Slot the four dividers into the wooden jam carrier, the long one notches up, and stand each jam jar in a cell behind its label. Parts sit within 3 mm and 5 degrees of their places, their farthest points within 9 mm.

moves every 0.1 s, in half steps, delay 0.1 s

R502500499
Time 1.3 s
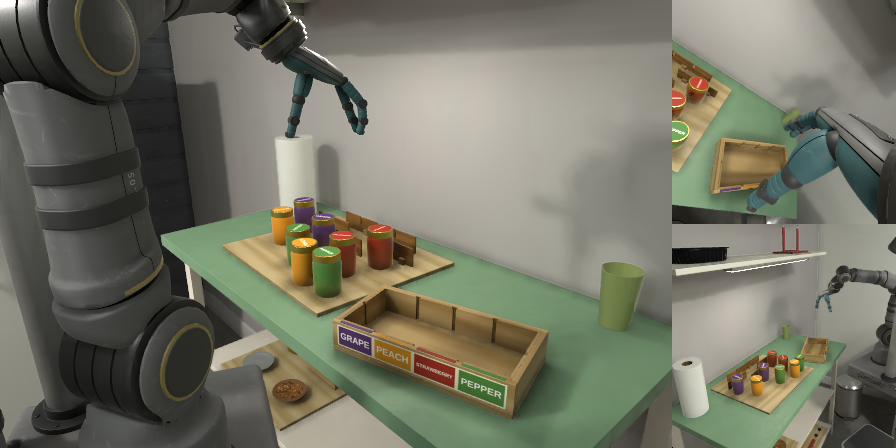C519 R496523422500600500596500527081t513490603i518589604m503590605e452495338

B500503502
B499511506
B498522513
B497534521
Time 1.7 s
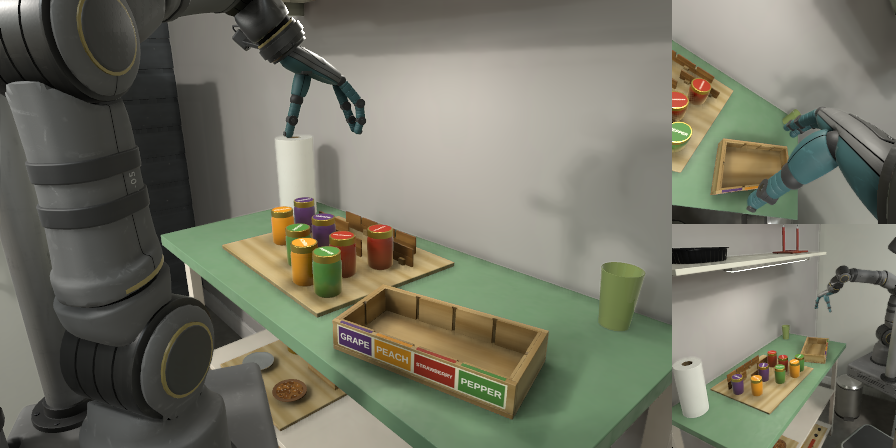C519 R495523424500600500596500528081t513490603i518589604m503590605e452495340

B496544527
B495553533
B494560537
B493567541
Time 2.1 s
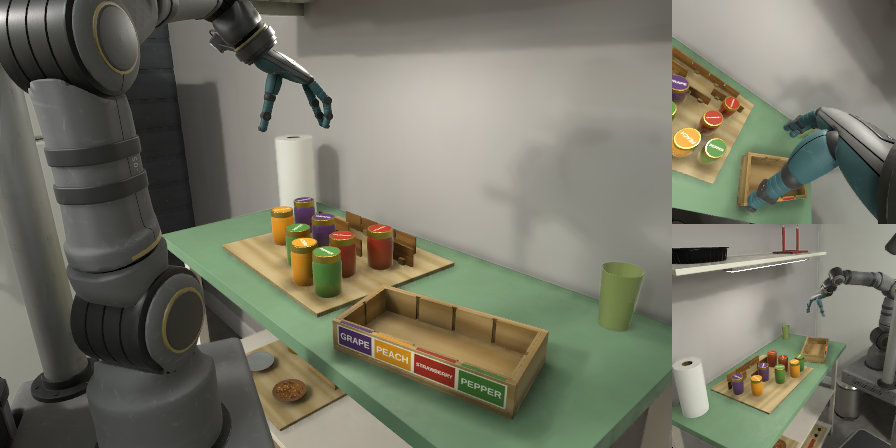C519 R481523445500600500594500535081t513490603i518589604m503590605e446495355

B492571543
B492574545
B492573545
B492572544
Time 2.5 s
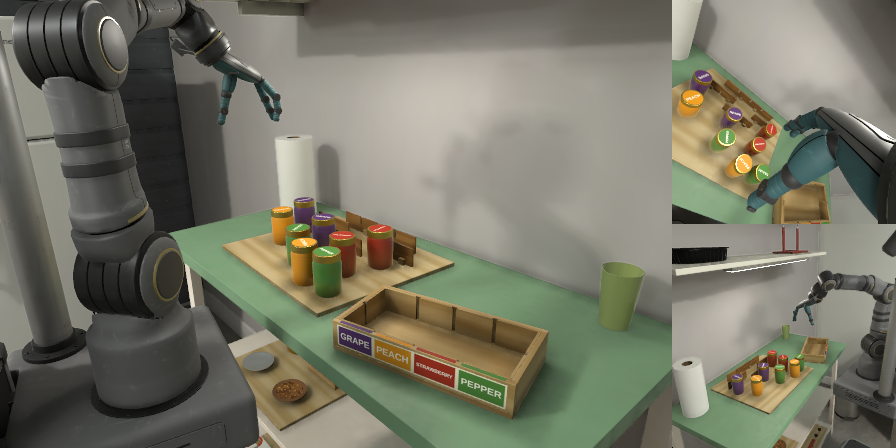C519 R456523476500600500589500546081t513490603i518589604m503590605e433495381

R503498498 B493568542
B494563539
B494556535
B495547529
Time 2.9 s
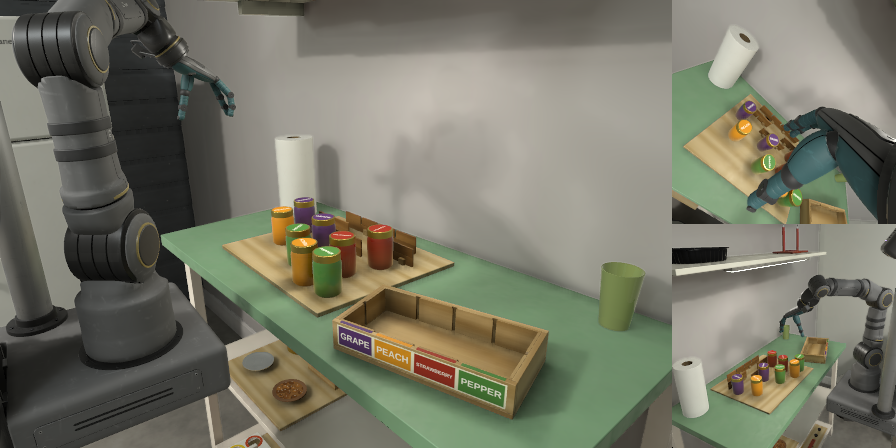C519 R430523501500600500583500556081t513490603i518589604m503590605e417495406

B496537523
B498526516
B499515509
hold
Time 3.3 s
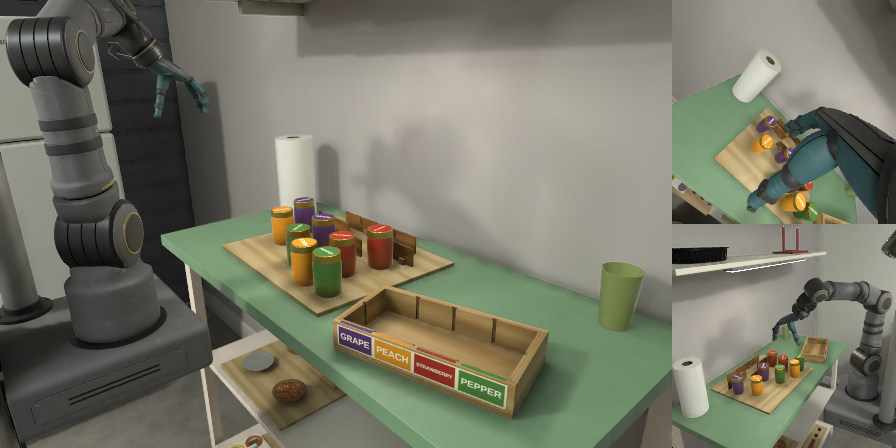C519 R416523513500600500579500561081t513490603i518589604m503590605e407495418

hold
hold
hold
hold
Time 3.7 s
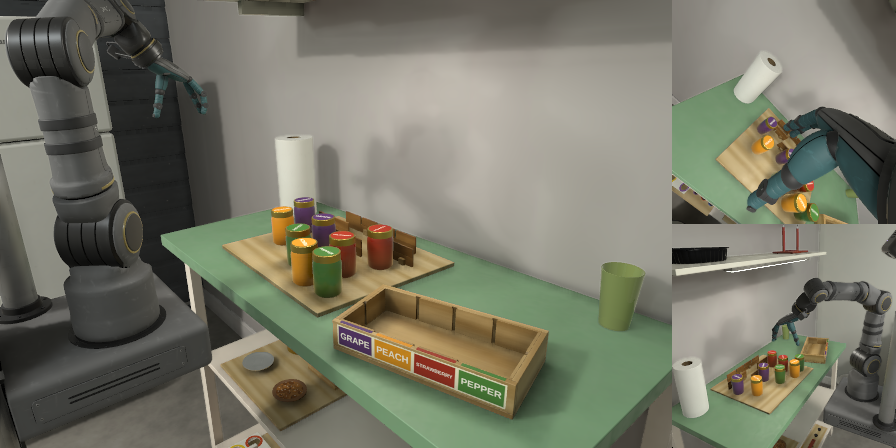C519 R415523513500600500579500561081t513490603i518589604m503590605e406495419

hold
hold
R521510503t500505501i500495501m500494500
R544522505t500511501i500489501m500489500
R576542511502500499500i500488501m500488500
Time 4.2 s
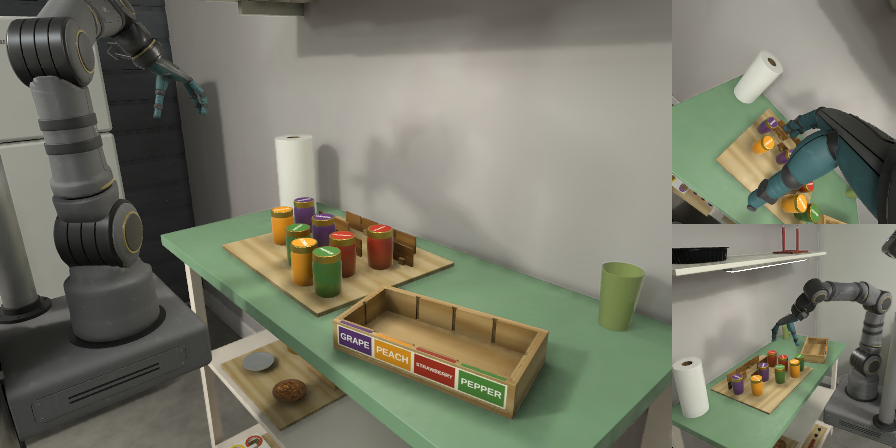C519 R416524514500600500579500561081t513492604i518586605m503587605e406495420

R598558513t500513500i500488500m500488500
R617570516t500512500i500489500m500488500
R624576516501500497500t500512500i500489500m500488500
R627576517t500512500i500489500m500488500
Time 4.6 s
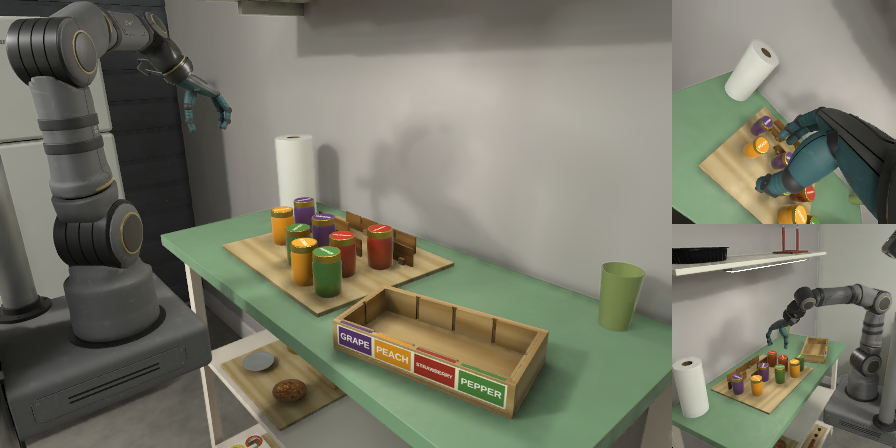C519 R432533516501600500579499561052t513507605i518571606m503572605e407495420

R627576517502500496500t500510499i500495499m500498499
R627576517t500500499i500498500m500499500
R628576518t500502500i500498500m500497500
R627576517503500498500t501510499i500491499m500494500
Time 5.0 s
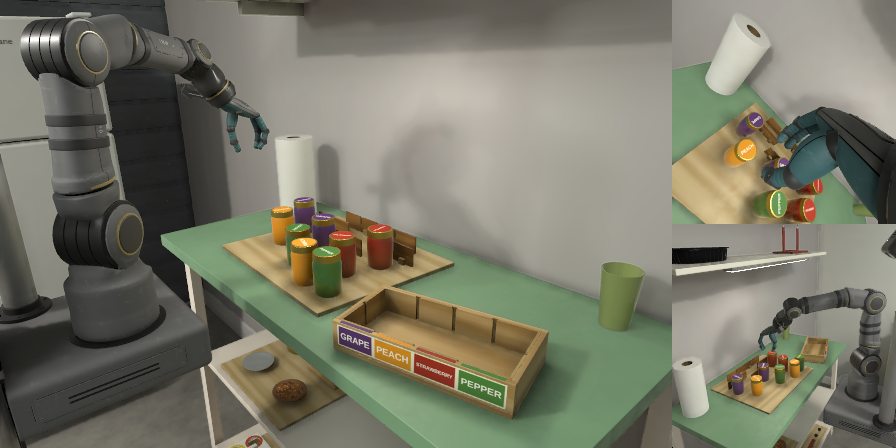C519 R452545519502600501579498561037t513515604i518564605m503566605e408495425

R628576518t500501501i500498500m500498500
R625576518t500506499i500495499m500498499
R626576519503500498500t499496500i500503500m500501500
R626576519t500498500i500502500m500499500
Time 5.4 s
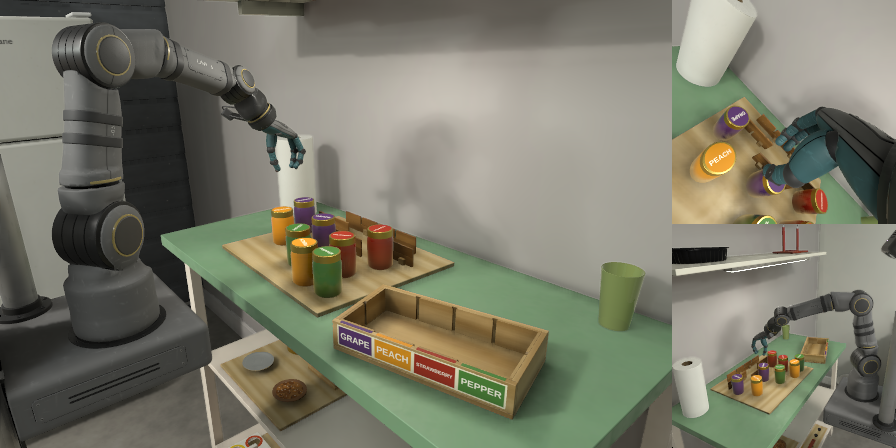C519 R472558522503600502579497561028t513520604i518559605m503562605e413496435

R628578518502500496500m500500501
R627578517
R628578518502500496500
R626576519
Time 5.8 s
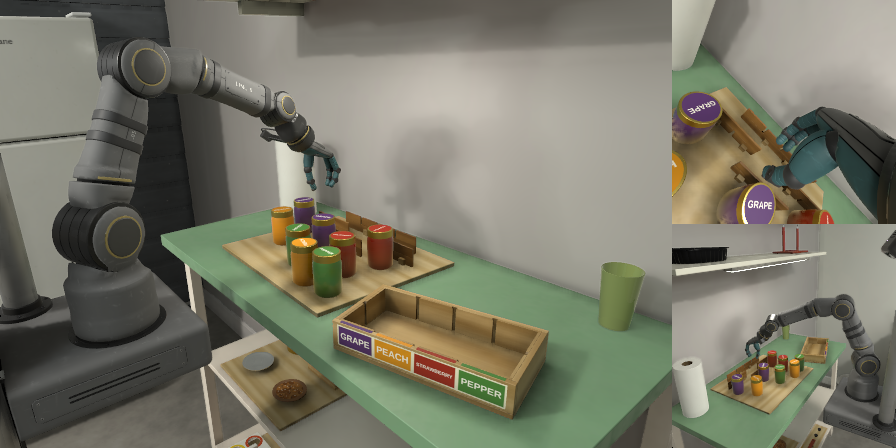C519 R492571525504600502579496561031t513518604i518561605m503562606e421501448

R626576519503500498500
R621574518503500498500
R615570517
R595558515503500498500
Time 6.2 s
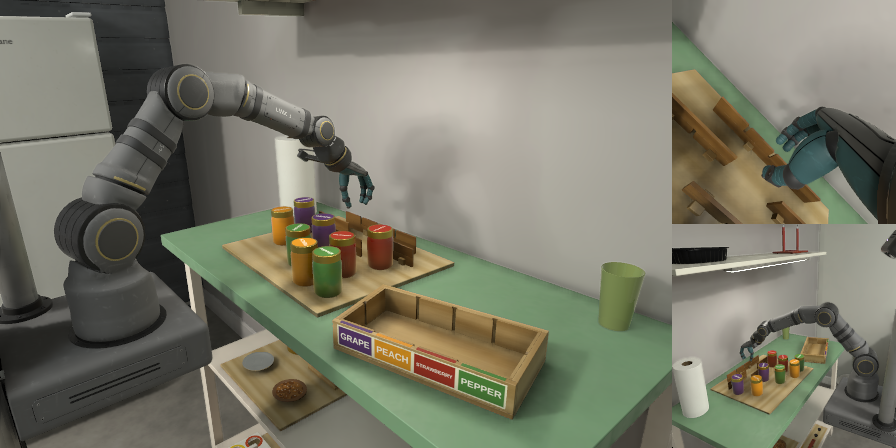C519 R512583529505600503579494561031t513518604i518561605m503562606e435511457

R571544512
R542526506
hold
hold
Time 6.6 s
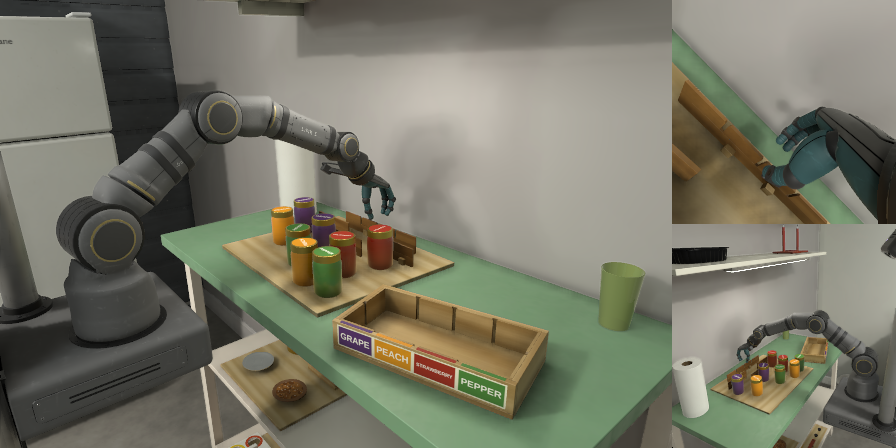C519 R524590530505600504579493561031t513518604i518561605m503562606e446522461

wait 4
R502498499
hold
hold
R500498500
hold
hold
R500514500t500505500i500496500m500494499
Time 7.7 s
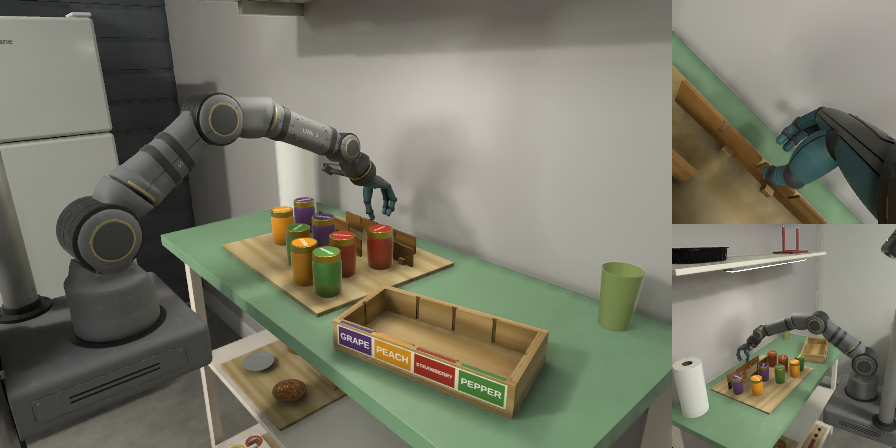C519 R524590531506600504579493561031t513518604i518561605m503562606e446522461

R497530499500502500500
R497546499
R499550498t500504500i500496500m500495500
R501548497t500503500i500496500
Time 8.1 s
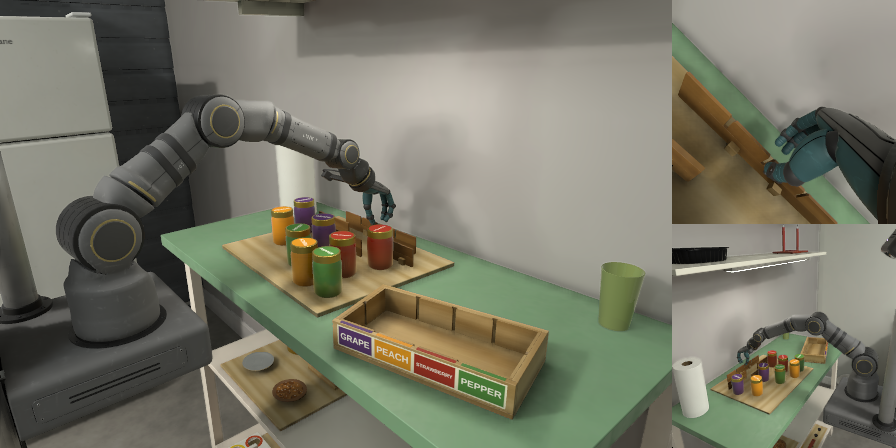C519 R524595531506600504580493560022t513522604i518557605m504556605e446523462

R502544499t500503500m500496500
R500530500t500503500i500496500m500495500
Rt500503500i500496500
Rt500504500i500496500m500496500
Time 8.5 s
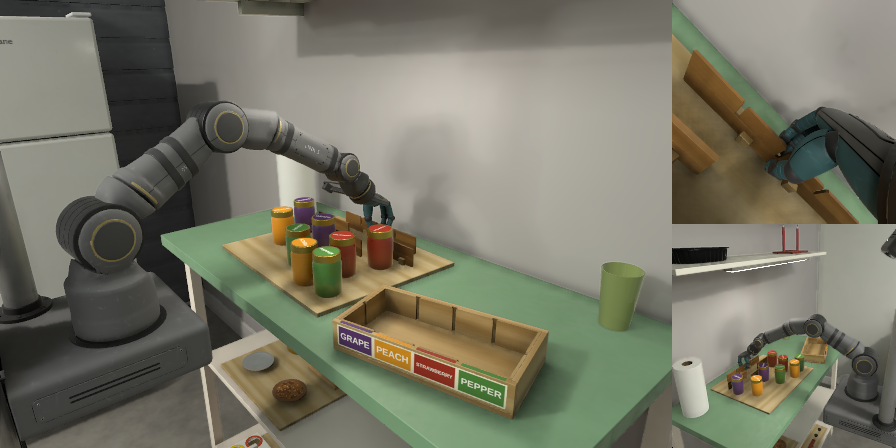C519 R524601531506600504580493560014t513525604i518553605m504551605e447526463

R501500497t500504500i500496500m500495500
Rt499504500i500496500
Rt499504500i500496500m500495500
Rt500504500i500496500m500495500
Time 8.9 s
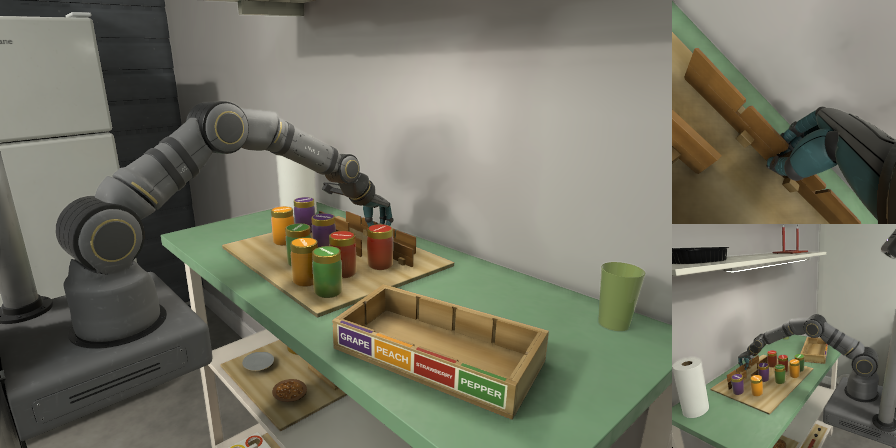C519 R524602531506600504580493560005t513530604i518548605m504546605e447526463

Rt500504500i500495500
Rt500499500i500495500m500501500
Rt501508497i500496498m500497498
Rt503523490i499488493m501492495
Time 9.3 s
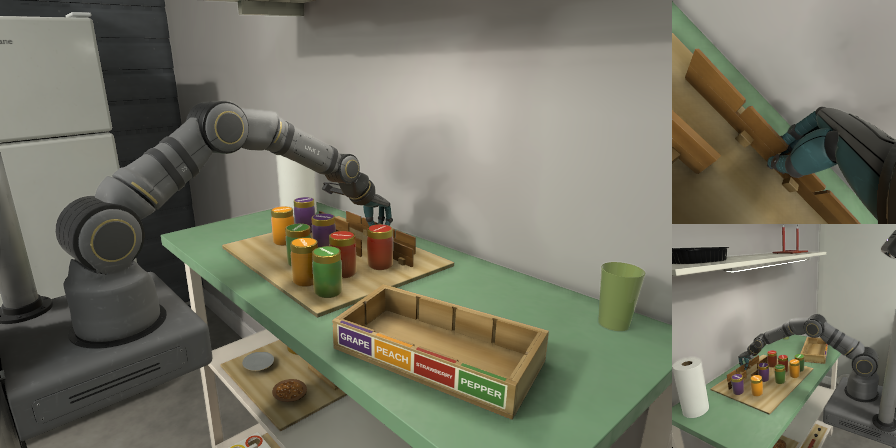C519 R524602531506600504580493560002t513530605i518545606m503545606e447526463

Rt505535481i498480488m501487493
Rt505536478i498478487m501486492
hold
Ri498478487
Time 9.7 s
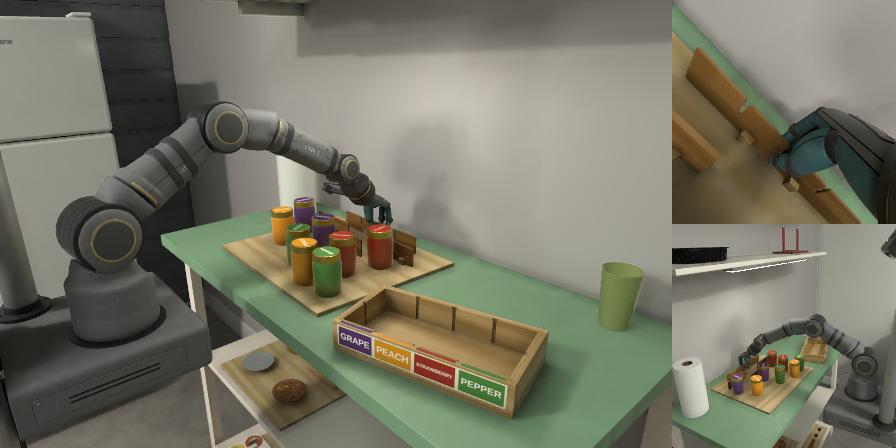C519 R524602531506600504580493560000t513534604i518544605m503544605e447526463

hold
Rt507533479m501485491
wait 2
Rt506533479
Rt505533479
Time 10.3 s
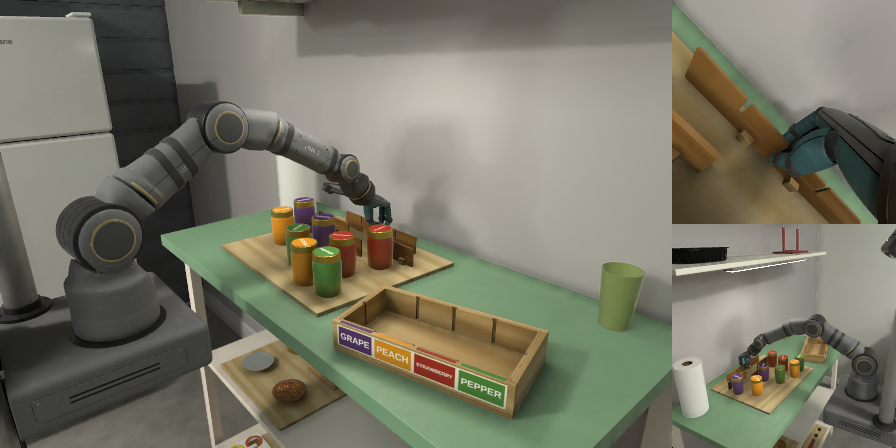C519 R524602531506600504580493560000t513534604i518544605m504544605e447526463

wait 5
R500476500
R500452500
R500414500500496500500
R501388494500494500500
R504376476500492500500
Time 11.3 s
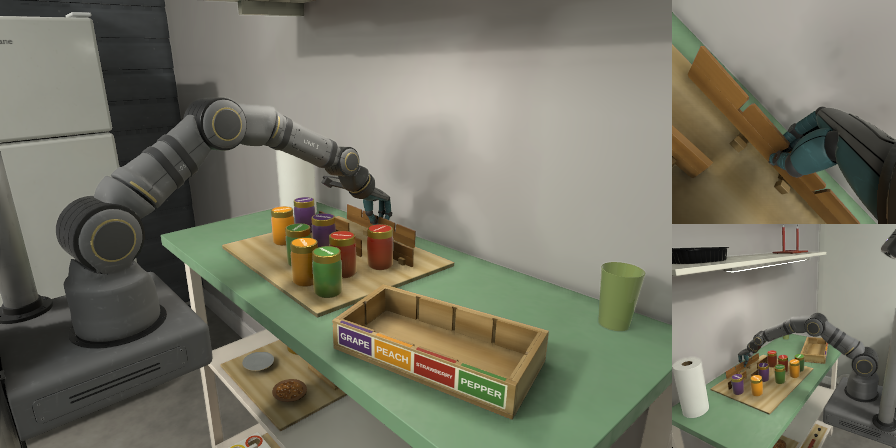C519 R524596531506600504579493560000t513534604i518544605m504544605e446524462

R506378449500492500500
R508404412500490500500
R512434381500490500500
R514466361500490500500
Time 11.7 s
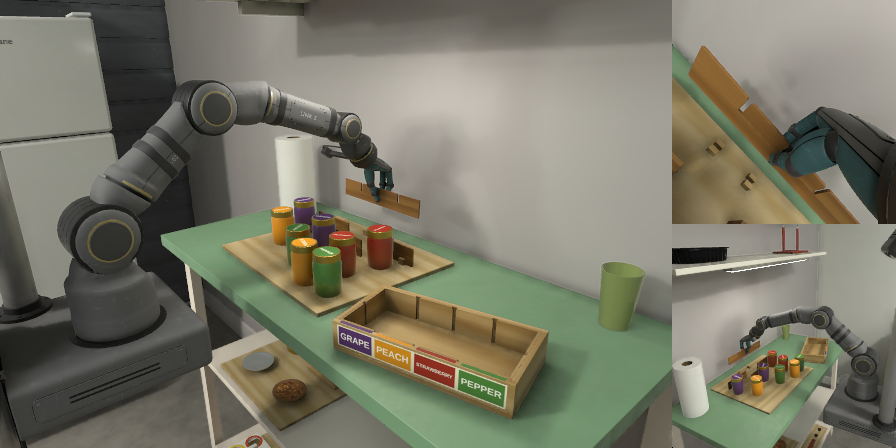C519 R524577525506600505576492564000t513534604i518544605m504544605e445516454

R515486353500490500500
R514496351500490500500
R514502351498492501500
R514502351498492501500
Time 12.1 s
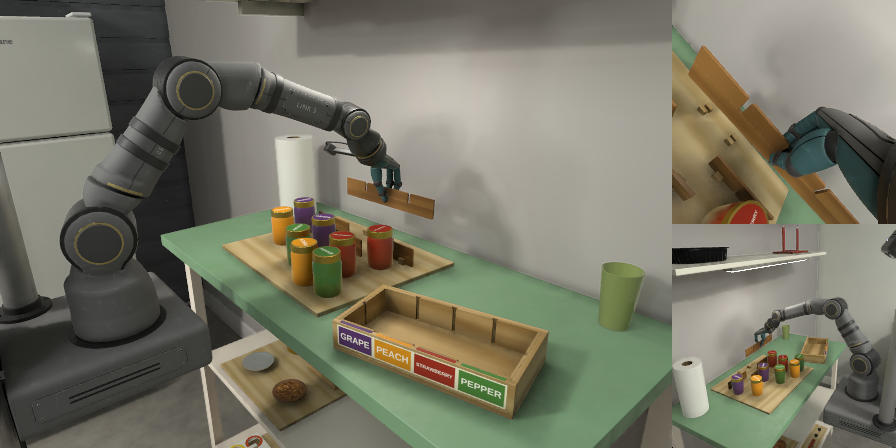C519 R527573502506600505573492568000t513534604i518544605m504544605e443507439

R514504351498492501500
R514502351500492500500
R516502350500492500500
R516502350500490500500
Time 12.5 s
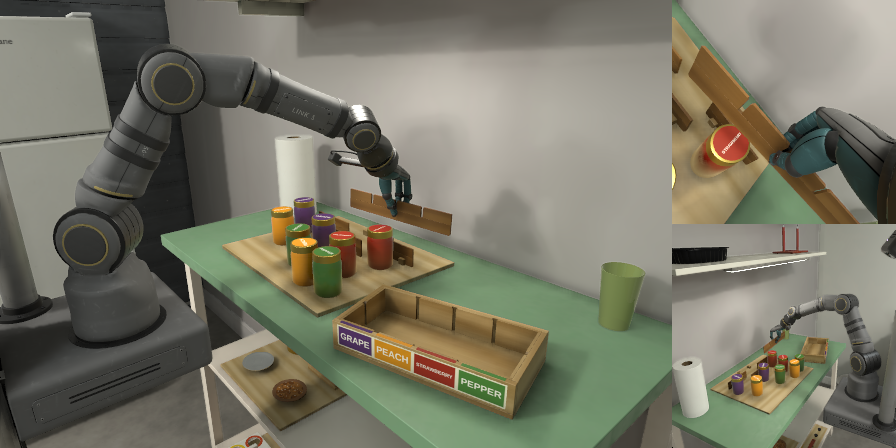C519 R529573478506600505570492571000t513534604i518544605m504544605e441504427

R516502350498490501500
R514502351498490501500
R514502351498492501500
R514504351500492500500
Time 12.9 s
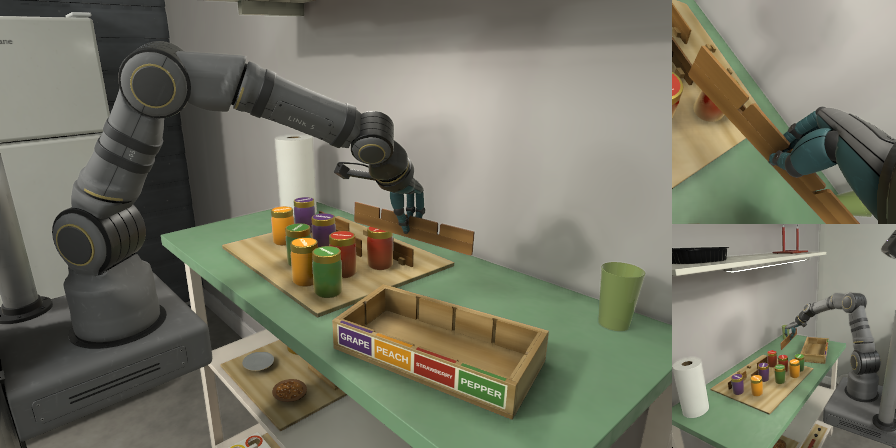C519 R532574454505600505566493575000t513534604i518544605m504544605e441504417

R514504351500492500500
R515506353500492500500
R515512356500492500500
R513534368498492501500
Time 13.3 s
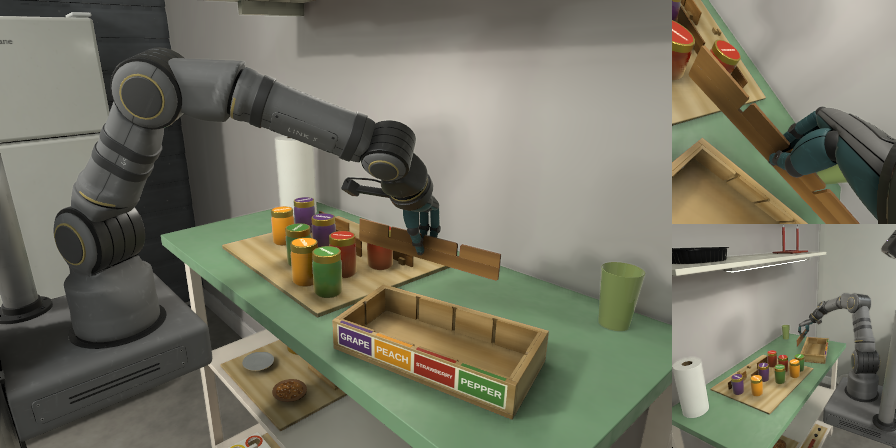C519 R534574429505600506562492578000t513534604i518544605m504544605e443507409

R512558388497490499500
R508570426
R503566460500494500500
R500544486
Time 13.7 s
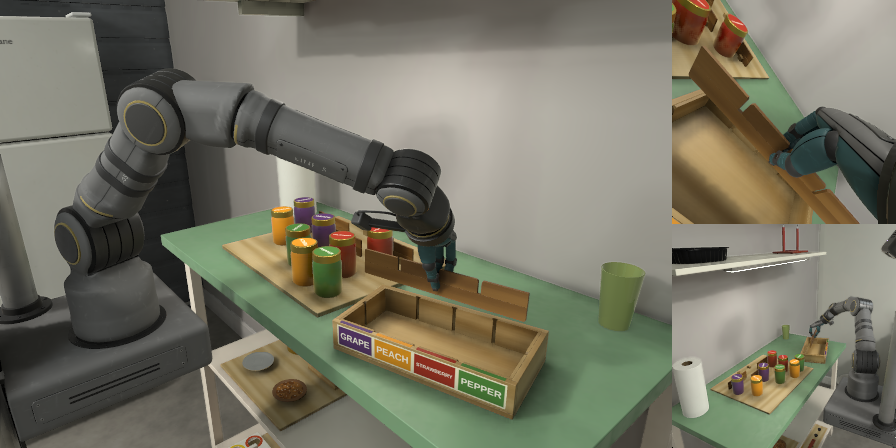C519 R536582410505600505558493581000t513534604i518544605m504544605e448514400

R501522497500498500500
hold
hold
hold
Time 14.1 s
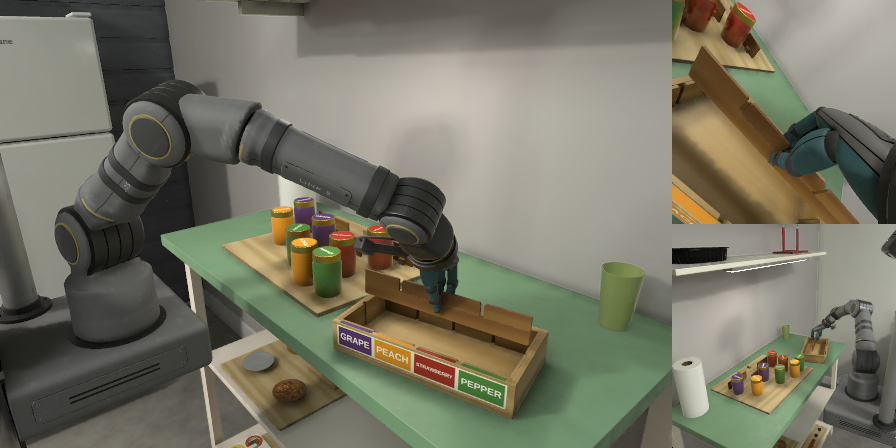C519 R536587408505600505557493582000t513534604i518544605m504544605e449517398

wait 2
R498504501501498494500
R497510499504494491500
R497510499
R499508498
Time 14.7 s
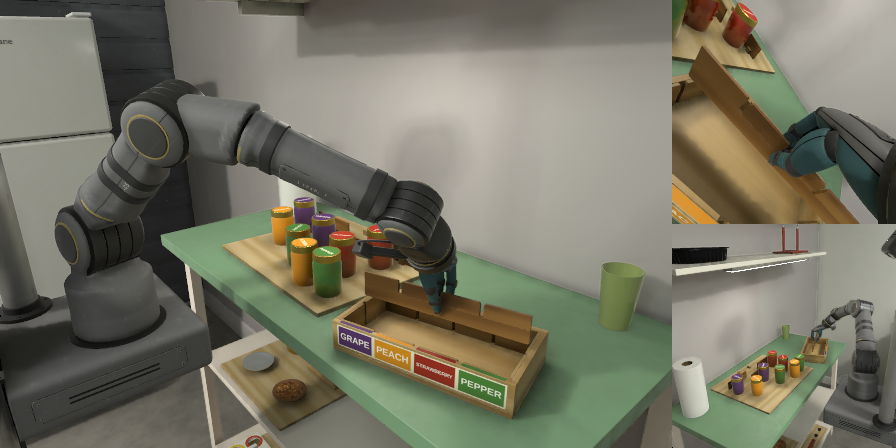C519 R536588408508599506555490583000t513534604i518544605m504544605e449517398

R500508500501498497500
R499510503
R498512501
R498512501499500498500
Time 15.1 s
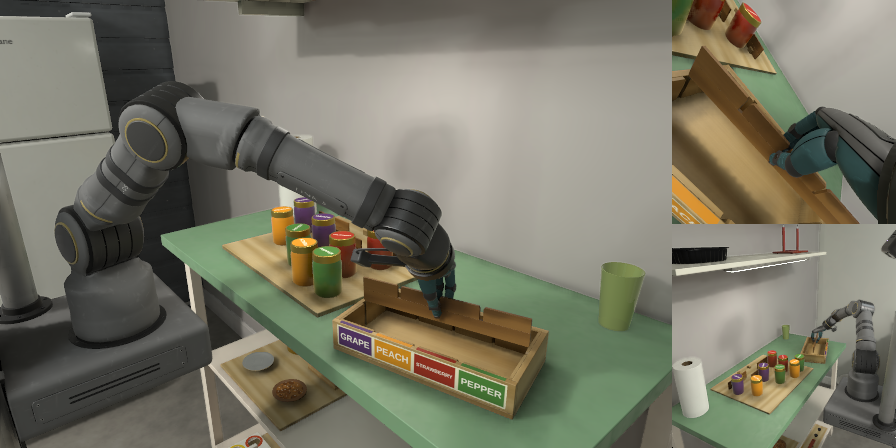C519 R536590408510599507554489583000t513534604i518544605m504544605e449517397

R500512500
R501510502
R499506503
R498504504
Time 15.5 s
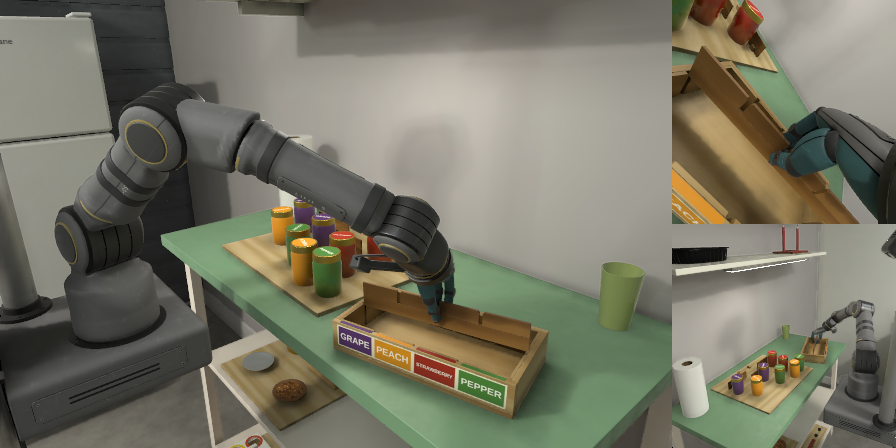C519 R536592408510599507554489584000t513534604i518544605m504544605e449518396

R497502502501500502500
R498504501502500503500
R500506500503500505500
R503506501
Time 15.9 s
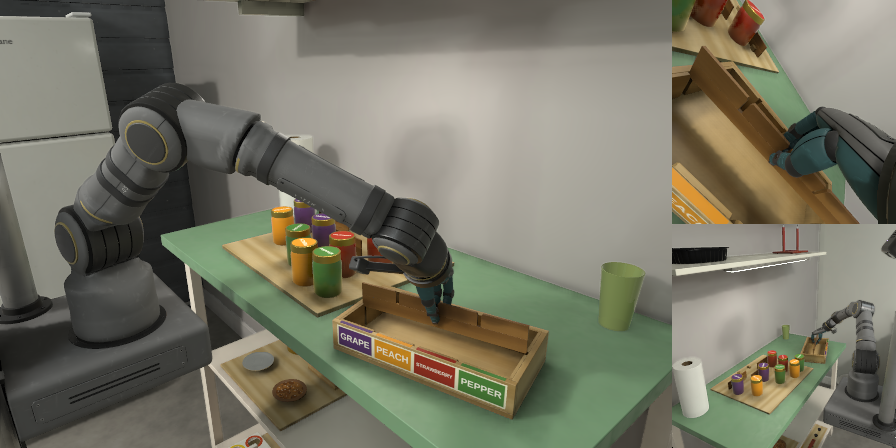C519 R535592408509599507554489583000t513534604i518544605m504544605e449518396

R503506501502500503500
R502504499
R502506499
R502506499
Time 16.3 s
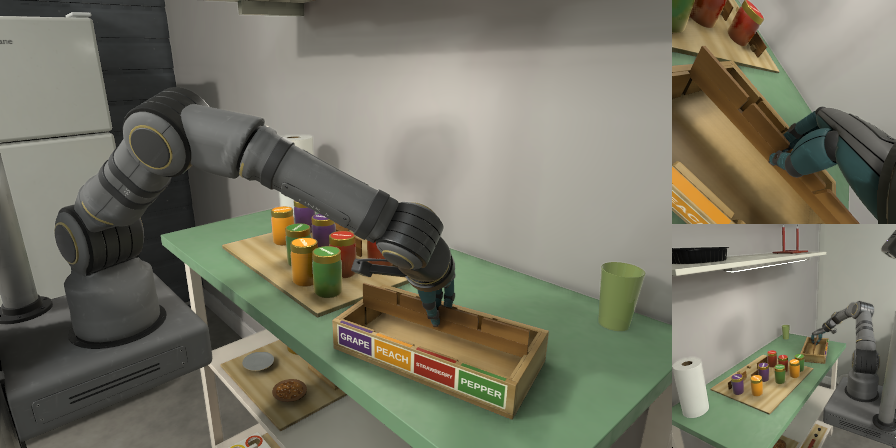C519 R536593408507599509554489583000t513534604i518544605m504544605e450519396

hold
hold
R501500502
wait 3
R500512500
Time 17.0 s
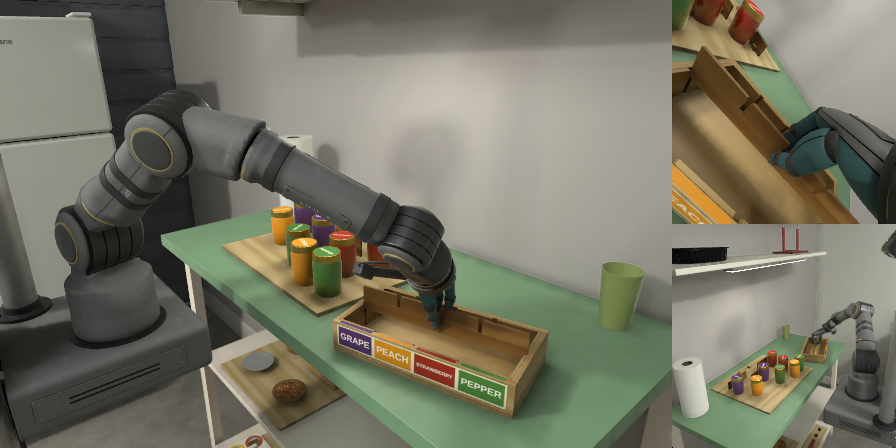C519 R536594408507599509554489583000t514534604i518544605m504544605e451520396

R500526500
R500538500
R500540500
R501538502
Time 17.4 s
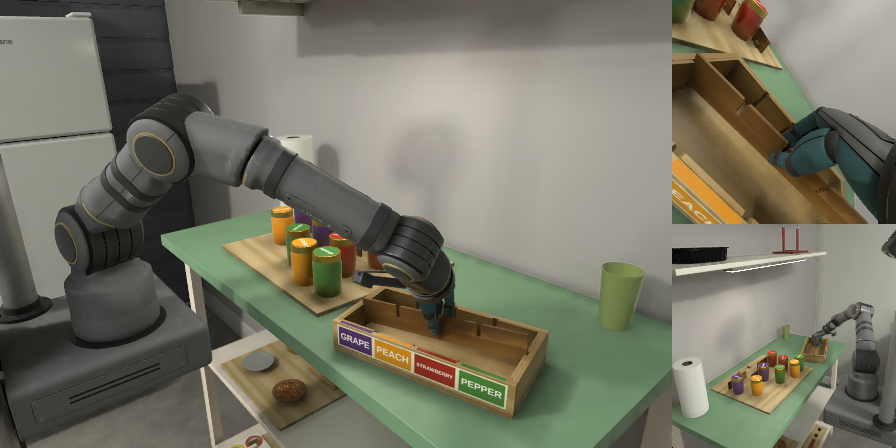C519 R536598408508599509554489583000t514534604i518544605m504544605e451521395

R501532502
R501520502
hold
hold
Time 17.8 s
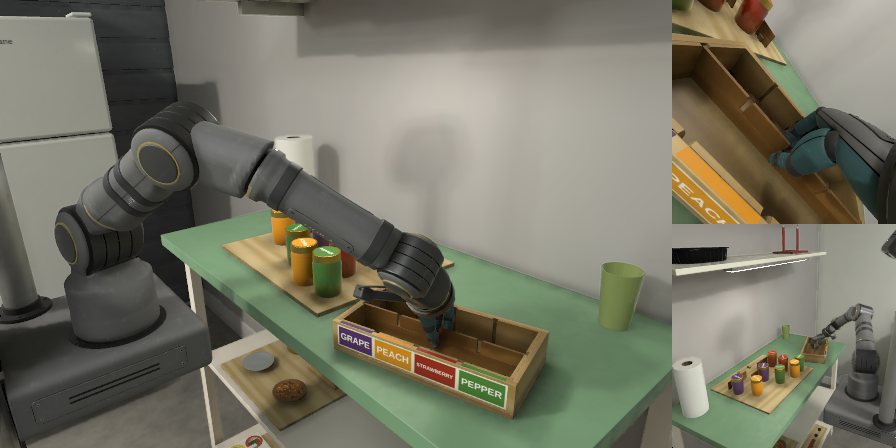C519 R536603408508599509554489583000t514534604i518544605m504544605e453523394

hold
Rt503518492i499488495m500492496
R500502500t499500500i500499500m500499500
R500500500t500499500i500501500m500501500
Rt500499500i500501500m500502500
R500498500t500499499i500502499m500502499
R500492500t500498499i500502499m500503499
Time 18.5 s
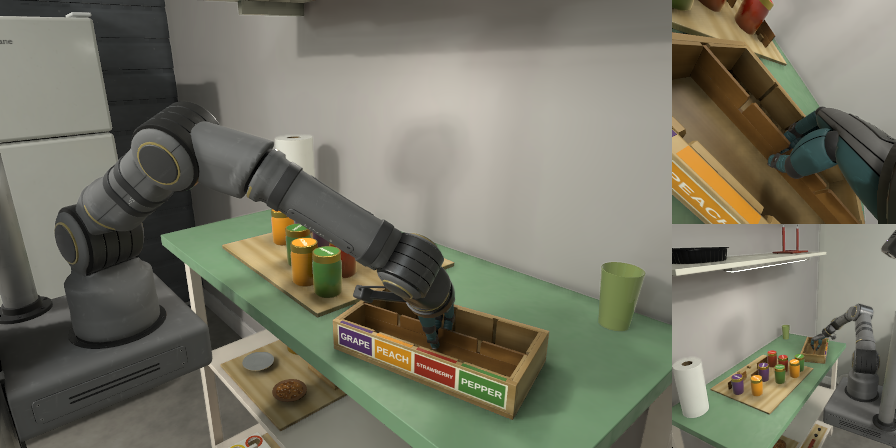C519 R536603408507599509554489583002t513532604i518547605m505546606e453523394

R501474502t500491500i500509500m500510500
R501452502t500485500i500515500m500514500
R499430503t500487501i500513501m499513500
R499416510500502500500
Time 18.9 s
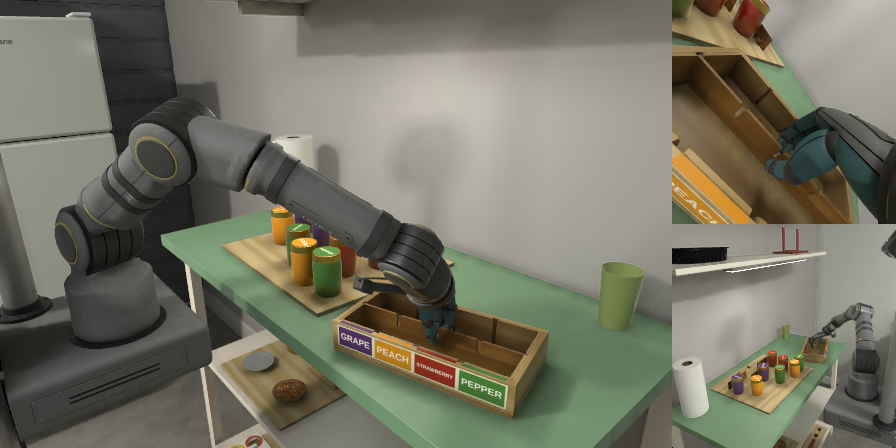C519 R536598408507599509554489583022t513522604i518557605m505556605e452522395

R495418544500506500500
R491428584498510501500
R487446622499512503500
R486458639499512503500
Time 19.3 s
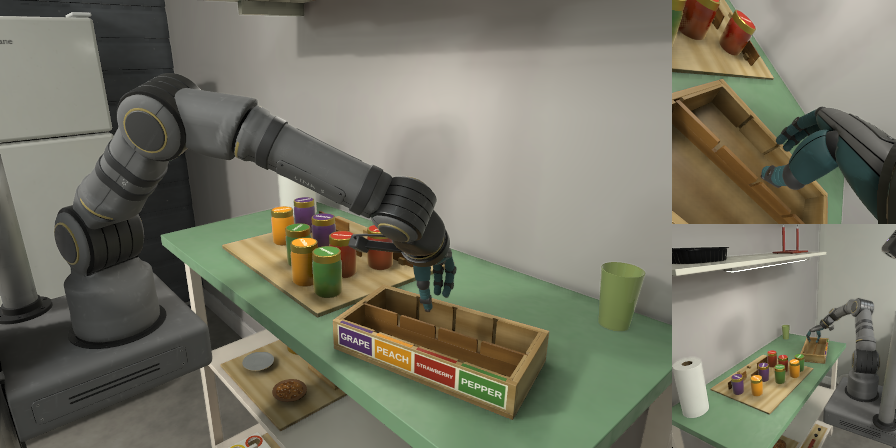C519 R535586415508599508557489581033t513516604i518562605m504562605e448515399

R483468646501512502500
R485472647500512500500
R483472648500512500500
R485472647498512501500
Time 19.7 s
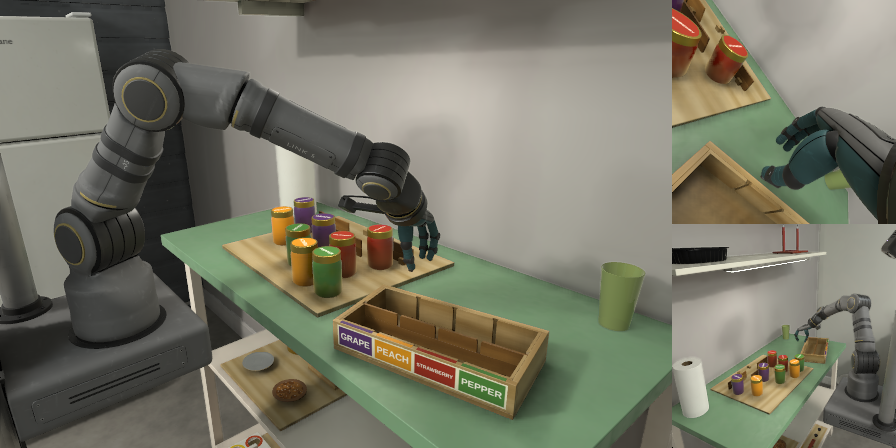C519 R533580439507599507563490577033t513516604i518562605m504562605e443507409

R483472646499510503500
R483472646499510503500
R485472647500510500500
R485472647500512500500
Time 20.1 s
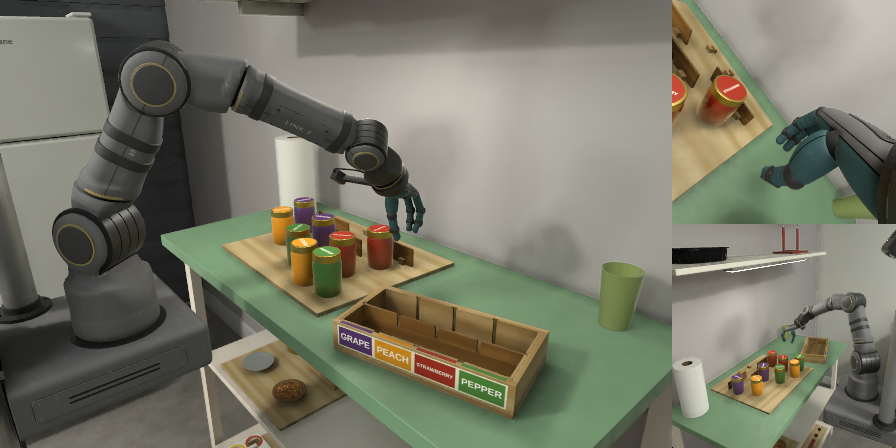C519 R530576462506600506567491573033t513516604i518562605m504562605e441504419

R485474647500512500500
R485478647501512502500
R485500644501514502500
R484526636501516502500
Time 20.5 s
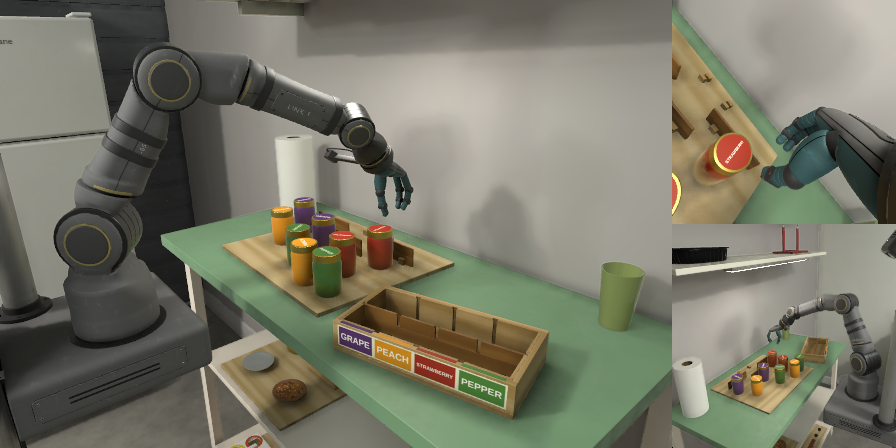C519 R527572486506600505572492569033t513516604i518562605m504562605e440504430

R487564610500516500500
R491590579500514500500
R496594545500512500500t499501500
R498580520
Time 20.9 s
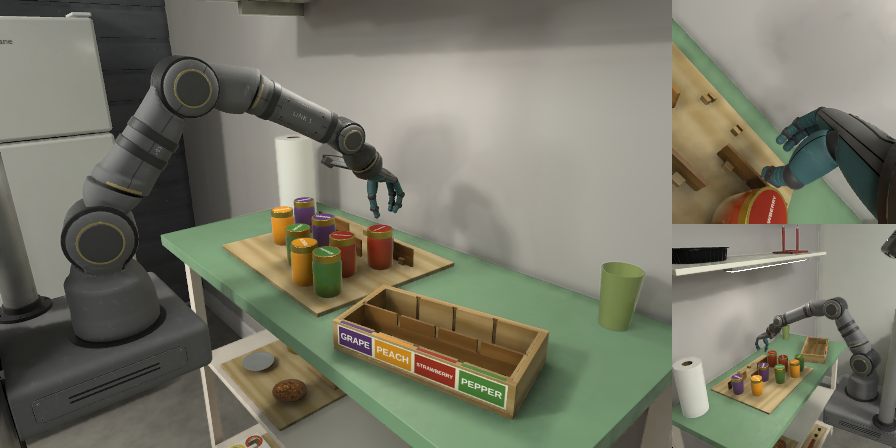C519 R525582504506600505578492562033t513516604i518562605m504562605e442508442

R499550506
R500524500500502500500
hold
hold
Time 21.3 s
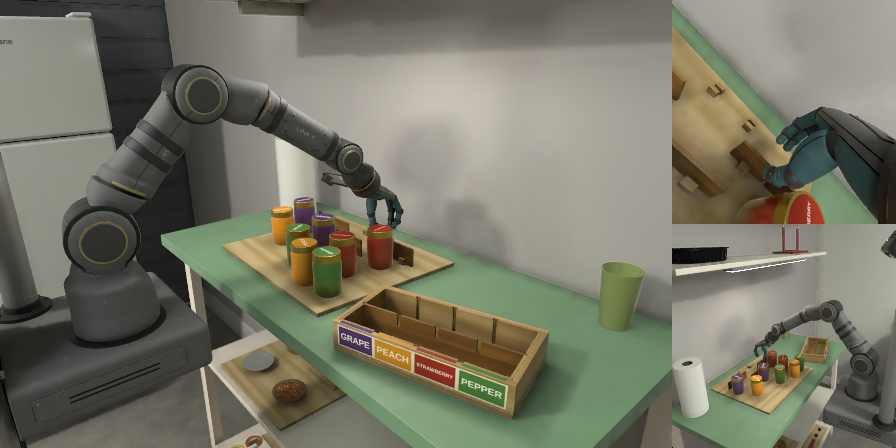C519 R525590505506600504579492560032t512517604i518562605m504562605e444511446

hold
R500518500t500503500i500497500m500498500
R500536500t500505500i500495500m500495500
R499552498i500494500
R502550499t500504500i500494500m500496500
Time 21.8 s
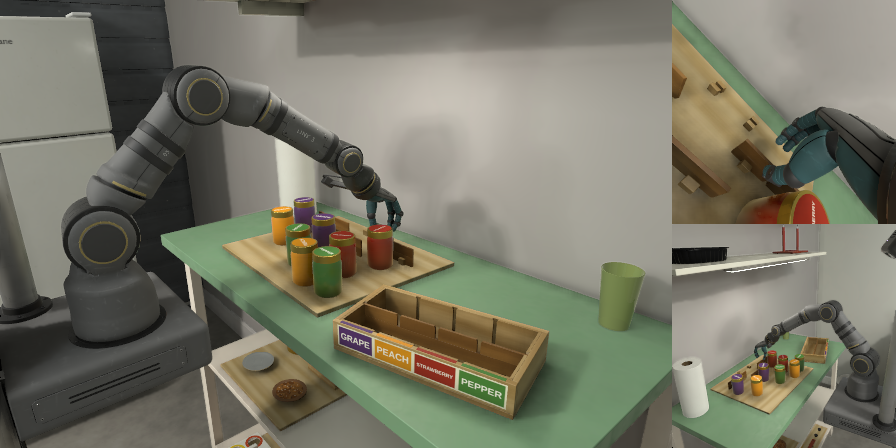C519 R525592505506600504580493560028t512519604i518560605m504560605e445512446

R501536497t500504500i500494500m500495500
Rt500504500i500494500
Rt500504500i500494500m500495500
R500500500t500504500i500494500m500495500
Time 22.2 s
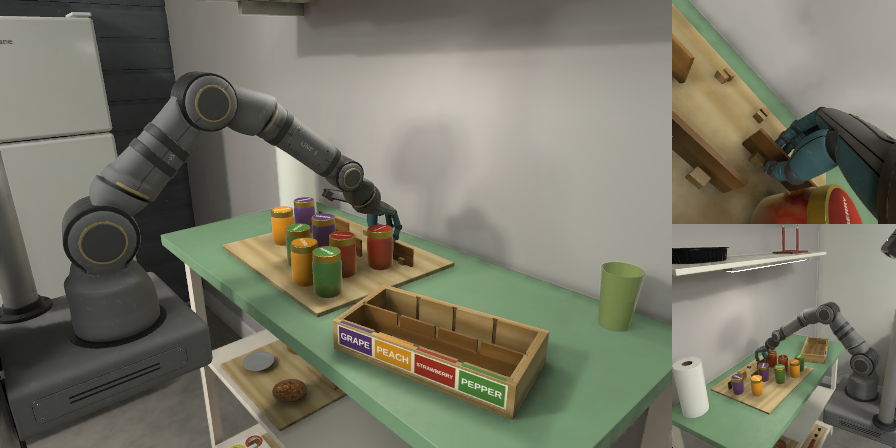C519 R525599505506600504580493560017t513524604i518552606m504554605e447514447

R500500500t500504500i500494500m500495500
Rt500504500i500494500m500495500
Rt500504500i500494499m500495500
Rt500504500i500496499m500495500
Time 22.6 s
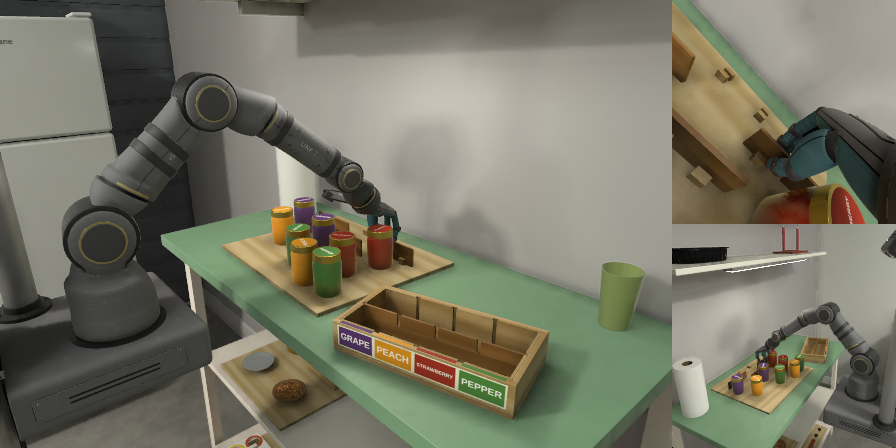C519 R525599505506600504580493560006t513528604i518546606m504549605e447514447

Rm500495500
Rt501507498i499495498m500499499
Rt502521491i498485493m500495496
Rt505533481i497477487m501491494
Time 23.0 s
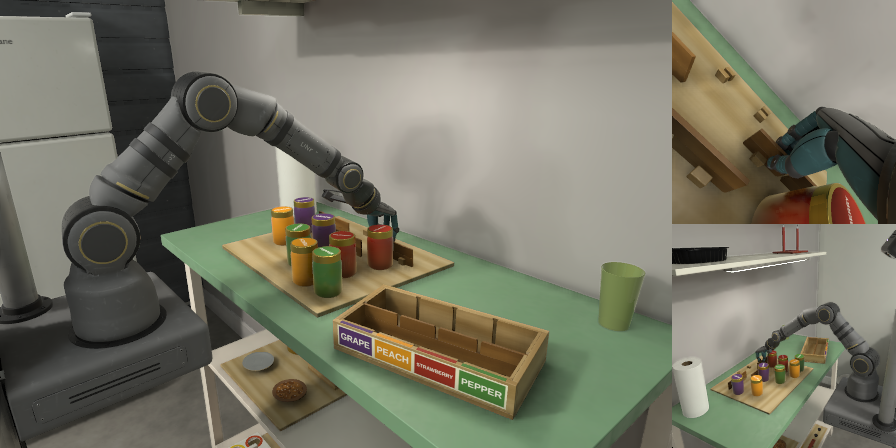C519 R525599505506600504580493560001t513530605i518544606m504544605e447514447

Rt505535478i497474484m501489493
hold
Rt504533480i496473484m500489494
hold
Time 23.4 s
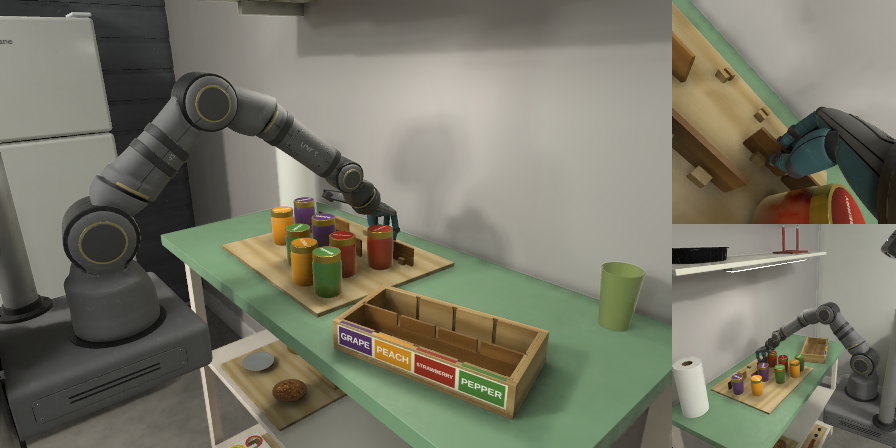C519 R525599505506600504580493560000t513534604i518543605m502544604e447514447

hold
hold
Rt507533479i497476486
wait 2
Rt506533480
hold
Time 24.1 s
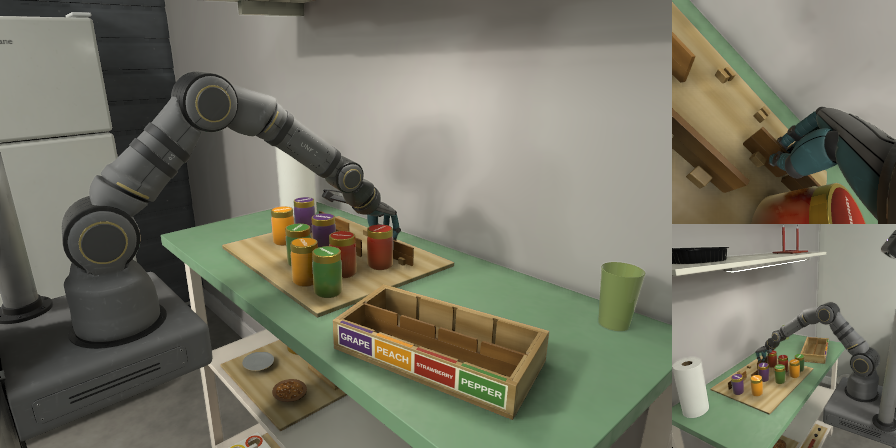C519 R525599505506600504580493560000t513533604i518543606m501544604e447514447

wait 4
R500478500
R500452500500504500500
R500414500500512500500
R501390497500522500500
R504370491500532500500
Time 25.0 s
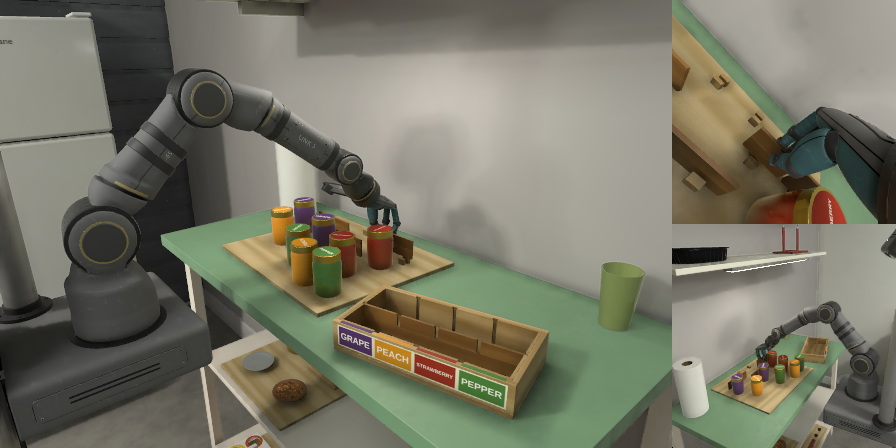C519 R525593505506600504581492559000t513533604i518543606m501543604e445512447

R507366477500538500500
R515382445500544500500
R526408410500546500500
R535442380500546500500
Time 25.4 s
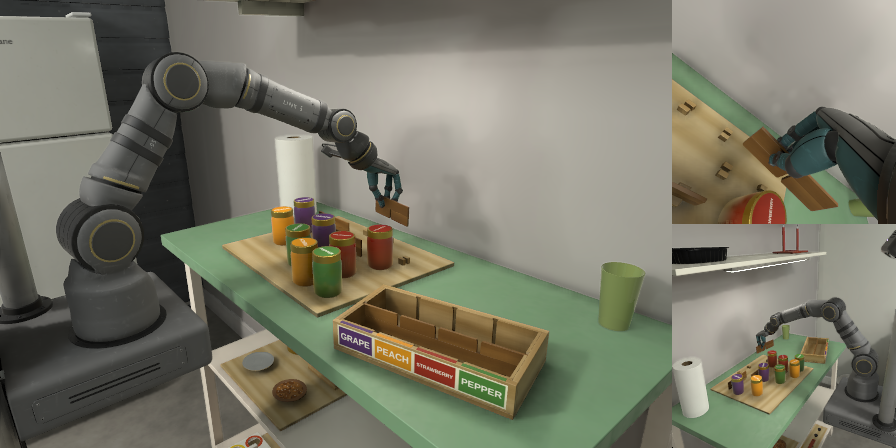C519 R525573502507600503590492542000t513533604i518543606m501543604e435506448

R540470366500544500500
R540492358500542500500
R540504358500538500500
R539510357500536500500
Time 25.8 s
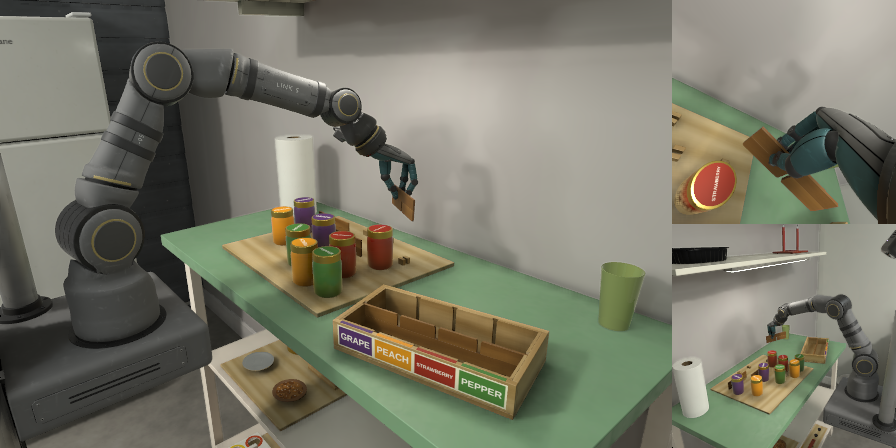C519 R531565482508600502598492518000t513533604i518543606m501543604e432503444

R540512358500536500500
R541512356500536500500
R540512358500536500500
R542512357500536500500
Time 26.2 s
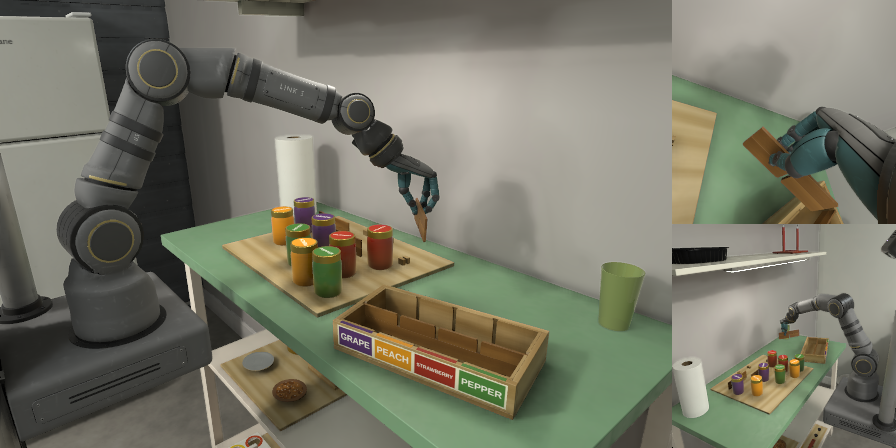C519 R538567459508600501600492498000t513533604i518543606m501543604e434503441

R540512358500536500500
R542512357500536500500
R540514358500536500500
R542514357500538500500
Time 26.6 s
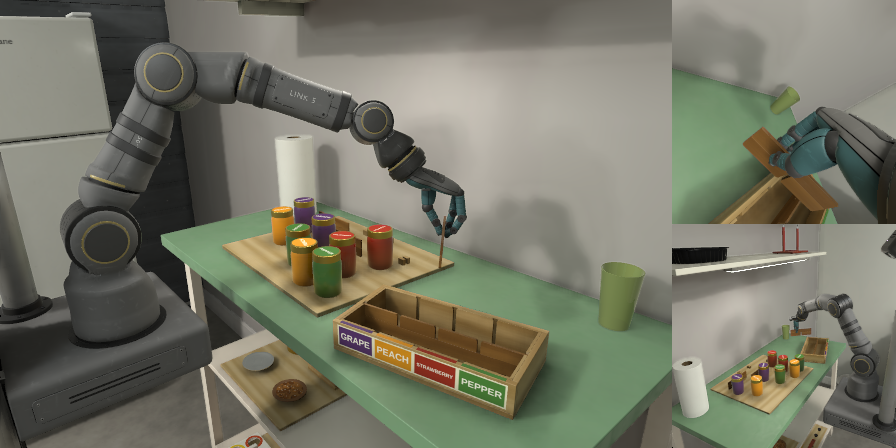C519 R545569436508600500597493478000t513533604i518543606m501543604e439505439

R540522361500538500500
R535542376500540500500
R529564396501540497500
R520572431499534498500
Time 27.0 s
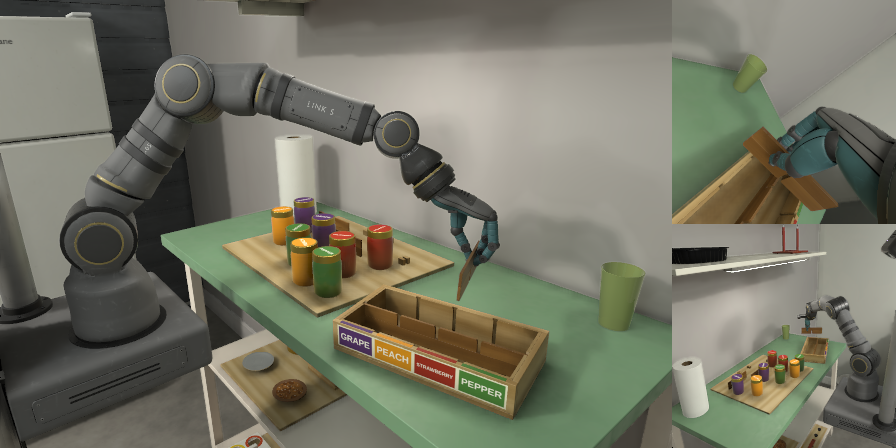C519 R551573413507600499590493458000t513533604i518543606m501543604e448510436

R511566462499526498500
R503544486
R501522497
R500506500
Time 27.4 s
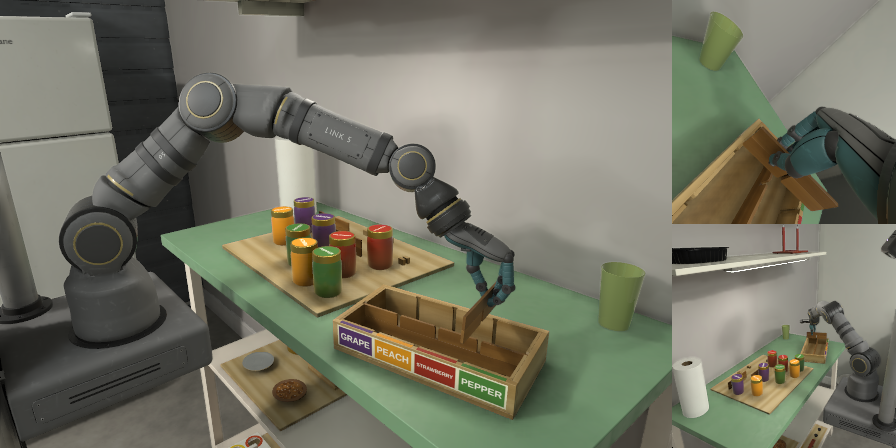C519 R554584404507600497582493443000t513533604i518543606m501543604e454517437

hold
hold
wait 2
R499506498500500493500
R496510498501498487500
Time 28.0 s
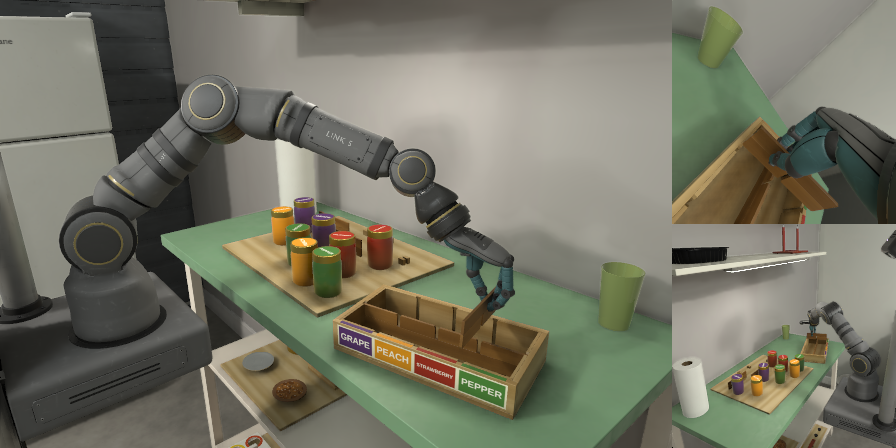C519 R554584404507600497582492443000t513533604i518543606m501543604e455517438

R496512498501498487500
hold
R500506500502500496500
R500508500
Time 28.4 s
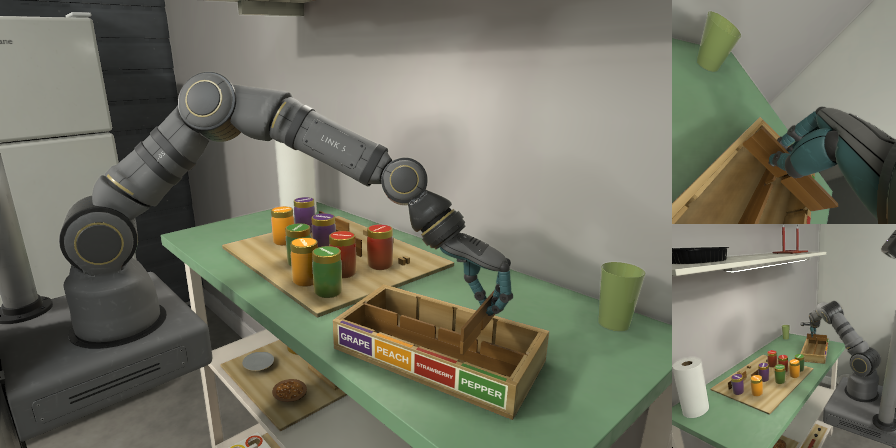C519 R553586404513599498582488443000t513533604i518543606m501543604e453516438

R499512498503500498500
R499512498
R499510498
R500508500502500499500
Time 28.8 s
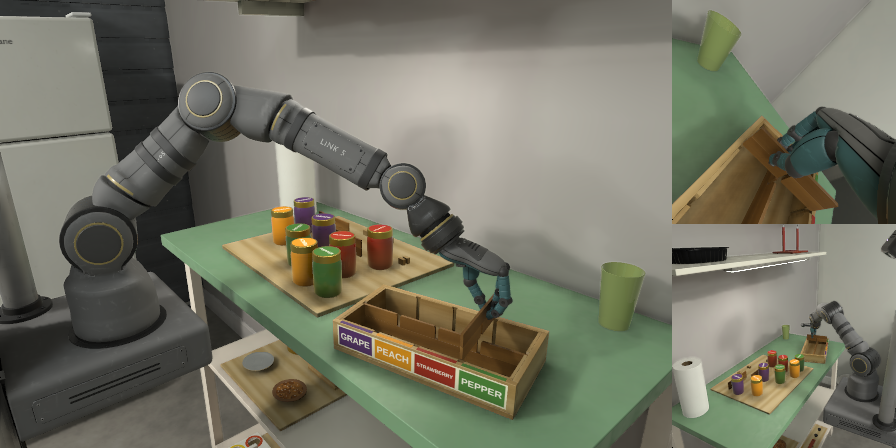C519 R553588404514599499581488443000t513533604i518543606m501543604e454516437

R499506498
R499504498500500500500
R499504498497500502500
R500504500493500504500
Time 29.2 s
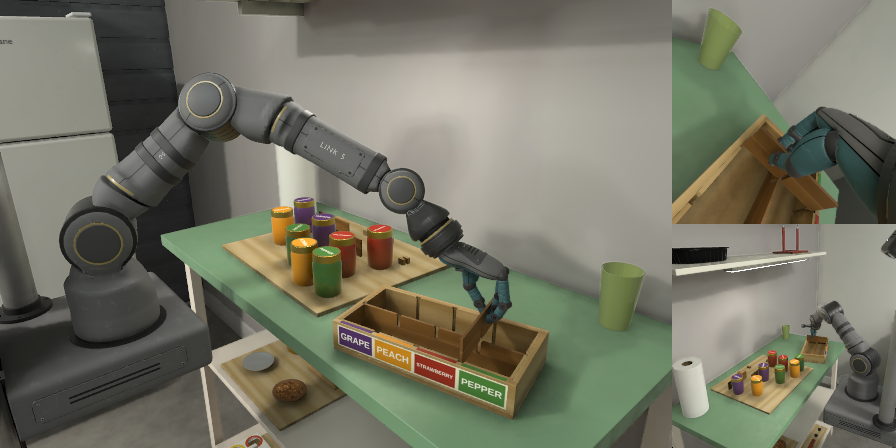C519 R553589404515599500581488443000t513533604i518543606m501543604e454516437

R502508503492500505500
R502508503492500505500
R502508503
R501506502497500502500
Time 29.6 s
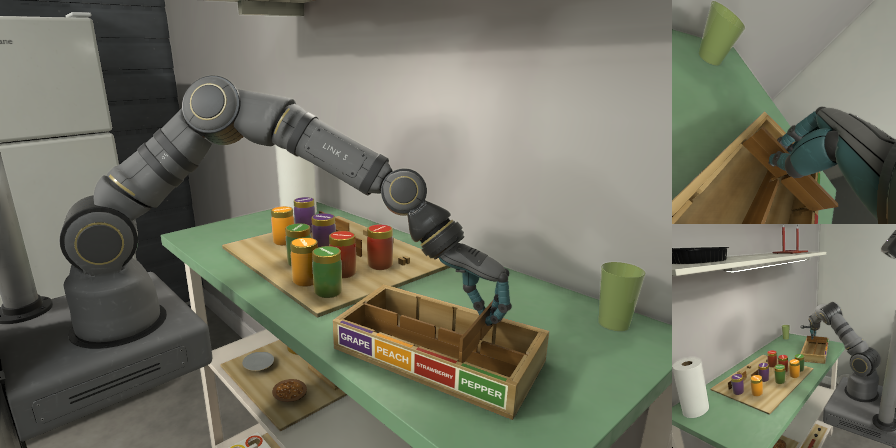C519 R553590404512599496582488444000t513533604i518543606m501543604e455518439

R502508503
R501508502
hold
hold
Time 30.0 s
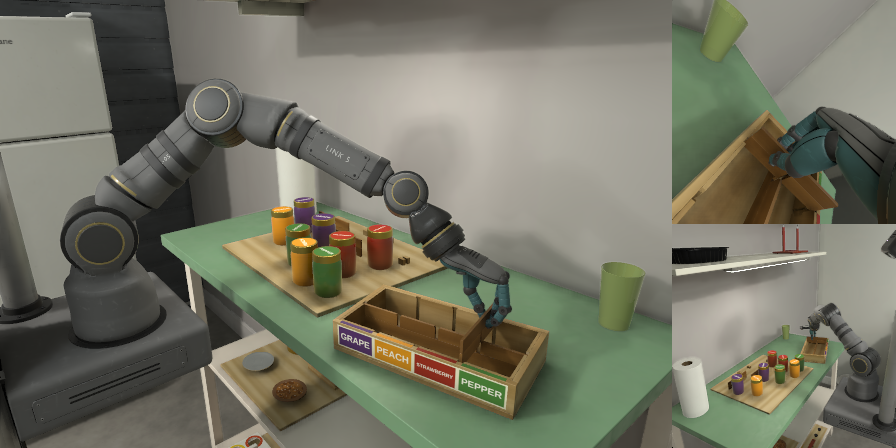C519 R553591404511599494582488444000t513533604i518543606m501543604e455519440

hold
hold
R500512500
R500526500
R500538500
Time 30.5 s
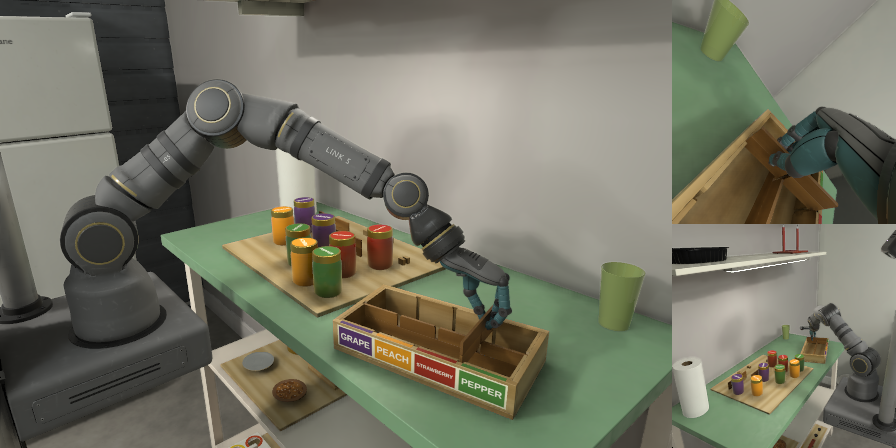C519 R553592404511599494582488444000t513533604i518543606m501543604e456519440

R500540500
R500536500
R500528500
R500518500
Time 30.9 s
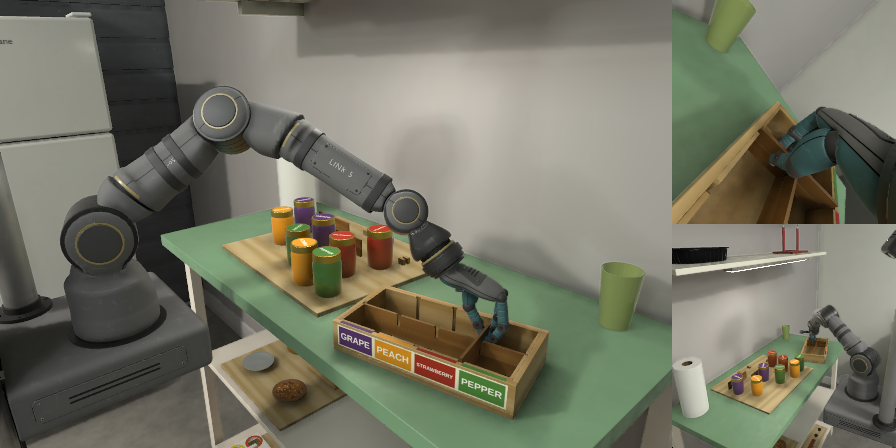C519 R553599404511599494582488444000t513533604i518543606m501543604e457521441

hold
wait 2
R500504500t503518492i498487494m502495497
Rt501500500i500499500m500499500
Rt500499500i500501500m500501500
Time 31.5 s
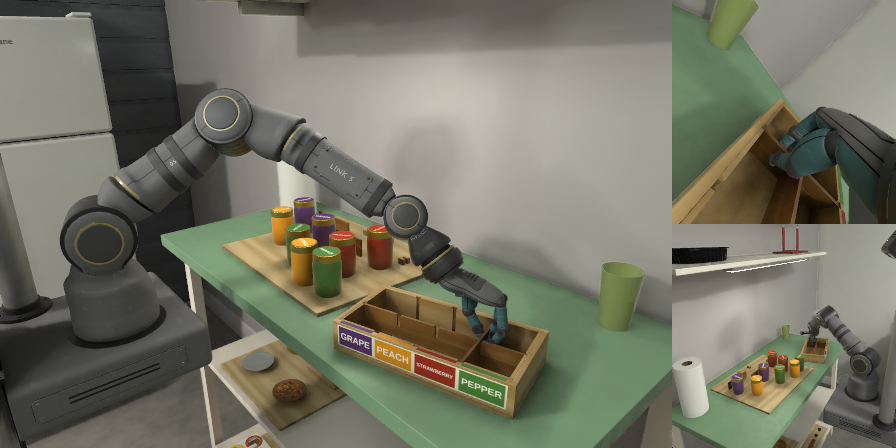C519 R553600404512599494582487444000t513533604i517544606m502544604e458522441

Rt500499500i501501500m499502500
R502500499t500499499i500504500
R500494500t500498500i500503500m499503500
R500476500t500492500i500513500m500508501
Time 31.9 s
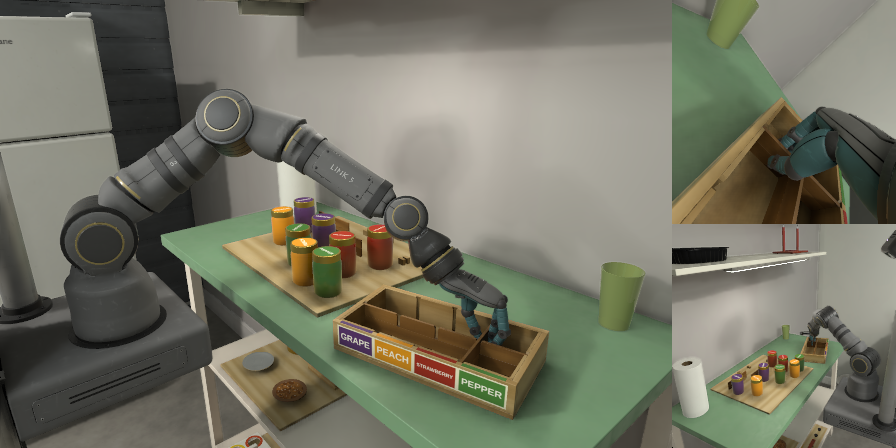C519 R553600404511599494582488444003t513530604i518545606m501546604e458522441

R499454503500498500500t500485500i500520498m500514501
R492438517500492500500t500487500i500519498m501513500
R482434540500482500500t500493500i500510498m502509500
R466446574500472500500i500502500m502504500
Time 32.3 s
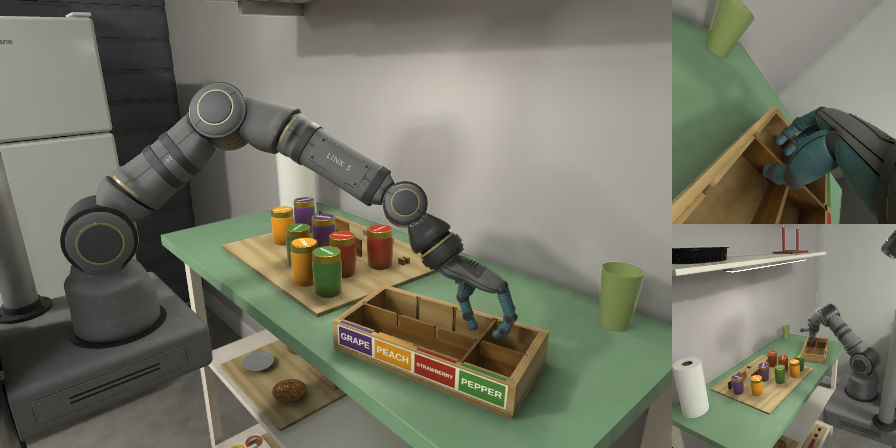C519 R553594405511599495583488446031t513518604i518563605m501559605e456520440

R455458604499466503500i500498500
R446472624499464503500m501501500
R442476632499462503500i500499500
R440478633499462503500
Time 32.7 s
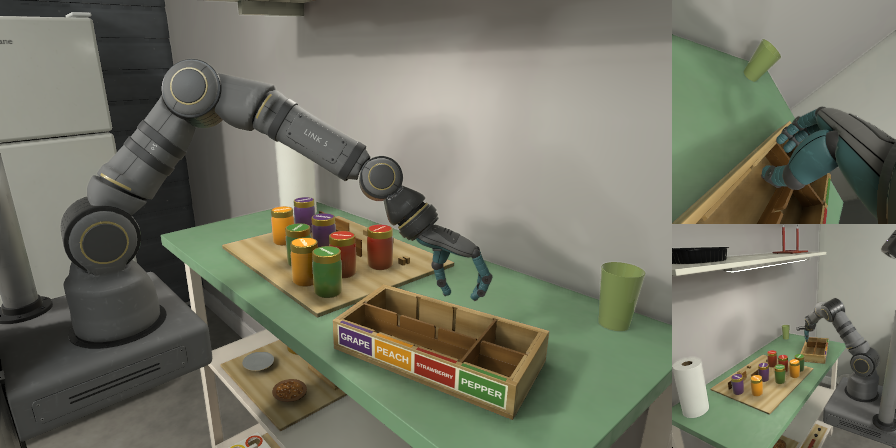C519 R546587421512599496592488462032t513517604i518562605m503561605e447511442

R442478632499462503500
R442478632499462503500
R442480632499462503500
R442478632499462503500
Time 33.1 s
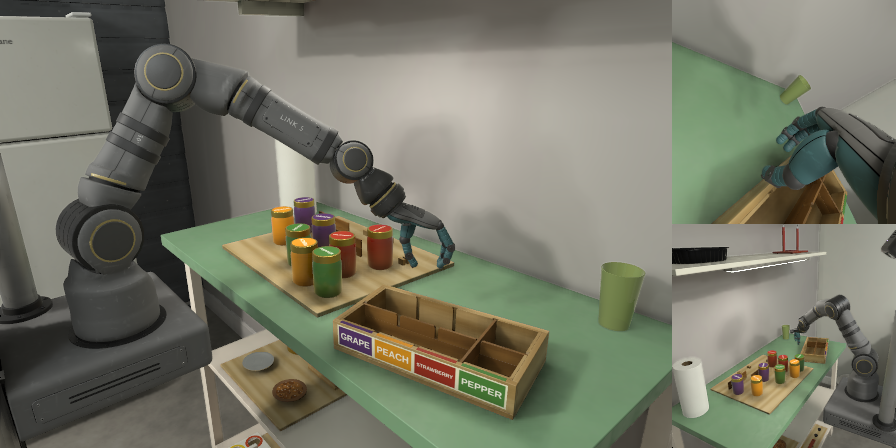C519 R536583443511599498598488482032t513517604i518562605m503562605e436505444

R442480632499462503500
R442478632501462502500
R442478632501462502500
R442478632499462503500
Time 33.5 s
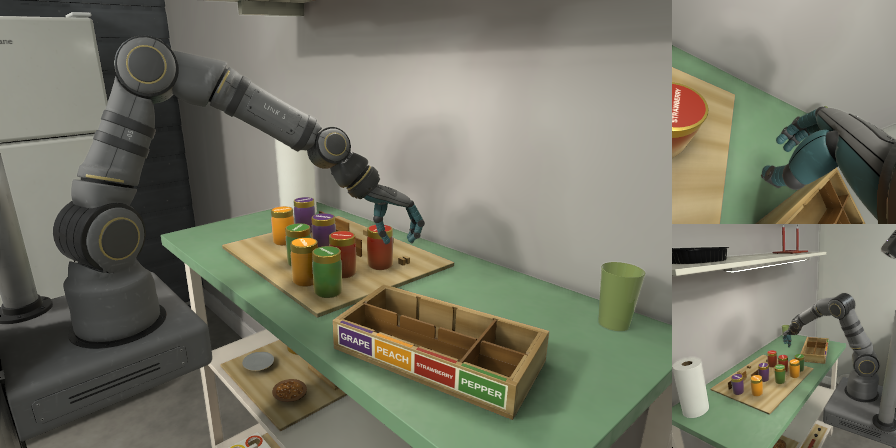C519 R526580464511599500599489503032t513517604i518562605m503562605e428502444

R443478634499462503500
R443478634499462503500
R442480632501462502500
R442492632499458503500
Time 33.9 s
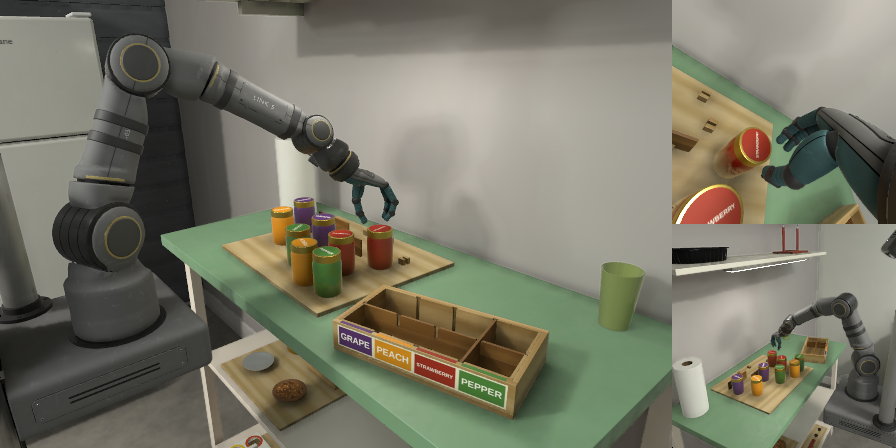C519 R517576486509600502596490524032t513517604i518562605m503562605e424500445

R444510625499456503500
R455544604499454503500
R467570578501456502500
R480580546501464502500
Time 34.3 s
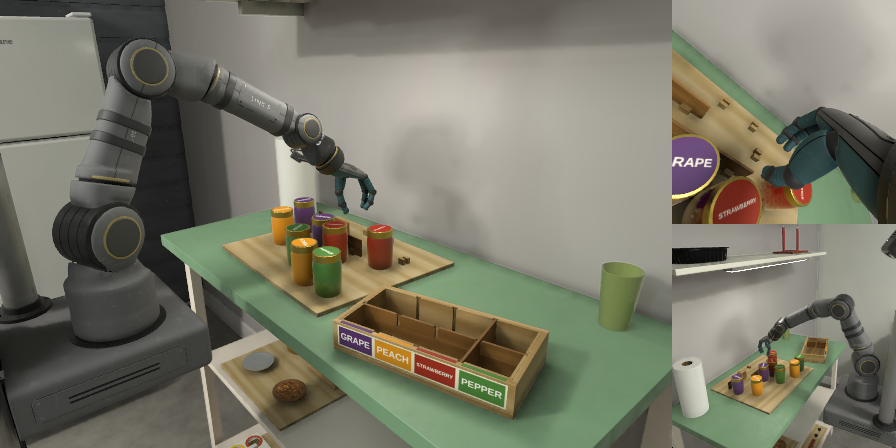C519 R508579506508600503588492547032t513517604i518562605m503562605e424501447

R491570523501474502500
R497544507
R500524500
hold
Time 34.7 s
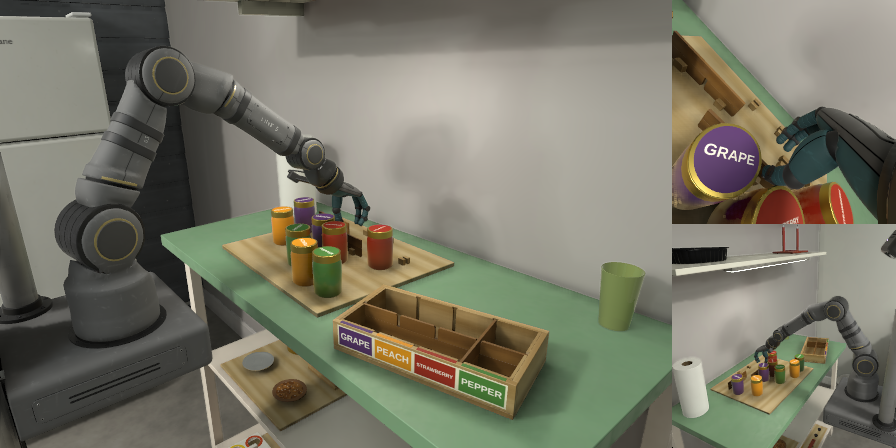C519 R506590510506600504580493559032t513518604i518562605m503562605e431504449

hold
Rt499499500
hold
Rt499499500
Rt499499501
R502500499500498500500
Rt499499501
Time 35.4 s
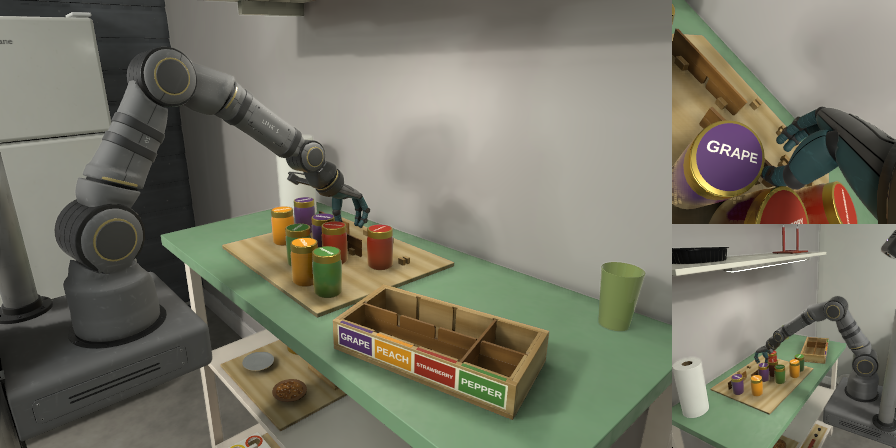C519 R506590510506600504580492559032t513517604i518562605m503562605e431505449

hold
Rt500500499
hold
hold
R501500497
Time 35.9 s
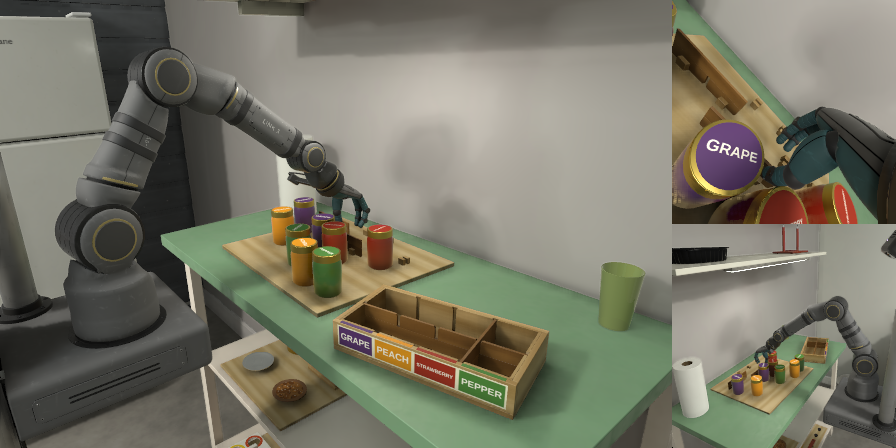C519 R506590510506600504580492560032t512517604i518562605m503562605e432505448

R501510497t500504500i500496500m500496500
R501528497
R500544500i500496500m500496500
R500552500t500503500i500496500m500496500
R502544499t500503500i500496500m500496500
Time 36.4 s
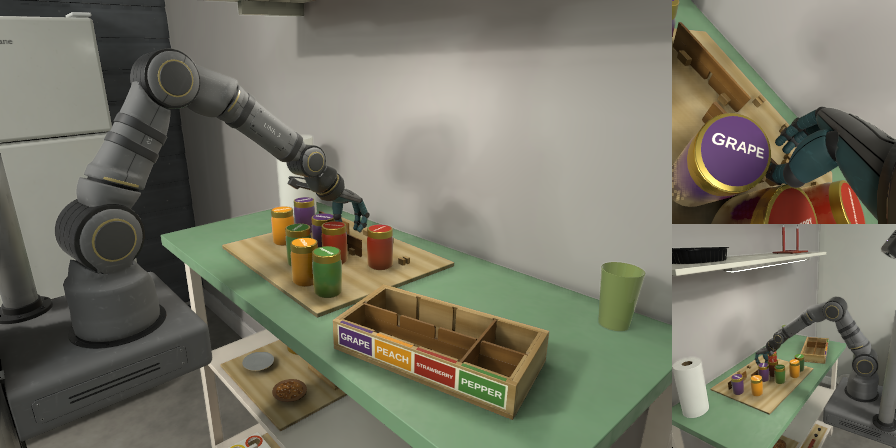C519 R506594510506600504580493560025t513521604i518558605m503558605e433506449

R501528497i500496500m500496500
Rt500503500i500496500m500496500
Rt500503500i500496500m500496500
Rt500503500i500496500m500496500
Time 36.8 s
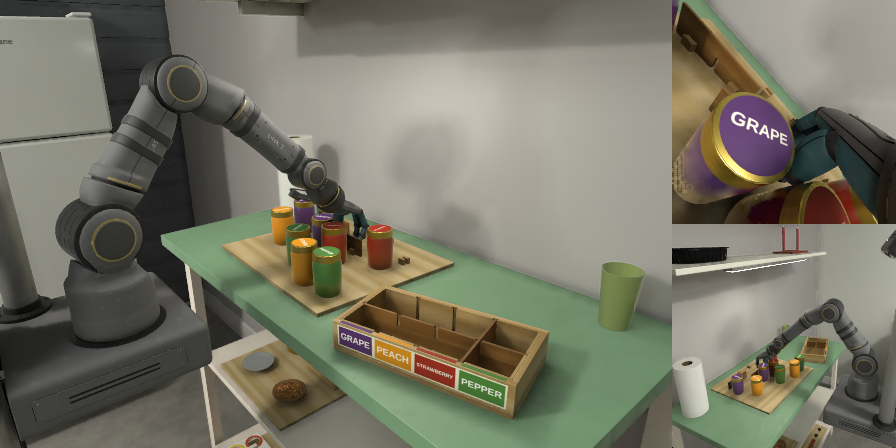C519 R506599510506600504580493560018t513523604i518554605m503554605e435507451

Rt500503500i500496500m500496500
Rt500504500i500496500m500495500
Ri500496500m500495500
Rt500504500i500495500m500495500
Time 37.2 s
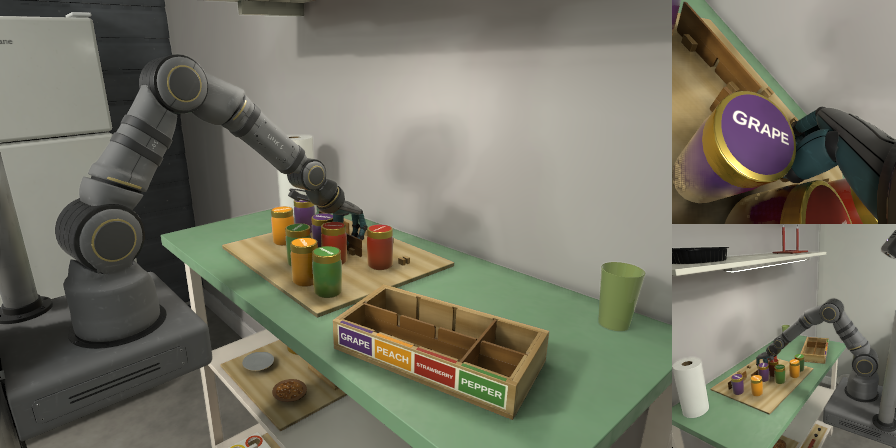C519 R506599510506600504580492560010t513527604i518549605m503549605e435507451

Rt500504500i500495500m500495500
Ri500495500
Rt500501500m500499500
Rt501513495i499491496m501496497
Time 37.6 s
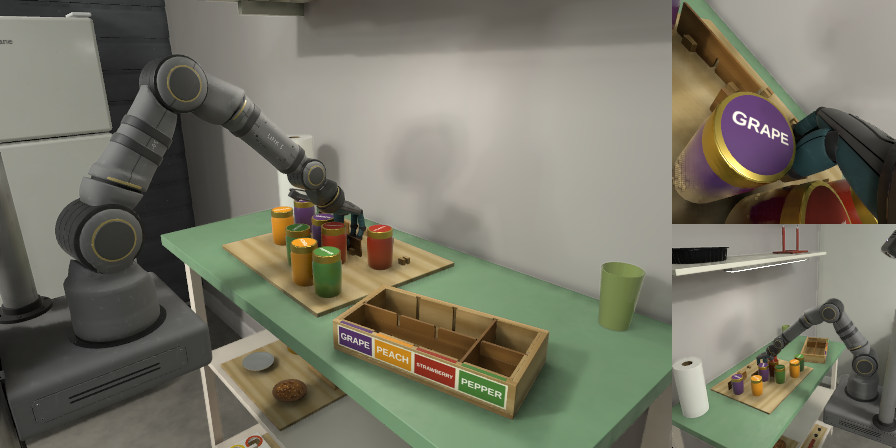C519 R506599510506600504580492560002t513530605i518545606m503544606e435507451

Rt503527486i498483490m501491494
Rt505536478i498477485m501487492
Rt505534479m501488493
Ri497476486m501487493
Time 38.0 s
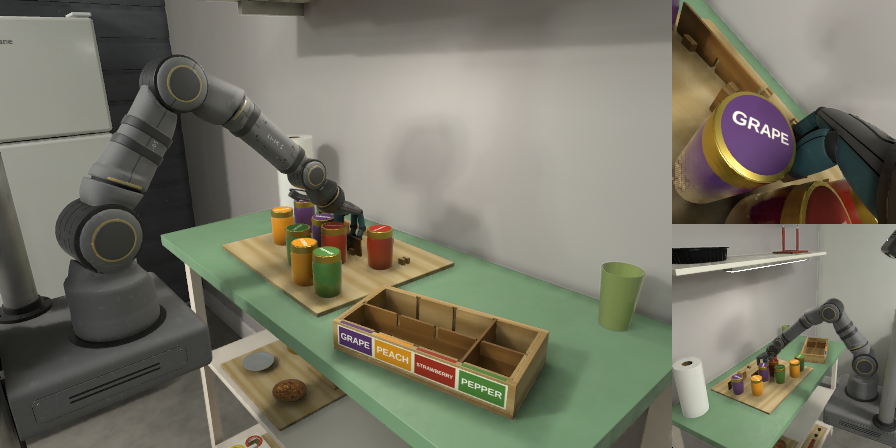C519 R506599510506600504580492560000t513533603i518543605m503543605e435507451

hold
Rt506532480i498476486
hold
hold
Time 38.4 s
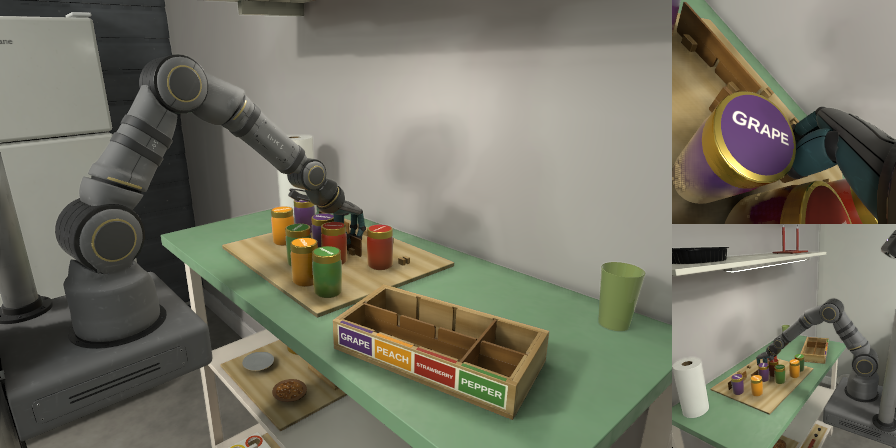C519 R506599510506600504580492560000t514533603i518543605m504544605e435507451

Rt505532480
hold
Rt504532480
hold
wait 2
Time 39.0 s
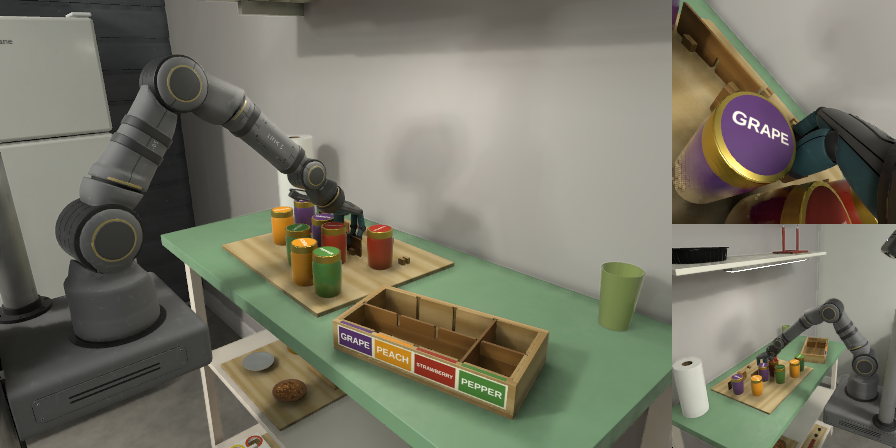C519 R506599510506600504580492560000t514533603i518544605m504543605e435507451

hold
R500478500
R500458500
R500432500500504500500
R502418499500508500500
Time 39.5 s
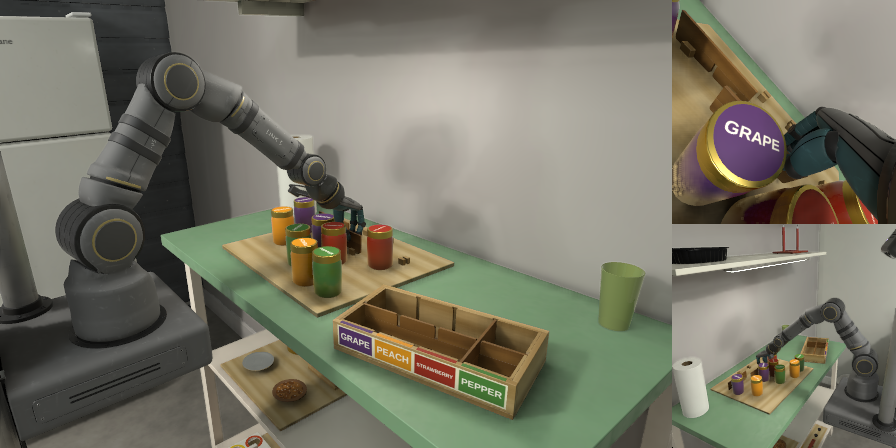C519 R506596510506600504580492560000t513533603i518544605m504543605e434507450

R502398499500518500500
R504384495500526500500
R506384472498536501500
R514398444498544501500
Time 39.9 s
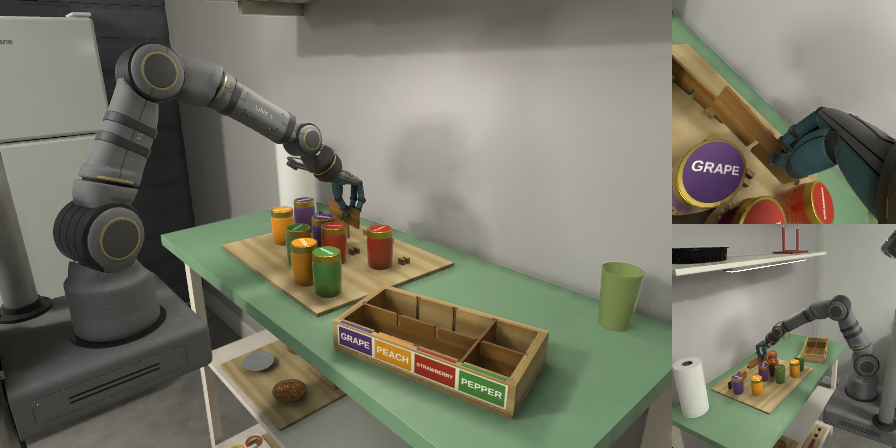C519 R506580510507600504585492552000t513533603i518544605m504543605e427503449

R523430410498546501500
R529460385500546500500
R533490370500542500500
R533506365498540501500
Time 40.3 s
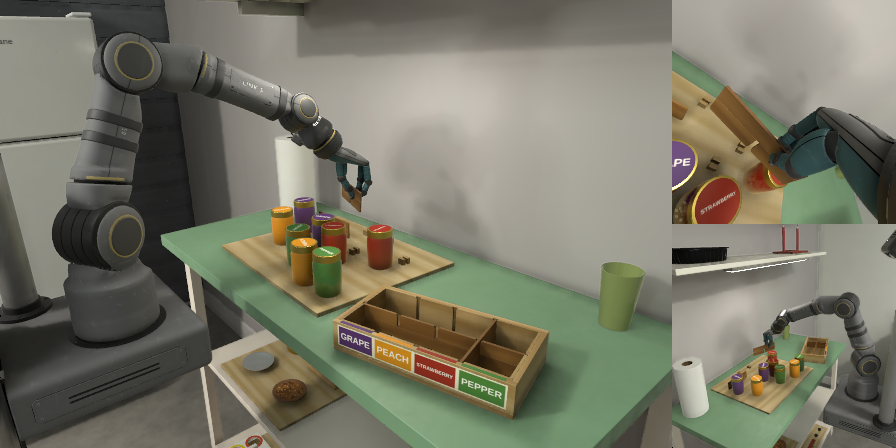C519 R509568496507600502595493529000t513533603i518544605m504543605e420499444

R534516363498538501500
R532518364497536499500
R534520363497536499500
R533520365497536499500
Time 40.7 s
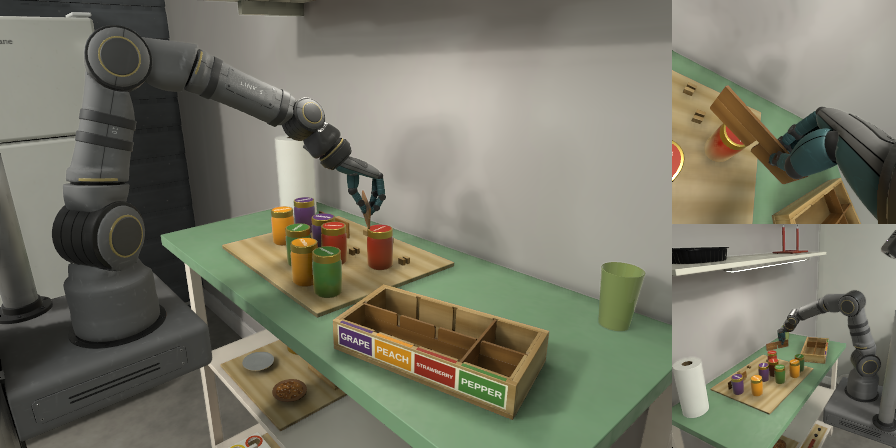C519 R515571474507600500599493508000t513533603i518544605m504543605e419498439

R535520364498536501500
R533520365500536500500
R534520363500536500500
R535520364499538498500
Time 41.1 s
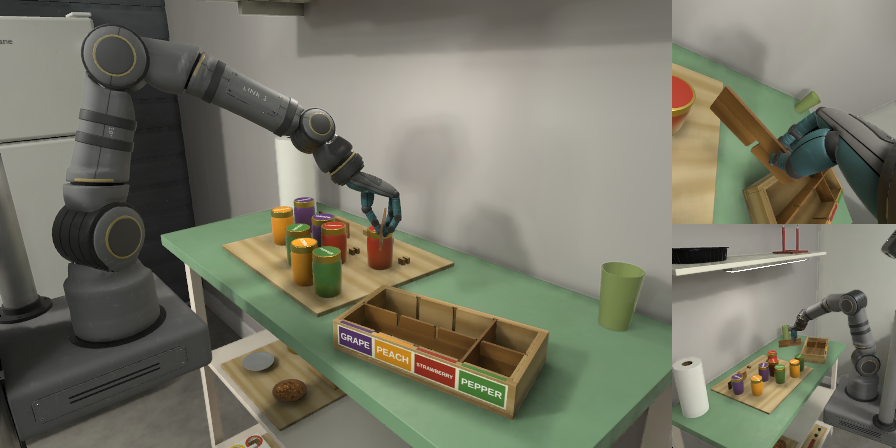C519 R520574452507600498599493488000t513534603i518544605m504543605e420497436

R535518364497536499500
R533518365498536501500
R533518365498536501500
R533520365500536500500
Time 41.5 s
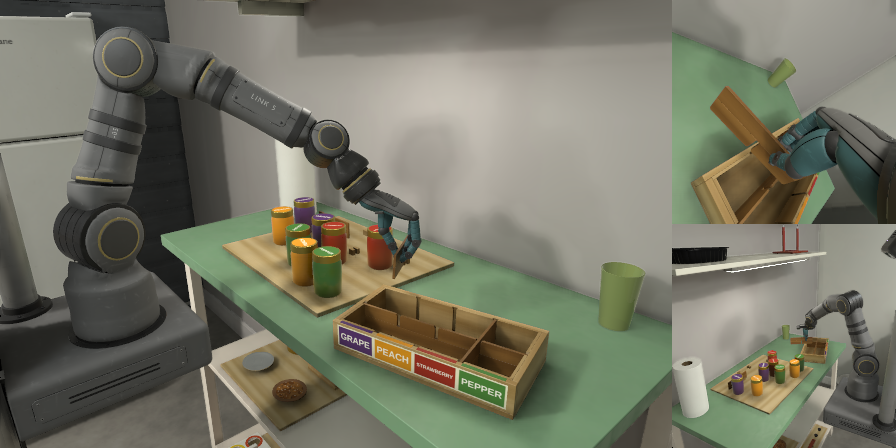C519 R525577430506600496595493468000t513534603i518544605m504543605e425499437

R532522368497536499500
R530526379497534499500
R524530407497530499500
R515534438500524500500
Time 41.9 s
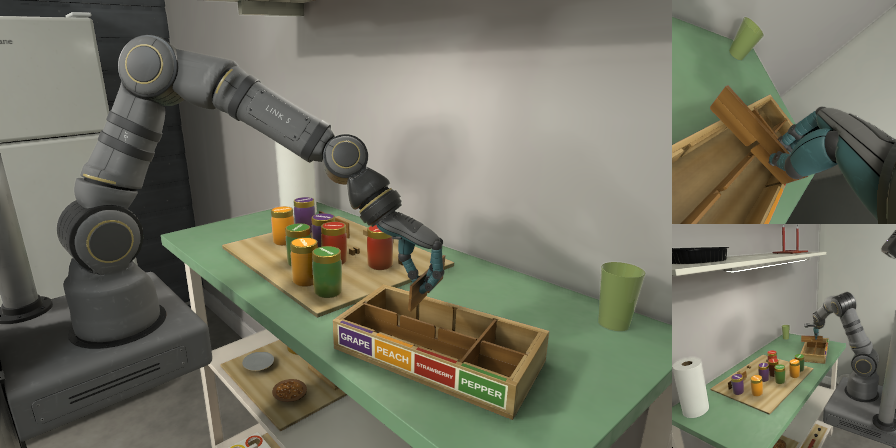C519 R530581409505600494586493450000t513534603i518544605m504543605e434502438

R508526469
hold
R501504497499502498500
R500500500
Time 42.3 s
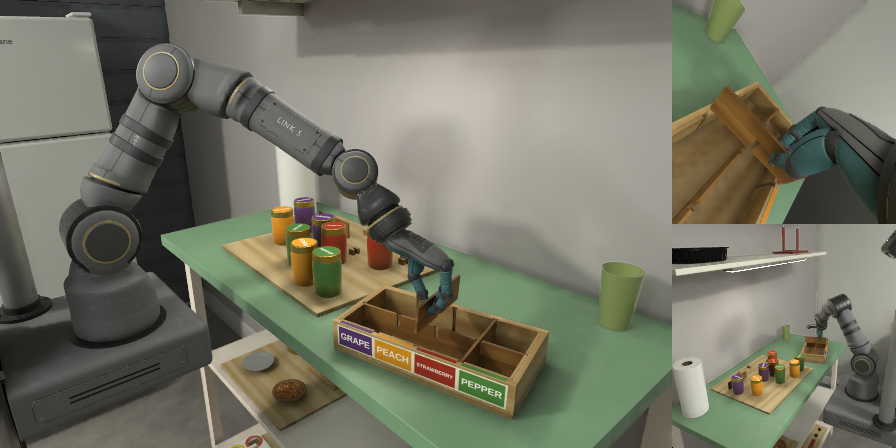C519 R532585403504600494582493443000t514534603i518544605m504543605e439505439

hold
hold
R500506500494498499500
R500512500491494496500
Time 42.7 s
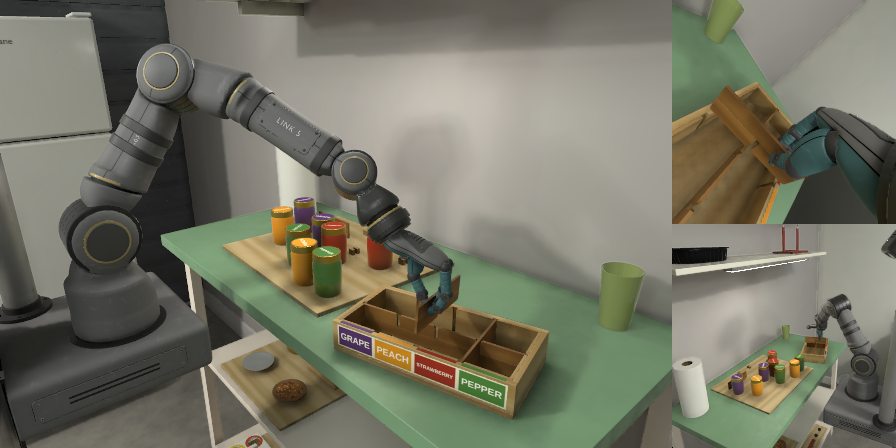C519 R532585403505600494582492443000t514534603i518544605m504543605e439505439

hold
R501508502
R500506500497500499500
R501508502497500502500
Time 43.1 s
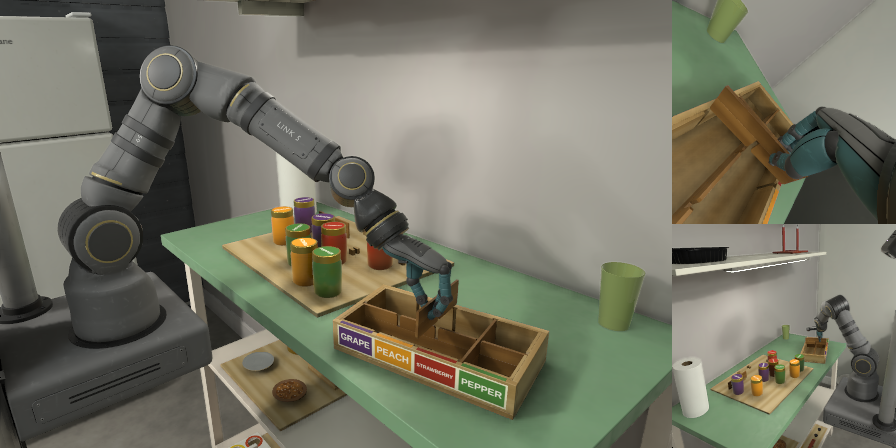C519 R532586403507599490583489446000t514534603i518544605m504543605e440506441

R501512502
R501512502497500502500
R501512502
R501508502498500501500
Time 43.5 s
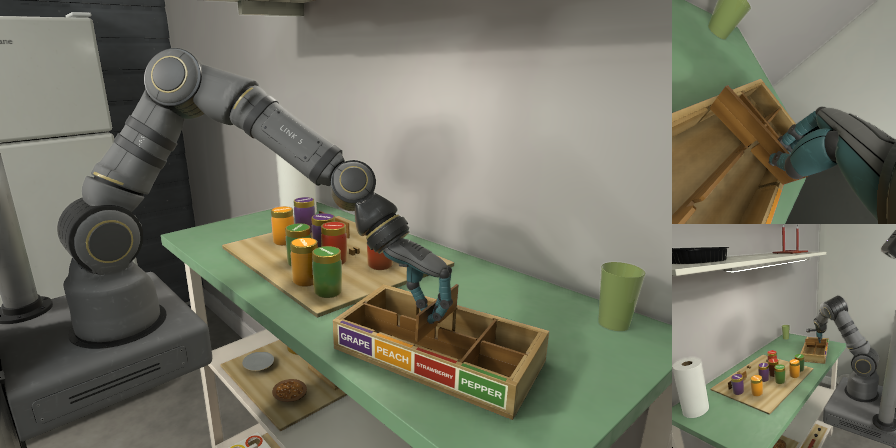C519 R532588403506599488583489446000t514534603i518544605m504543605e441507443

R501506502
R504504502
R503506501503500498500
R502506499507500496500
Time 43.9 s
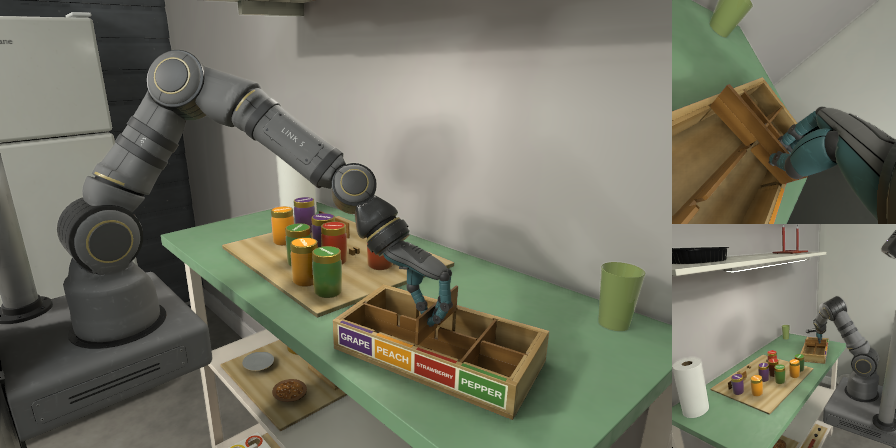C519 R532589403505599488583489446000t513534603i518544605m504543605e441508443

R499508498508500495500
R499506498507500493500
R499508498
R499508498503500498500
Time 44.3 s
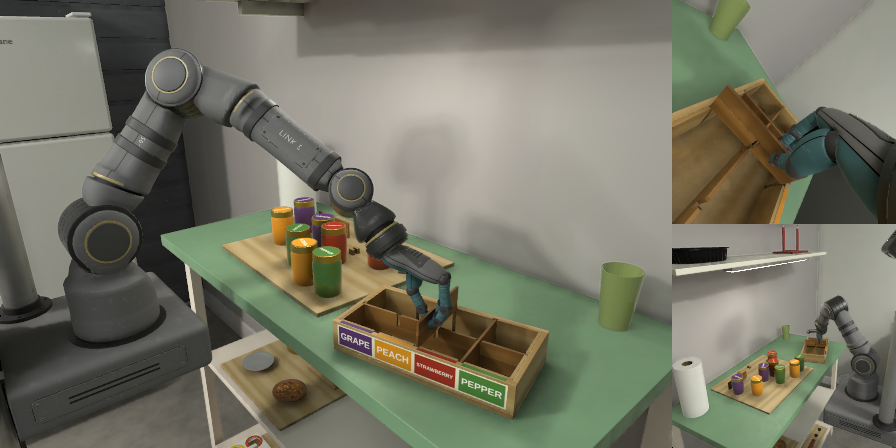C519 R532590403509599492583488445000t513534603i518544605m504543605e441507442

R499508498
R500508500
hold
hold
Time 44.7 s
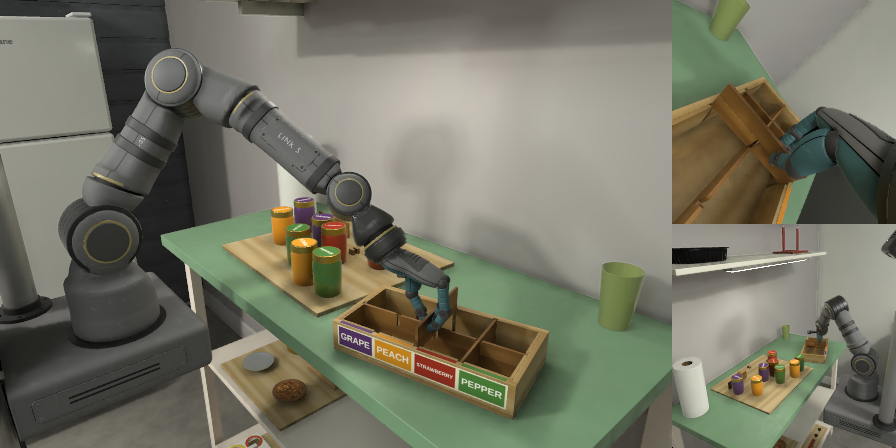C519 R532591403509599493583488445000t513534603i518544605m504543605e441507441

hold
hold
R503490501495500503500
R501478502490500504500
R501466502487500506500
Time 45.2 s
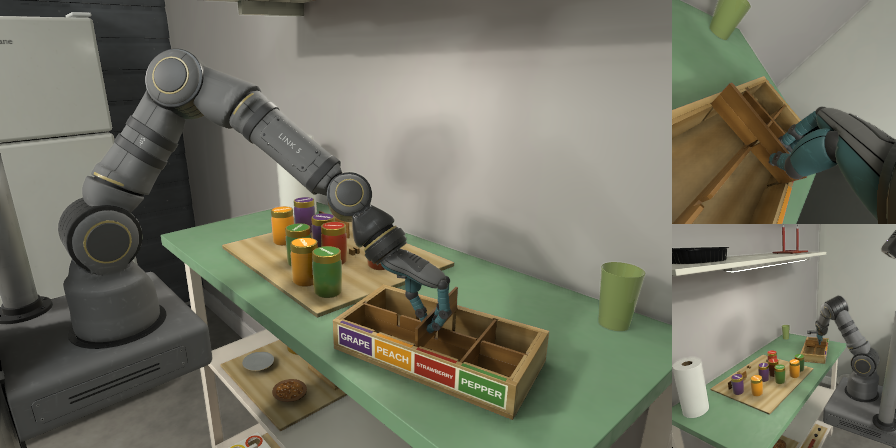C519 R532591403508599492583489445000t513534603i518544605m504543605e442507441

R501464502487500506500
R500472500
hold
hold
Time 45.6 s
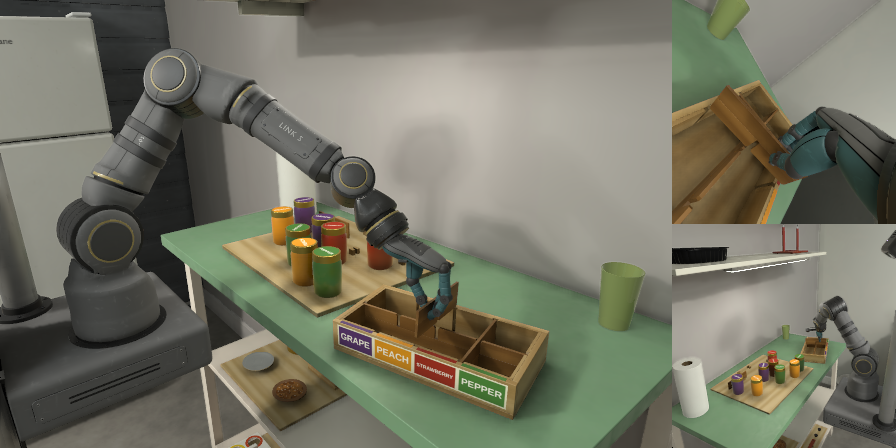C519 R532586403506599486583487446000t513534603i518544605m504543605e440507444

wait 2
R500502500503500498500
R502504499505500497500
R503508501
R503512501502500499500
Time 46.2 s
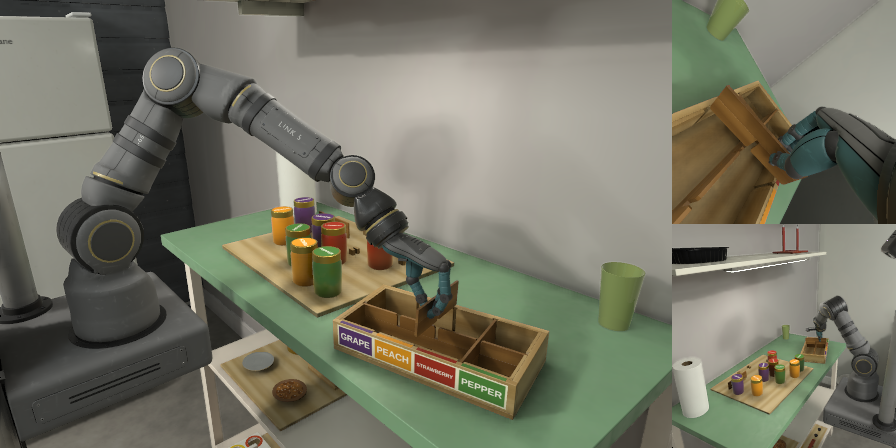C519 R532586403506599487583487446000t513534603i518544605m504543605e440507443

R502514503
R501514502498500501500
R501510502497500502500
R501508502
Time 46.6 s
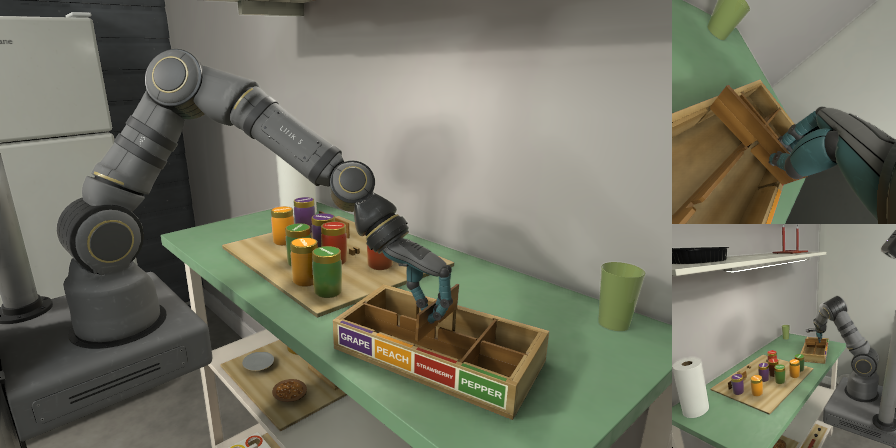C519 R532588403507599487583487446000t513534603i518544605m504543605e441507444

R501506502
R501504502502500499500
R501504502503500498500
R500506500507500496500
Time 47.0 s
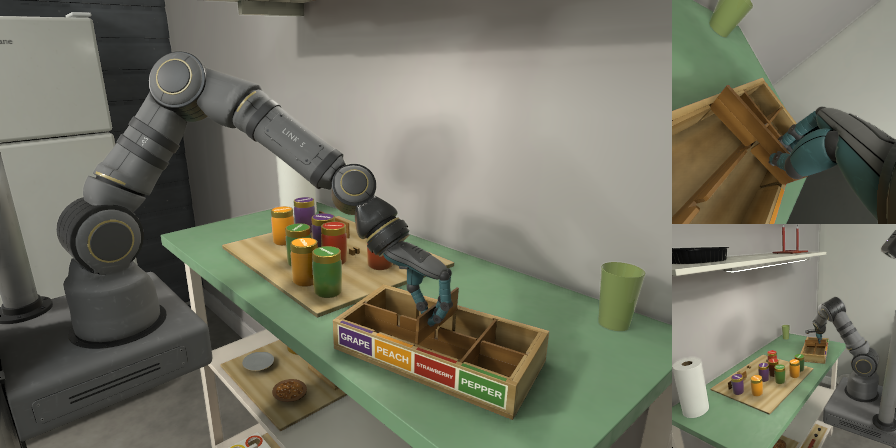C519 R532589403506599486583487446000t513534603i518544605m504543605e441508445

R499506498507500493500
R498508497507500493500
hold
R501508497503500498500
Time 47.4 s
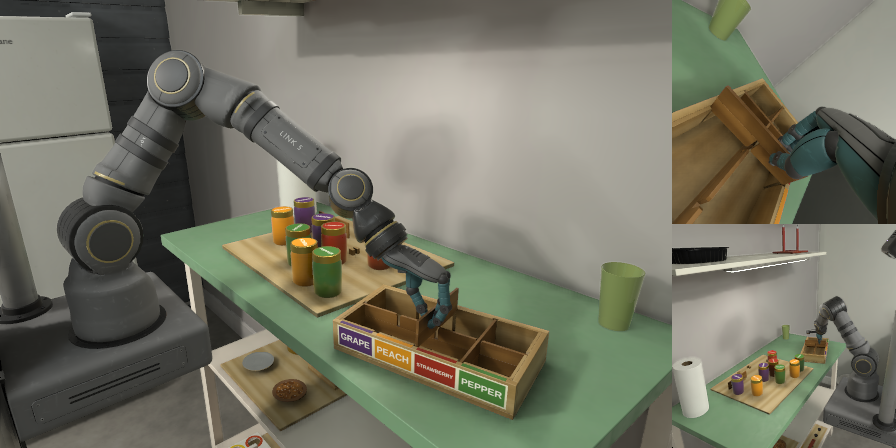C519 R532590403509599490583487445000t513534603i518544605m504543605e441508444

R501508497
R502508499
R500506500
hold
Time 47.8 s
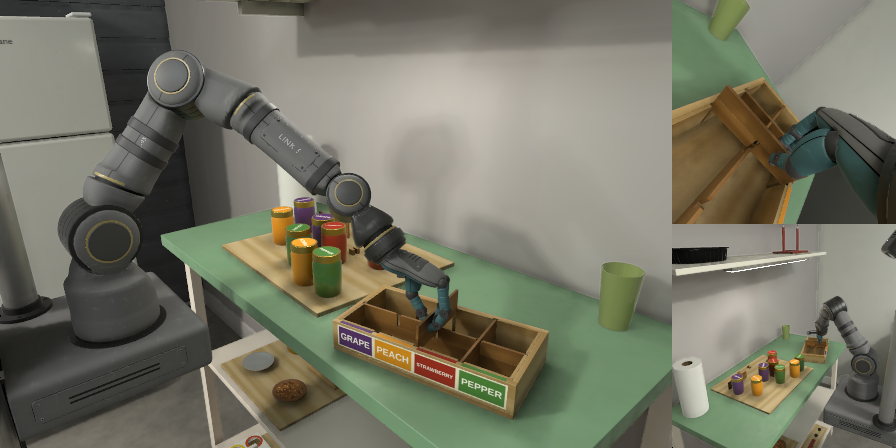C519 R532592403510599491583487445000t513534603i518544605m504543605e442508443

hold
hold
R500512500
R500526500
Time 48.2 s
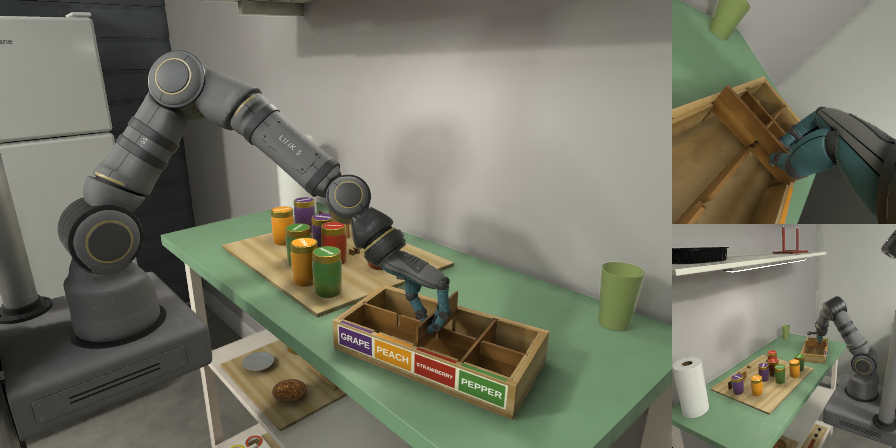C519 R532592403510599491583487445000t513534603i518544605m504543605e442508443

R500538500
R500540500
R500536500
R501530502
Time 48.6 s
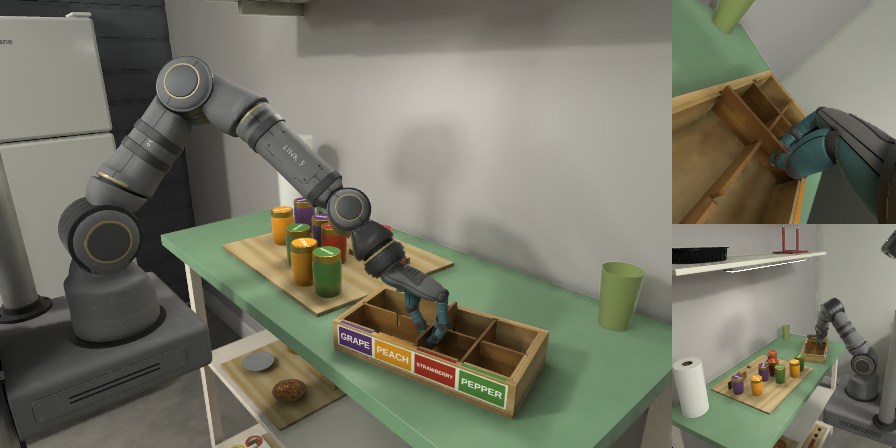C519 R532598403510599491583487445000t513534603i518544605m504543605e444510444

hold
hold
R500506500
hold
hold
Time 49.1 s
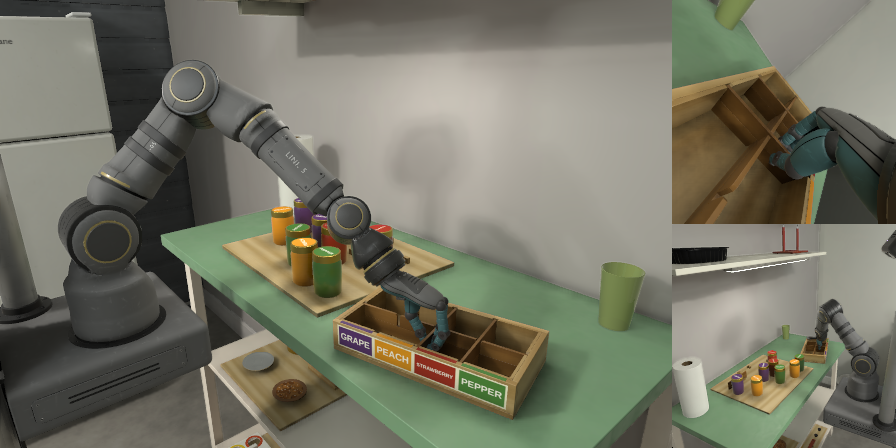C519 R532600403510599491583486445000t513534603i518544605m504543605e446512445

Rt504525487i498481490m501490495
R502506499498500501500t501509496i499493497m500496498
Rt500499500i500501500m499500500
Rt499499500m498501500
R500502500t500499500i500502500m499502500
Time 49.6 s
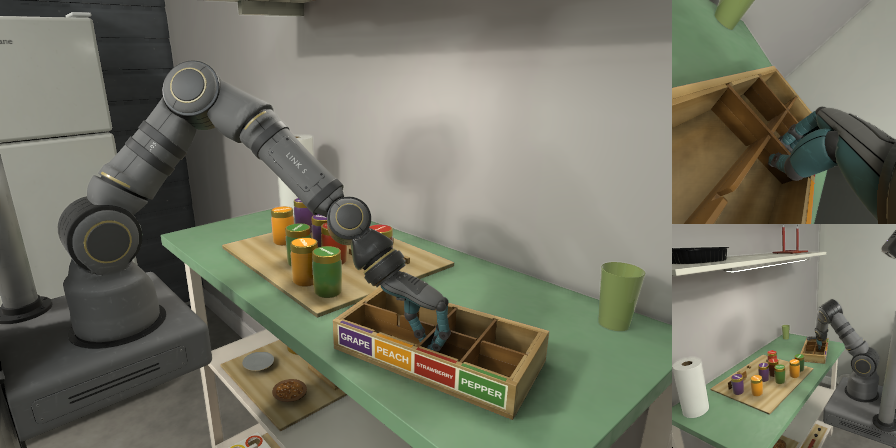C519 R532601403510599491583486445000t514532603i517545605m504544606e446512445

R500494500t500499500i500502500m500503500
R500476500t500495500i500507500m500508500
R501456502500498500500t499487500i500513499m500512499
R499432506500494500500t499486501i500514500m500514500
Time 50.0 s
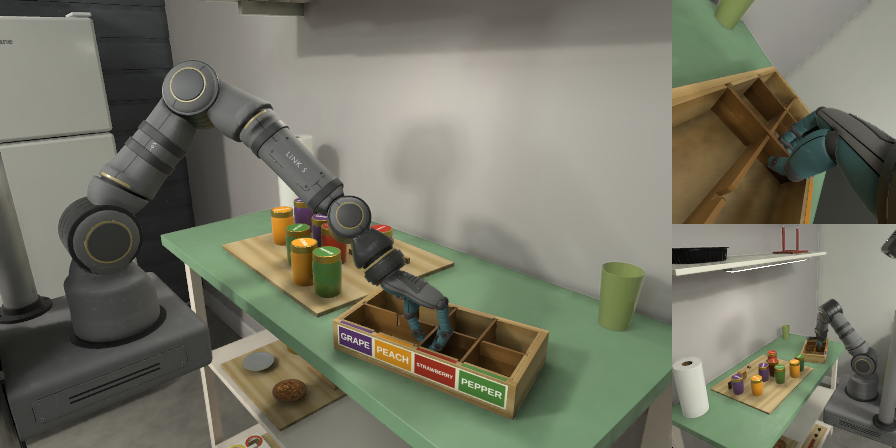C519 R532599403510599490583486445008t513529604i518549605m504549606e446512445

R496420517500488500500t500490501
R489426550501480502500
R480444588501474502500t500499500
R472466620501470502500
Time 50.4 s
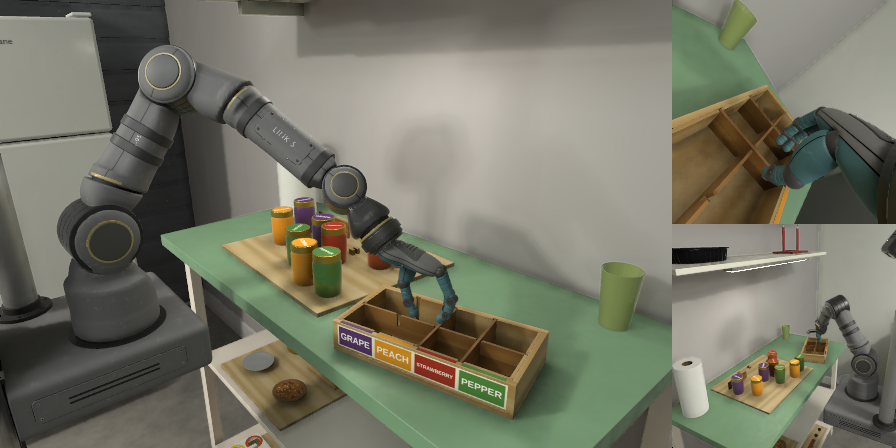C519 R531587407510599491586487451032t513517605i518561605m504561606e439506442

R469478634501468502500
R469486638501470502500
R469488638501470502500
R469488638501470502500
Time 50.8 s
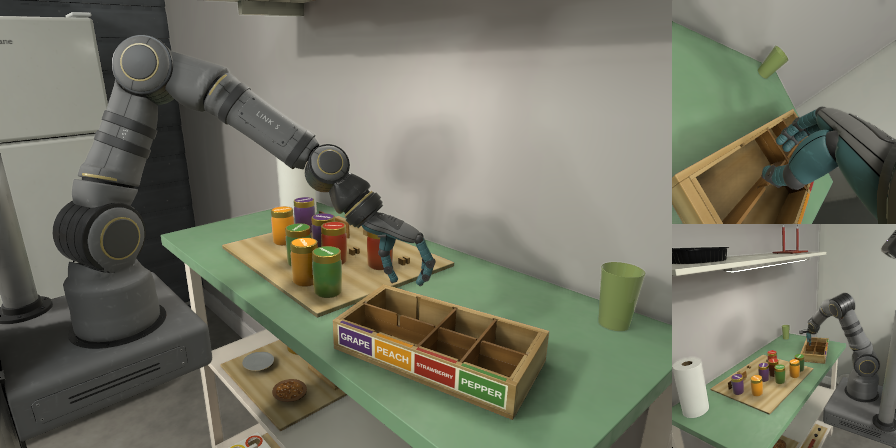C519 R526583428511599494594487467032t513517604i518561605m504561606e429502444

R468486636501470502500
R468486636499470503500
R468486636501470502500
R468488636501470502500
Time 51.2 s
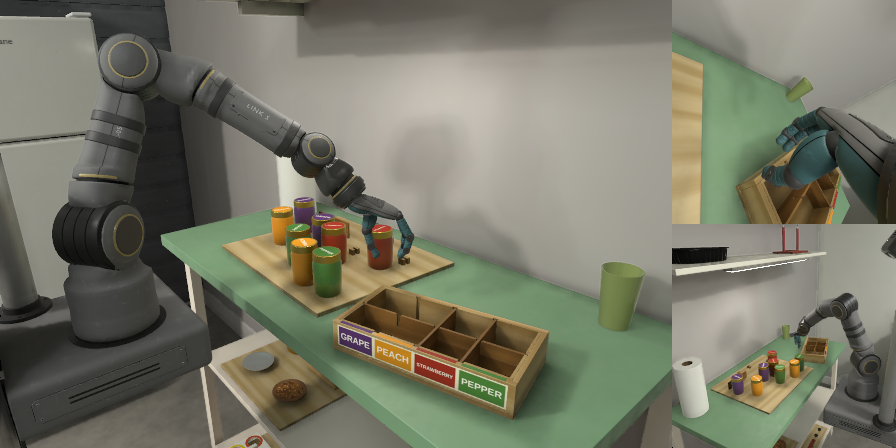C519 R521581450511599495598488483032t513517604i518561605m504561606e422500446

R468488636502470503500
R469488638502470503500
R469488638500470504500
R469486638501470502500
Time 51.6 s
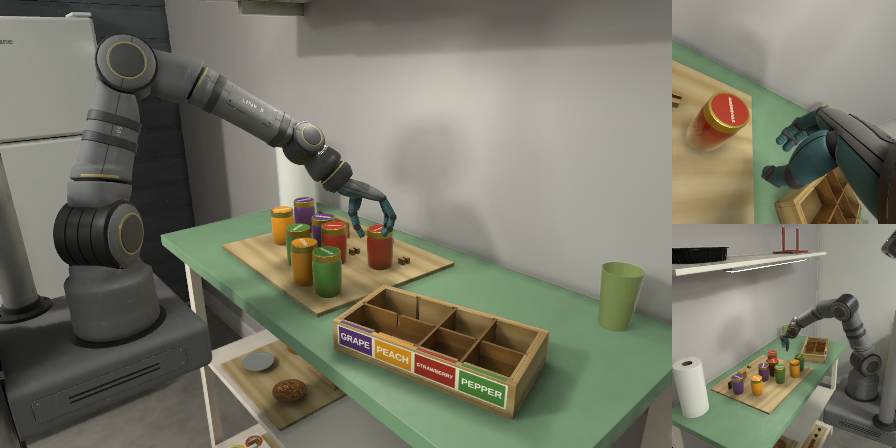C519 R515579473510599498599490500032t513517604i518561605m504561606e418500448

R468486636501470502500
R468486636501470502500
R468486636501470502500
R468486636501470502500
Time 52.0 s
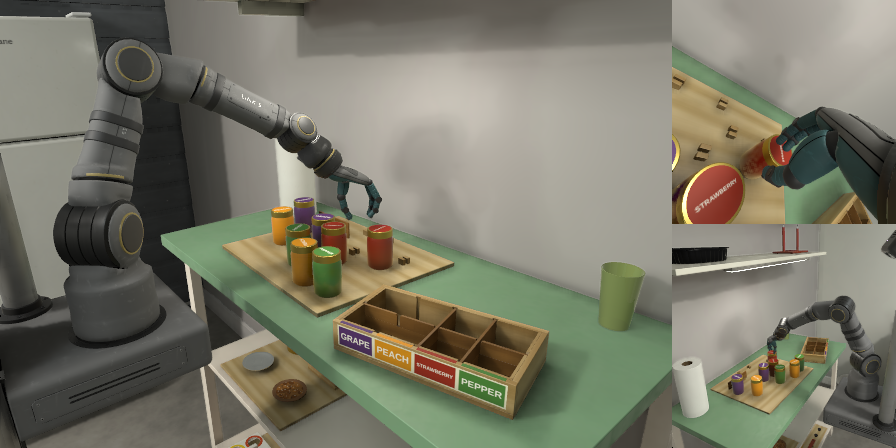C519 R510577495510600499598491516032t513517604i518561605m504561606e418502452

R468488636501470502500
R470488635501470502500
R470490635501470502500
R471500634504468502500
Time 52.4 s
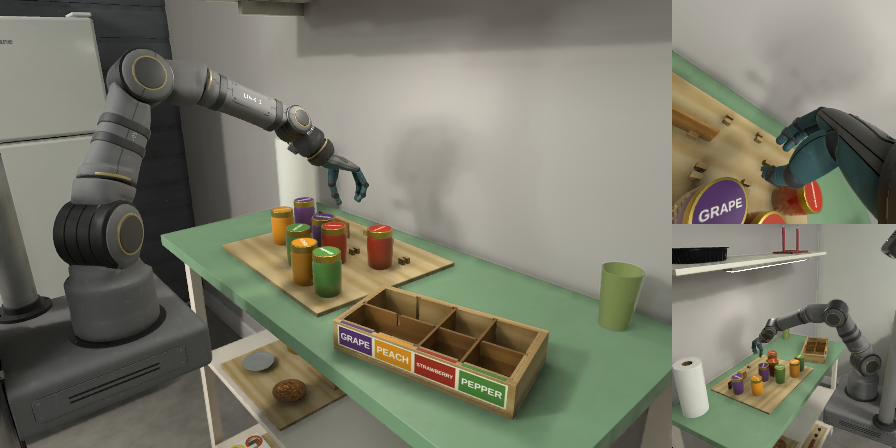C519 R504575518509600501594492533032t513517604i518561605m504561606e419505458

R471518630504466502500
R476550608502464503500
R482576580501464502500
R490582547501470502500
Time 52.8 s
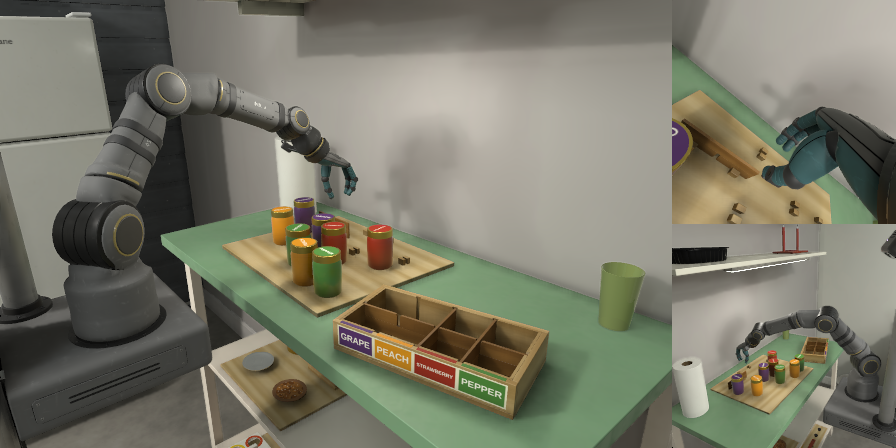C519 R500579538507600503586493550032t513517604i518561605m504561606e423512465

R497570521503478501500
R500544507
hold
hold
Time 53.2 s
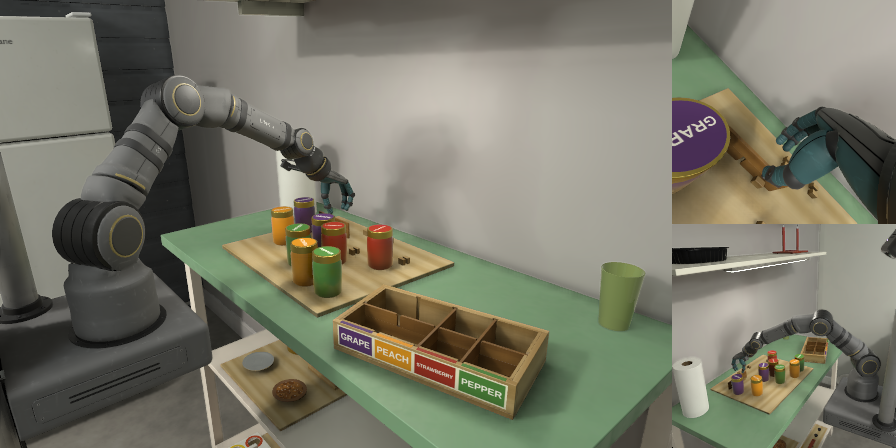C519 R499590542506600504580493560032t513517604i518561605m504561606e428516468

R501500497
hold
hold
R502518499t500505500i500495500m500494500
R502536499
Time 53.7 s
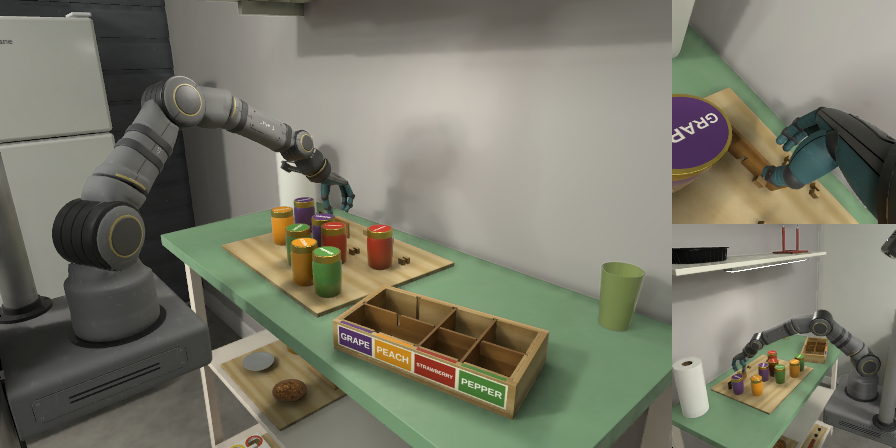C519 R499590542506600505580492560031t513517604i518561605m504561606e428516468

R501552497i500495500
R501550497t500504500i500494500m500494500
R501536497t500503500i500495500m500494500
Rt500503500i500494500m500494500
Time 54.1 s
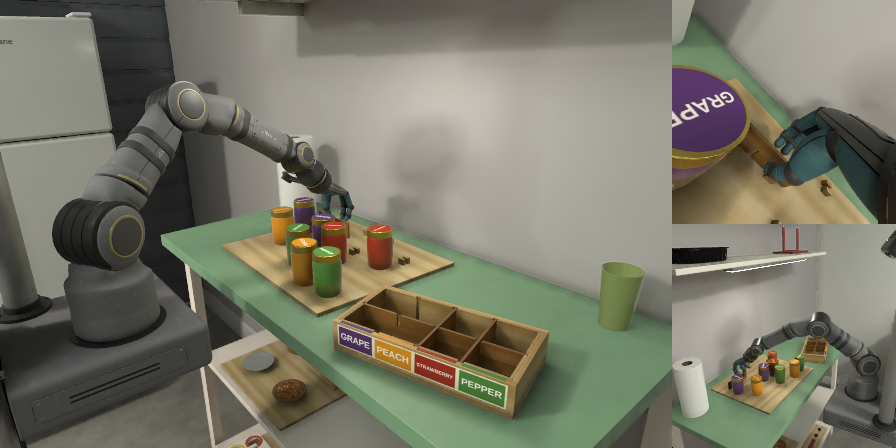C519 R499598542506600504580493560019t513523604i518555606m504554606e429519470

Rt500504500i500494500m500494500
Ri500494500m500494500
Rt500504500i500494499m500494499
Rt500504500i500494499m500494499
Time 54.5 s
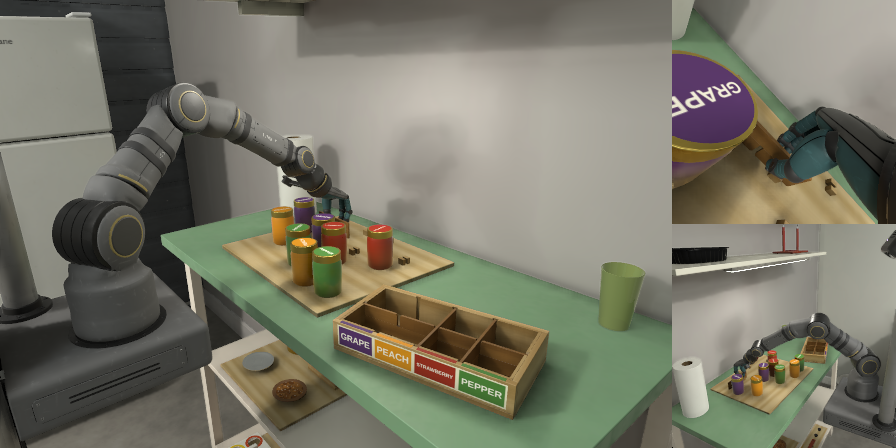C519 R499599542506600504580493560008t513526604i518548606m504547606e429520470

Rt500504500i500495500
Rt500504500
Rt500501500i500499500m499500500
Rt501515494i499491495m500495497
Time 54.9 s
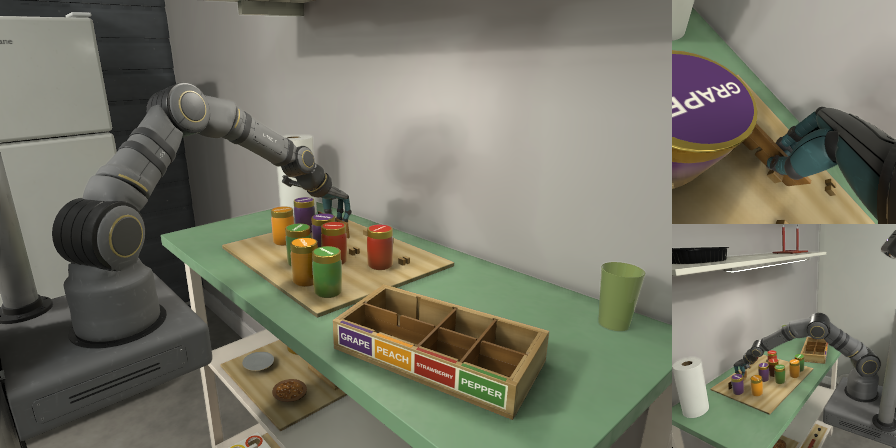C519 R499599542506600505580492560002t513529605i518544606m504543606e429520470

Rt503528486i498482489m500490494
Rt505536478i498477484m501487492
Rt505533479i498477485
Rt505534480i498476486m503486493
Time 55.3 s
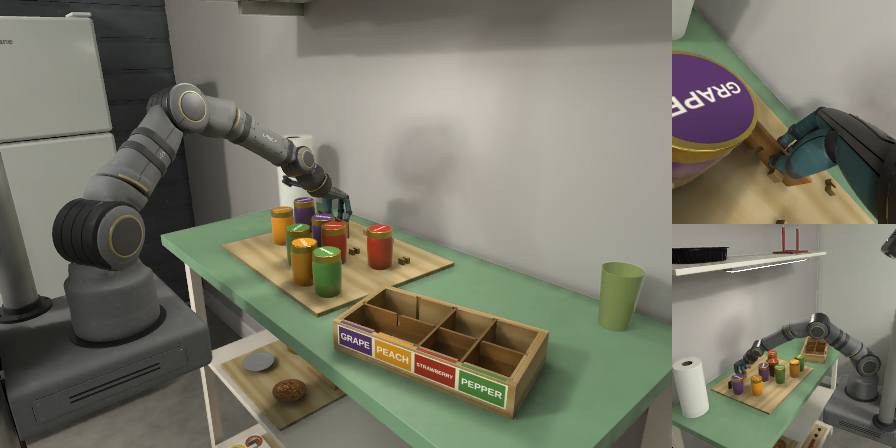C519 R499599542506600504580493560000t513533603i518543605m502543605e429520470

Rt505533480m502486492
hold
hold
Rt506533480i498476485
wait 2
Rt505533480
hold
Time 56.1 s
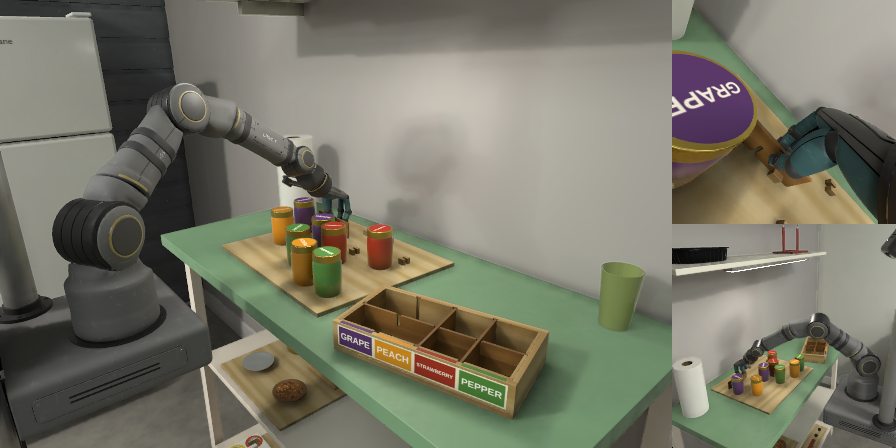C519 R499599542506600505580492560000t514533603i518543605m503543605e429520470

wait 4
R500478500
R500454500500502500500
R500418500500510500500
R501394494500518500500
R503378479500528500500
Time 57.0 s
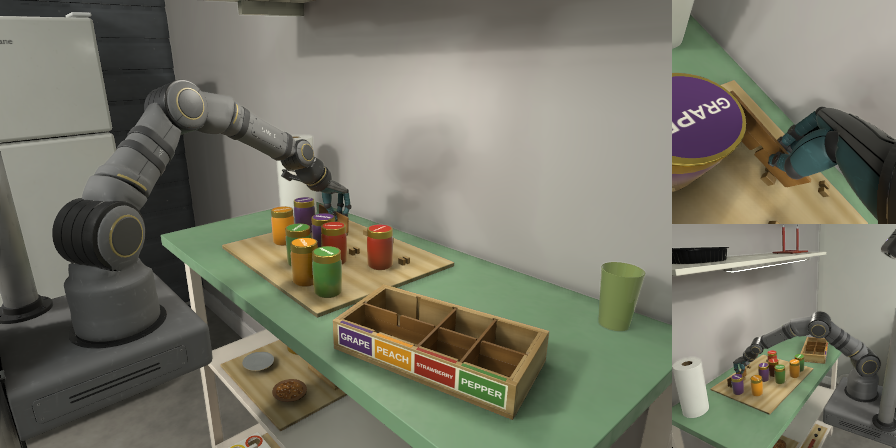C519 R499594542506600504581493559000t514533603i518543605m503542605e428518469

R508378457498534501500
R513402423498538501500
R519430391498540501500
R522464370498538501500
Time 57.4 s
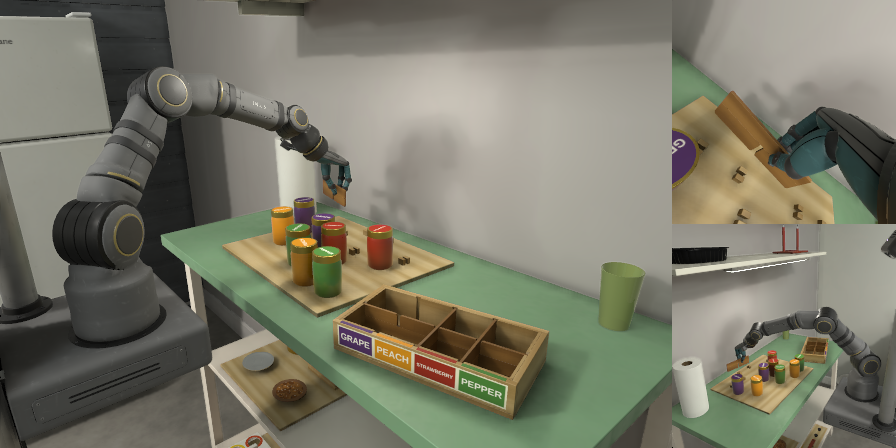C519 R500575537506600503589493544000t514533603i518543605m503542605e422512465

R524482359500536500500
R523496357497532499500
R524500355497532499500
R524504355498532501500
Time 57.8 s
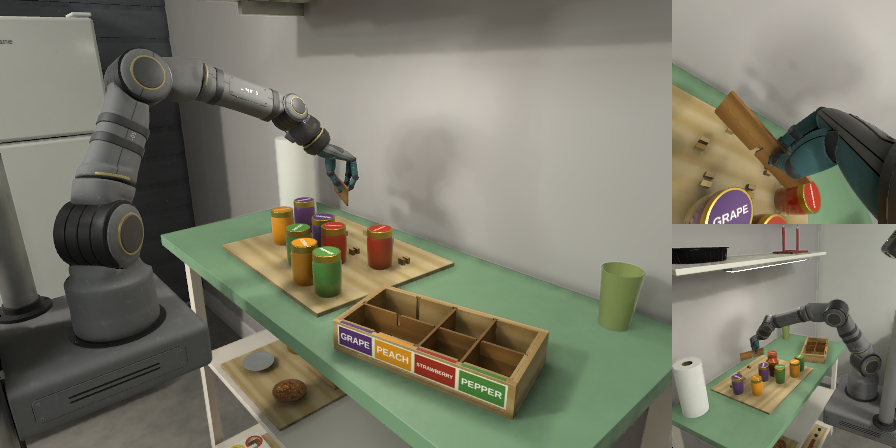C519 R503570516507600502597493525000t514533603i518543605m503542605e418504456

R524504355498532501500
R523504357498532501500
R523502357498532501500
R523502357498532501500
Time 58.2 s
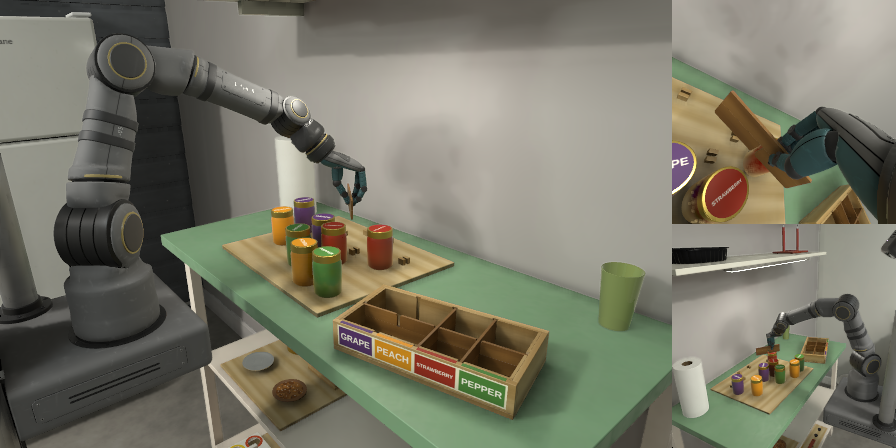C519 R507571492507600500599493508000t514533603i518543605m503542605e416500447

R525502356498530501500
R525502356497530499500
R523502357499530498500
R523502357499532498500
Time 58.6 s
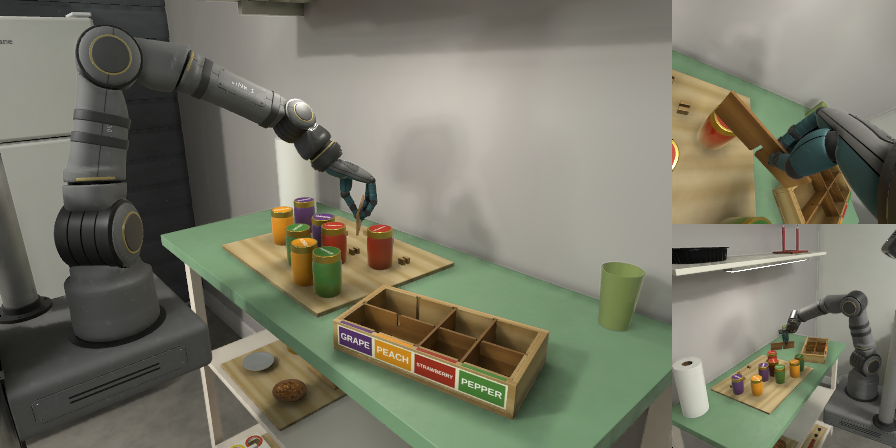C519 R511571469506600498599493491000t514533603i518543605m503542605e415497439

R523502357500532500500
R525504356498532501500
R525504356498532501500
R523506357498532501500
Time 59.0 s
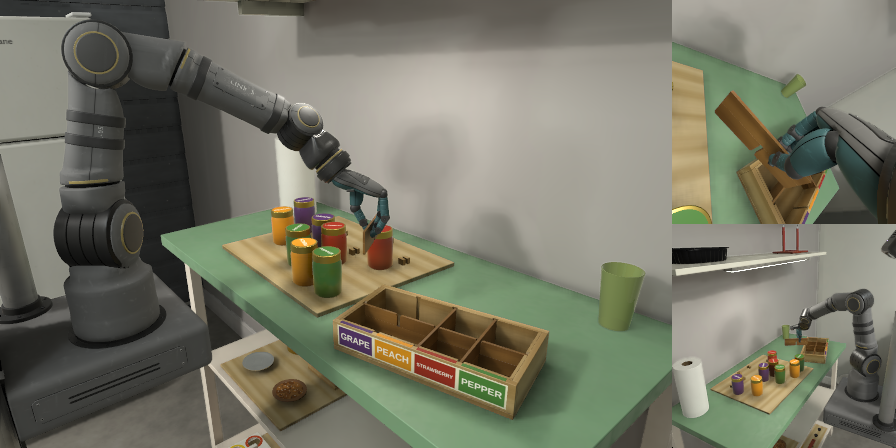C519 R514571446506600497596493473000t514533603i518543605m503542605e416496432

R524512362497534499500
R522534377497534499500
R520558397497536499500
R513570430498530501500
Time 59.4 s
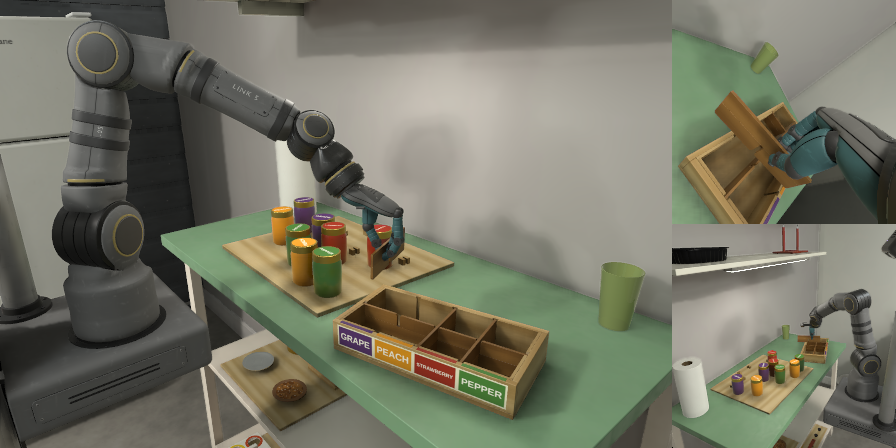C519 R518573423505600495589493456000t514533603i518543605m503542605e419497435

R509564461500522500500
R502542485500512500500
R501522494
R500508500
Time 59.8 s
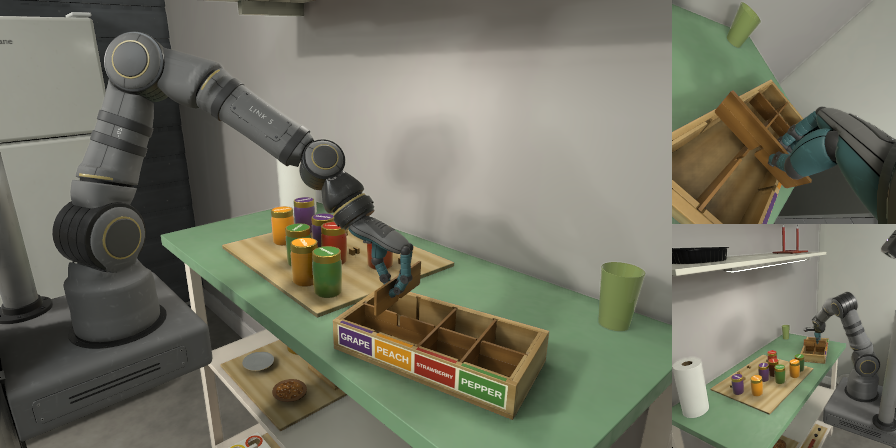C519 R520584414504600494582493444000t514533603i518543605m503542605e427501443

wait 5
R501498502
hold
hold
hold
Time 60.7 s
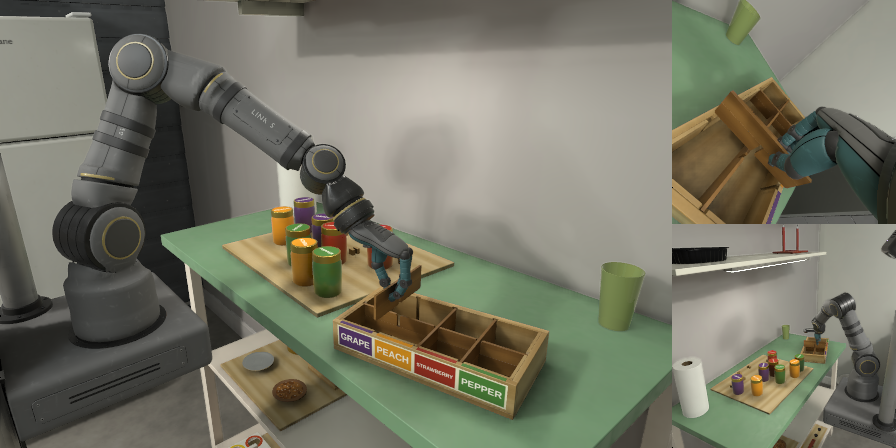C519 R520585414504600494582493443000t514533603i518543605m503542605e428501444

R503506501496498500500
R503512501492494503500
R503512501492494503500
R502510499
R502508499497498502500
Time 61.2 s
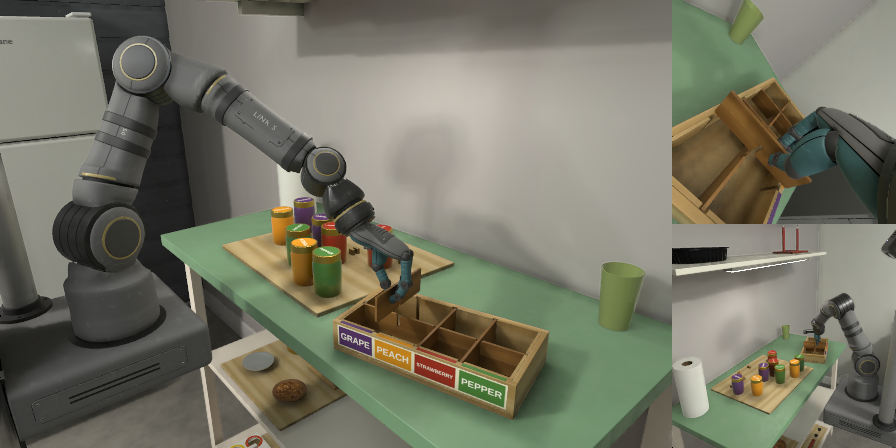C519 R520586414504600491583492445000t514533603i518543605m503542605e429502445

R502510499
R503512501497500502500
R503512501
R501510502497500502500
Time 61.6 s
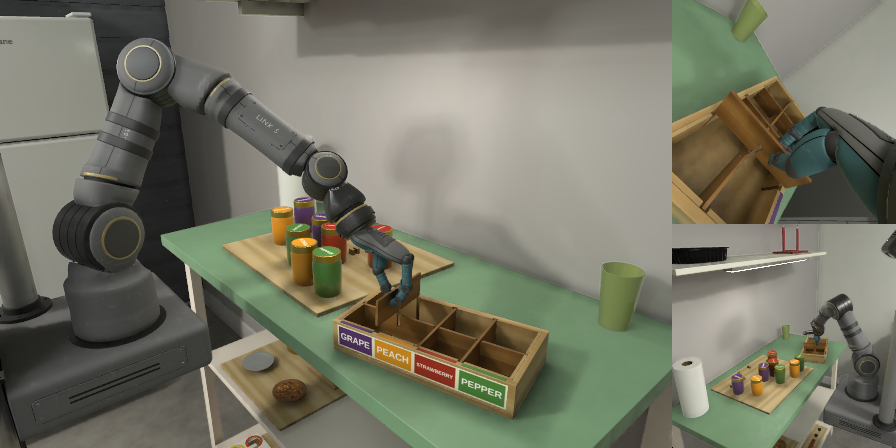C519 R520587414503599489584492446000t514533603i518543605m503542605e430503446

R501508502
R501506502
R502504503502500499500
R501504502503500498500
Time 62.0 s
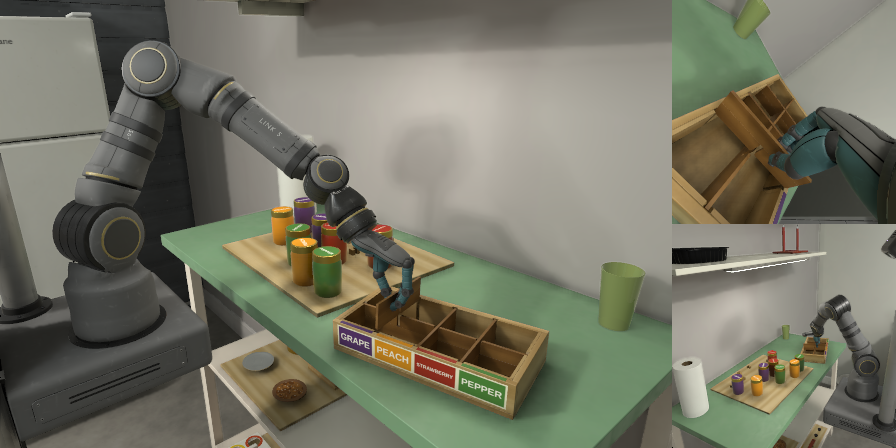C519 R520589414502599488584492446000t514533603i518543605m503542605e431504448

R500506500507500496500
R499506498507500493500
R501508497507500493500
R501506497
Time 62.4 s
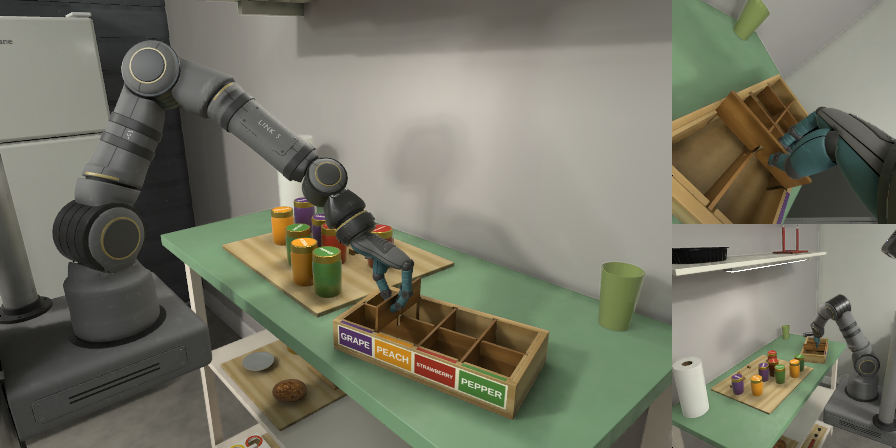C519 R520590415504599491584492446000t514533603i518543605m503542605e431504447

R501506497503500498500
R499508498
R499508498
hold
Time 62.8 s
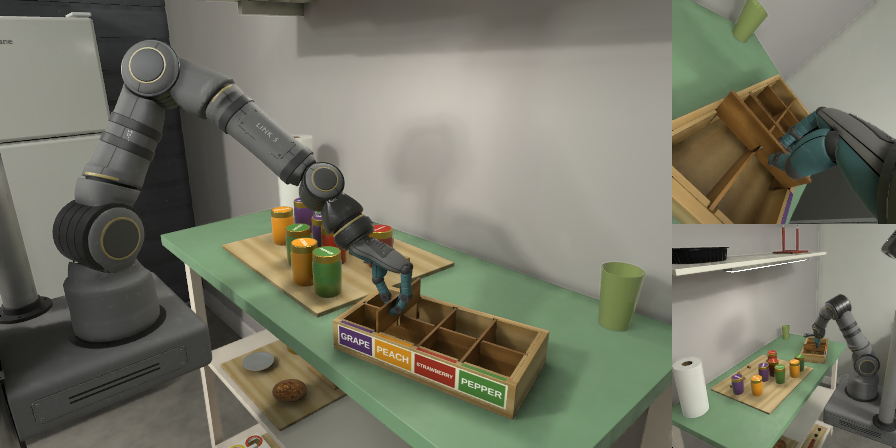C519 R520591414506600493583491446000t514533603i518543605m503542605e431503447

hold
hold
hold
R503512501
R503526501
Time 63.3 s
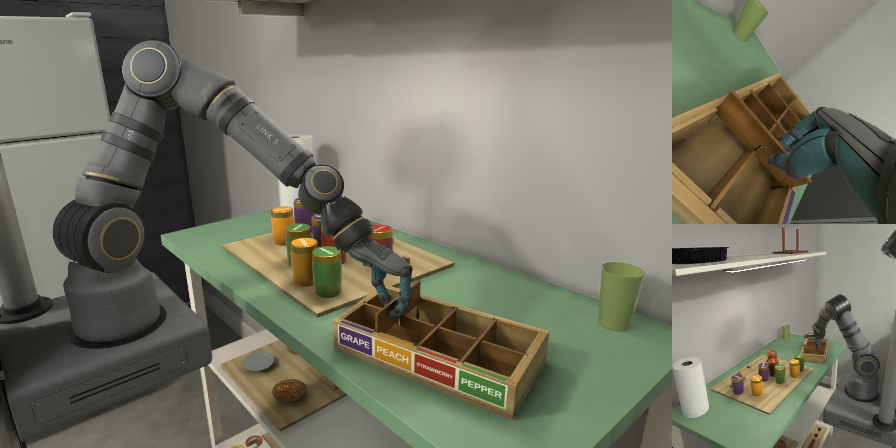C519 R520592414506600493583491446000t514533603i518543605m503542605e431504447

R501538502
R500542500
R500536500
R500530500
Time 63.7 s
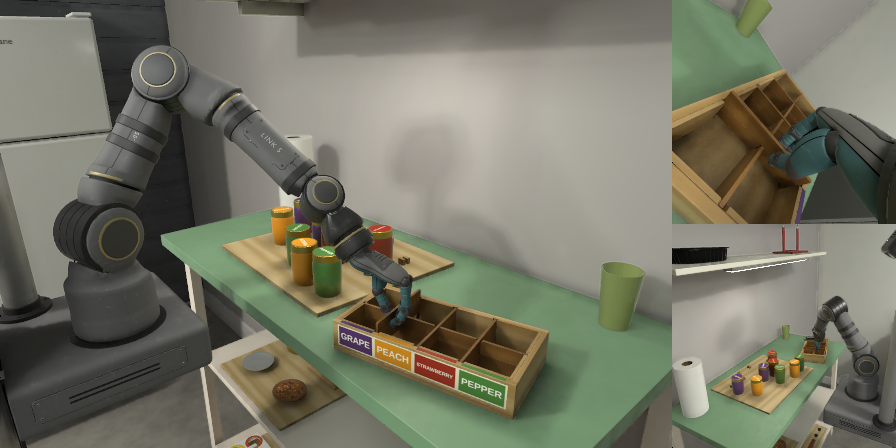C519 R520597414506600493583491446000t514533603i518543605m503542605e434506449

hold
hold
R500504500
hold
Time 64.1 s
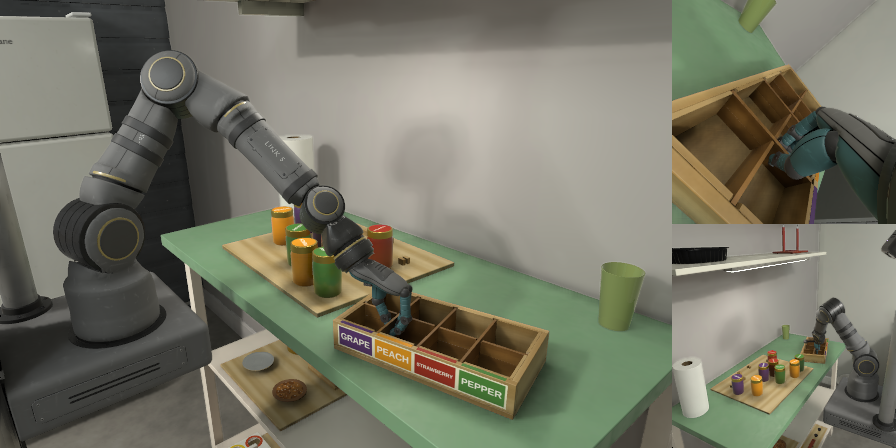C519 R520600414506600493583491446000t514533603i518543605m503542605e436508451

hold
Rt503518492i499487494m501493496
R502506499t500499500i500499500m500499500
R502504499i501501500m500501500
Rt500499500i502501500m499502500
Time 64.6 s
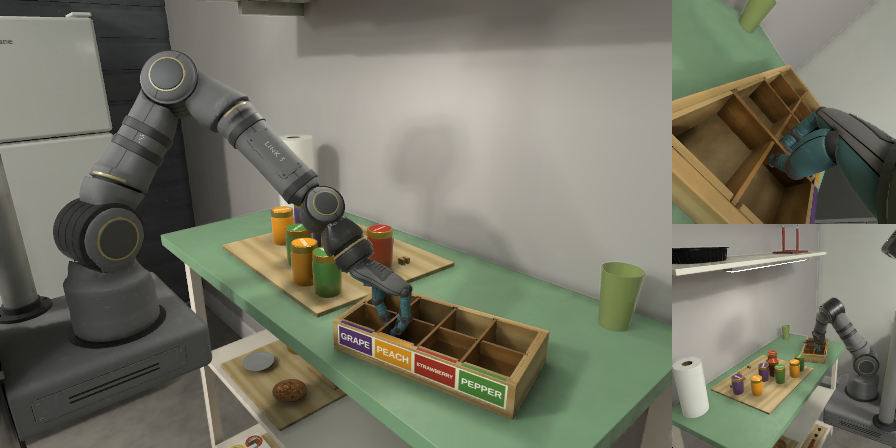C519 R520600414506600493583491446000t514531604i516544605m504543605e436508451

Rt500499500i501502500m500502500
R500494500t500498500i500503500m500503500
R500476500t500492500i500511500m500511500
R500454500500498500500t499486500i500515499m500514499
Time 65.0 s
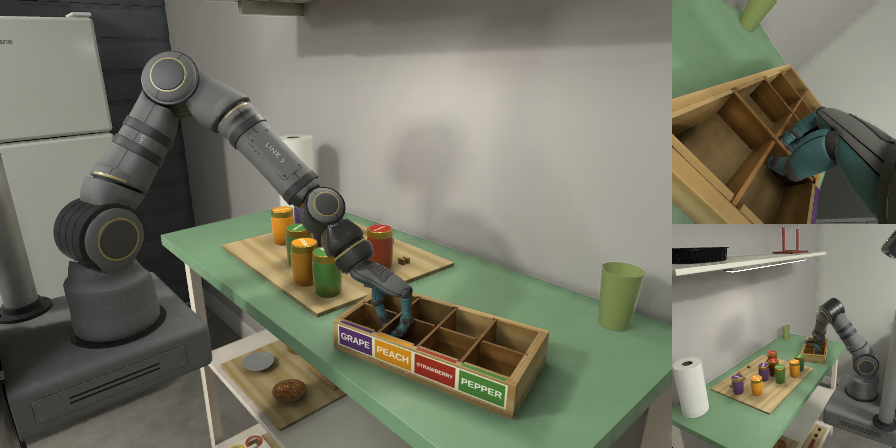C519 R520600414506600493583491446005t514529604i518546605m503546605e436508451

R498432504501488502500t499483501i500519500m500518500
R493420511501476502500t499481500i500519500m500517500
R481428533500464504500t500481500i500519500m500519500
R467444556500456504500m500515500
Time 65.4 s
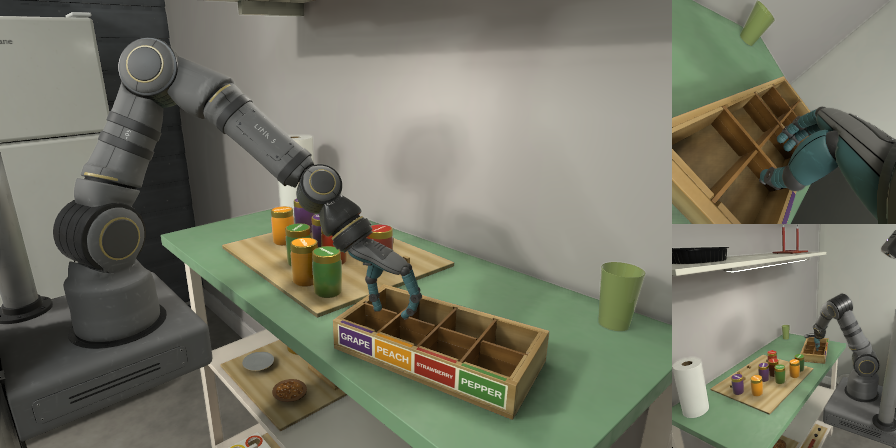C519 R520590415506600494587492452044t513510605i518567605m503566605e430503445

R454464581502452506500t500493500i500508500
R446474594503450505500
R441482601504450507500
R439486602504450507500
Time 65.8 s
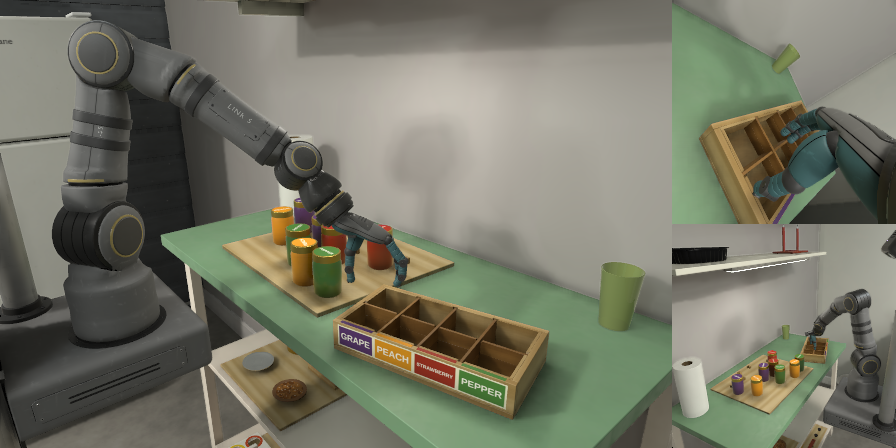C519 R512583428505600496597494477065t513500604i518578605m503578605e419496433

R441486601502450506500
R443482600502450506500
R441480601502448506500e491514418
R442482599503450505500e499514432
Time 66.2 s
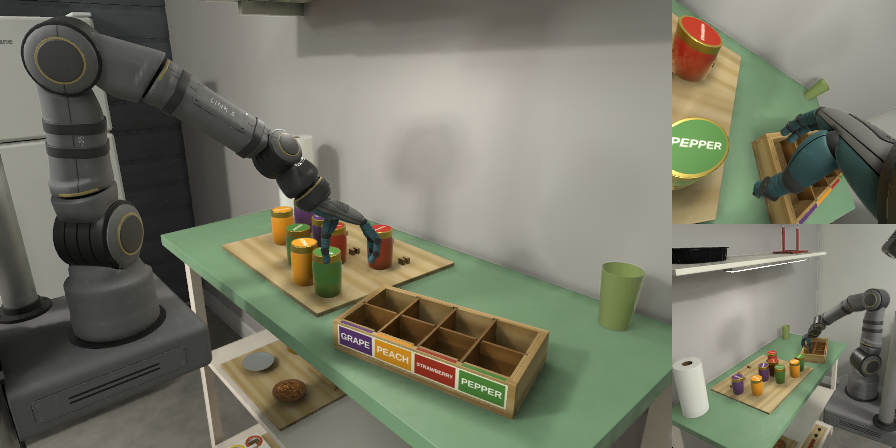C519 R502581444503600498600498504065t513500605i518578605m503578605e414496414

R449486584503458505500e505514447
R462488567502468503500
R476494541502480503500
R490496521
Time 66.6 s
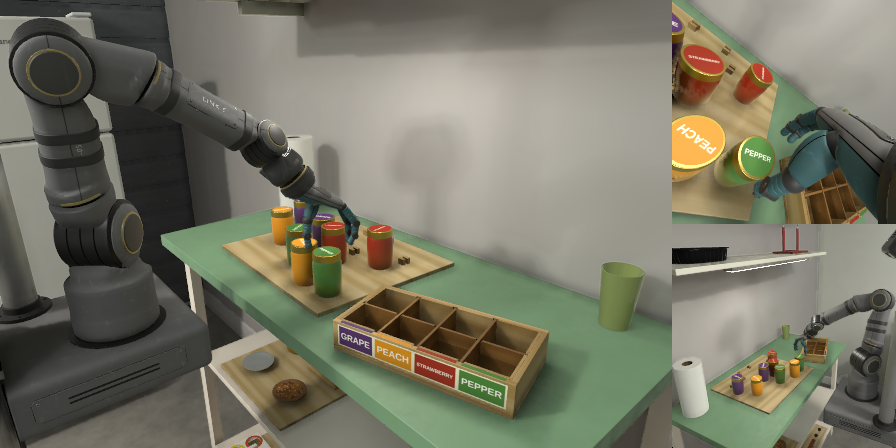C519 R494579458501600499596500527065t513500605i518578605m503578605e414498405

hold
hold
hold
R503514501
R503528501
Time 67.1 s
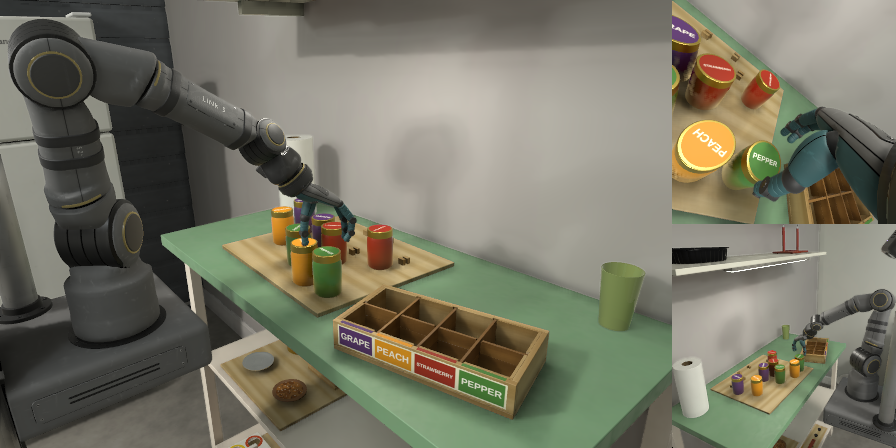C519 R493578459500600500595500530065t513500605i518578605m503578605e414498404

R503542501
R502548499
R502546499
R502540499
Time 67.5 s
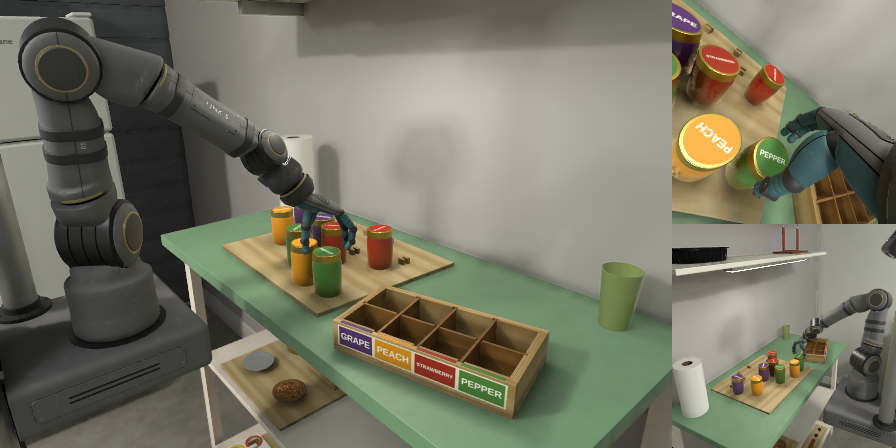C519 R493584459500600500595500530065t513500605i518578605m503578605e415497409

R503526501
hold
hold
hold
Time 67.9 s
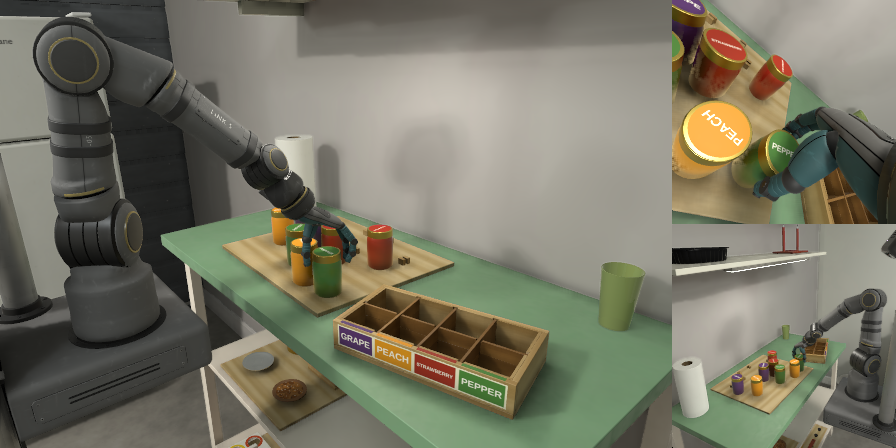C519 R494589459500600500595500530065t513500605i518578605m503578605e415496416

R500500500
hold
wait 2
Rt500505500i500495500m500495500
hold
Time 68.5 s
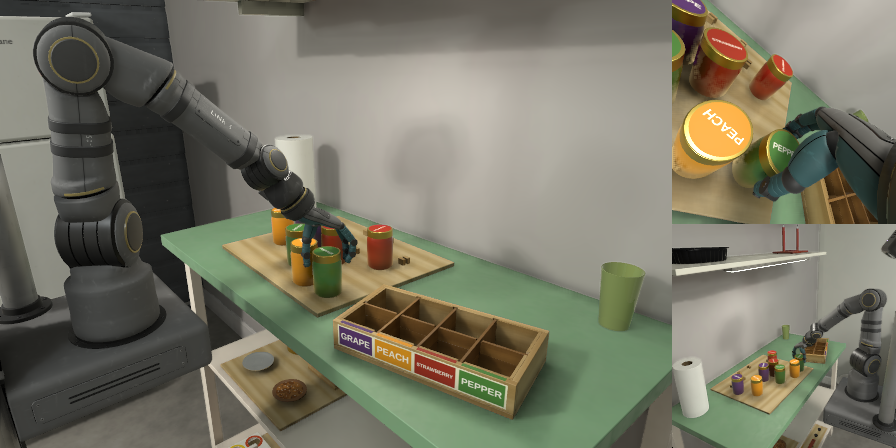C519 R493589459500600500595500530065t513500605i518578605m503578605e415496416

Rm500495500
Rt500505500i500495500m500495500
Rt500505500i500495500m500495500
Ri500495500m500495500
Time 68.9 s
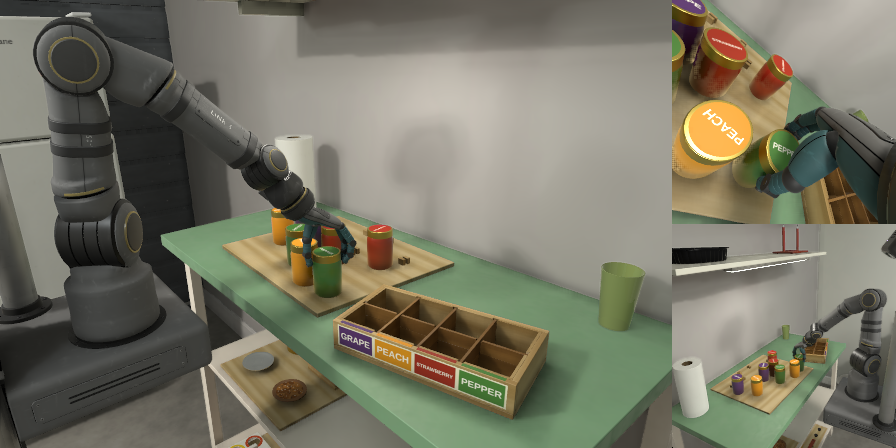C519 R493589459500600500595500530053t513506605i518572605m503571605e415496416

Rt500499500i500501500m500495500
Rt500507500i500496500m500498500
Rt501516499i500490499m500496499
Rt501525496i500485498m501494498
R501488502
R503466501t501524496i499485498m501491498
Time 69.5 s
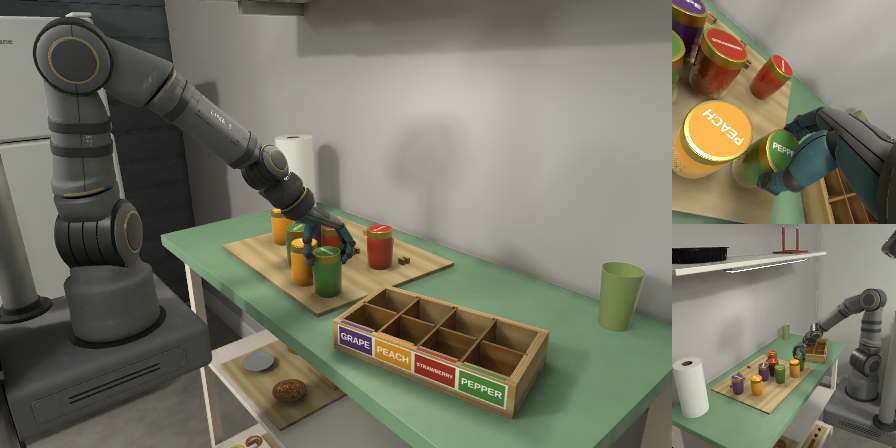C519 R493589459500600500595500530048t513509605i518569605m503569605e415496416

R507436496t502522496
R516406485e497524402
R540402465t502522496e504526410
R567424441e520526431
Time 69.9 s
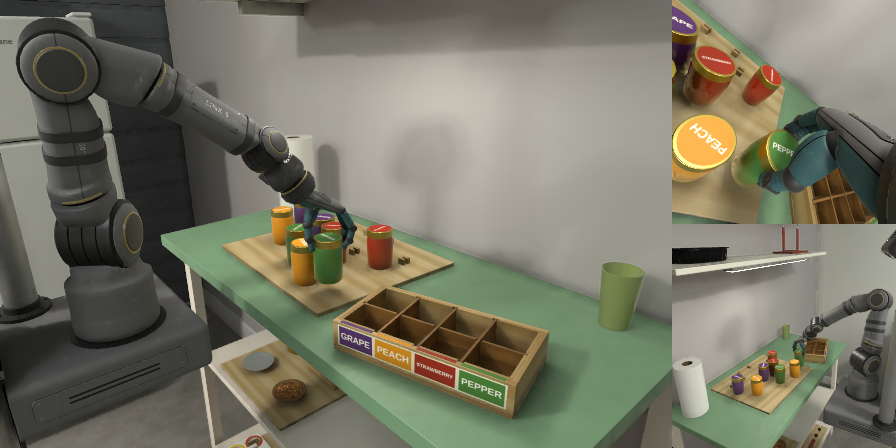C519 R495579458500600500595500530047t513509604i518569605m504569605e415497407

R592456420e538524455
R604482410e552528462
R610496404e561534459
R610504404e566544455
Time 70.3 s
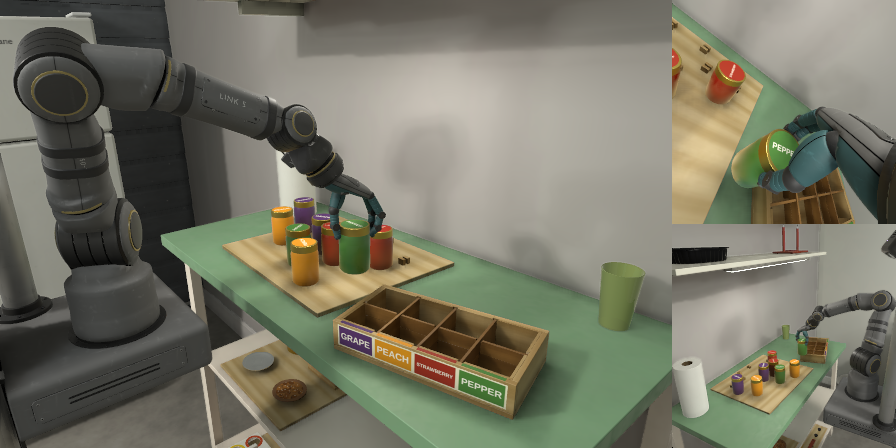C519 R509572446499600501595500530047t513509604i518569605m504569605e419502397

R610506401499500498500
R610506401
R610504401
R610504404
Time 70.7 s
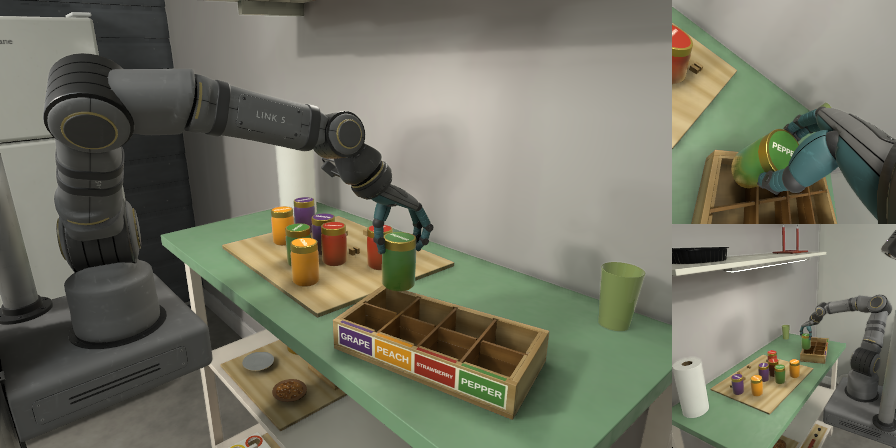C519 R526573430499600500595500530047t513509604i518569605m503569605e431510389

R610504404
R610504404
R608504405
R605502407
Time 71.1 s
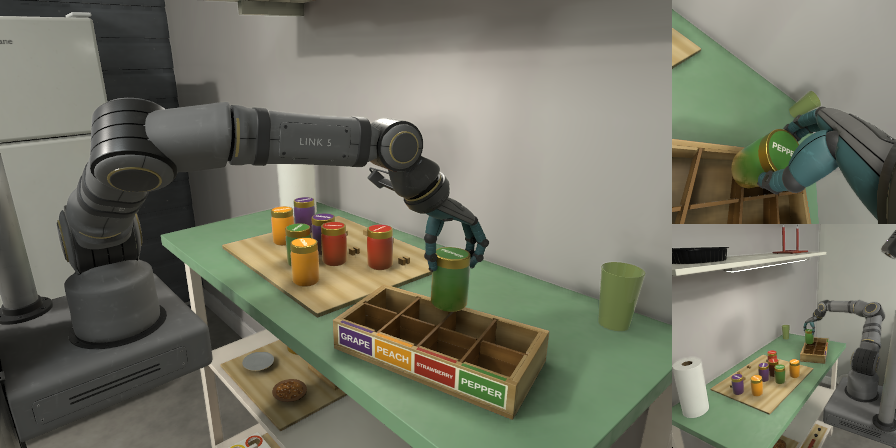C519 R544574415499600500595501530047t513509604i518569605m503569605e443521385

R592502420
R572500435
R549498457
hold
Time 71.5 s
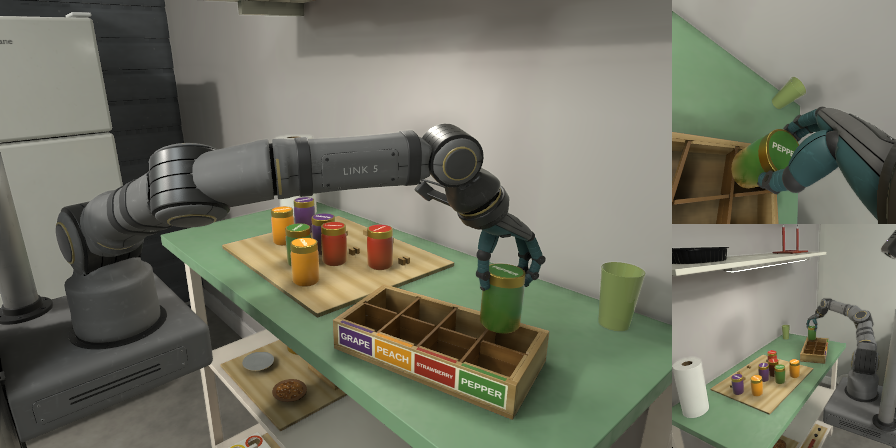C519 R559575402499600500595501530047t513509604i518569605m503569605e456534388

hold
R502494499
hold
hold
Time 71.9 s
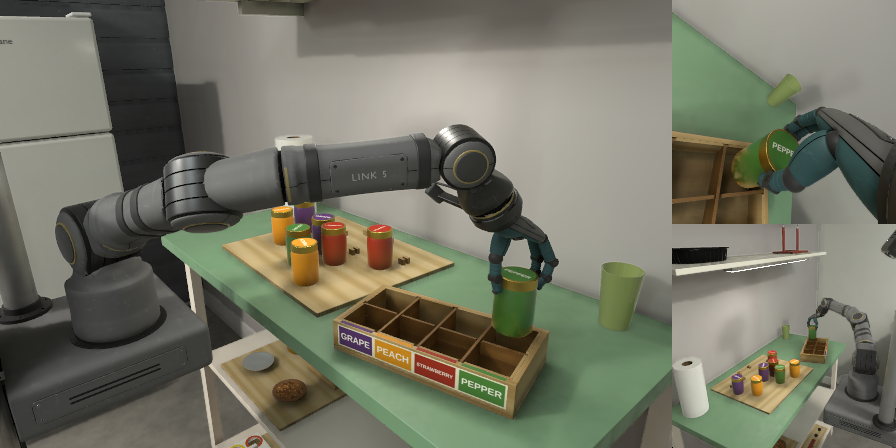C519 R561575400500600500595500530047t513509604i518569605m503569605e459537391

hold
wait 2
R497496502
hold
hold
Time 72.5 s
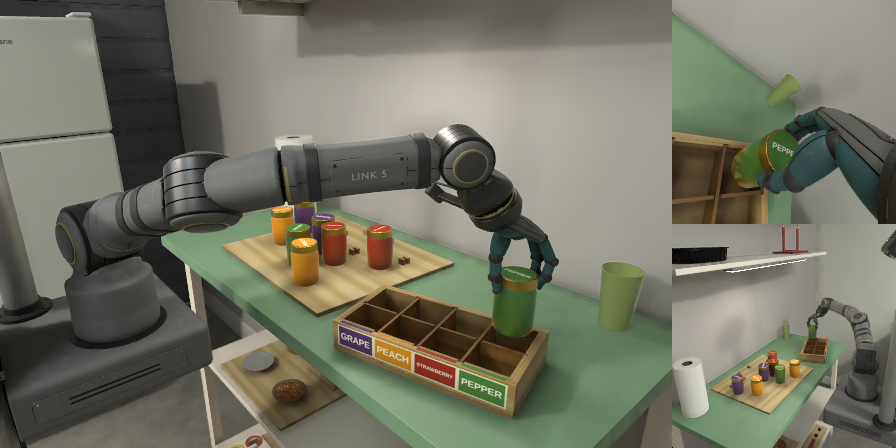C519 R561575400500600500595500530047t513509604i518569605m503569605e459537391

hold
hold
R500512500
R500530500
R500548500
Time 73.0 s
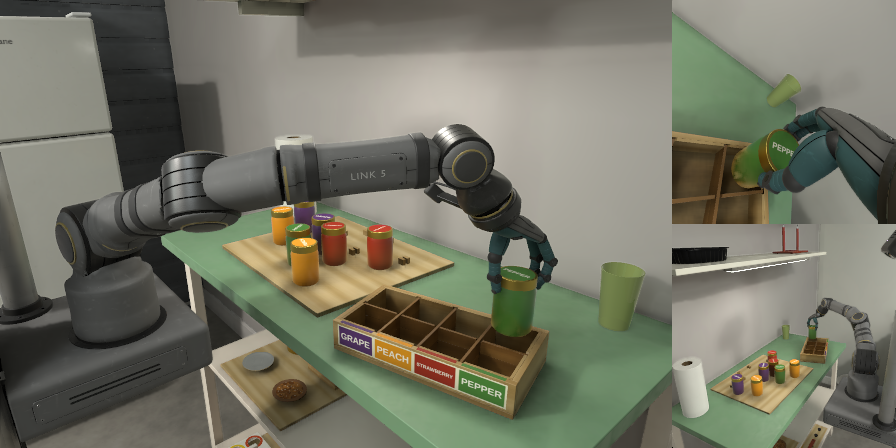C519 R561575400500600500595500530047t513509604i518569605m503569605e459537390

R501554502
R501550502
R499544503
R498536501
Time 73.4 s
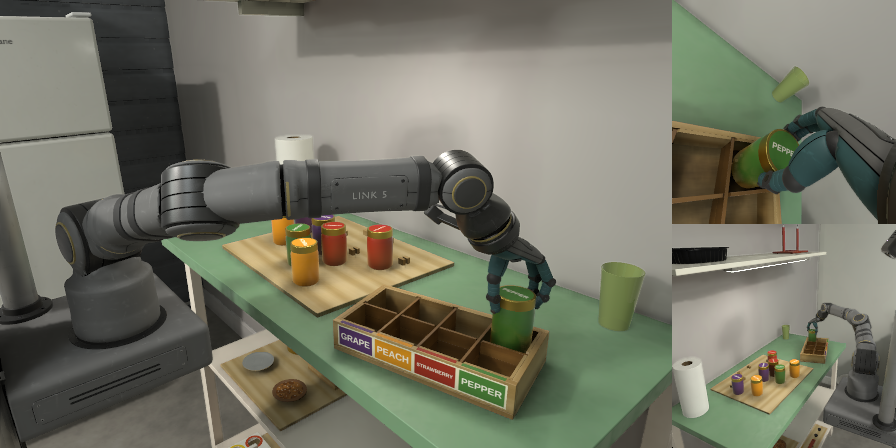C519 R561584400500600500595500530047t513509604i518569605m503569605e458539388

R498528501
hold
hold
hold
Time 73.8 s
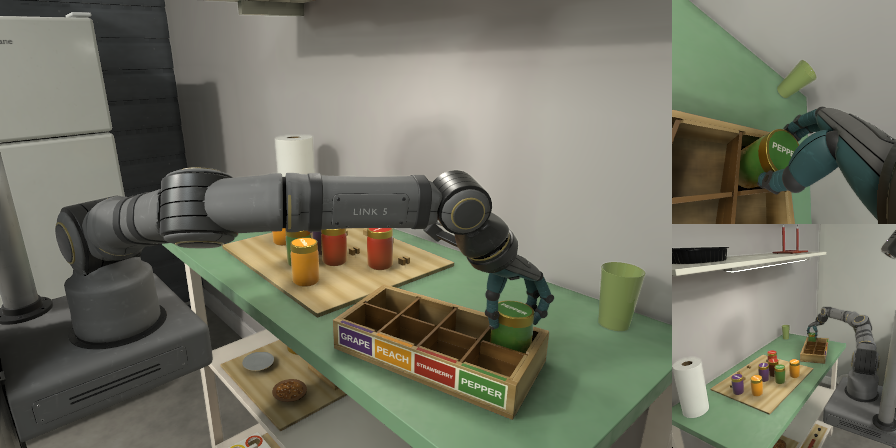C519 R561589400500600500595500530047t513509604i518569605m503569605e458541387

R500504500t502517498i499489499m500494500
R500506500t501506500i500496500m500498500
R500504500t500499500i500501500m500501500
Rt500499500i500501500m500501500
R501502502t500499500i500502500m500502500
R499496503t500498500i500502500m500502500
R499478503t500494500i500506500m500506500
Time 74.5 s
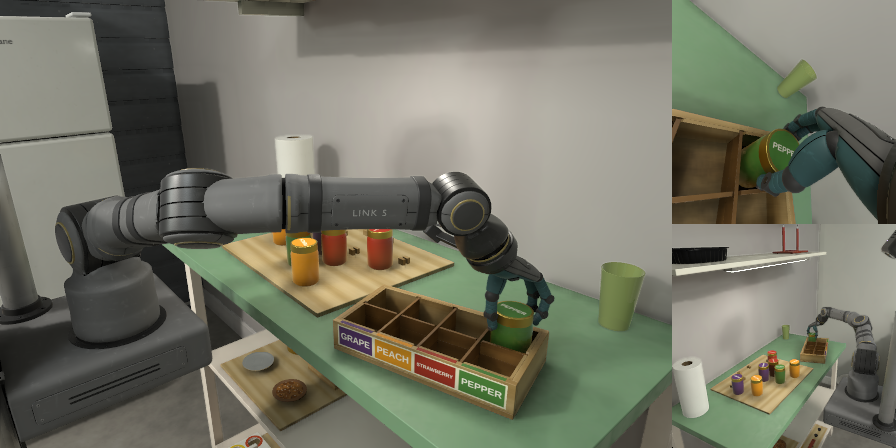C519 R561590400500600500595500530052t513507605i518571605m503570605e458541387

R499454503t500492500i500508500m500508500
R494430509500496500500t500494500i499505500m500506500
R482418521500492500500t500498500
R457432551500490500500
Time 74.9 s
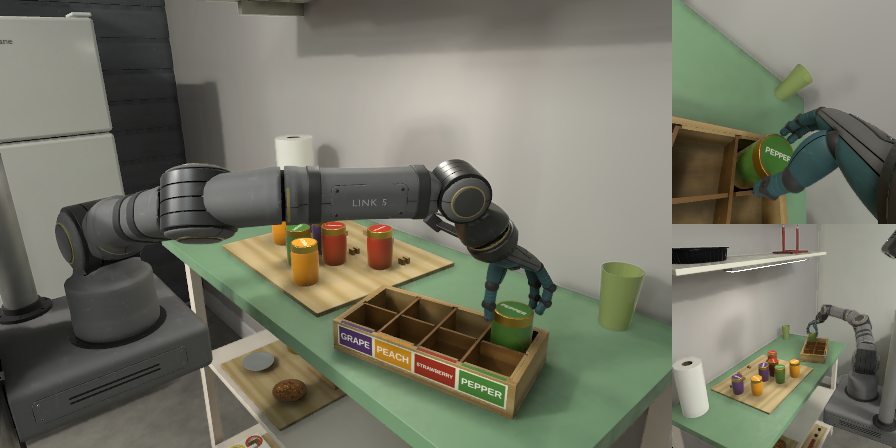C519 R561584400500600500595500530065t513500605i518578605m503577605e458539388

R432458579500488500500
R413484602500486500500
R404498610500486500500
R401504613501486502500
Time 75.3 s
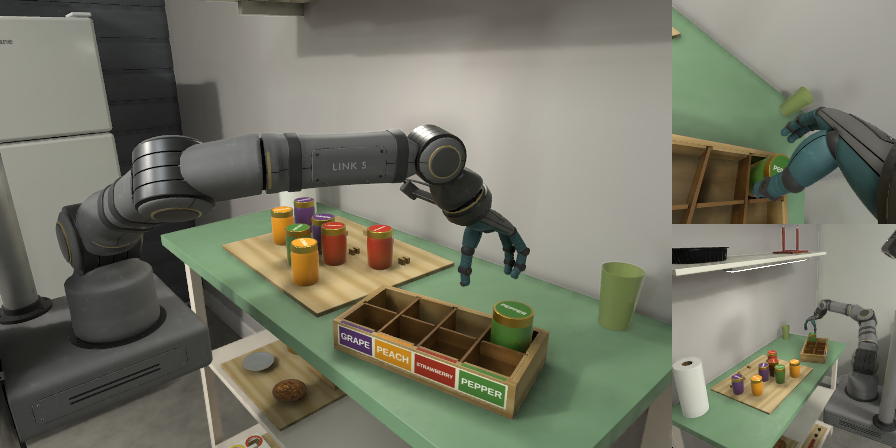C519 R552575410501600500593499536066t513500605i517578605m503578605e451530385

R399504614501486502500
R401504613501486502500
R402504614501486502500
R404504613501486502500
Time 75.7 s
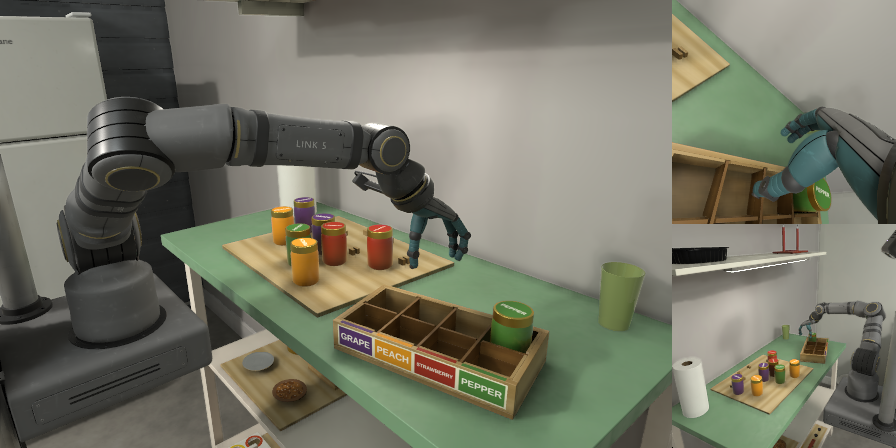C519 R536576428501600500590499543066t513500605i517578605m503578605e441520385

R404504613501486502500
R403504612501488502500
R403504612501486502500e470456538
R403504612498486501500e472460542
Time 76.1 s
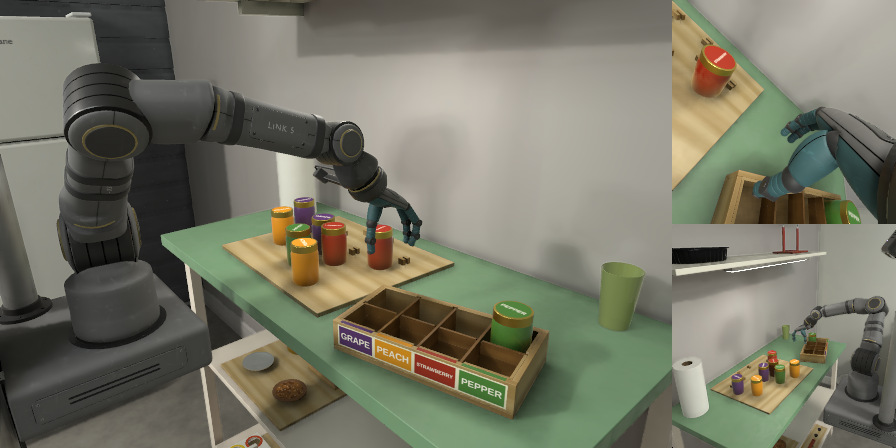C519 R520577447500600500587500550066t513500605i517578605m503578605e434511390

R404504613500486500500
R404504613500486500500
R404504613501488502500
R403504612501486502500
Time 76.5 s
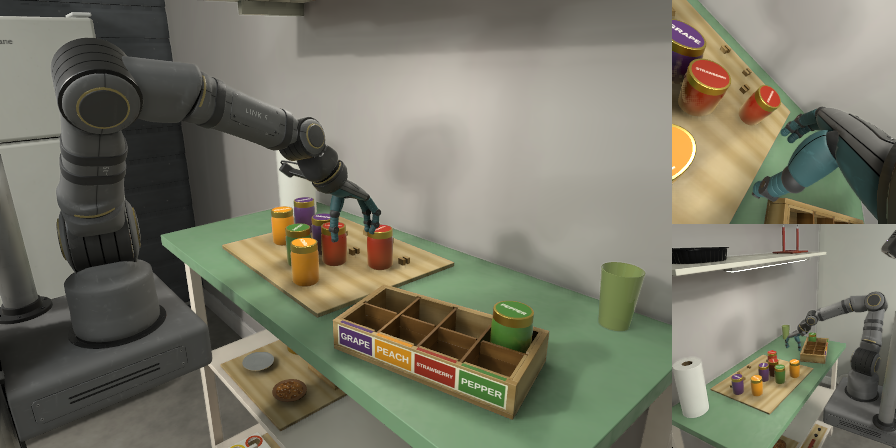C519 R504577465501600500583500556066t513500605i517578605m503578605e429504398

R404504610501486502500e481472559
R406504609501486502500e481478559
R411504602501488502500e483480558
R428504584500490500500e484486553
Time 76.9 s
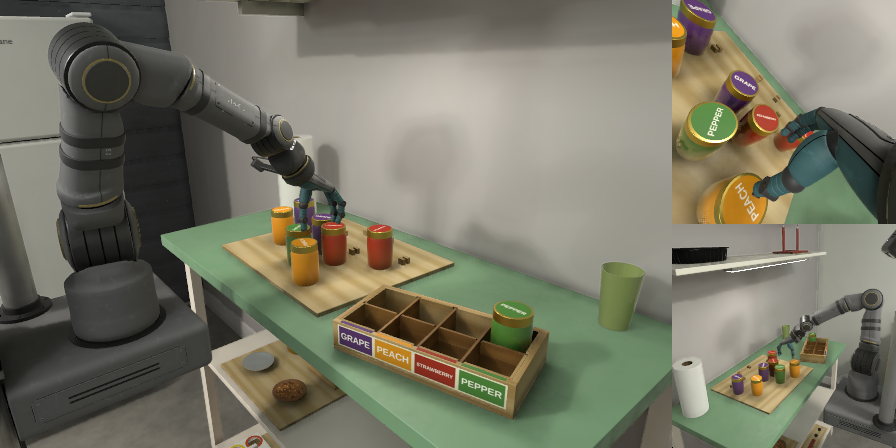C519 R488578483500600500578500562066t513500605i517578605m503578605e425499408

R445502563500492500500e485488540
R469502536
R486500519
hold
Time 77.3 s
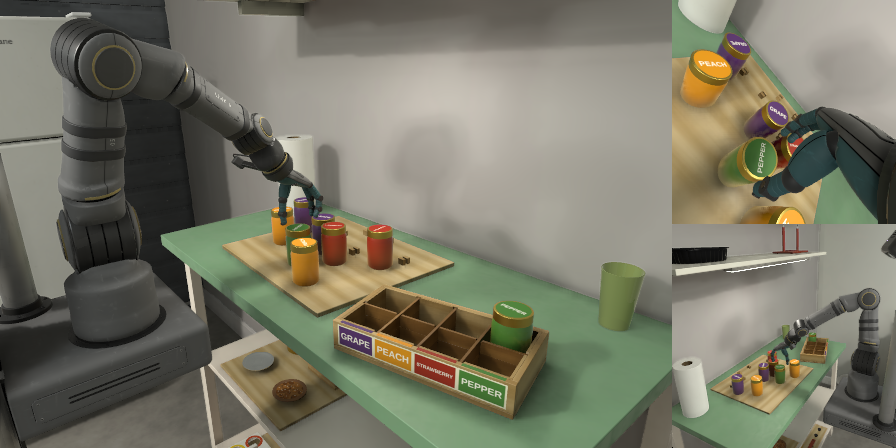C519 R478578495500600500575500566066t513500605i517578605m503578605e423497415

hold
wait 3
R503500498
hold
R503500498
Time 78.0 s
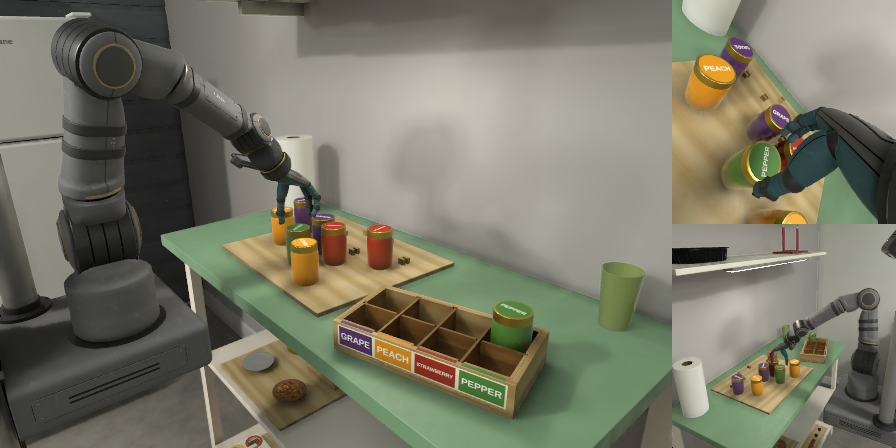C519 R477578495500600500575500566066t513500605i517578605m503578605e423497416

hold
hold
R502514499
R502528499
R502544499
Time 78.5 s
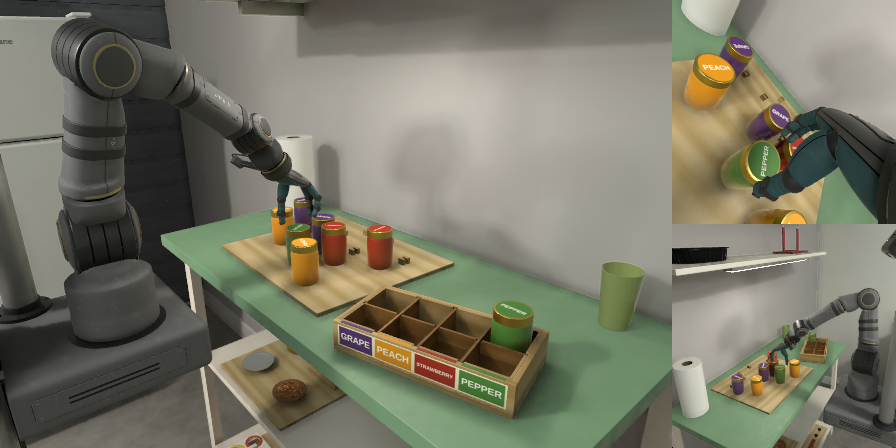C519 R477579495500600500575500566066t513500605i517578605m503578605e423497416

R501550502
R503546501
R503538501
R502524499
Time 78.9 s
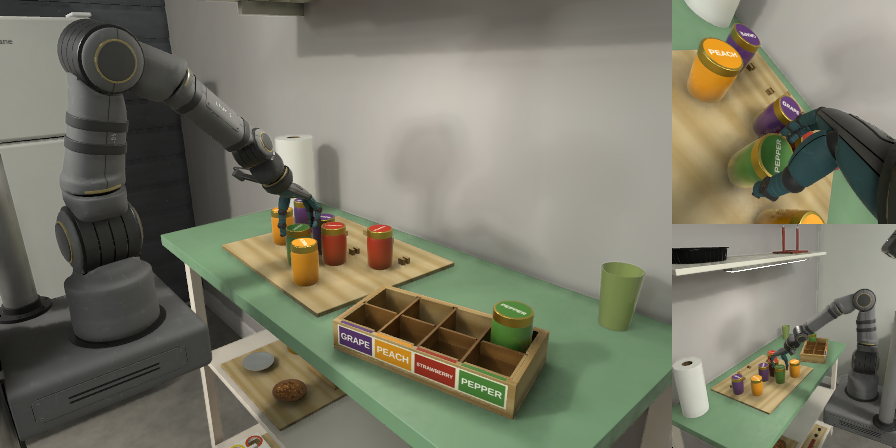C519 R477586495500600500575500566066t513500605i517578605m503578605e421496423

hold
hold
hold
hold
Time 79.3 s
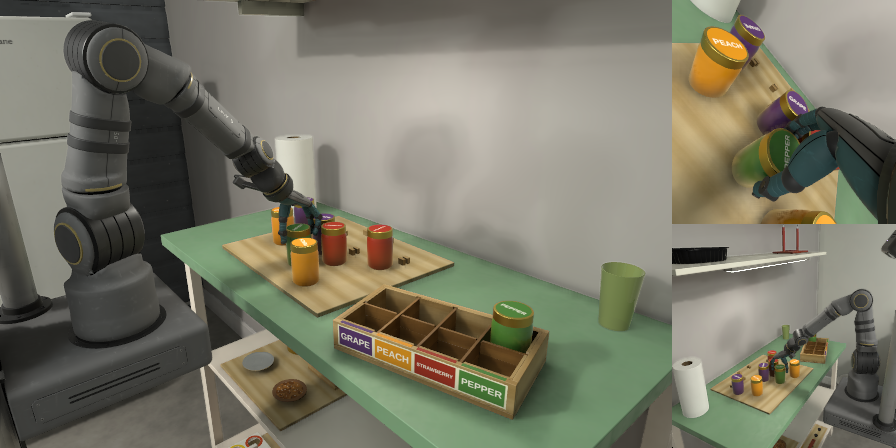C519 R477589495500600500575500566066t513500605i517578605m503578605e421496425

Rt500505500i500495500m500495500
hold
Rm500495500
Rt500504500i500495500m500495500
Rt500504500i500495500m500495500
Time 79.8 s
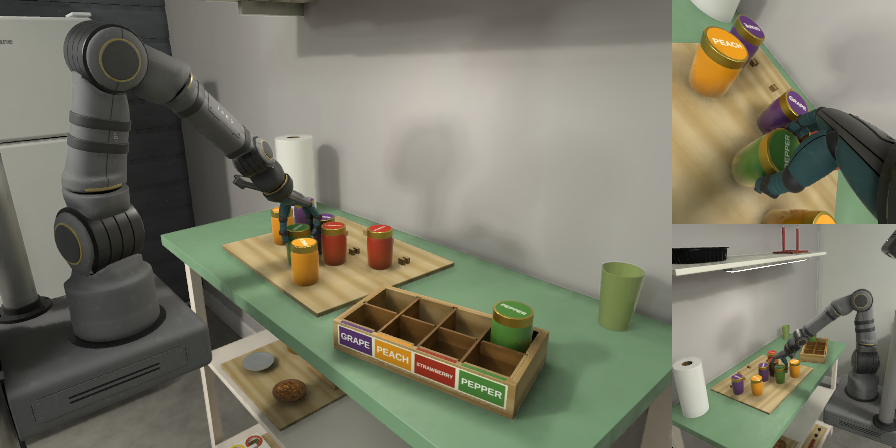C519 R477589495500600500575500566056t513504605i517573605m503573605e421496425

Rt500504500i500495500m500495500
Rt500499500i501500500m500495500
Rt500501500i500499500m501500500
Rt500510500i500494500m500498500
Rt501519498i500489499m500496499
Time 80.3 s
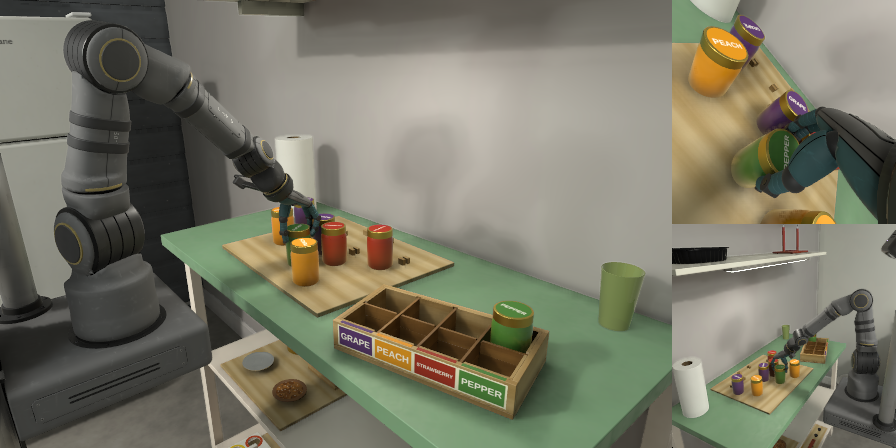C519 R477589495500600500575500566052t513505605i518571605m503569605e421496425

Rt501524497i500486499m500493499
hold
R503488501500502500500t501523496i499484498m500491498
R503466501500504500500
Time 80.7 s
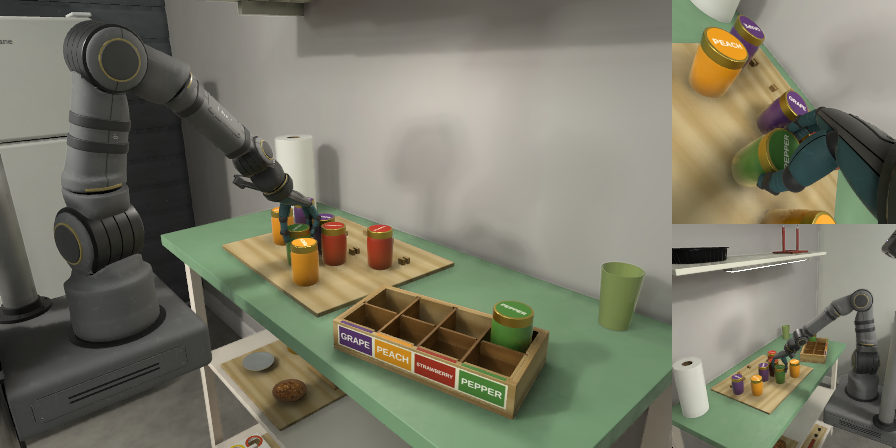C519 R477589495500600500575500566048t513508605i518570606m503568605e421496425

R501434502501512502500e483498466
R500400500501520502500e490500443
R506372494500530500500e501504426
R516358485502538499500e502506432
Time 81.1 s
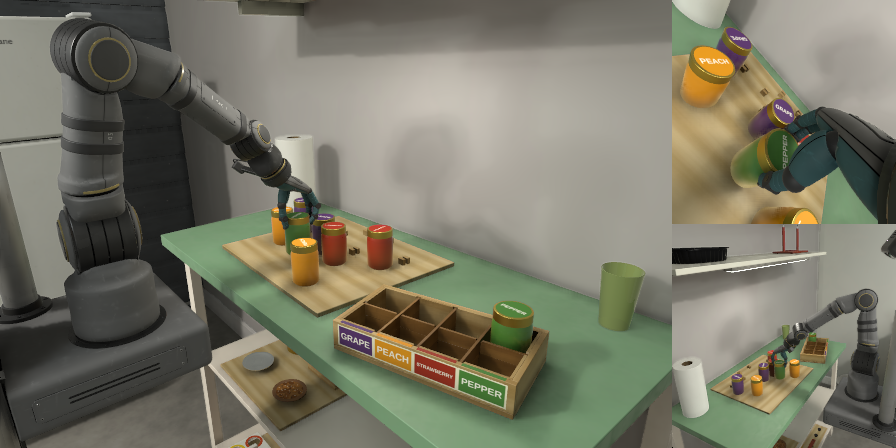C519 R477579495499600500579501561047t513509604i518569606m503567605e419496421

R535368466499544498500e500508448
R556390443500546500500
R577422420500548500500
R589448405500546500500
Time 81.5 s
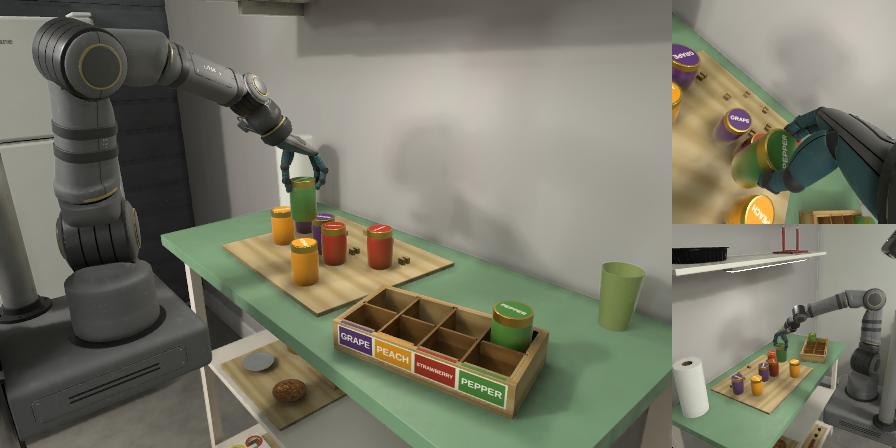C519 R483559490500600500592500540047t513509604i518569606m503567605e419497412

R597472398500542500500e498500497
R599486395500540500500e502498506
R601494393500538500500e502496515
R600496392499538498500e504496528
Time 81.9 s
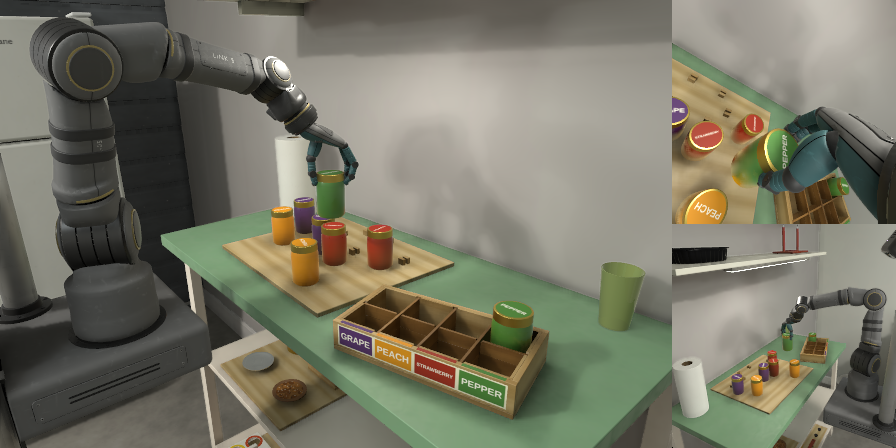C519 R498554473499600500599501517047t513509604i518569606m503567605e419497410

R596496390499538498500e506496536
R594494386499538498500e519500523
R590494384499538498500e535506504
R586494382499538498500
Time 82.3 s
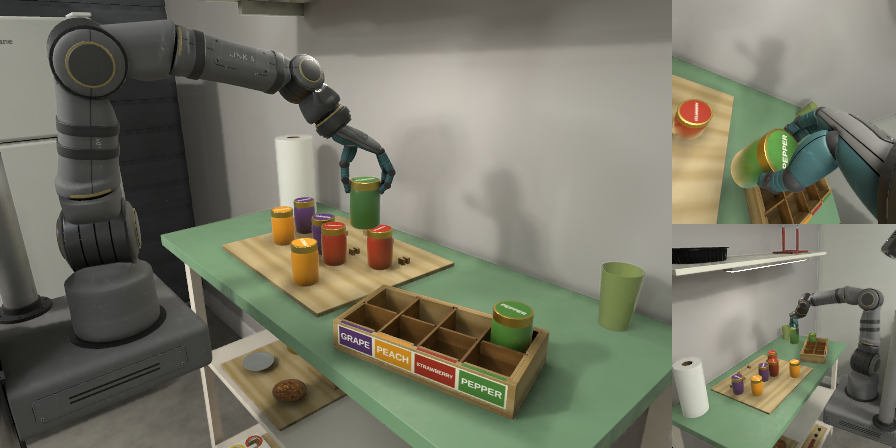C519 R514554455500600500600500496047t513509604i518569606m503567605e420497415

R582496379500538500500
R578496377500538500500
R574496375500538500500
R571498372497538499500
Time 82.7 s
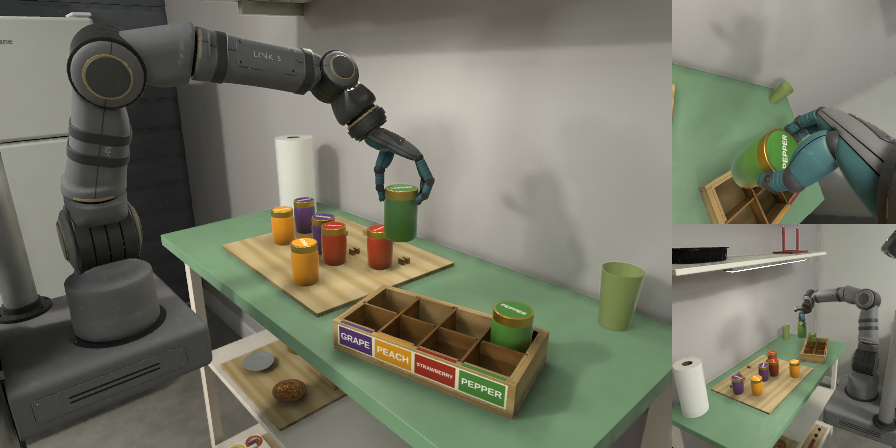C519 R527553436500600501597501475047t513509604i518569606m503567605e428499410

R566496373497538499500
R562496370497538499500
R562498370500538500500
R561502369500540500500
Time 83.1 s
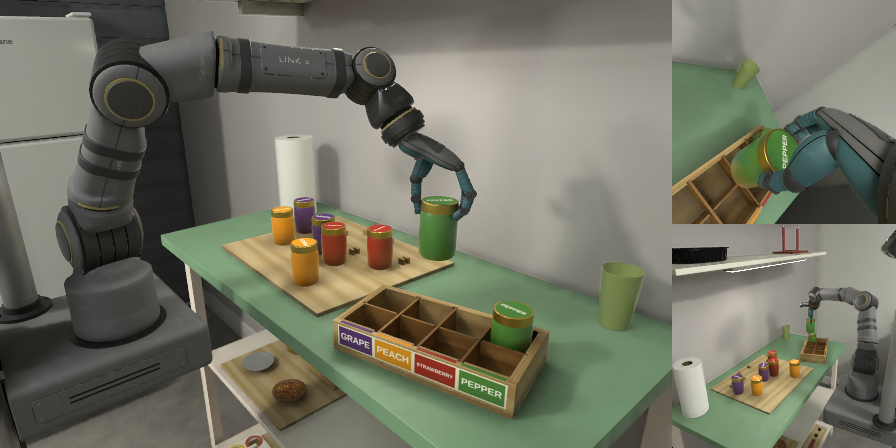C519 R538553415500600500589500455046t513509604i518569606m503567605e437505405

R557518374499542498500
R552540384499544498500
R543568404499546498500e560564479
R533594429499546498500e555566479
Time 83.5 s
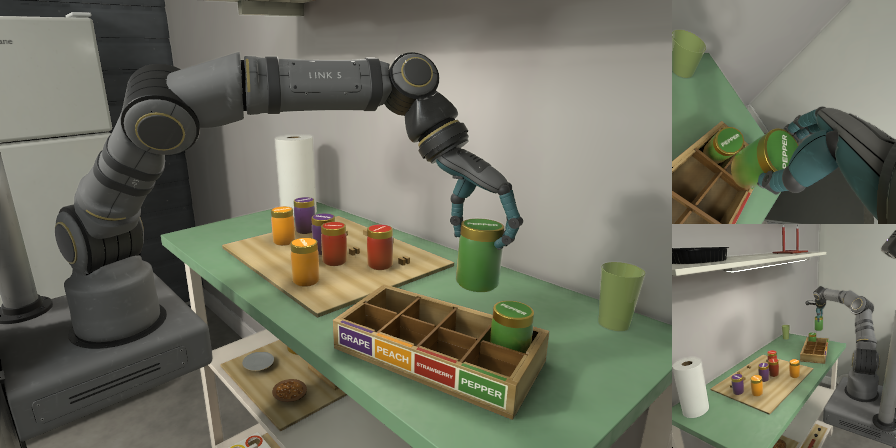C519 R547557394500600500576501435046t513509604i518569606m503567605e447513401

R522600456500540500500e543560482
R509588477499530498500e531544485
R503560493499518498500e518530487
R500532500e509516492
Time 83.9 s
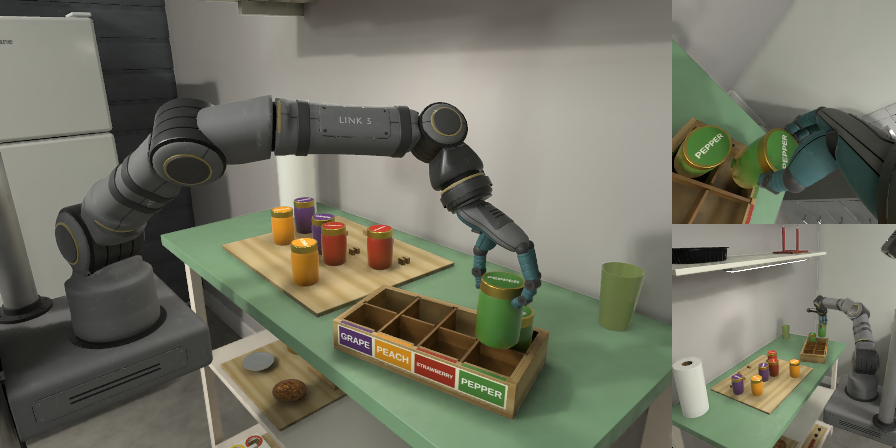C519 R551572387500600500560500420046t513509604i518569606m503567605e455523398

R499510503500504500500
hold
hold
hold
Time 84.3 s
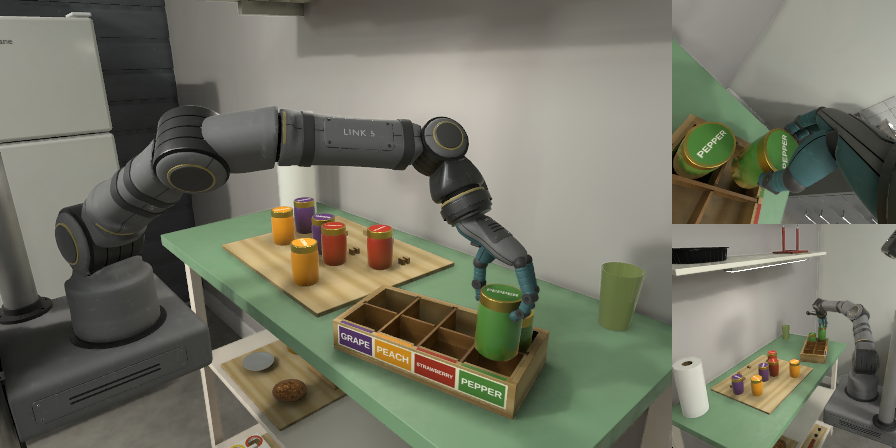C519 R551575387500600500558500419046t513509604i518569606m503567605e456525397

R500496500
hold
R499500498
R496506498
R493514497
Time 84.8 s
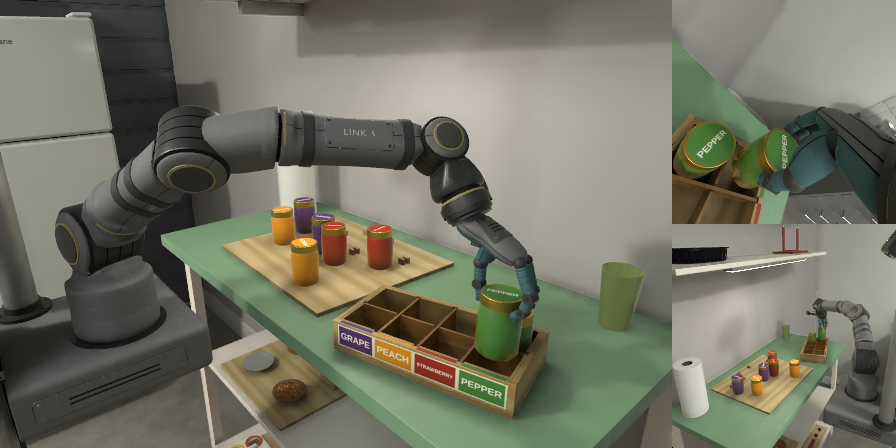C519 R551576387500600500558500419046t513509604i518569606m503567605e456525397

R494524499
R497534499
R500544500
R500546500
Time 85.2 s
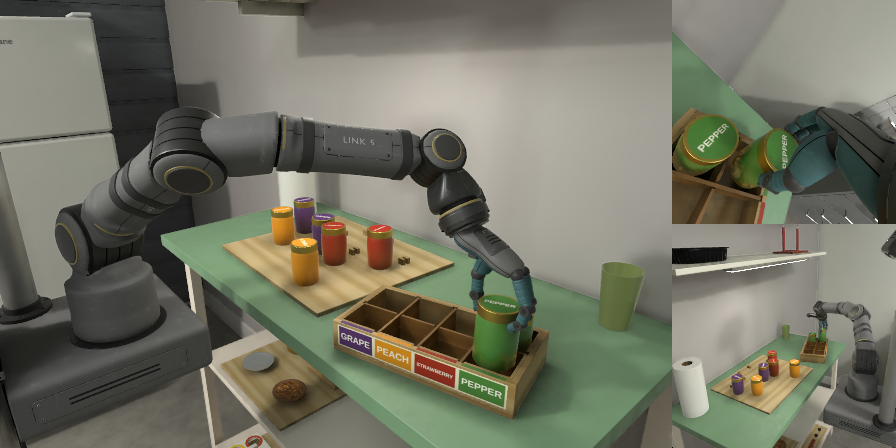C519 R550580386500600500558500419046t513509604i518569606m503567605e455525396

R500544500
R498538501
R498530501
R498518501
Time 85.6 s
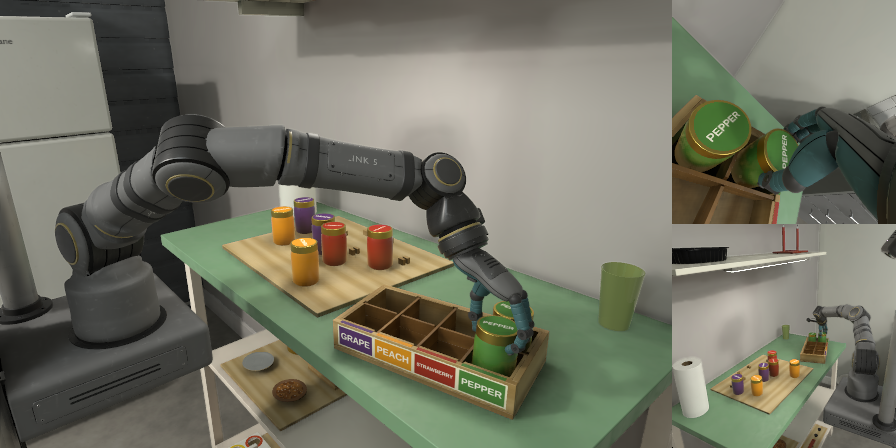C519 R550588386500600500558500419046t513509604i518569606m503567605e456528395

hold
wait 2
R500504500t501517498i499488498m501495499
R500506500t500506500i500496500m500498500
Rt500499500i500501500m500501500
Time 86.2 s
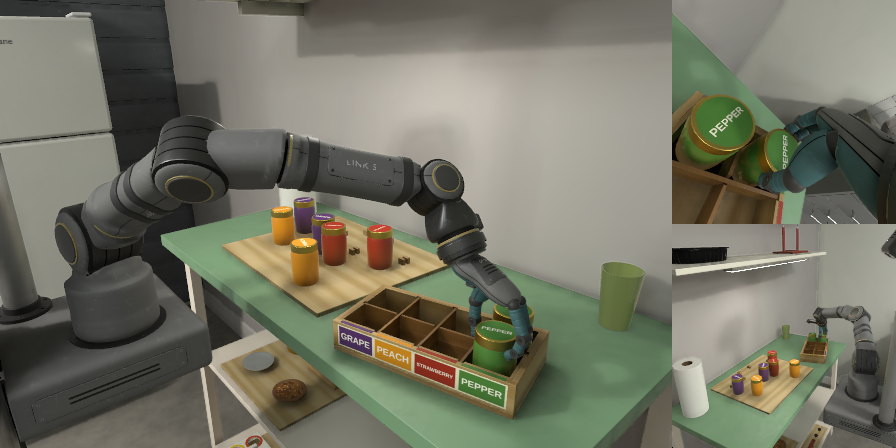C519 R550589386500600500558500419047t513509604i518569605m503567605e456528395

R501504502t500499500i500502500
R501502502t500499500i500502500m500502500
R501496502t500499500i500502500m500503500
R501478502t500495500i500505500m500506500
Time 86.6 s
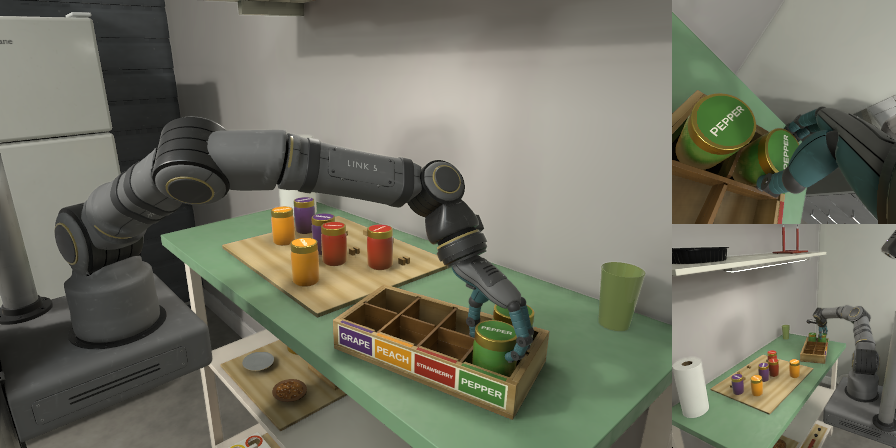C519 R550590386500600500558500419052t513506604i518571605m503569605e457528395

R501456502500498500500t500492500i500508500m500509500
R499434506500492500500t500494500i500506500
R495422518500482500500t500497500i500503500m501504500
R486434552500470500500
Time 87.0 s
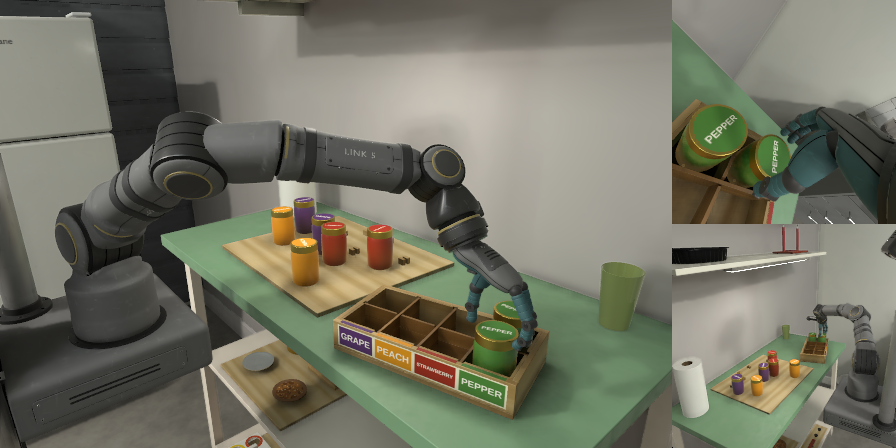C519 R550583386500600500560500420066t513500605i518578605m503578605e456527395

R476456589500462500500t500501500
R468480617500458500500
R465494631500458500500
R463502635500458500500
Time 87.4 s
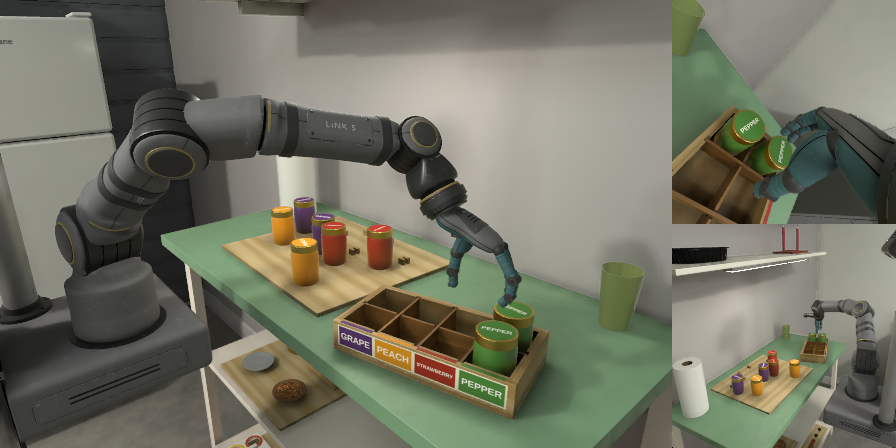C519 R547576400500600500575500434066t512500605i518578605m504578605e450520395

R461504636500458500500
R463504635500458500500
R463504635501458502500
R464504637501458502500
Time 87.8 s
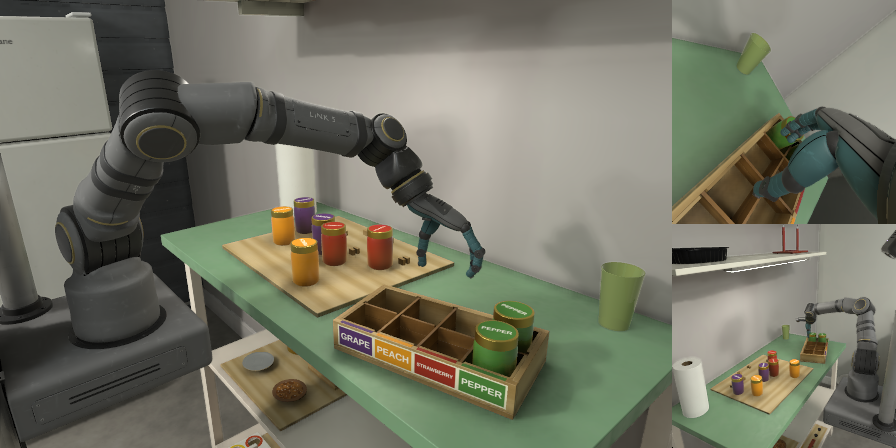C519 R540576422500600500588499453065t512500605i518578605m504578605e447515398

R464504637501458502500
R464504637500458500500
R463504635500458500500
R464504637500458500500
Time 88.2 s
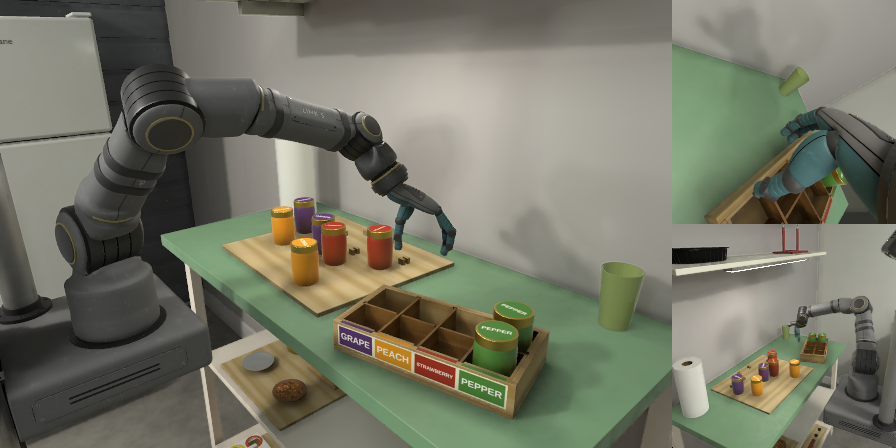C519 R534577444500600499597500475065t512500605i518578605m504578605e447513401

R463504635501458502500e524510523
R463504635503458501500
R464504634503458501500
R464504630500458500500
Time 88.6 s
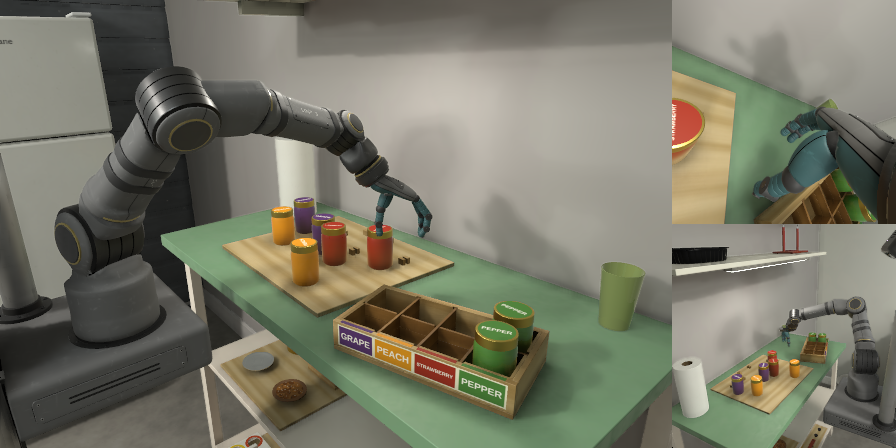C519 R528578466500600500600500498065t512500605i518578605m504578605e450514406

R467502623500462500500
R472502601500468500500
R479502575502476499500
R488502545
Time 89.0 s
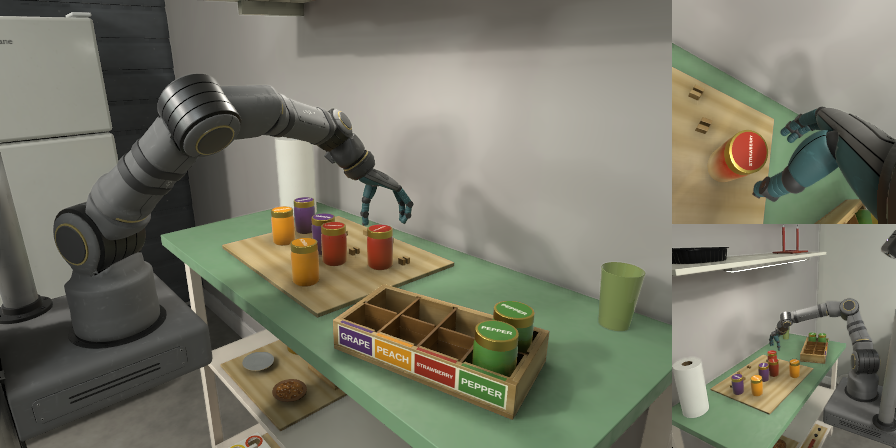C519 R522578485500600499598500519065t512500605i518578605m504578605e455516412

hold
hold
hold
hold
R502512499
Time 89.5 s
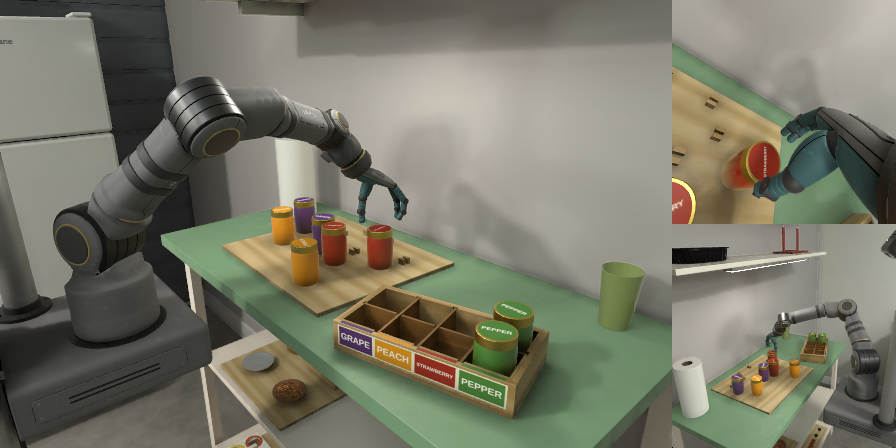C519 R521578489500600500597500523065t512500605i518578605m504578605e456517414

R502526499
R502542499
R500548500
R499546498
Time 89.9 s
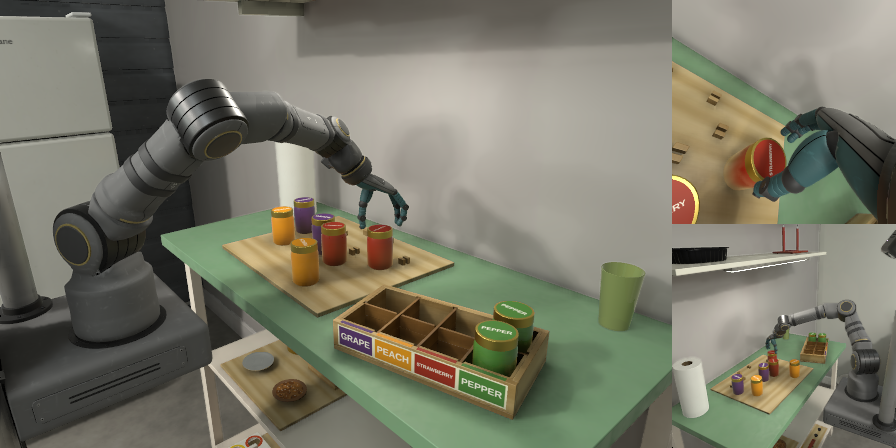C519 R522583489500600500597500523065t512500605i518578605m504578605e457518415

R499538498
R499526498
hold
hold
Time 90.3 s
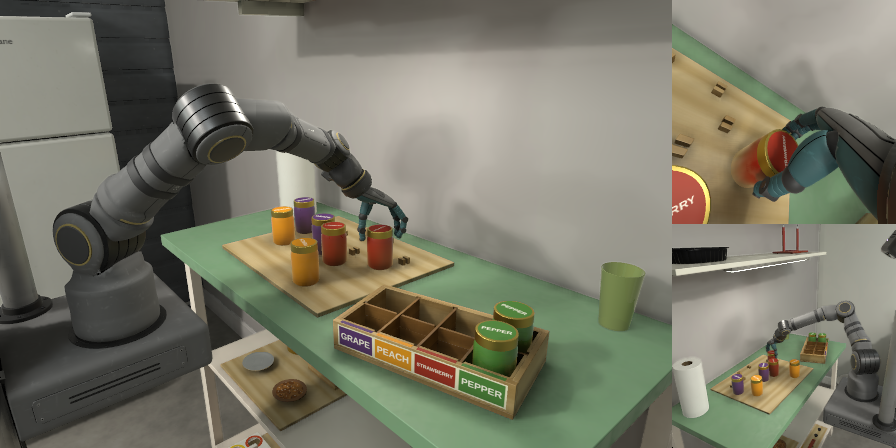C519 R521589489500600500597500523065t512500605i518578605m504578605e458520415

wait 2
Rt500505500i500496500m500495500
hold
Ri500496500m500495500
Rt500504500i500496500m500495500
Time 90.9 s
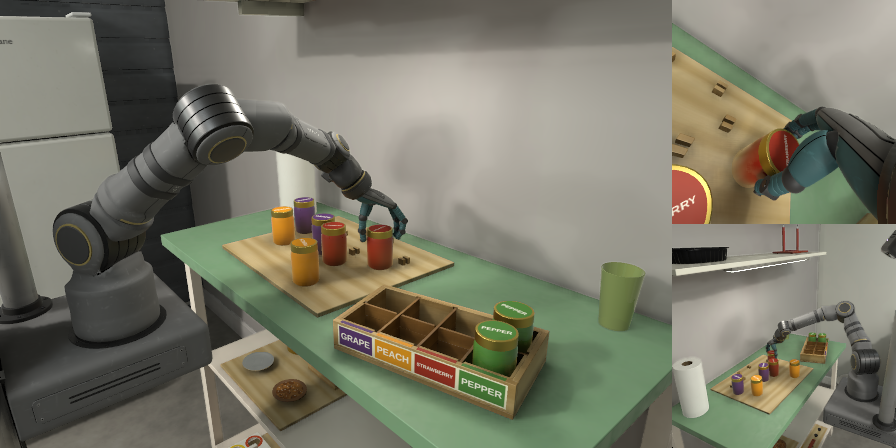C519 R521589489500600500597500523059t513503605i518576605m504575605e458520415

Rt500505500i500495500m500495500
Rm500495500
Rt500499500i500495500m500495500
Rt500501500i500499500m499500500
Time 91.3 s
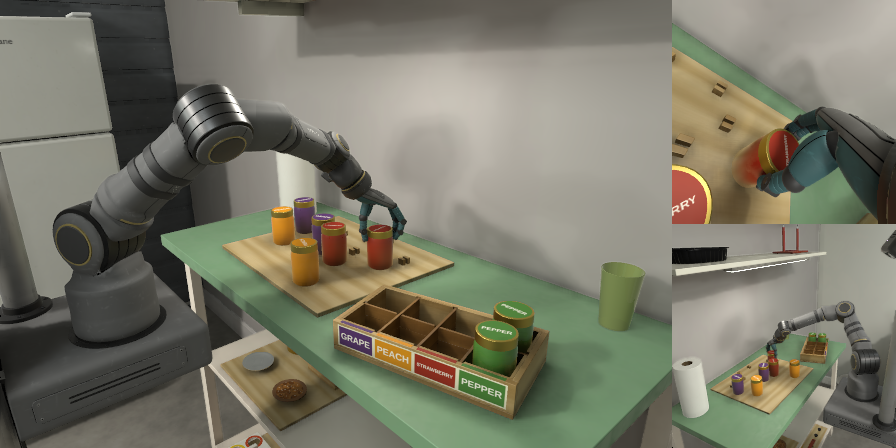C519 R521589489500600500597500523051t513507605i518571605m504570605e458520415

Rt500510500i500495500m500498500
Rt501520498i500491499m500496499
Rt501524497i500487499m500493499
hold
R503488501t501523496i499485498m500491498
R503466501
R508444483t502523496
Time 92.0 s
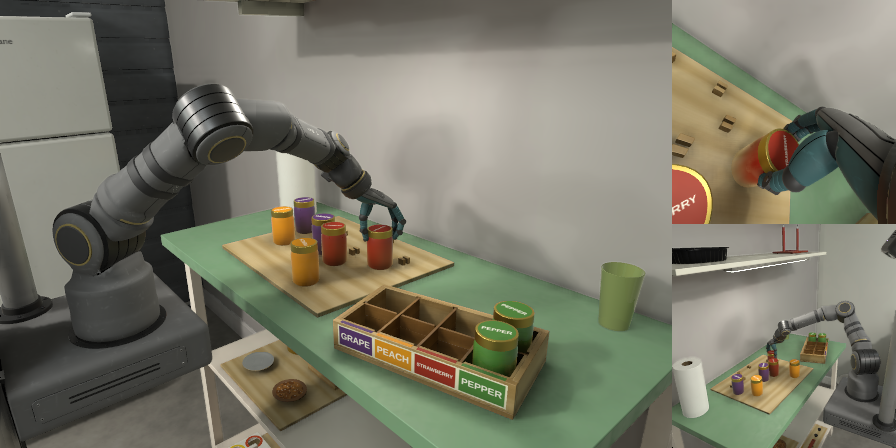C519 R521589489500600500597500523047t512509605i518569605m503568605e458520415

R516430450
R527434412
R536452382
R544468368
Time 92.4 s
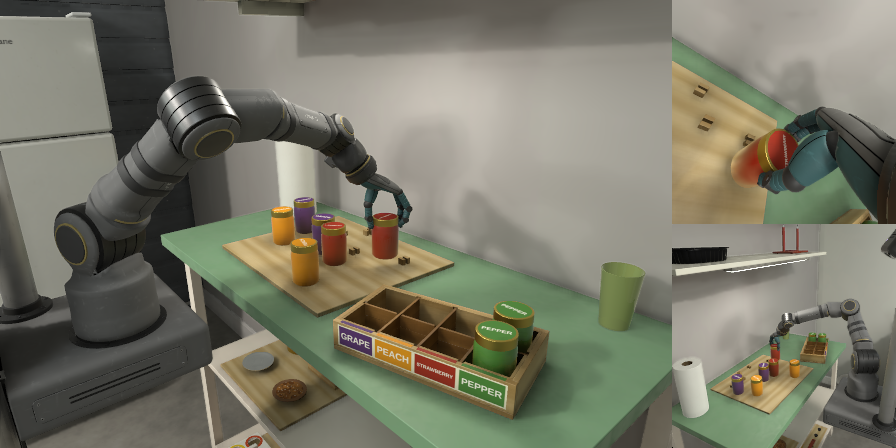C519 R524579481500600500597500523047t513510605i518569605m503568605e455517411

R546478360
R546482360e475520423
R545484358e479526426
R546484360e480530432
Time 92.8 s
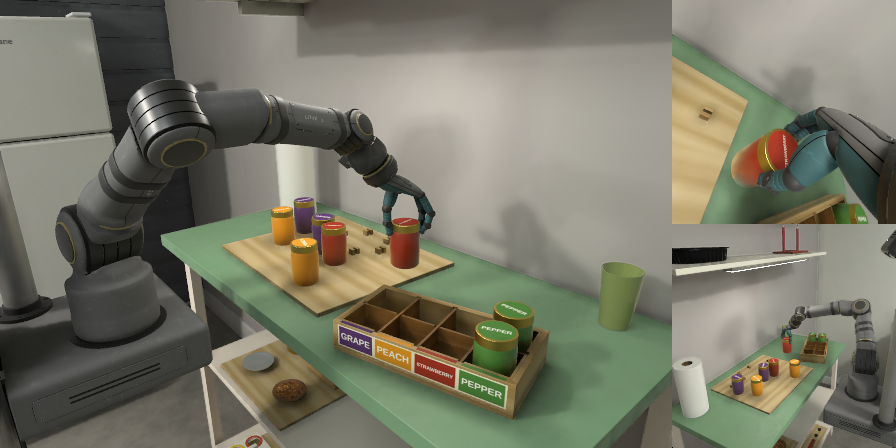C519 R532576458500600500597500523047t513510605i518569605m503568605e450517398

R545484358
R546484360
R544484361
R544486363t500522496m501492499
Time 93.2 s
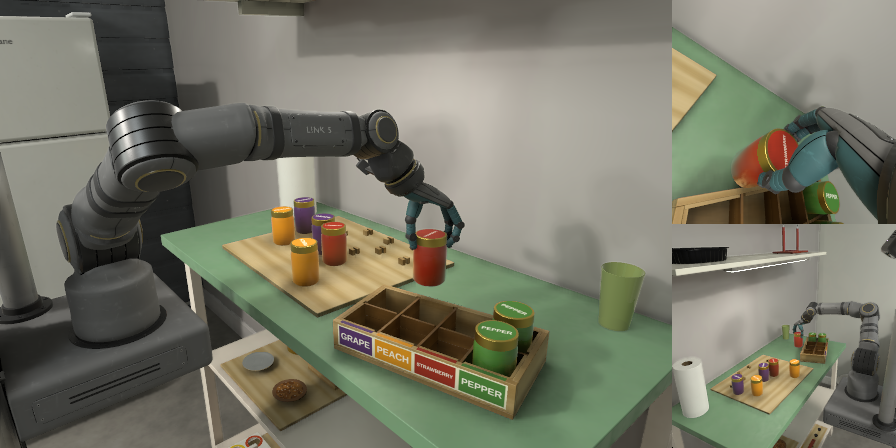C519 R539574435500600500597500523047t513510605i518569605m503568605e447522388

R543488366
R538498384498500501500
R528510414
R516518447
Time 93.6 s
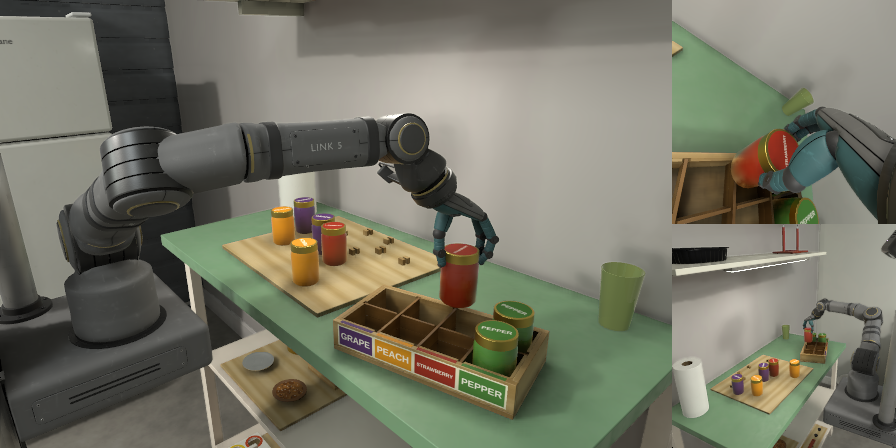C519 R546573414500600500597500523047t512510605i518569605m503568605e446528382

hold
hold
hold
hold
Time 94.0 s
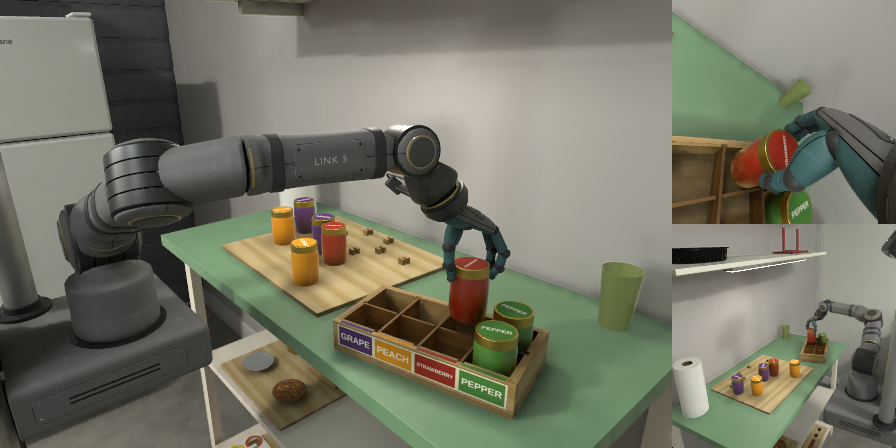C519 R547575410500600500597500523047t512510605i518569605m503568605e447531380

hold
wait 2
R498496504
hold
hold
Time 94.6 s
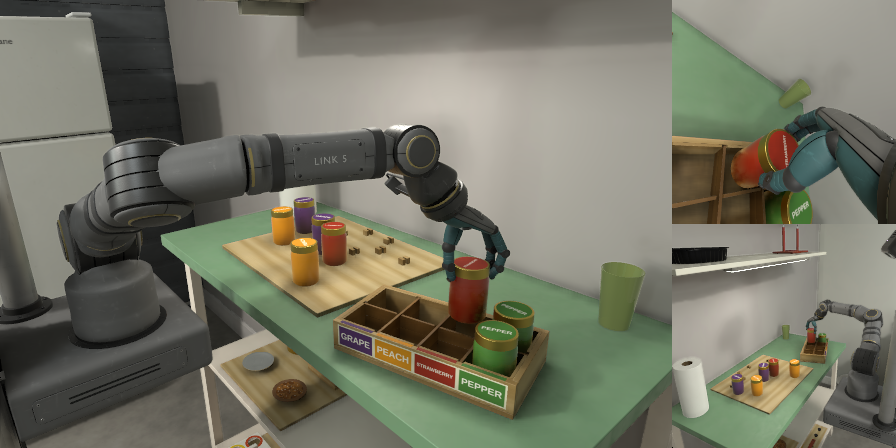C519 R547575410500600500597500523047t512510605i518569605m503569605e447531380

hold
hold
R500512500
R503528501
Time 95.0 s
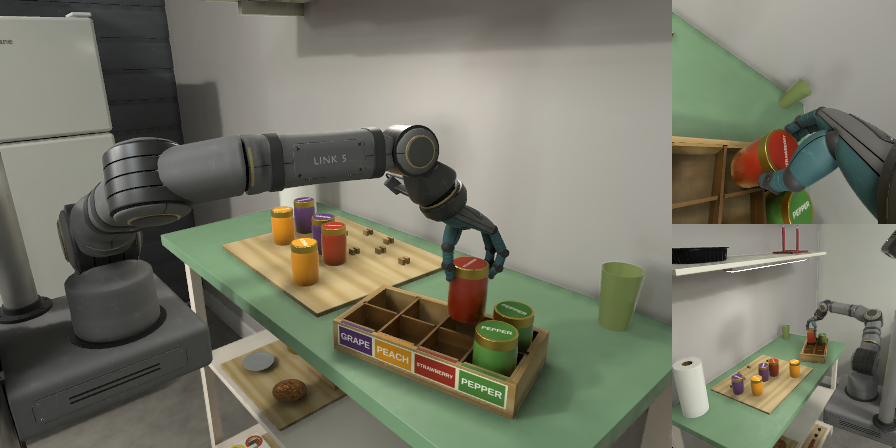C519 R547575410500600500597500523047t512510605i518569605m503568605e447531380

R502546499
R503552501t502522496
R501552502
R498546501
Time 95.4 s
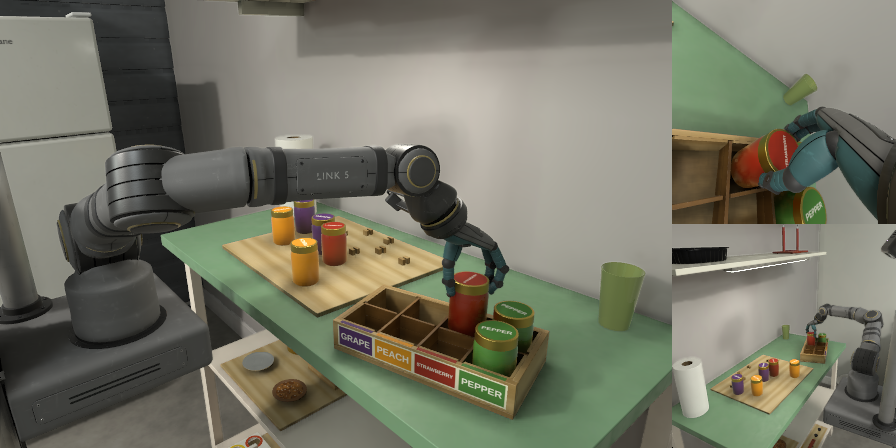C519 R548583410500600500597500523047t512510605i518569605m503568605e448533380

R498536501
R498526501
R500514500
hold
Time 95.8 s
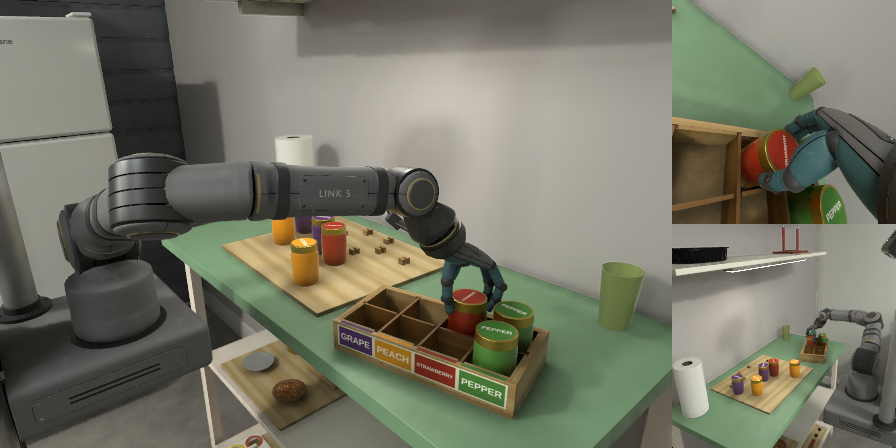C519 R548589410500600500597500523047t512510605i518569605m503568605e448535379

hold
R501502502t502517498i499489499m501494499
Rt500506500i500496500m500498500
R501500502t500499500i500501500m500501500
R500498500t500499500i500502500m500502500
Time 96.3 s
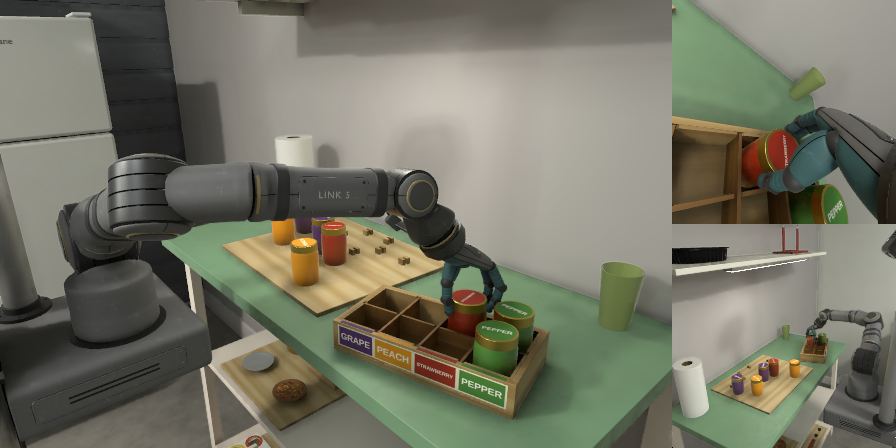C519 R548589410500600500597500523048t512508605i518569605m503568605e448535379

Rt500499500i500502500m500503500
R500492500t500499500i500503500m500503500
R501476502t500495500i500505500m500505500e499500498
R499458506t500493500i500507500m500507500
R490446521t500494500i500505500
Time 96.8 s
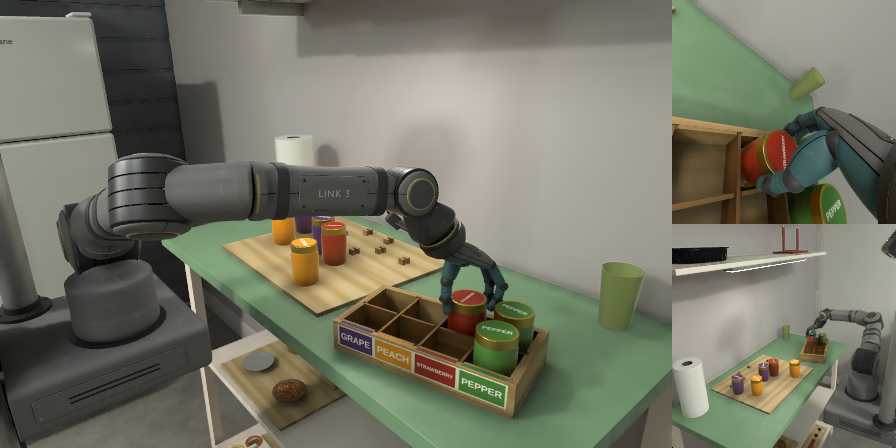C519 R548588410500600500597500523055t512506605i518573605m503572605e448535379

R476444541t500497500
R459458573
R445476599
R434492616
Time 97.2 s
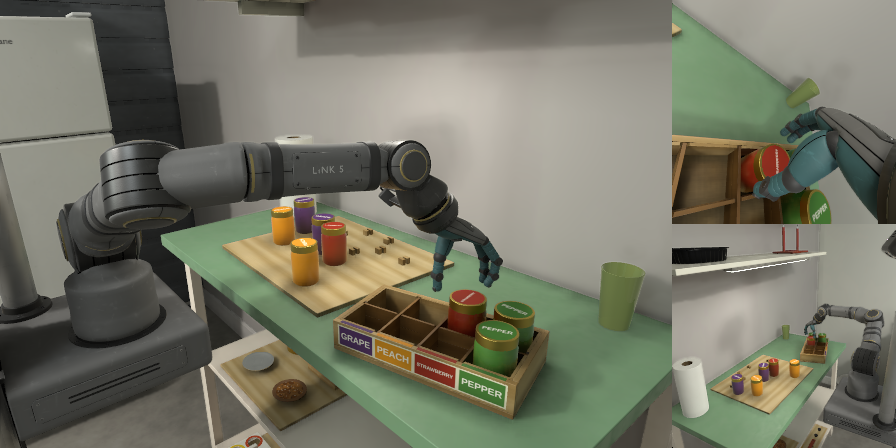C519 R545580415500600500597500523065t512500605i518578606m503578605e446530380

R431498622
R429500623
R429500623e490456540
R429500623e494460542
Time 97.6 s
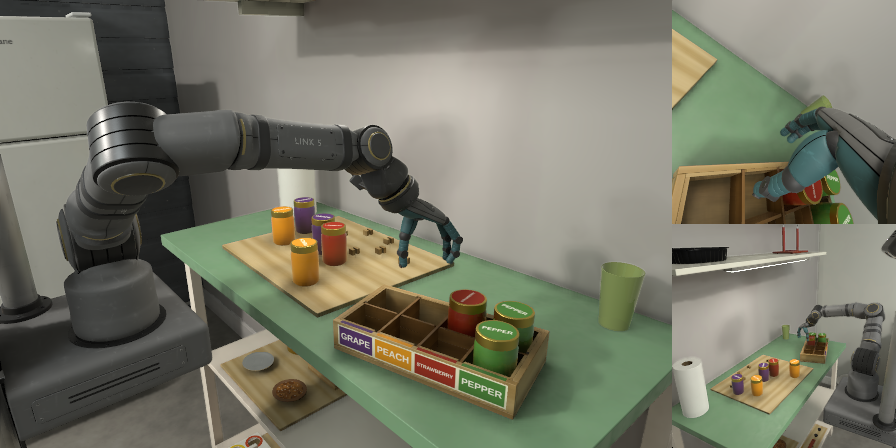C519 R534579434500600500597500523065t512500605i518578606m503578605e443521385

R429498623
R430498625
R430498625
R430500625
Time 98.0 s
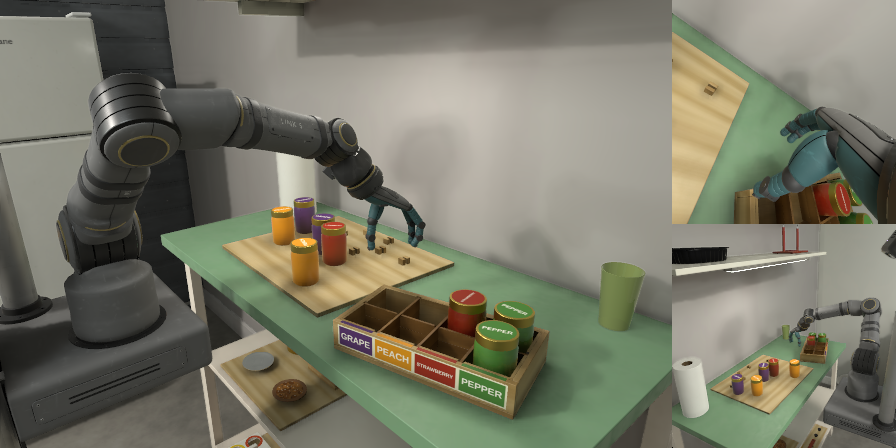C519 R522578454500600500597500523065t512500605i518578606m503578605e442514392

R429500623e510474565
R429500623e513480565
R431498622e517486568
R431498619
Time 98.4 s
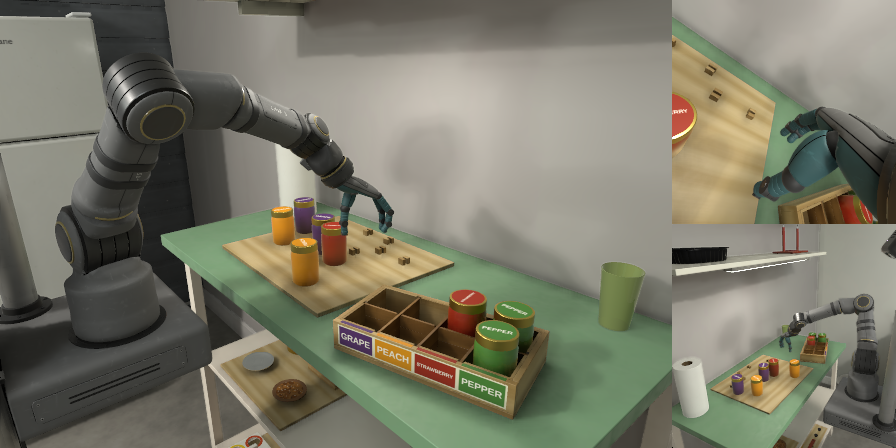C519 R510578474500600500597500523065t512500605i518578606m503578605e443509403

R436498612
R447500593
R461500570
R478500540
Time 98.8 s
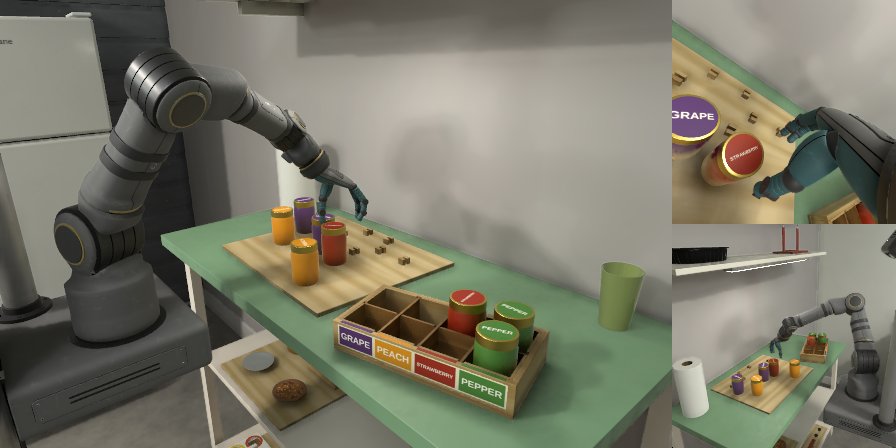C519 R500578492500600500597500523065t512500605i518578606m503578605e446508415

hold
hold
R500498500
hold
hold
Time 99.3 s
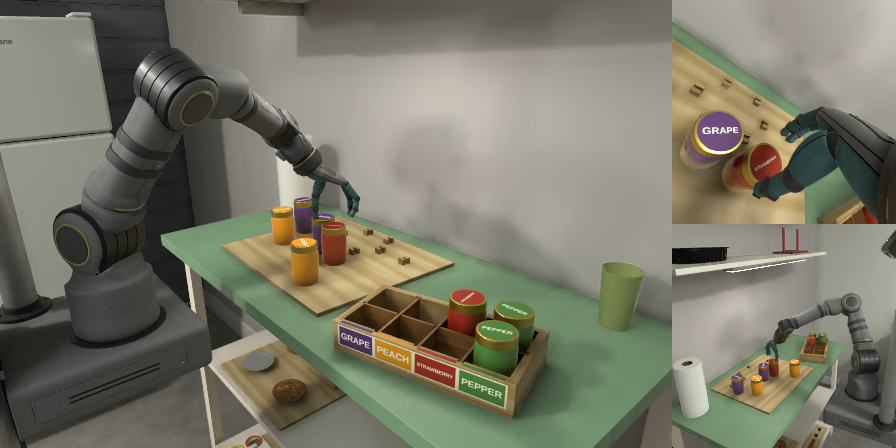C519 R497578497500600500597500523065t512500605i518578606m503578605e446508418

hold
hold
R502500499
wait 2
R502508496
R501516494
R500530493
R500540496
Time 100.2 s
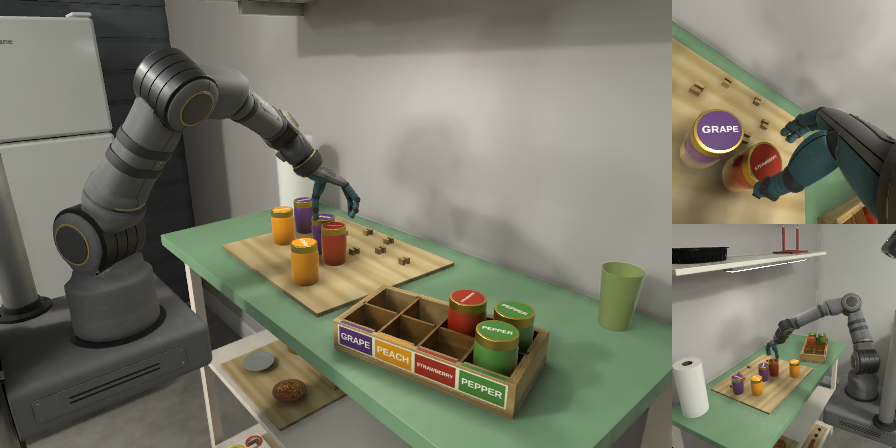C519 R497579497500600500597500523065t512500605i518578606m503578605e446508418

R501550497
R500552500
R500538500
hold
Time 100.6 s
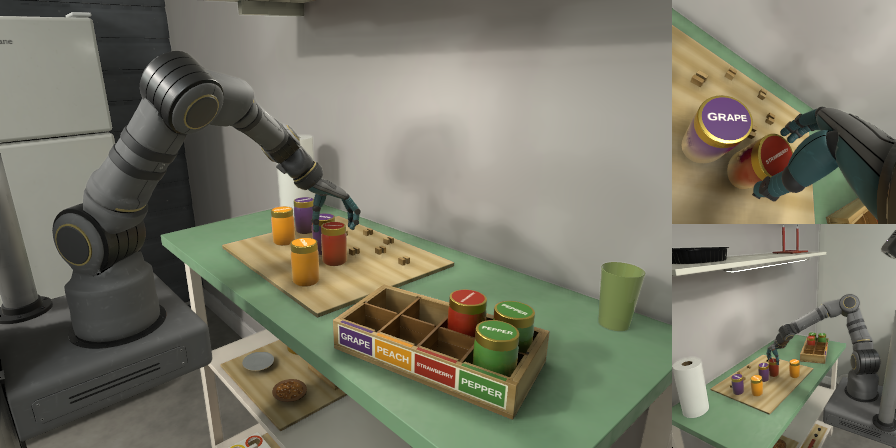C519 R497586496500600500597500523065t512500605i518578606m503578605e448509419

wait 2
R502500499
hold
Rt500504500i500496500m500495500
hold
Ri500496500m500495500
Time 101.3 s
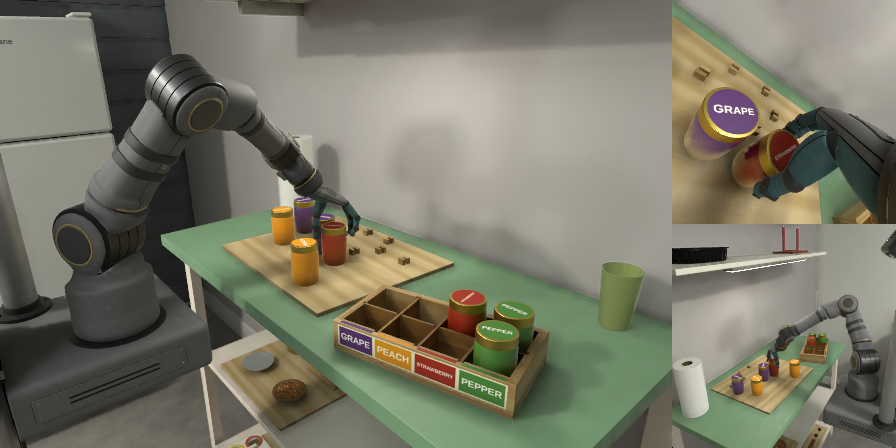C519 R497589496500600500597500523064t512500605i518577606m503577605e449510420

Rt500504500i500496500m500495500
Rt500504500i500496500m500495500
Ri500496500m500495500
Rt500504500i500496500m500495500
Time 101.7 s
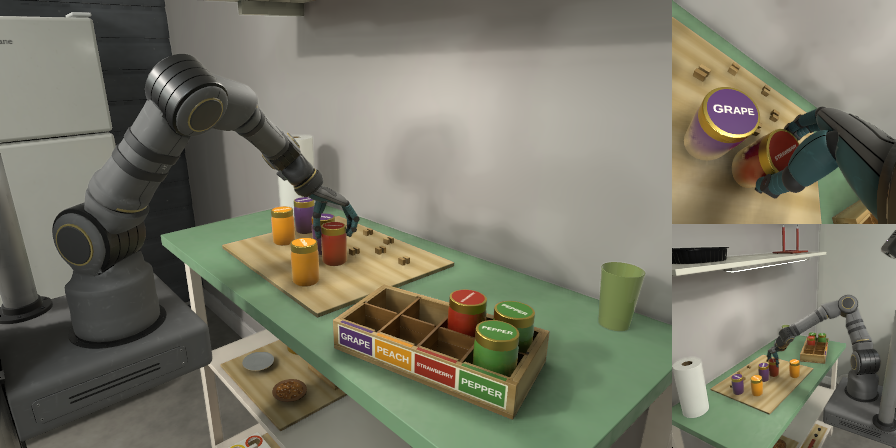C519 R497589496500600500597500523054t512505605i518572605m503571605e449510420

Rt500499500i500500499m500499500
Rt501508500i500495500m500498500
Rt501517499i500490500m500495499
Rt501523497i499486499m500493498
Rm500492498
R500488500t501523496i499486498m500491498
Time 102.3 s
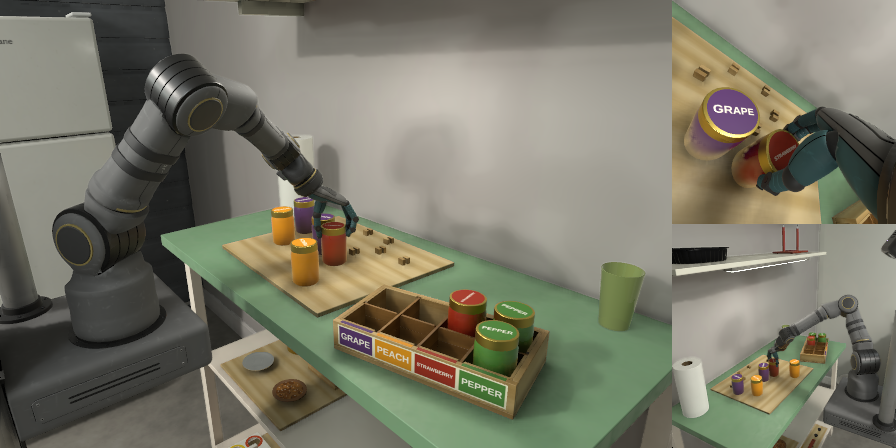C519 R497589496500600500597500523048t512508605i518569606m503568605e449510420

R502464499
R502430499i500485498
R502392499
R506372484500502500500e464478469
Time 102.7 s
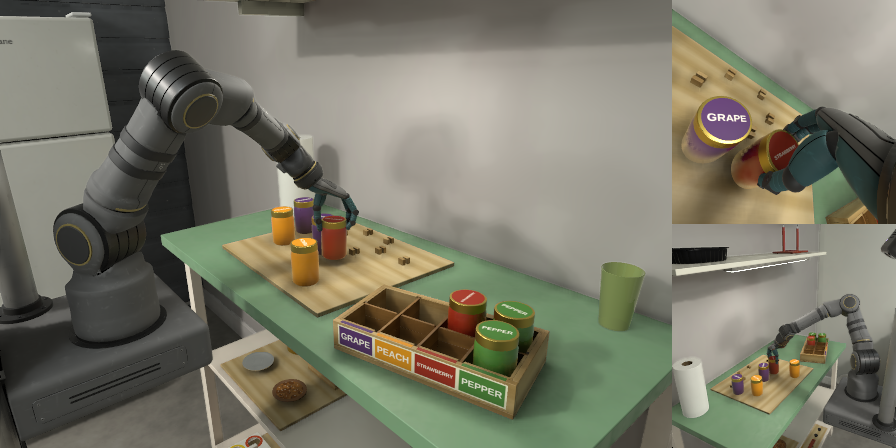C519 R497583496500600500597500523047t513509605i518569606m503568605e448509419

R518370458e463482453
R533390422e465492434
R545418391500502500500e467500419
R552448372e472512411
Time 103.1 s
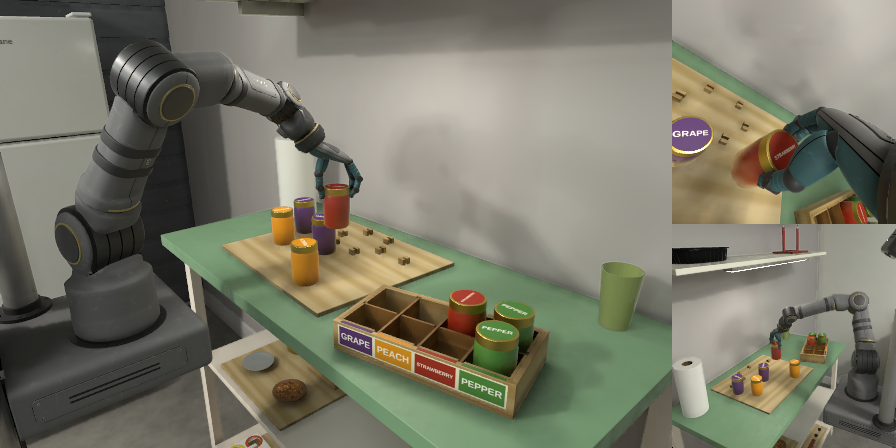C519 R500564489500600500597500522047t513509605i518569606m503568605e442506412

R554468364500502500500e476520411
R556480360500502500500e479528414
R556484360e479532419
R558486359500502500500e482534426
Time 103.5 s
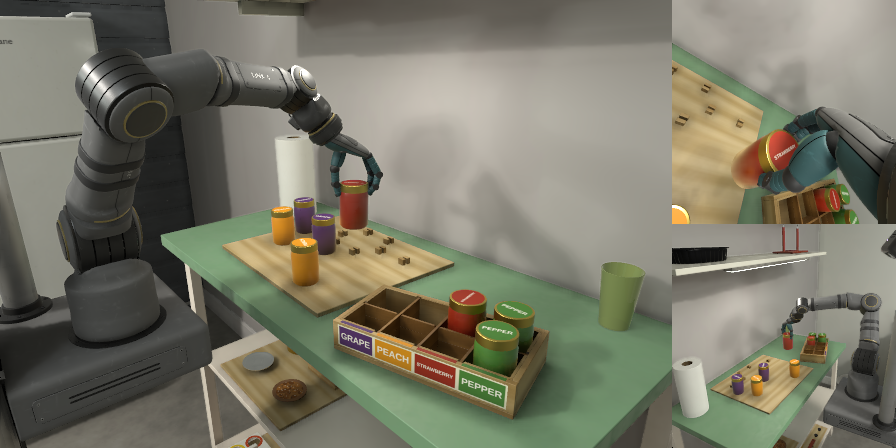C519 R509558467500600500598500521047t513509605i518569606m503568605e437508398

R559486361500502500500e482536434
R559488361500504500500e484536441
R557488362e488538448
R556486360e492538453
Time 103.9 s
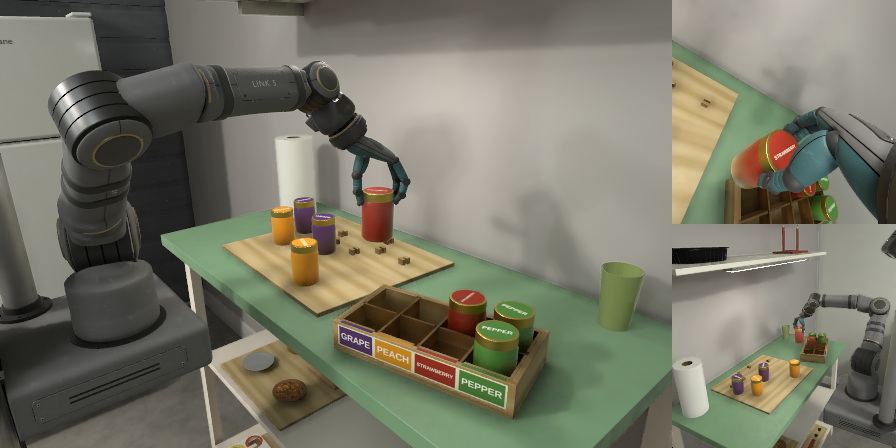C519 R518556445500600501598500520047t513509605i518569606m503568605e435514386

R556486360e496538460
R557486362497502499500e503538467
R557490362
R555502366499504498500
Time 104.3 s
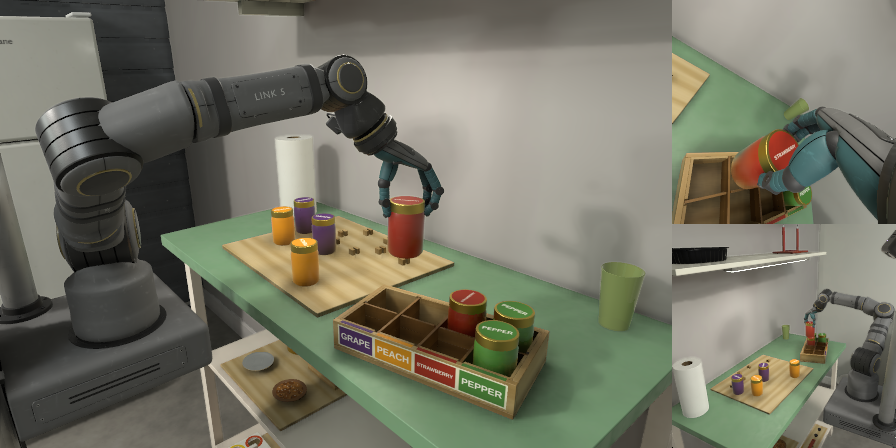C519 R527555422500600500598500519047t513509605i518569606m503568605e434520379

R553526371
R545556388500504500500
R535588416
R522600446e506548475
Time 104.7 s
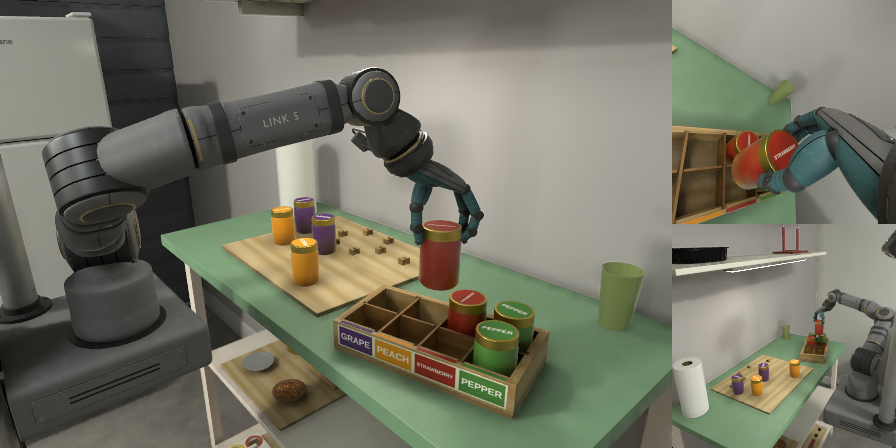C519 R536560402500600501598500518047t512509605i518569606m503568605e436527375

R512592474
R504564491
hold
R499510503
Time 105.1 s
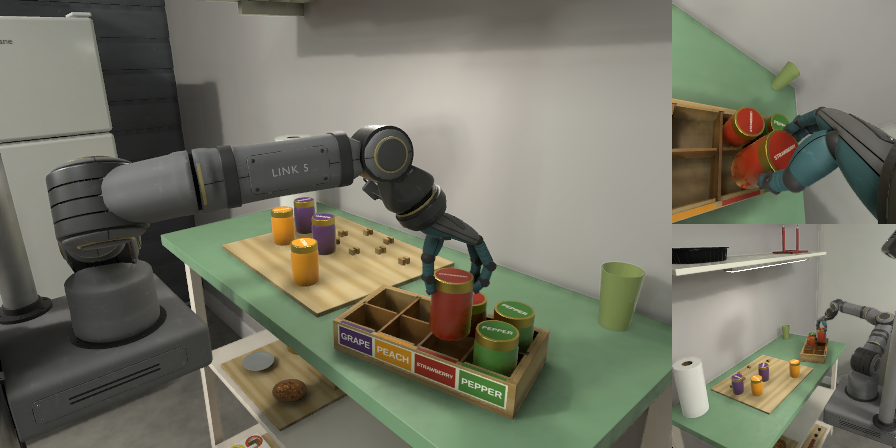C519 R538574396500600500599500517047t512509605i518569606m503568605e437534371

hold
hold
hold
hold
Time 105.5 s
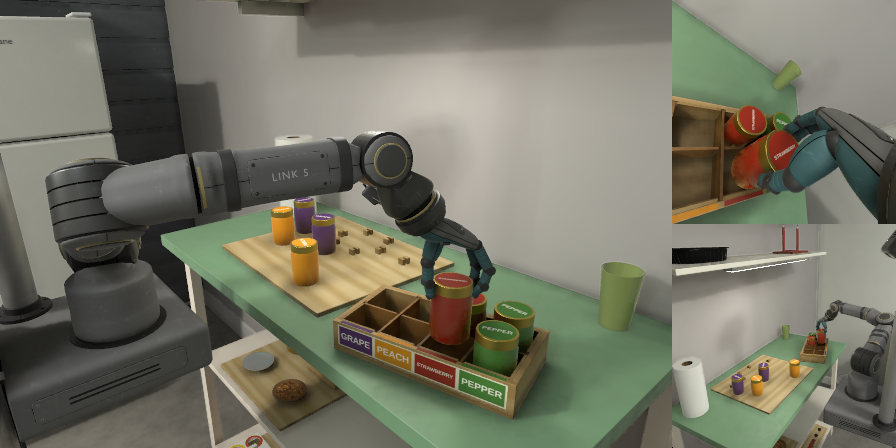C519 R538575396500600500599500517047t512509605i518569606m503568605e437534371

hold
R499496503
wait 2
R499512503
R499530503
R499546503
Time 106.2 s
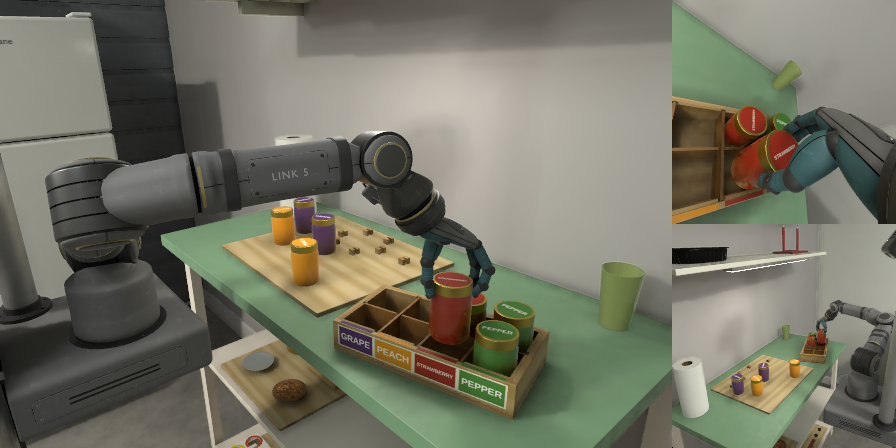C519 R538575397500600500599500517047t512509605i518569606m503568605e437534371

R499552503
R500550500500502500500i498485498m502491499
R500544500
R500536500
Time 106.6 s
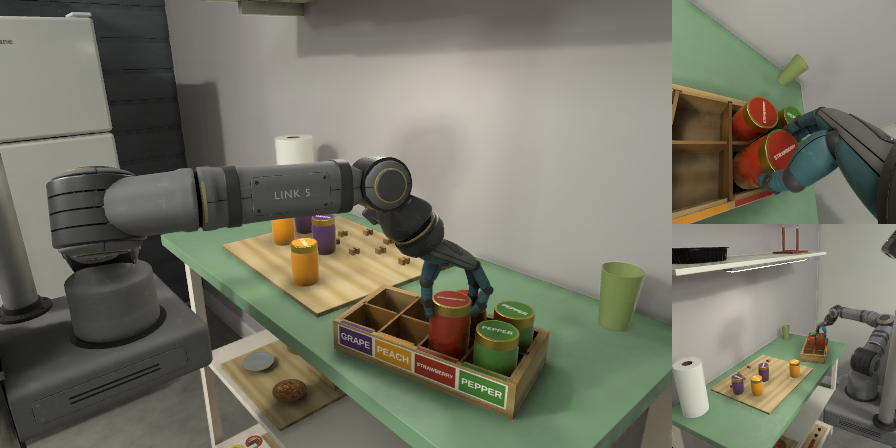C519 R538584397500600500599500517047t512509605i518569606m503568605e437536370

R499526503
R499516503
hold
hold
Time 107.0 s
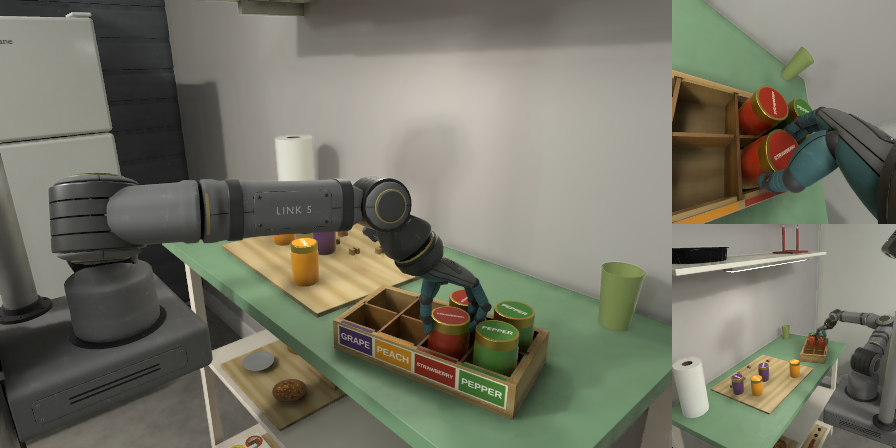C519 R538589397500600500599500516047t512509605i517569606m504568606e437538370

R500500500
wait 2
R500504500t500511499i500493499m500496499
Rt500499500i500499500m500499500
Ri500501500m500501500
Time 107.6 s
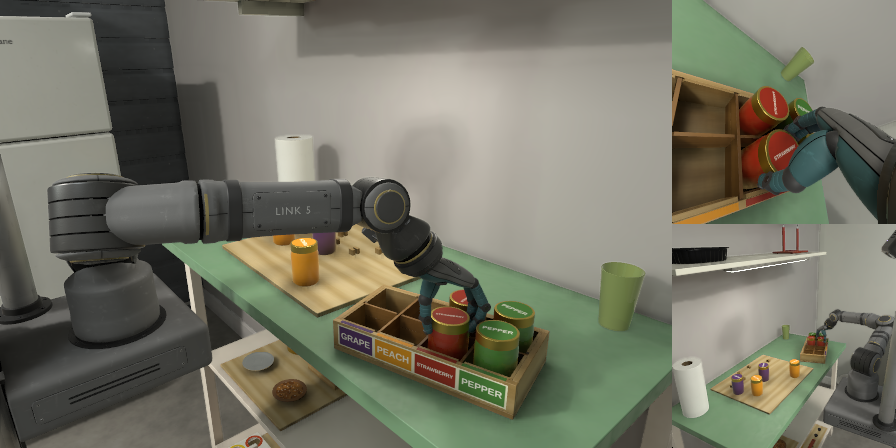C519 R538589397500600500599500516047t512508604i517569606m504568606e437538369

R501502502t500499500i500502500m500502500
R501500502t500499500i500503500m500503500
R501494502t500498500i500503500m500503500
R501478502t500493500i500508500m500509500
R501456502i500506500
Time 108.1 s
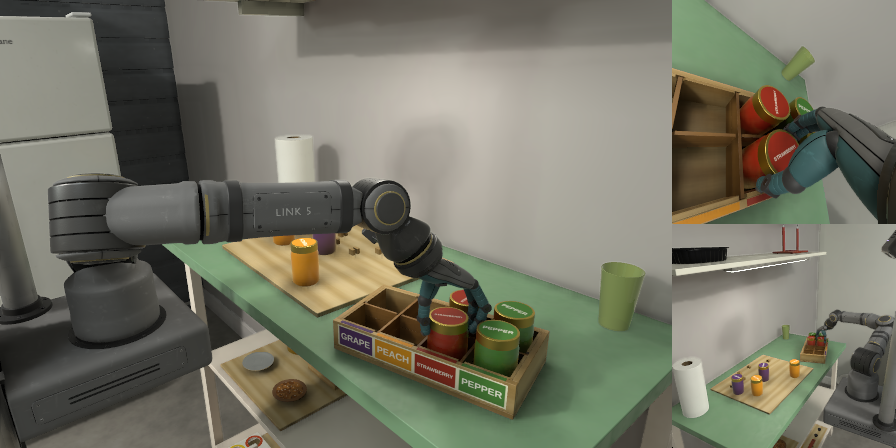C519 R538589397500600500599500516054t512505604i517572605m504570606e437538370

R499434506t500496500
R491422515
R469434544t500501500i500501500
R446456575
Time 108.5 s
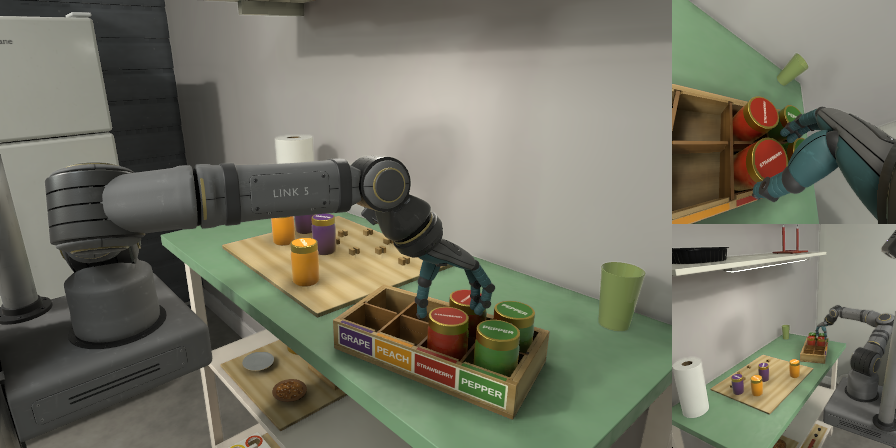C519 R537581397500600500599500516066t512499605i518577606m504578606e436535371

R428480600
R420496610
R420504613e466454517
R420506613e470456519
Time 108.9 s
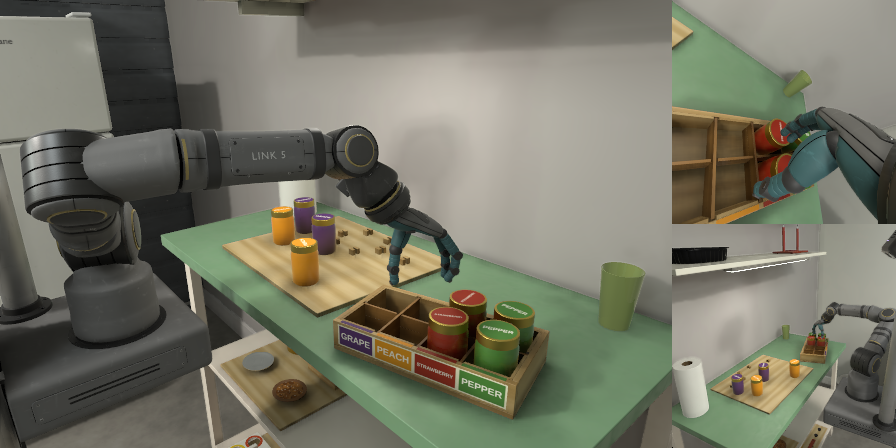C519 R527575411500600500599500516066t512500604i518578606m504578606e430526373

R420506613e477460524
R419504611e480456529
R418504614e485458533
R420504613e492458536
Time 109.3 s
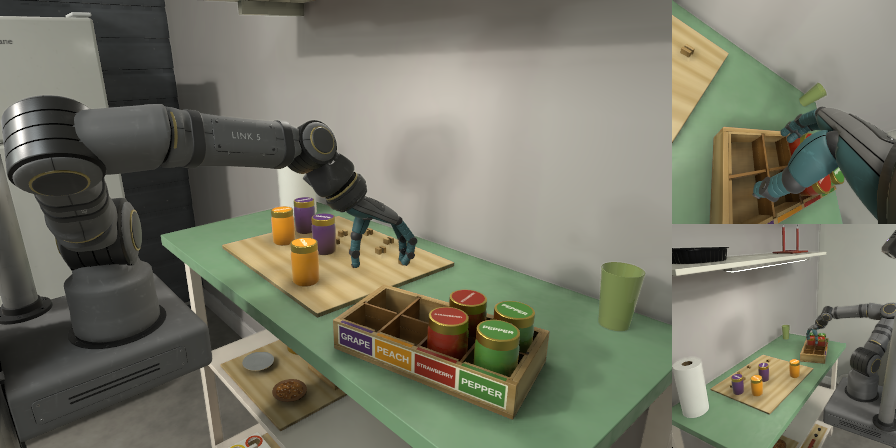C519 R514576429500600500599500516066t512500604i518578606m504578606e425519376

R420506613e497460540
R420506613e502462544
R419506611e505464549
R419504611e511464555
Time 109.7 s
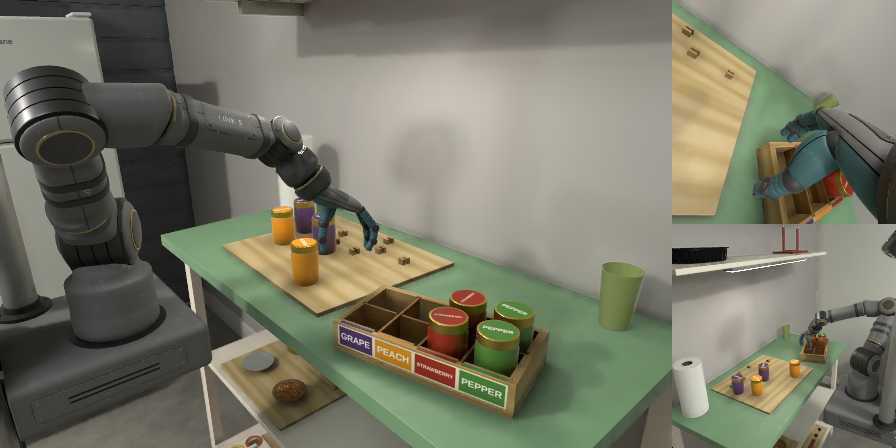C519 R501577447500600500599500516066t512500604i518578606m504578606e424512383

R423504606e511464559
R427504601e513466561
R441504582e509472556
R455502564e506480543
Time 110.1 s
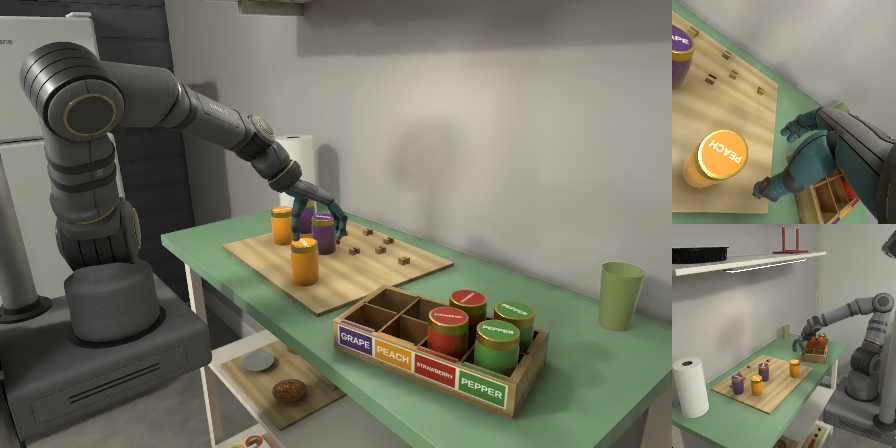C519 R488578464500600500599500516066t512500604i518578606m504578606e426506392

R474500538
hold
hold
hold
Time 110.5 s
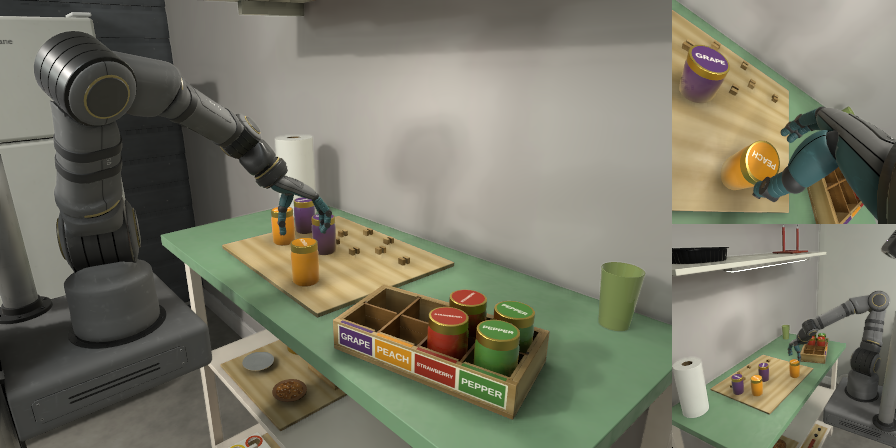C519 R482578472500600500599500516066t512500604i518578606m504578606e427503398

hold
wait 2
R503502498
hold
hold
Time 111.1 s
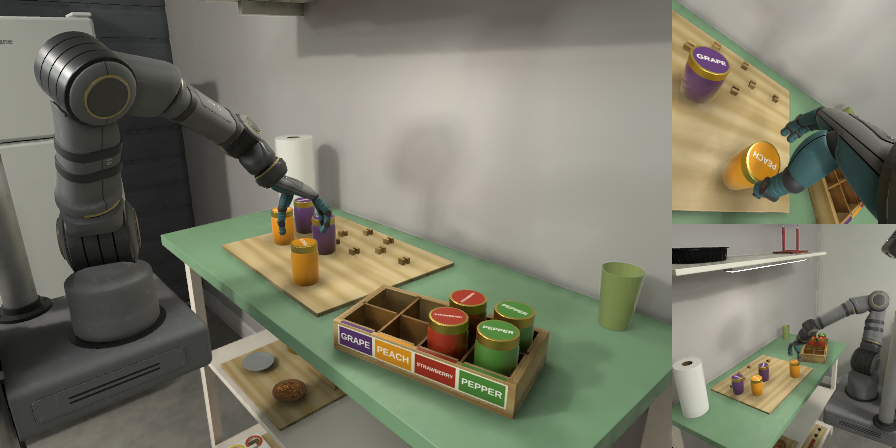C519 R482578472500600500599500516066t512500604i518578606m504578606e427503398

hold
hold
R503514501
R503528501
R503542501
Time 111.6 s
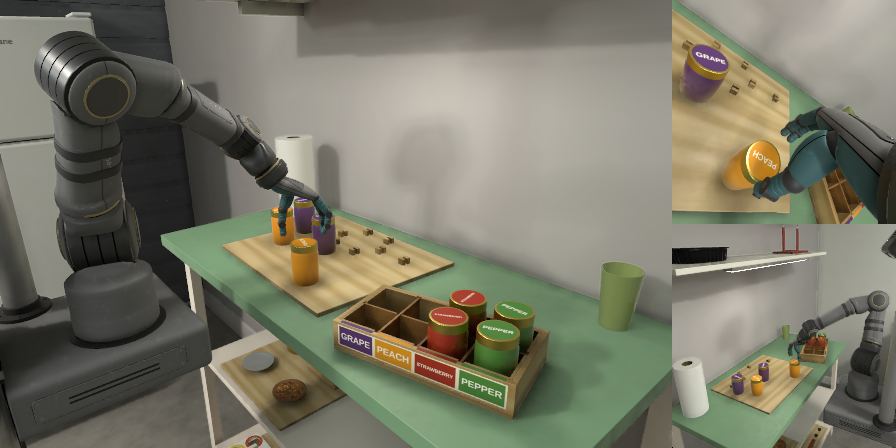C519 R482579472500600500599500516066t512500604i518578606m504578606e427503398

R502548499
R500546500e501488535
R500540500
R501526502
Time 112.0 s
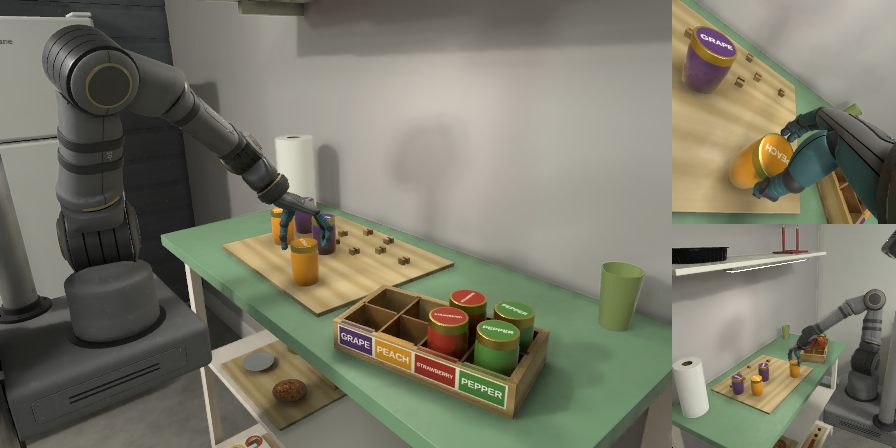C519 R482586472500600500599500516066t512500604i518578606m504578606e426501404

R502514499
hold
hold
hold
hold
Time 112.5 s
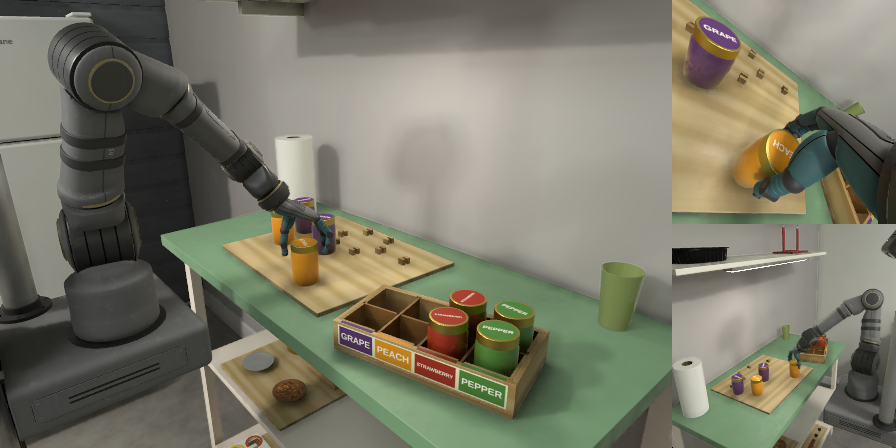C519 R482589472500600500599500516066t512500604i518578606m504578606e426500406

Rt500505500i500496500m500495500
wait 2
Rt500505500i500496500m500495500
Rt500505500i500496500m500495500
Ri500496500m500495500
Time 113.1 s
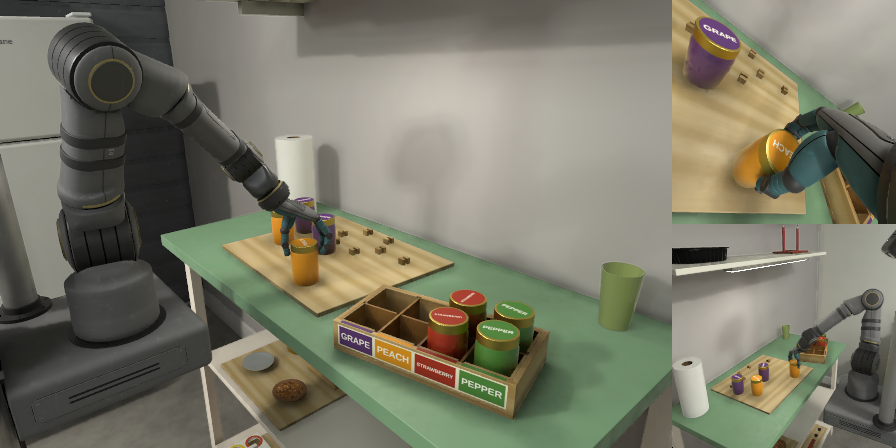C519 R482589472500600500599500516056t512505605i518574606m504573606e426500406

Rt500499500i500496500m500495500
Ri500496500m500499500
Rt501508500m500498499
Rt501518499i500493500m500496499
Rt502526496i500488498m500493498
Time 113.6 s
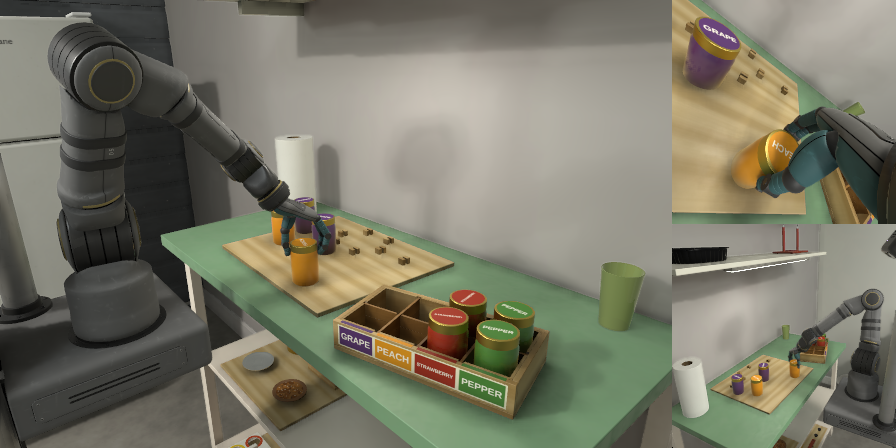C519 R482589472500600500599500516050t513506605i518570606m504569605e426500406

Rt501523497
R503490501t501523496i500485498m500491498
R503470501
R512448490500498500500
R529434472500496500500e503530427
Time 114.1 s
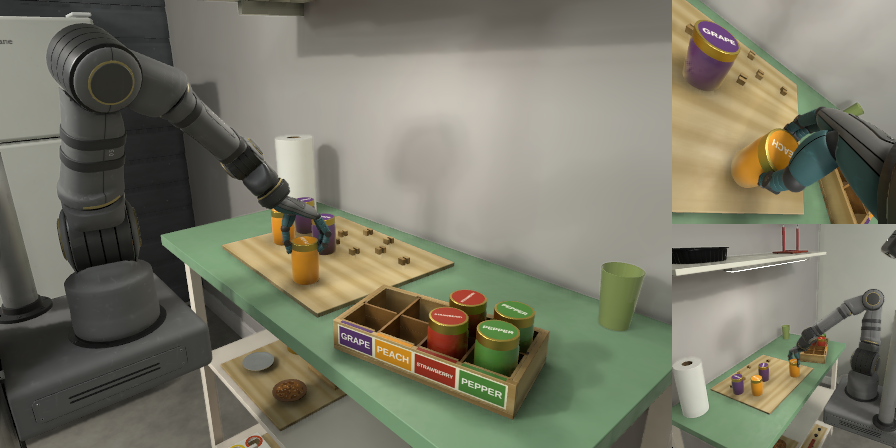C519 R482587472500600500599500516047t512509605i518569605m504568605e426500405

R554438447500494500500e503538420
R574450427500492500500e503540422
R588466411e502540432
R594478405500494500500e506538442
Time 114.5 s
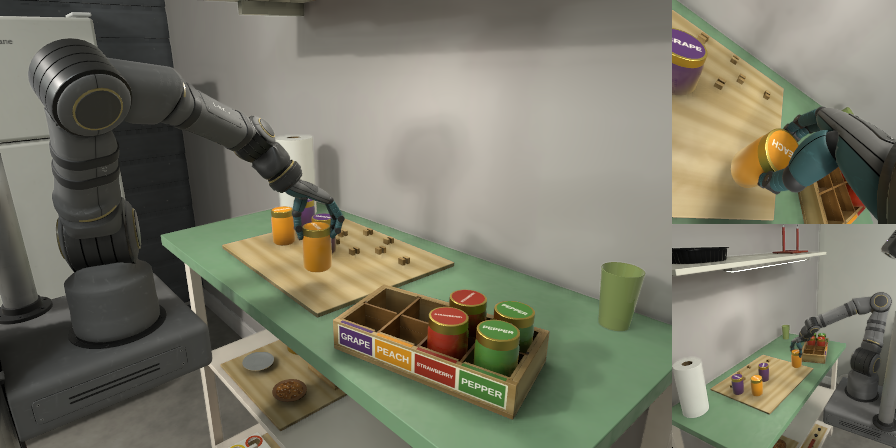C519 R490578464500600500598500520047t512509605i518569605m504568605e427505394

R595484404500494500500e510540449
R595486404500494500500e513542454
R595486404499494498500e518544458
R597486403499494498500
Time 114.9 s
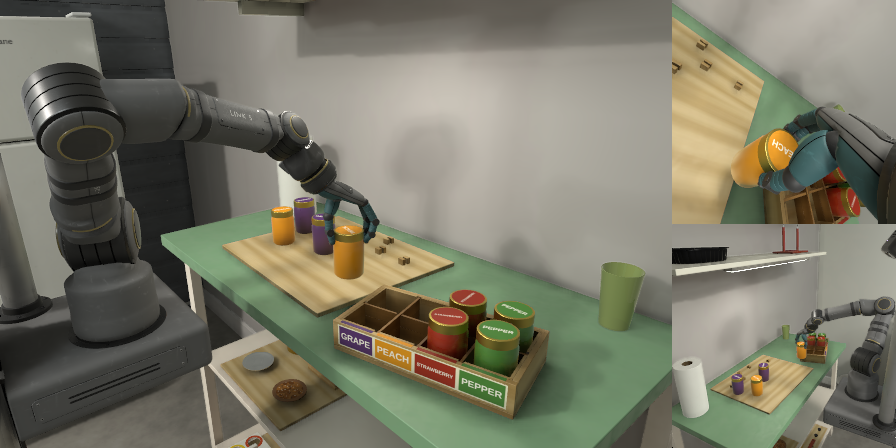C519 R506575449499600500597501523047t512509605i518569605m504568605e428512384

R597486403499494498500
R596486406500494500500
R593486408500494500500e537552476
R589490413499494498500
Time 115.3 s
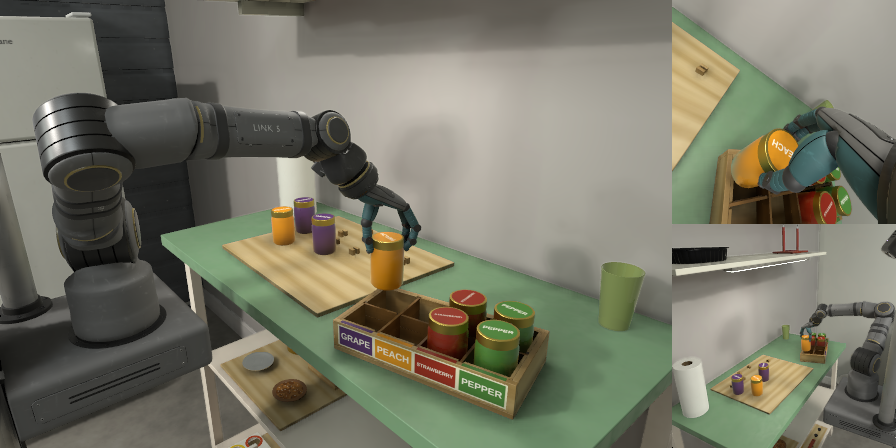C519 R522573433499600500596500526047t512509605i518569605m504568605e432519379

R575500424499494498500
R555512444
R533516467500496500500
R515512486
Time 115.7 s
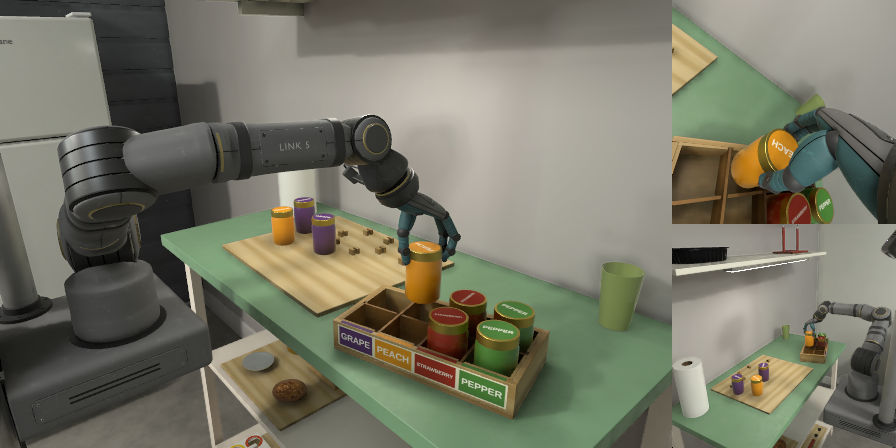C519 R533574421500600500596500529047t512509605i518569605m504568605e438527376

R507504496
R500500500499500498500
hold
hold
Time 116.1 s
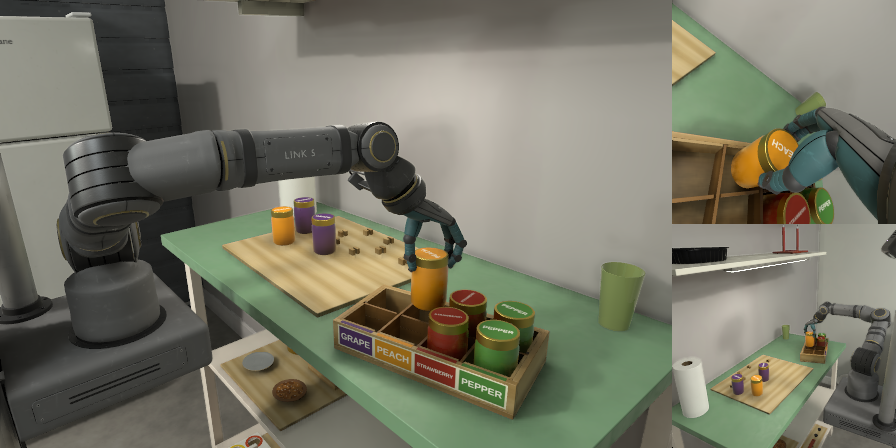C519 R535575420500600500595500530047t512509605i518569605m504568605e440529376

hold
hold
Rt503522496i498486498
R499496503
hold
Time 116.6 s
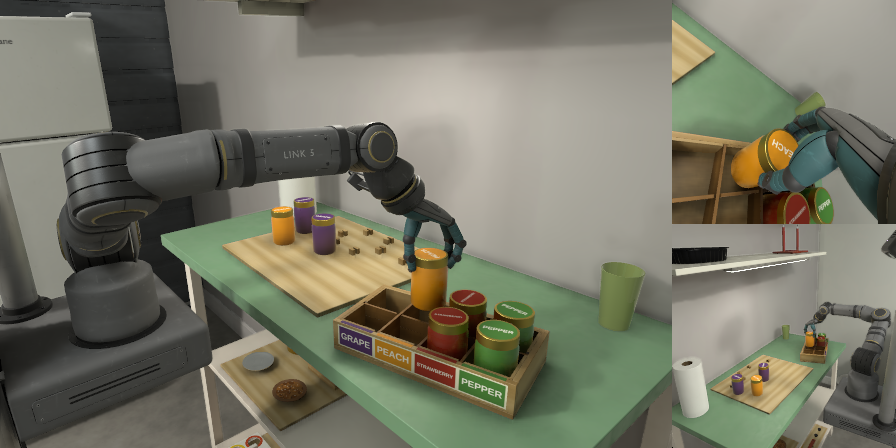C519 R535575420500600500595500530047t513509605i518569605m504568605e439529376

hold
R499512503
R500530500
R500548500t500522496m501492499
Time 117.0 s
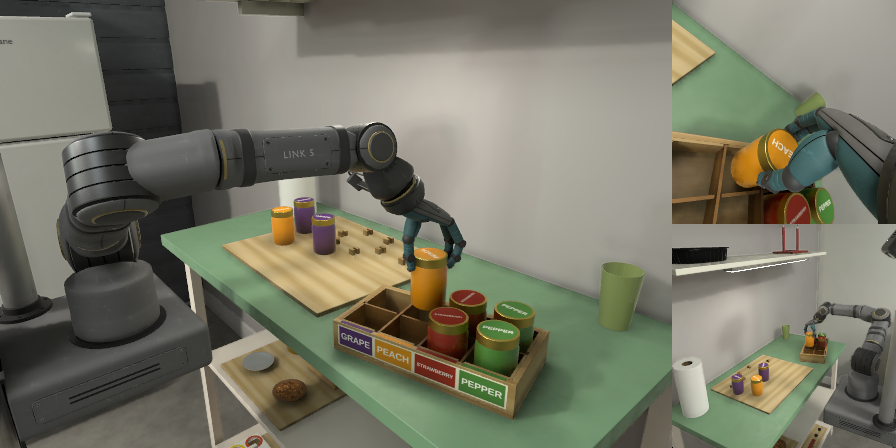C519 R534576420500600500595500530047t514509605i517569605m503568605e439529376

R500554500
R499552503
R498546501
R500536500
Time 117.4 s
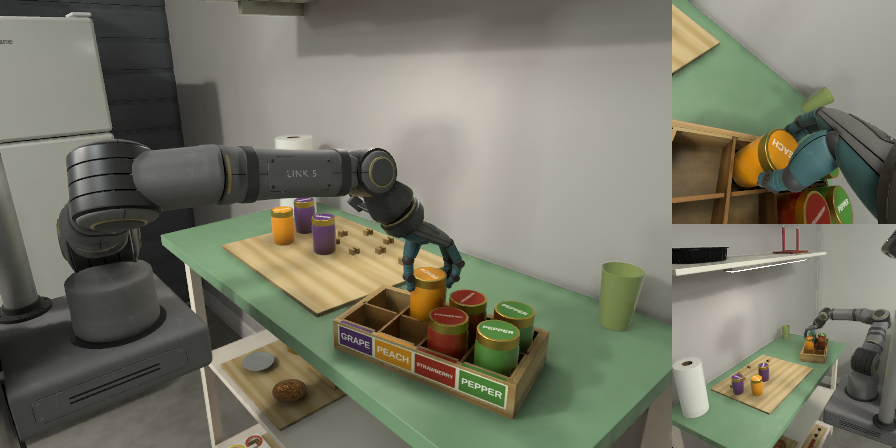C519 R534585420500600500595500530047t513510605i517569605m504568605e440530375

R500526500e506516494
R500516500e504512495
hold
hold
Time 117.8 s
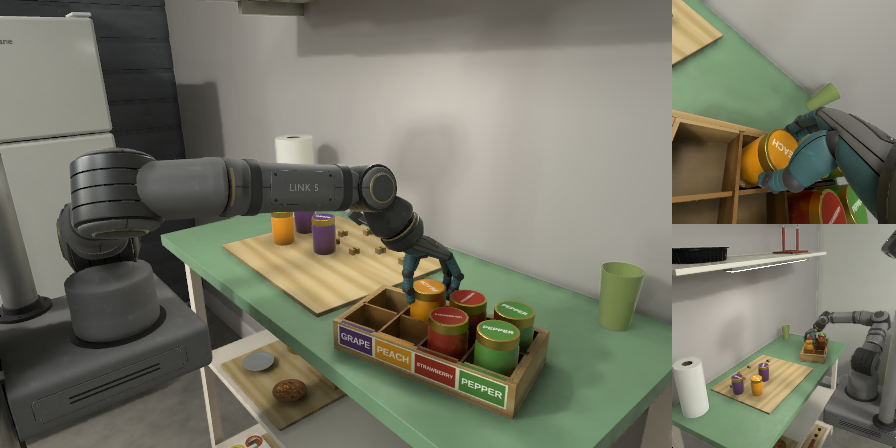C519 R534589420500600500595500530047t513509605i517569605m504568605e441532374

Rt499522496i500486498
hold
hold
R501504502t500511499i500493500m500496500
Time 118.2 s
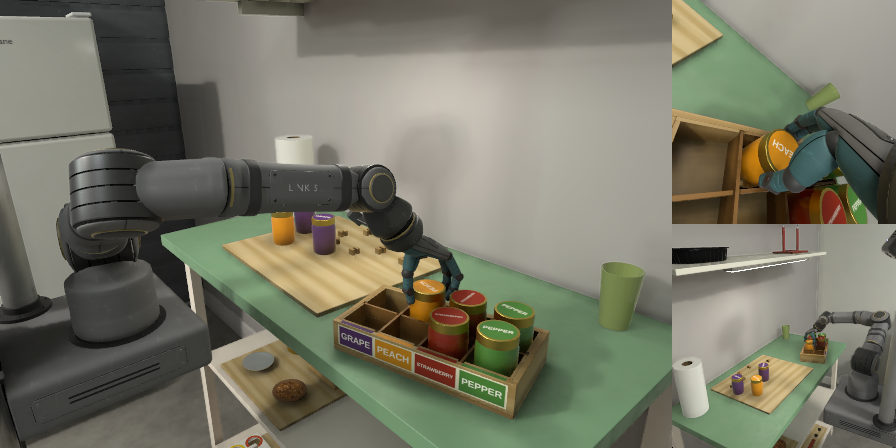C519 R534589420500600500595500530047t512509604i518569605m504568605e441533374

Rt501500500i499500500m499500500
Rt502499500i499501500m500501500
R501502502t502499500i499502500m500502500
R501500502t501499500i500503500m501503500
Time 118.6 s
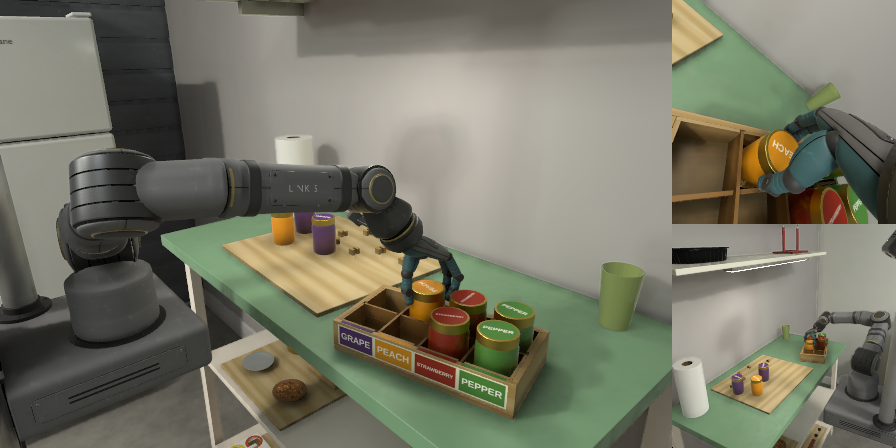C519 R534589420500600500595500530051t512506604i517570605m503569606e441533374

R501494502t501499500i500503500m500503500
R501478502t500493500i500508500m500508500
R501456502t500492500i501506500
R497434507500496500500t500495500
R489422516500494500500t500499500
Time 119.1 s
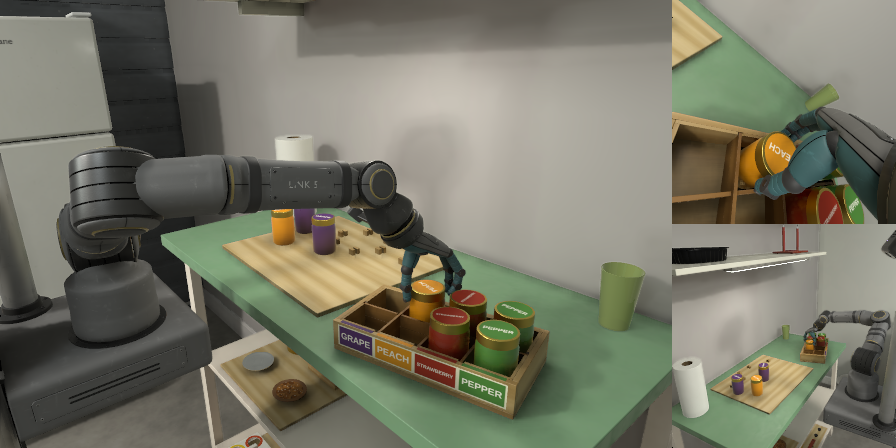C519 R534587420500600500595500530063t513501605i517577605m504576606e440532375

R471434547500490500500
R452456580500486500500
R435480607500484500500e491470515
R429494619498484501500e493470519
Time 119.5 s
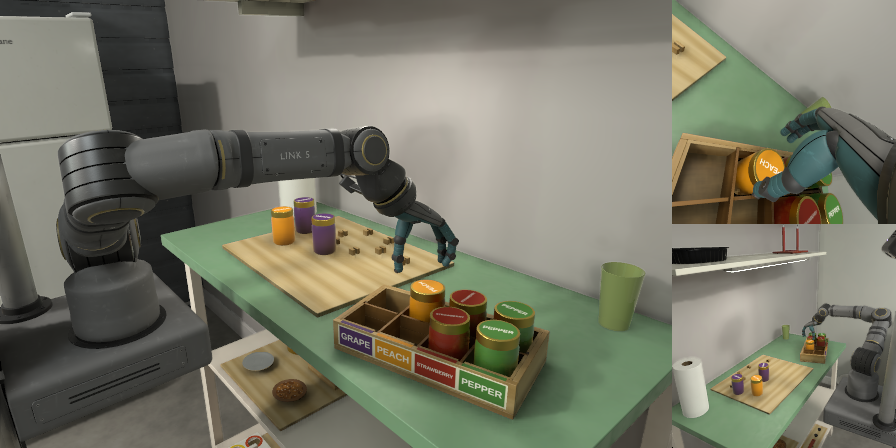C519 R531576425500600500594500534066t513500604i518578605m504578606e438527376

R425502621501486502500e498470523
R425504621501486502500e501468528
R425504621501486502500e506468532
R425504621500486500500e510468539
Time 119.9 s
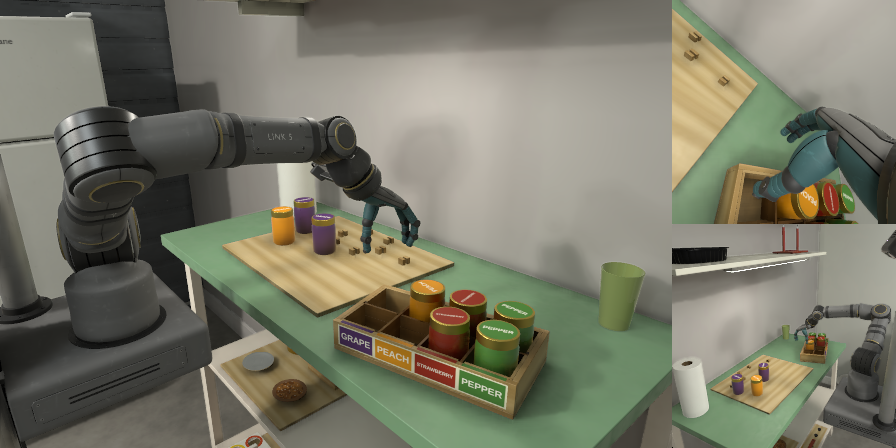C519 R519576445500600500591500542066t513500604i518578605m504578606e437522380

R425504621500486500500e513470544
R425504621500484500500e517470549
R427504620501484502500e520470554
R427502620501484502500e521470560
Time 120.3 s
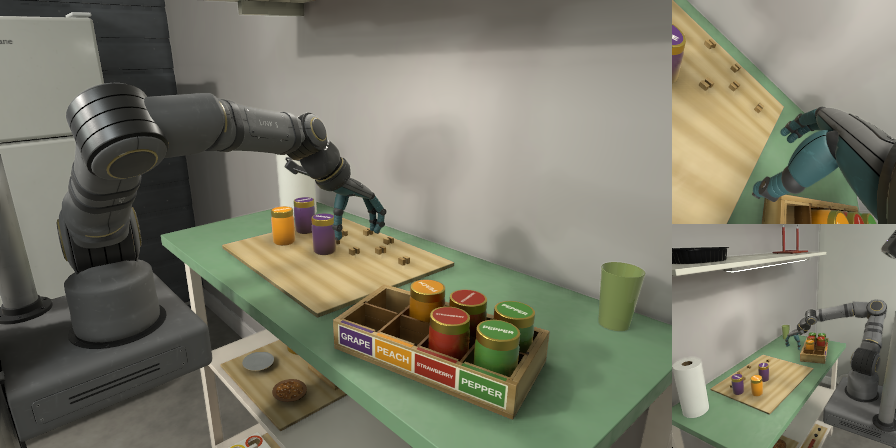C519 R507576464500600500587500549066t513500604i518578605m504578606e439517386

R426504618501486502500e523472566
R426504618500486500500e522474572
R426504618500486500500e520476577
R427502620500486500500e521480581
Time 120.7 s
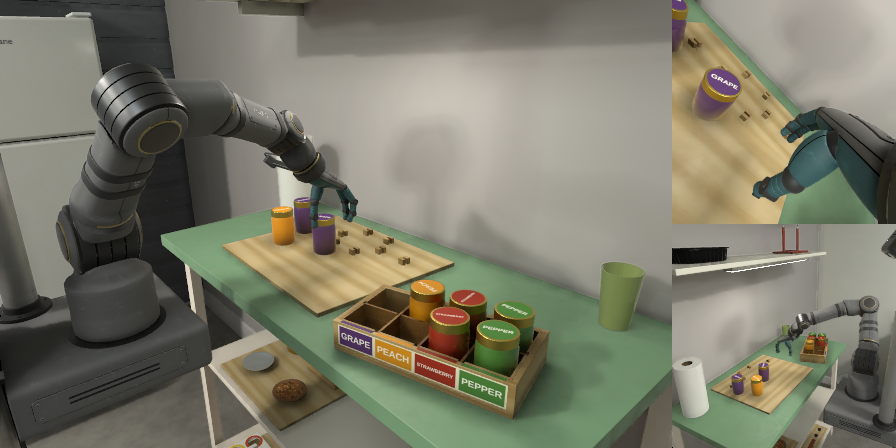C519 R494577483500600500583500556066t513500604i518578605m504578606e443512397

R427502620501486502500e520484587
R427502620501486502500e519488590
R427502620503486501500e518494593
R426502618502484499500e517500594
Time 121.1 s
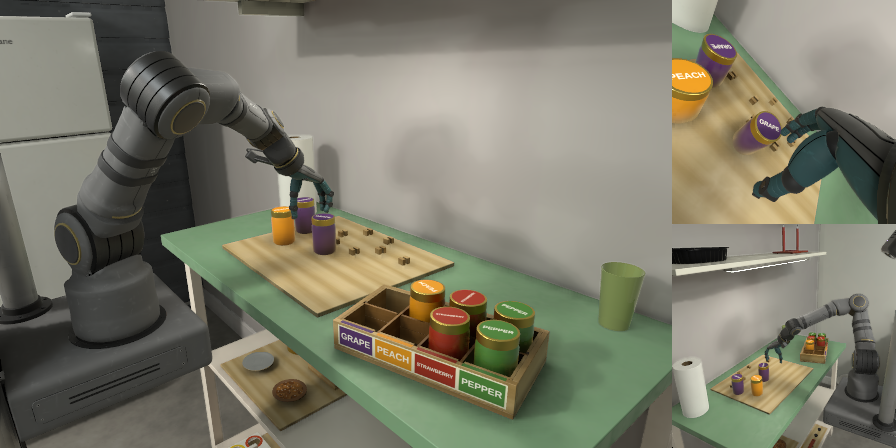C519 R482577503500600499578501563066t513500604i518578605m504578606e446509411

R428502614502486499500e517506594
R431502608500486500500
R444502590500488500500
R457502567
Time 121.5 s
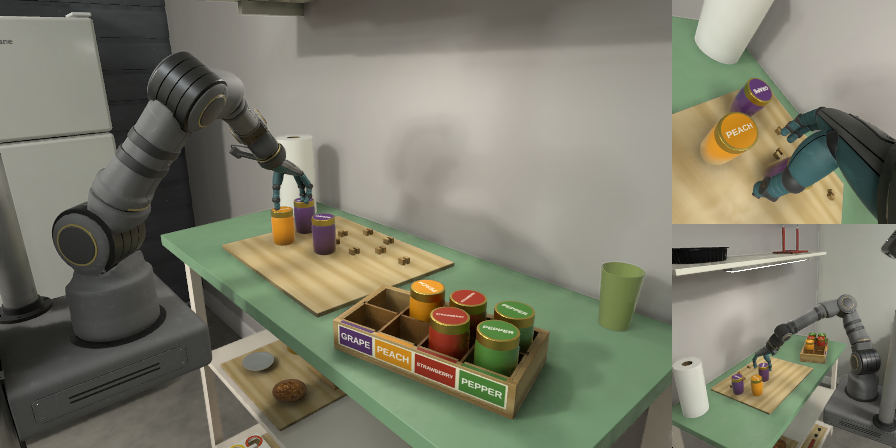C519 R470578522500600500573500569066t513500604i518578605m504578606e449509426

R477502538
R489500516
hold
hold
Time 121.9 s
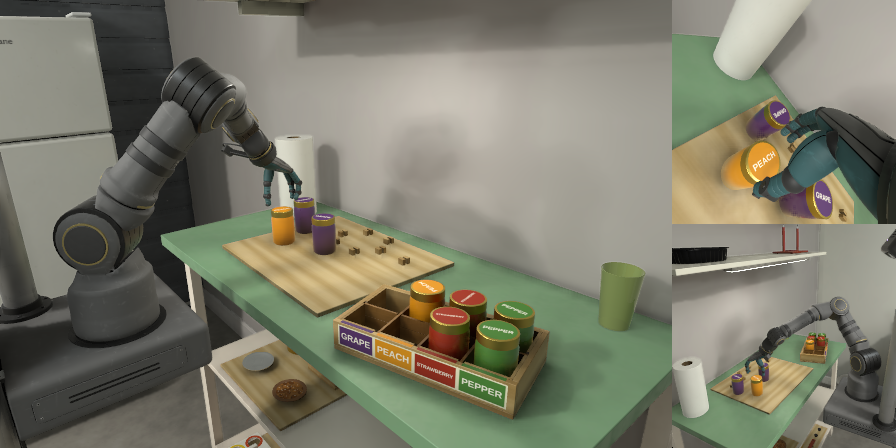C519 R465578530500600499570500571066t513500604i518578605m504578606e450511434

hold
hold
hold
R503500498
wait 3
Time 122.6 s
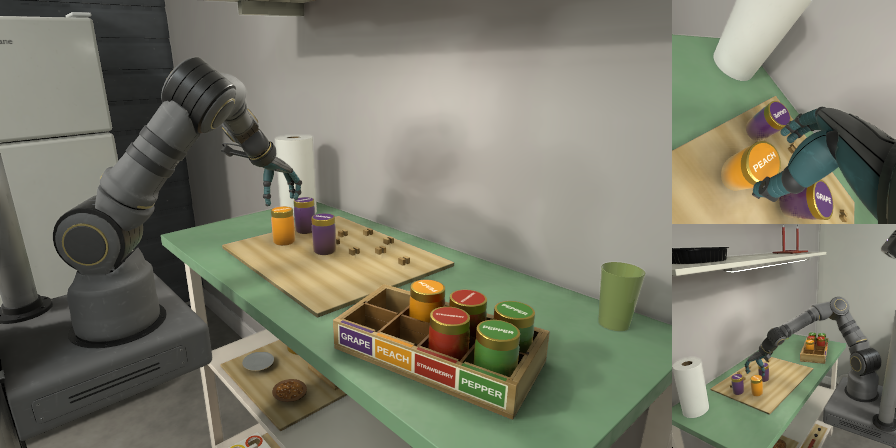C519 R465578530500600500570500571066t513500604i518578605m504578606e450511434

hold
R502512499
R501526497
R501542497
R501548497
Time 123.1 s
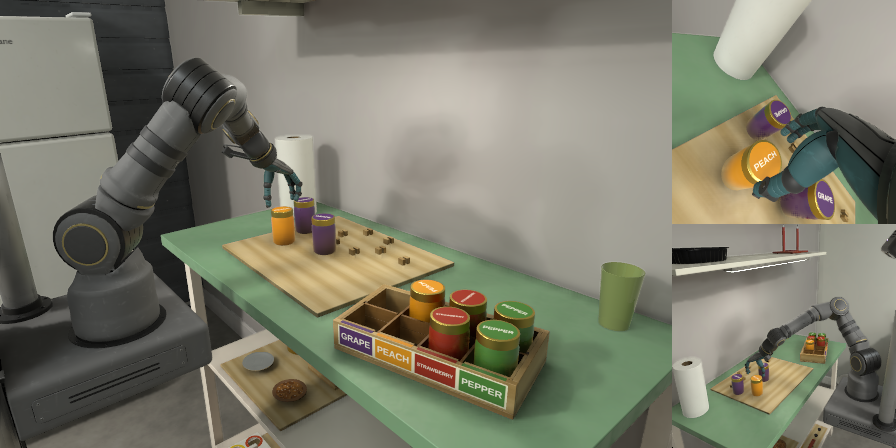C519 R465580530500600500570500571066t513500604i518578605m504578606e450511434

R500546500
R500540500
hold
R500512500
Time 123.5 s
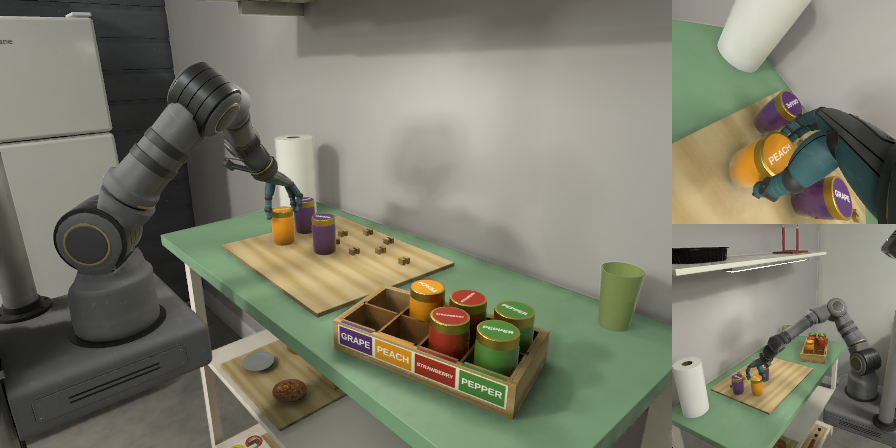C519 R465587530500600500570500571066t513500604i518578605m504578606e451513436

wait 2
R502500499
hold
Rt500505500i500495500m500495500
hold
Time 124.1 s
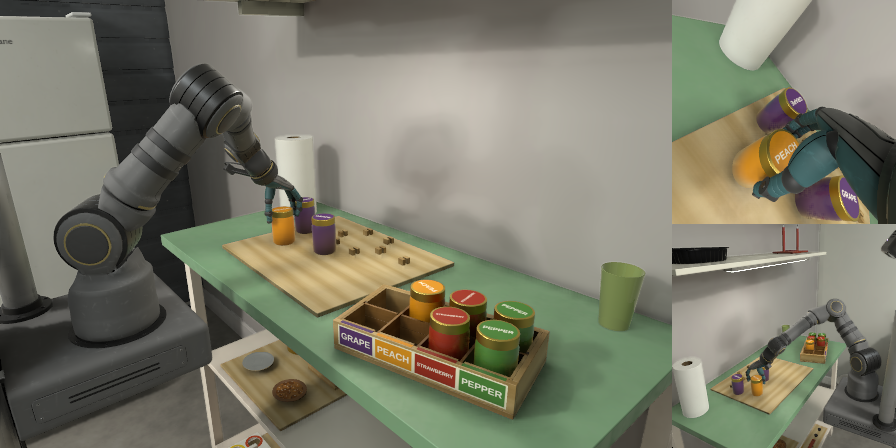C519 R465589530500600500570500571066t513500604i518578605m504578606e451513437

Rt500505500i500495500
Rt500505500i500495500m500495500
Rt500505500i500495500m500495500
Rt500505500i500495500m500495500
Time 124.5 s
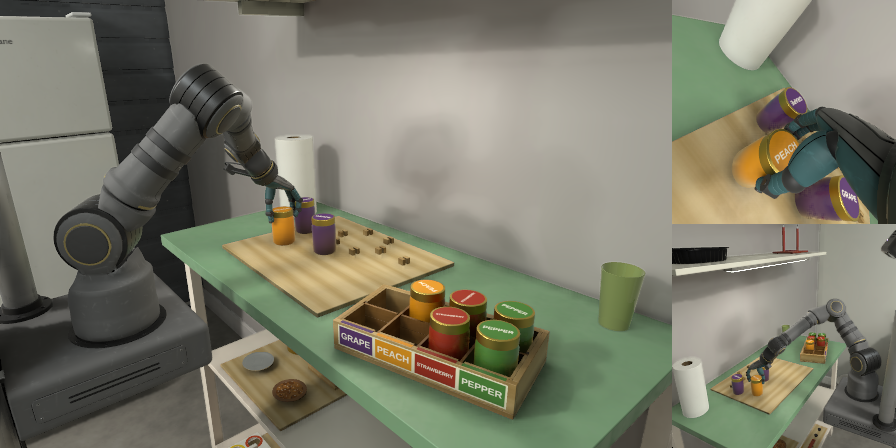C519 R465589530500600500570500571055t513505605i518573605m504573606e451513437

Rt500499500i500499500m500495500
Rt500504500i500497500m500499499
Rt500513499i500492499m500496499
Rt501523497i499487498m500494498
R502488499t501523497i499486499m500493499
R502466499t502524496i499484498m500491498
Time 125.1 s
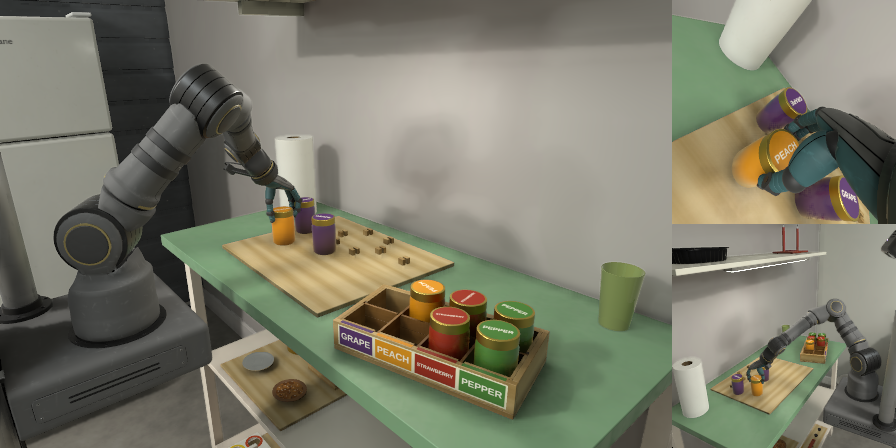C519 R465589530500600500570500571048t513508604i518569605m503569605e451513437

R502434499500504500500
R502398499502508499500
R506376487502512499500
R516372466500514500500
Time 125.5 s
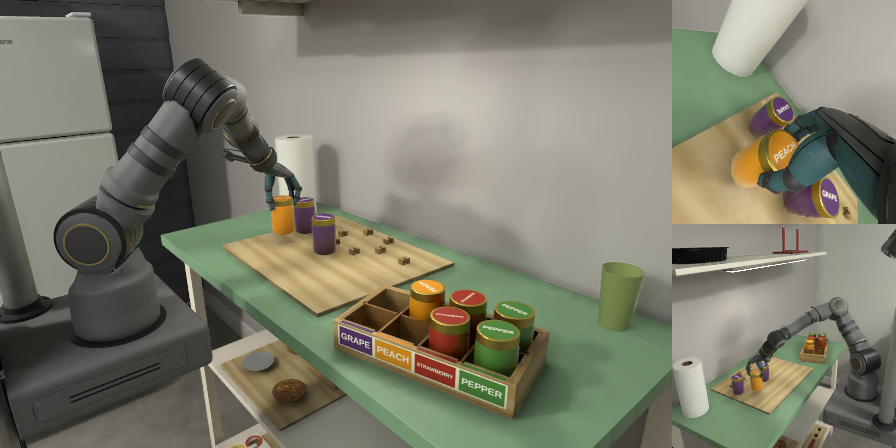C519 R465579530500600500572500569047t513510605i517569605m503568605e450511435

R530390436500516500500e473472434
R544418406500518500500e475480416
R553448386500518500500e480490401
R560472374500516500500e483500395
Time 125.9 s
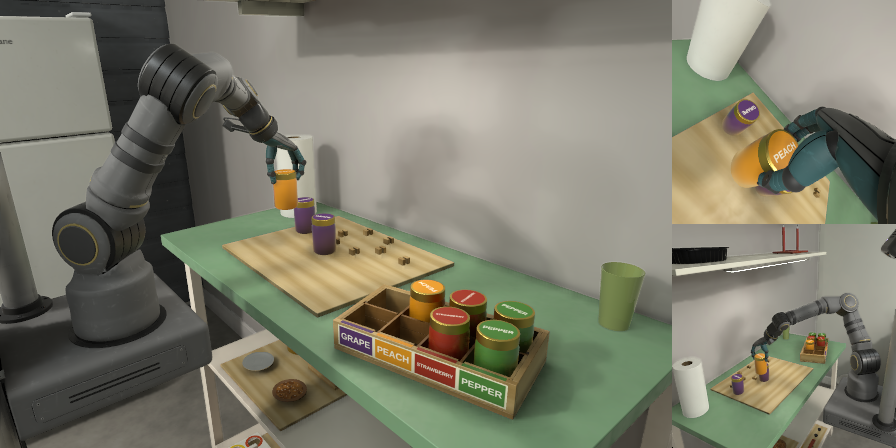C519 R470562520500600500578500563047t513510605i517569605m503568605e445506425

R562486370498516501500e486510393
R564492369498514501500e489518393
R564494369500514500500e487526397
R562494370500514500500e483532399
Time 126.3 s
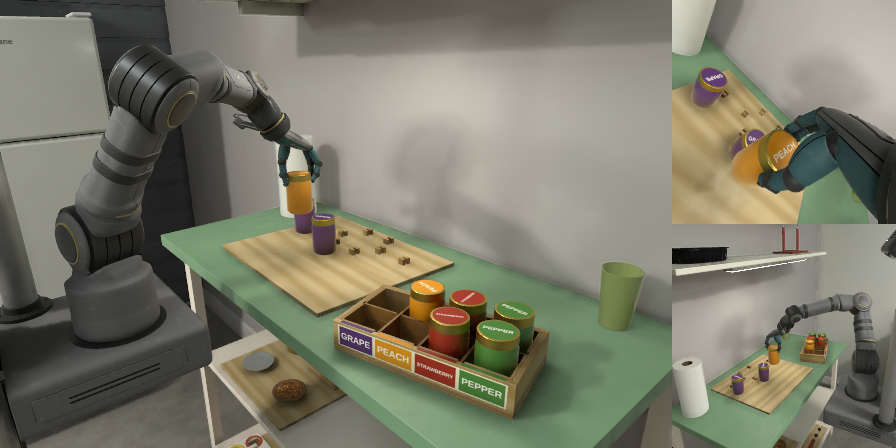C519 R480560500500600500583500556047t513510605i517569605m503568605e442507408

R562494370500514500500e479536404
R561494372498516501500t500522496e475538412
R562494370498516501500e472538418
R562494370500514500500e469540425
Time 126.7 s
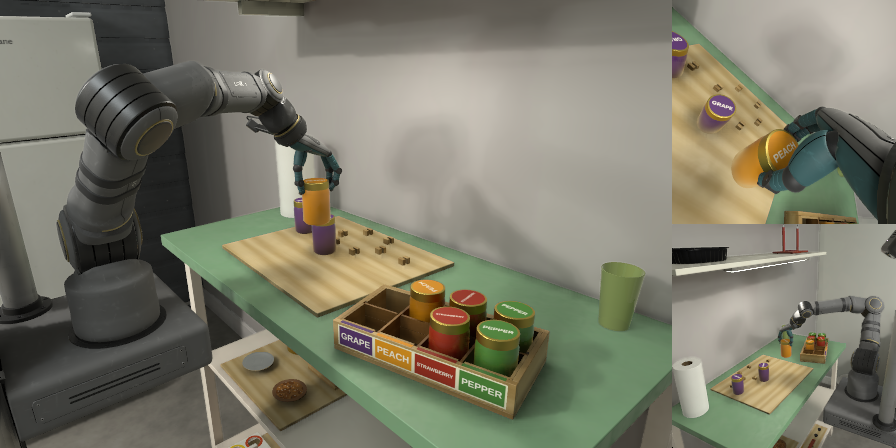C519 R490559479500600500587500549047t513510605i517569605m503568605e440513392

R562492370500514500500e469538432
R561492372500514500500e467538440
R562494373498514501500e470536448
R562494373497514499500e470534457
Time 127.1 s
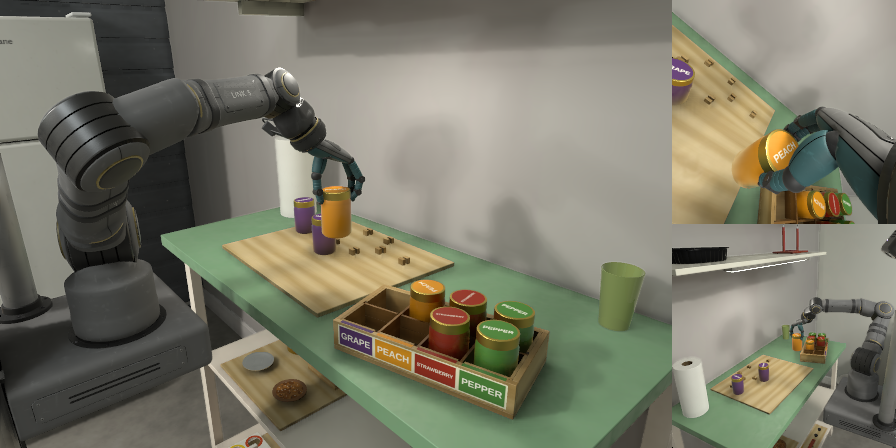C519 R500559458500600501591500542047t512510605i517569605m503568605e435519380

R562494373499514498500e474532462
R562492373499516498500e477530467
R562494373500516500500e483528473
R562494373500516500500e489526479
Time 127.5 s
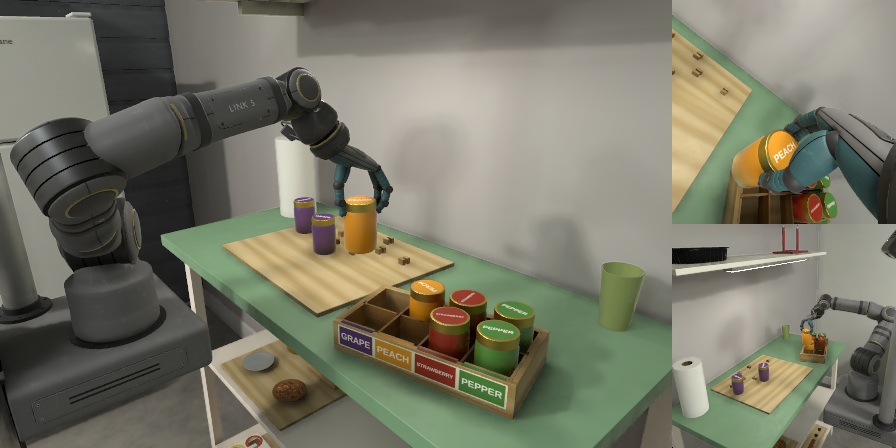C519 R510558437500600500594500534047t512510605i517569605m503568605e430525373

R560502374498516501500e493526481
R558514375500516500500
R553540390498516501500
R542570414499516498500
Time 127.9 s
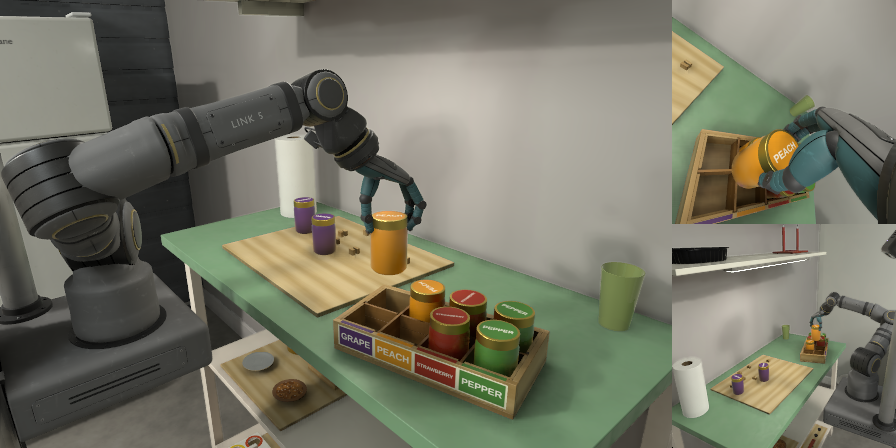C519 R520559416500600501597500526047t512510605i517569605m503568605e429530370

R529582441499516498500
R514578470499512498500e497522488
R505556490500508500500
R502530499
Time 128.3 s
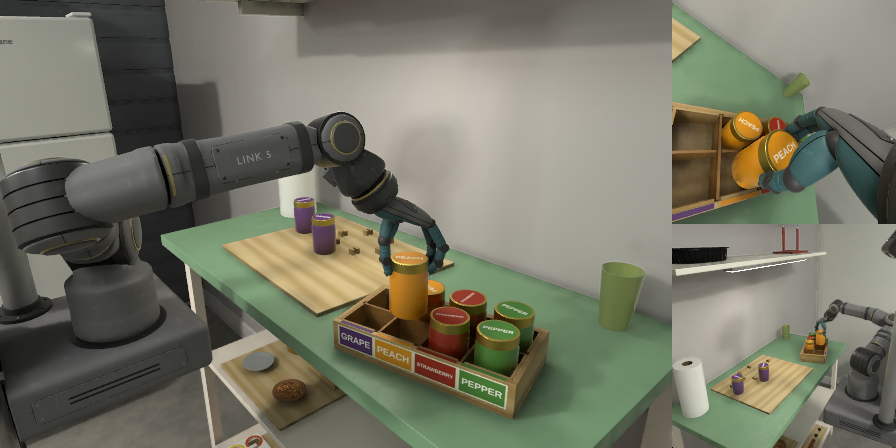C519 R525572406500600500598500518047t512510605i517569605m503568605e428533368

hold
hold
hold
hold
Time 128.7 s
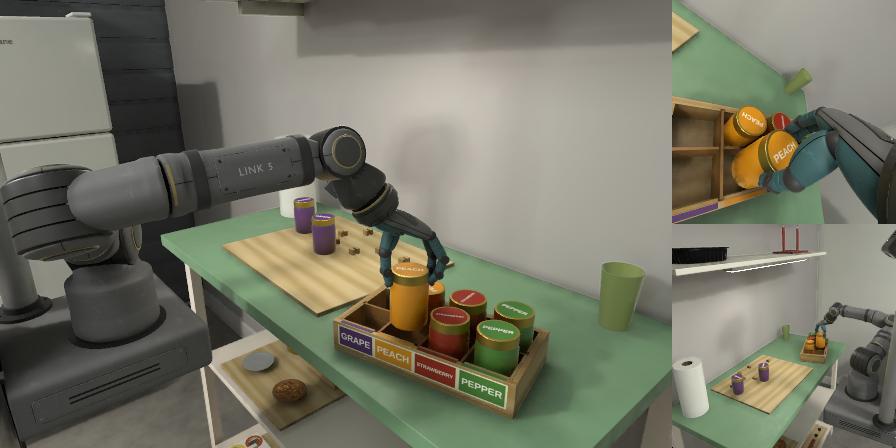C519 R525575406500600500599500517047t512510605i517569605m503568605e428535367

hold
R499496503
R500494504
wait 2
R499496503
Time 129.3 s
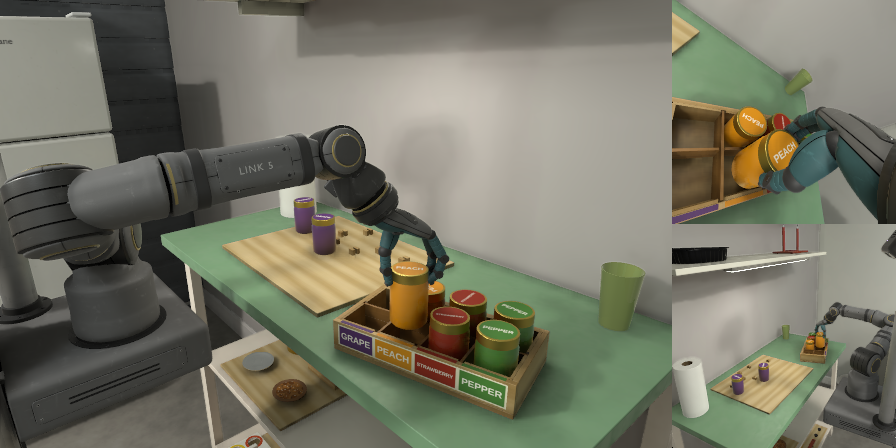C519 R525575407500600500599500517047t512510605i517569605m503568605e428535367

hold
hold
R500514500
R500530500e498496501
R500548500e495490503
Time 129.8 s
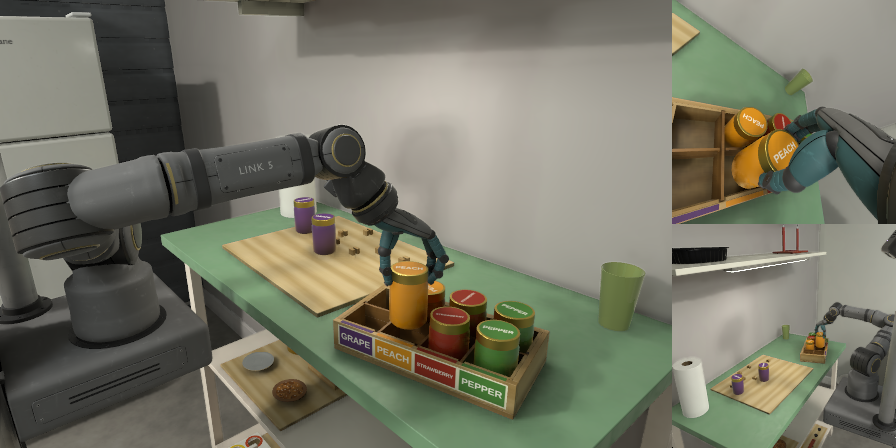C519 R525575407500600500599500517047t512510605i517569605m503568605e428535367

R498552501
R498550501
R498546501
R500536500
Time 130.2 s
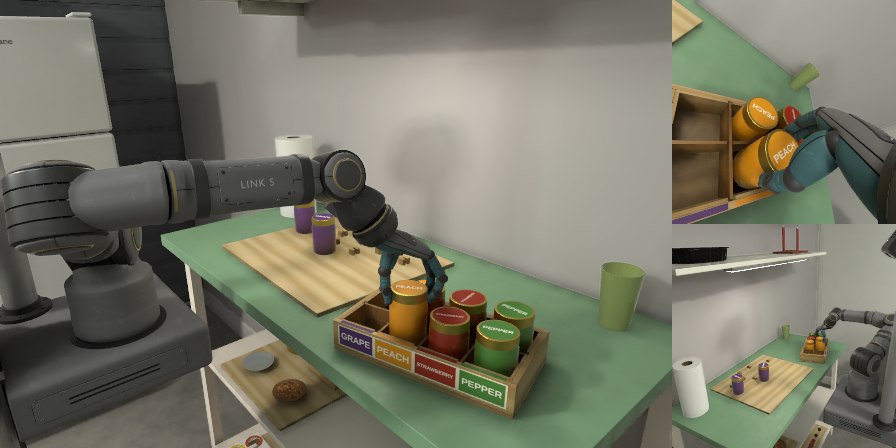C519 R524584407500600500599500517047t512510605i517569605m503568605e428534367

R501526502
R501514502
hold
hold
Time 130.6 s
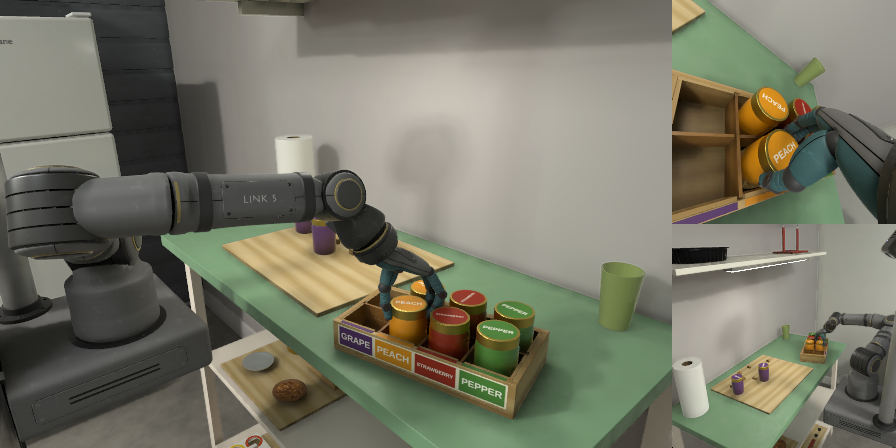C519 R525589407500600500599500517047t512510604i517569605m503568605e428535367

hold
R501504502t501517498i500488499m500494500
Rt500506500i500496500m500498500
Rt500499500i500501500m500501500
R501502502t500499500i500502500m500502500
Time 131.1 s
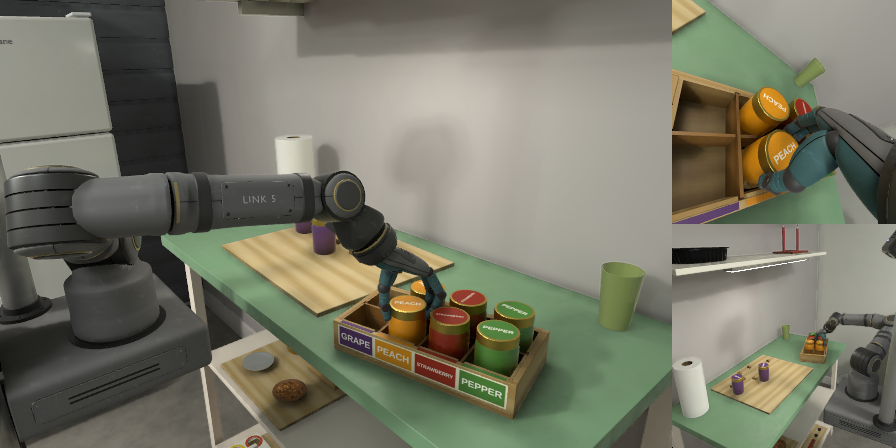C519 R524589407500600500599500517048t512508605i518569605m503568605e428535367

Rt500499500i500503500m500503500
R500496500t500499500i500503500m500503500
R500478500t500495500i500505500m500506500
R501456502t501493500i500507500m500507500
R499432510t501495500
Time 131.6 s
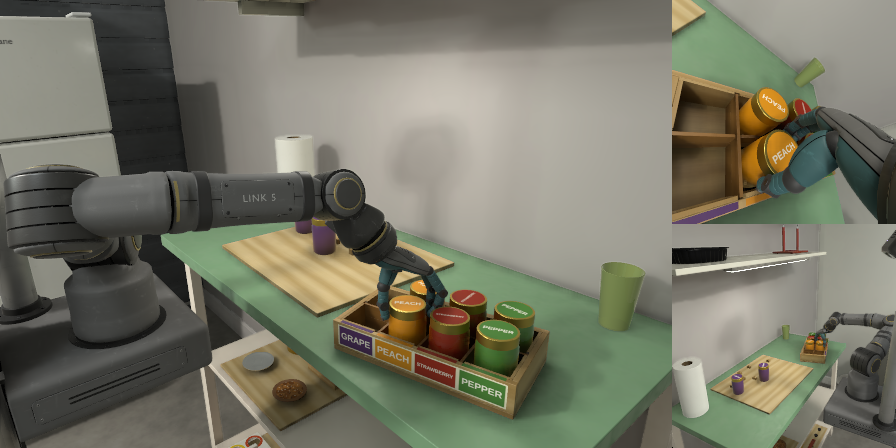C519 R524588407500600500599500517057t512504605i518574605m503573605e428535367

R494420525i500503500e498476511
R483434558500498500500e501470516
R471458596e507466522
R462484623e517460530
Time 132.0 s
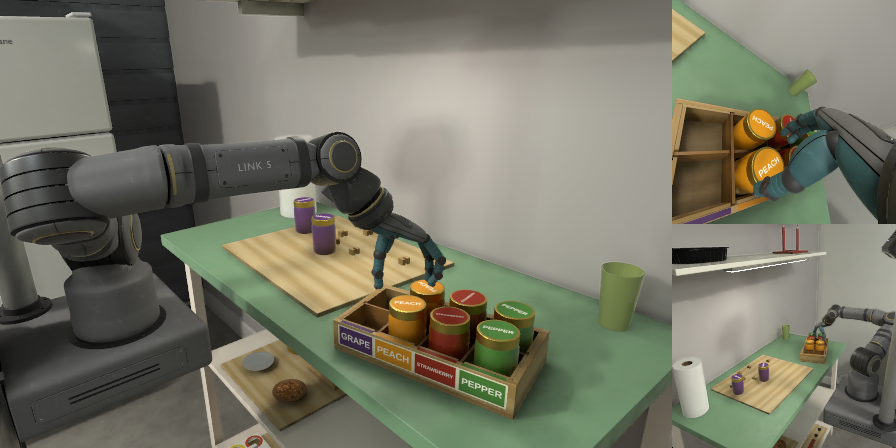C519 R523577412500600500599500517065t513500605i518578605m503577605e428531369

R459496637500498500500e523458535
R458502638500498500500e528458541
R456504639500496500500e536460549
R456504639e539460554
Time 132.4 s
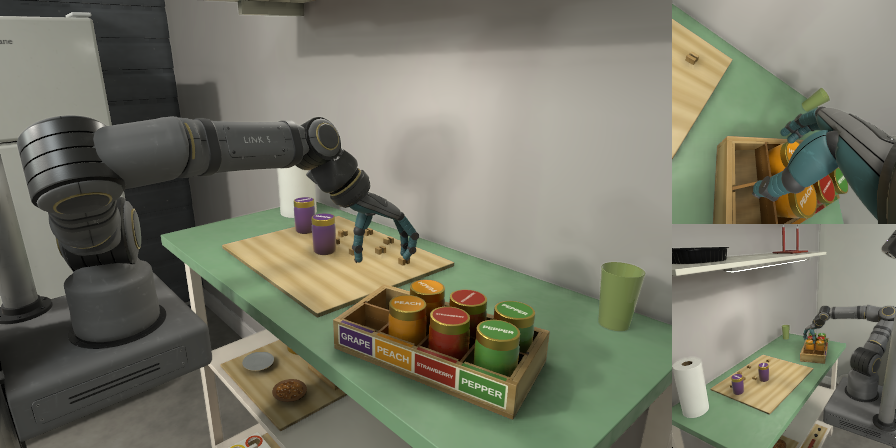C519 R516576433500600500598500518065t513500605i518578605m503577605e431524374

R458504638500496500500e543462560
R458504638e546464568
R458504638e547466577
R458504638500498500500e546468584
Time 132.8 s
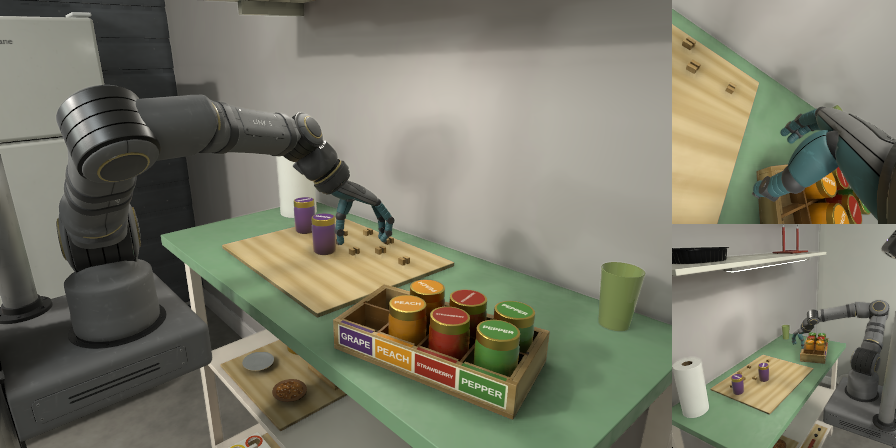C519 R509576455500600500598500520065t513500605i518578605m503577605e437518384

R458504638e545472590
R456504637500496500500e546478594
R458504638e543486598
R456502637
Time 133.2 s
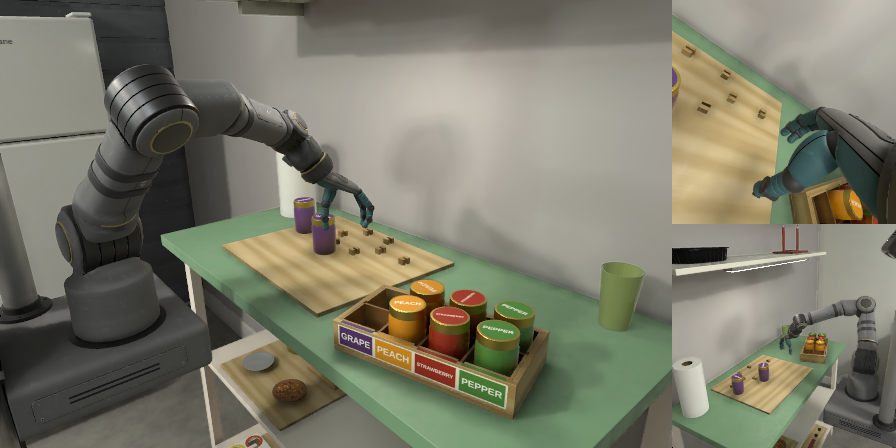C519 R502577478500600499598500521065t513500605i518578605m503577605e445513398

R458504638503496501500
R457502634
R460504627
R467502604500498500500
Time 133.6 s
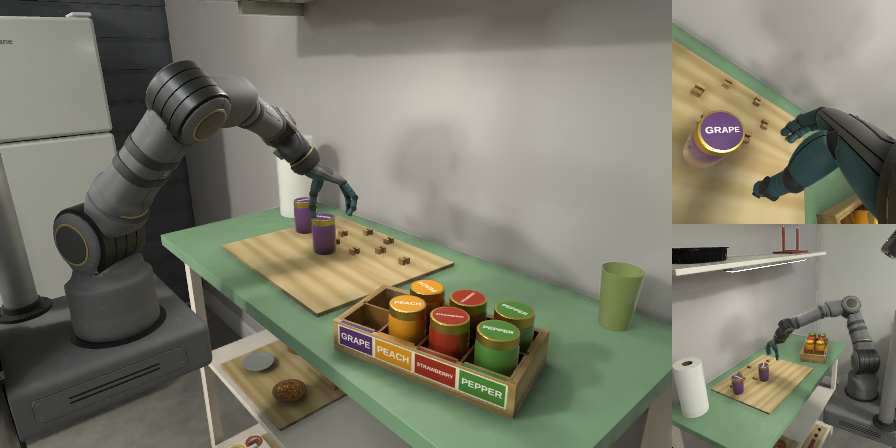C519 R495578500500600500597500523065t513500605i518578605m503577605e451512415

R476502577
R486500545
R492500521
hold
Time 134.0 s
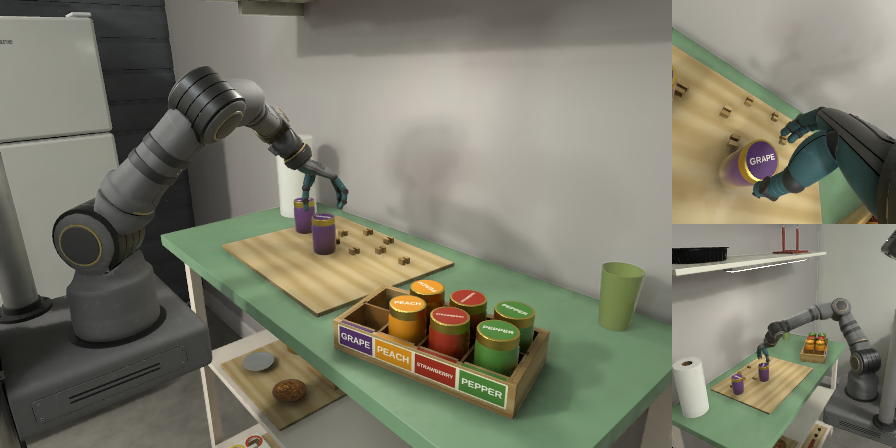C519 R491578512500600500597500523065t513500605i518578605m503577605e454514427

hold
R502500499
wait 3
R502500496
hold
hold
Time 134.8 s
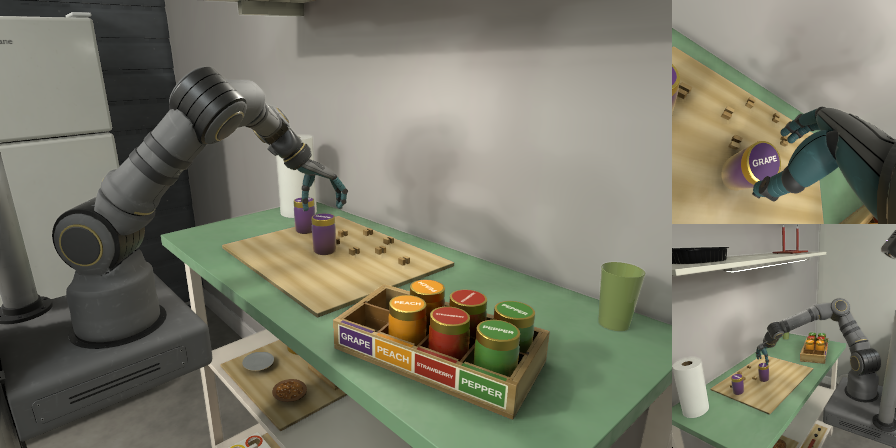C519 R490578513500600500597500523065t513500605i518578605m503577605e454514428

hold
hold
R502514499
R502528499
R502542499e517516504
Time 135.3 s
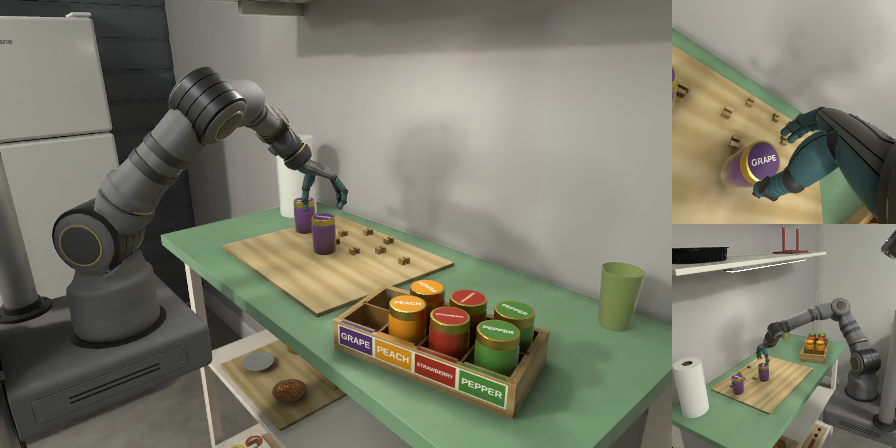C519 R491578512500600500597500523065t513500605i518578605m503578605e454514428

R500548500
R500546500
R500540500
R500526500
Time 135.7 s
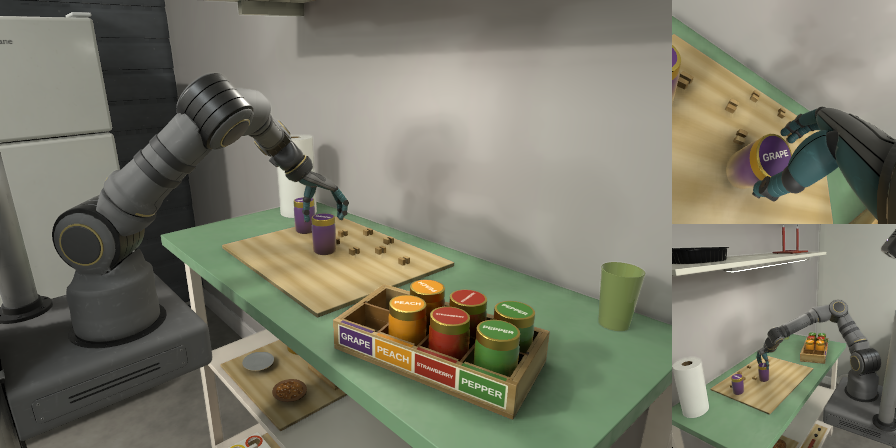C519 R491586512500600500597500523065t513500605i518578605m503578605e456517429

hold
hold
hold
hold
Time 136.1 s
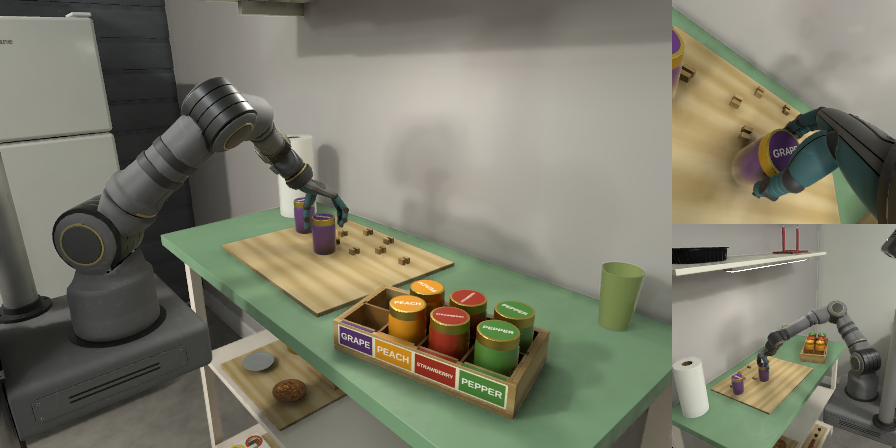C519 R491589512500600500597500523065t513500605i518578605m503577605e457518429

Rt500505500i500495500m500495500
hold
Rm500495500
Rt500504500i500495500m500495500
Rt500504500i500495500m500495500
Rt500504500i500495500m500495500
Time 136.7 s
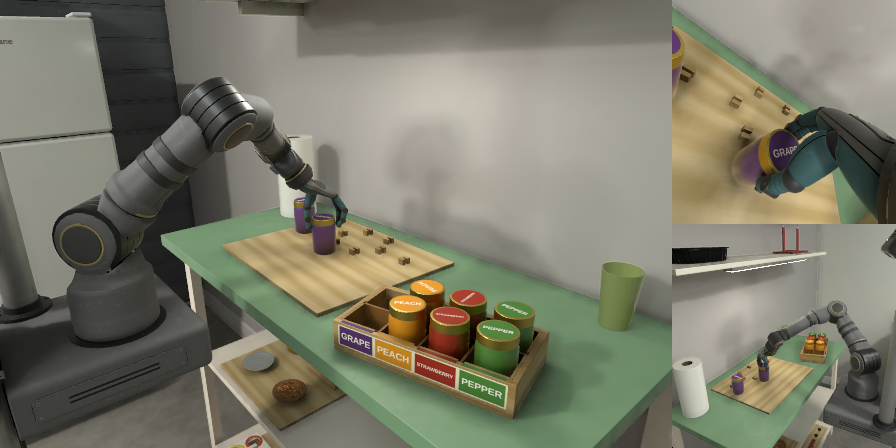C519 R491589512500600500597500523055t513505605i518573605m503572605e457518429

Rt500499500i500501500m500495500
Rt500504500i500498500m500499500
Rt500513499i500492499m501497499
Rt501522498i500486499m501495499
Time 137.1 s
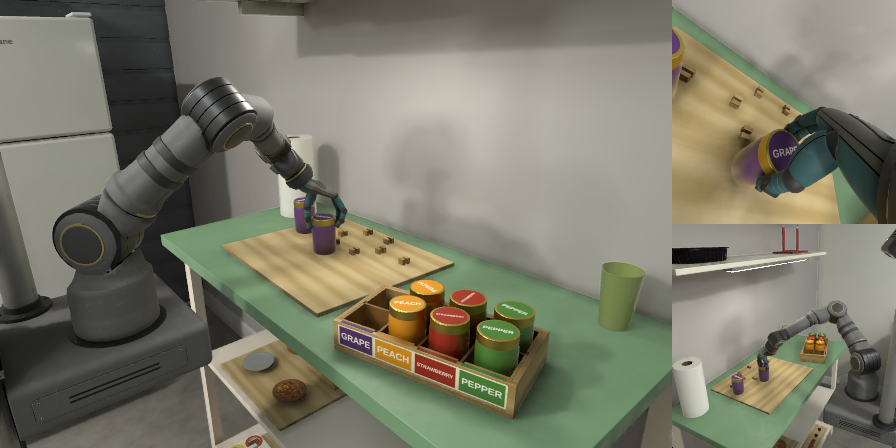C519 R491589512500600500597500523051t513506605i518571605m503569605e457518429

R500488500t501523497i500486499m501493499
R502468499t502524496i499485498m500491498
R509454480
R522450446i499484497m500491498
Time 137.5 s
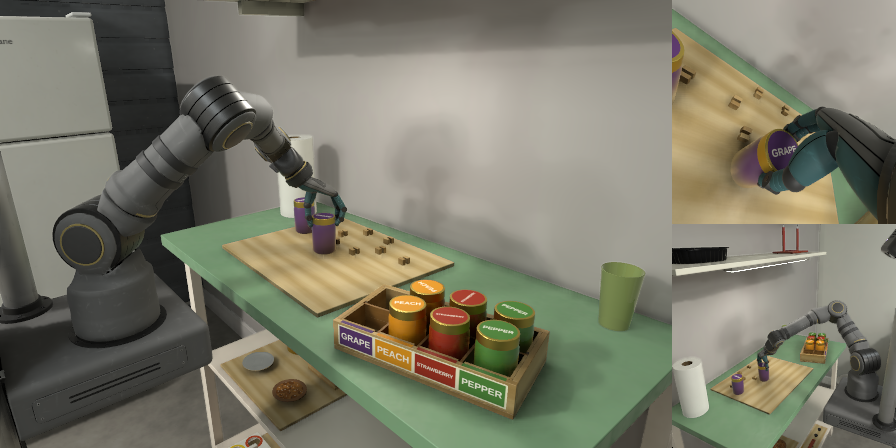C519 R491587512500600500597500523047t513509605i518569606m503568605e457517429

R534454408
R542464383
R544472375e462482396
R544478372e463492398
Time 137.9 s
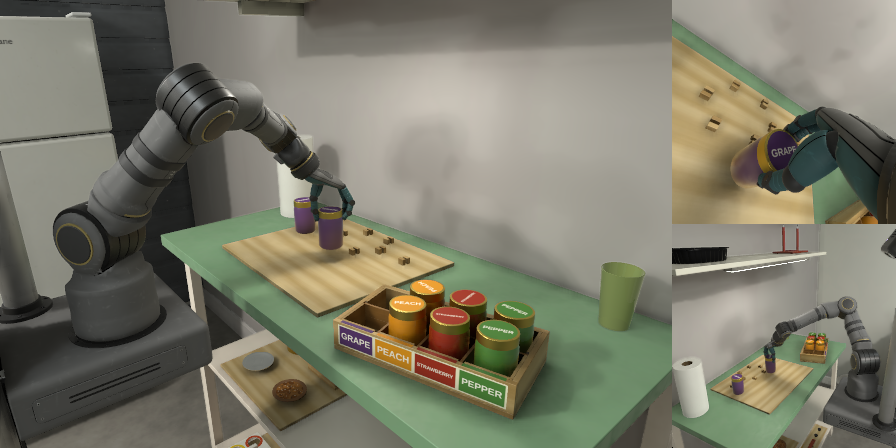C519 R496580499500600500597500523047t513509605i518568605m503567605e453513419

R547480373e463502400
R547480373e461506404
R547480373e458514408
R546480371e459518413
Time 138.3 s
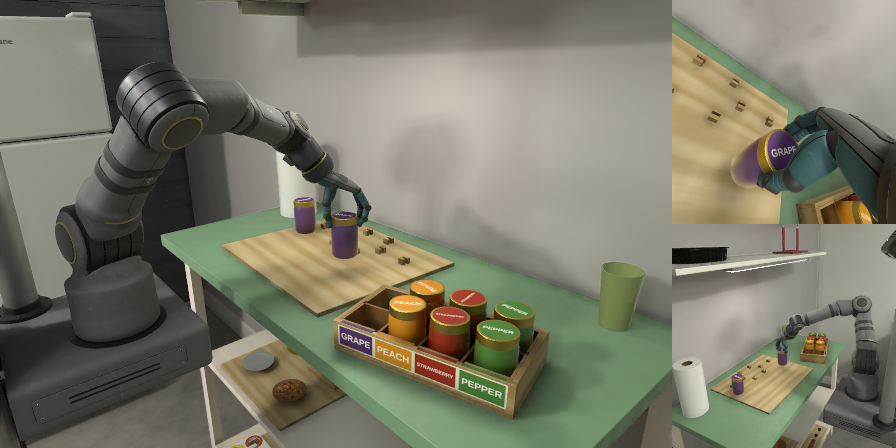C519 R504578478500600500597500523046t513509605i518568605m503567605e447512402

R546480371e459524417
R546480371e461528423
R547480373e462532429
R547480373
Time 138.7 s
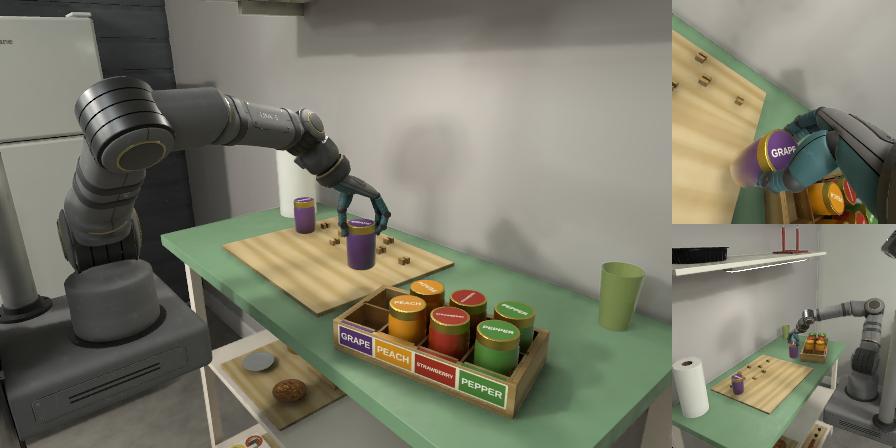C519 R511575457500600500597500523046t513509605i518568605m503567605e440516388

R547482376
R544486379
R536496399e480534461
R527508426
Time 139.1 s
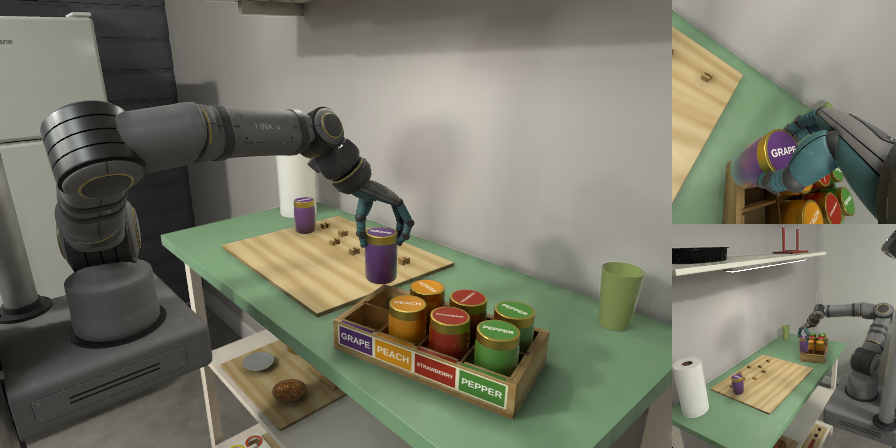C519 R519573437500600500597500523046t513509605i518568605m503567605e435521379

R515516457
R509512480
hold
hold
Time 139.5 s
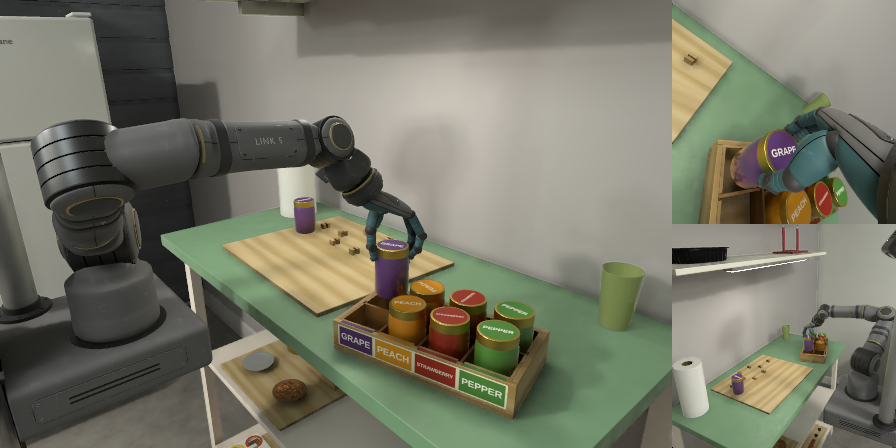C519 R521575429500600500597500523046t513509605i518568605m503567605e433525375

hold
hold
hold
R499496503
R498496504
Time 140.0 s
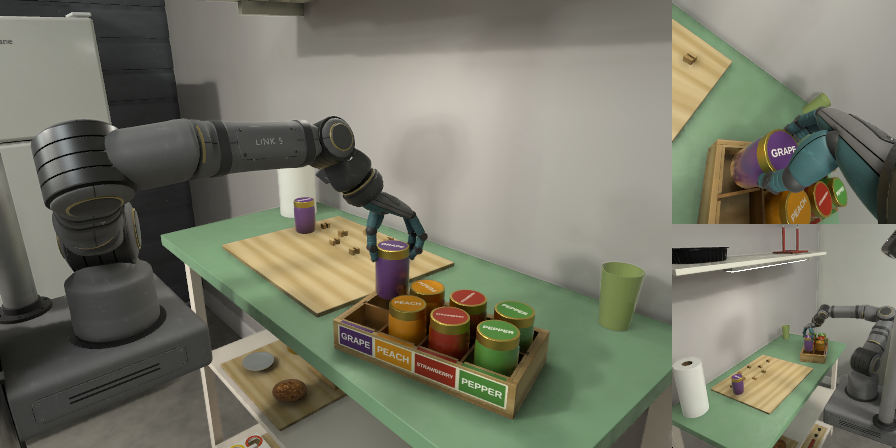C519 R521575429500600500597500523046t513509605i518568605m503567605e433525375

hold
hold
hold
hold
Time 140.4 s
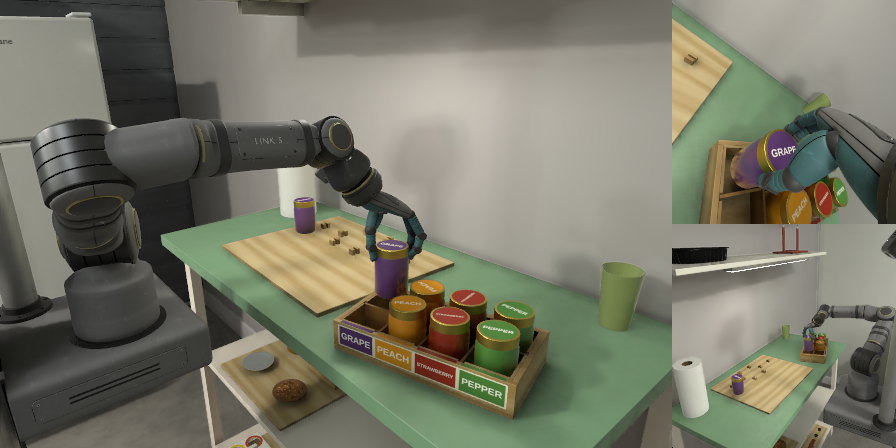C519 R521575430500600500597500523046t513509605i518568605m503567605e433525375

R503514501
R503530501
R503546501
R503552501
R501550502
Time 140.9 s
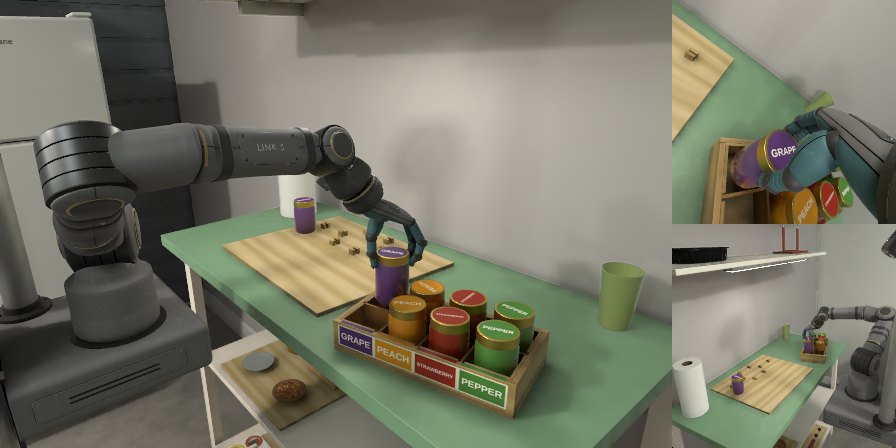C519 R521579430500600500597500523046t513509605i518568605m503567605e434526375

R501546502
R498536501
R500526500e506512494
R500514500e504510495
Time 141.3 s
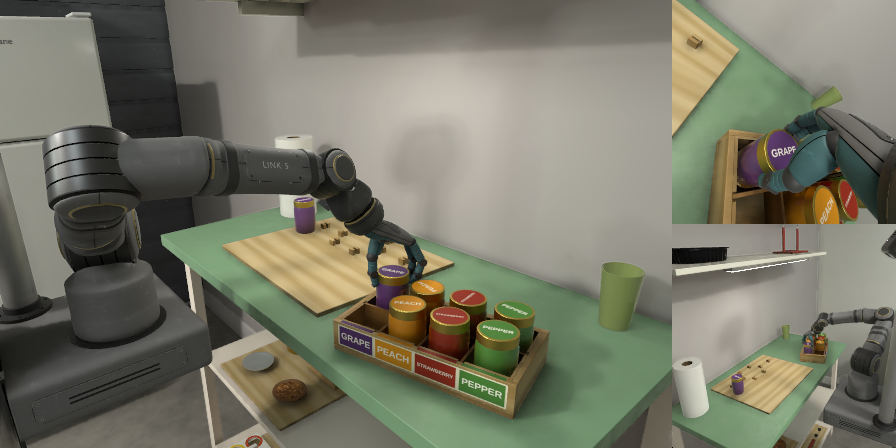C519 R522587430500600500597500523046t513509605i518568605m503567605e435527375

hold
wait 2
R501504502t500512499i500493499m500496499
Rt500501500i500500501m500500501
Rt500499500i500501500m500501500
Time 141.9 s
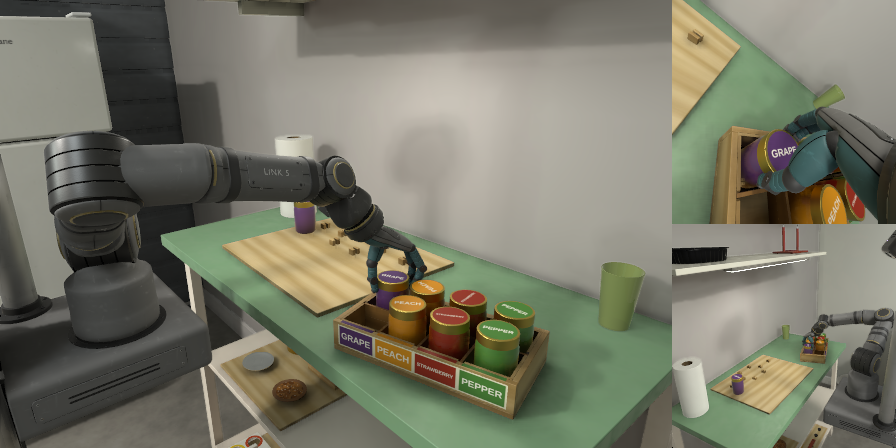C519 R522589430500600500597500523047t513508604i518568605m503567605e436528374

Rt500499500i500502500m500502500
R500500500t500499500i500502500m500502500
R500496500t500498500i500503500m500503500
R500476500t500493500i500508500m500509500
R499456506500498500500i500507500
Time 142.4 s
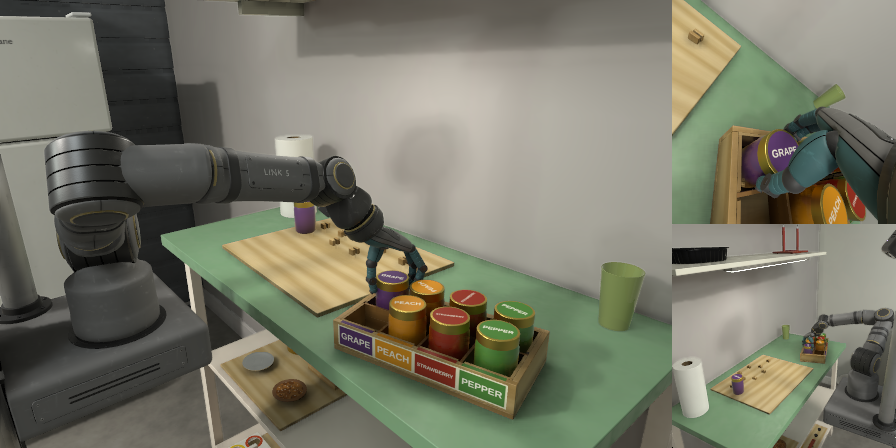C519 R522589430500600500597500523054t513505604i518572605m503570605e436528374

R494442520500492500500t500496500
R485442543500482500500
R473458577500474500500
R462476607500468500500e526496519
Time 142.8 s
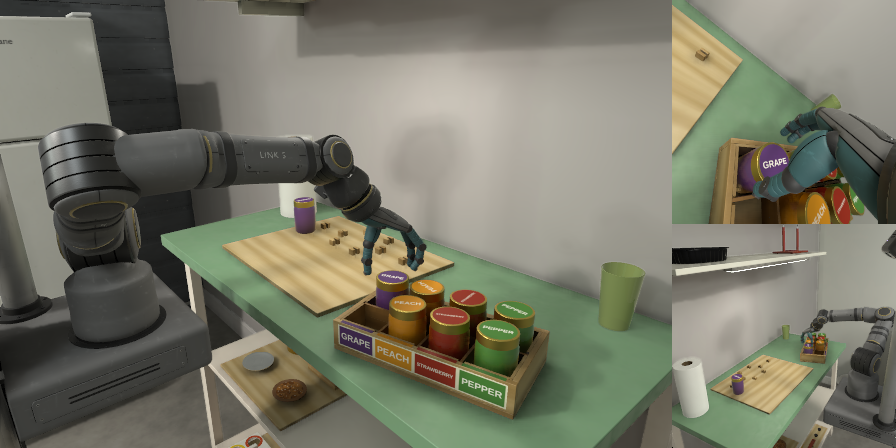C519 R520581433500600500596500529066t513500605i518578606m503578605e435526375

R455490630500466500500e536496527
R450496638500464500500e545496533
R450498638500464500500e548494543
R449500639501464502500e552494548
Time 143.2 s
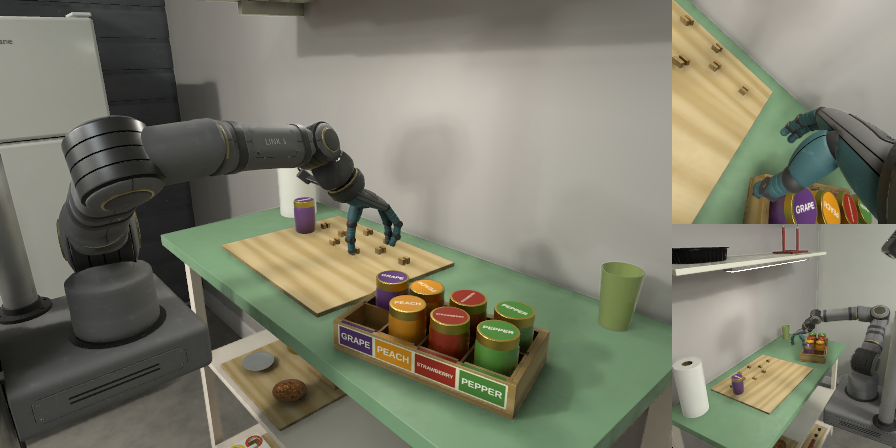C519 R513579453500600500589500546066t513500605i518578606m503578605e439525379

R449500639501464502500e554496556
R450500638501464502500e556496562
R450498638500464500500e557498568
R450498638502464499500e556500573
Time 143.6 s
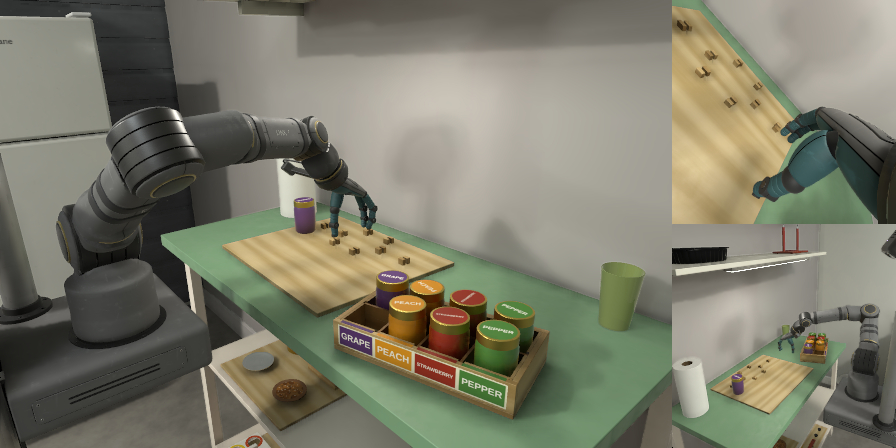C519 R504578476500600499578501563066t513500605i518578606m503578605e448524387

R450498638502464499500e554504582
R450500638503464501500e551508588
R450500638501464502500e548514595
R450500638500464500500e544518600
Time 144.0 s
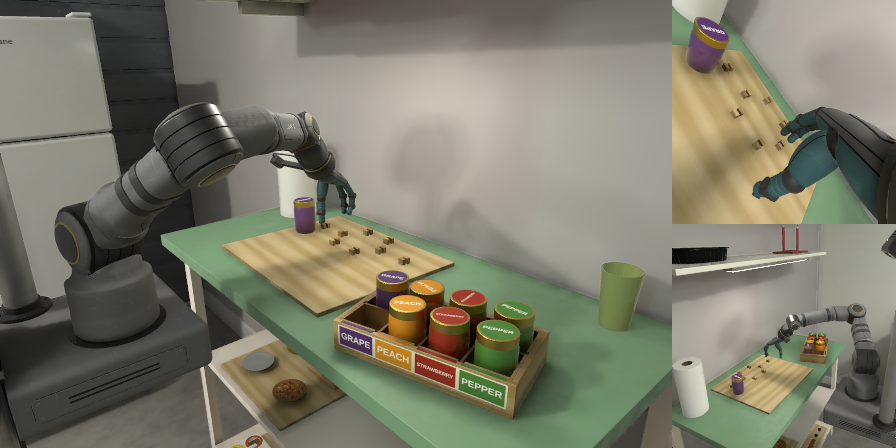C519 R496578498500600500563500577066t513500605i518578606m503578605e457524400

R450500638500464500500e540522605
R450498638502464499500e534526609
R450498638502464499500e525530614
R449498636502464499500e517534617
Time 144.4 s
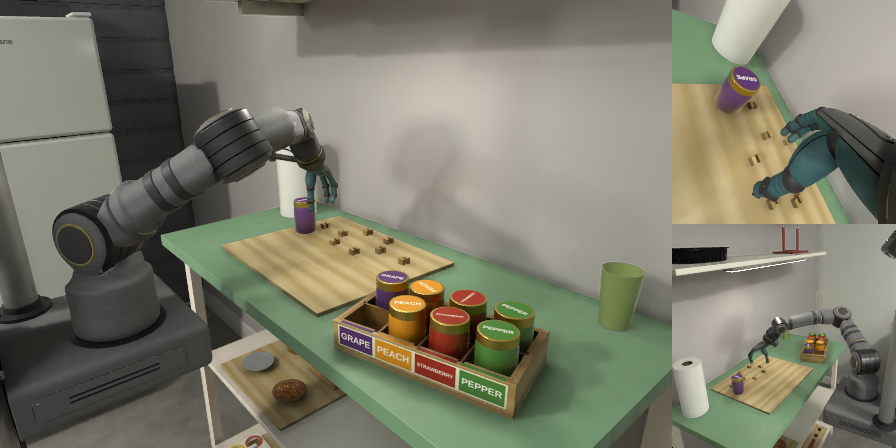C519 R488578521500600499546501589066t513500605i518578606m503578605e464527417

R450498634502466499500
R453500624500468500500
R462500605503474501500
R471500578500480500500
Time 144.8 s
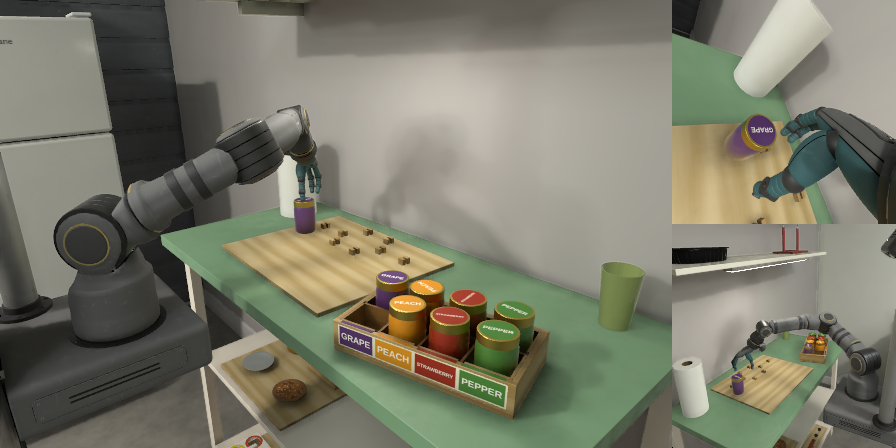C519 R480578542500600499528501596066t513500605i518578606m503578605e466533437

R484500546502488499500
R492498521
hold
hold
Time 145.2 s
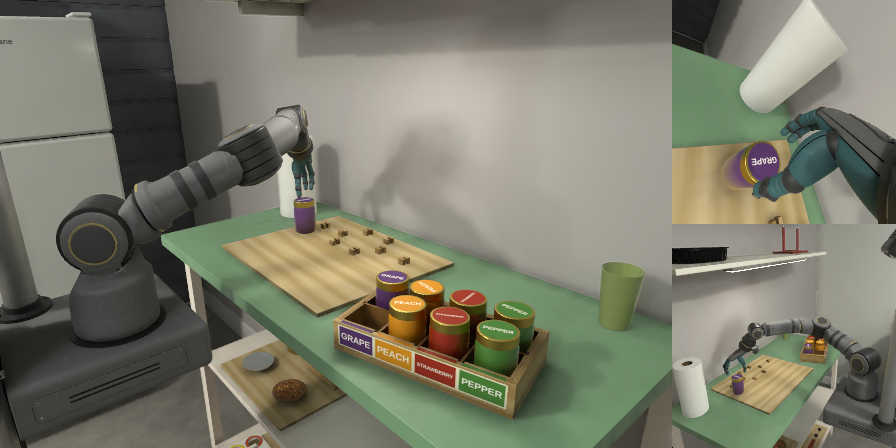C519 R477578550500600499522500598066t513500605i518578606m503578605e464536447

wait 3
R501498497
R502498496
hold
R501498497
hold
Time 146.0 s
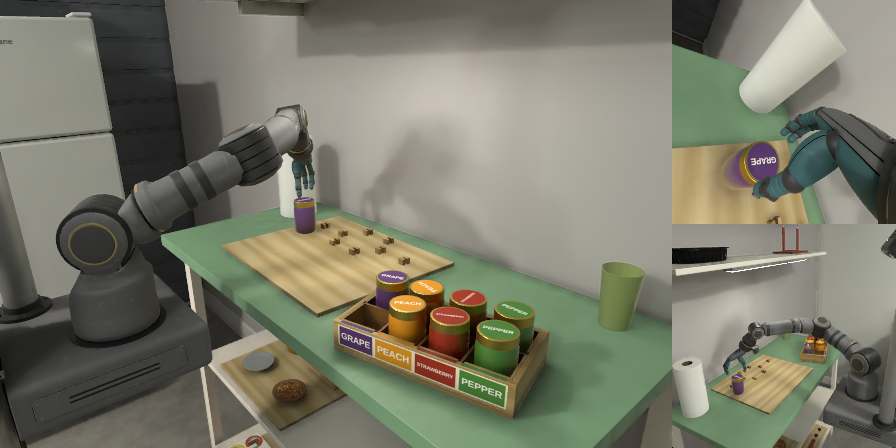C519 R477578550500600500522500598066t513500605i518578606m503578605e464536446

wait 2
R502512499
R502526499
R501542497
R499550498
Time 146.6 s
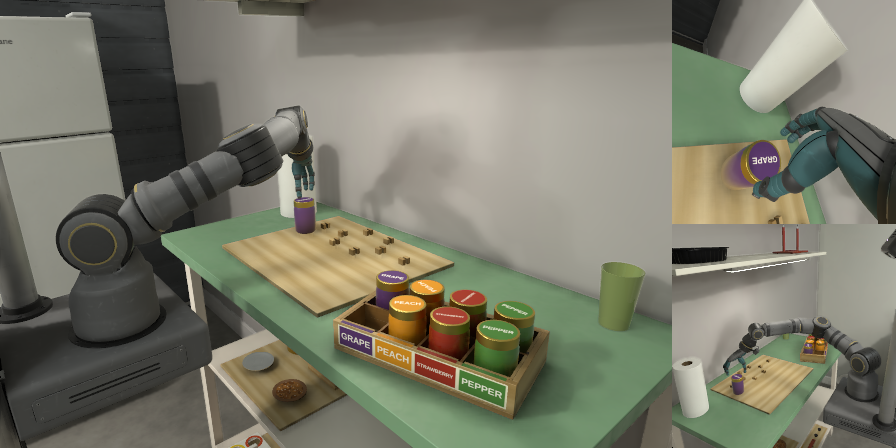C519 R477580550500600500522500598066t513500605i518578606m503578605e464536446

R499548498
R502540499
R502524499
R502512499
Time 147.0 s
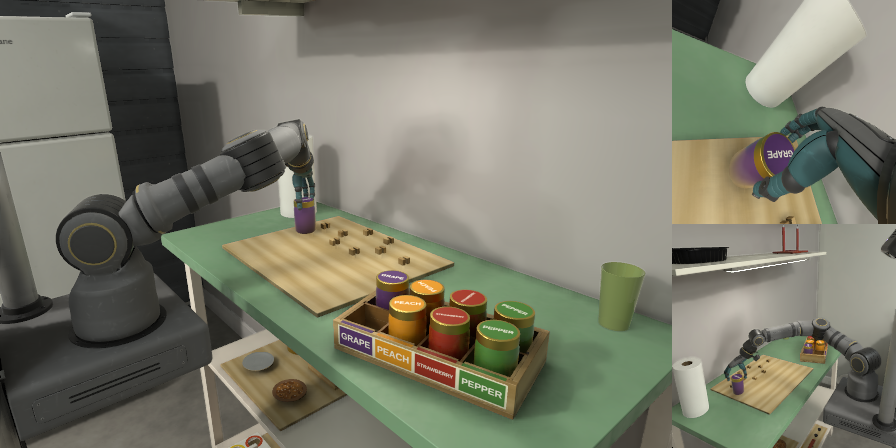C519 R477587550500600500522500598066t513500605i518578606m503578605e465539446

hold
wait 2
Rt500503500i500498500m500497500
Rt500505500i500496500m500495500
Ri500496500
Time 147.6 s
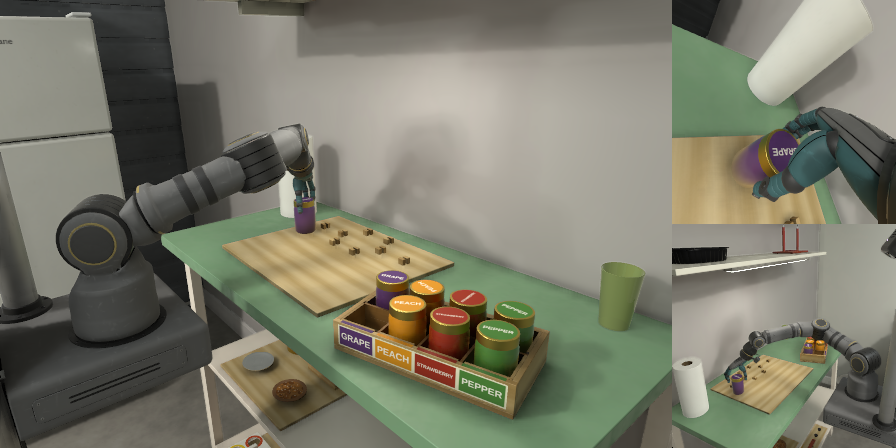C519 R477589550500600500522500598065t513500605i518578606m503578605e465539446

Rt500505500i500496500m500495500
Rt500505500i500496500m500495500
Rt500505500i500496500m500495500
Rt500501500i500496500m500495500
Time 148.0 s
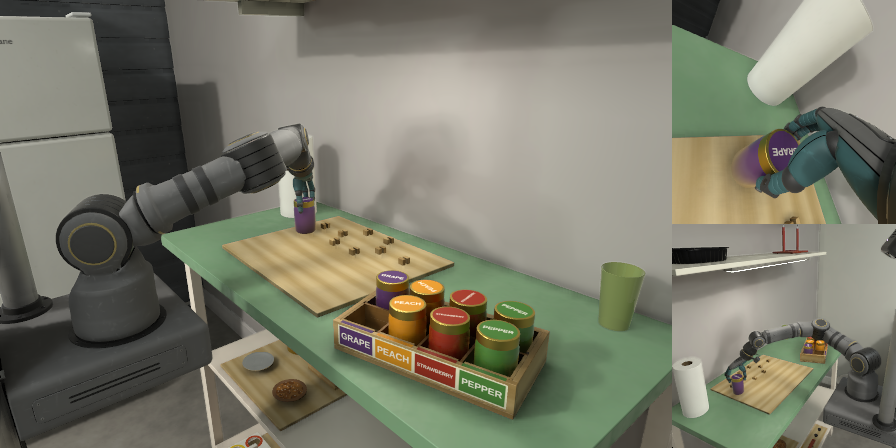C519 R477589550500600500522500598054t513506605i518573605m503572605e465539446

Rt500499500i500496500m500495500
Rt500501500i499500500m501500500
Rt500510500i500496500m500498500
Rt501520498i500491499m500496499
Rt501525497i500487499m500493499
R500496500t501523497
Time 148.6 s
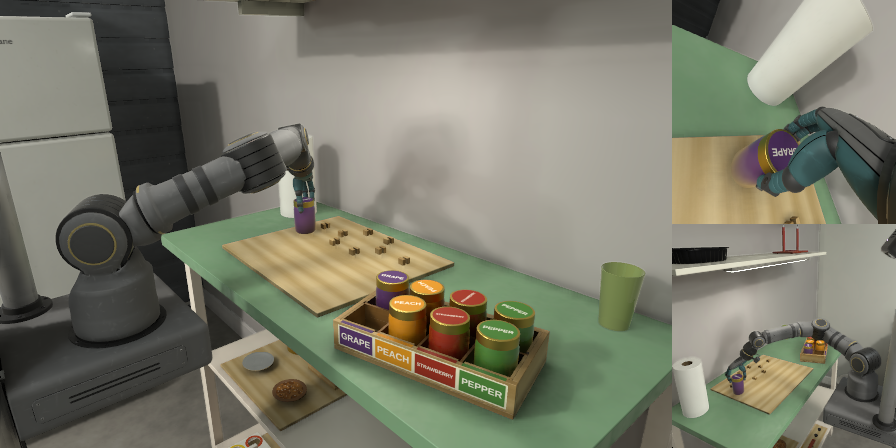C519 R477589550500600500522500598048t513508605i518570605m503568605e465539446

R500476500501502502500t501523496i499485498m501491498
R500450500501506502500
R502410499500512500500
R501378494500518500500m500491498
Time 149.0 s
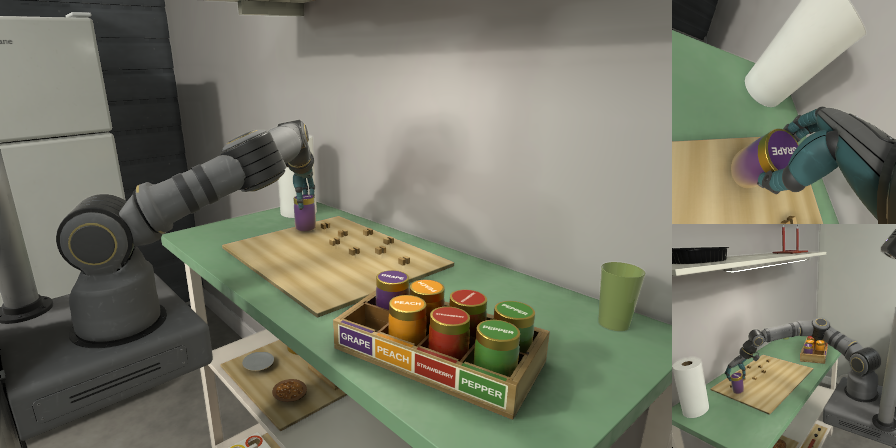C519 R477585550500600500523500597047t513509605i518569606m503568605e465538446

R503358482500524500500e473444496
R508358464500530500500
R517380430500532500500
R526408398500534500500
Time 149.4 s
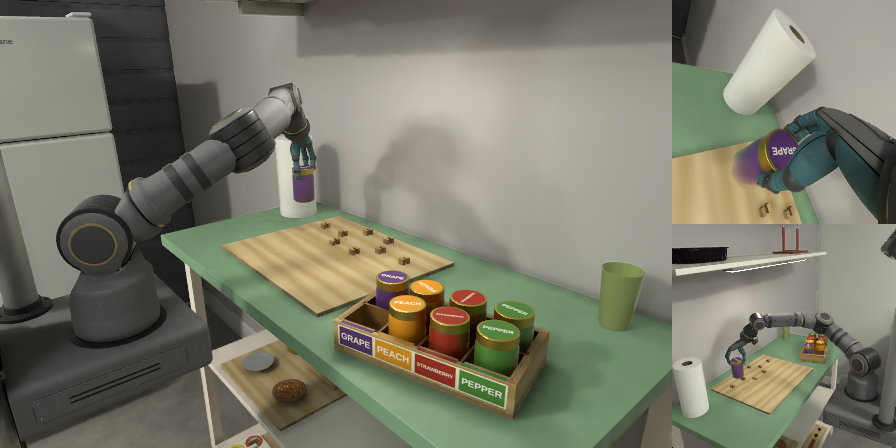C519 R478564547500600500536500593047t513509605i518569605m503568605e461530445

R531440374500532500500
R534464360500530500500e490458376
R537482356500528500500e485470372
R537490353498528501500e481482373
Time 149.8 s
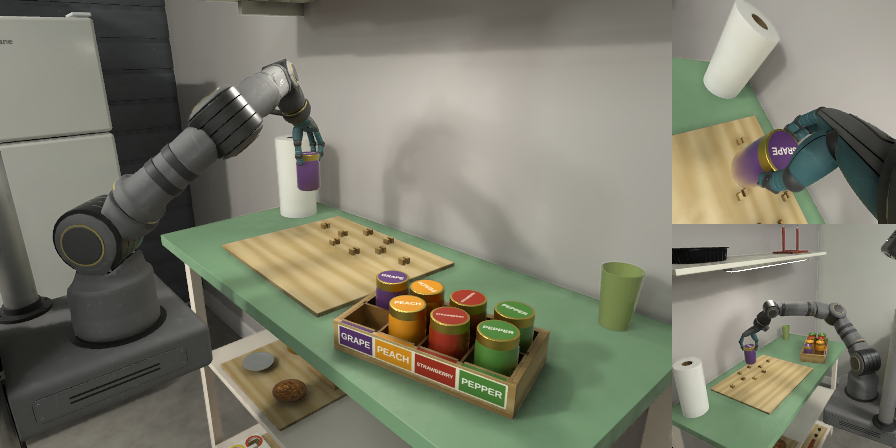C519 R483554528500600501552500585047t513510605i518569605m503568605e459521430

R537494353498528501500e472488378
R537496353498526501500e467496381
R537496353498526501500e462502384
R537496353500526500500e458510389
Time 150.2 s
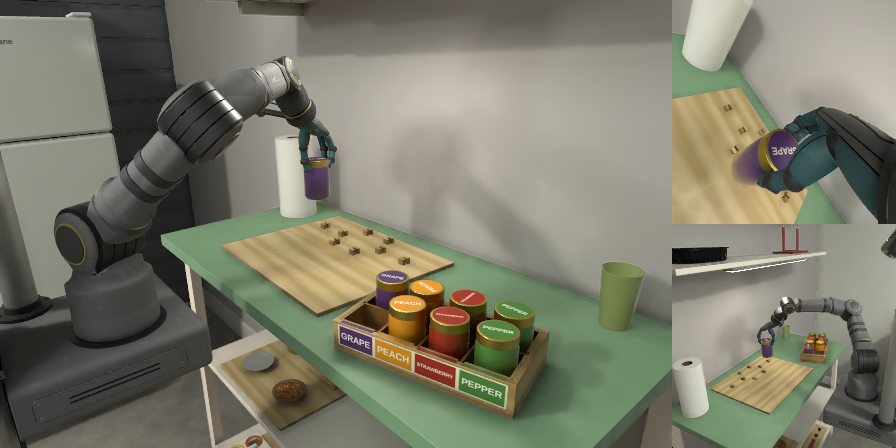C519 R489554504500600500565500576047t513510605i518569605m503568605e456518409

R537496353500526500500e452516395
R537494353500526500500e449522402
R537494353498526501500e447524408
R537494353498528501500e445526417
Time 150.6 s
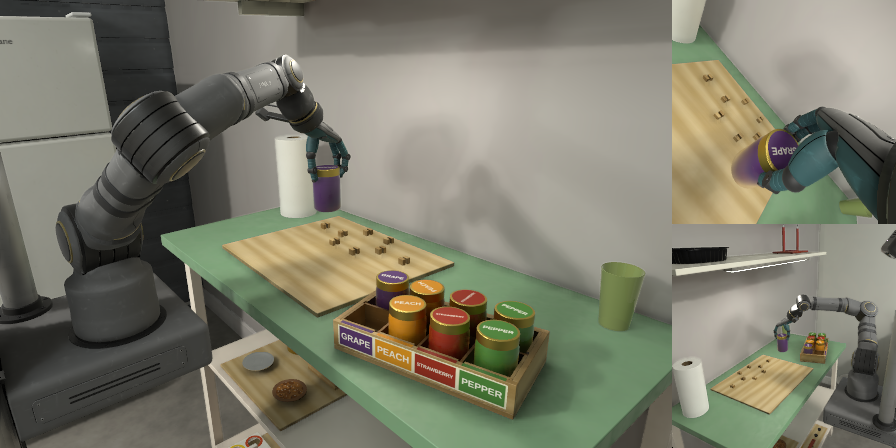C519 R495553481500600501575499566047t513510605i518569605m503568605e448520392

R539494352498528501500e443528425
R538494355500528500500e443530432
R538494355500526500500e443532439
R537496356500526500500e445530447
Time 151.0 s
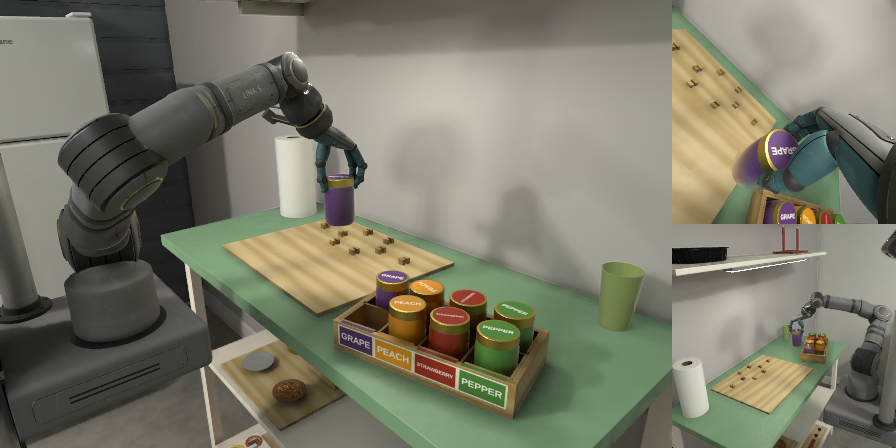C519 R501553457500600501585500553047t513510605i518569605m503568605e439525379

R537498356498526501500e447528453
R537504356498528501500e449526461
R535524364498530501500e450526466
R532550375499534498500e445514473
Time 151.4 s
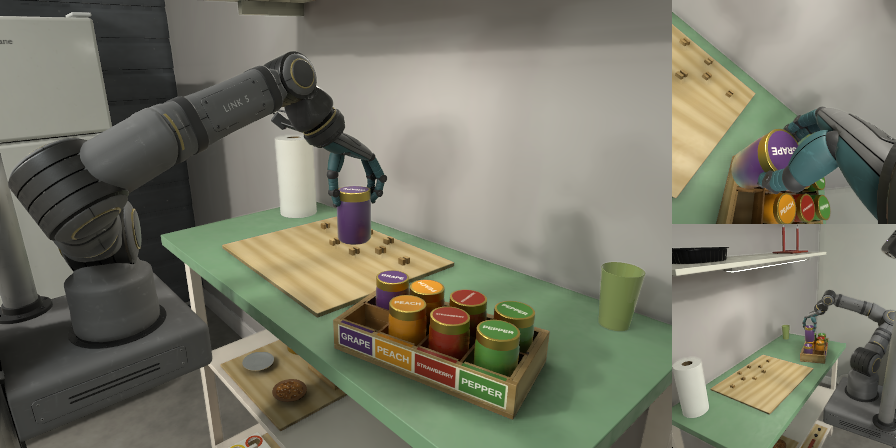C519 R507553434500600501592500540047t513510605i518569605m503568605e431530370

R526582403499534498500e446500482
R518600432497532499500
R509598461498524501500
R504578483500518500500
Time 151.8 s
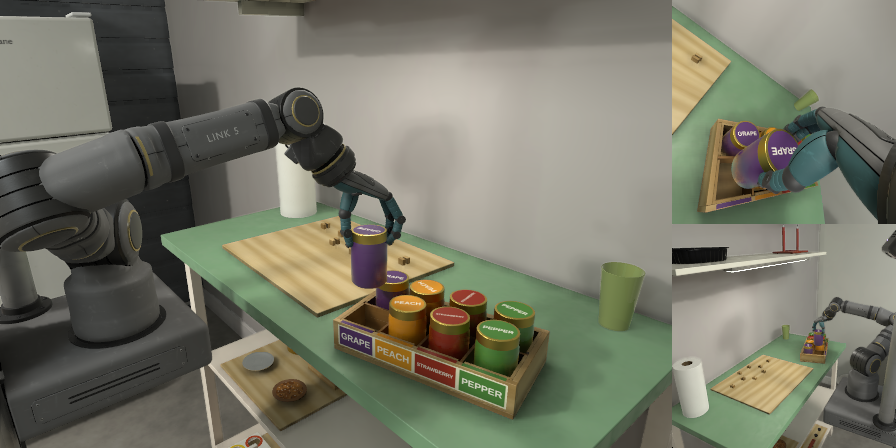C519 R511566418500600500597500523047t513510605i518569605m503568605e422531367

R500548496
hold
hold
hold
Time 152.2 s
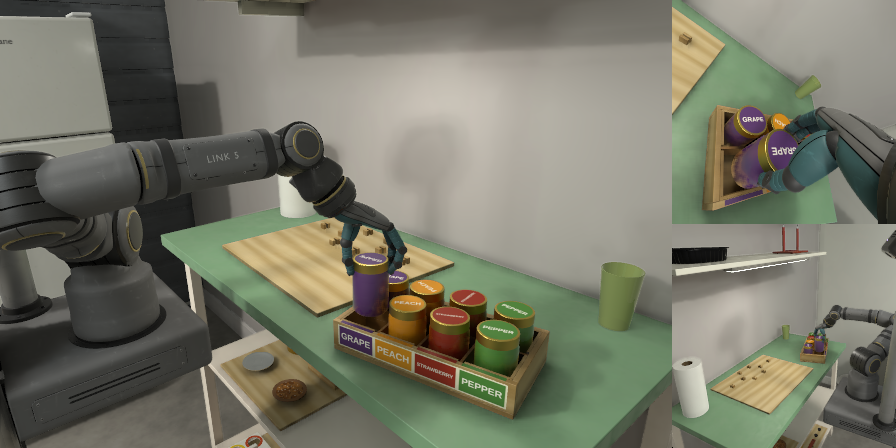C519 R511575416500600500599500517047t513510605i518569605m503568605e420531366

R501496502
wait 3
R502496503
hold
hold
R499498503
hold
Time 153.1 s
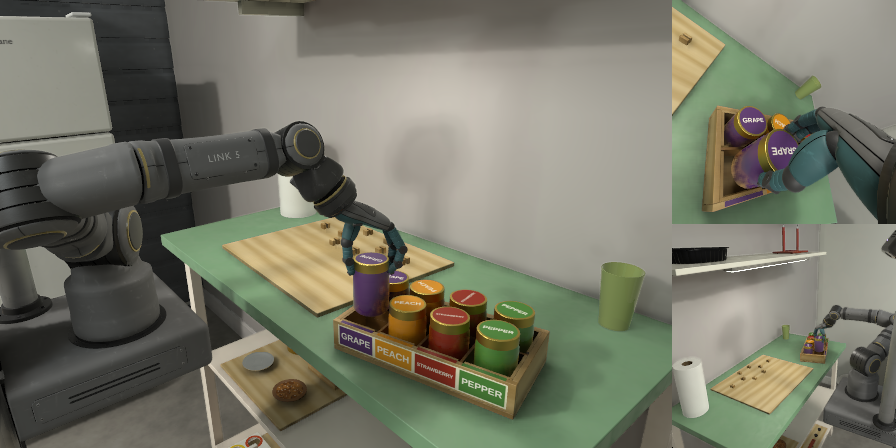C519 R512575417500600500599500517047t513510605i518569605m503568605e421531366

hold
hold
R500512500
R500530500e502510496
R500546500e504514495
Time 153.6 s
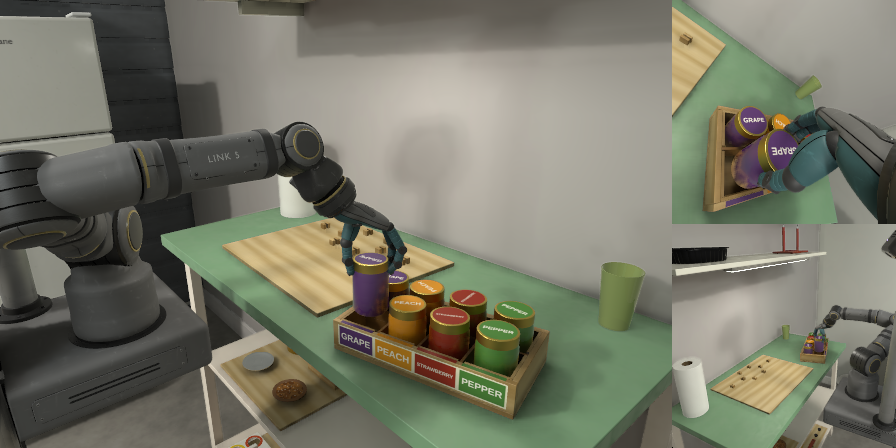C519 R511575417500600500599500517047t513510605i518569605m503568605e420531366

R500552500e506516494
R501550502e507514496
R501546502
R501536502
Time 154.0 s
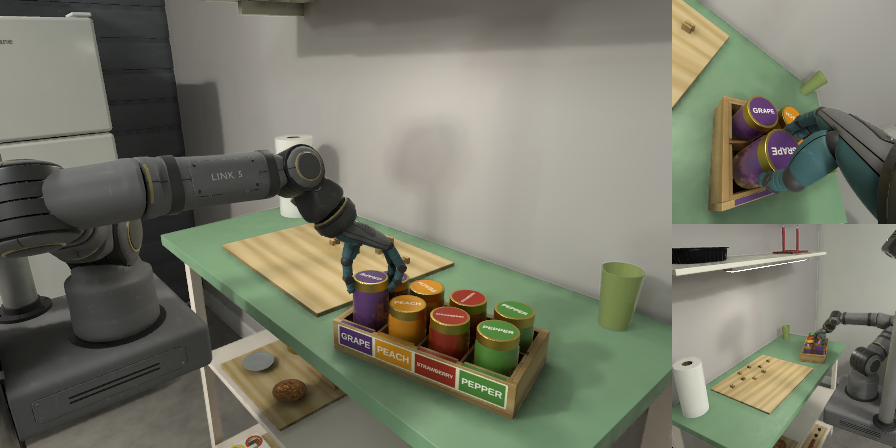C519 R511583417500600500599500517047t513510605i518569605m503568605e421533365

R500526500
R500514500
R500506500
hold
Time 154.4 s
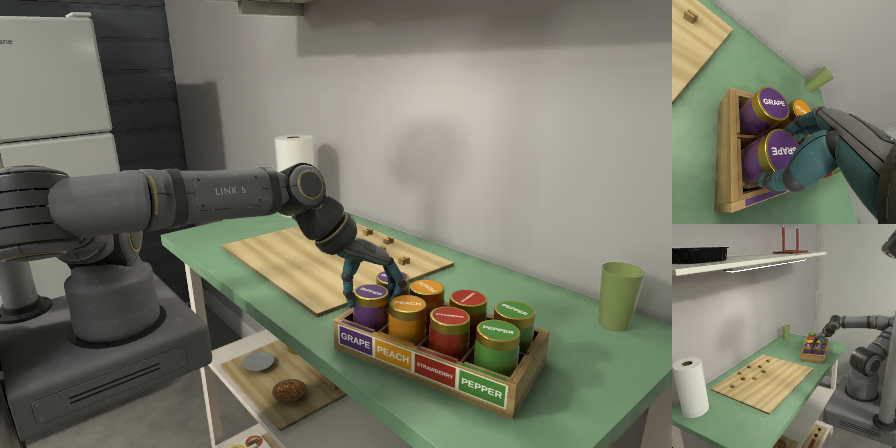C519 R511589417500600500599500517047t513509605i518569605m503568605e422535365

hold
hold
hold
hold
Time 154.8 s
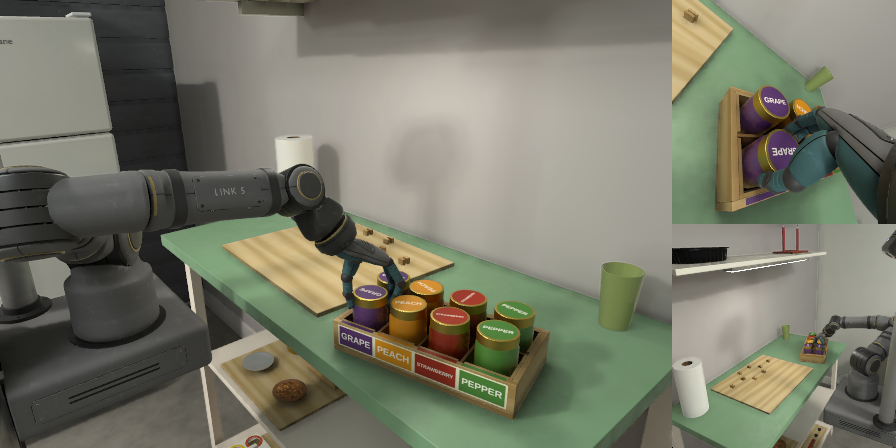C519 R511589417501600500599499517047t513509605i518569605m503568605e422535365

R501504502t500517498i499489499m501493499
Rt500506500i500496500m500498500
Rt500499500i500501500m500501500
R503502501t500499500i500502500m500502500
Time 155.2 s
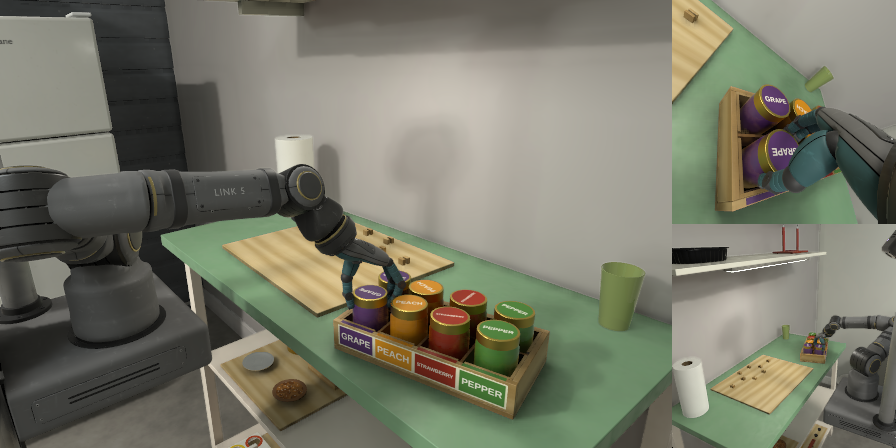C519 R511589417501600500599499517049t513507605i518569605m503568605e422535365

R503500501t500499500i500502500m500502500
R501496502t500499500i500502500m500503500
R501482502t500495500i500505500m500506500
R501464502t500492500i500507500m500508500
R507448500t500494500
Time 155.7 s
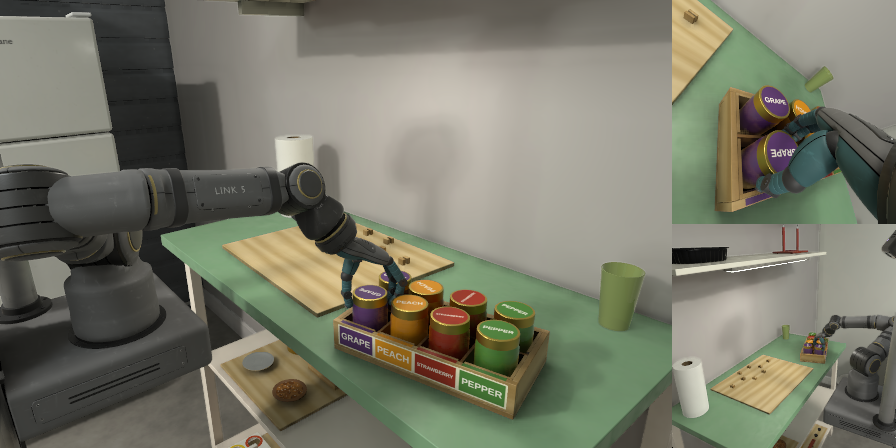C519 R511588417500600500599500517057t513504605i518574605m503573605e422534365

R517442504498498501500t500497500m501504500
R548452508500494500500t500501500e542498514
R580470513500492500500t500501500e572508520
R600488515500492500500e590516526
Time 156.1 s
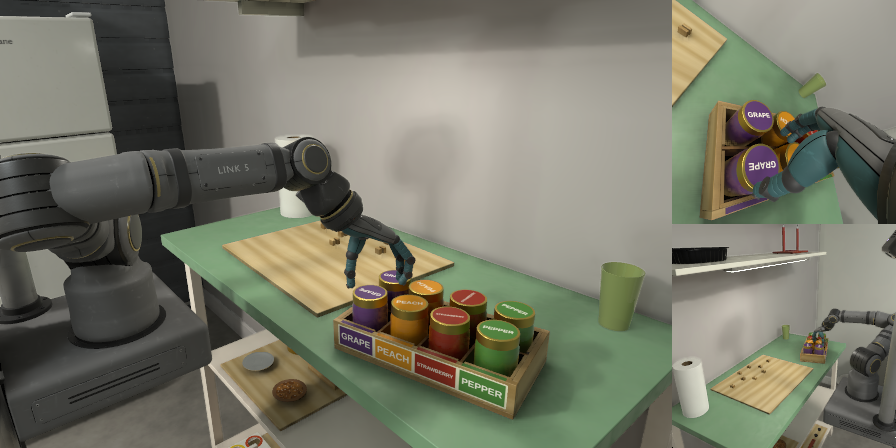C519 R515579417500600500598500518066t512500605i518578605m503578605e423532367

R602498516500492500500e591516532
R584500513500494500500e573516529
R563500510
R538500507
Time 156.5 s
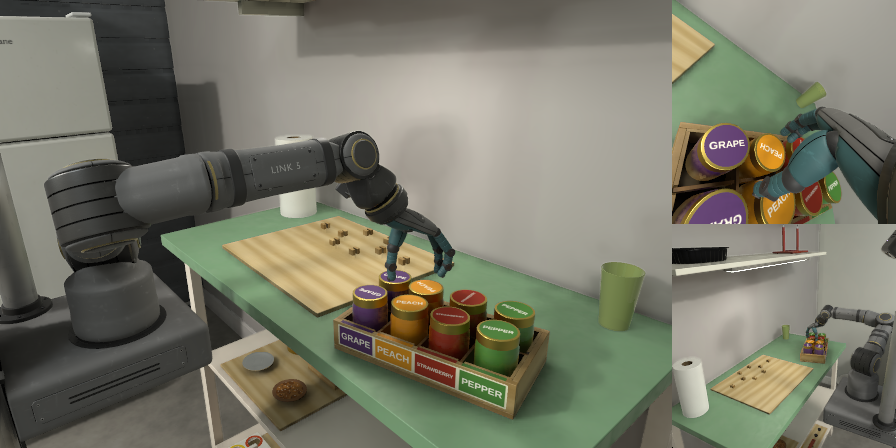C519 R530579419499600500597500523066t512500605i518578605m504578605e437535371

R518500503499498498500
hold
hold
R501500502500500500500
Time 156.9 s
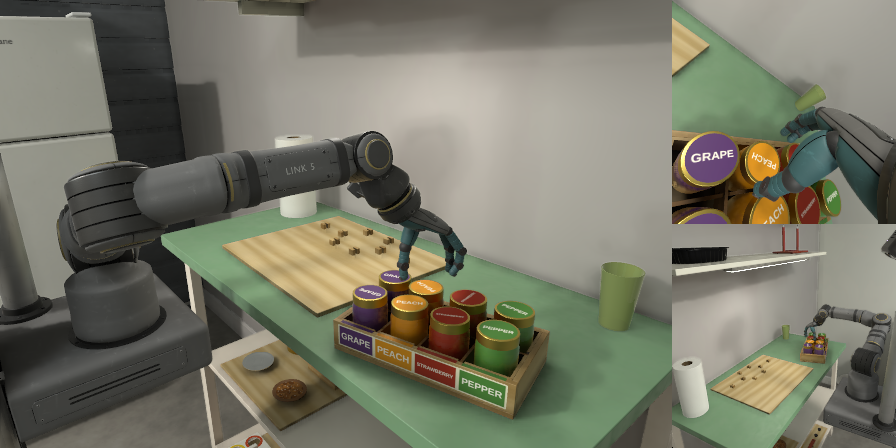C519 R534579420500600500597500524066t512500605i518578605m504578605e441536373

hold
hold
R500512500
R500526500e497496499
R498542501e497490502
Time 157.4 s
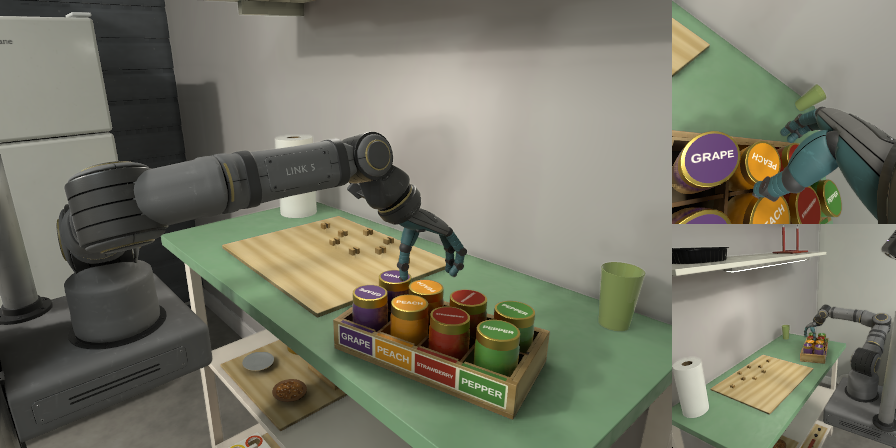C519 R534580420500600500597500524066t512500605i518578605m504578605e441536373

R498548501
R498546501
R500540500
R501526502
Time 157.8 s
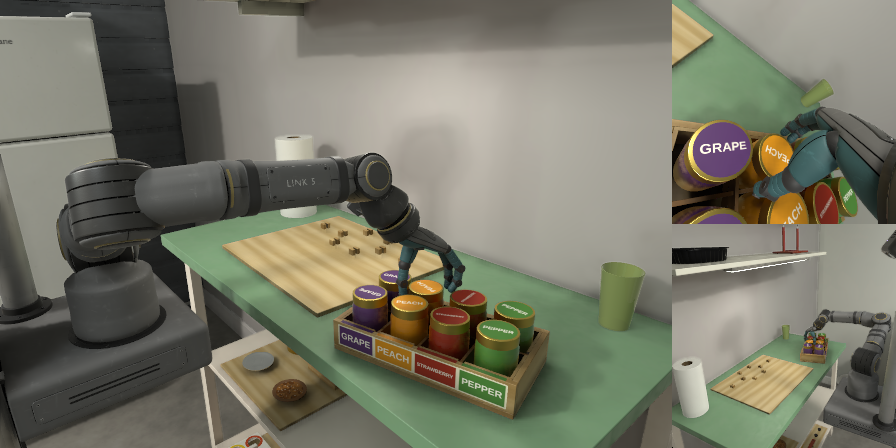C519 R534587420500600500597500523066t512500605i518578605m504578605e440535373

R501514502
hold
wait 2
Rt500504500i500496500m500495500
hold
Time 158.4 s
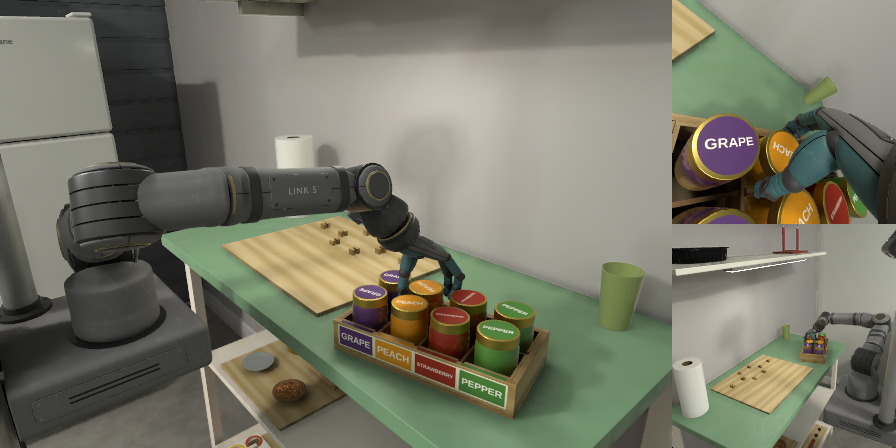C519 R534589420500600500597500524066t512500605i518578605m504578605e441536373

Rt500504500i500496500m500495500
Rt500504500i500496500m500495500
Rt500504500i500495500m500495500
Rt500504500m500495500
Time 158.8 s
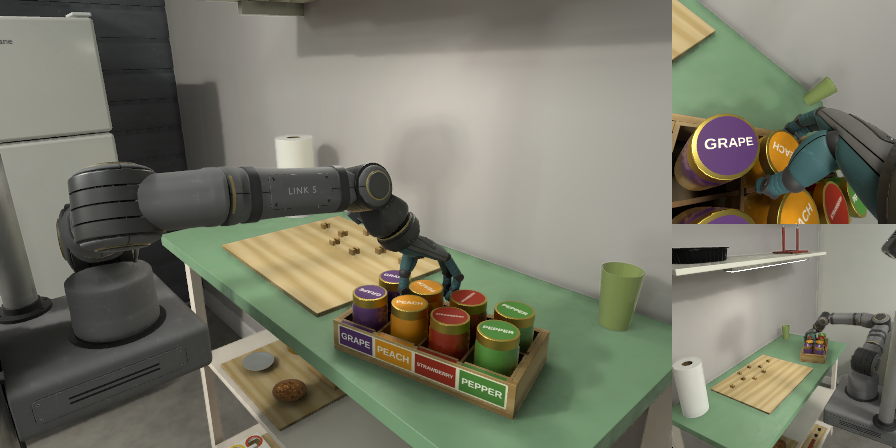C519 R534589420500600500597500524056t513504605i518574605m504573605e441536373

Rt500501500i500495500m500495500
Rt500499500i500495500m500499500
Rt500501500i500499500
Rt500510500i500496500m500498500
Rt501520498i499491499m500494499
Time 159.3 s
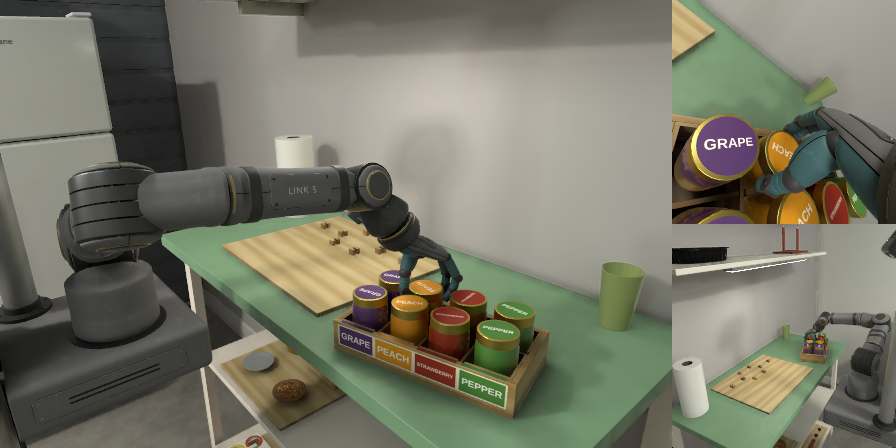C519 R534589420500600500597500524051t513505605i518569606m504569605e441536373

Rt501524497i499487498m500492498
R501498502
R501494502t501523496i500485498m500490498
R503492501
R507492500
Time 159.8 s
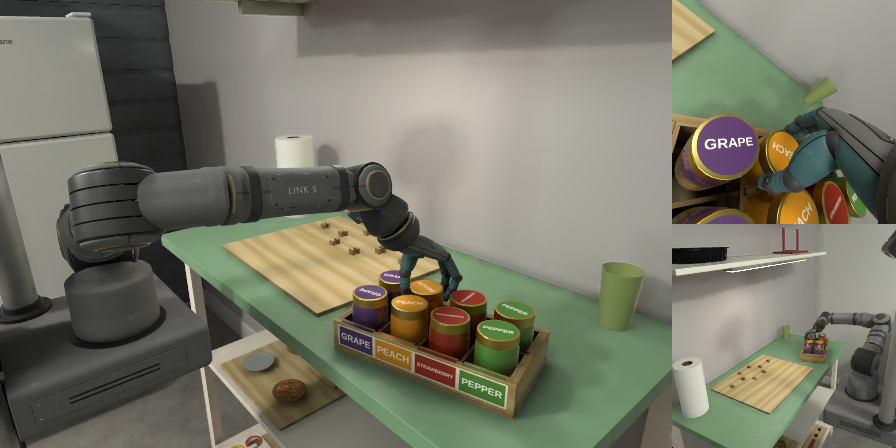C519 R534589420500600500597500524047t512508605i518568605m503568605e441536373

R508496502
R507502503
R504504502
R501502502
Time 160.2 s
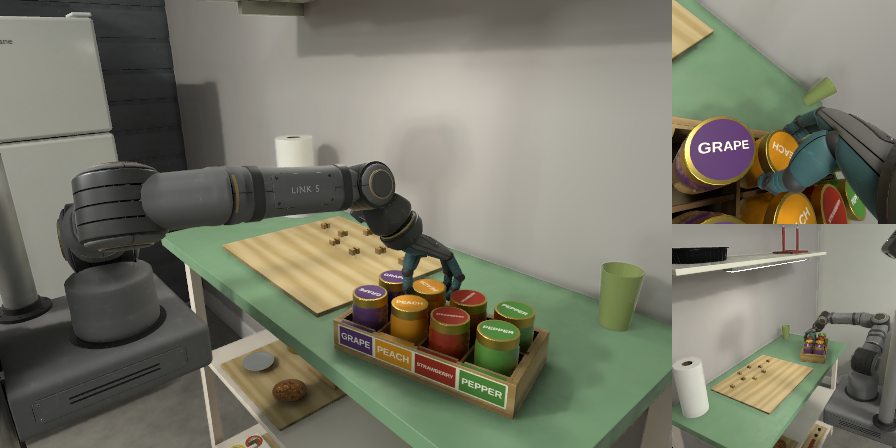C519 R535589420500600500597500524047t513508604i518568605m503568605e441536373

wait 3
Rt501518498i499489499m500494499
R500502500t500506500i500496500m500498500
Rt500499500i500501500m500501500
R500500500t500499500i500501500m500501500
Rt500499500i500502500m500502500
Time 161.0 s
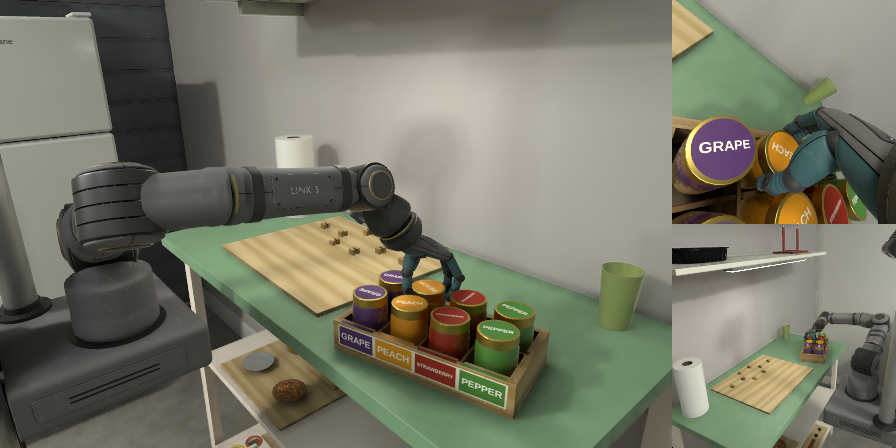C519 R535589420500600500597500524050t513506604i518569606m503568605e441536373

R501494502t500499500i500503500m500503500
R501480502t500496500i500506500m500506500
R499462503t500493500i500508500m500509500
R492446510500498500500t500494500m500507500
R480442517500494500500t500498500
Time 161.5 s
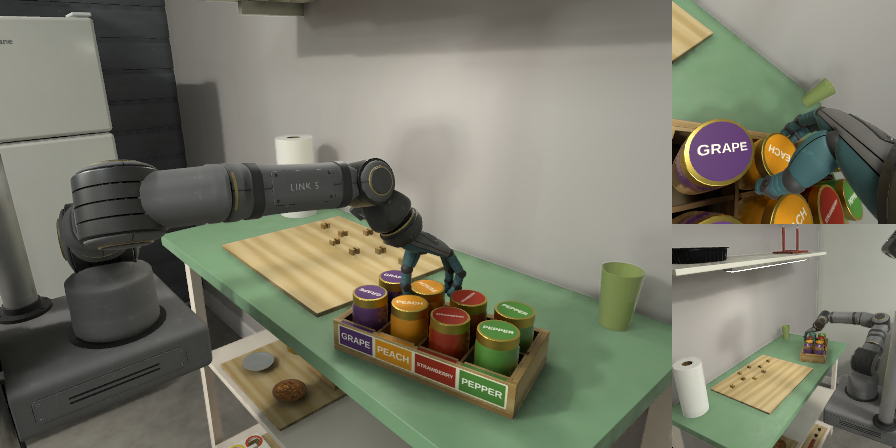C519 R535587420500600500597500524060t513502605i518575606m503574605e441535374

R459454536500492500500
R440472550500490500500t500502500e472480494
R437488554500492500500
R450496544500492500500
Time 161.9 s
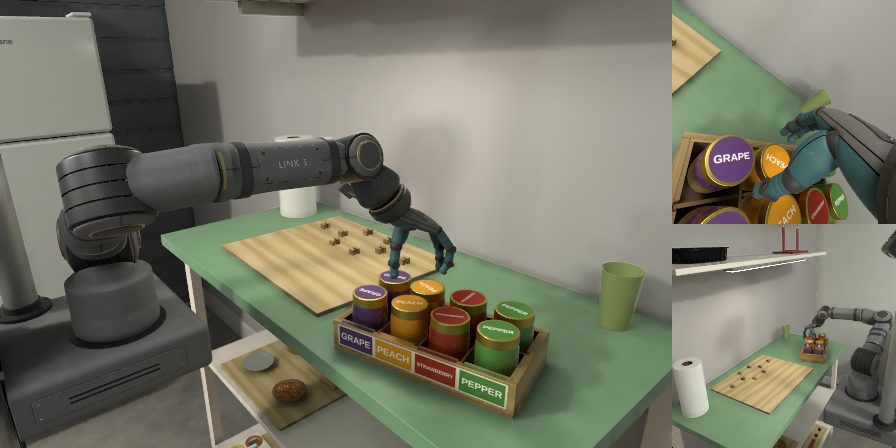C519 R529579424500600500596500527066t512500604i518578606m503578605e438531374

R469500527
hold
R496500505
hold
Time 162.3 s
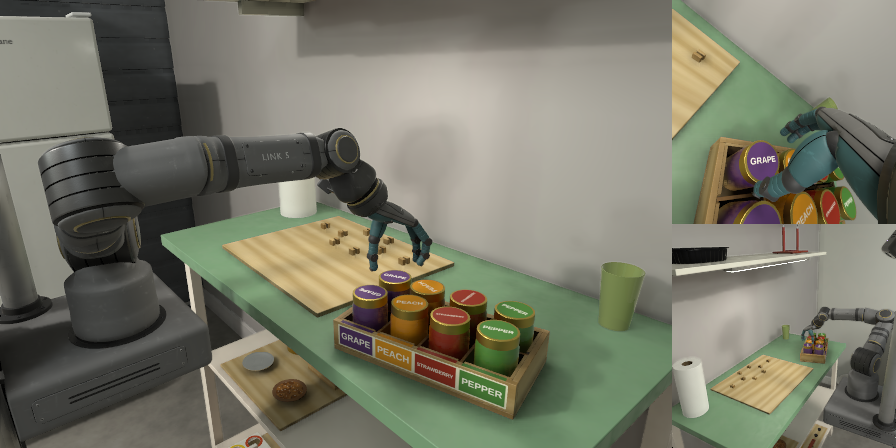C519 R522579430500600500595500530065t512500604i518578606m503578605e435529373

hold
R501512502
R501526502
R501542502
R501550502
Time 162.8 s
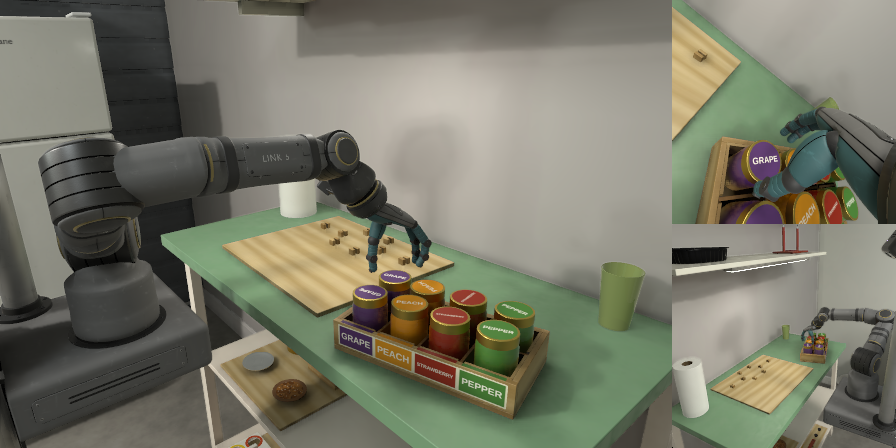C519 R522580430500600500595500530065t512500604i518578606m503578605e435530373

R500548500
R500540500
R500526500
hold
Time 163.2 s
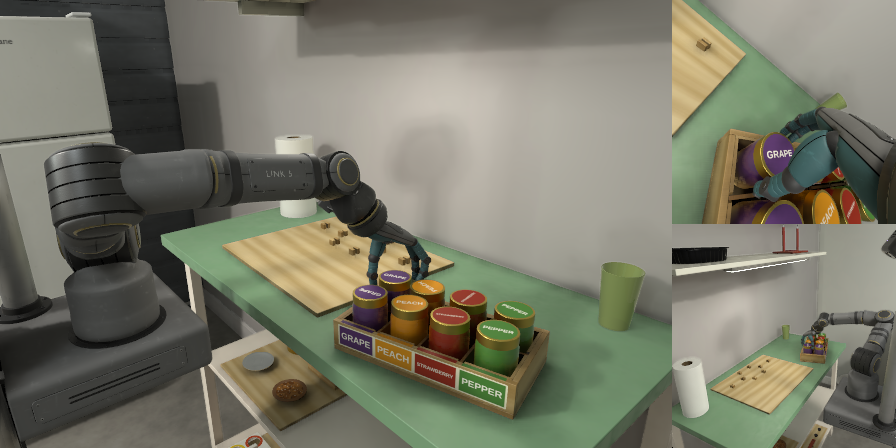C519 R522588430500600500595500530065t512500604i518578606m503578605e436531373

hold
hold
hold
Rt500505500i500496500m500495500
hold
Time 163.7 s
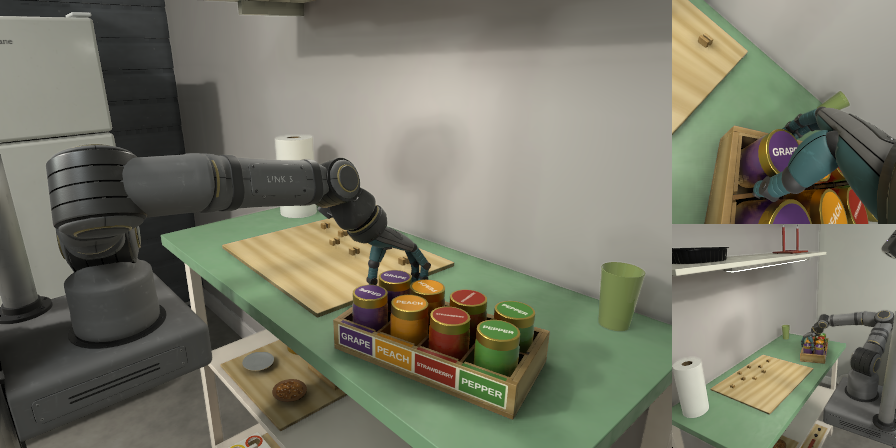C519 R522589430500600500595500530065t512500604i518578606m503578605e436531373

Rt500505500i500496500
Rt500505500i500496500m500495500
Rt500505500i500496500m500495500
Ri500496500m500495500
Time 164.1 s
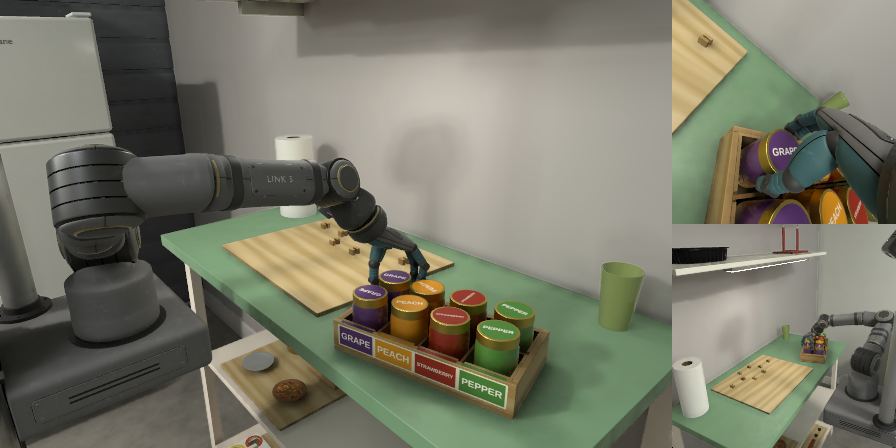C519 R522589430500600500595500530054t513506604i518573606m503572605e436531373

Rt500499500i500496500m500495500
Rt500501500i499500500m500499500
Rt500509500i500496500m500498500
Rt501519498i499491499m500496499
Rt502524496i500486498m500493498
hold
R501498502t501523496i500485498m501491498
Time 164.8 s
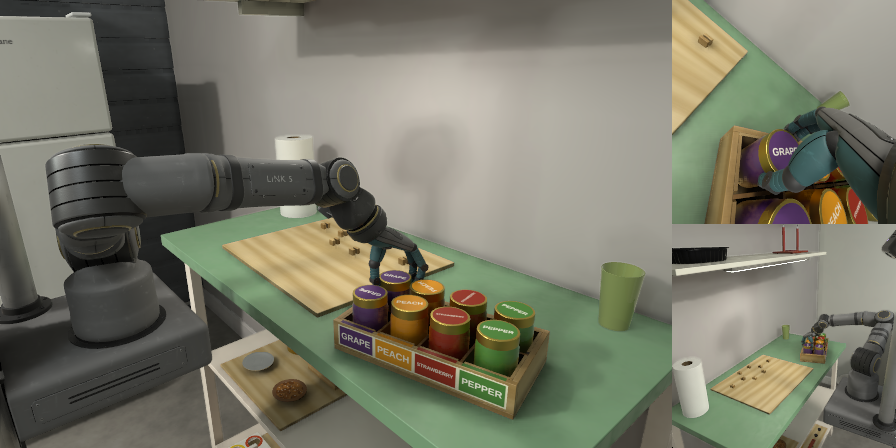C519 R522589430500600500595500530047t513509604i518570605m503569605e436531373

R501494502
hold
R496494500
R494496499
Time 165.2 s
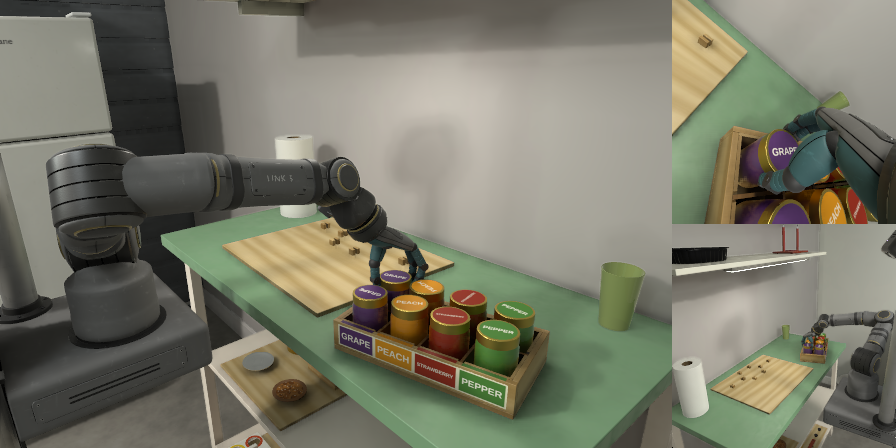C519 R522589430500600500595500530047t512510604i519569605m503568605e436531373

R494500499e497506495
hold
R500502500
hold
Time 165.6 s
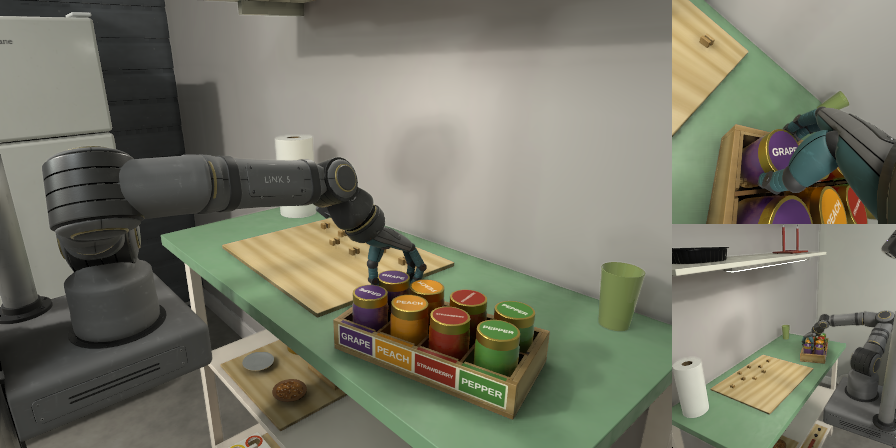C519 R522589430500600500595500530047t512510604i519569605m503568605e436532372

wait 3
Rt501512499i499493500m500496500
R501502502t500501500i500500501m500499500
Rt500499500i500501500m500501500
R501500502t500499500i500501500m500502500
Rt500499500i500502500m500503500
R501494502t500498500i500503500m500503500
R501482502t500492500i500508500m500508500
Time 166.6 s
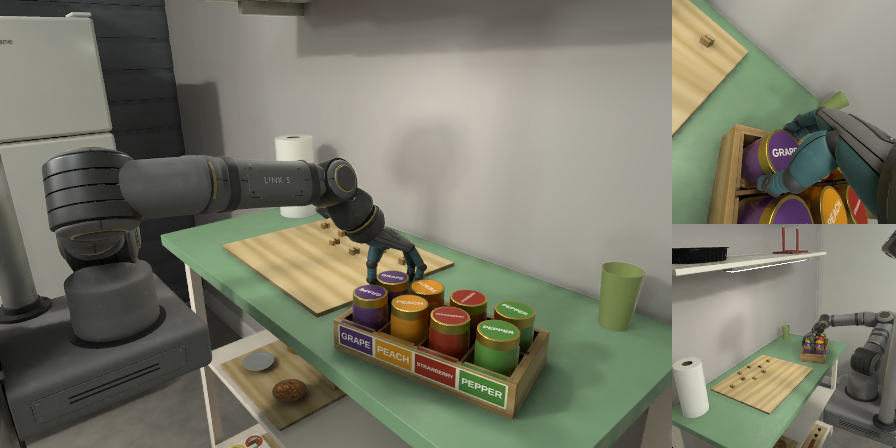C519 R521589430500600500595500530052t512506604i519571606m503570605e436532372

R502464499i499506500
R503448493500504500500t500495500
R504442481500506500500
R508454452500512500500t501501500
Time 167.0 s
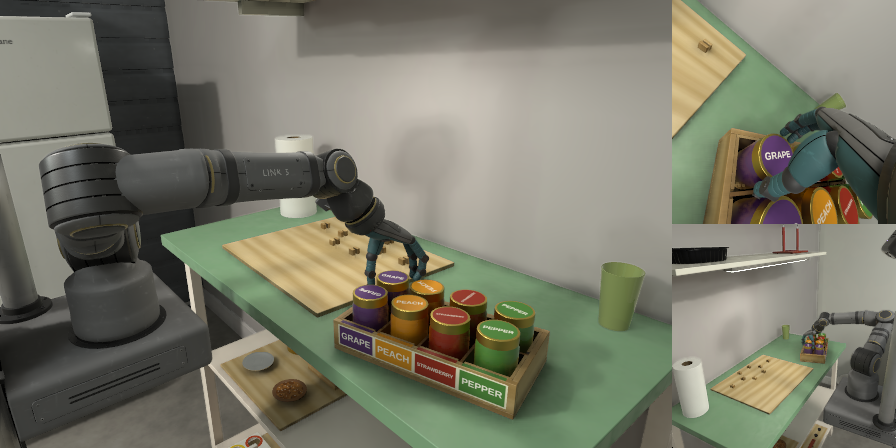C519 R522585430500600500595500530066t512500605i518578606m503578605e435530372

R512470421500514500500e473506484
R515488400498516501500e470514479
R517496399500516500500e474518478
R514500418500514500500e481514486
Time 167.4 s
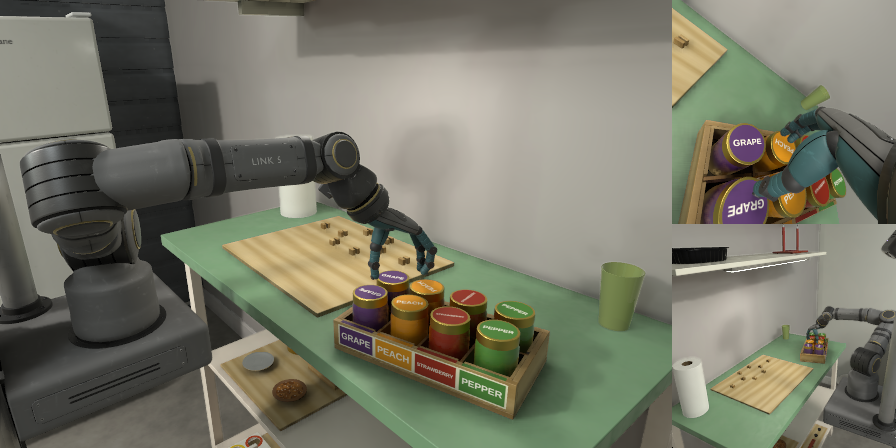C519 R523579419500600500597500523065t513500605i518578606m503578605e431530370

R511500439500510500500
R506500465
hold
hold
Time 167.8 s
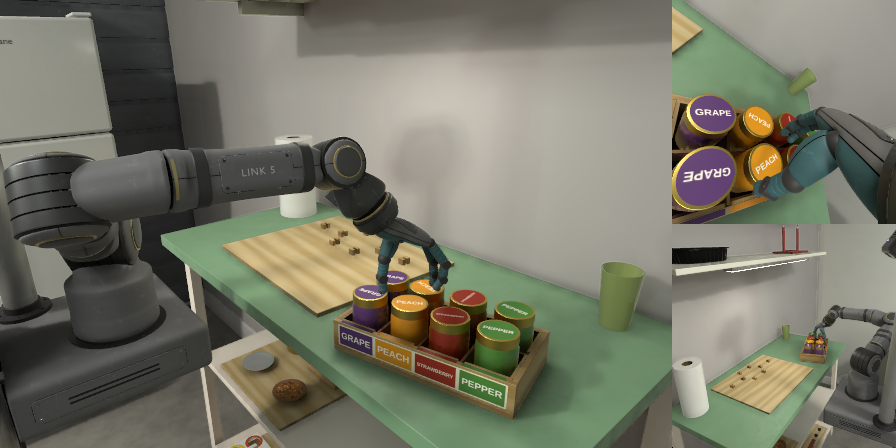C519 R525579408500600500599500517065t513501605i518578606m503578605e428532368

hold
hold
R501514502
R501528502
R501542502
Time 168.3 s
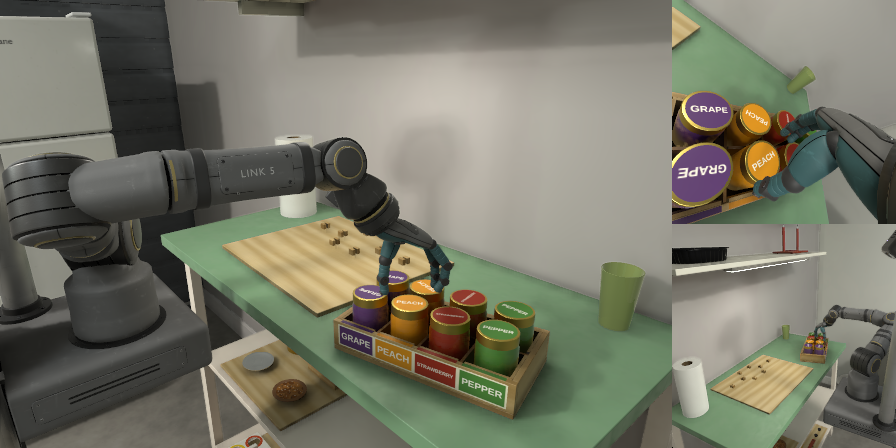C519 R525579407500600500599500517065t513501605i518578606m503578605e428532368

R501548502
R501546502
R501540502
R501526502
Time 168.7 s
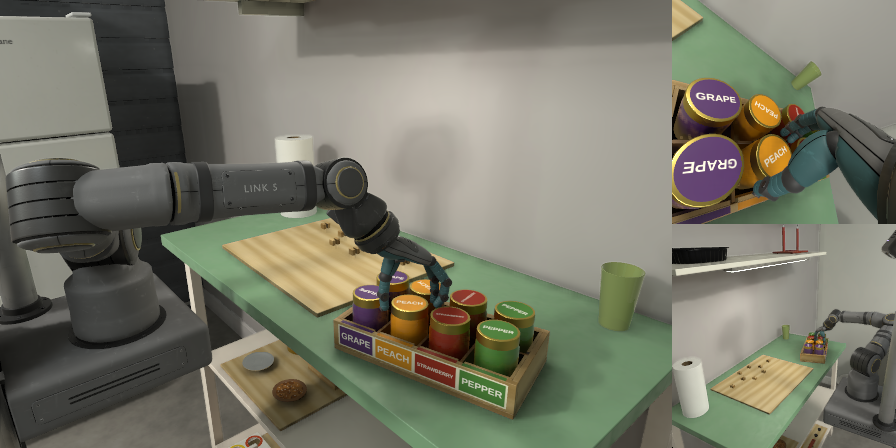C519 R525586407500600500599500517065t513501605i518578606m503578605e429534368

hold
R500504500
hold
hold
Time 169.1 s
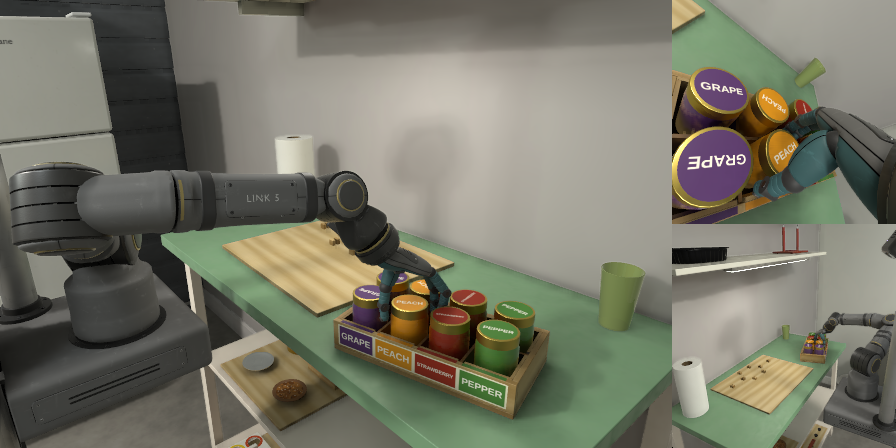C519 R525589407500600500599500517065t513501605i518578606m503578605e429534368

hold
Rt500502500i500499500m500497500
Rt500505500i500497500m500495500
hold
Rt500505500i500497500m500495500
Rt500504500i500497500m500495500
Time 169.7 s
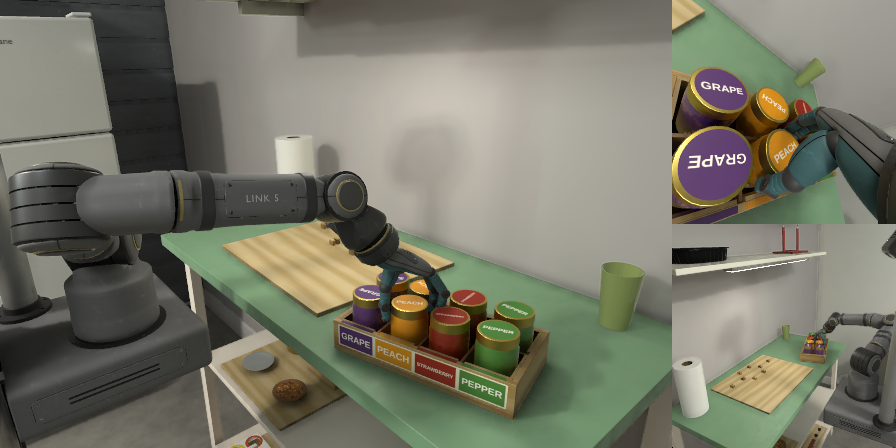C519 R525589407500600500599500517058t513504605i518575606m503574605e429534367

Rt500504500i500497500m500495500
Rt500504500i500497500m500495500
R501500502t500499500i500497500m500495500
Ri500497500m501500500
Ri500496500m500501500
hold
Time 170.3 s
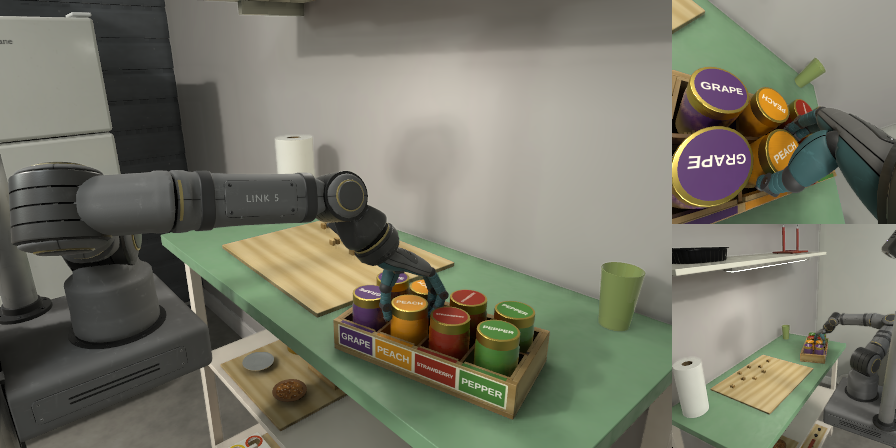C519 R525589407500600500599500517052t513506605i518571606m503569606e429534367

Rt500504500i500499500m500498500
Rt500513499i500494499m500495499
Rt501521498i500489499m500492499
Rt501522497i500486498m500492498
R501496502t501523496i499485498m500490498
R501494502
R500492500i499485498
R499494498m501490498
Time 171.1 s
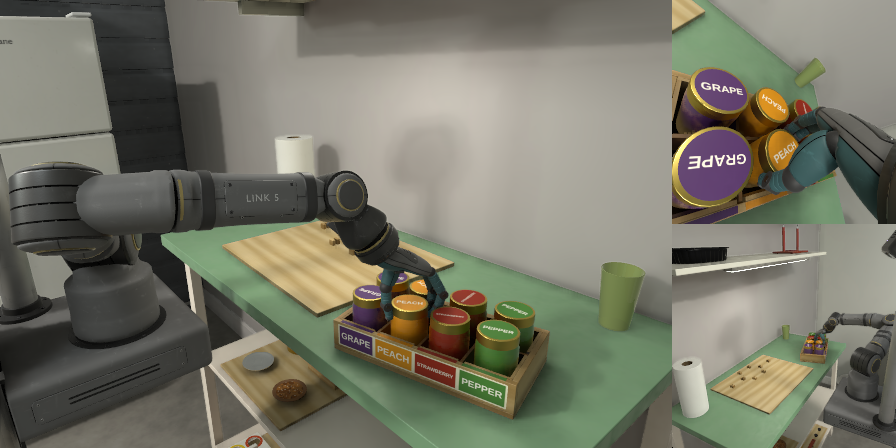C519 R525589407500600500599500517047t513509604i517569605m503568605e429534368

R496498498
R497502499
hold
hold
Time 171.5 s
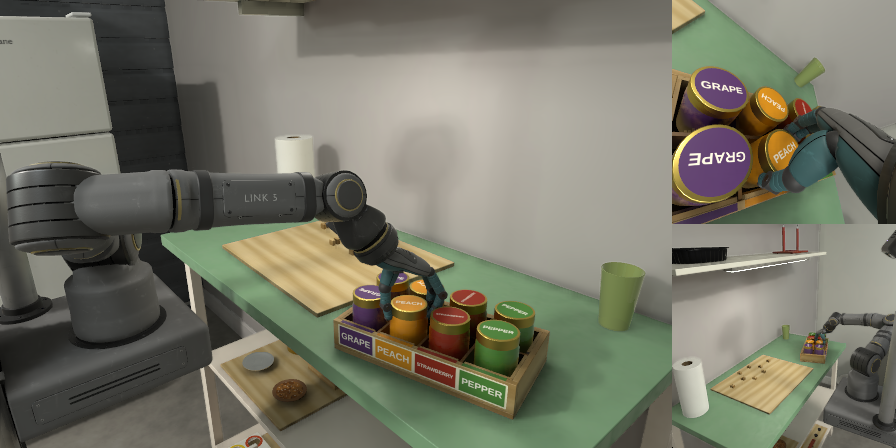C519 R525589407500600500599500517047t513509604i517569605m503568605e428534367

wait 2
R501502502t501518498i500489499m500493499
Rt500506500i500496500m500498500
Rt500499500i500501500m500501500
R501500502t500499500i500502500
Rt500499500i500502500m500502500
R503494501t500499500i500503500m500503500
R503480501t500496500i500506500m500506500e500500500
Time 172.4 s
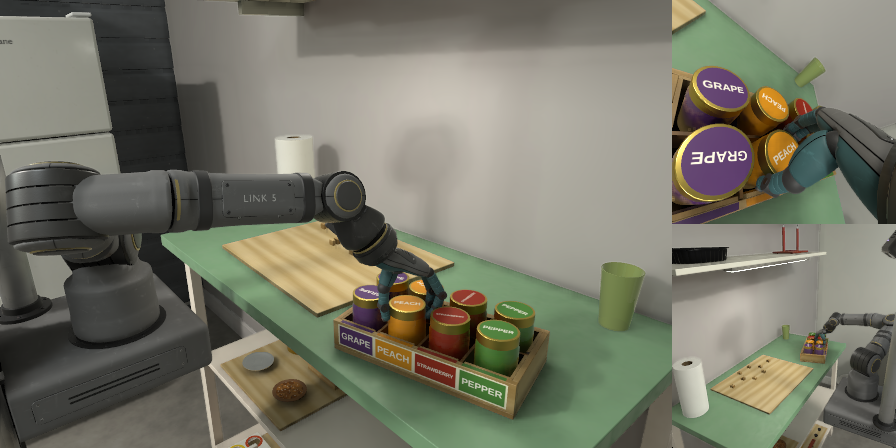C519 R525589407500600500599500517052t513505604i518570605m503569605e428534367

R503460501t500493500i500507500m500509500e498496501
R500440500m500507500e495490503
R496424500t500497500e492482505
R476416496t500501500e473476503
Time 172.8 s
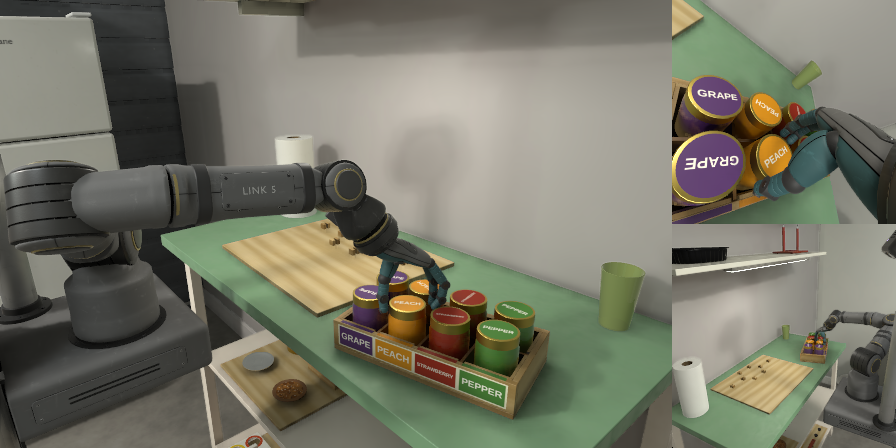C519 R525584407500600500599500517065t513500605i518577606m503577605e428534368

R450414492e450476496
R420426487e423482490
R399440483e403492486
R394454482e399502486
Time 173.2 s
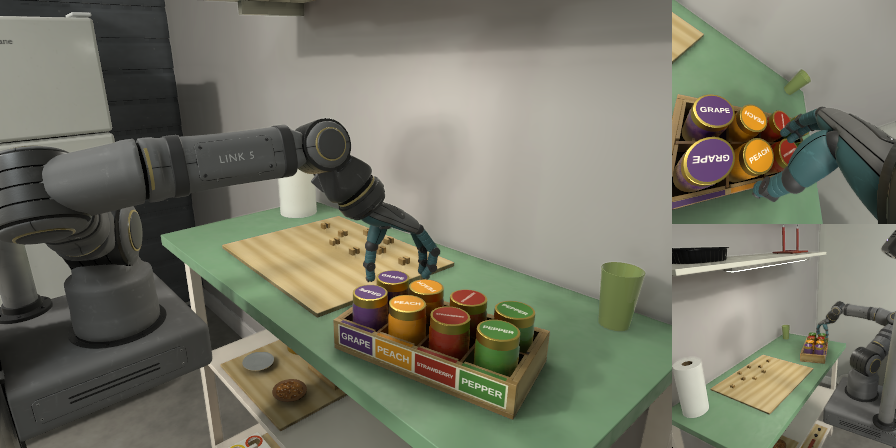C519 R519571405500600500599500517065t513500604i518578605m503578605e421530367

R398462482e404508490
R417470484e420512494
R439478489e441512497
R463488495
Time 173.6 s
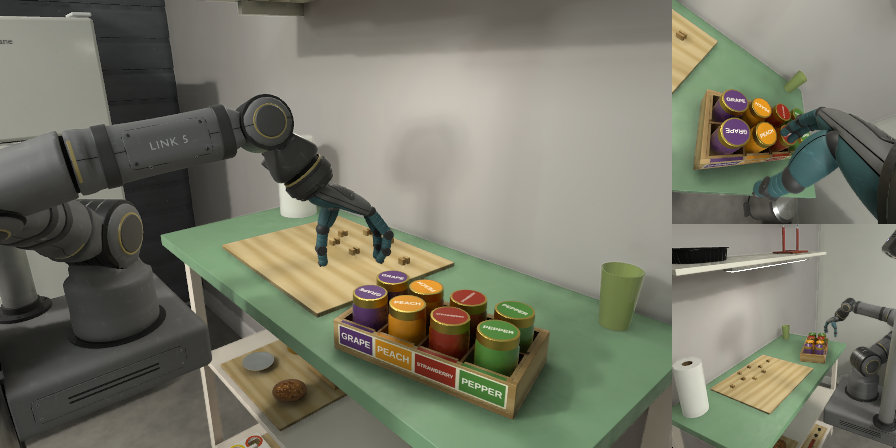C519 R502564402501600500599499517065t513500604i518578605m503578605e405531365

R485494498
hold
hold
hold
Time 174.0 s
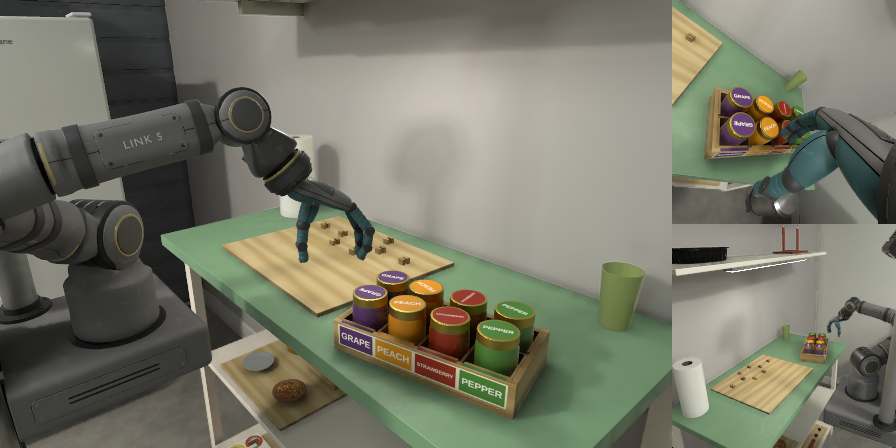C519 R497562401500600500599500517065t513500604i518578605m503578605e401532365

R518508510
R540516522500498500500
R571530538500496500500e573482506
R595540549500496500500e599484511
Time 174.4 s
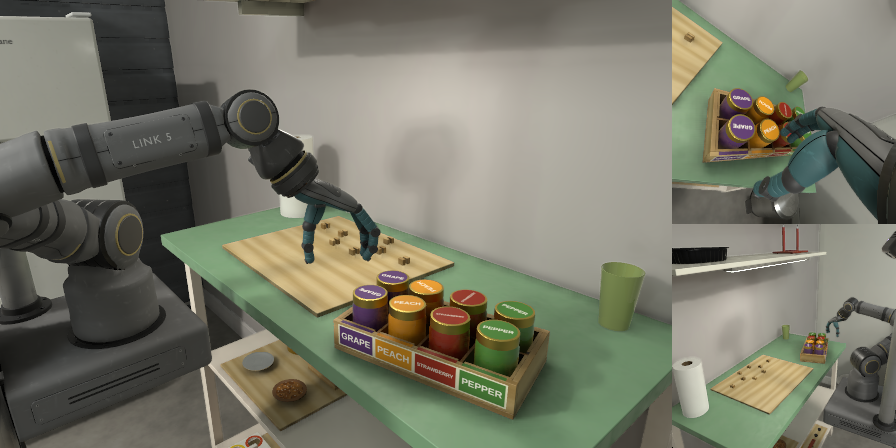C519 R500564403500600500598500517065t513500604i518578605m503578605e403531365

R611550555500494500500e618488518
R619554560500494500500e626496527
R619554560500494500500e625504532
R613550559499494498500e618514536
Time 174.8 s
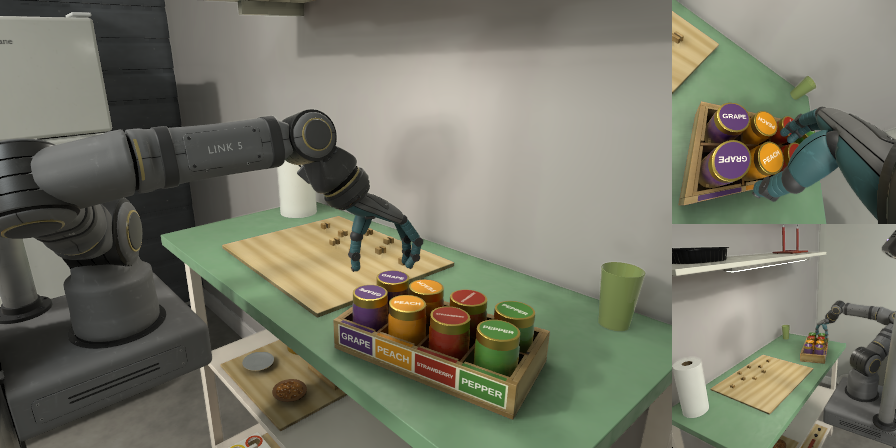C519 R518571412499600500598501521065t513500604i518578605m503578605e420529368

R594542547
R571532538499496498500
R543520523
hold
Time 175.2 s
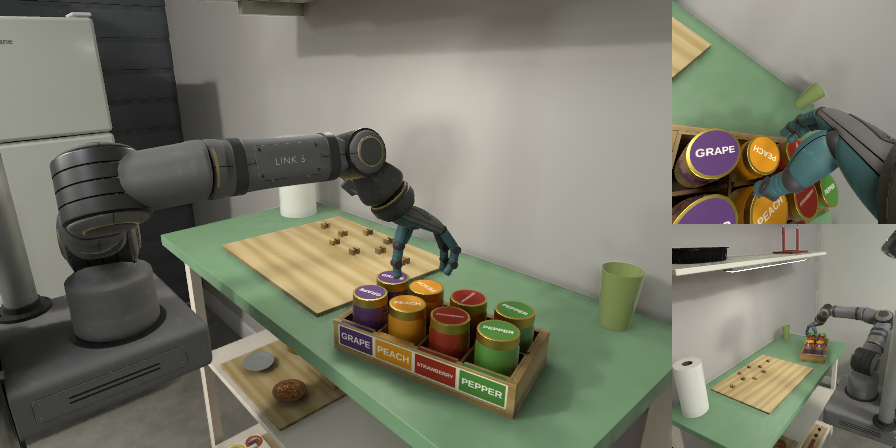C519 R532578419499600500597501523065t513500604i518578605m503578605e437531373

hold
hold
hold
R500512500
R500526500
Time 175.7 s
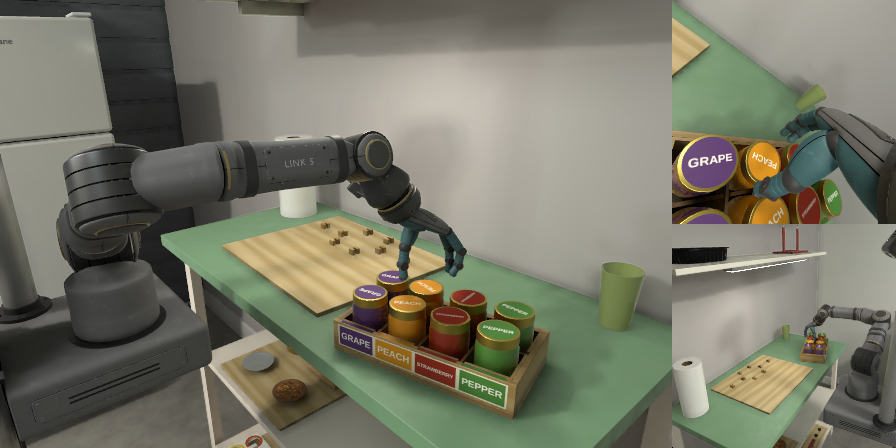C519 R534579420500600500597500523065t513500604i518578605m503578605e440531375

R500542500
R500548500
R501546502
R501540502
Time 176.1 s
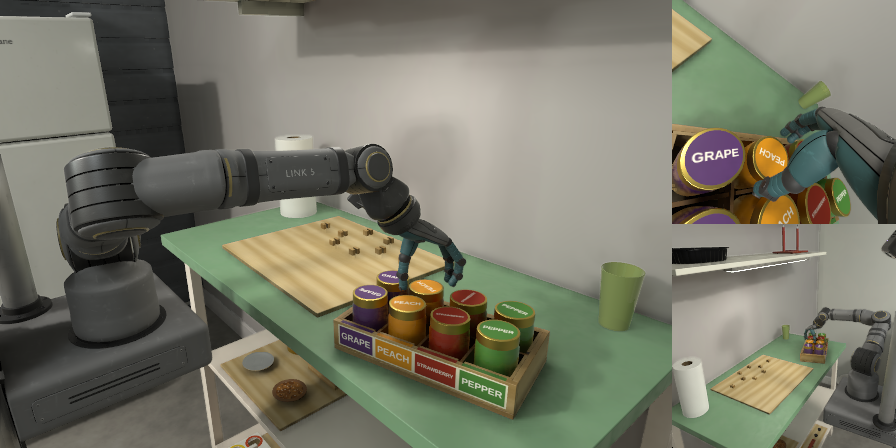C519 R534584420500600500597500523065t513500604i518578605m503578605e440533374

R499526503
hold
hold
hold
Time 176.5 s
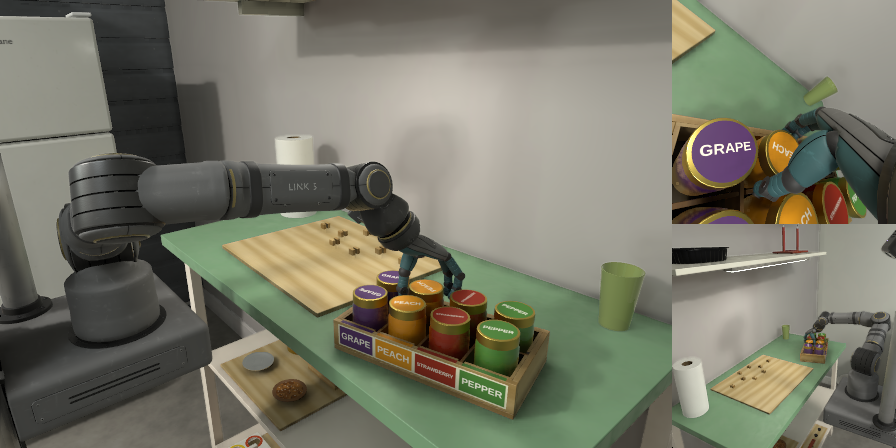C519 R534589420500600500597500523065t513500604i518578605m503578605e441534374

hold
Rt500505500i500496500m500495500
hold
Rt500505500i500496500m500495500
Rt500505500i500496500m500495500
Rt500505500i500496500m500495500
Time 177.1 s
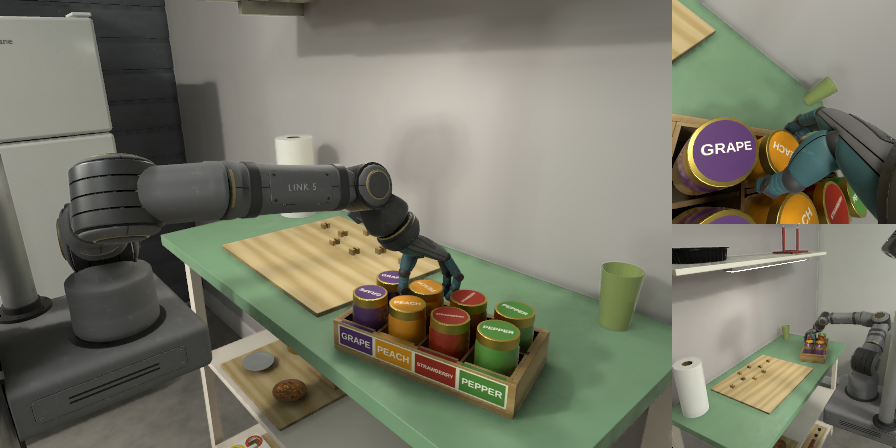C519 R534589420500600500597500523057t513505604i518574605m503574605e441534374

Ri500496500m500495500
Rt500499500i500496500m500495500
Rt500501500i500499500m500499500
Rt500510500i500495500m500498500
Rt501520498i500491499m500496499
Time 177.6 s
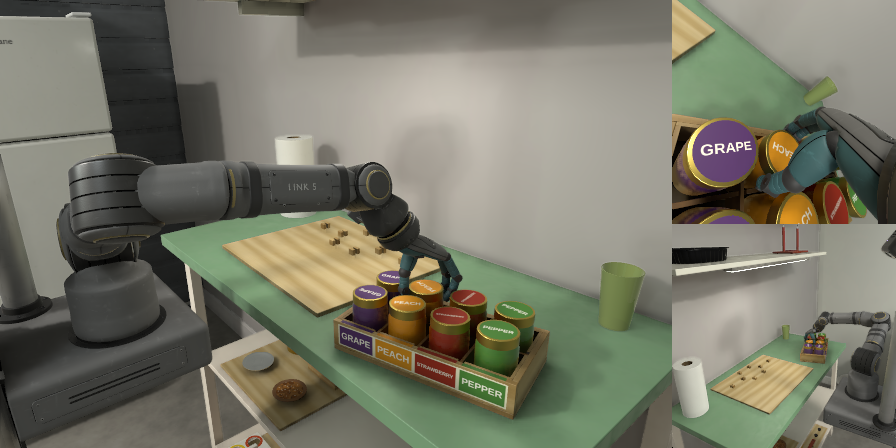C519 R534589420500600500597500523051t513506604i518570605m503569606e441534374

Rt501525496i500487498m500493498
hold
R503498501t501523496i499485498m501490498
R503494501
R504492500
R507494500
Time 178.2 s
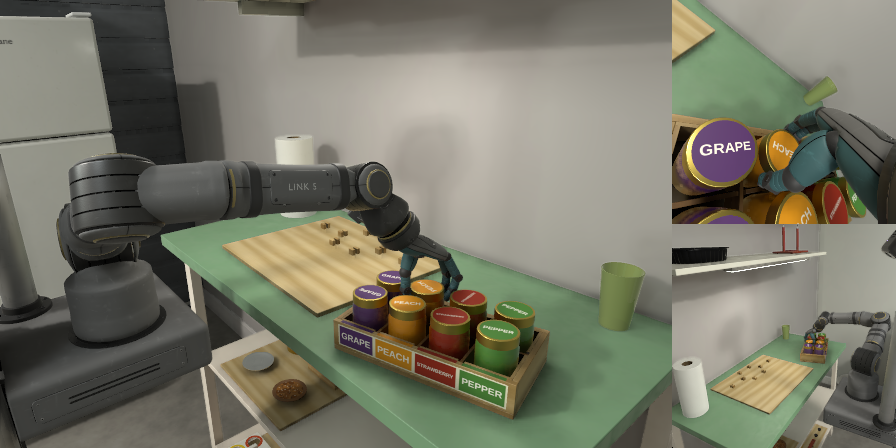C519 R534589420500600500597500523047t513509605i518569605m504569605e441534374

R507496500
R506502501
R503504501
hold
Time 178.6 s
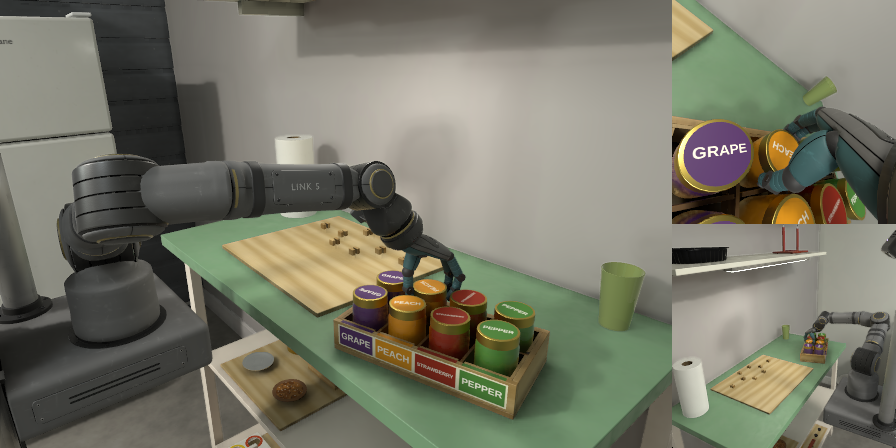C519 R535589420500600500597500523047t513509605i518569605m504569605e441534374

hold
R501500502
hold
Rt501512499i500493499m500495499
R501502502t500501500i500501500m500500501
Rt500499500m500501500
Rt500499500i500502500m500502500
R500500500t500499500i500502500m500502500
R500498500t500498500i500503500m500503500
R500486500t500492500i500508500m500508500
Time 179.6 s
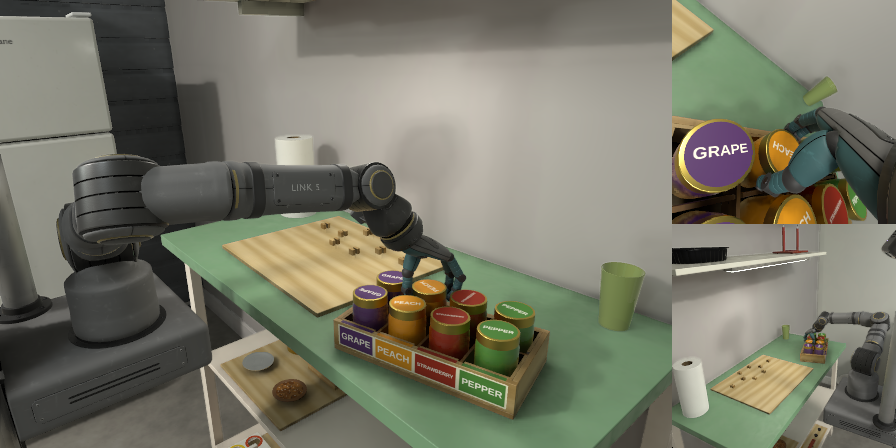C519 R535589420500600500597500523053t513506605i518572605m503571606e442534374

R501468502t500493500i500506500m500507500
R501444502t500495500e495490503
R501424502t500499500e493486504
R488414515
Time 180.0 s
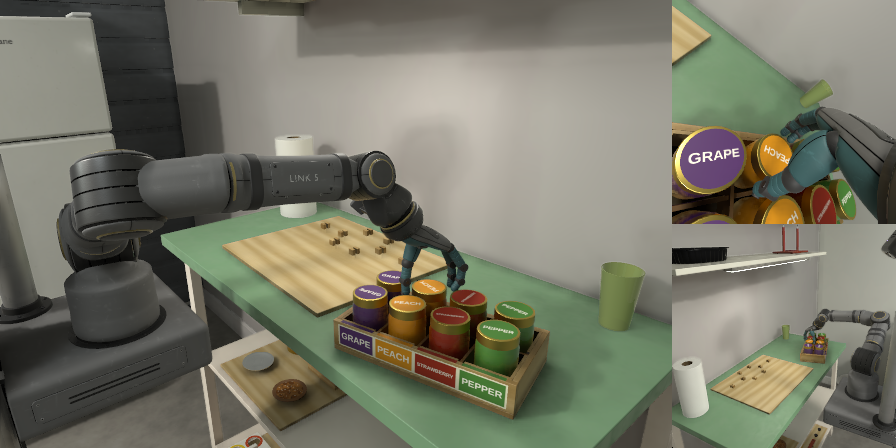C519 R535584420500600500597500523066t513500605i518578605m503578606e441533374

R464412537t500501500
R439424560
R419438578
R412452585e461456510
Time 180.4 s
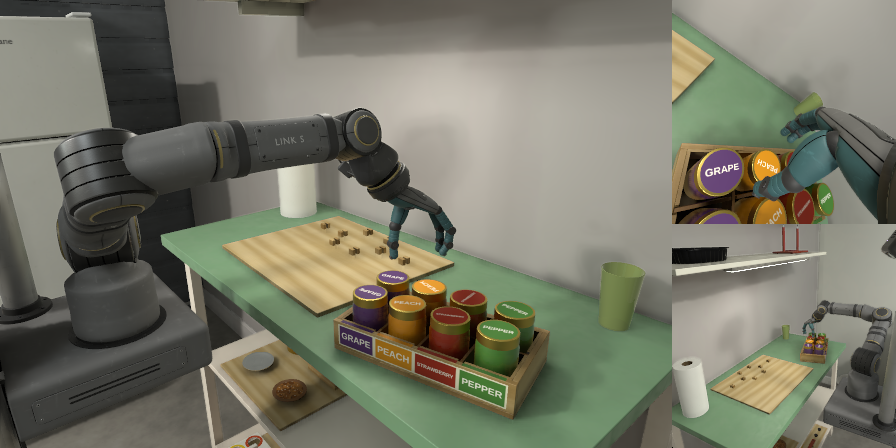C519 R529570426500600500597500523065t513500605i518578605m503578606e438528376

R413462586e467462511
R423468577
R439476560
R459484540
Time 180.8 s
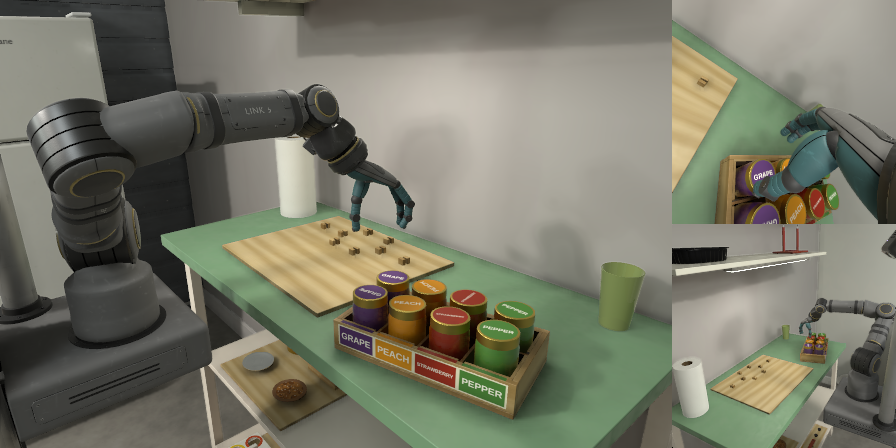C519 R515564439500600500597500523065t513500605i518578605m503578606e432521378

R478492521
R494496509
hold
hold
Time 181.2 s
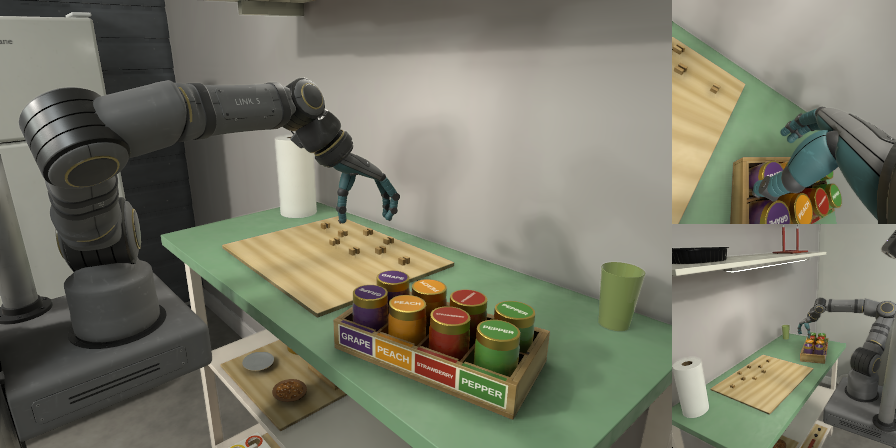C519 R511562443500600500597500523065t513500605i518578605m503578606e430518379

hold
hold
hold
hold
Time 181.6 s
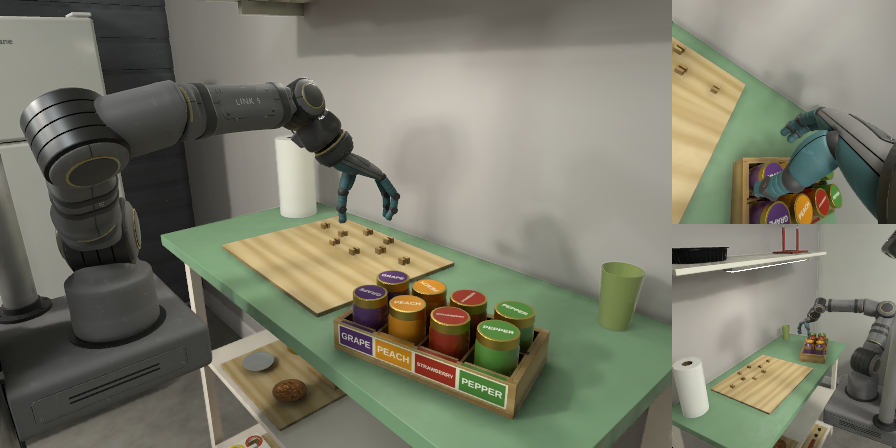C519 R511562443500600500597500523065t513500605i518578605m503578606e430518379

hold
hold
hold
hold
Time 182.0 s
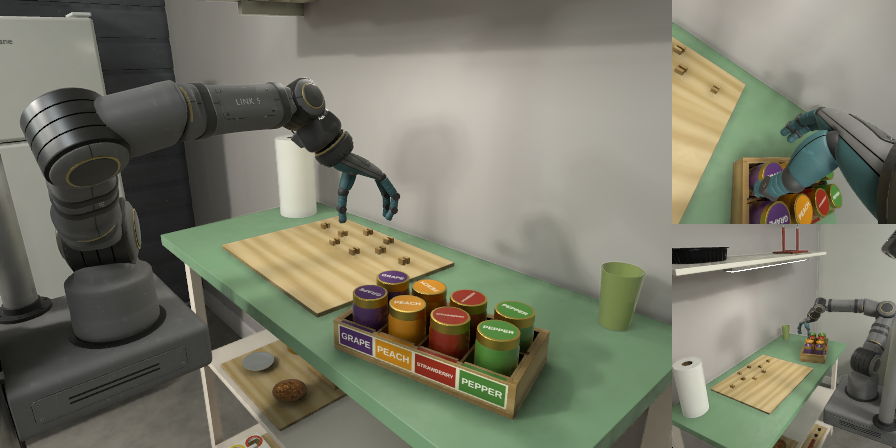C519 R511562443500600500597500523065t513500605i518578605m503578606e430518379

done
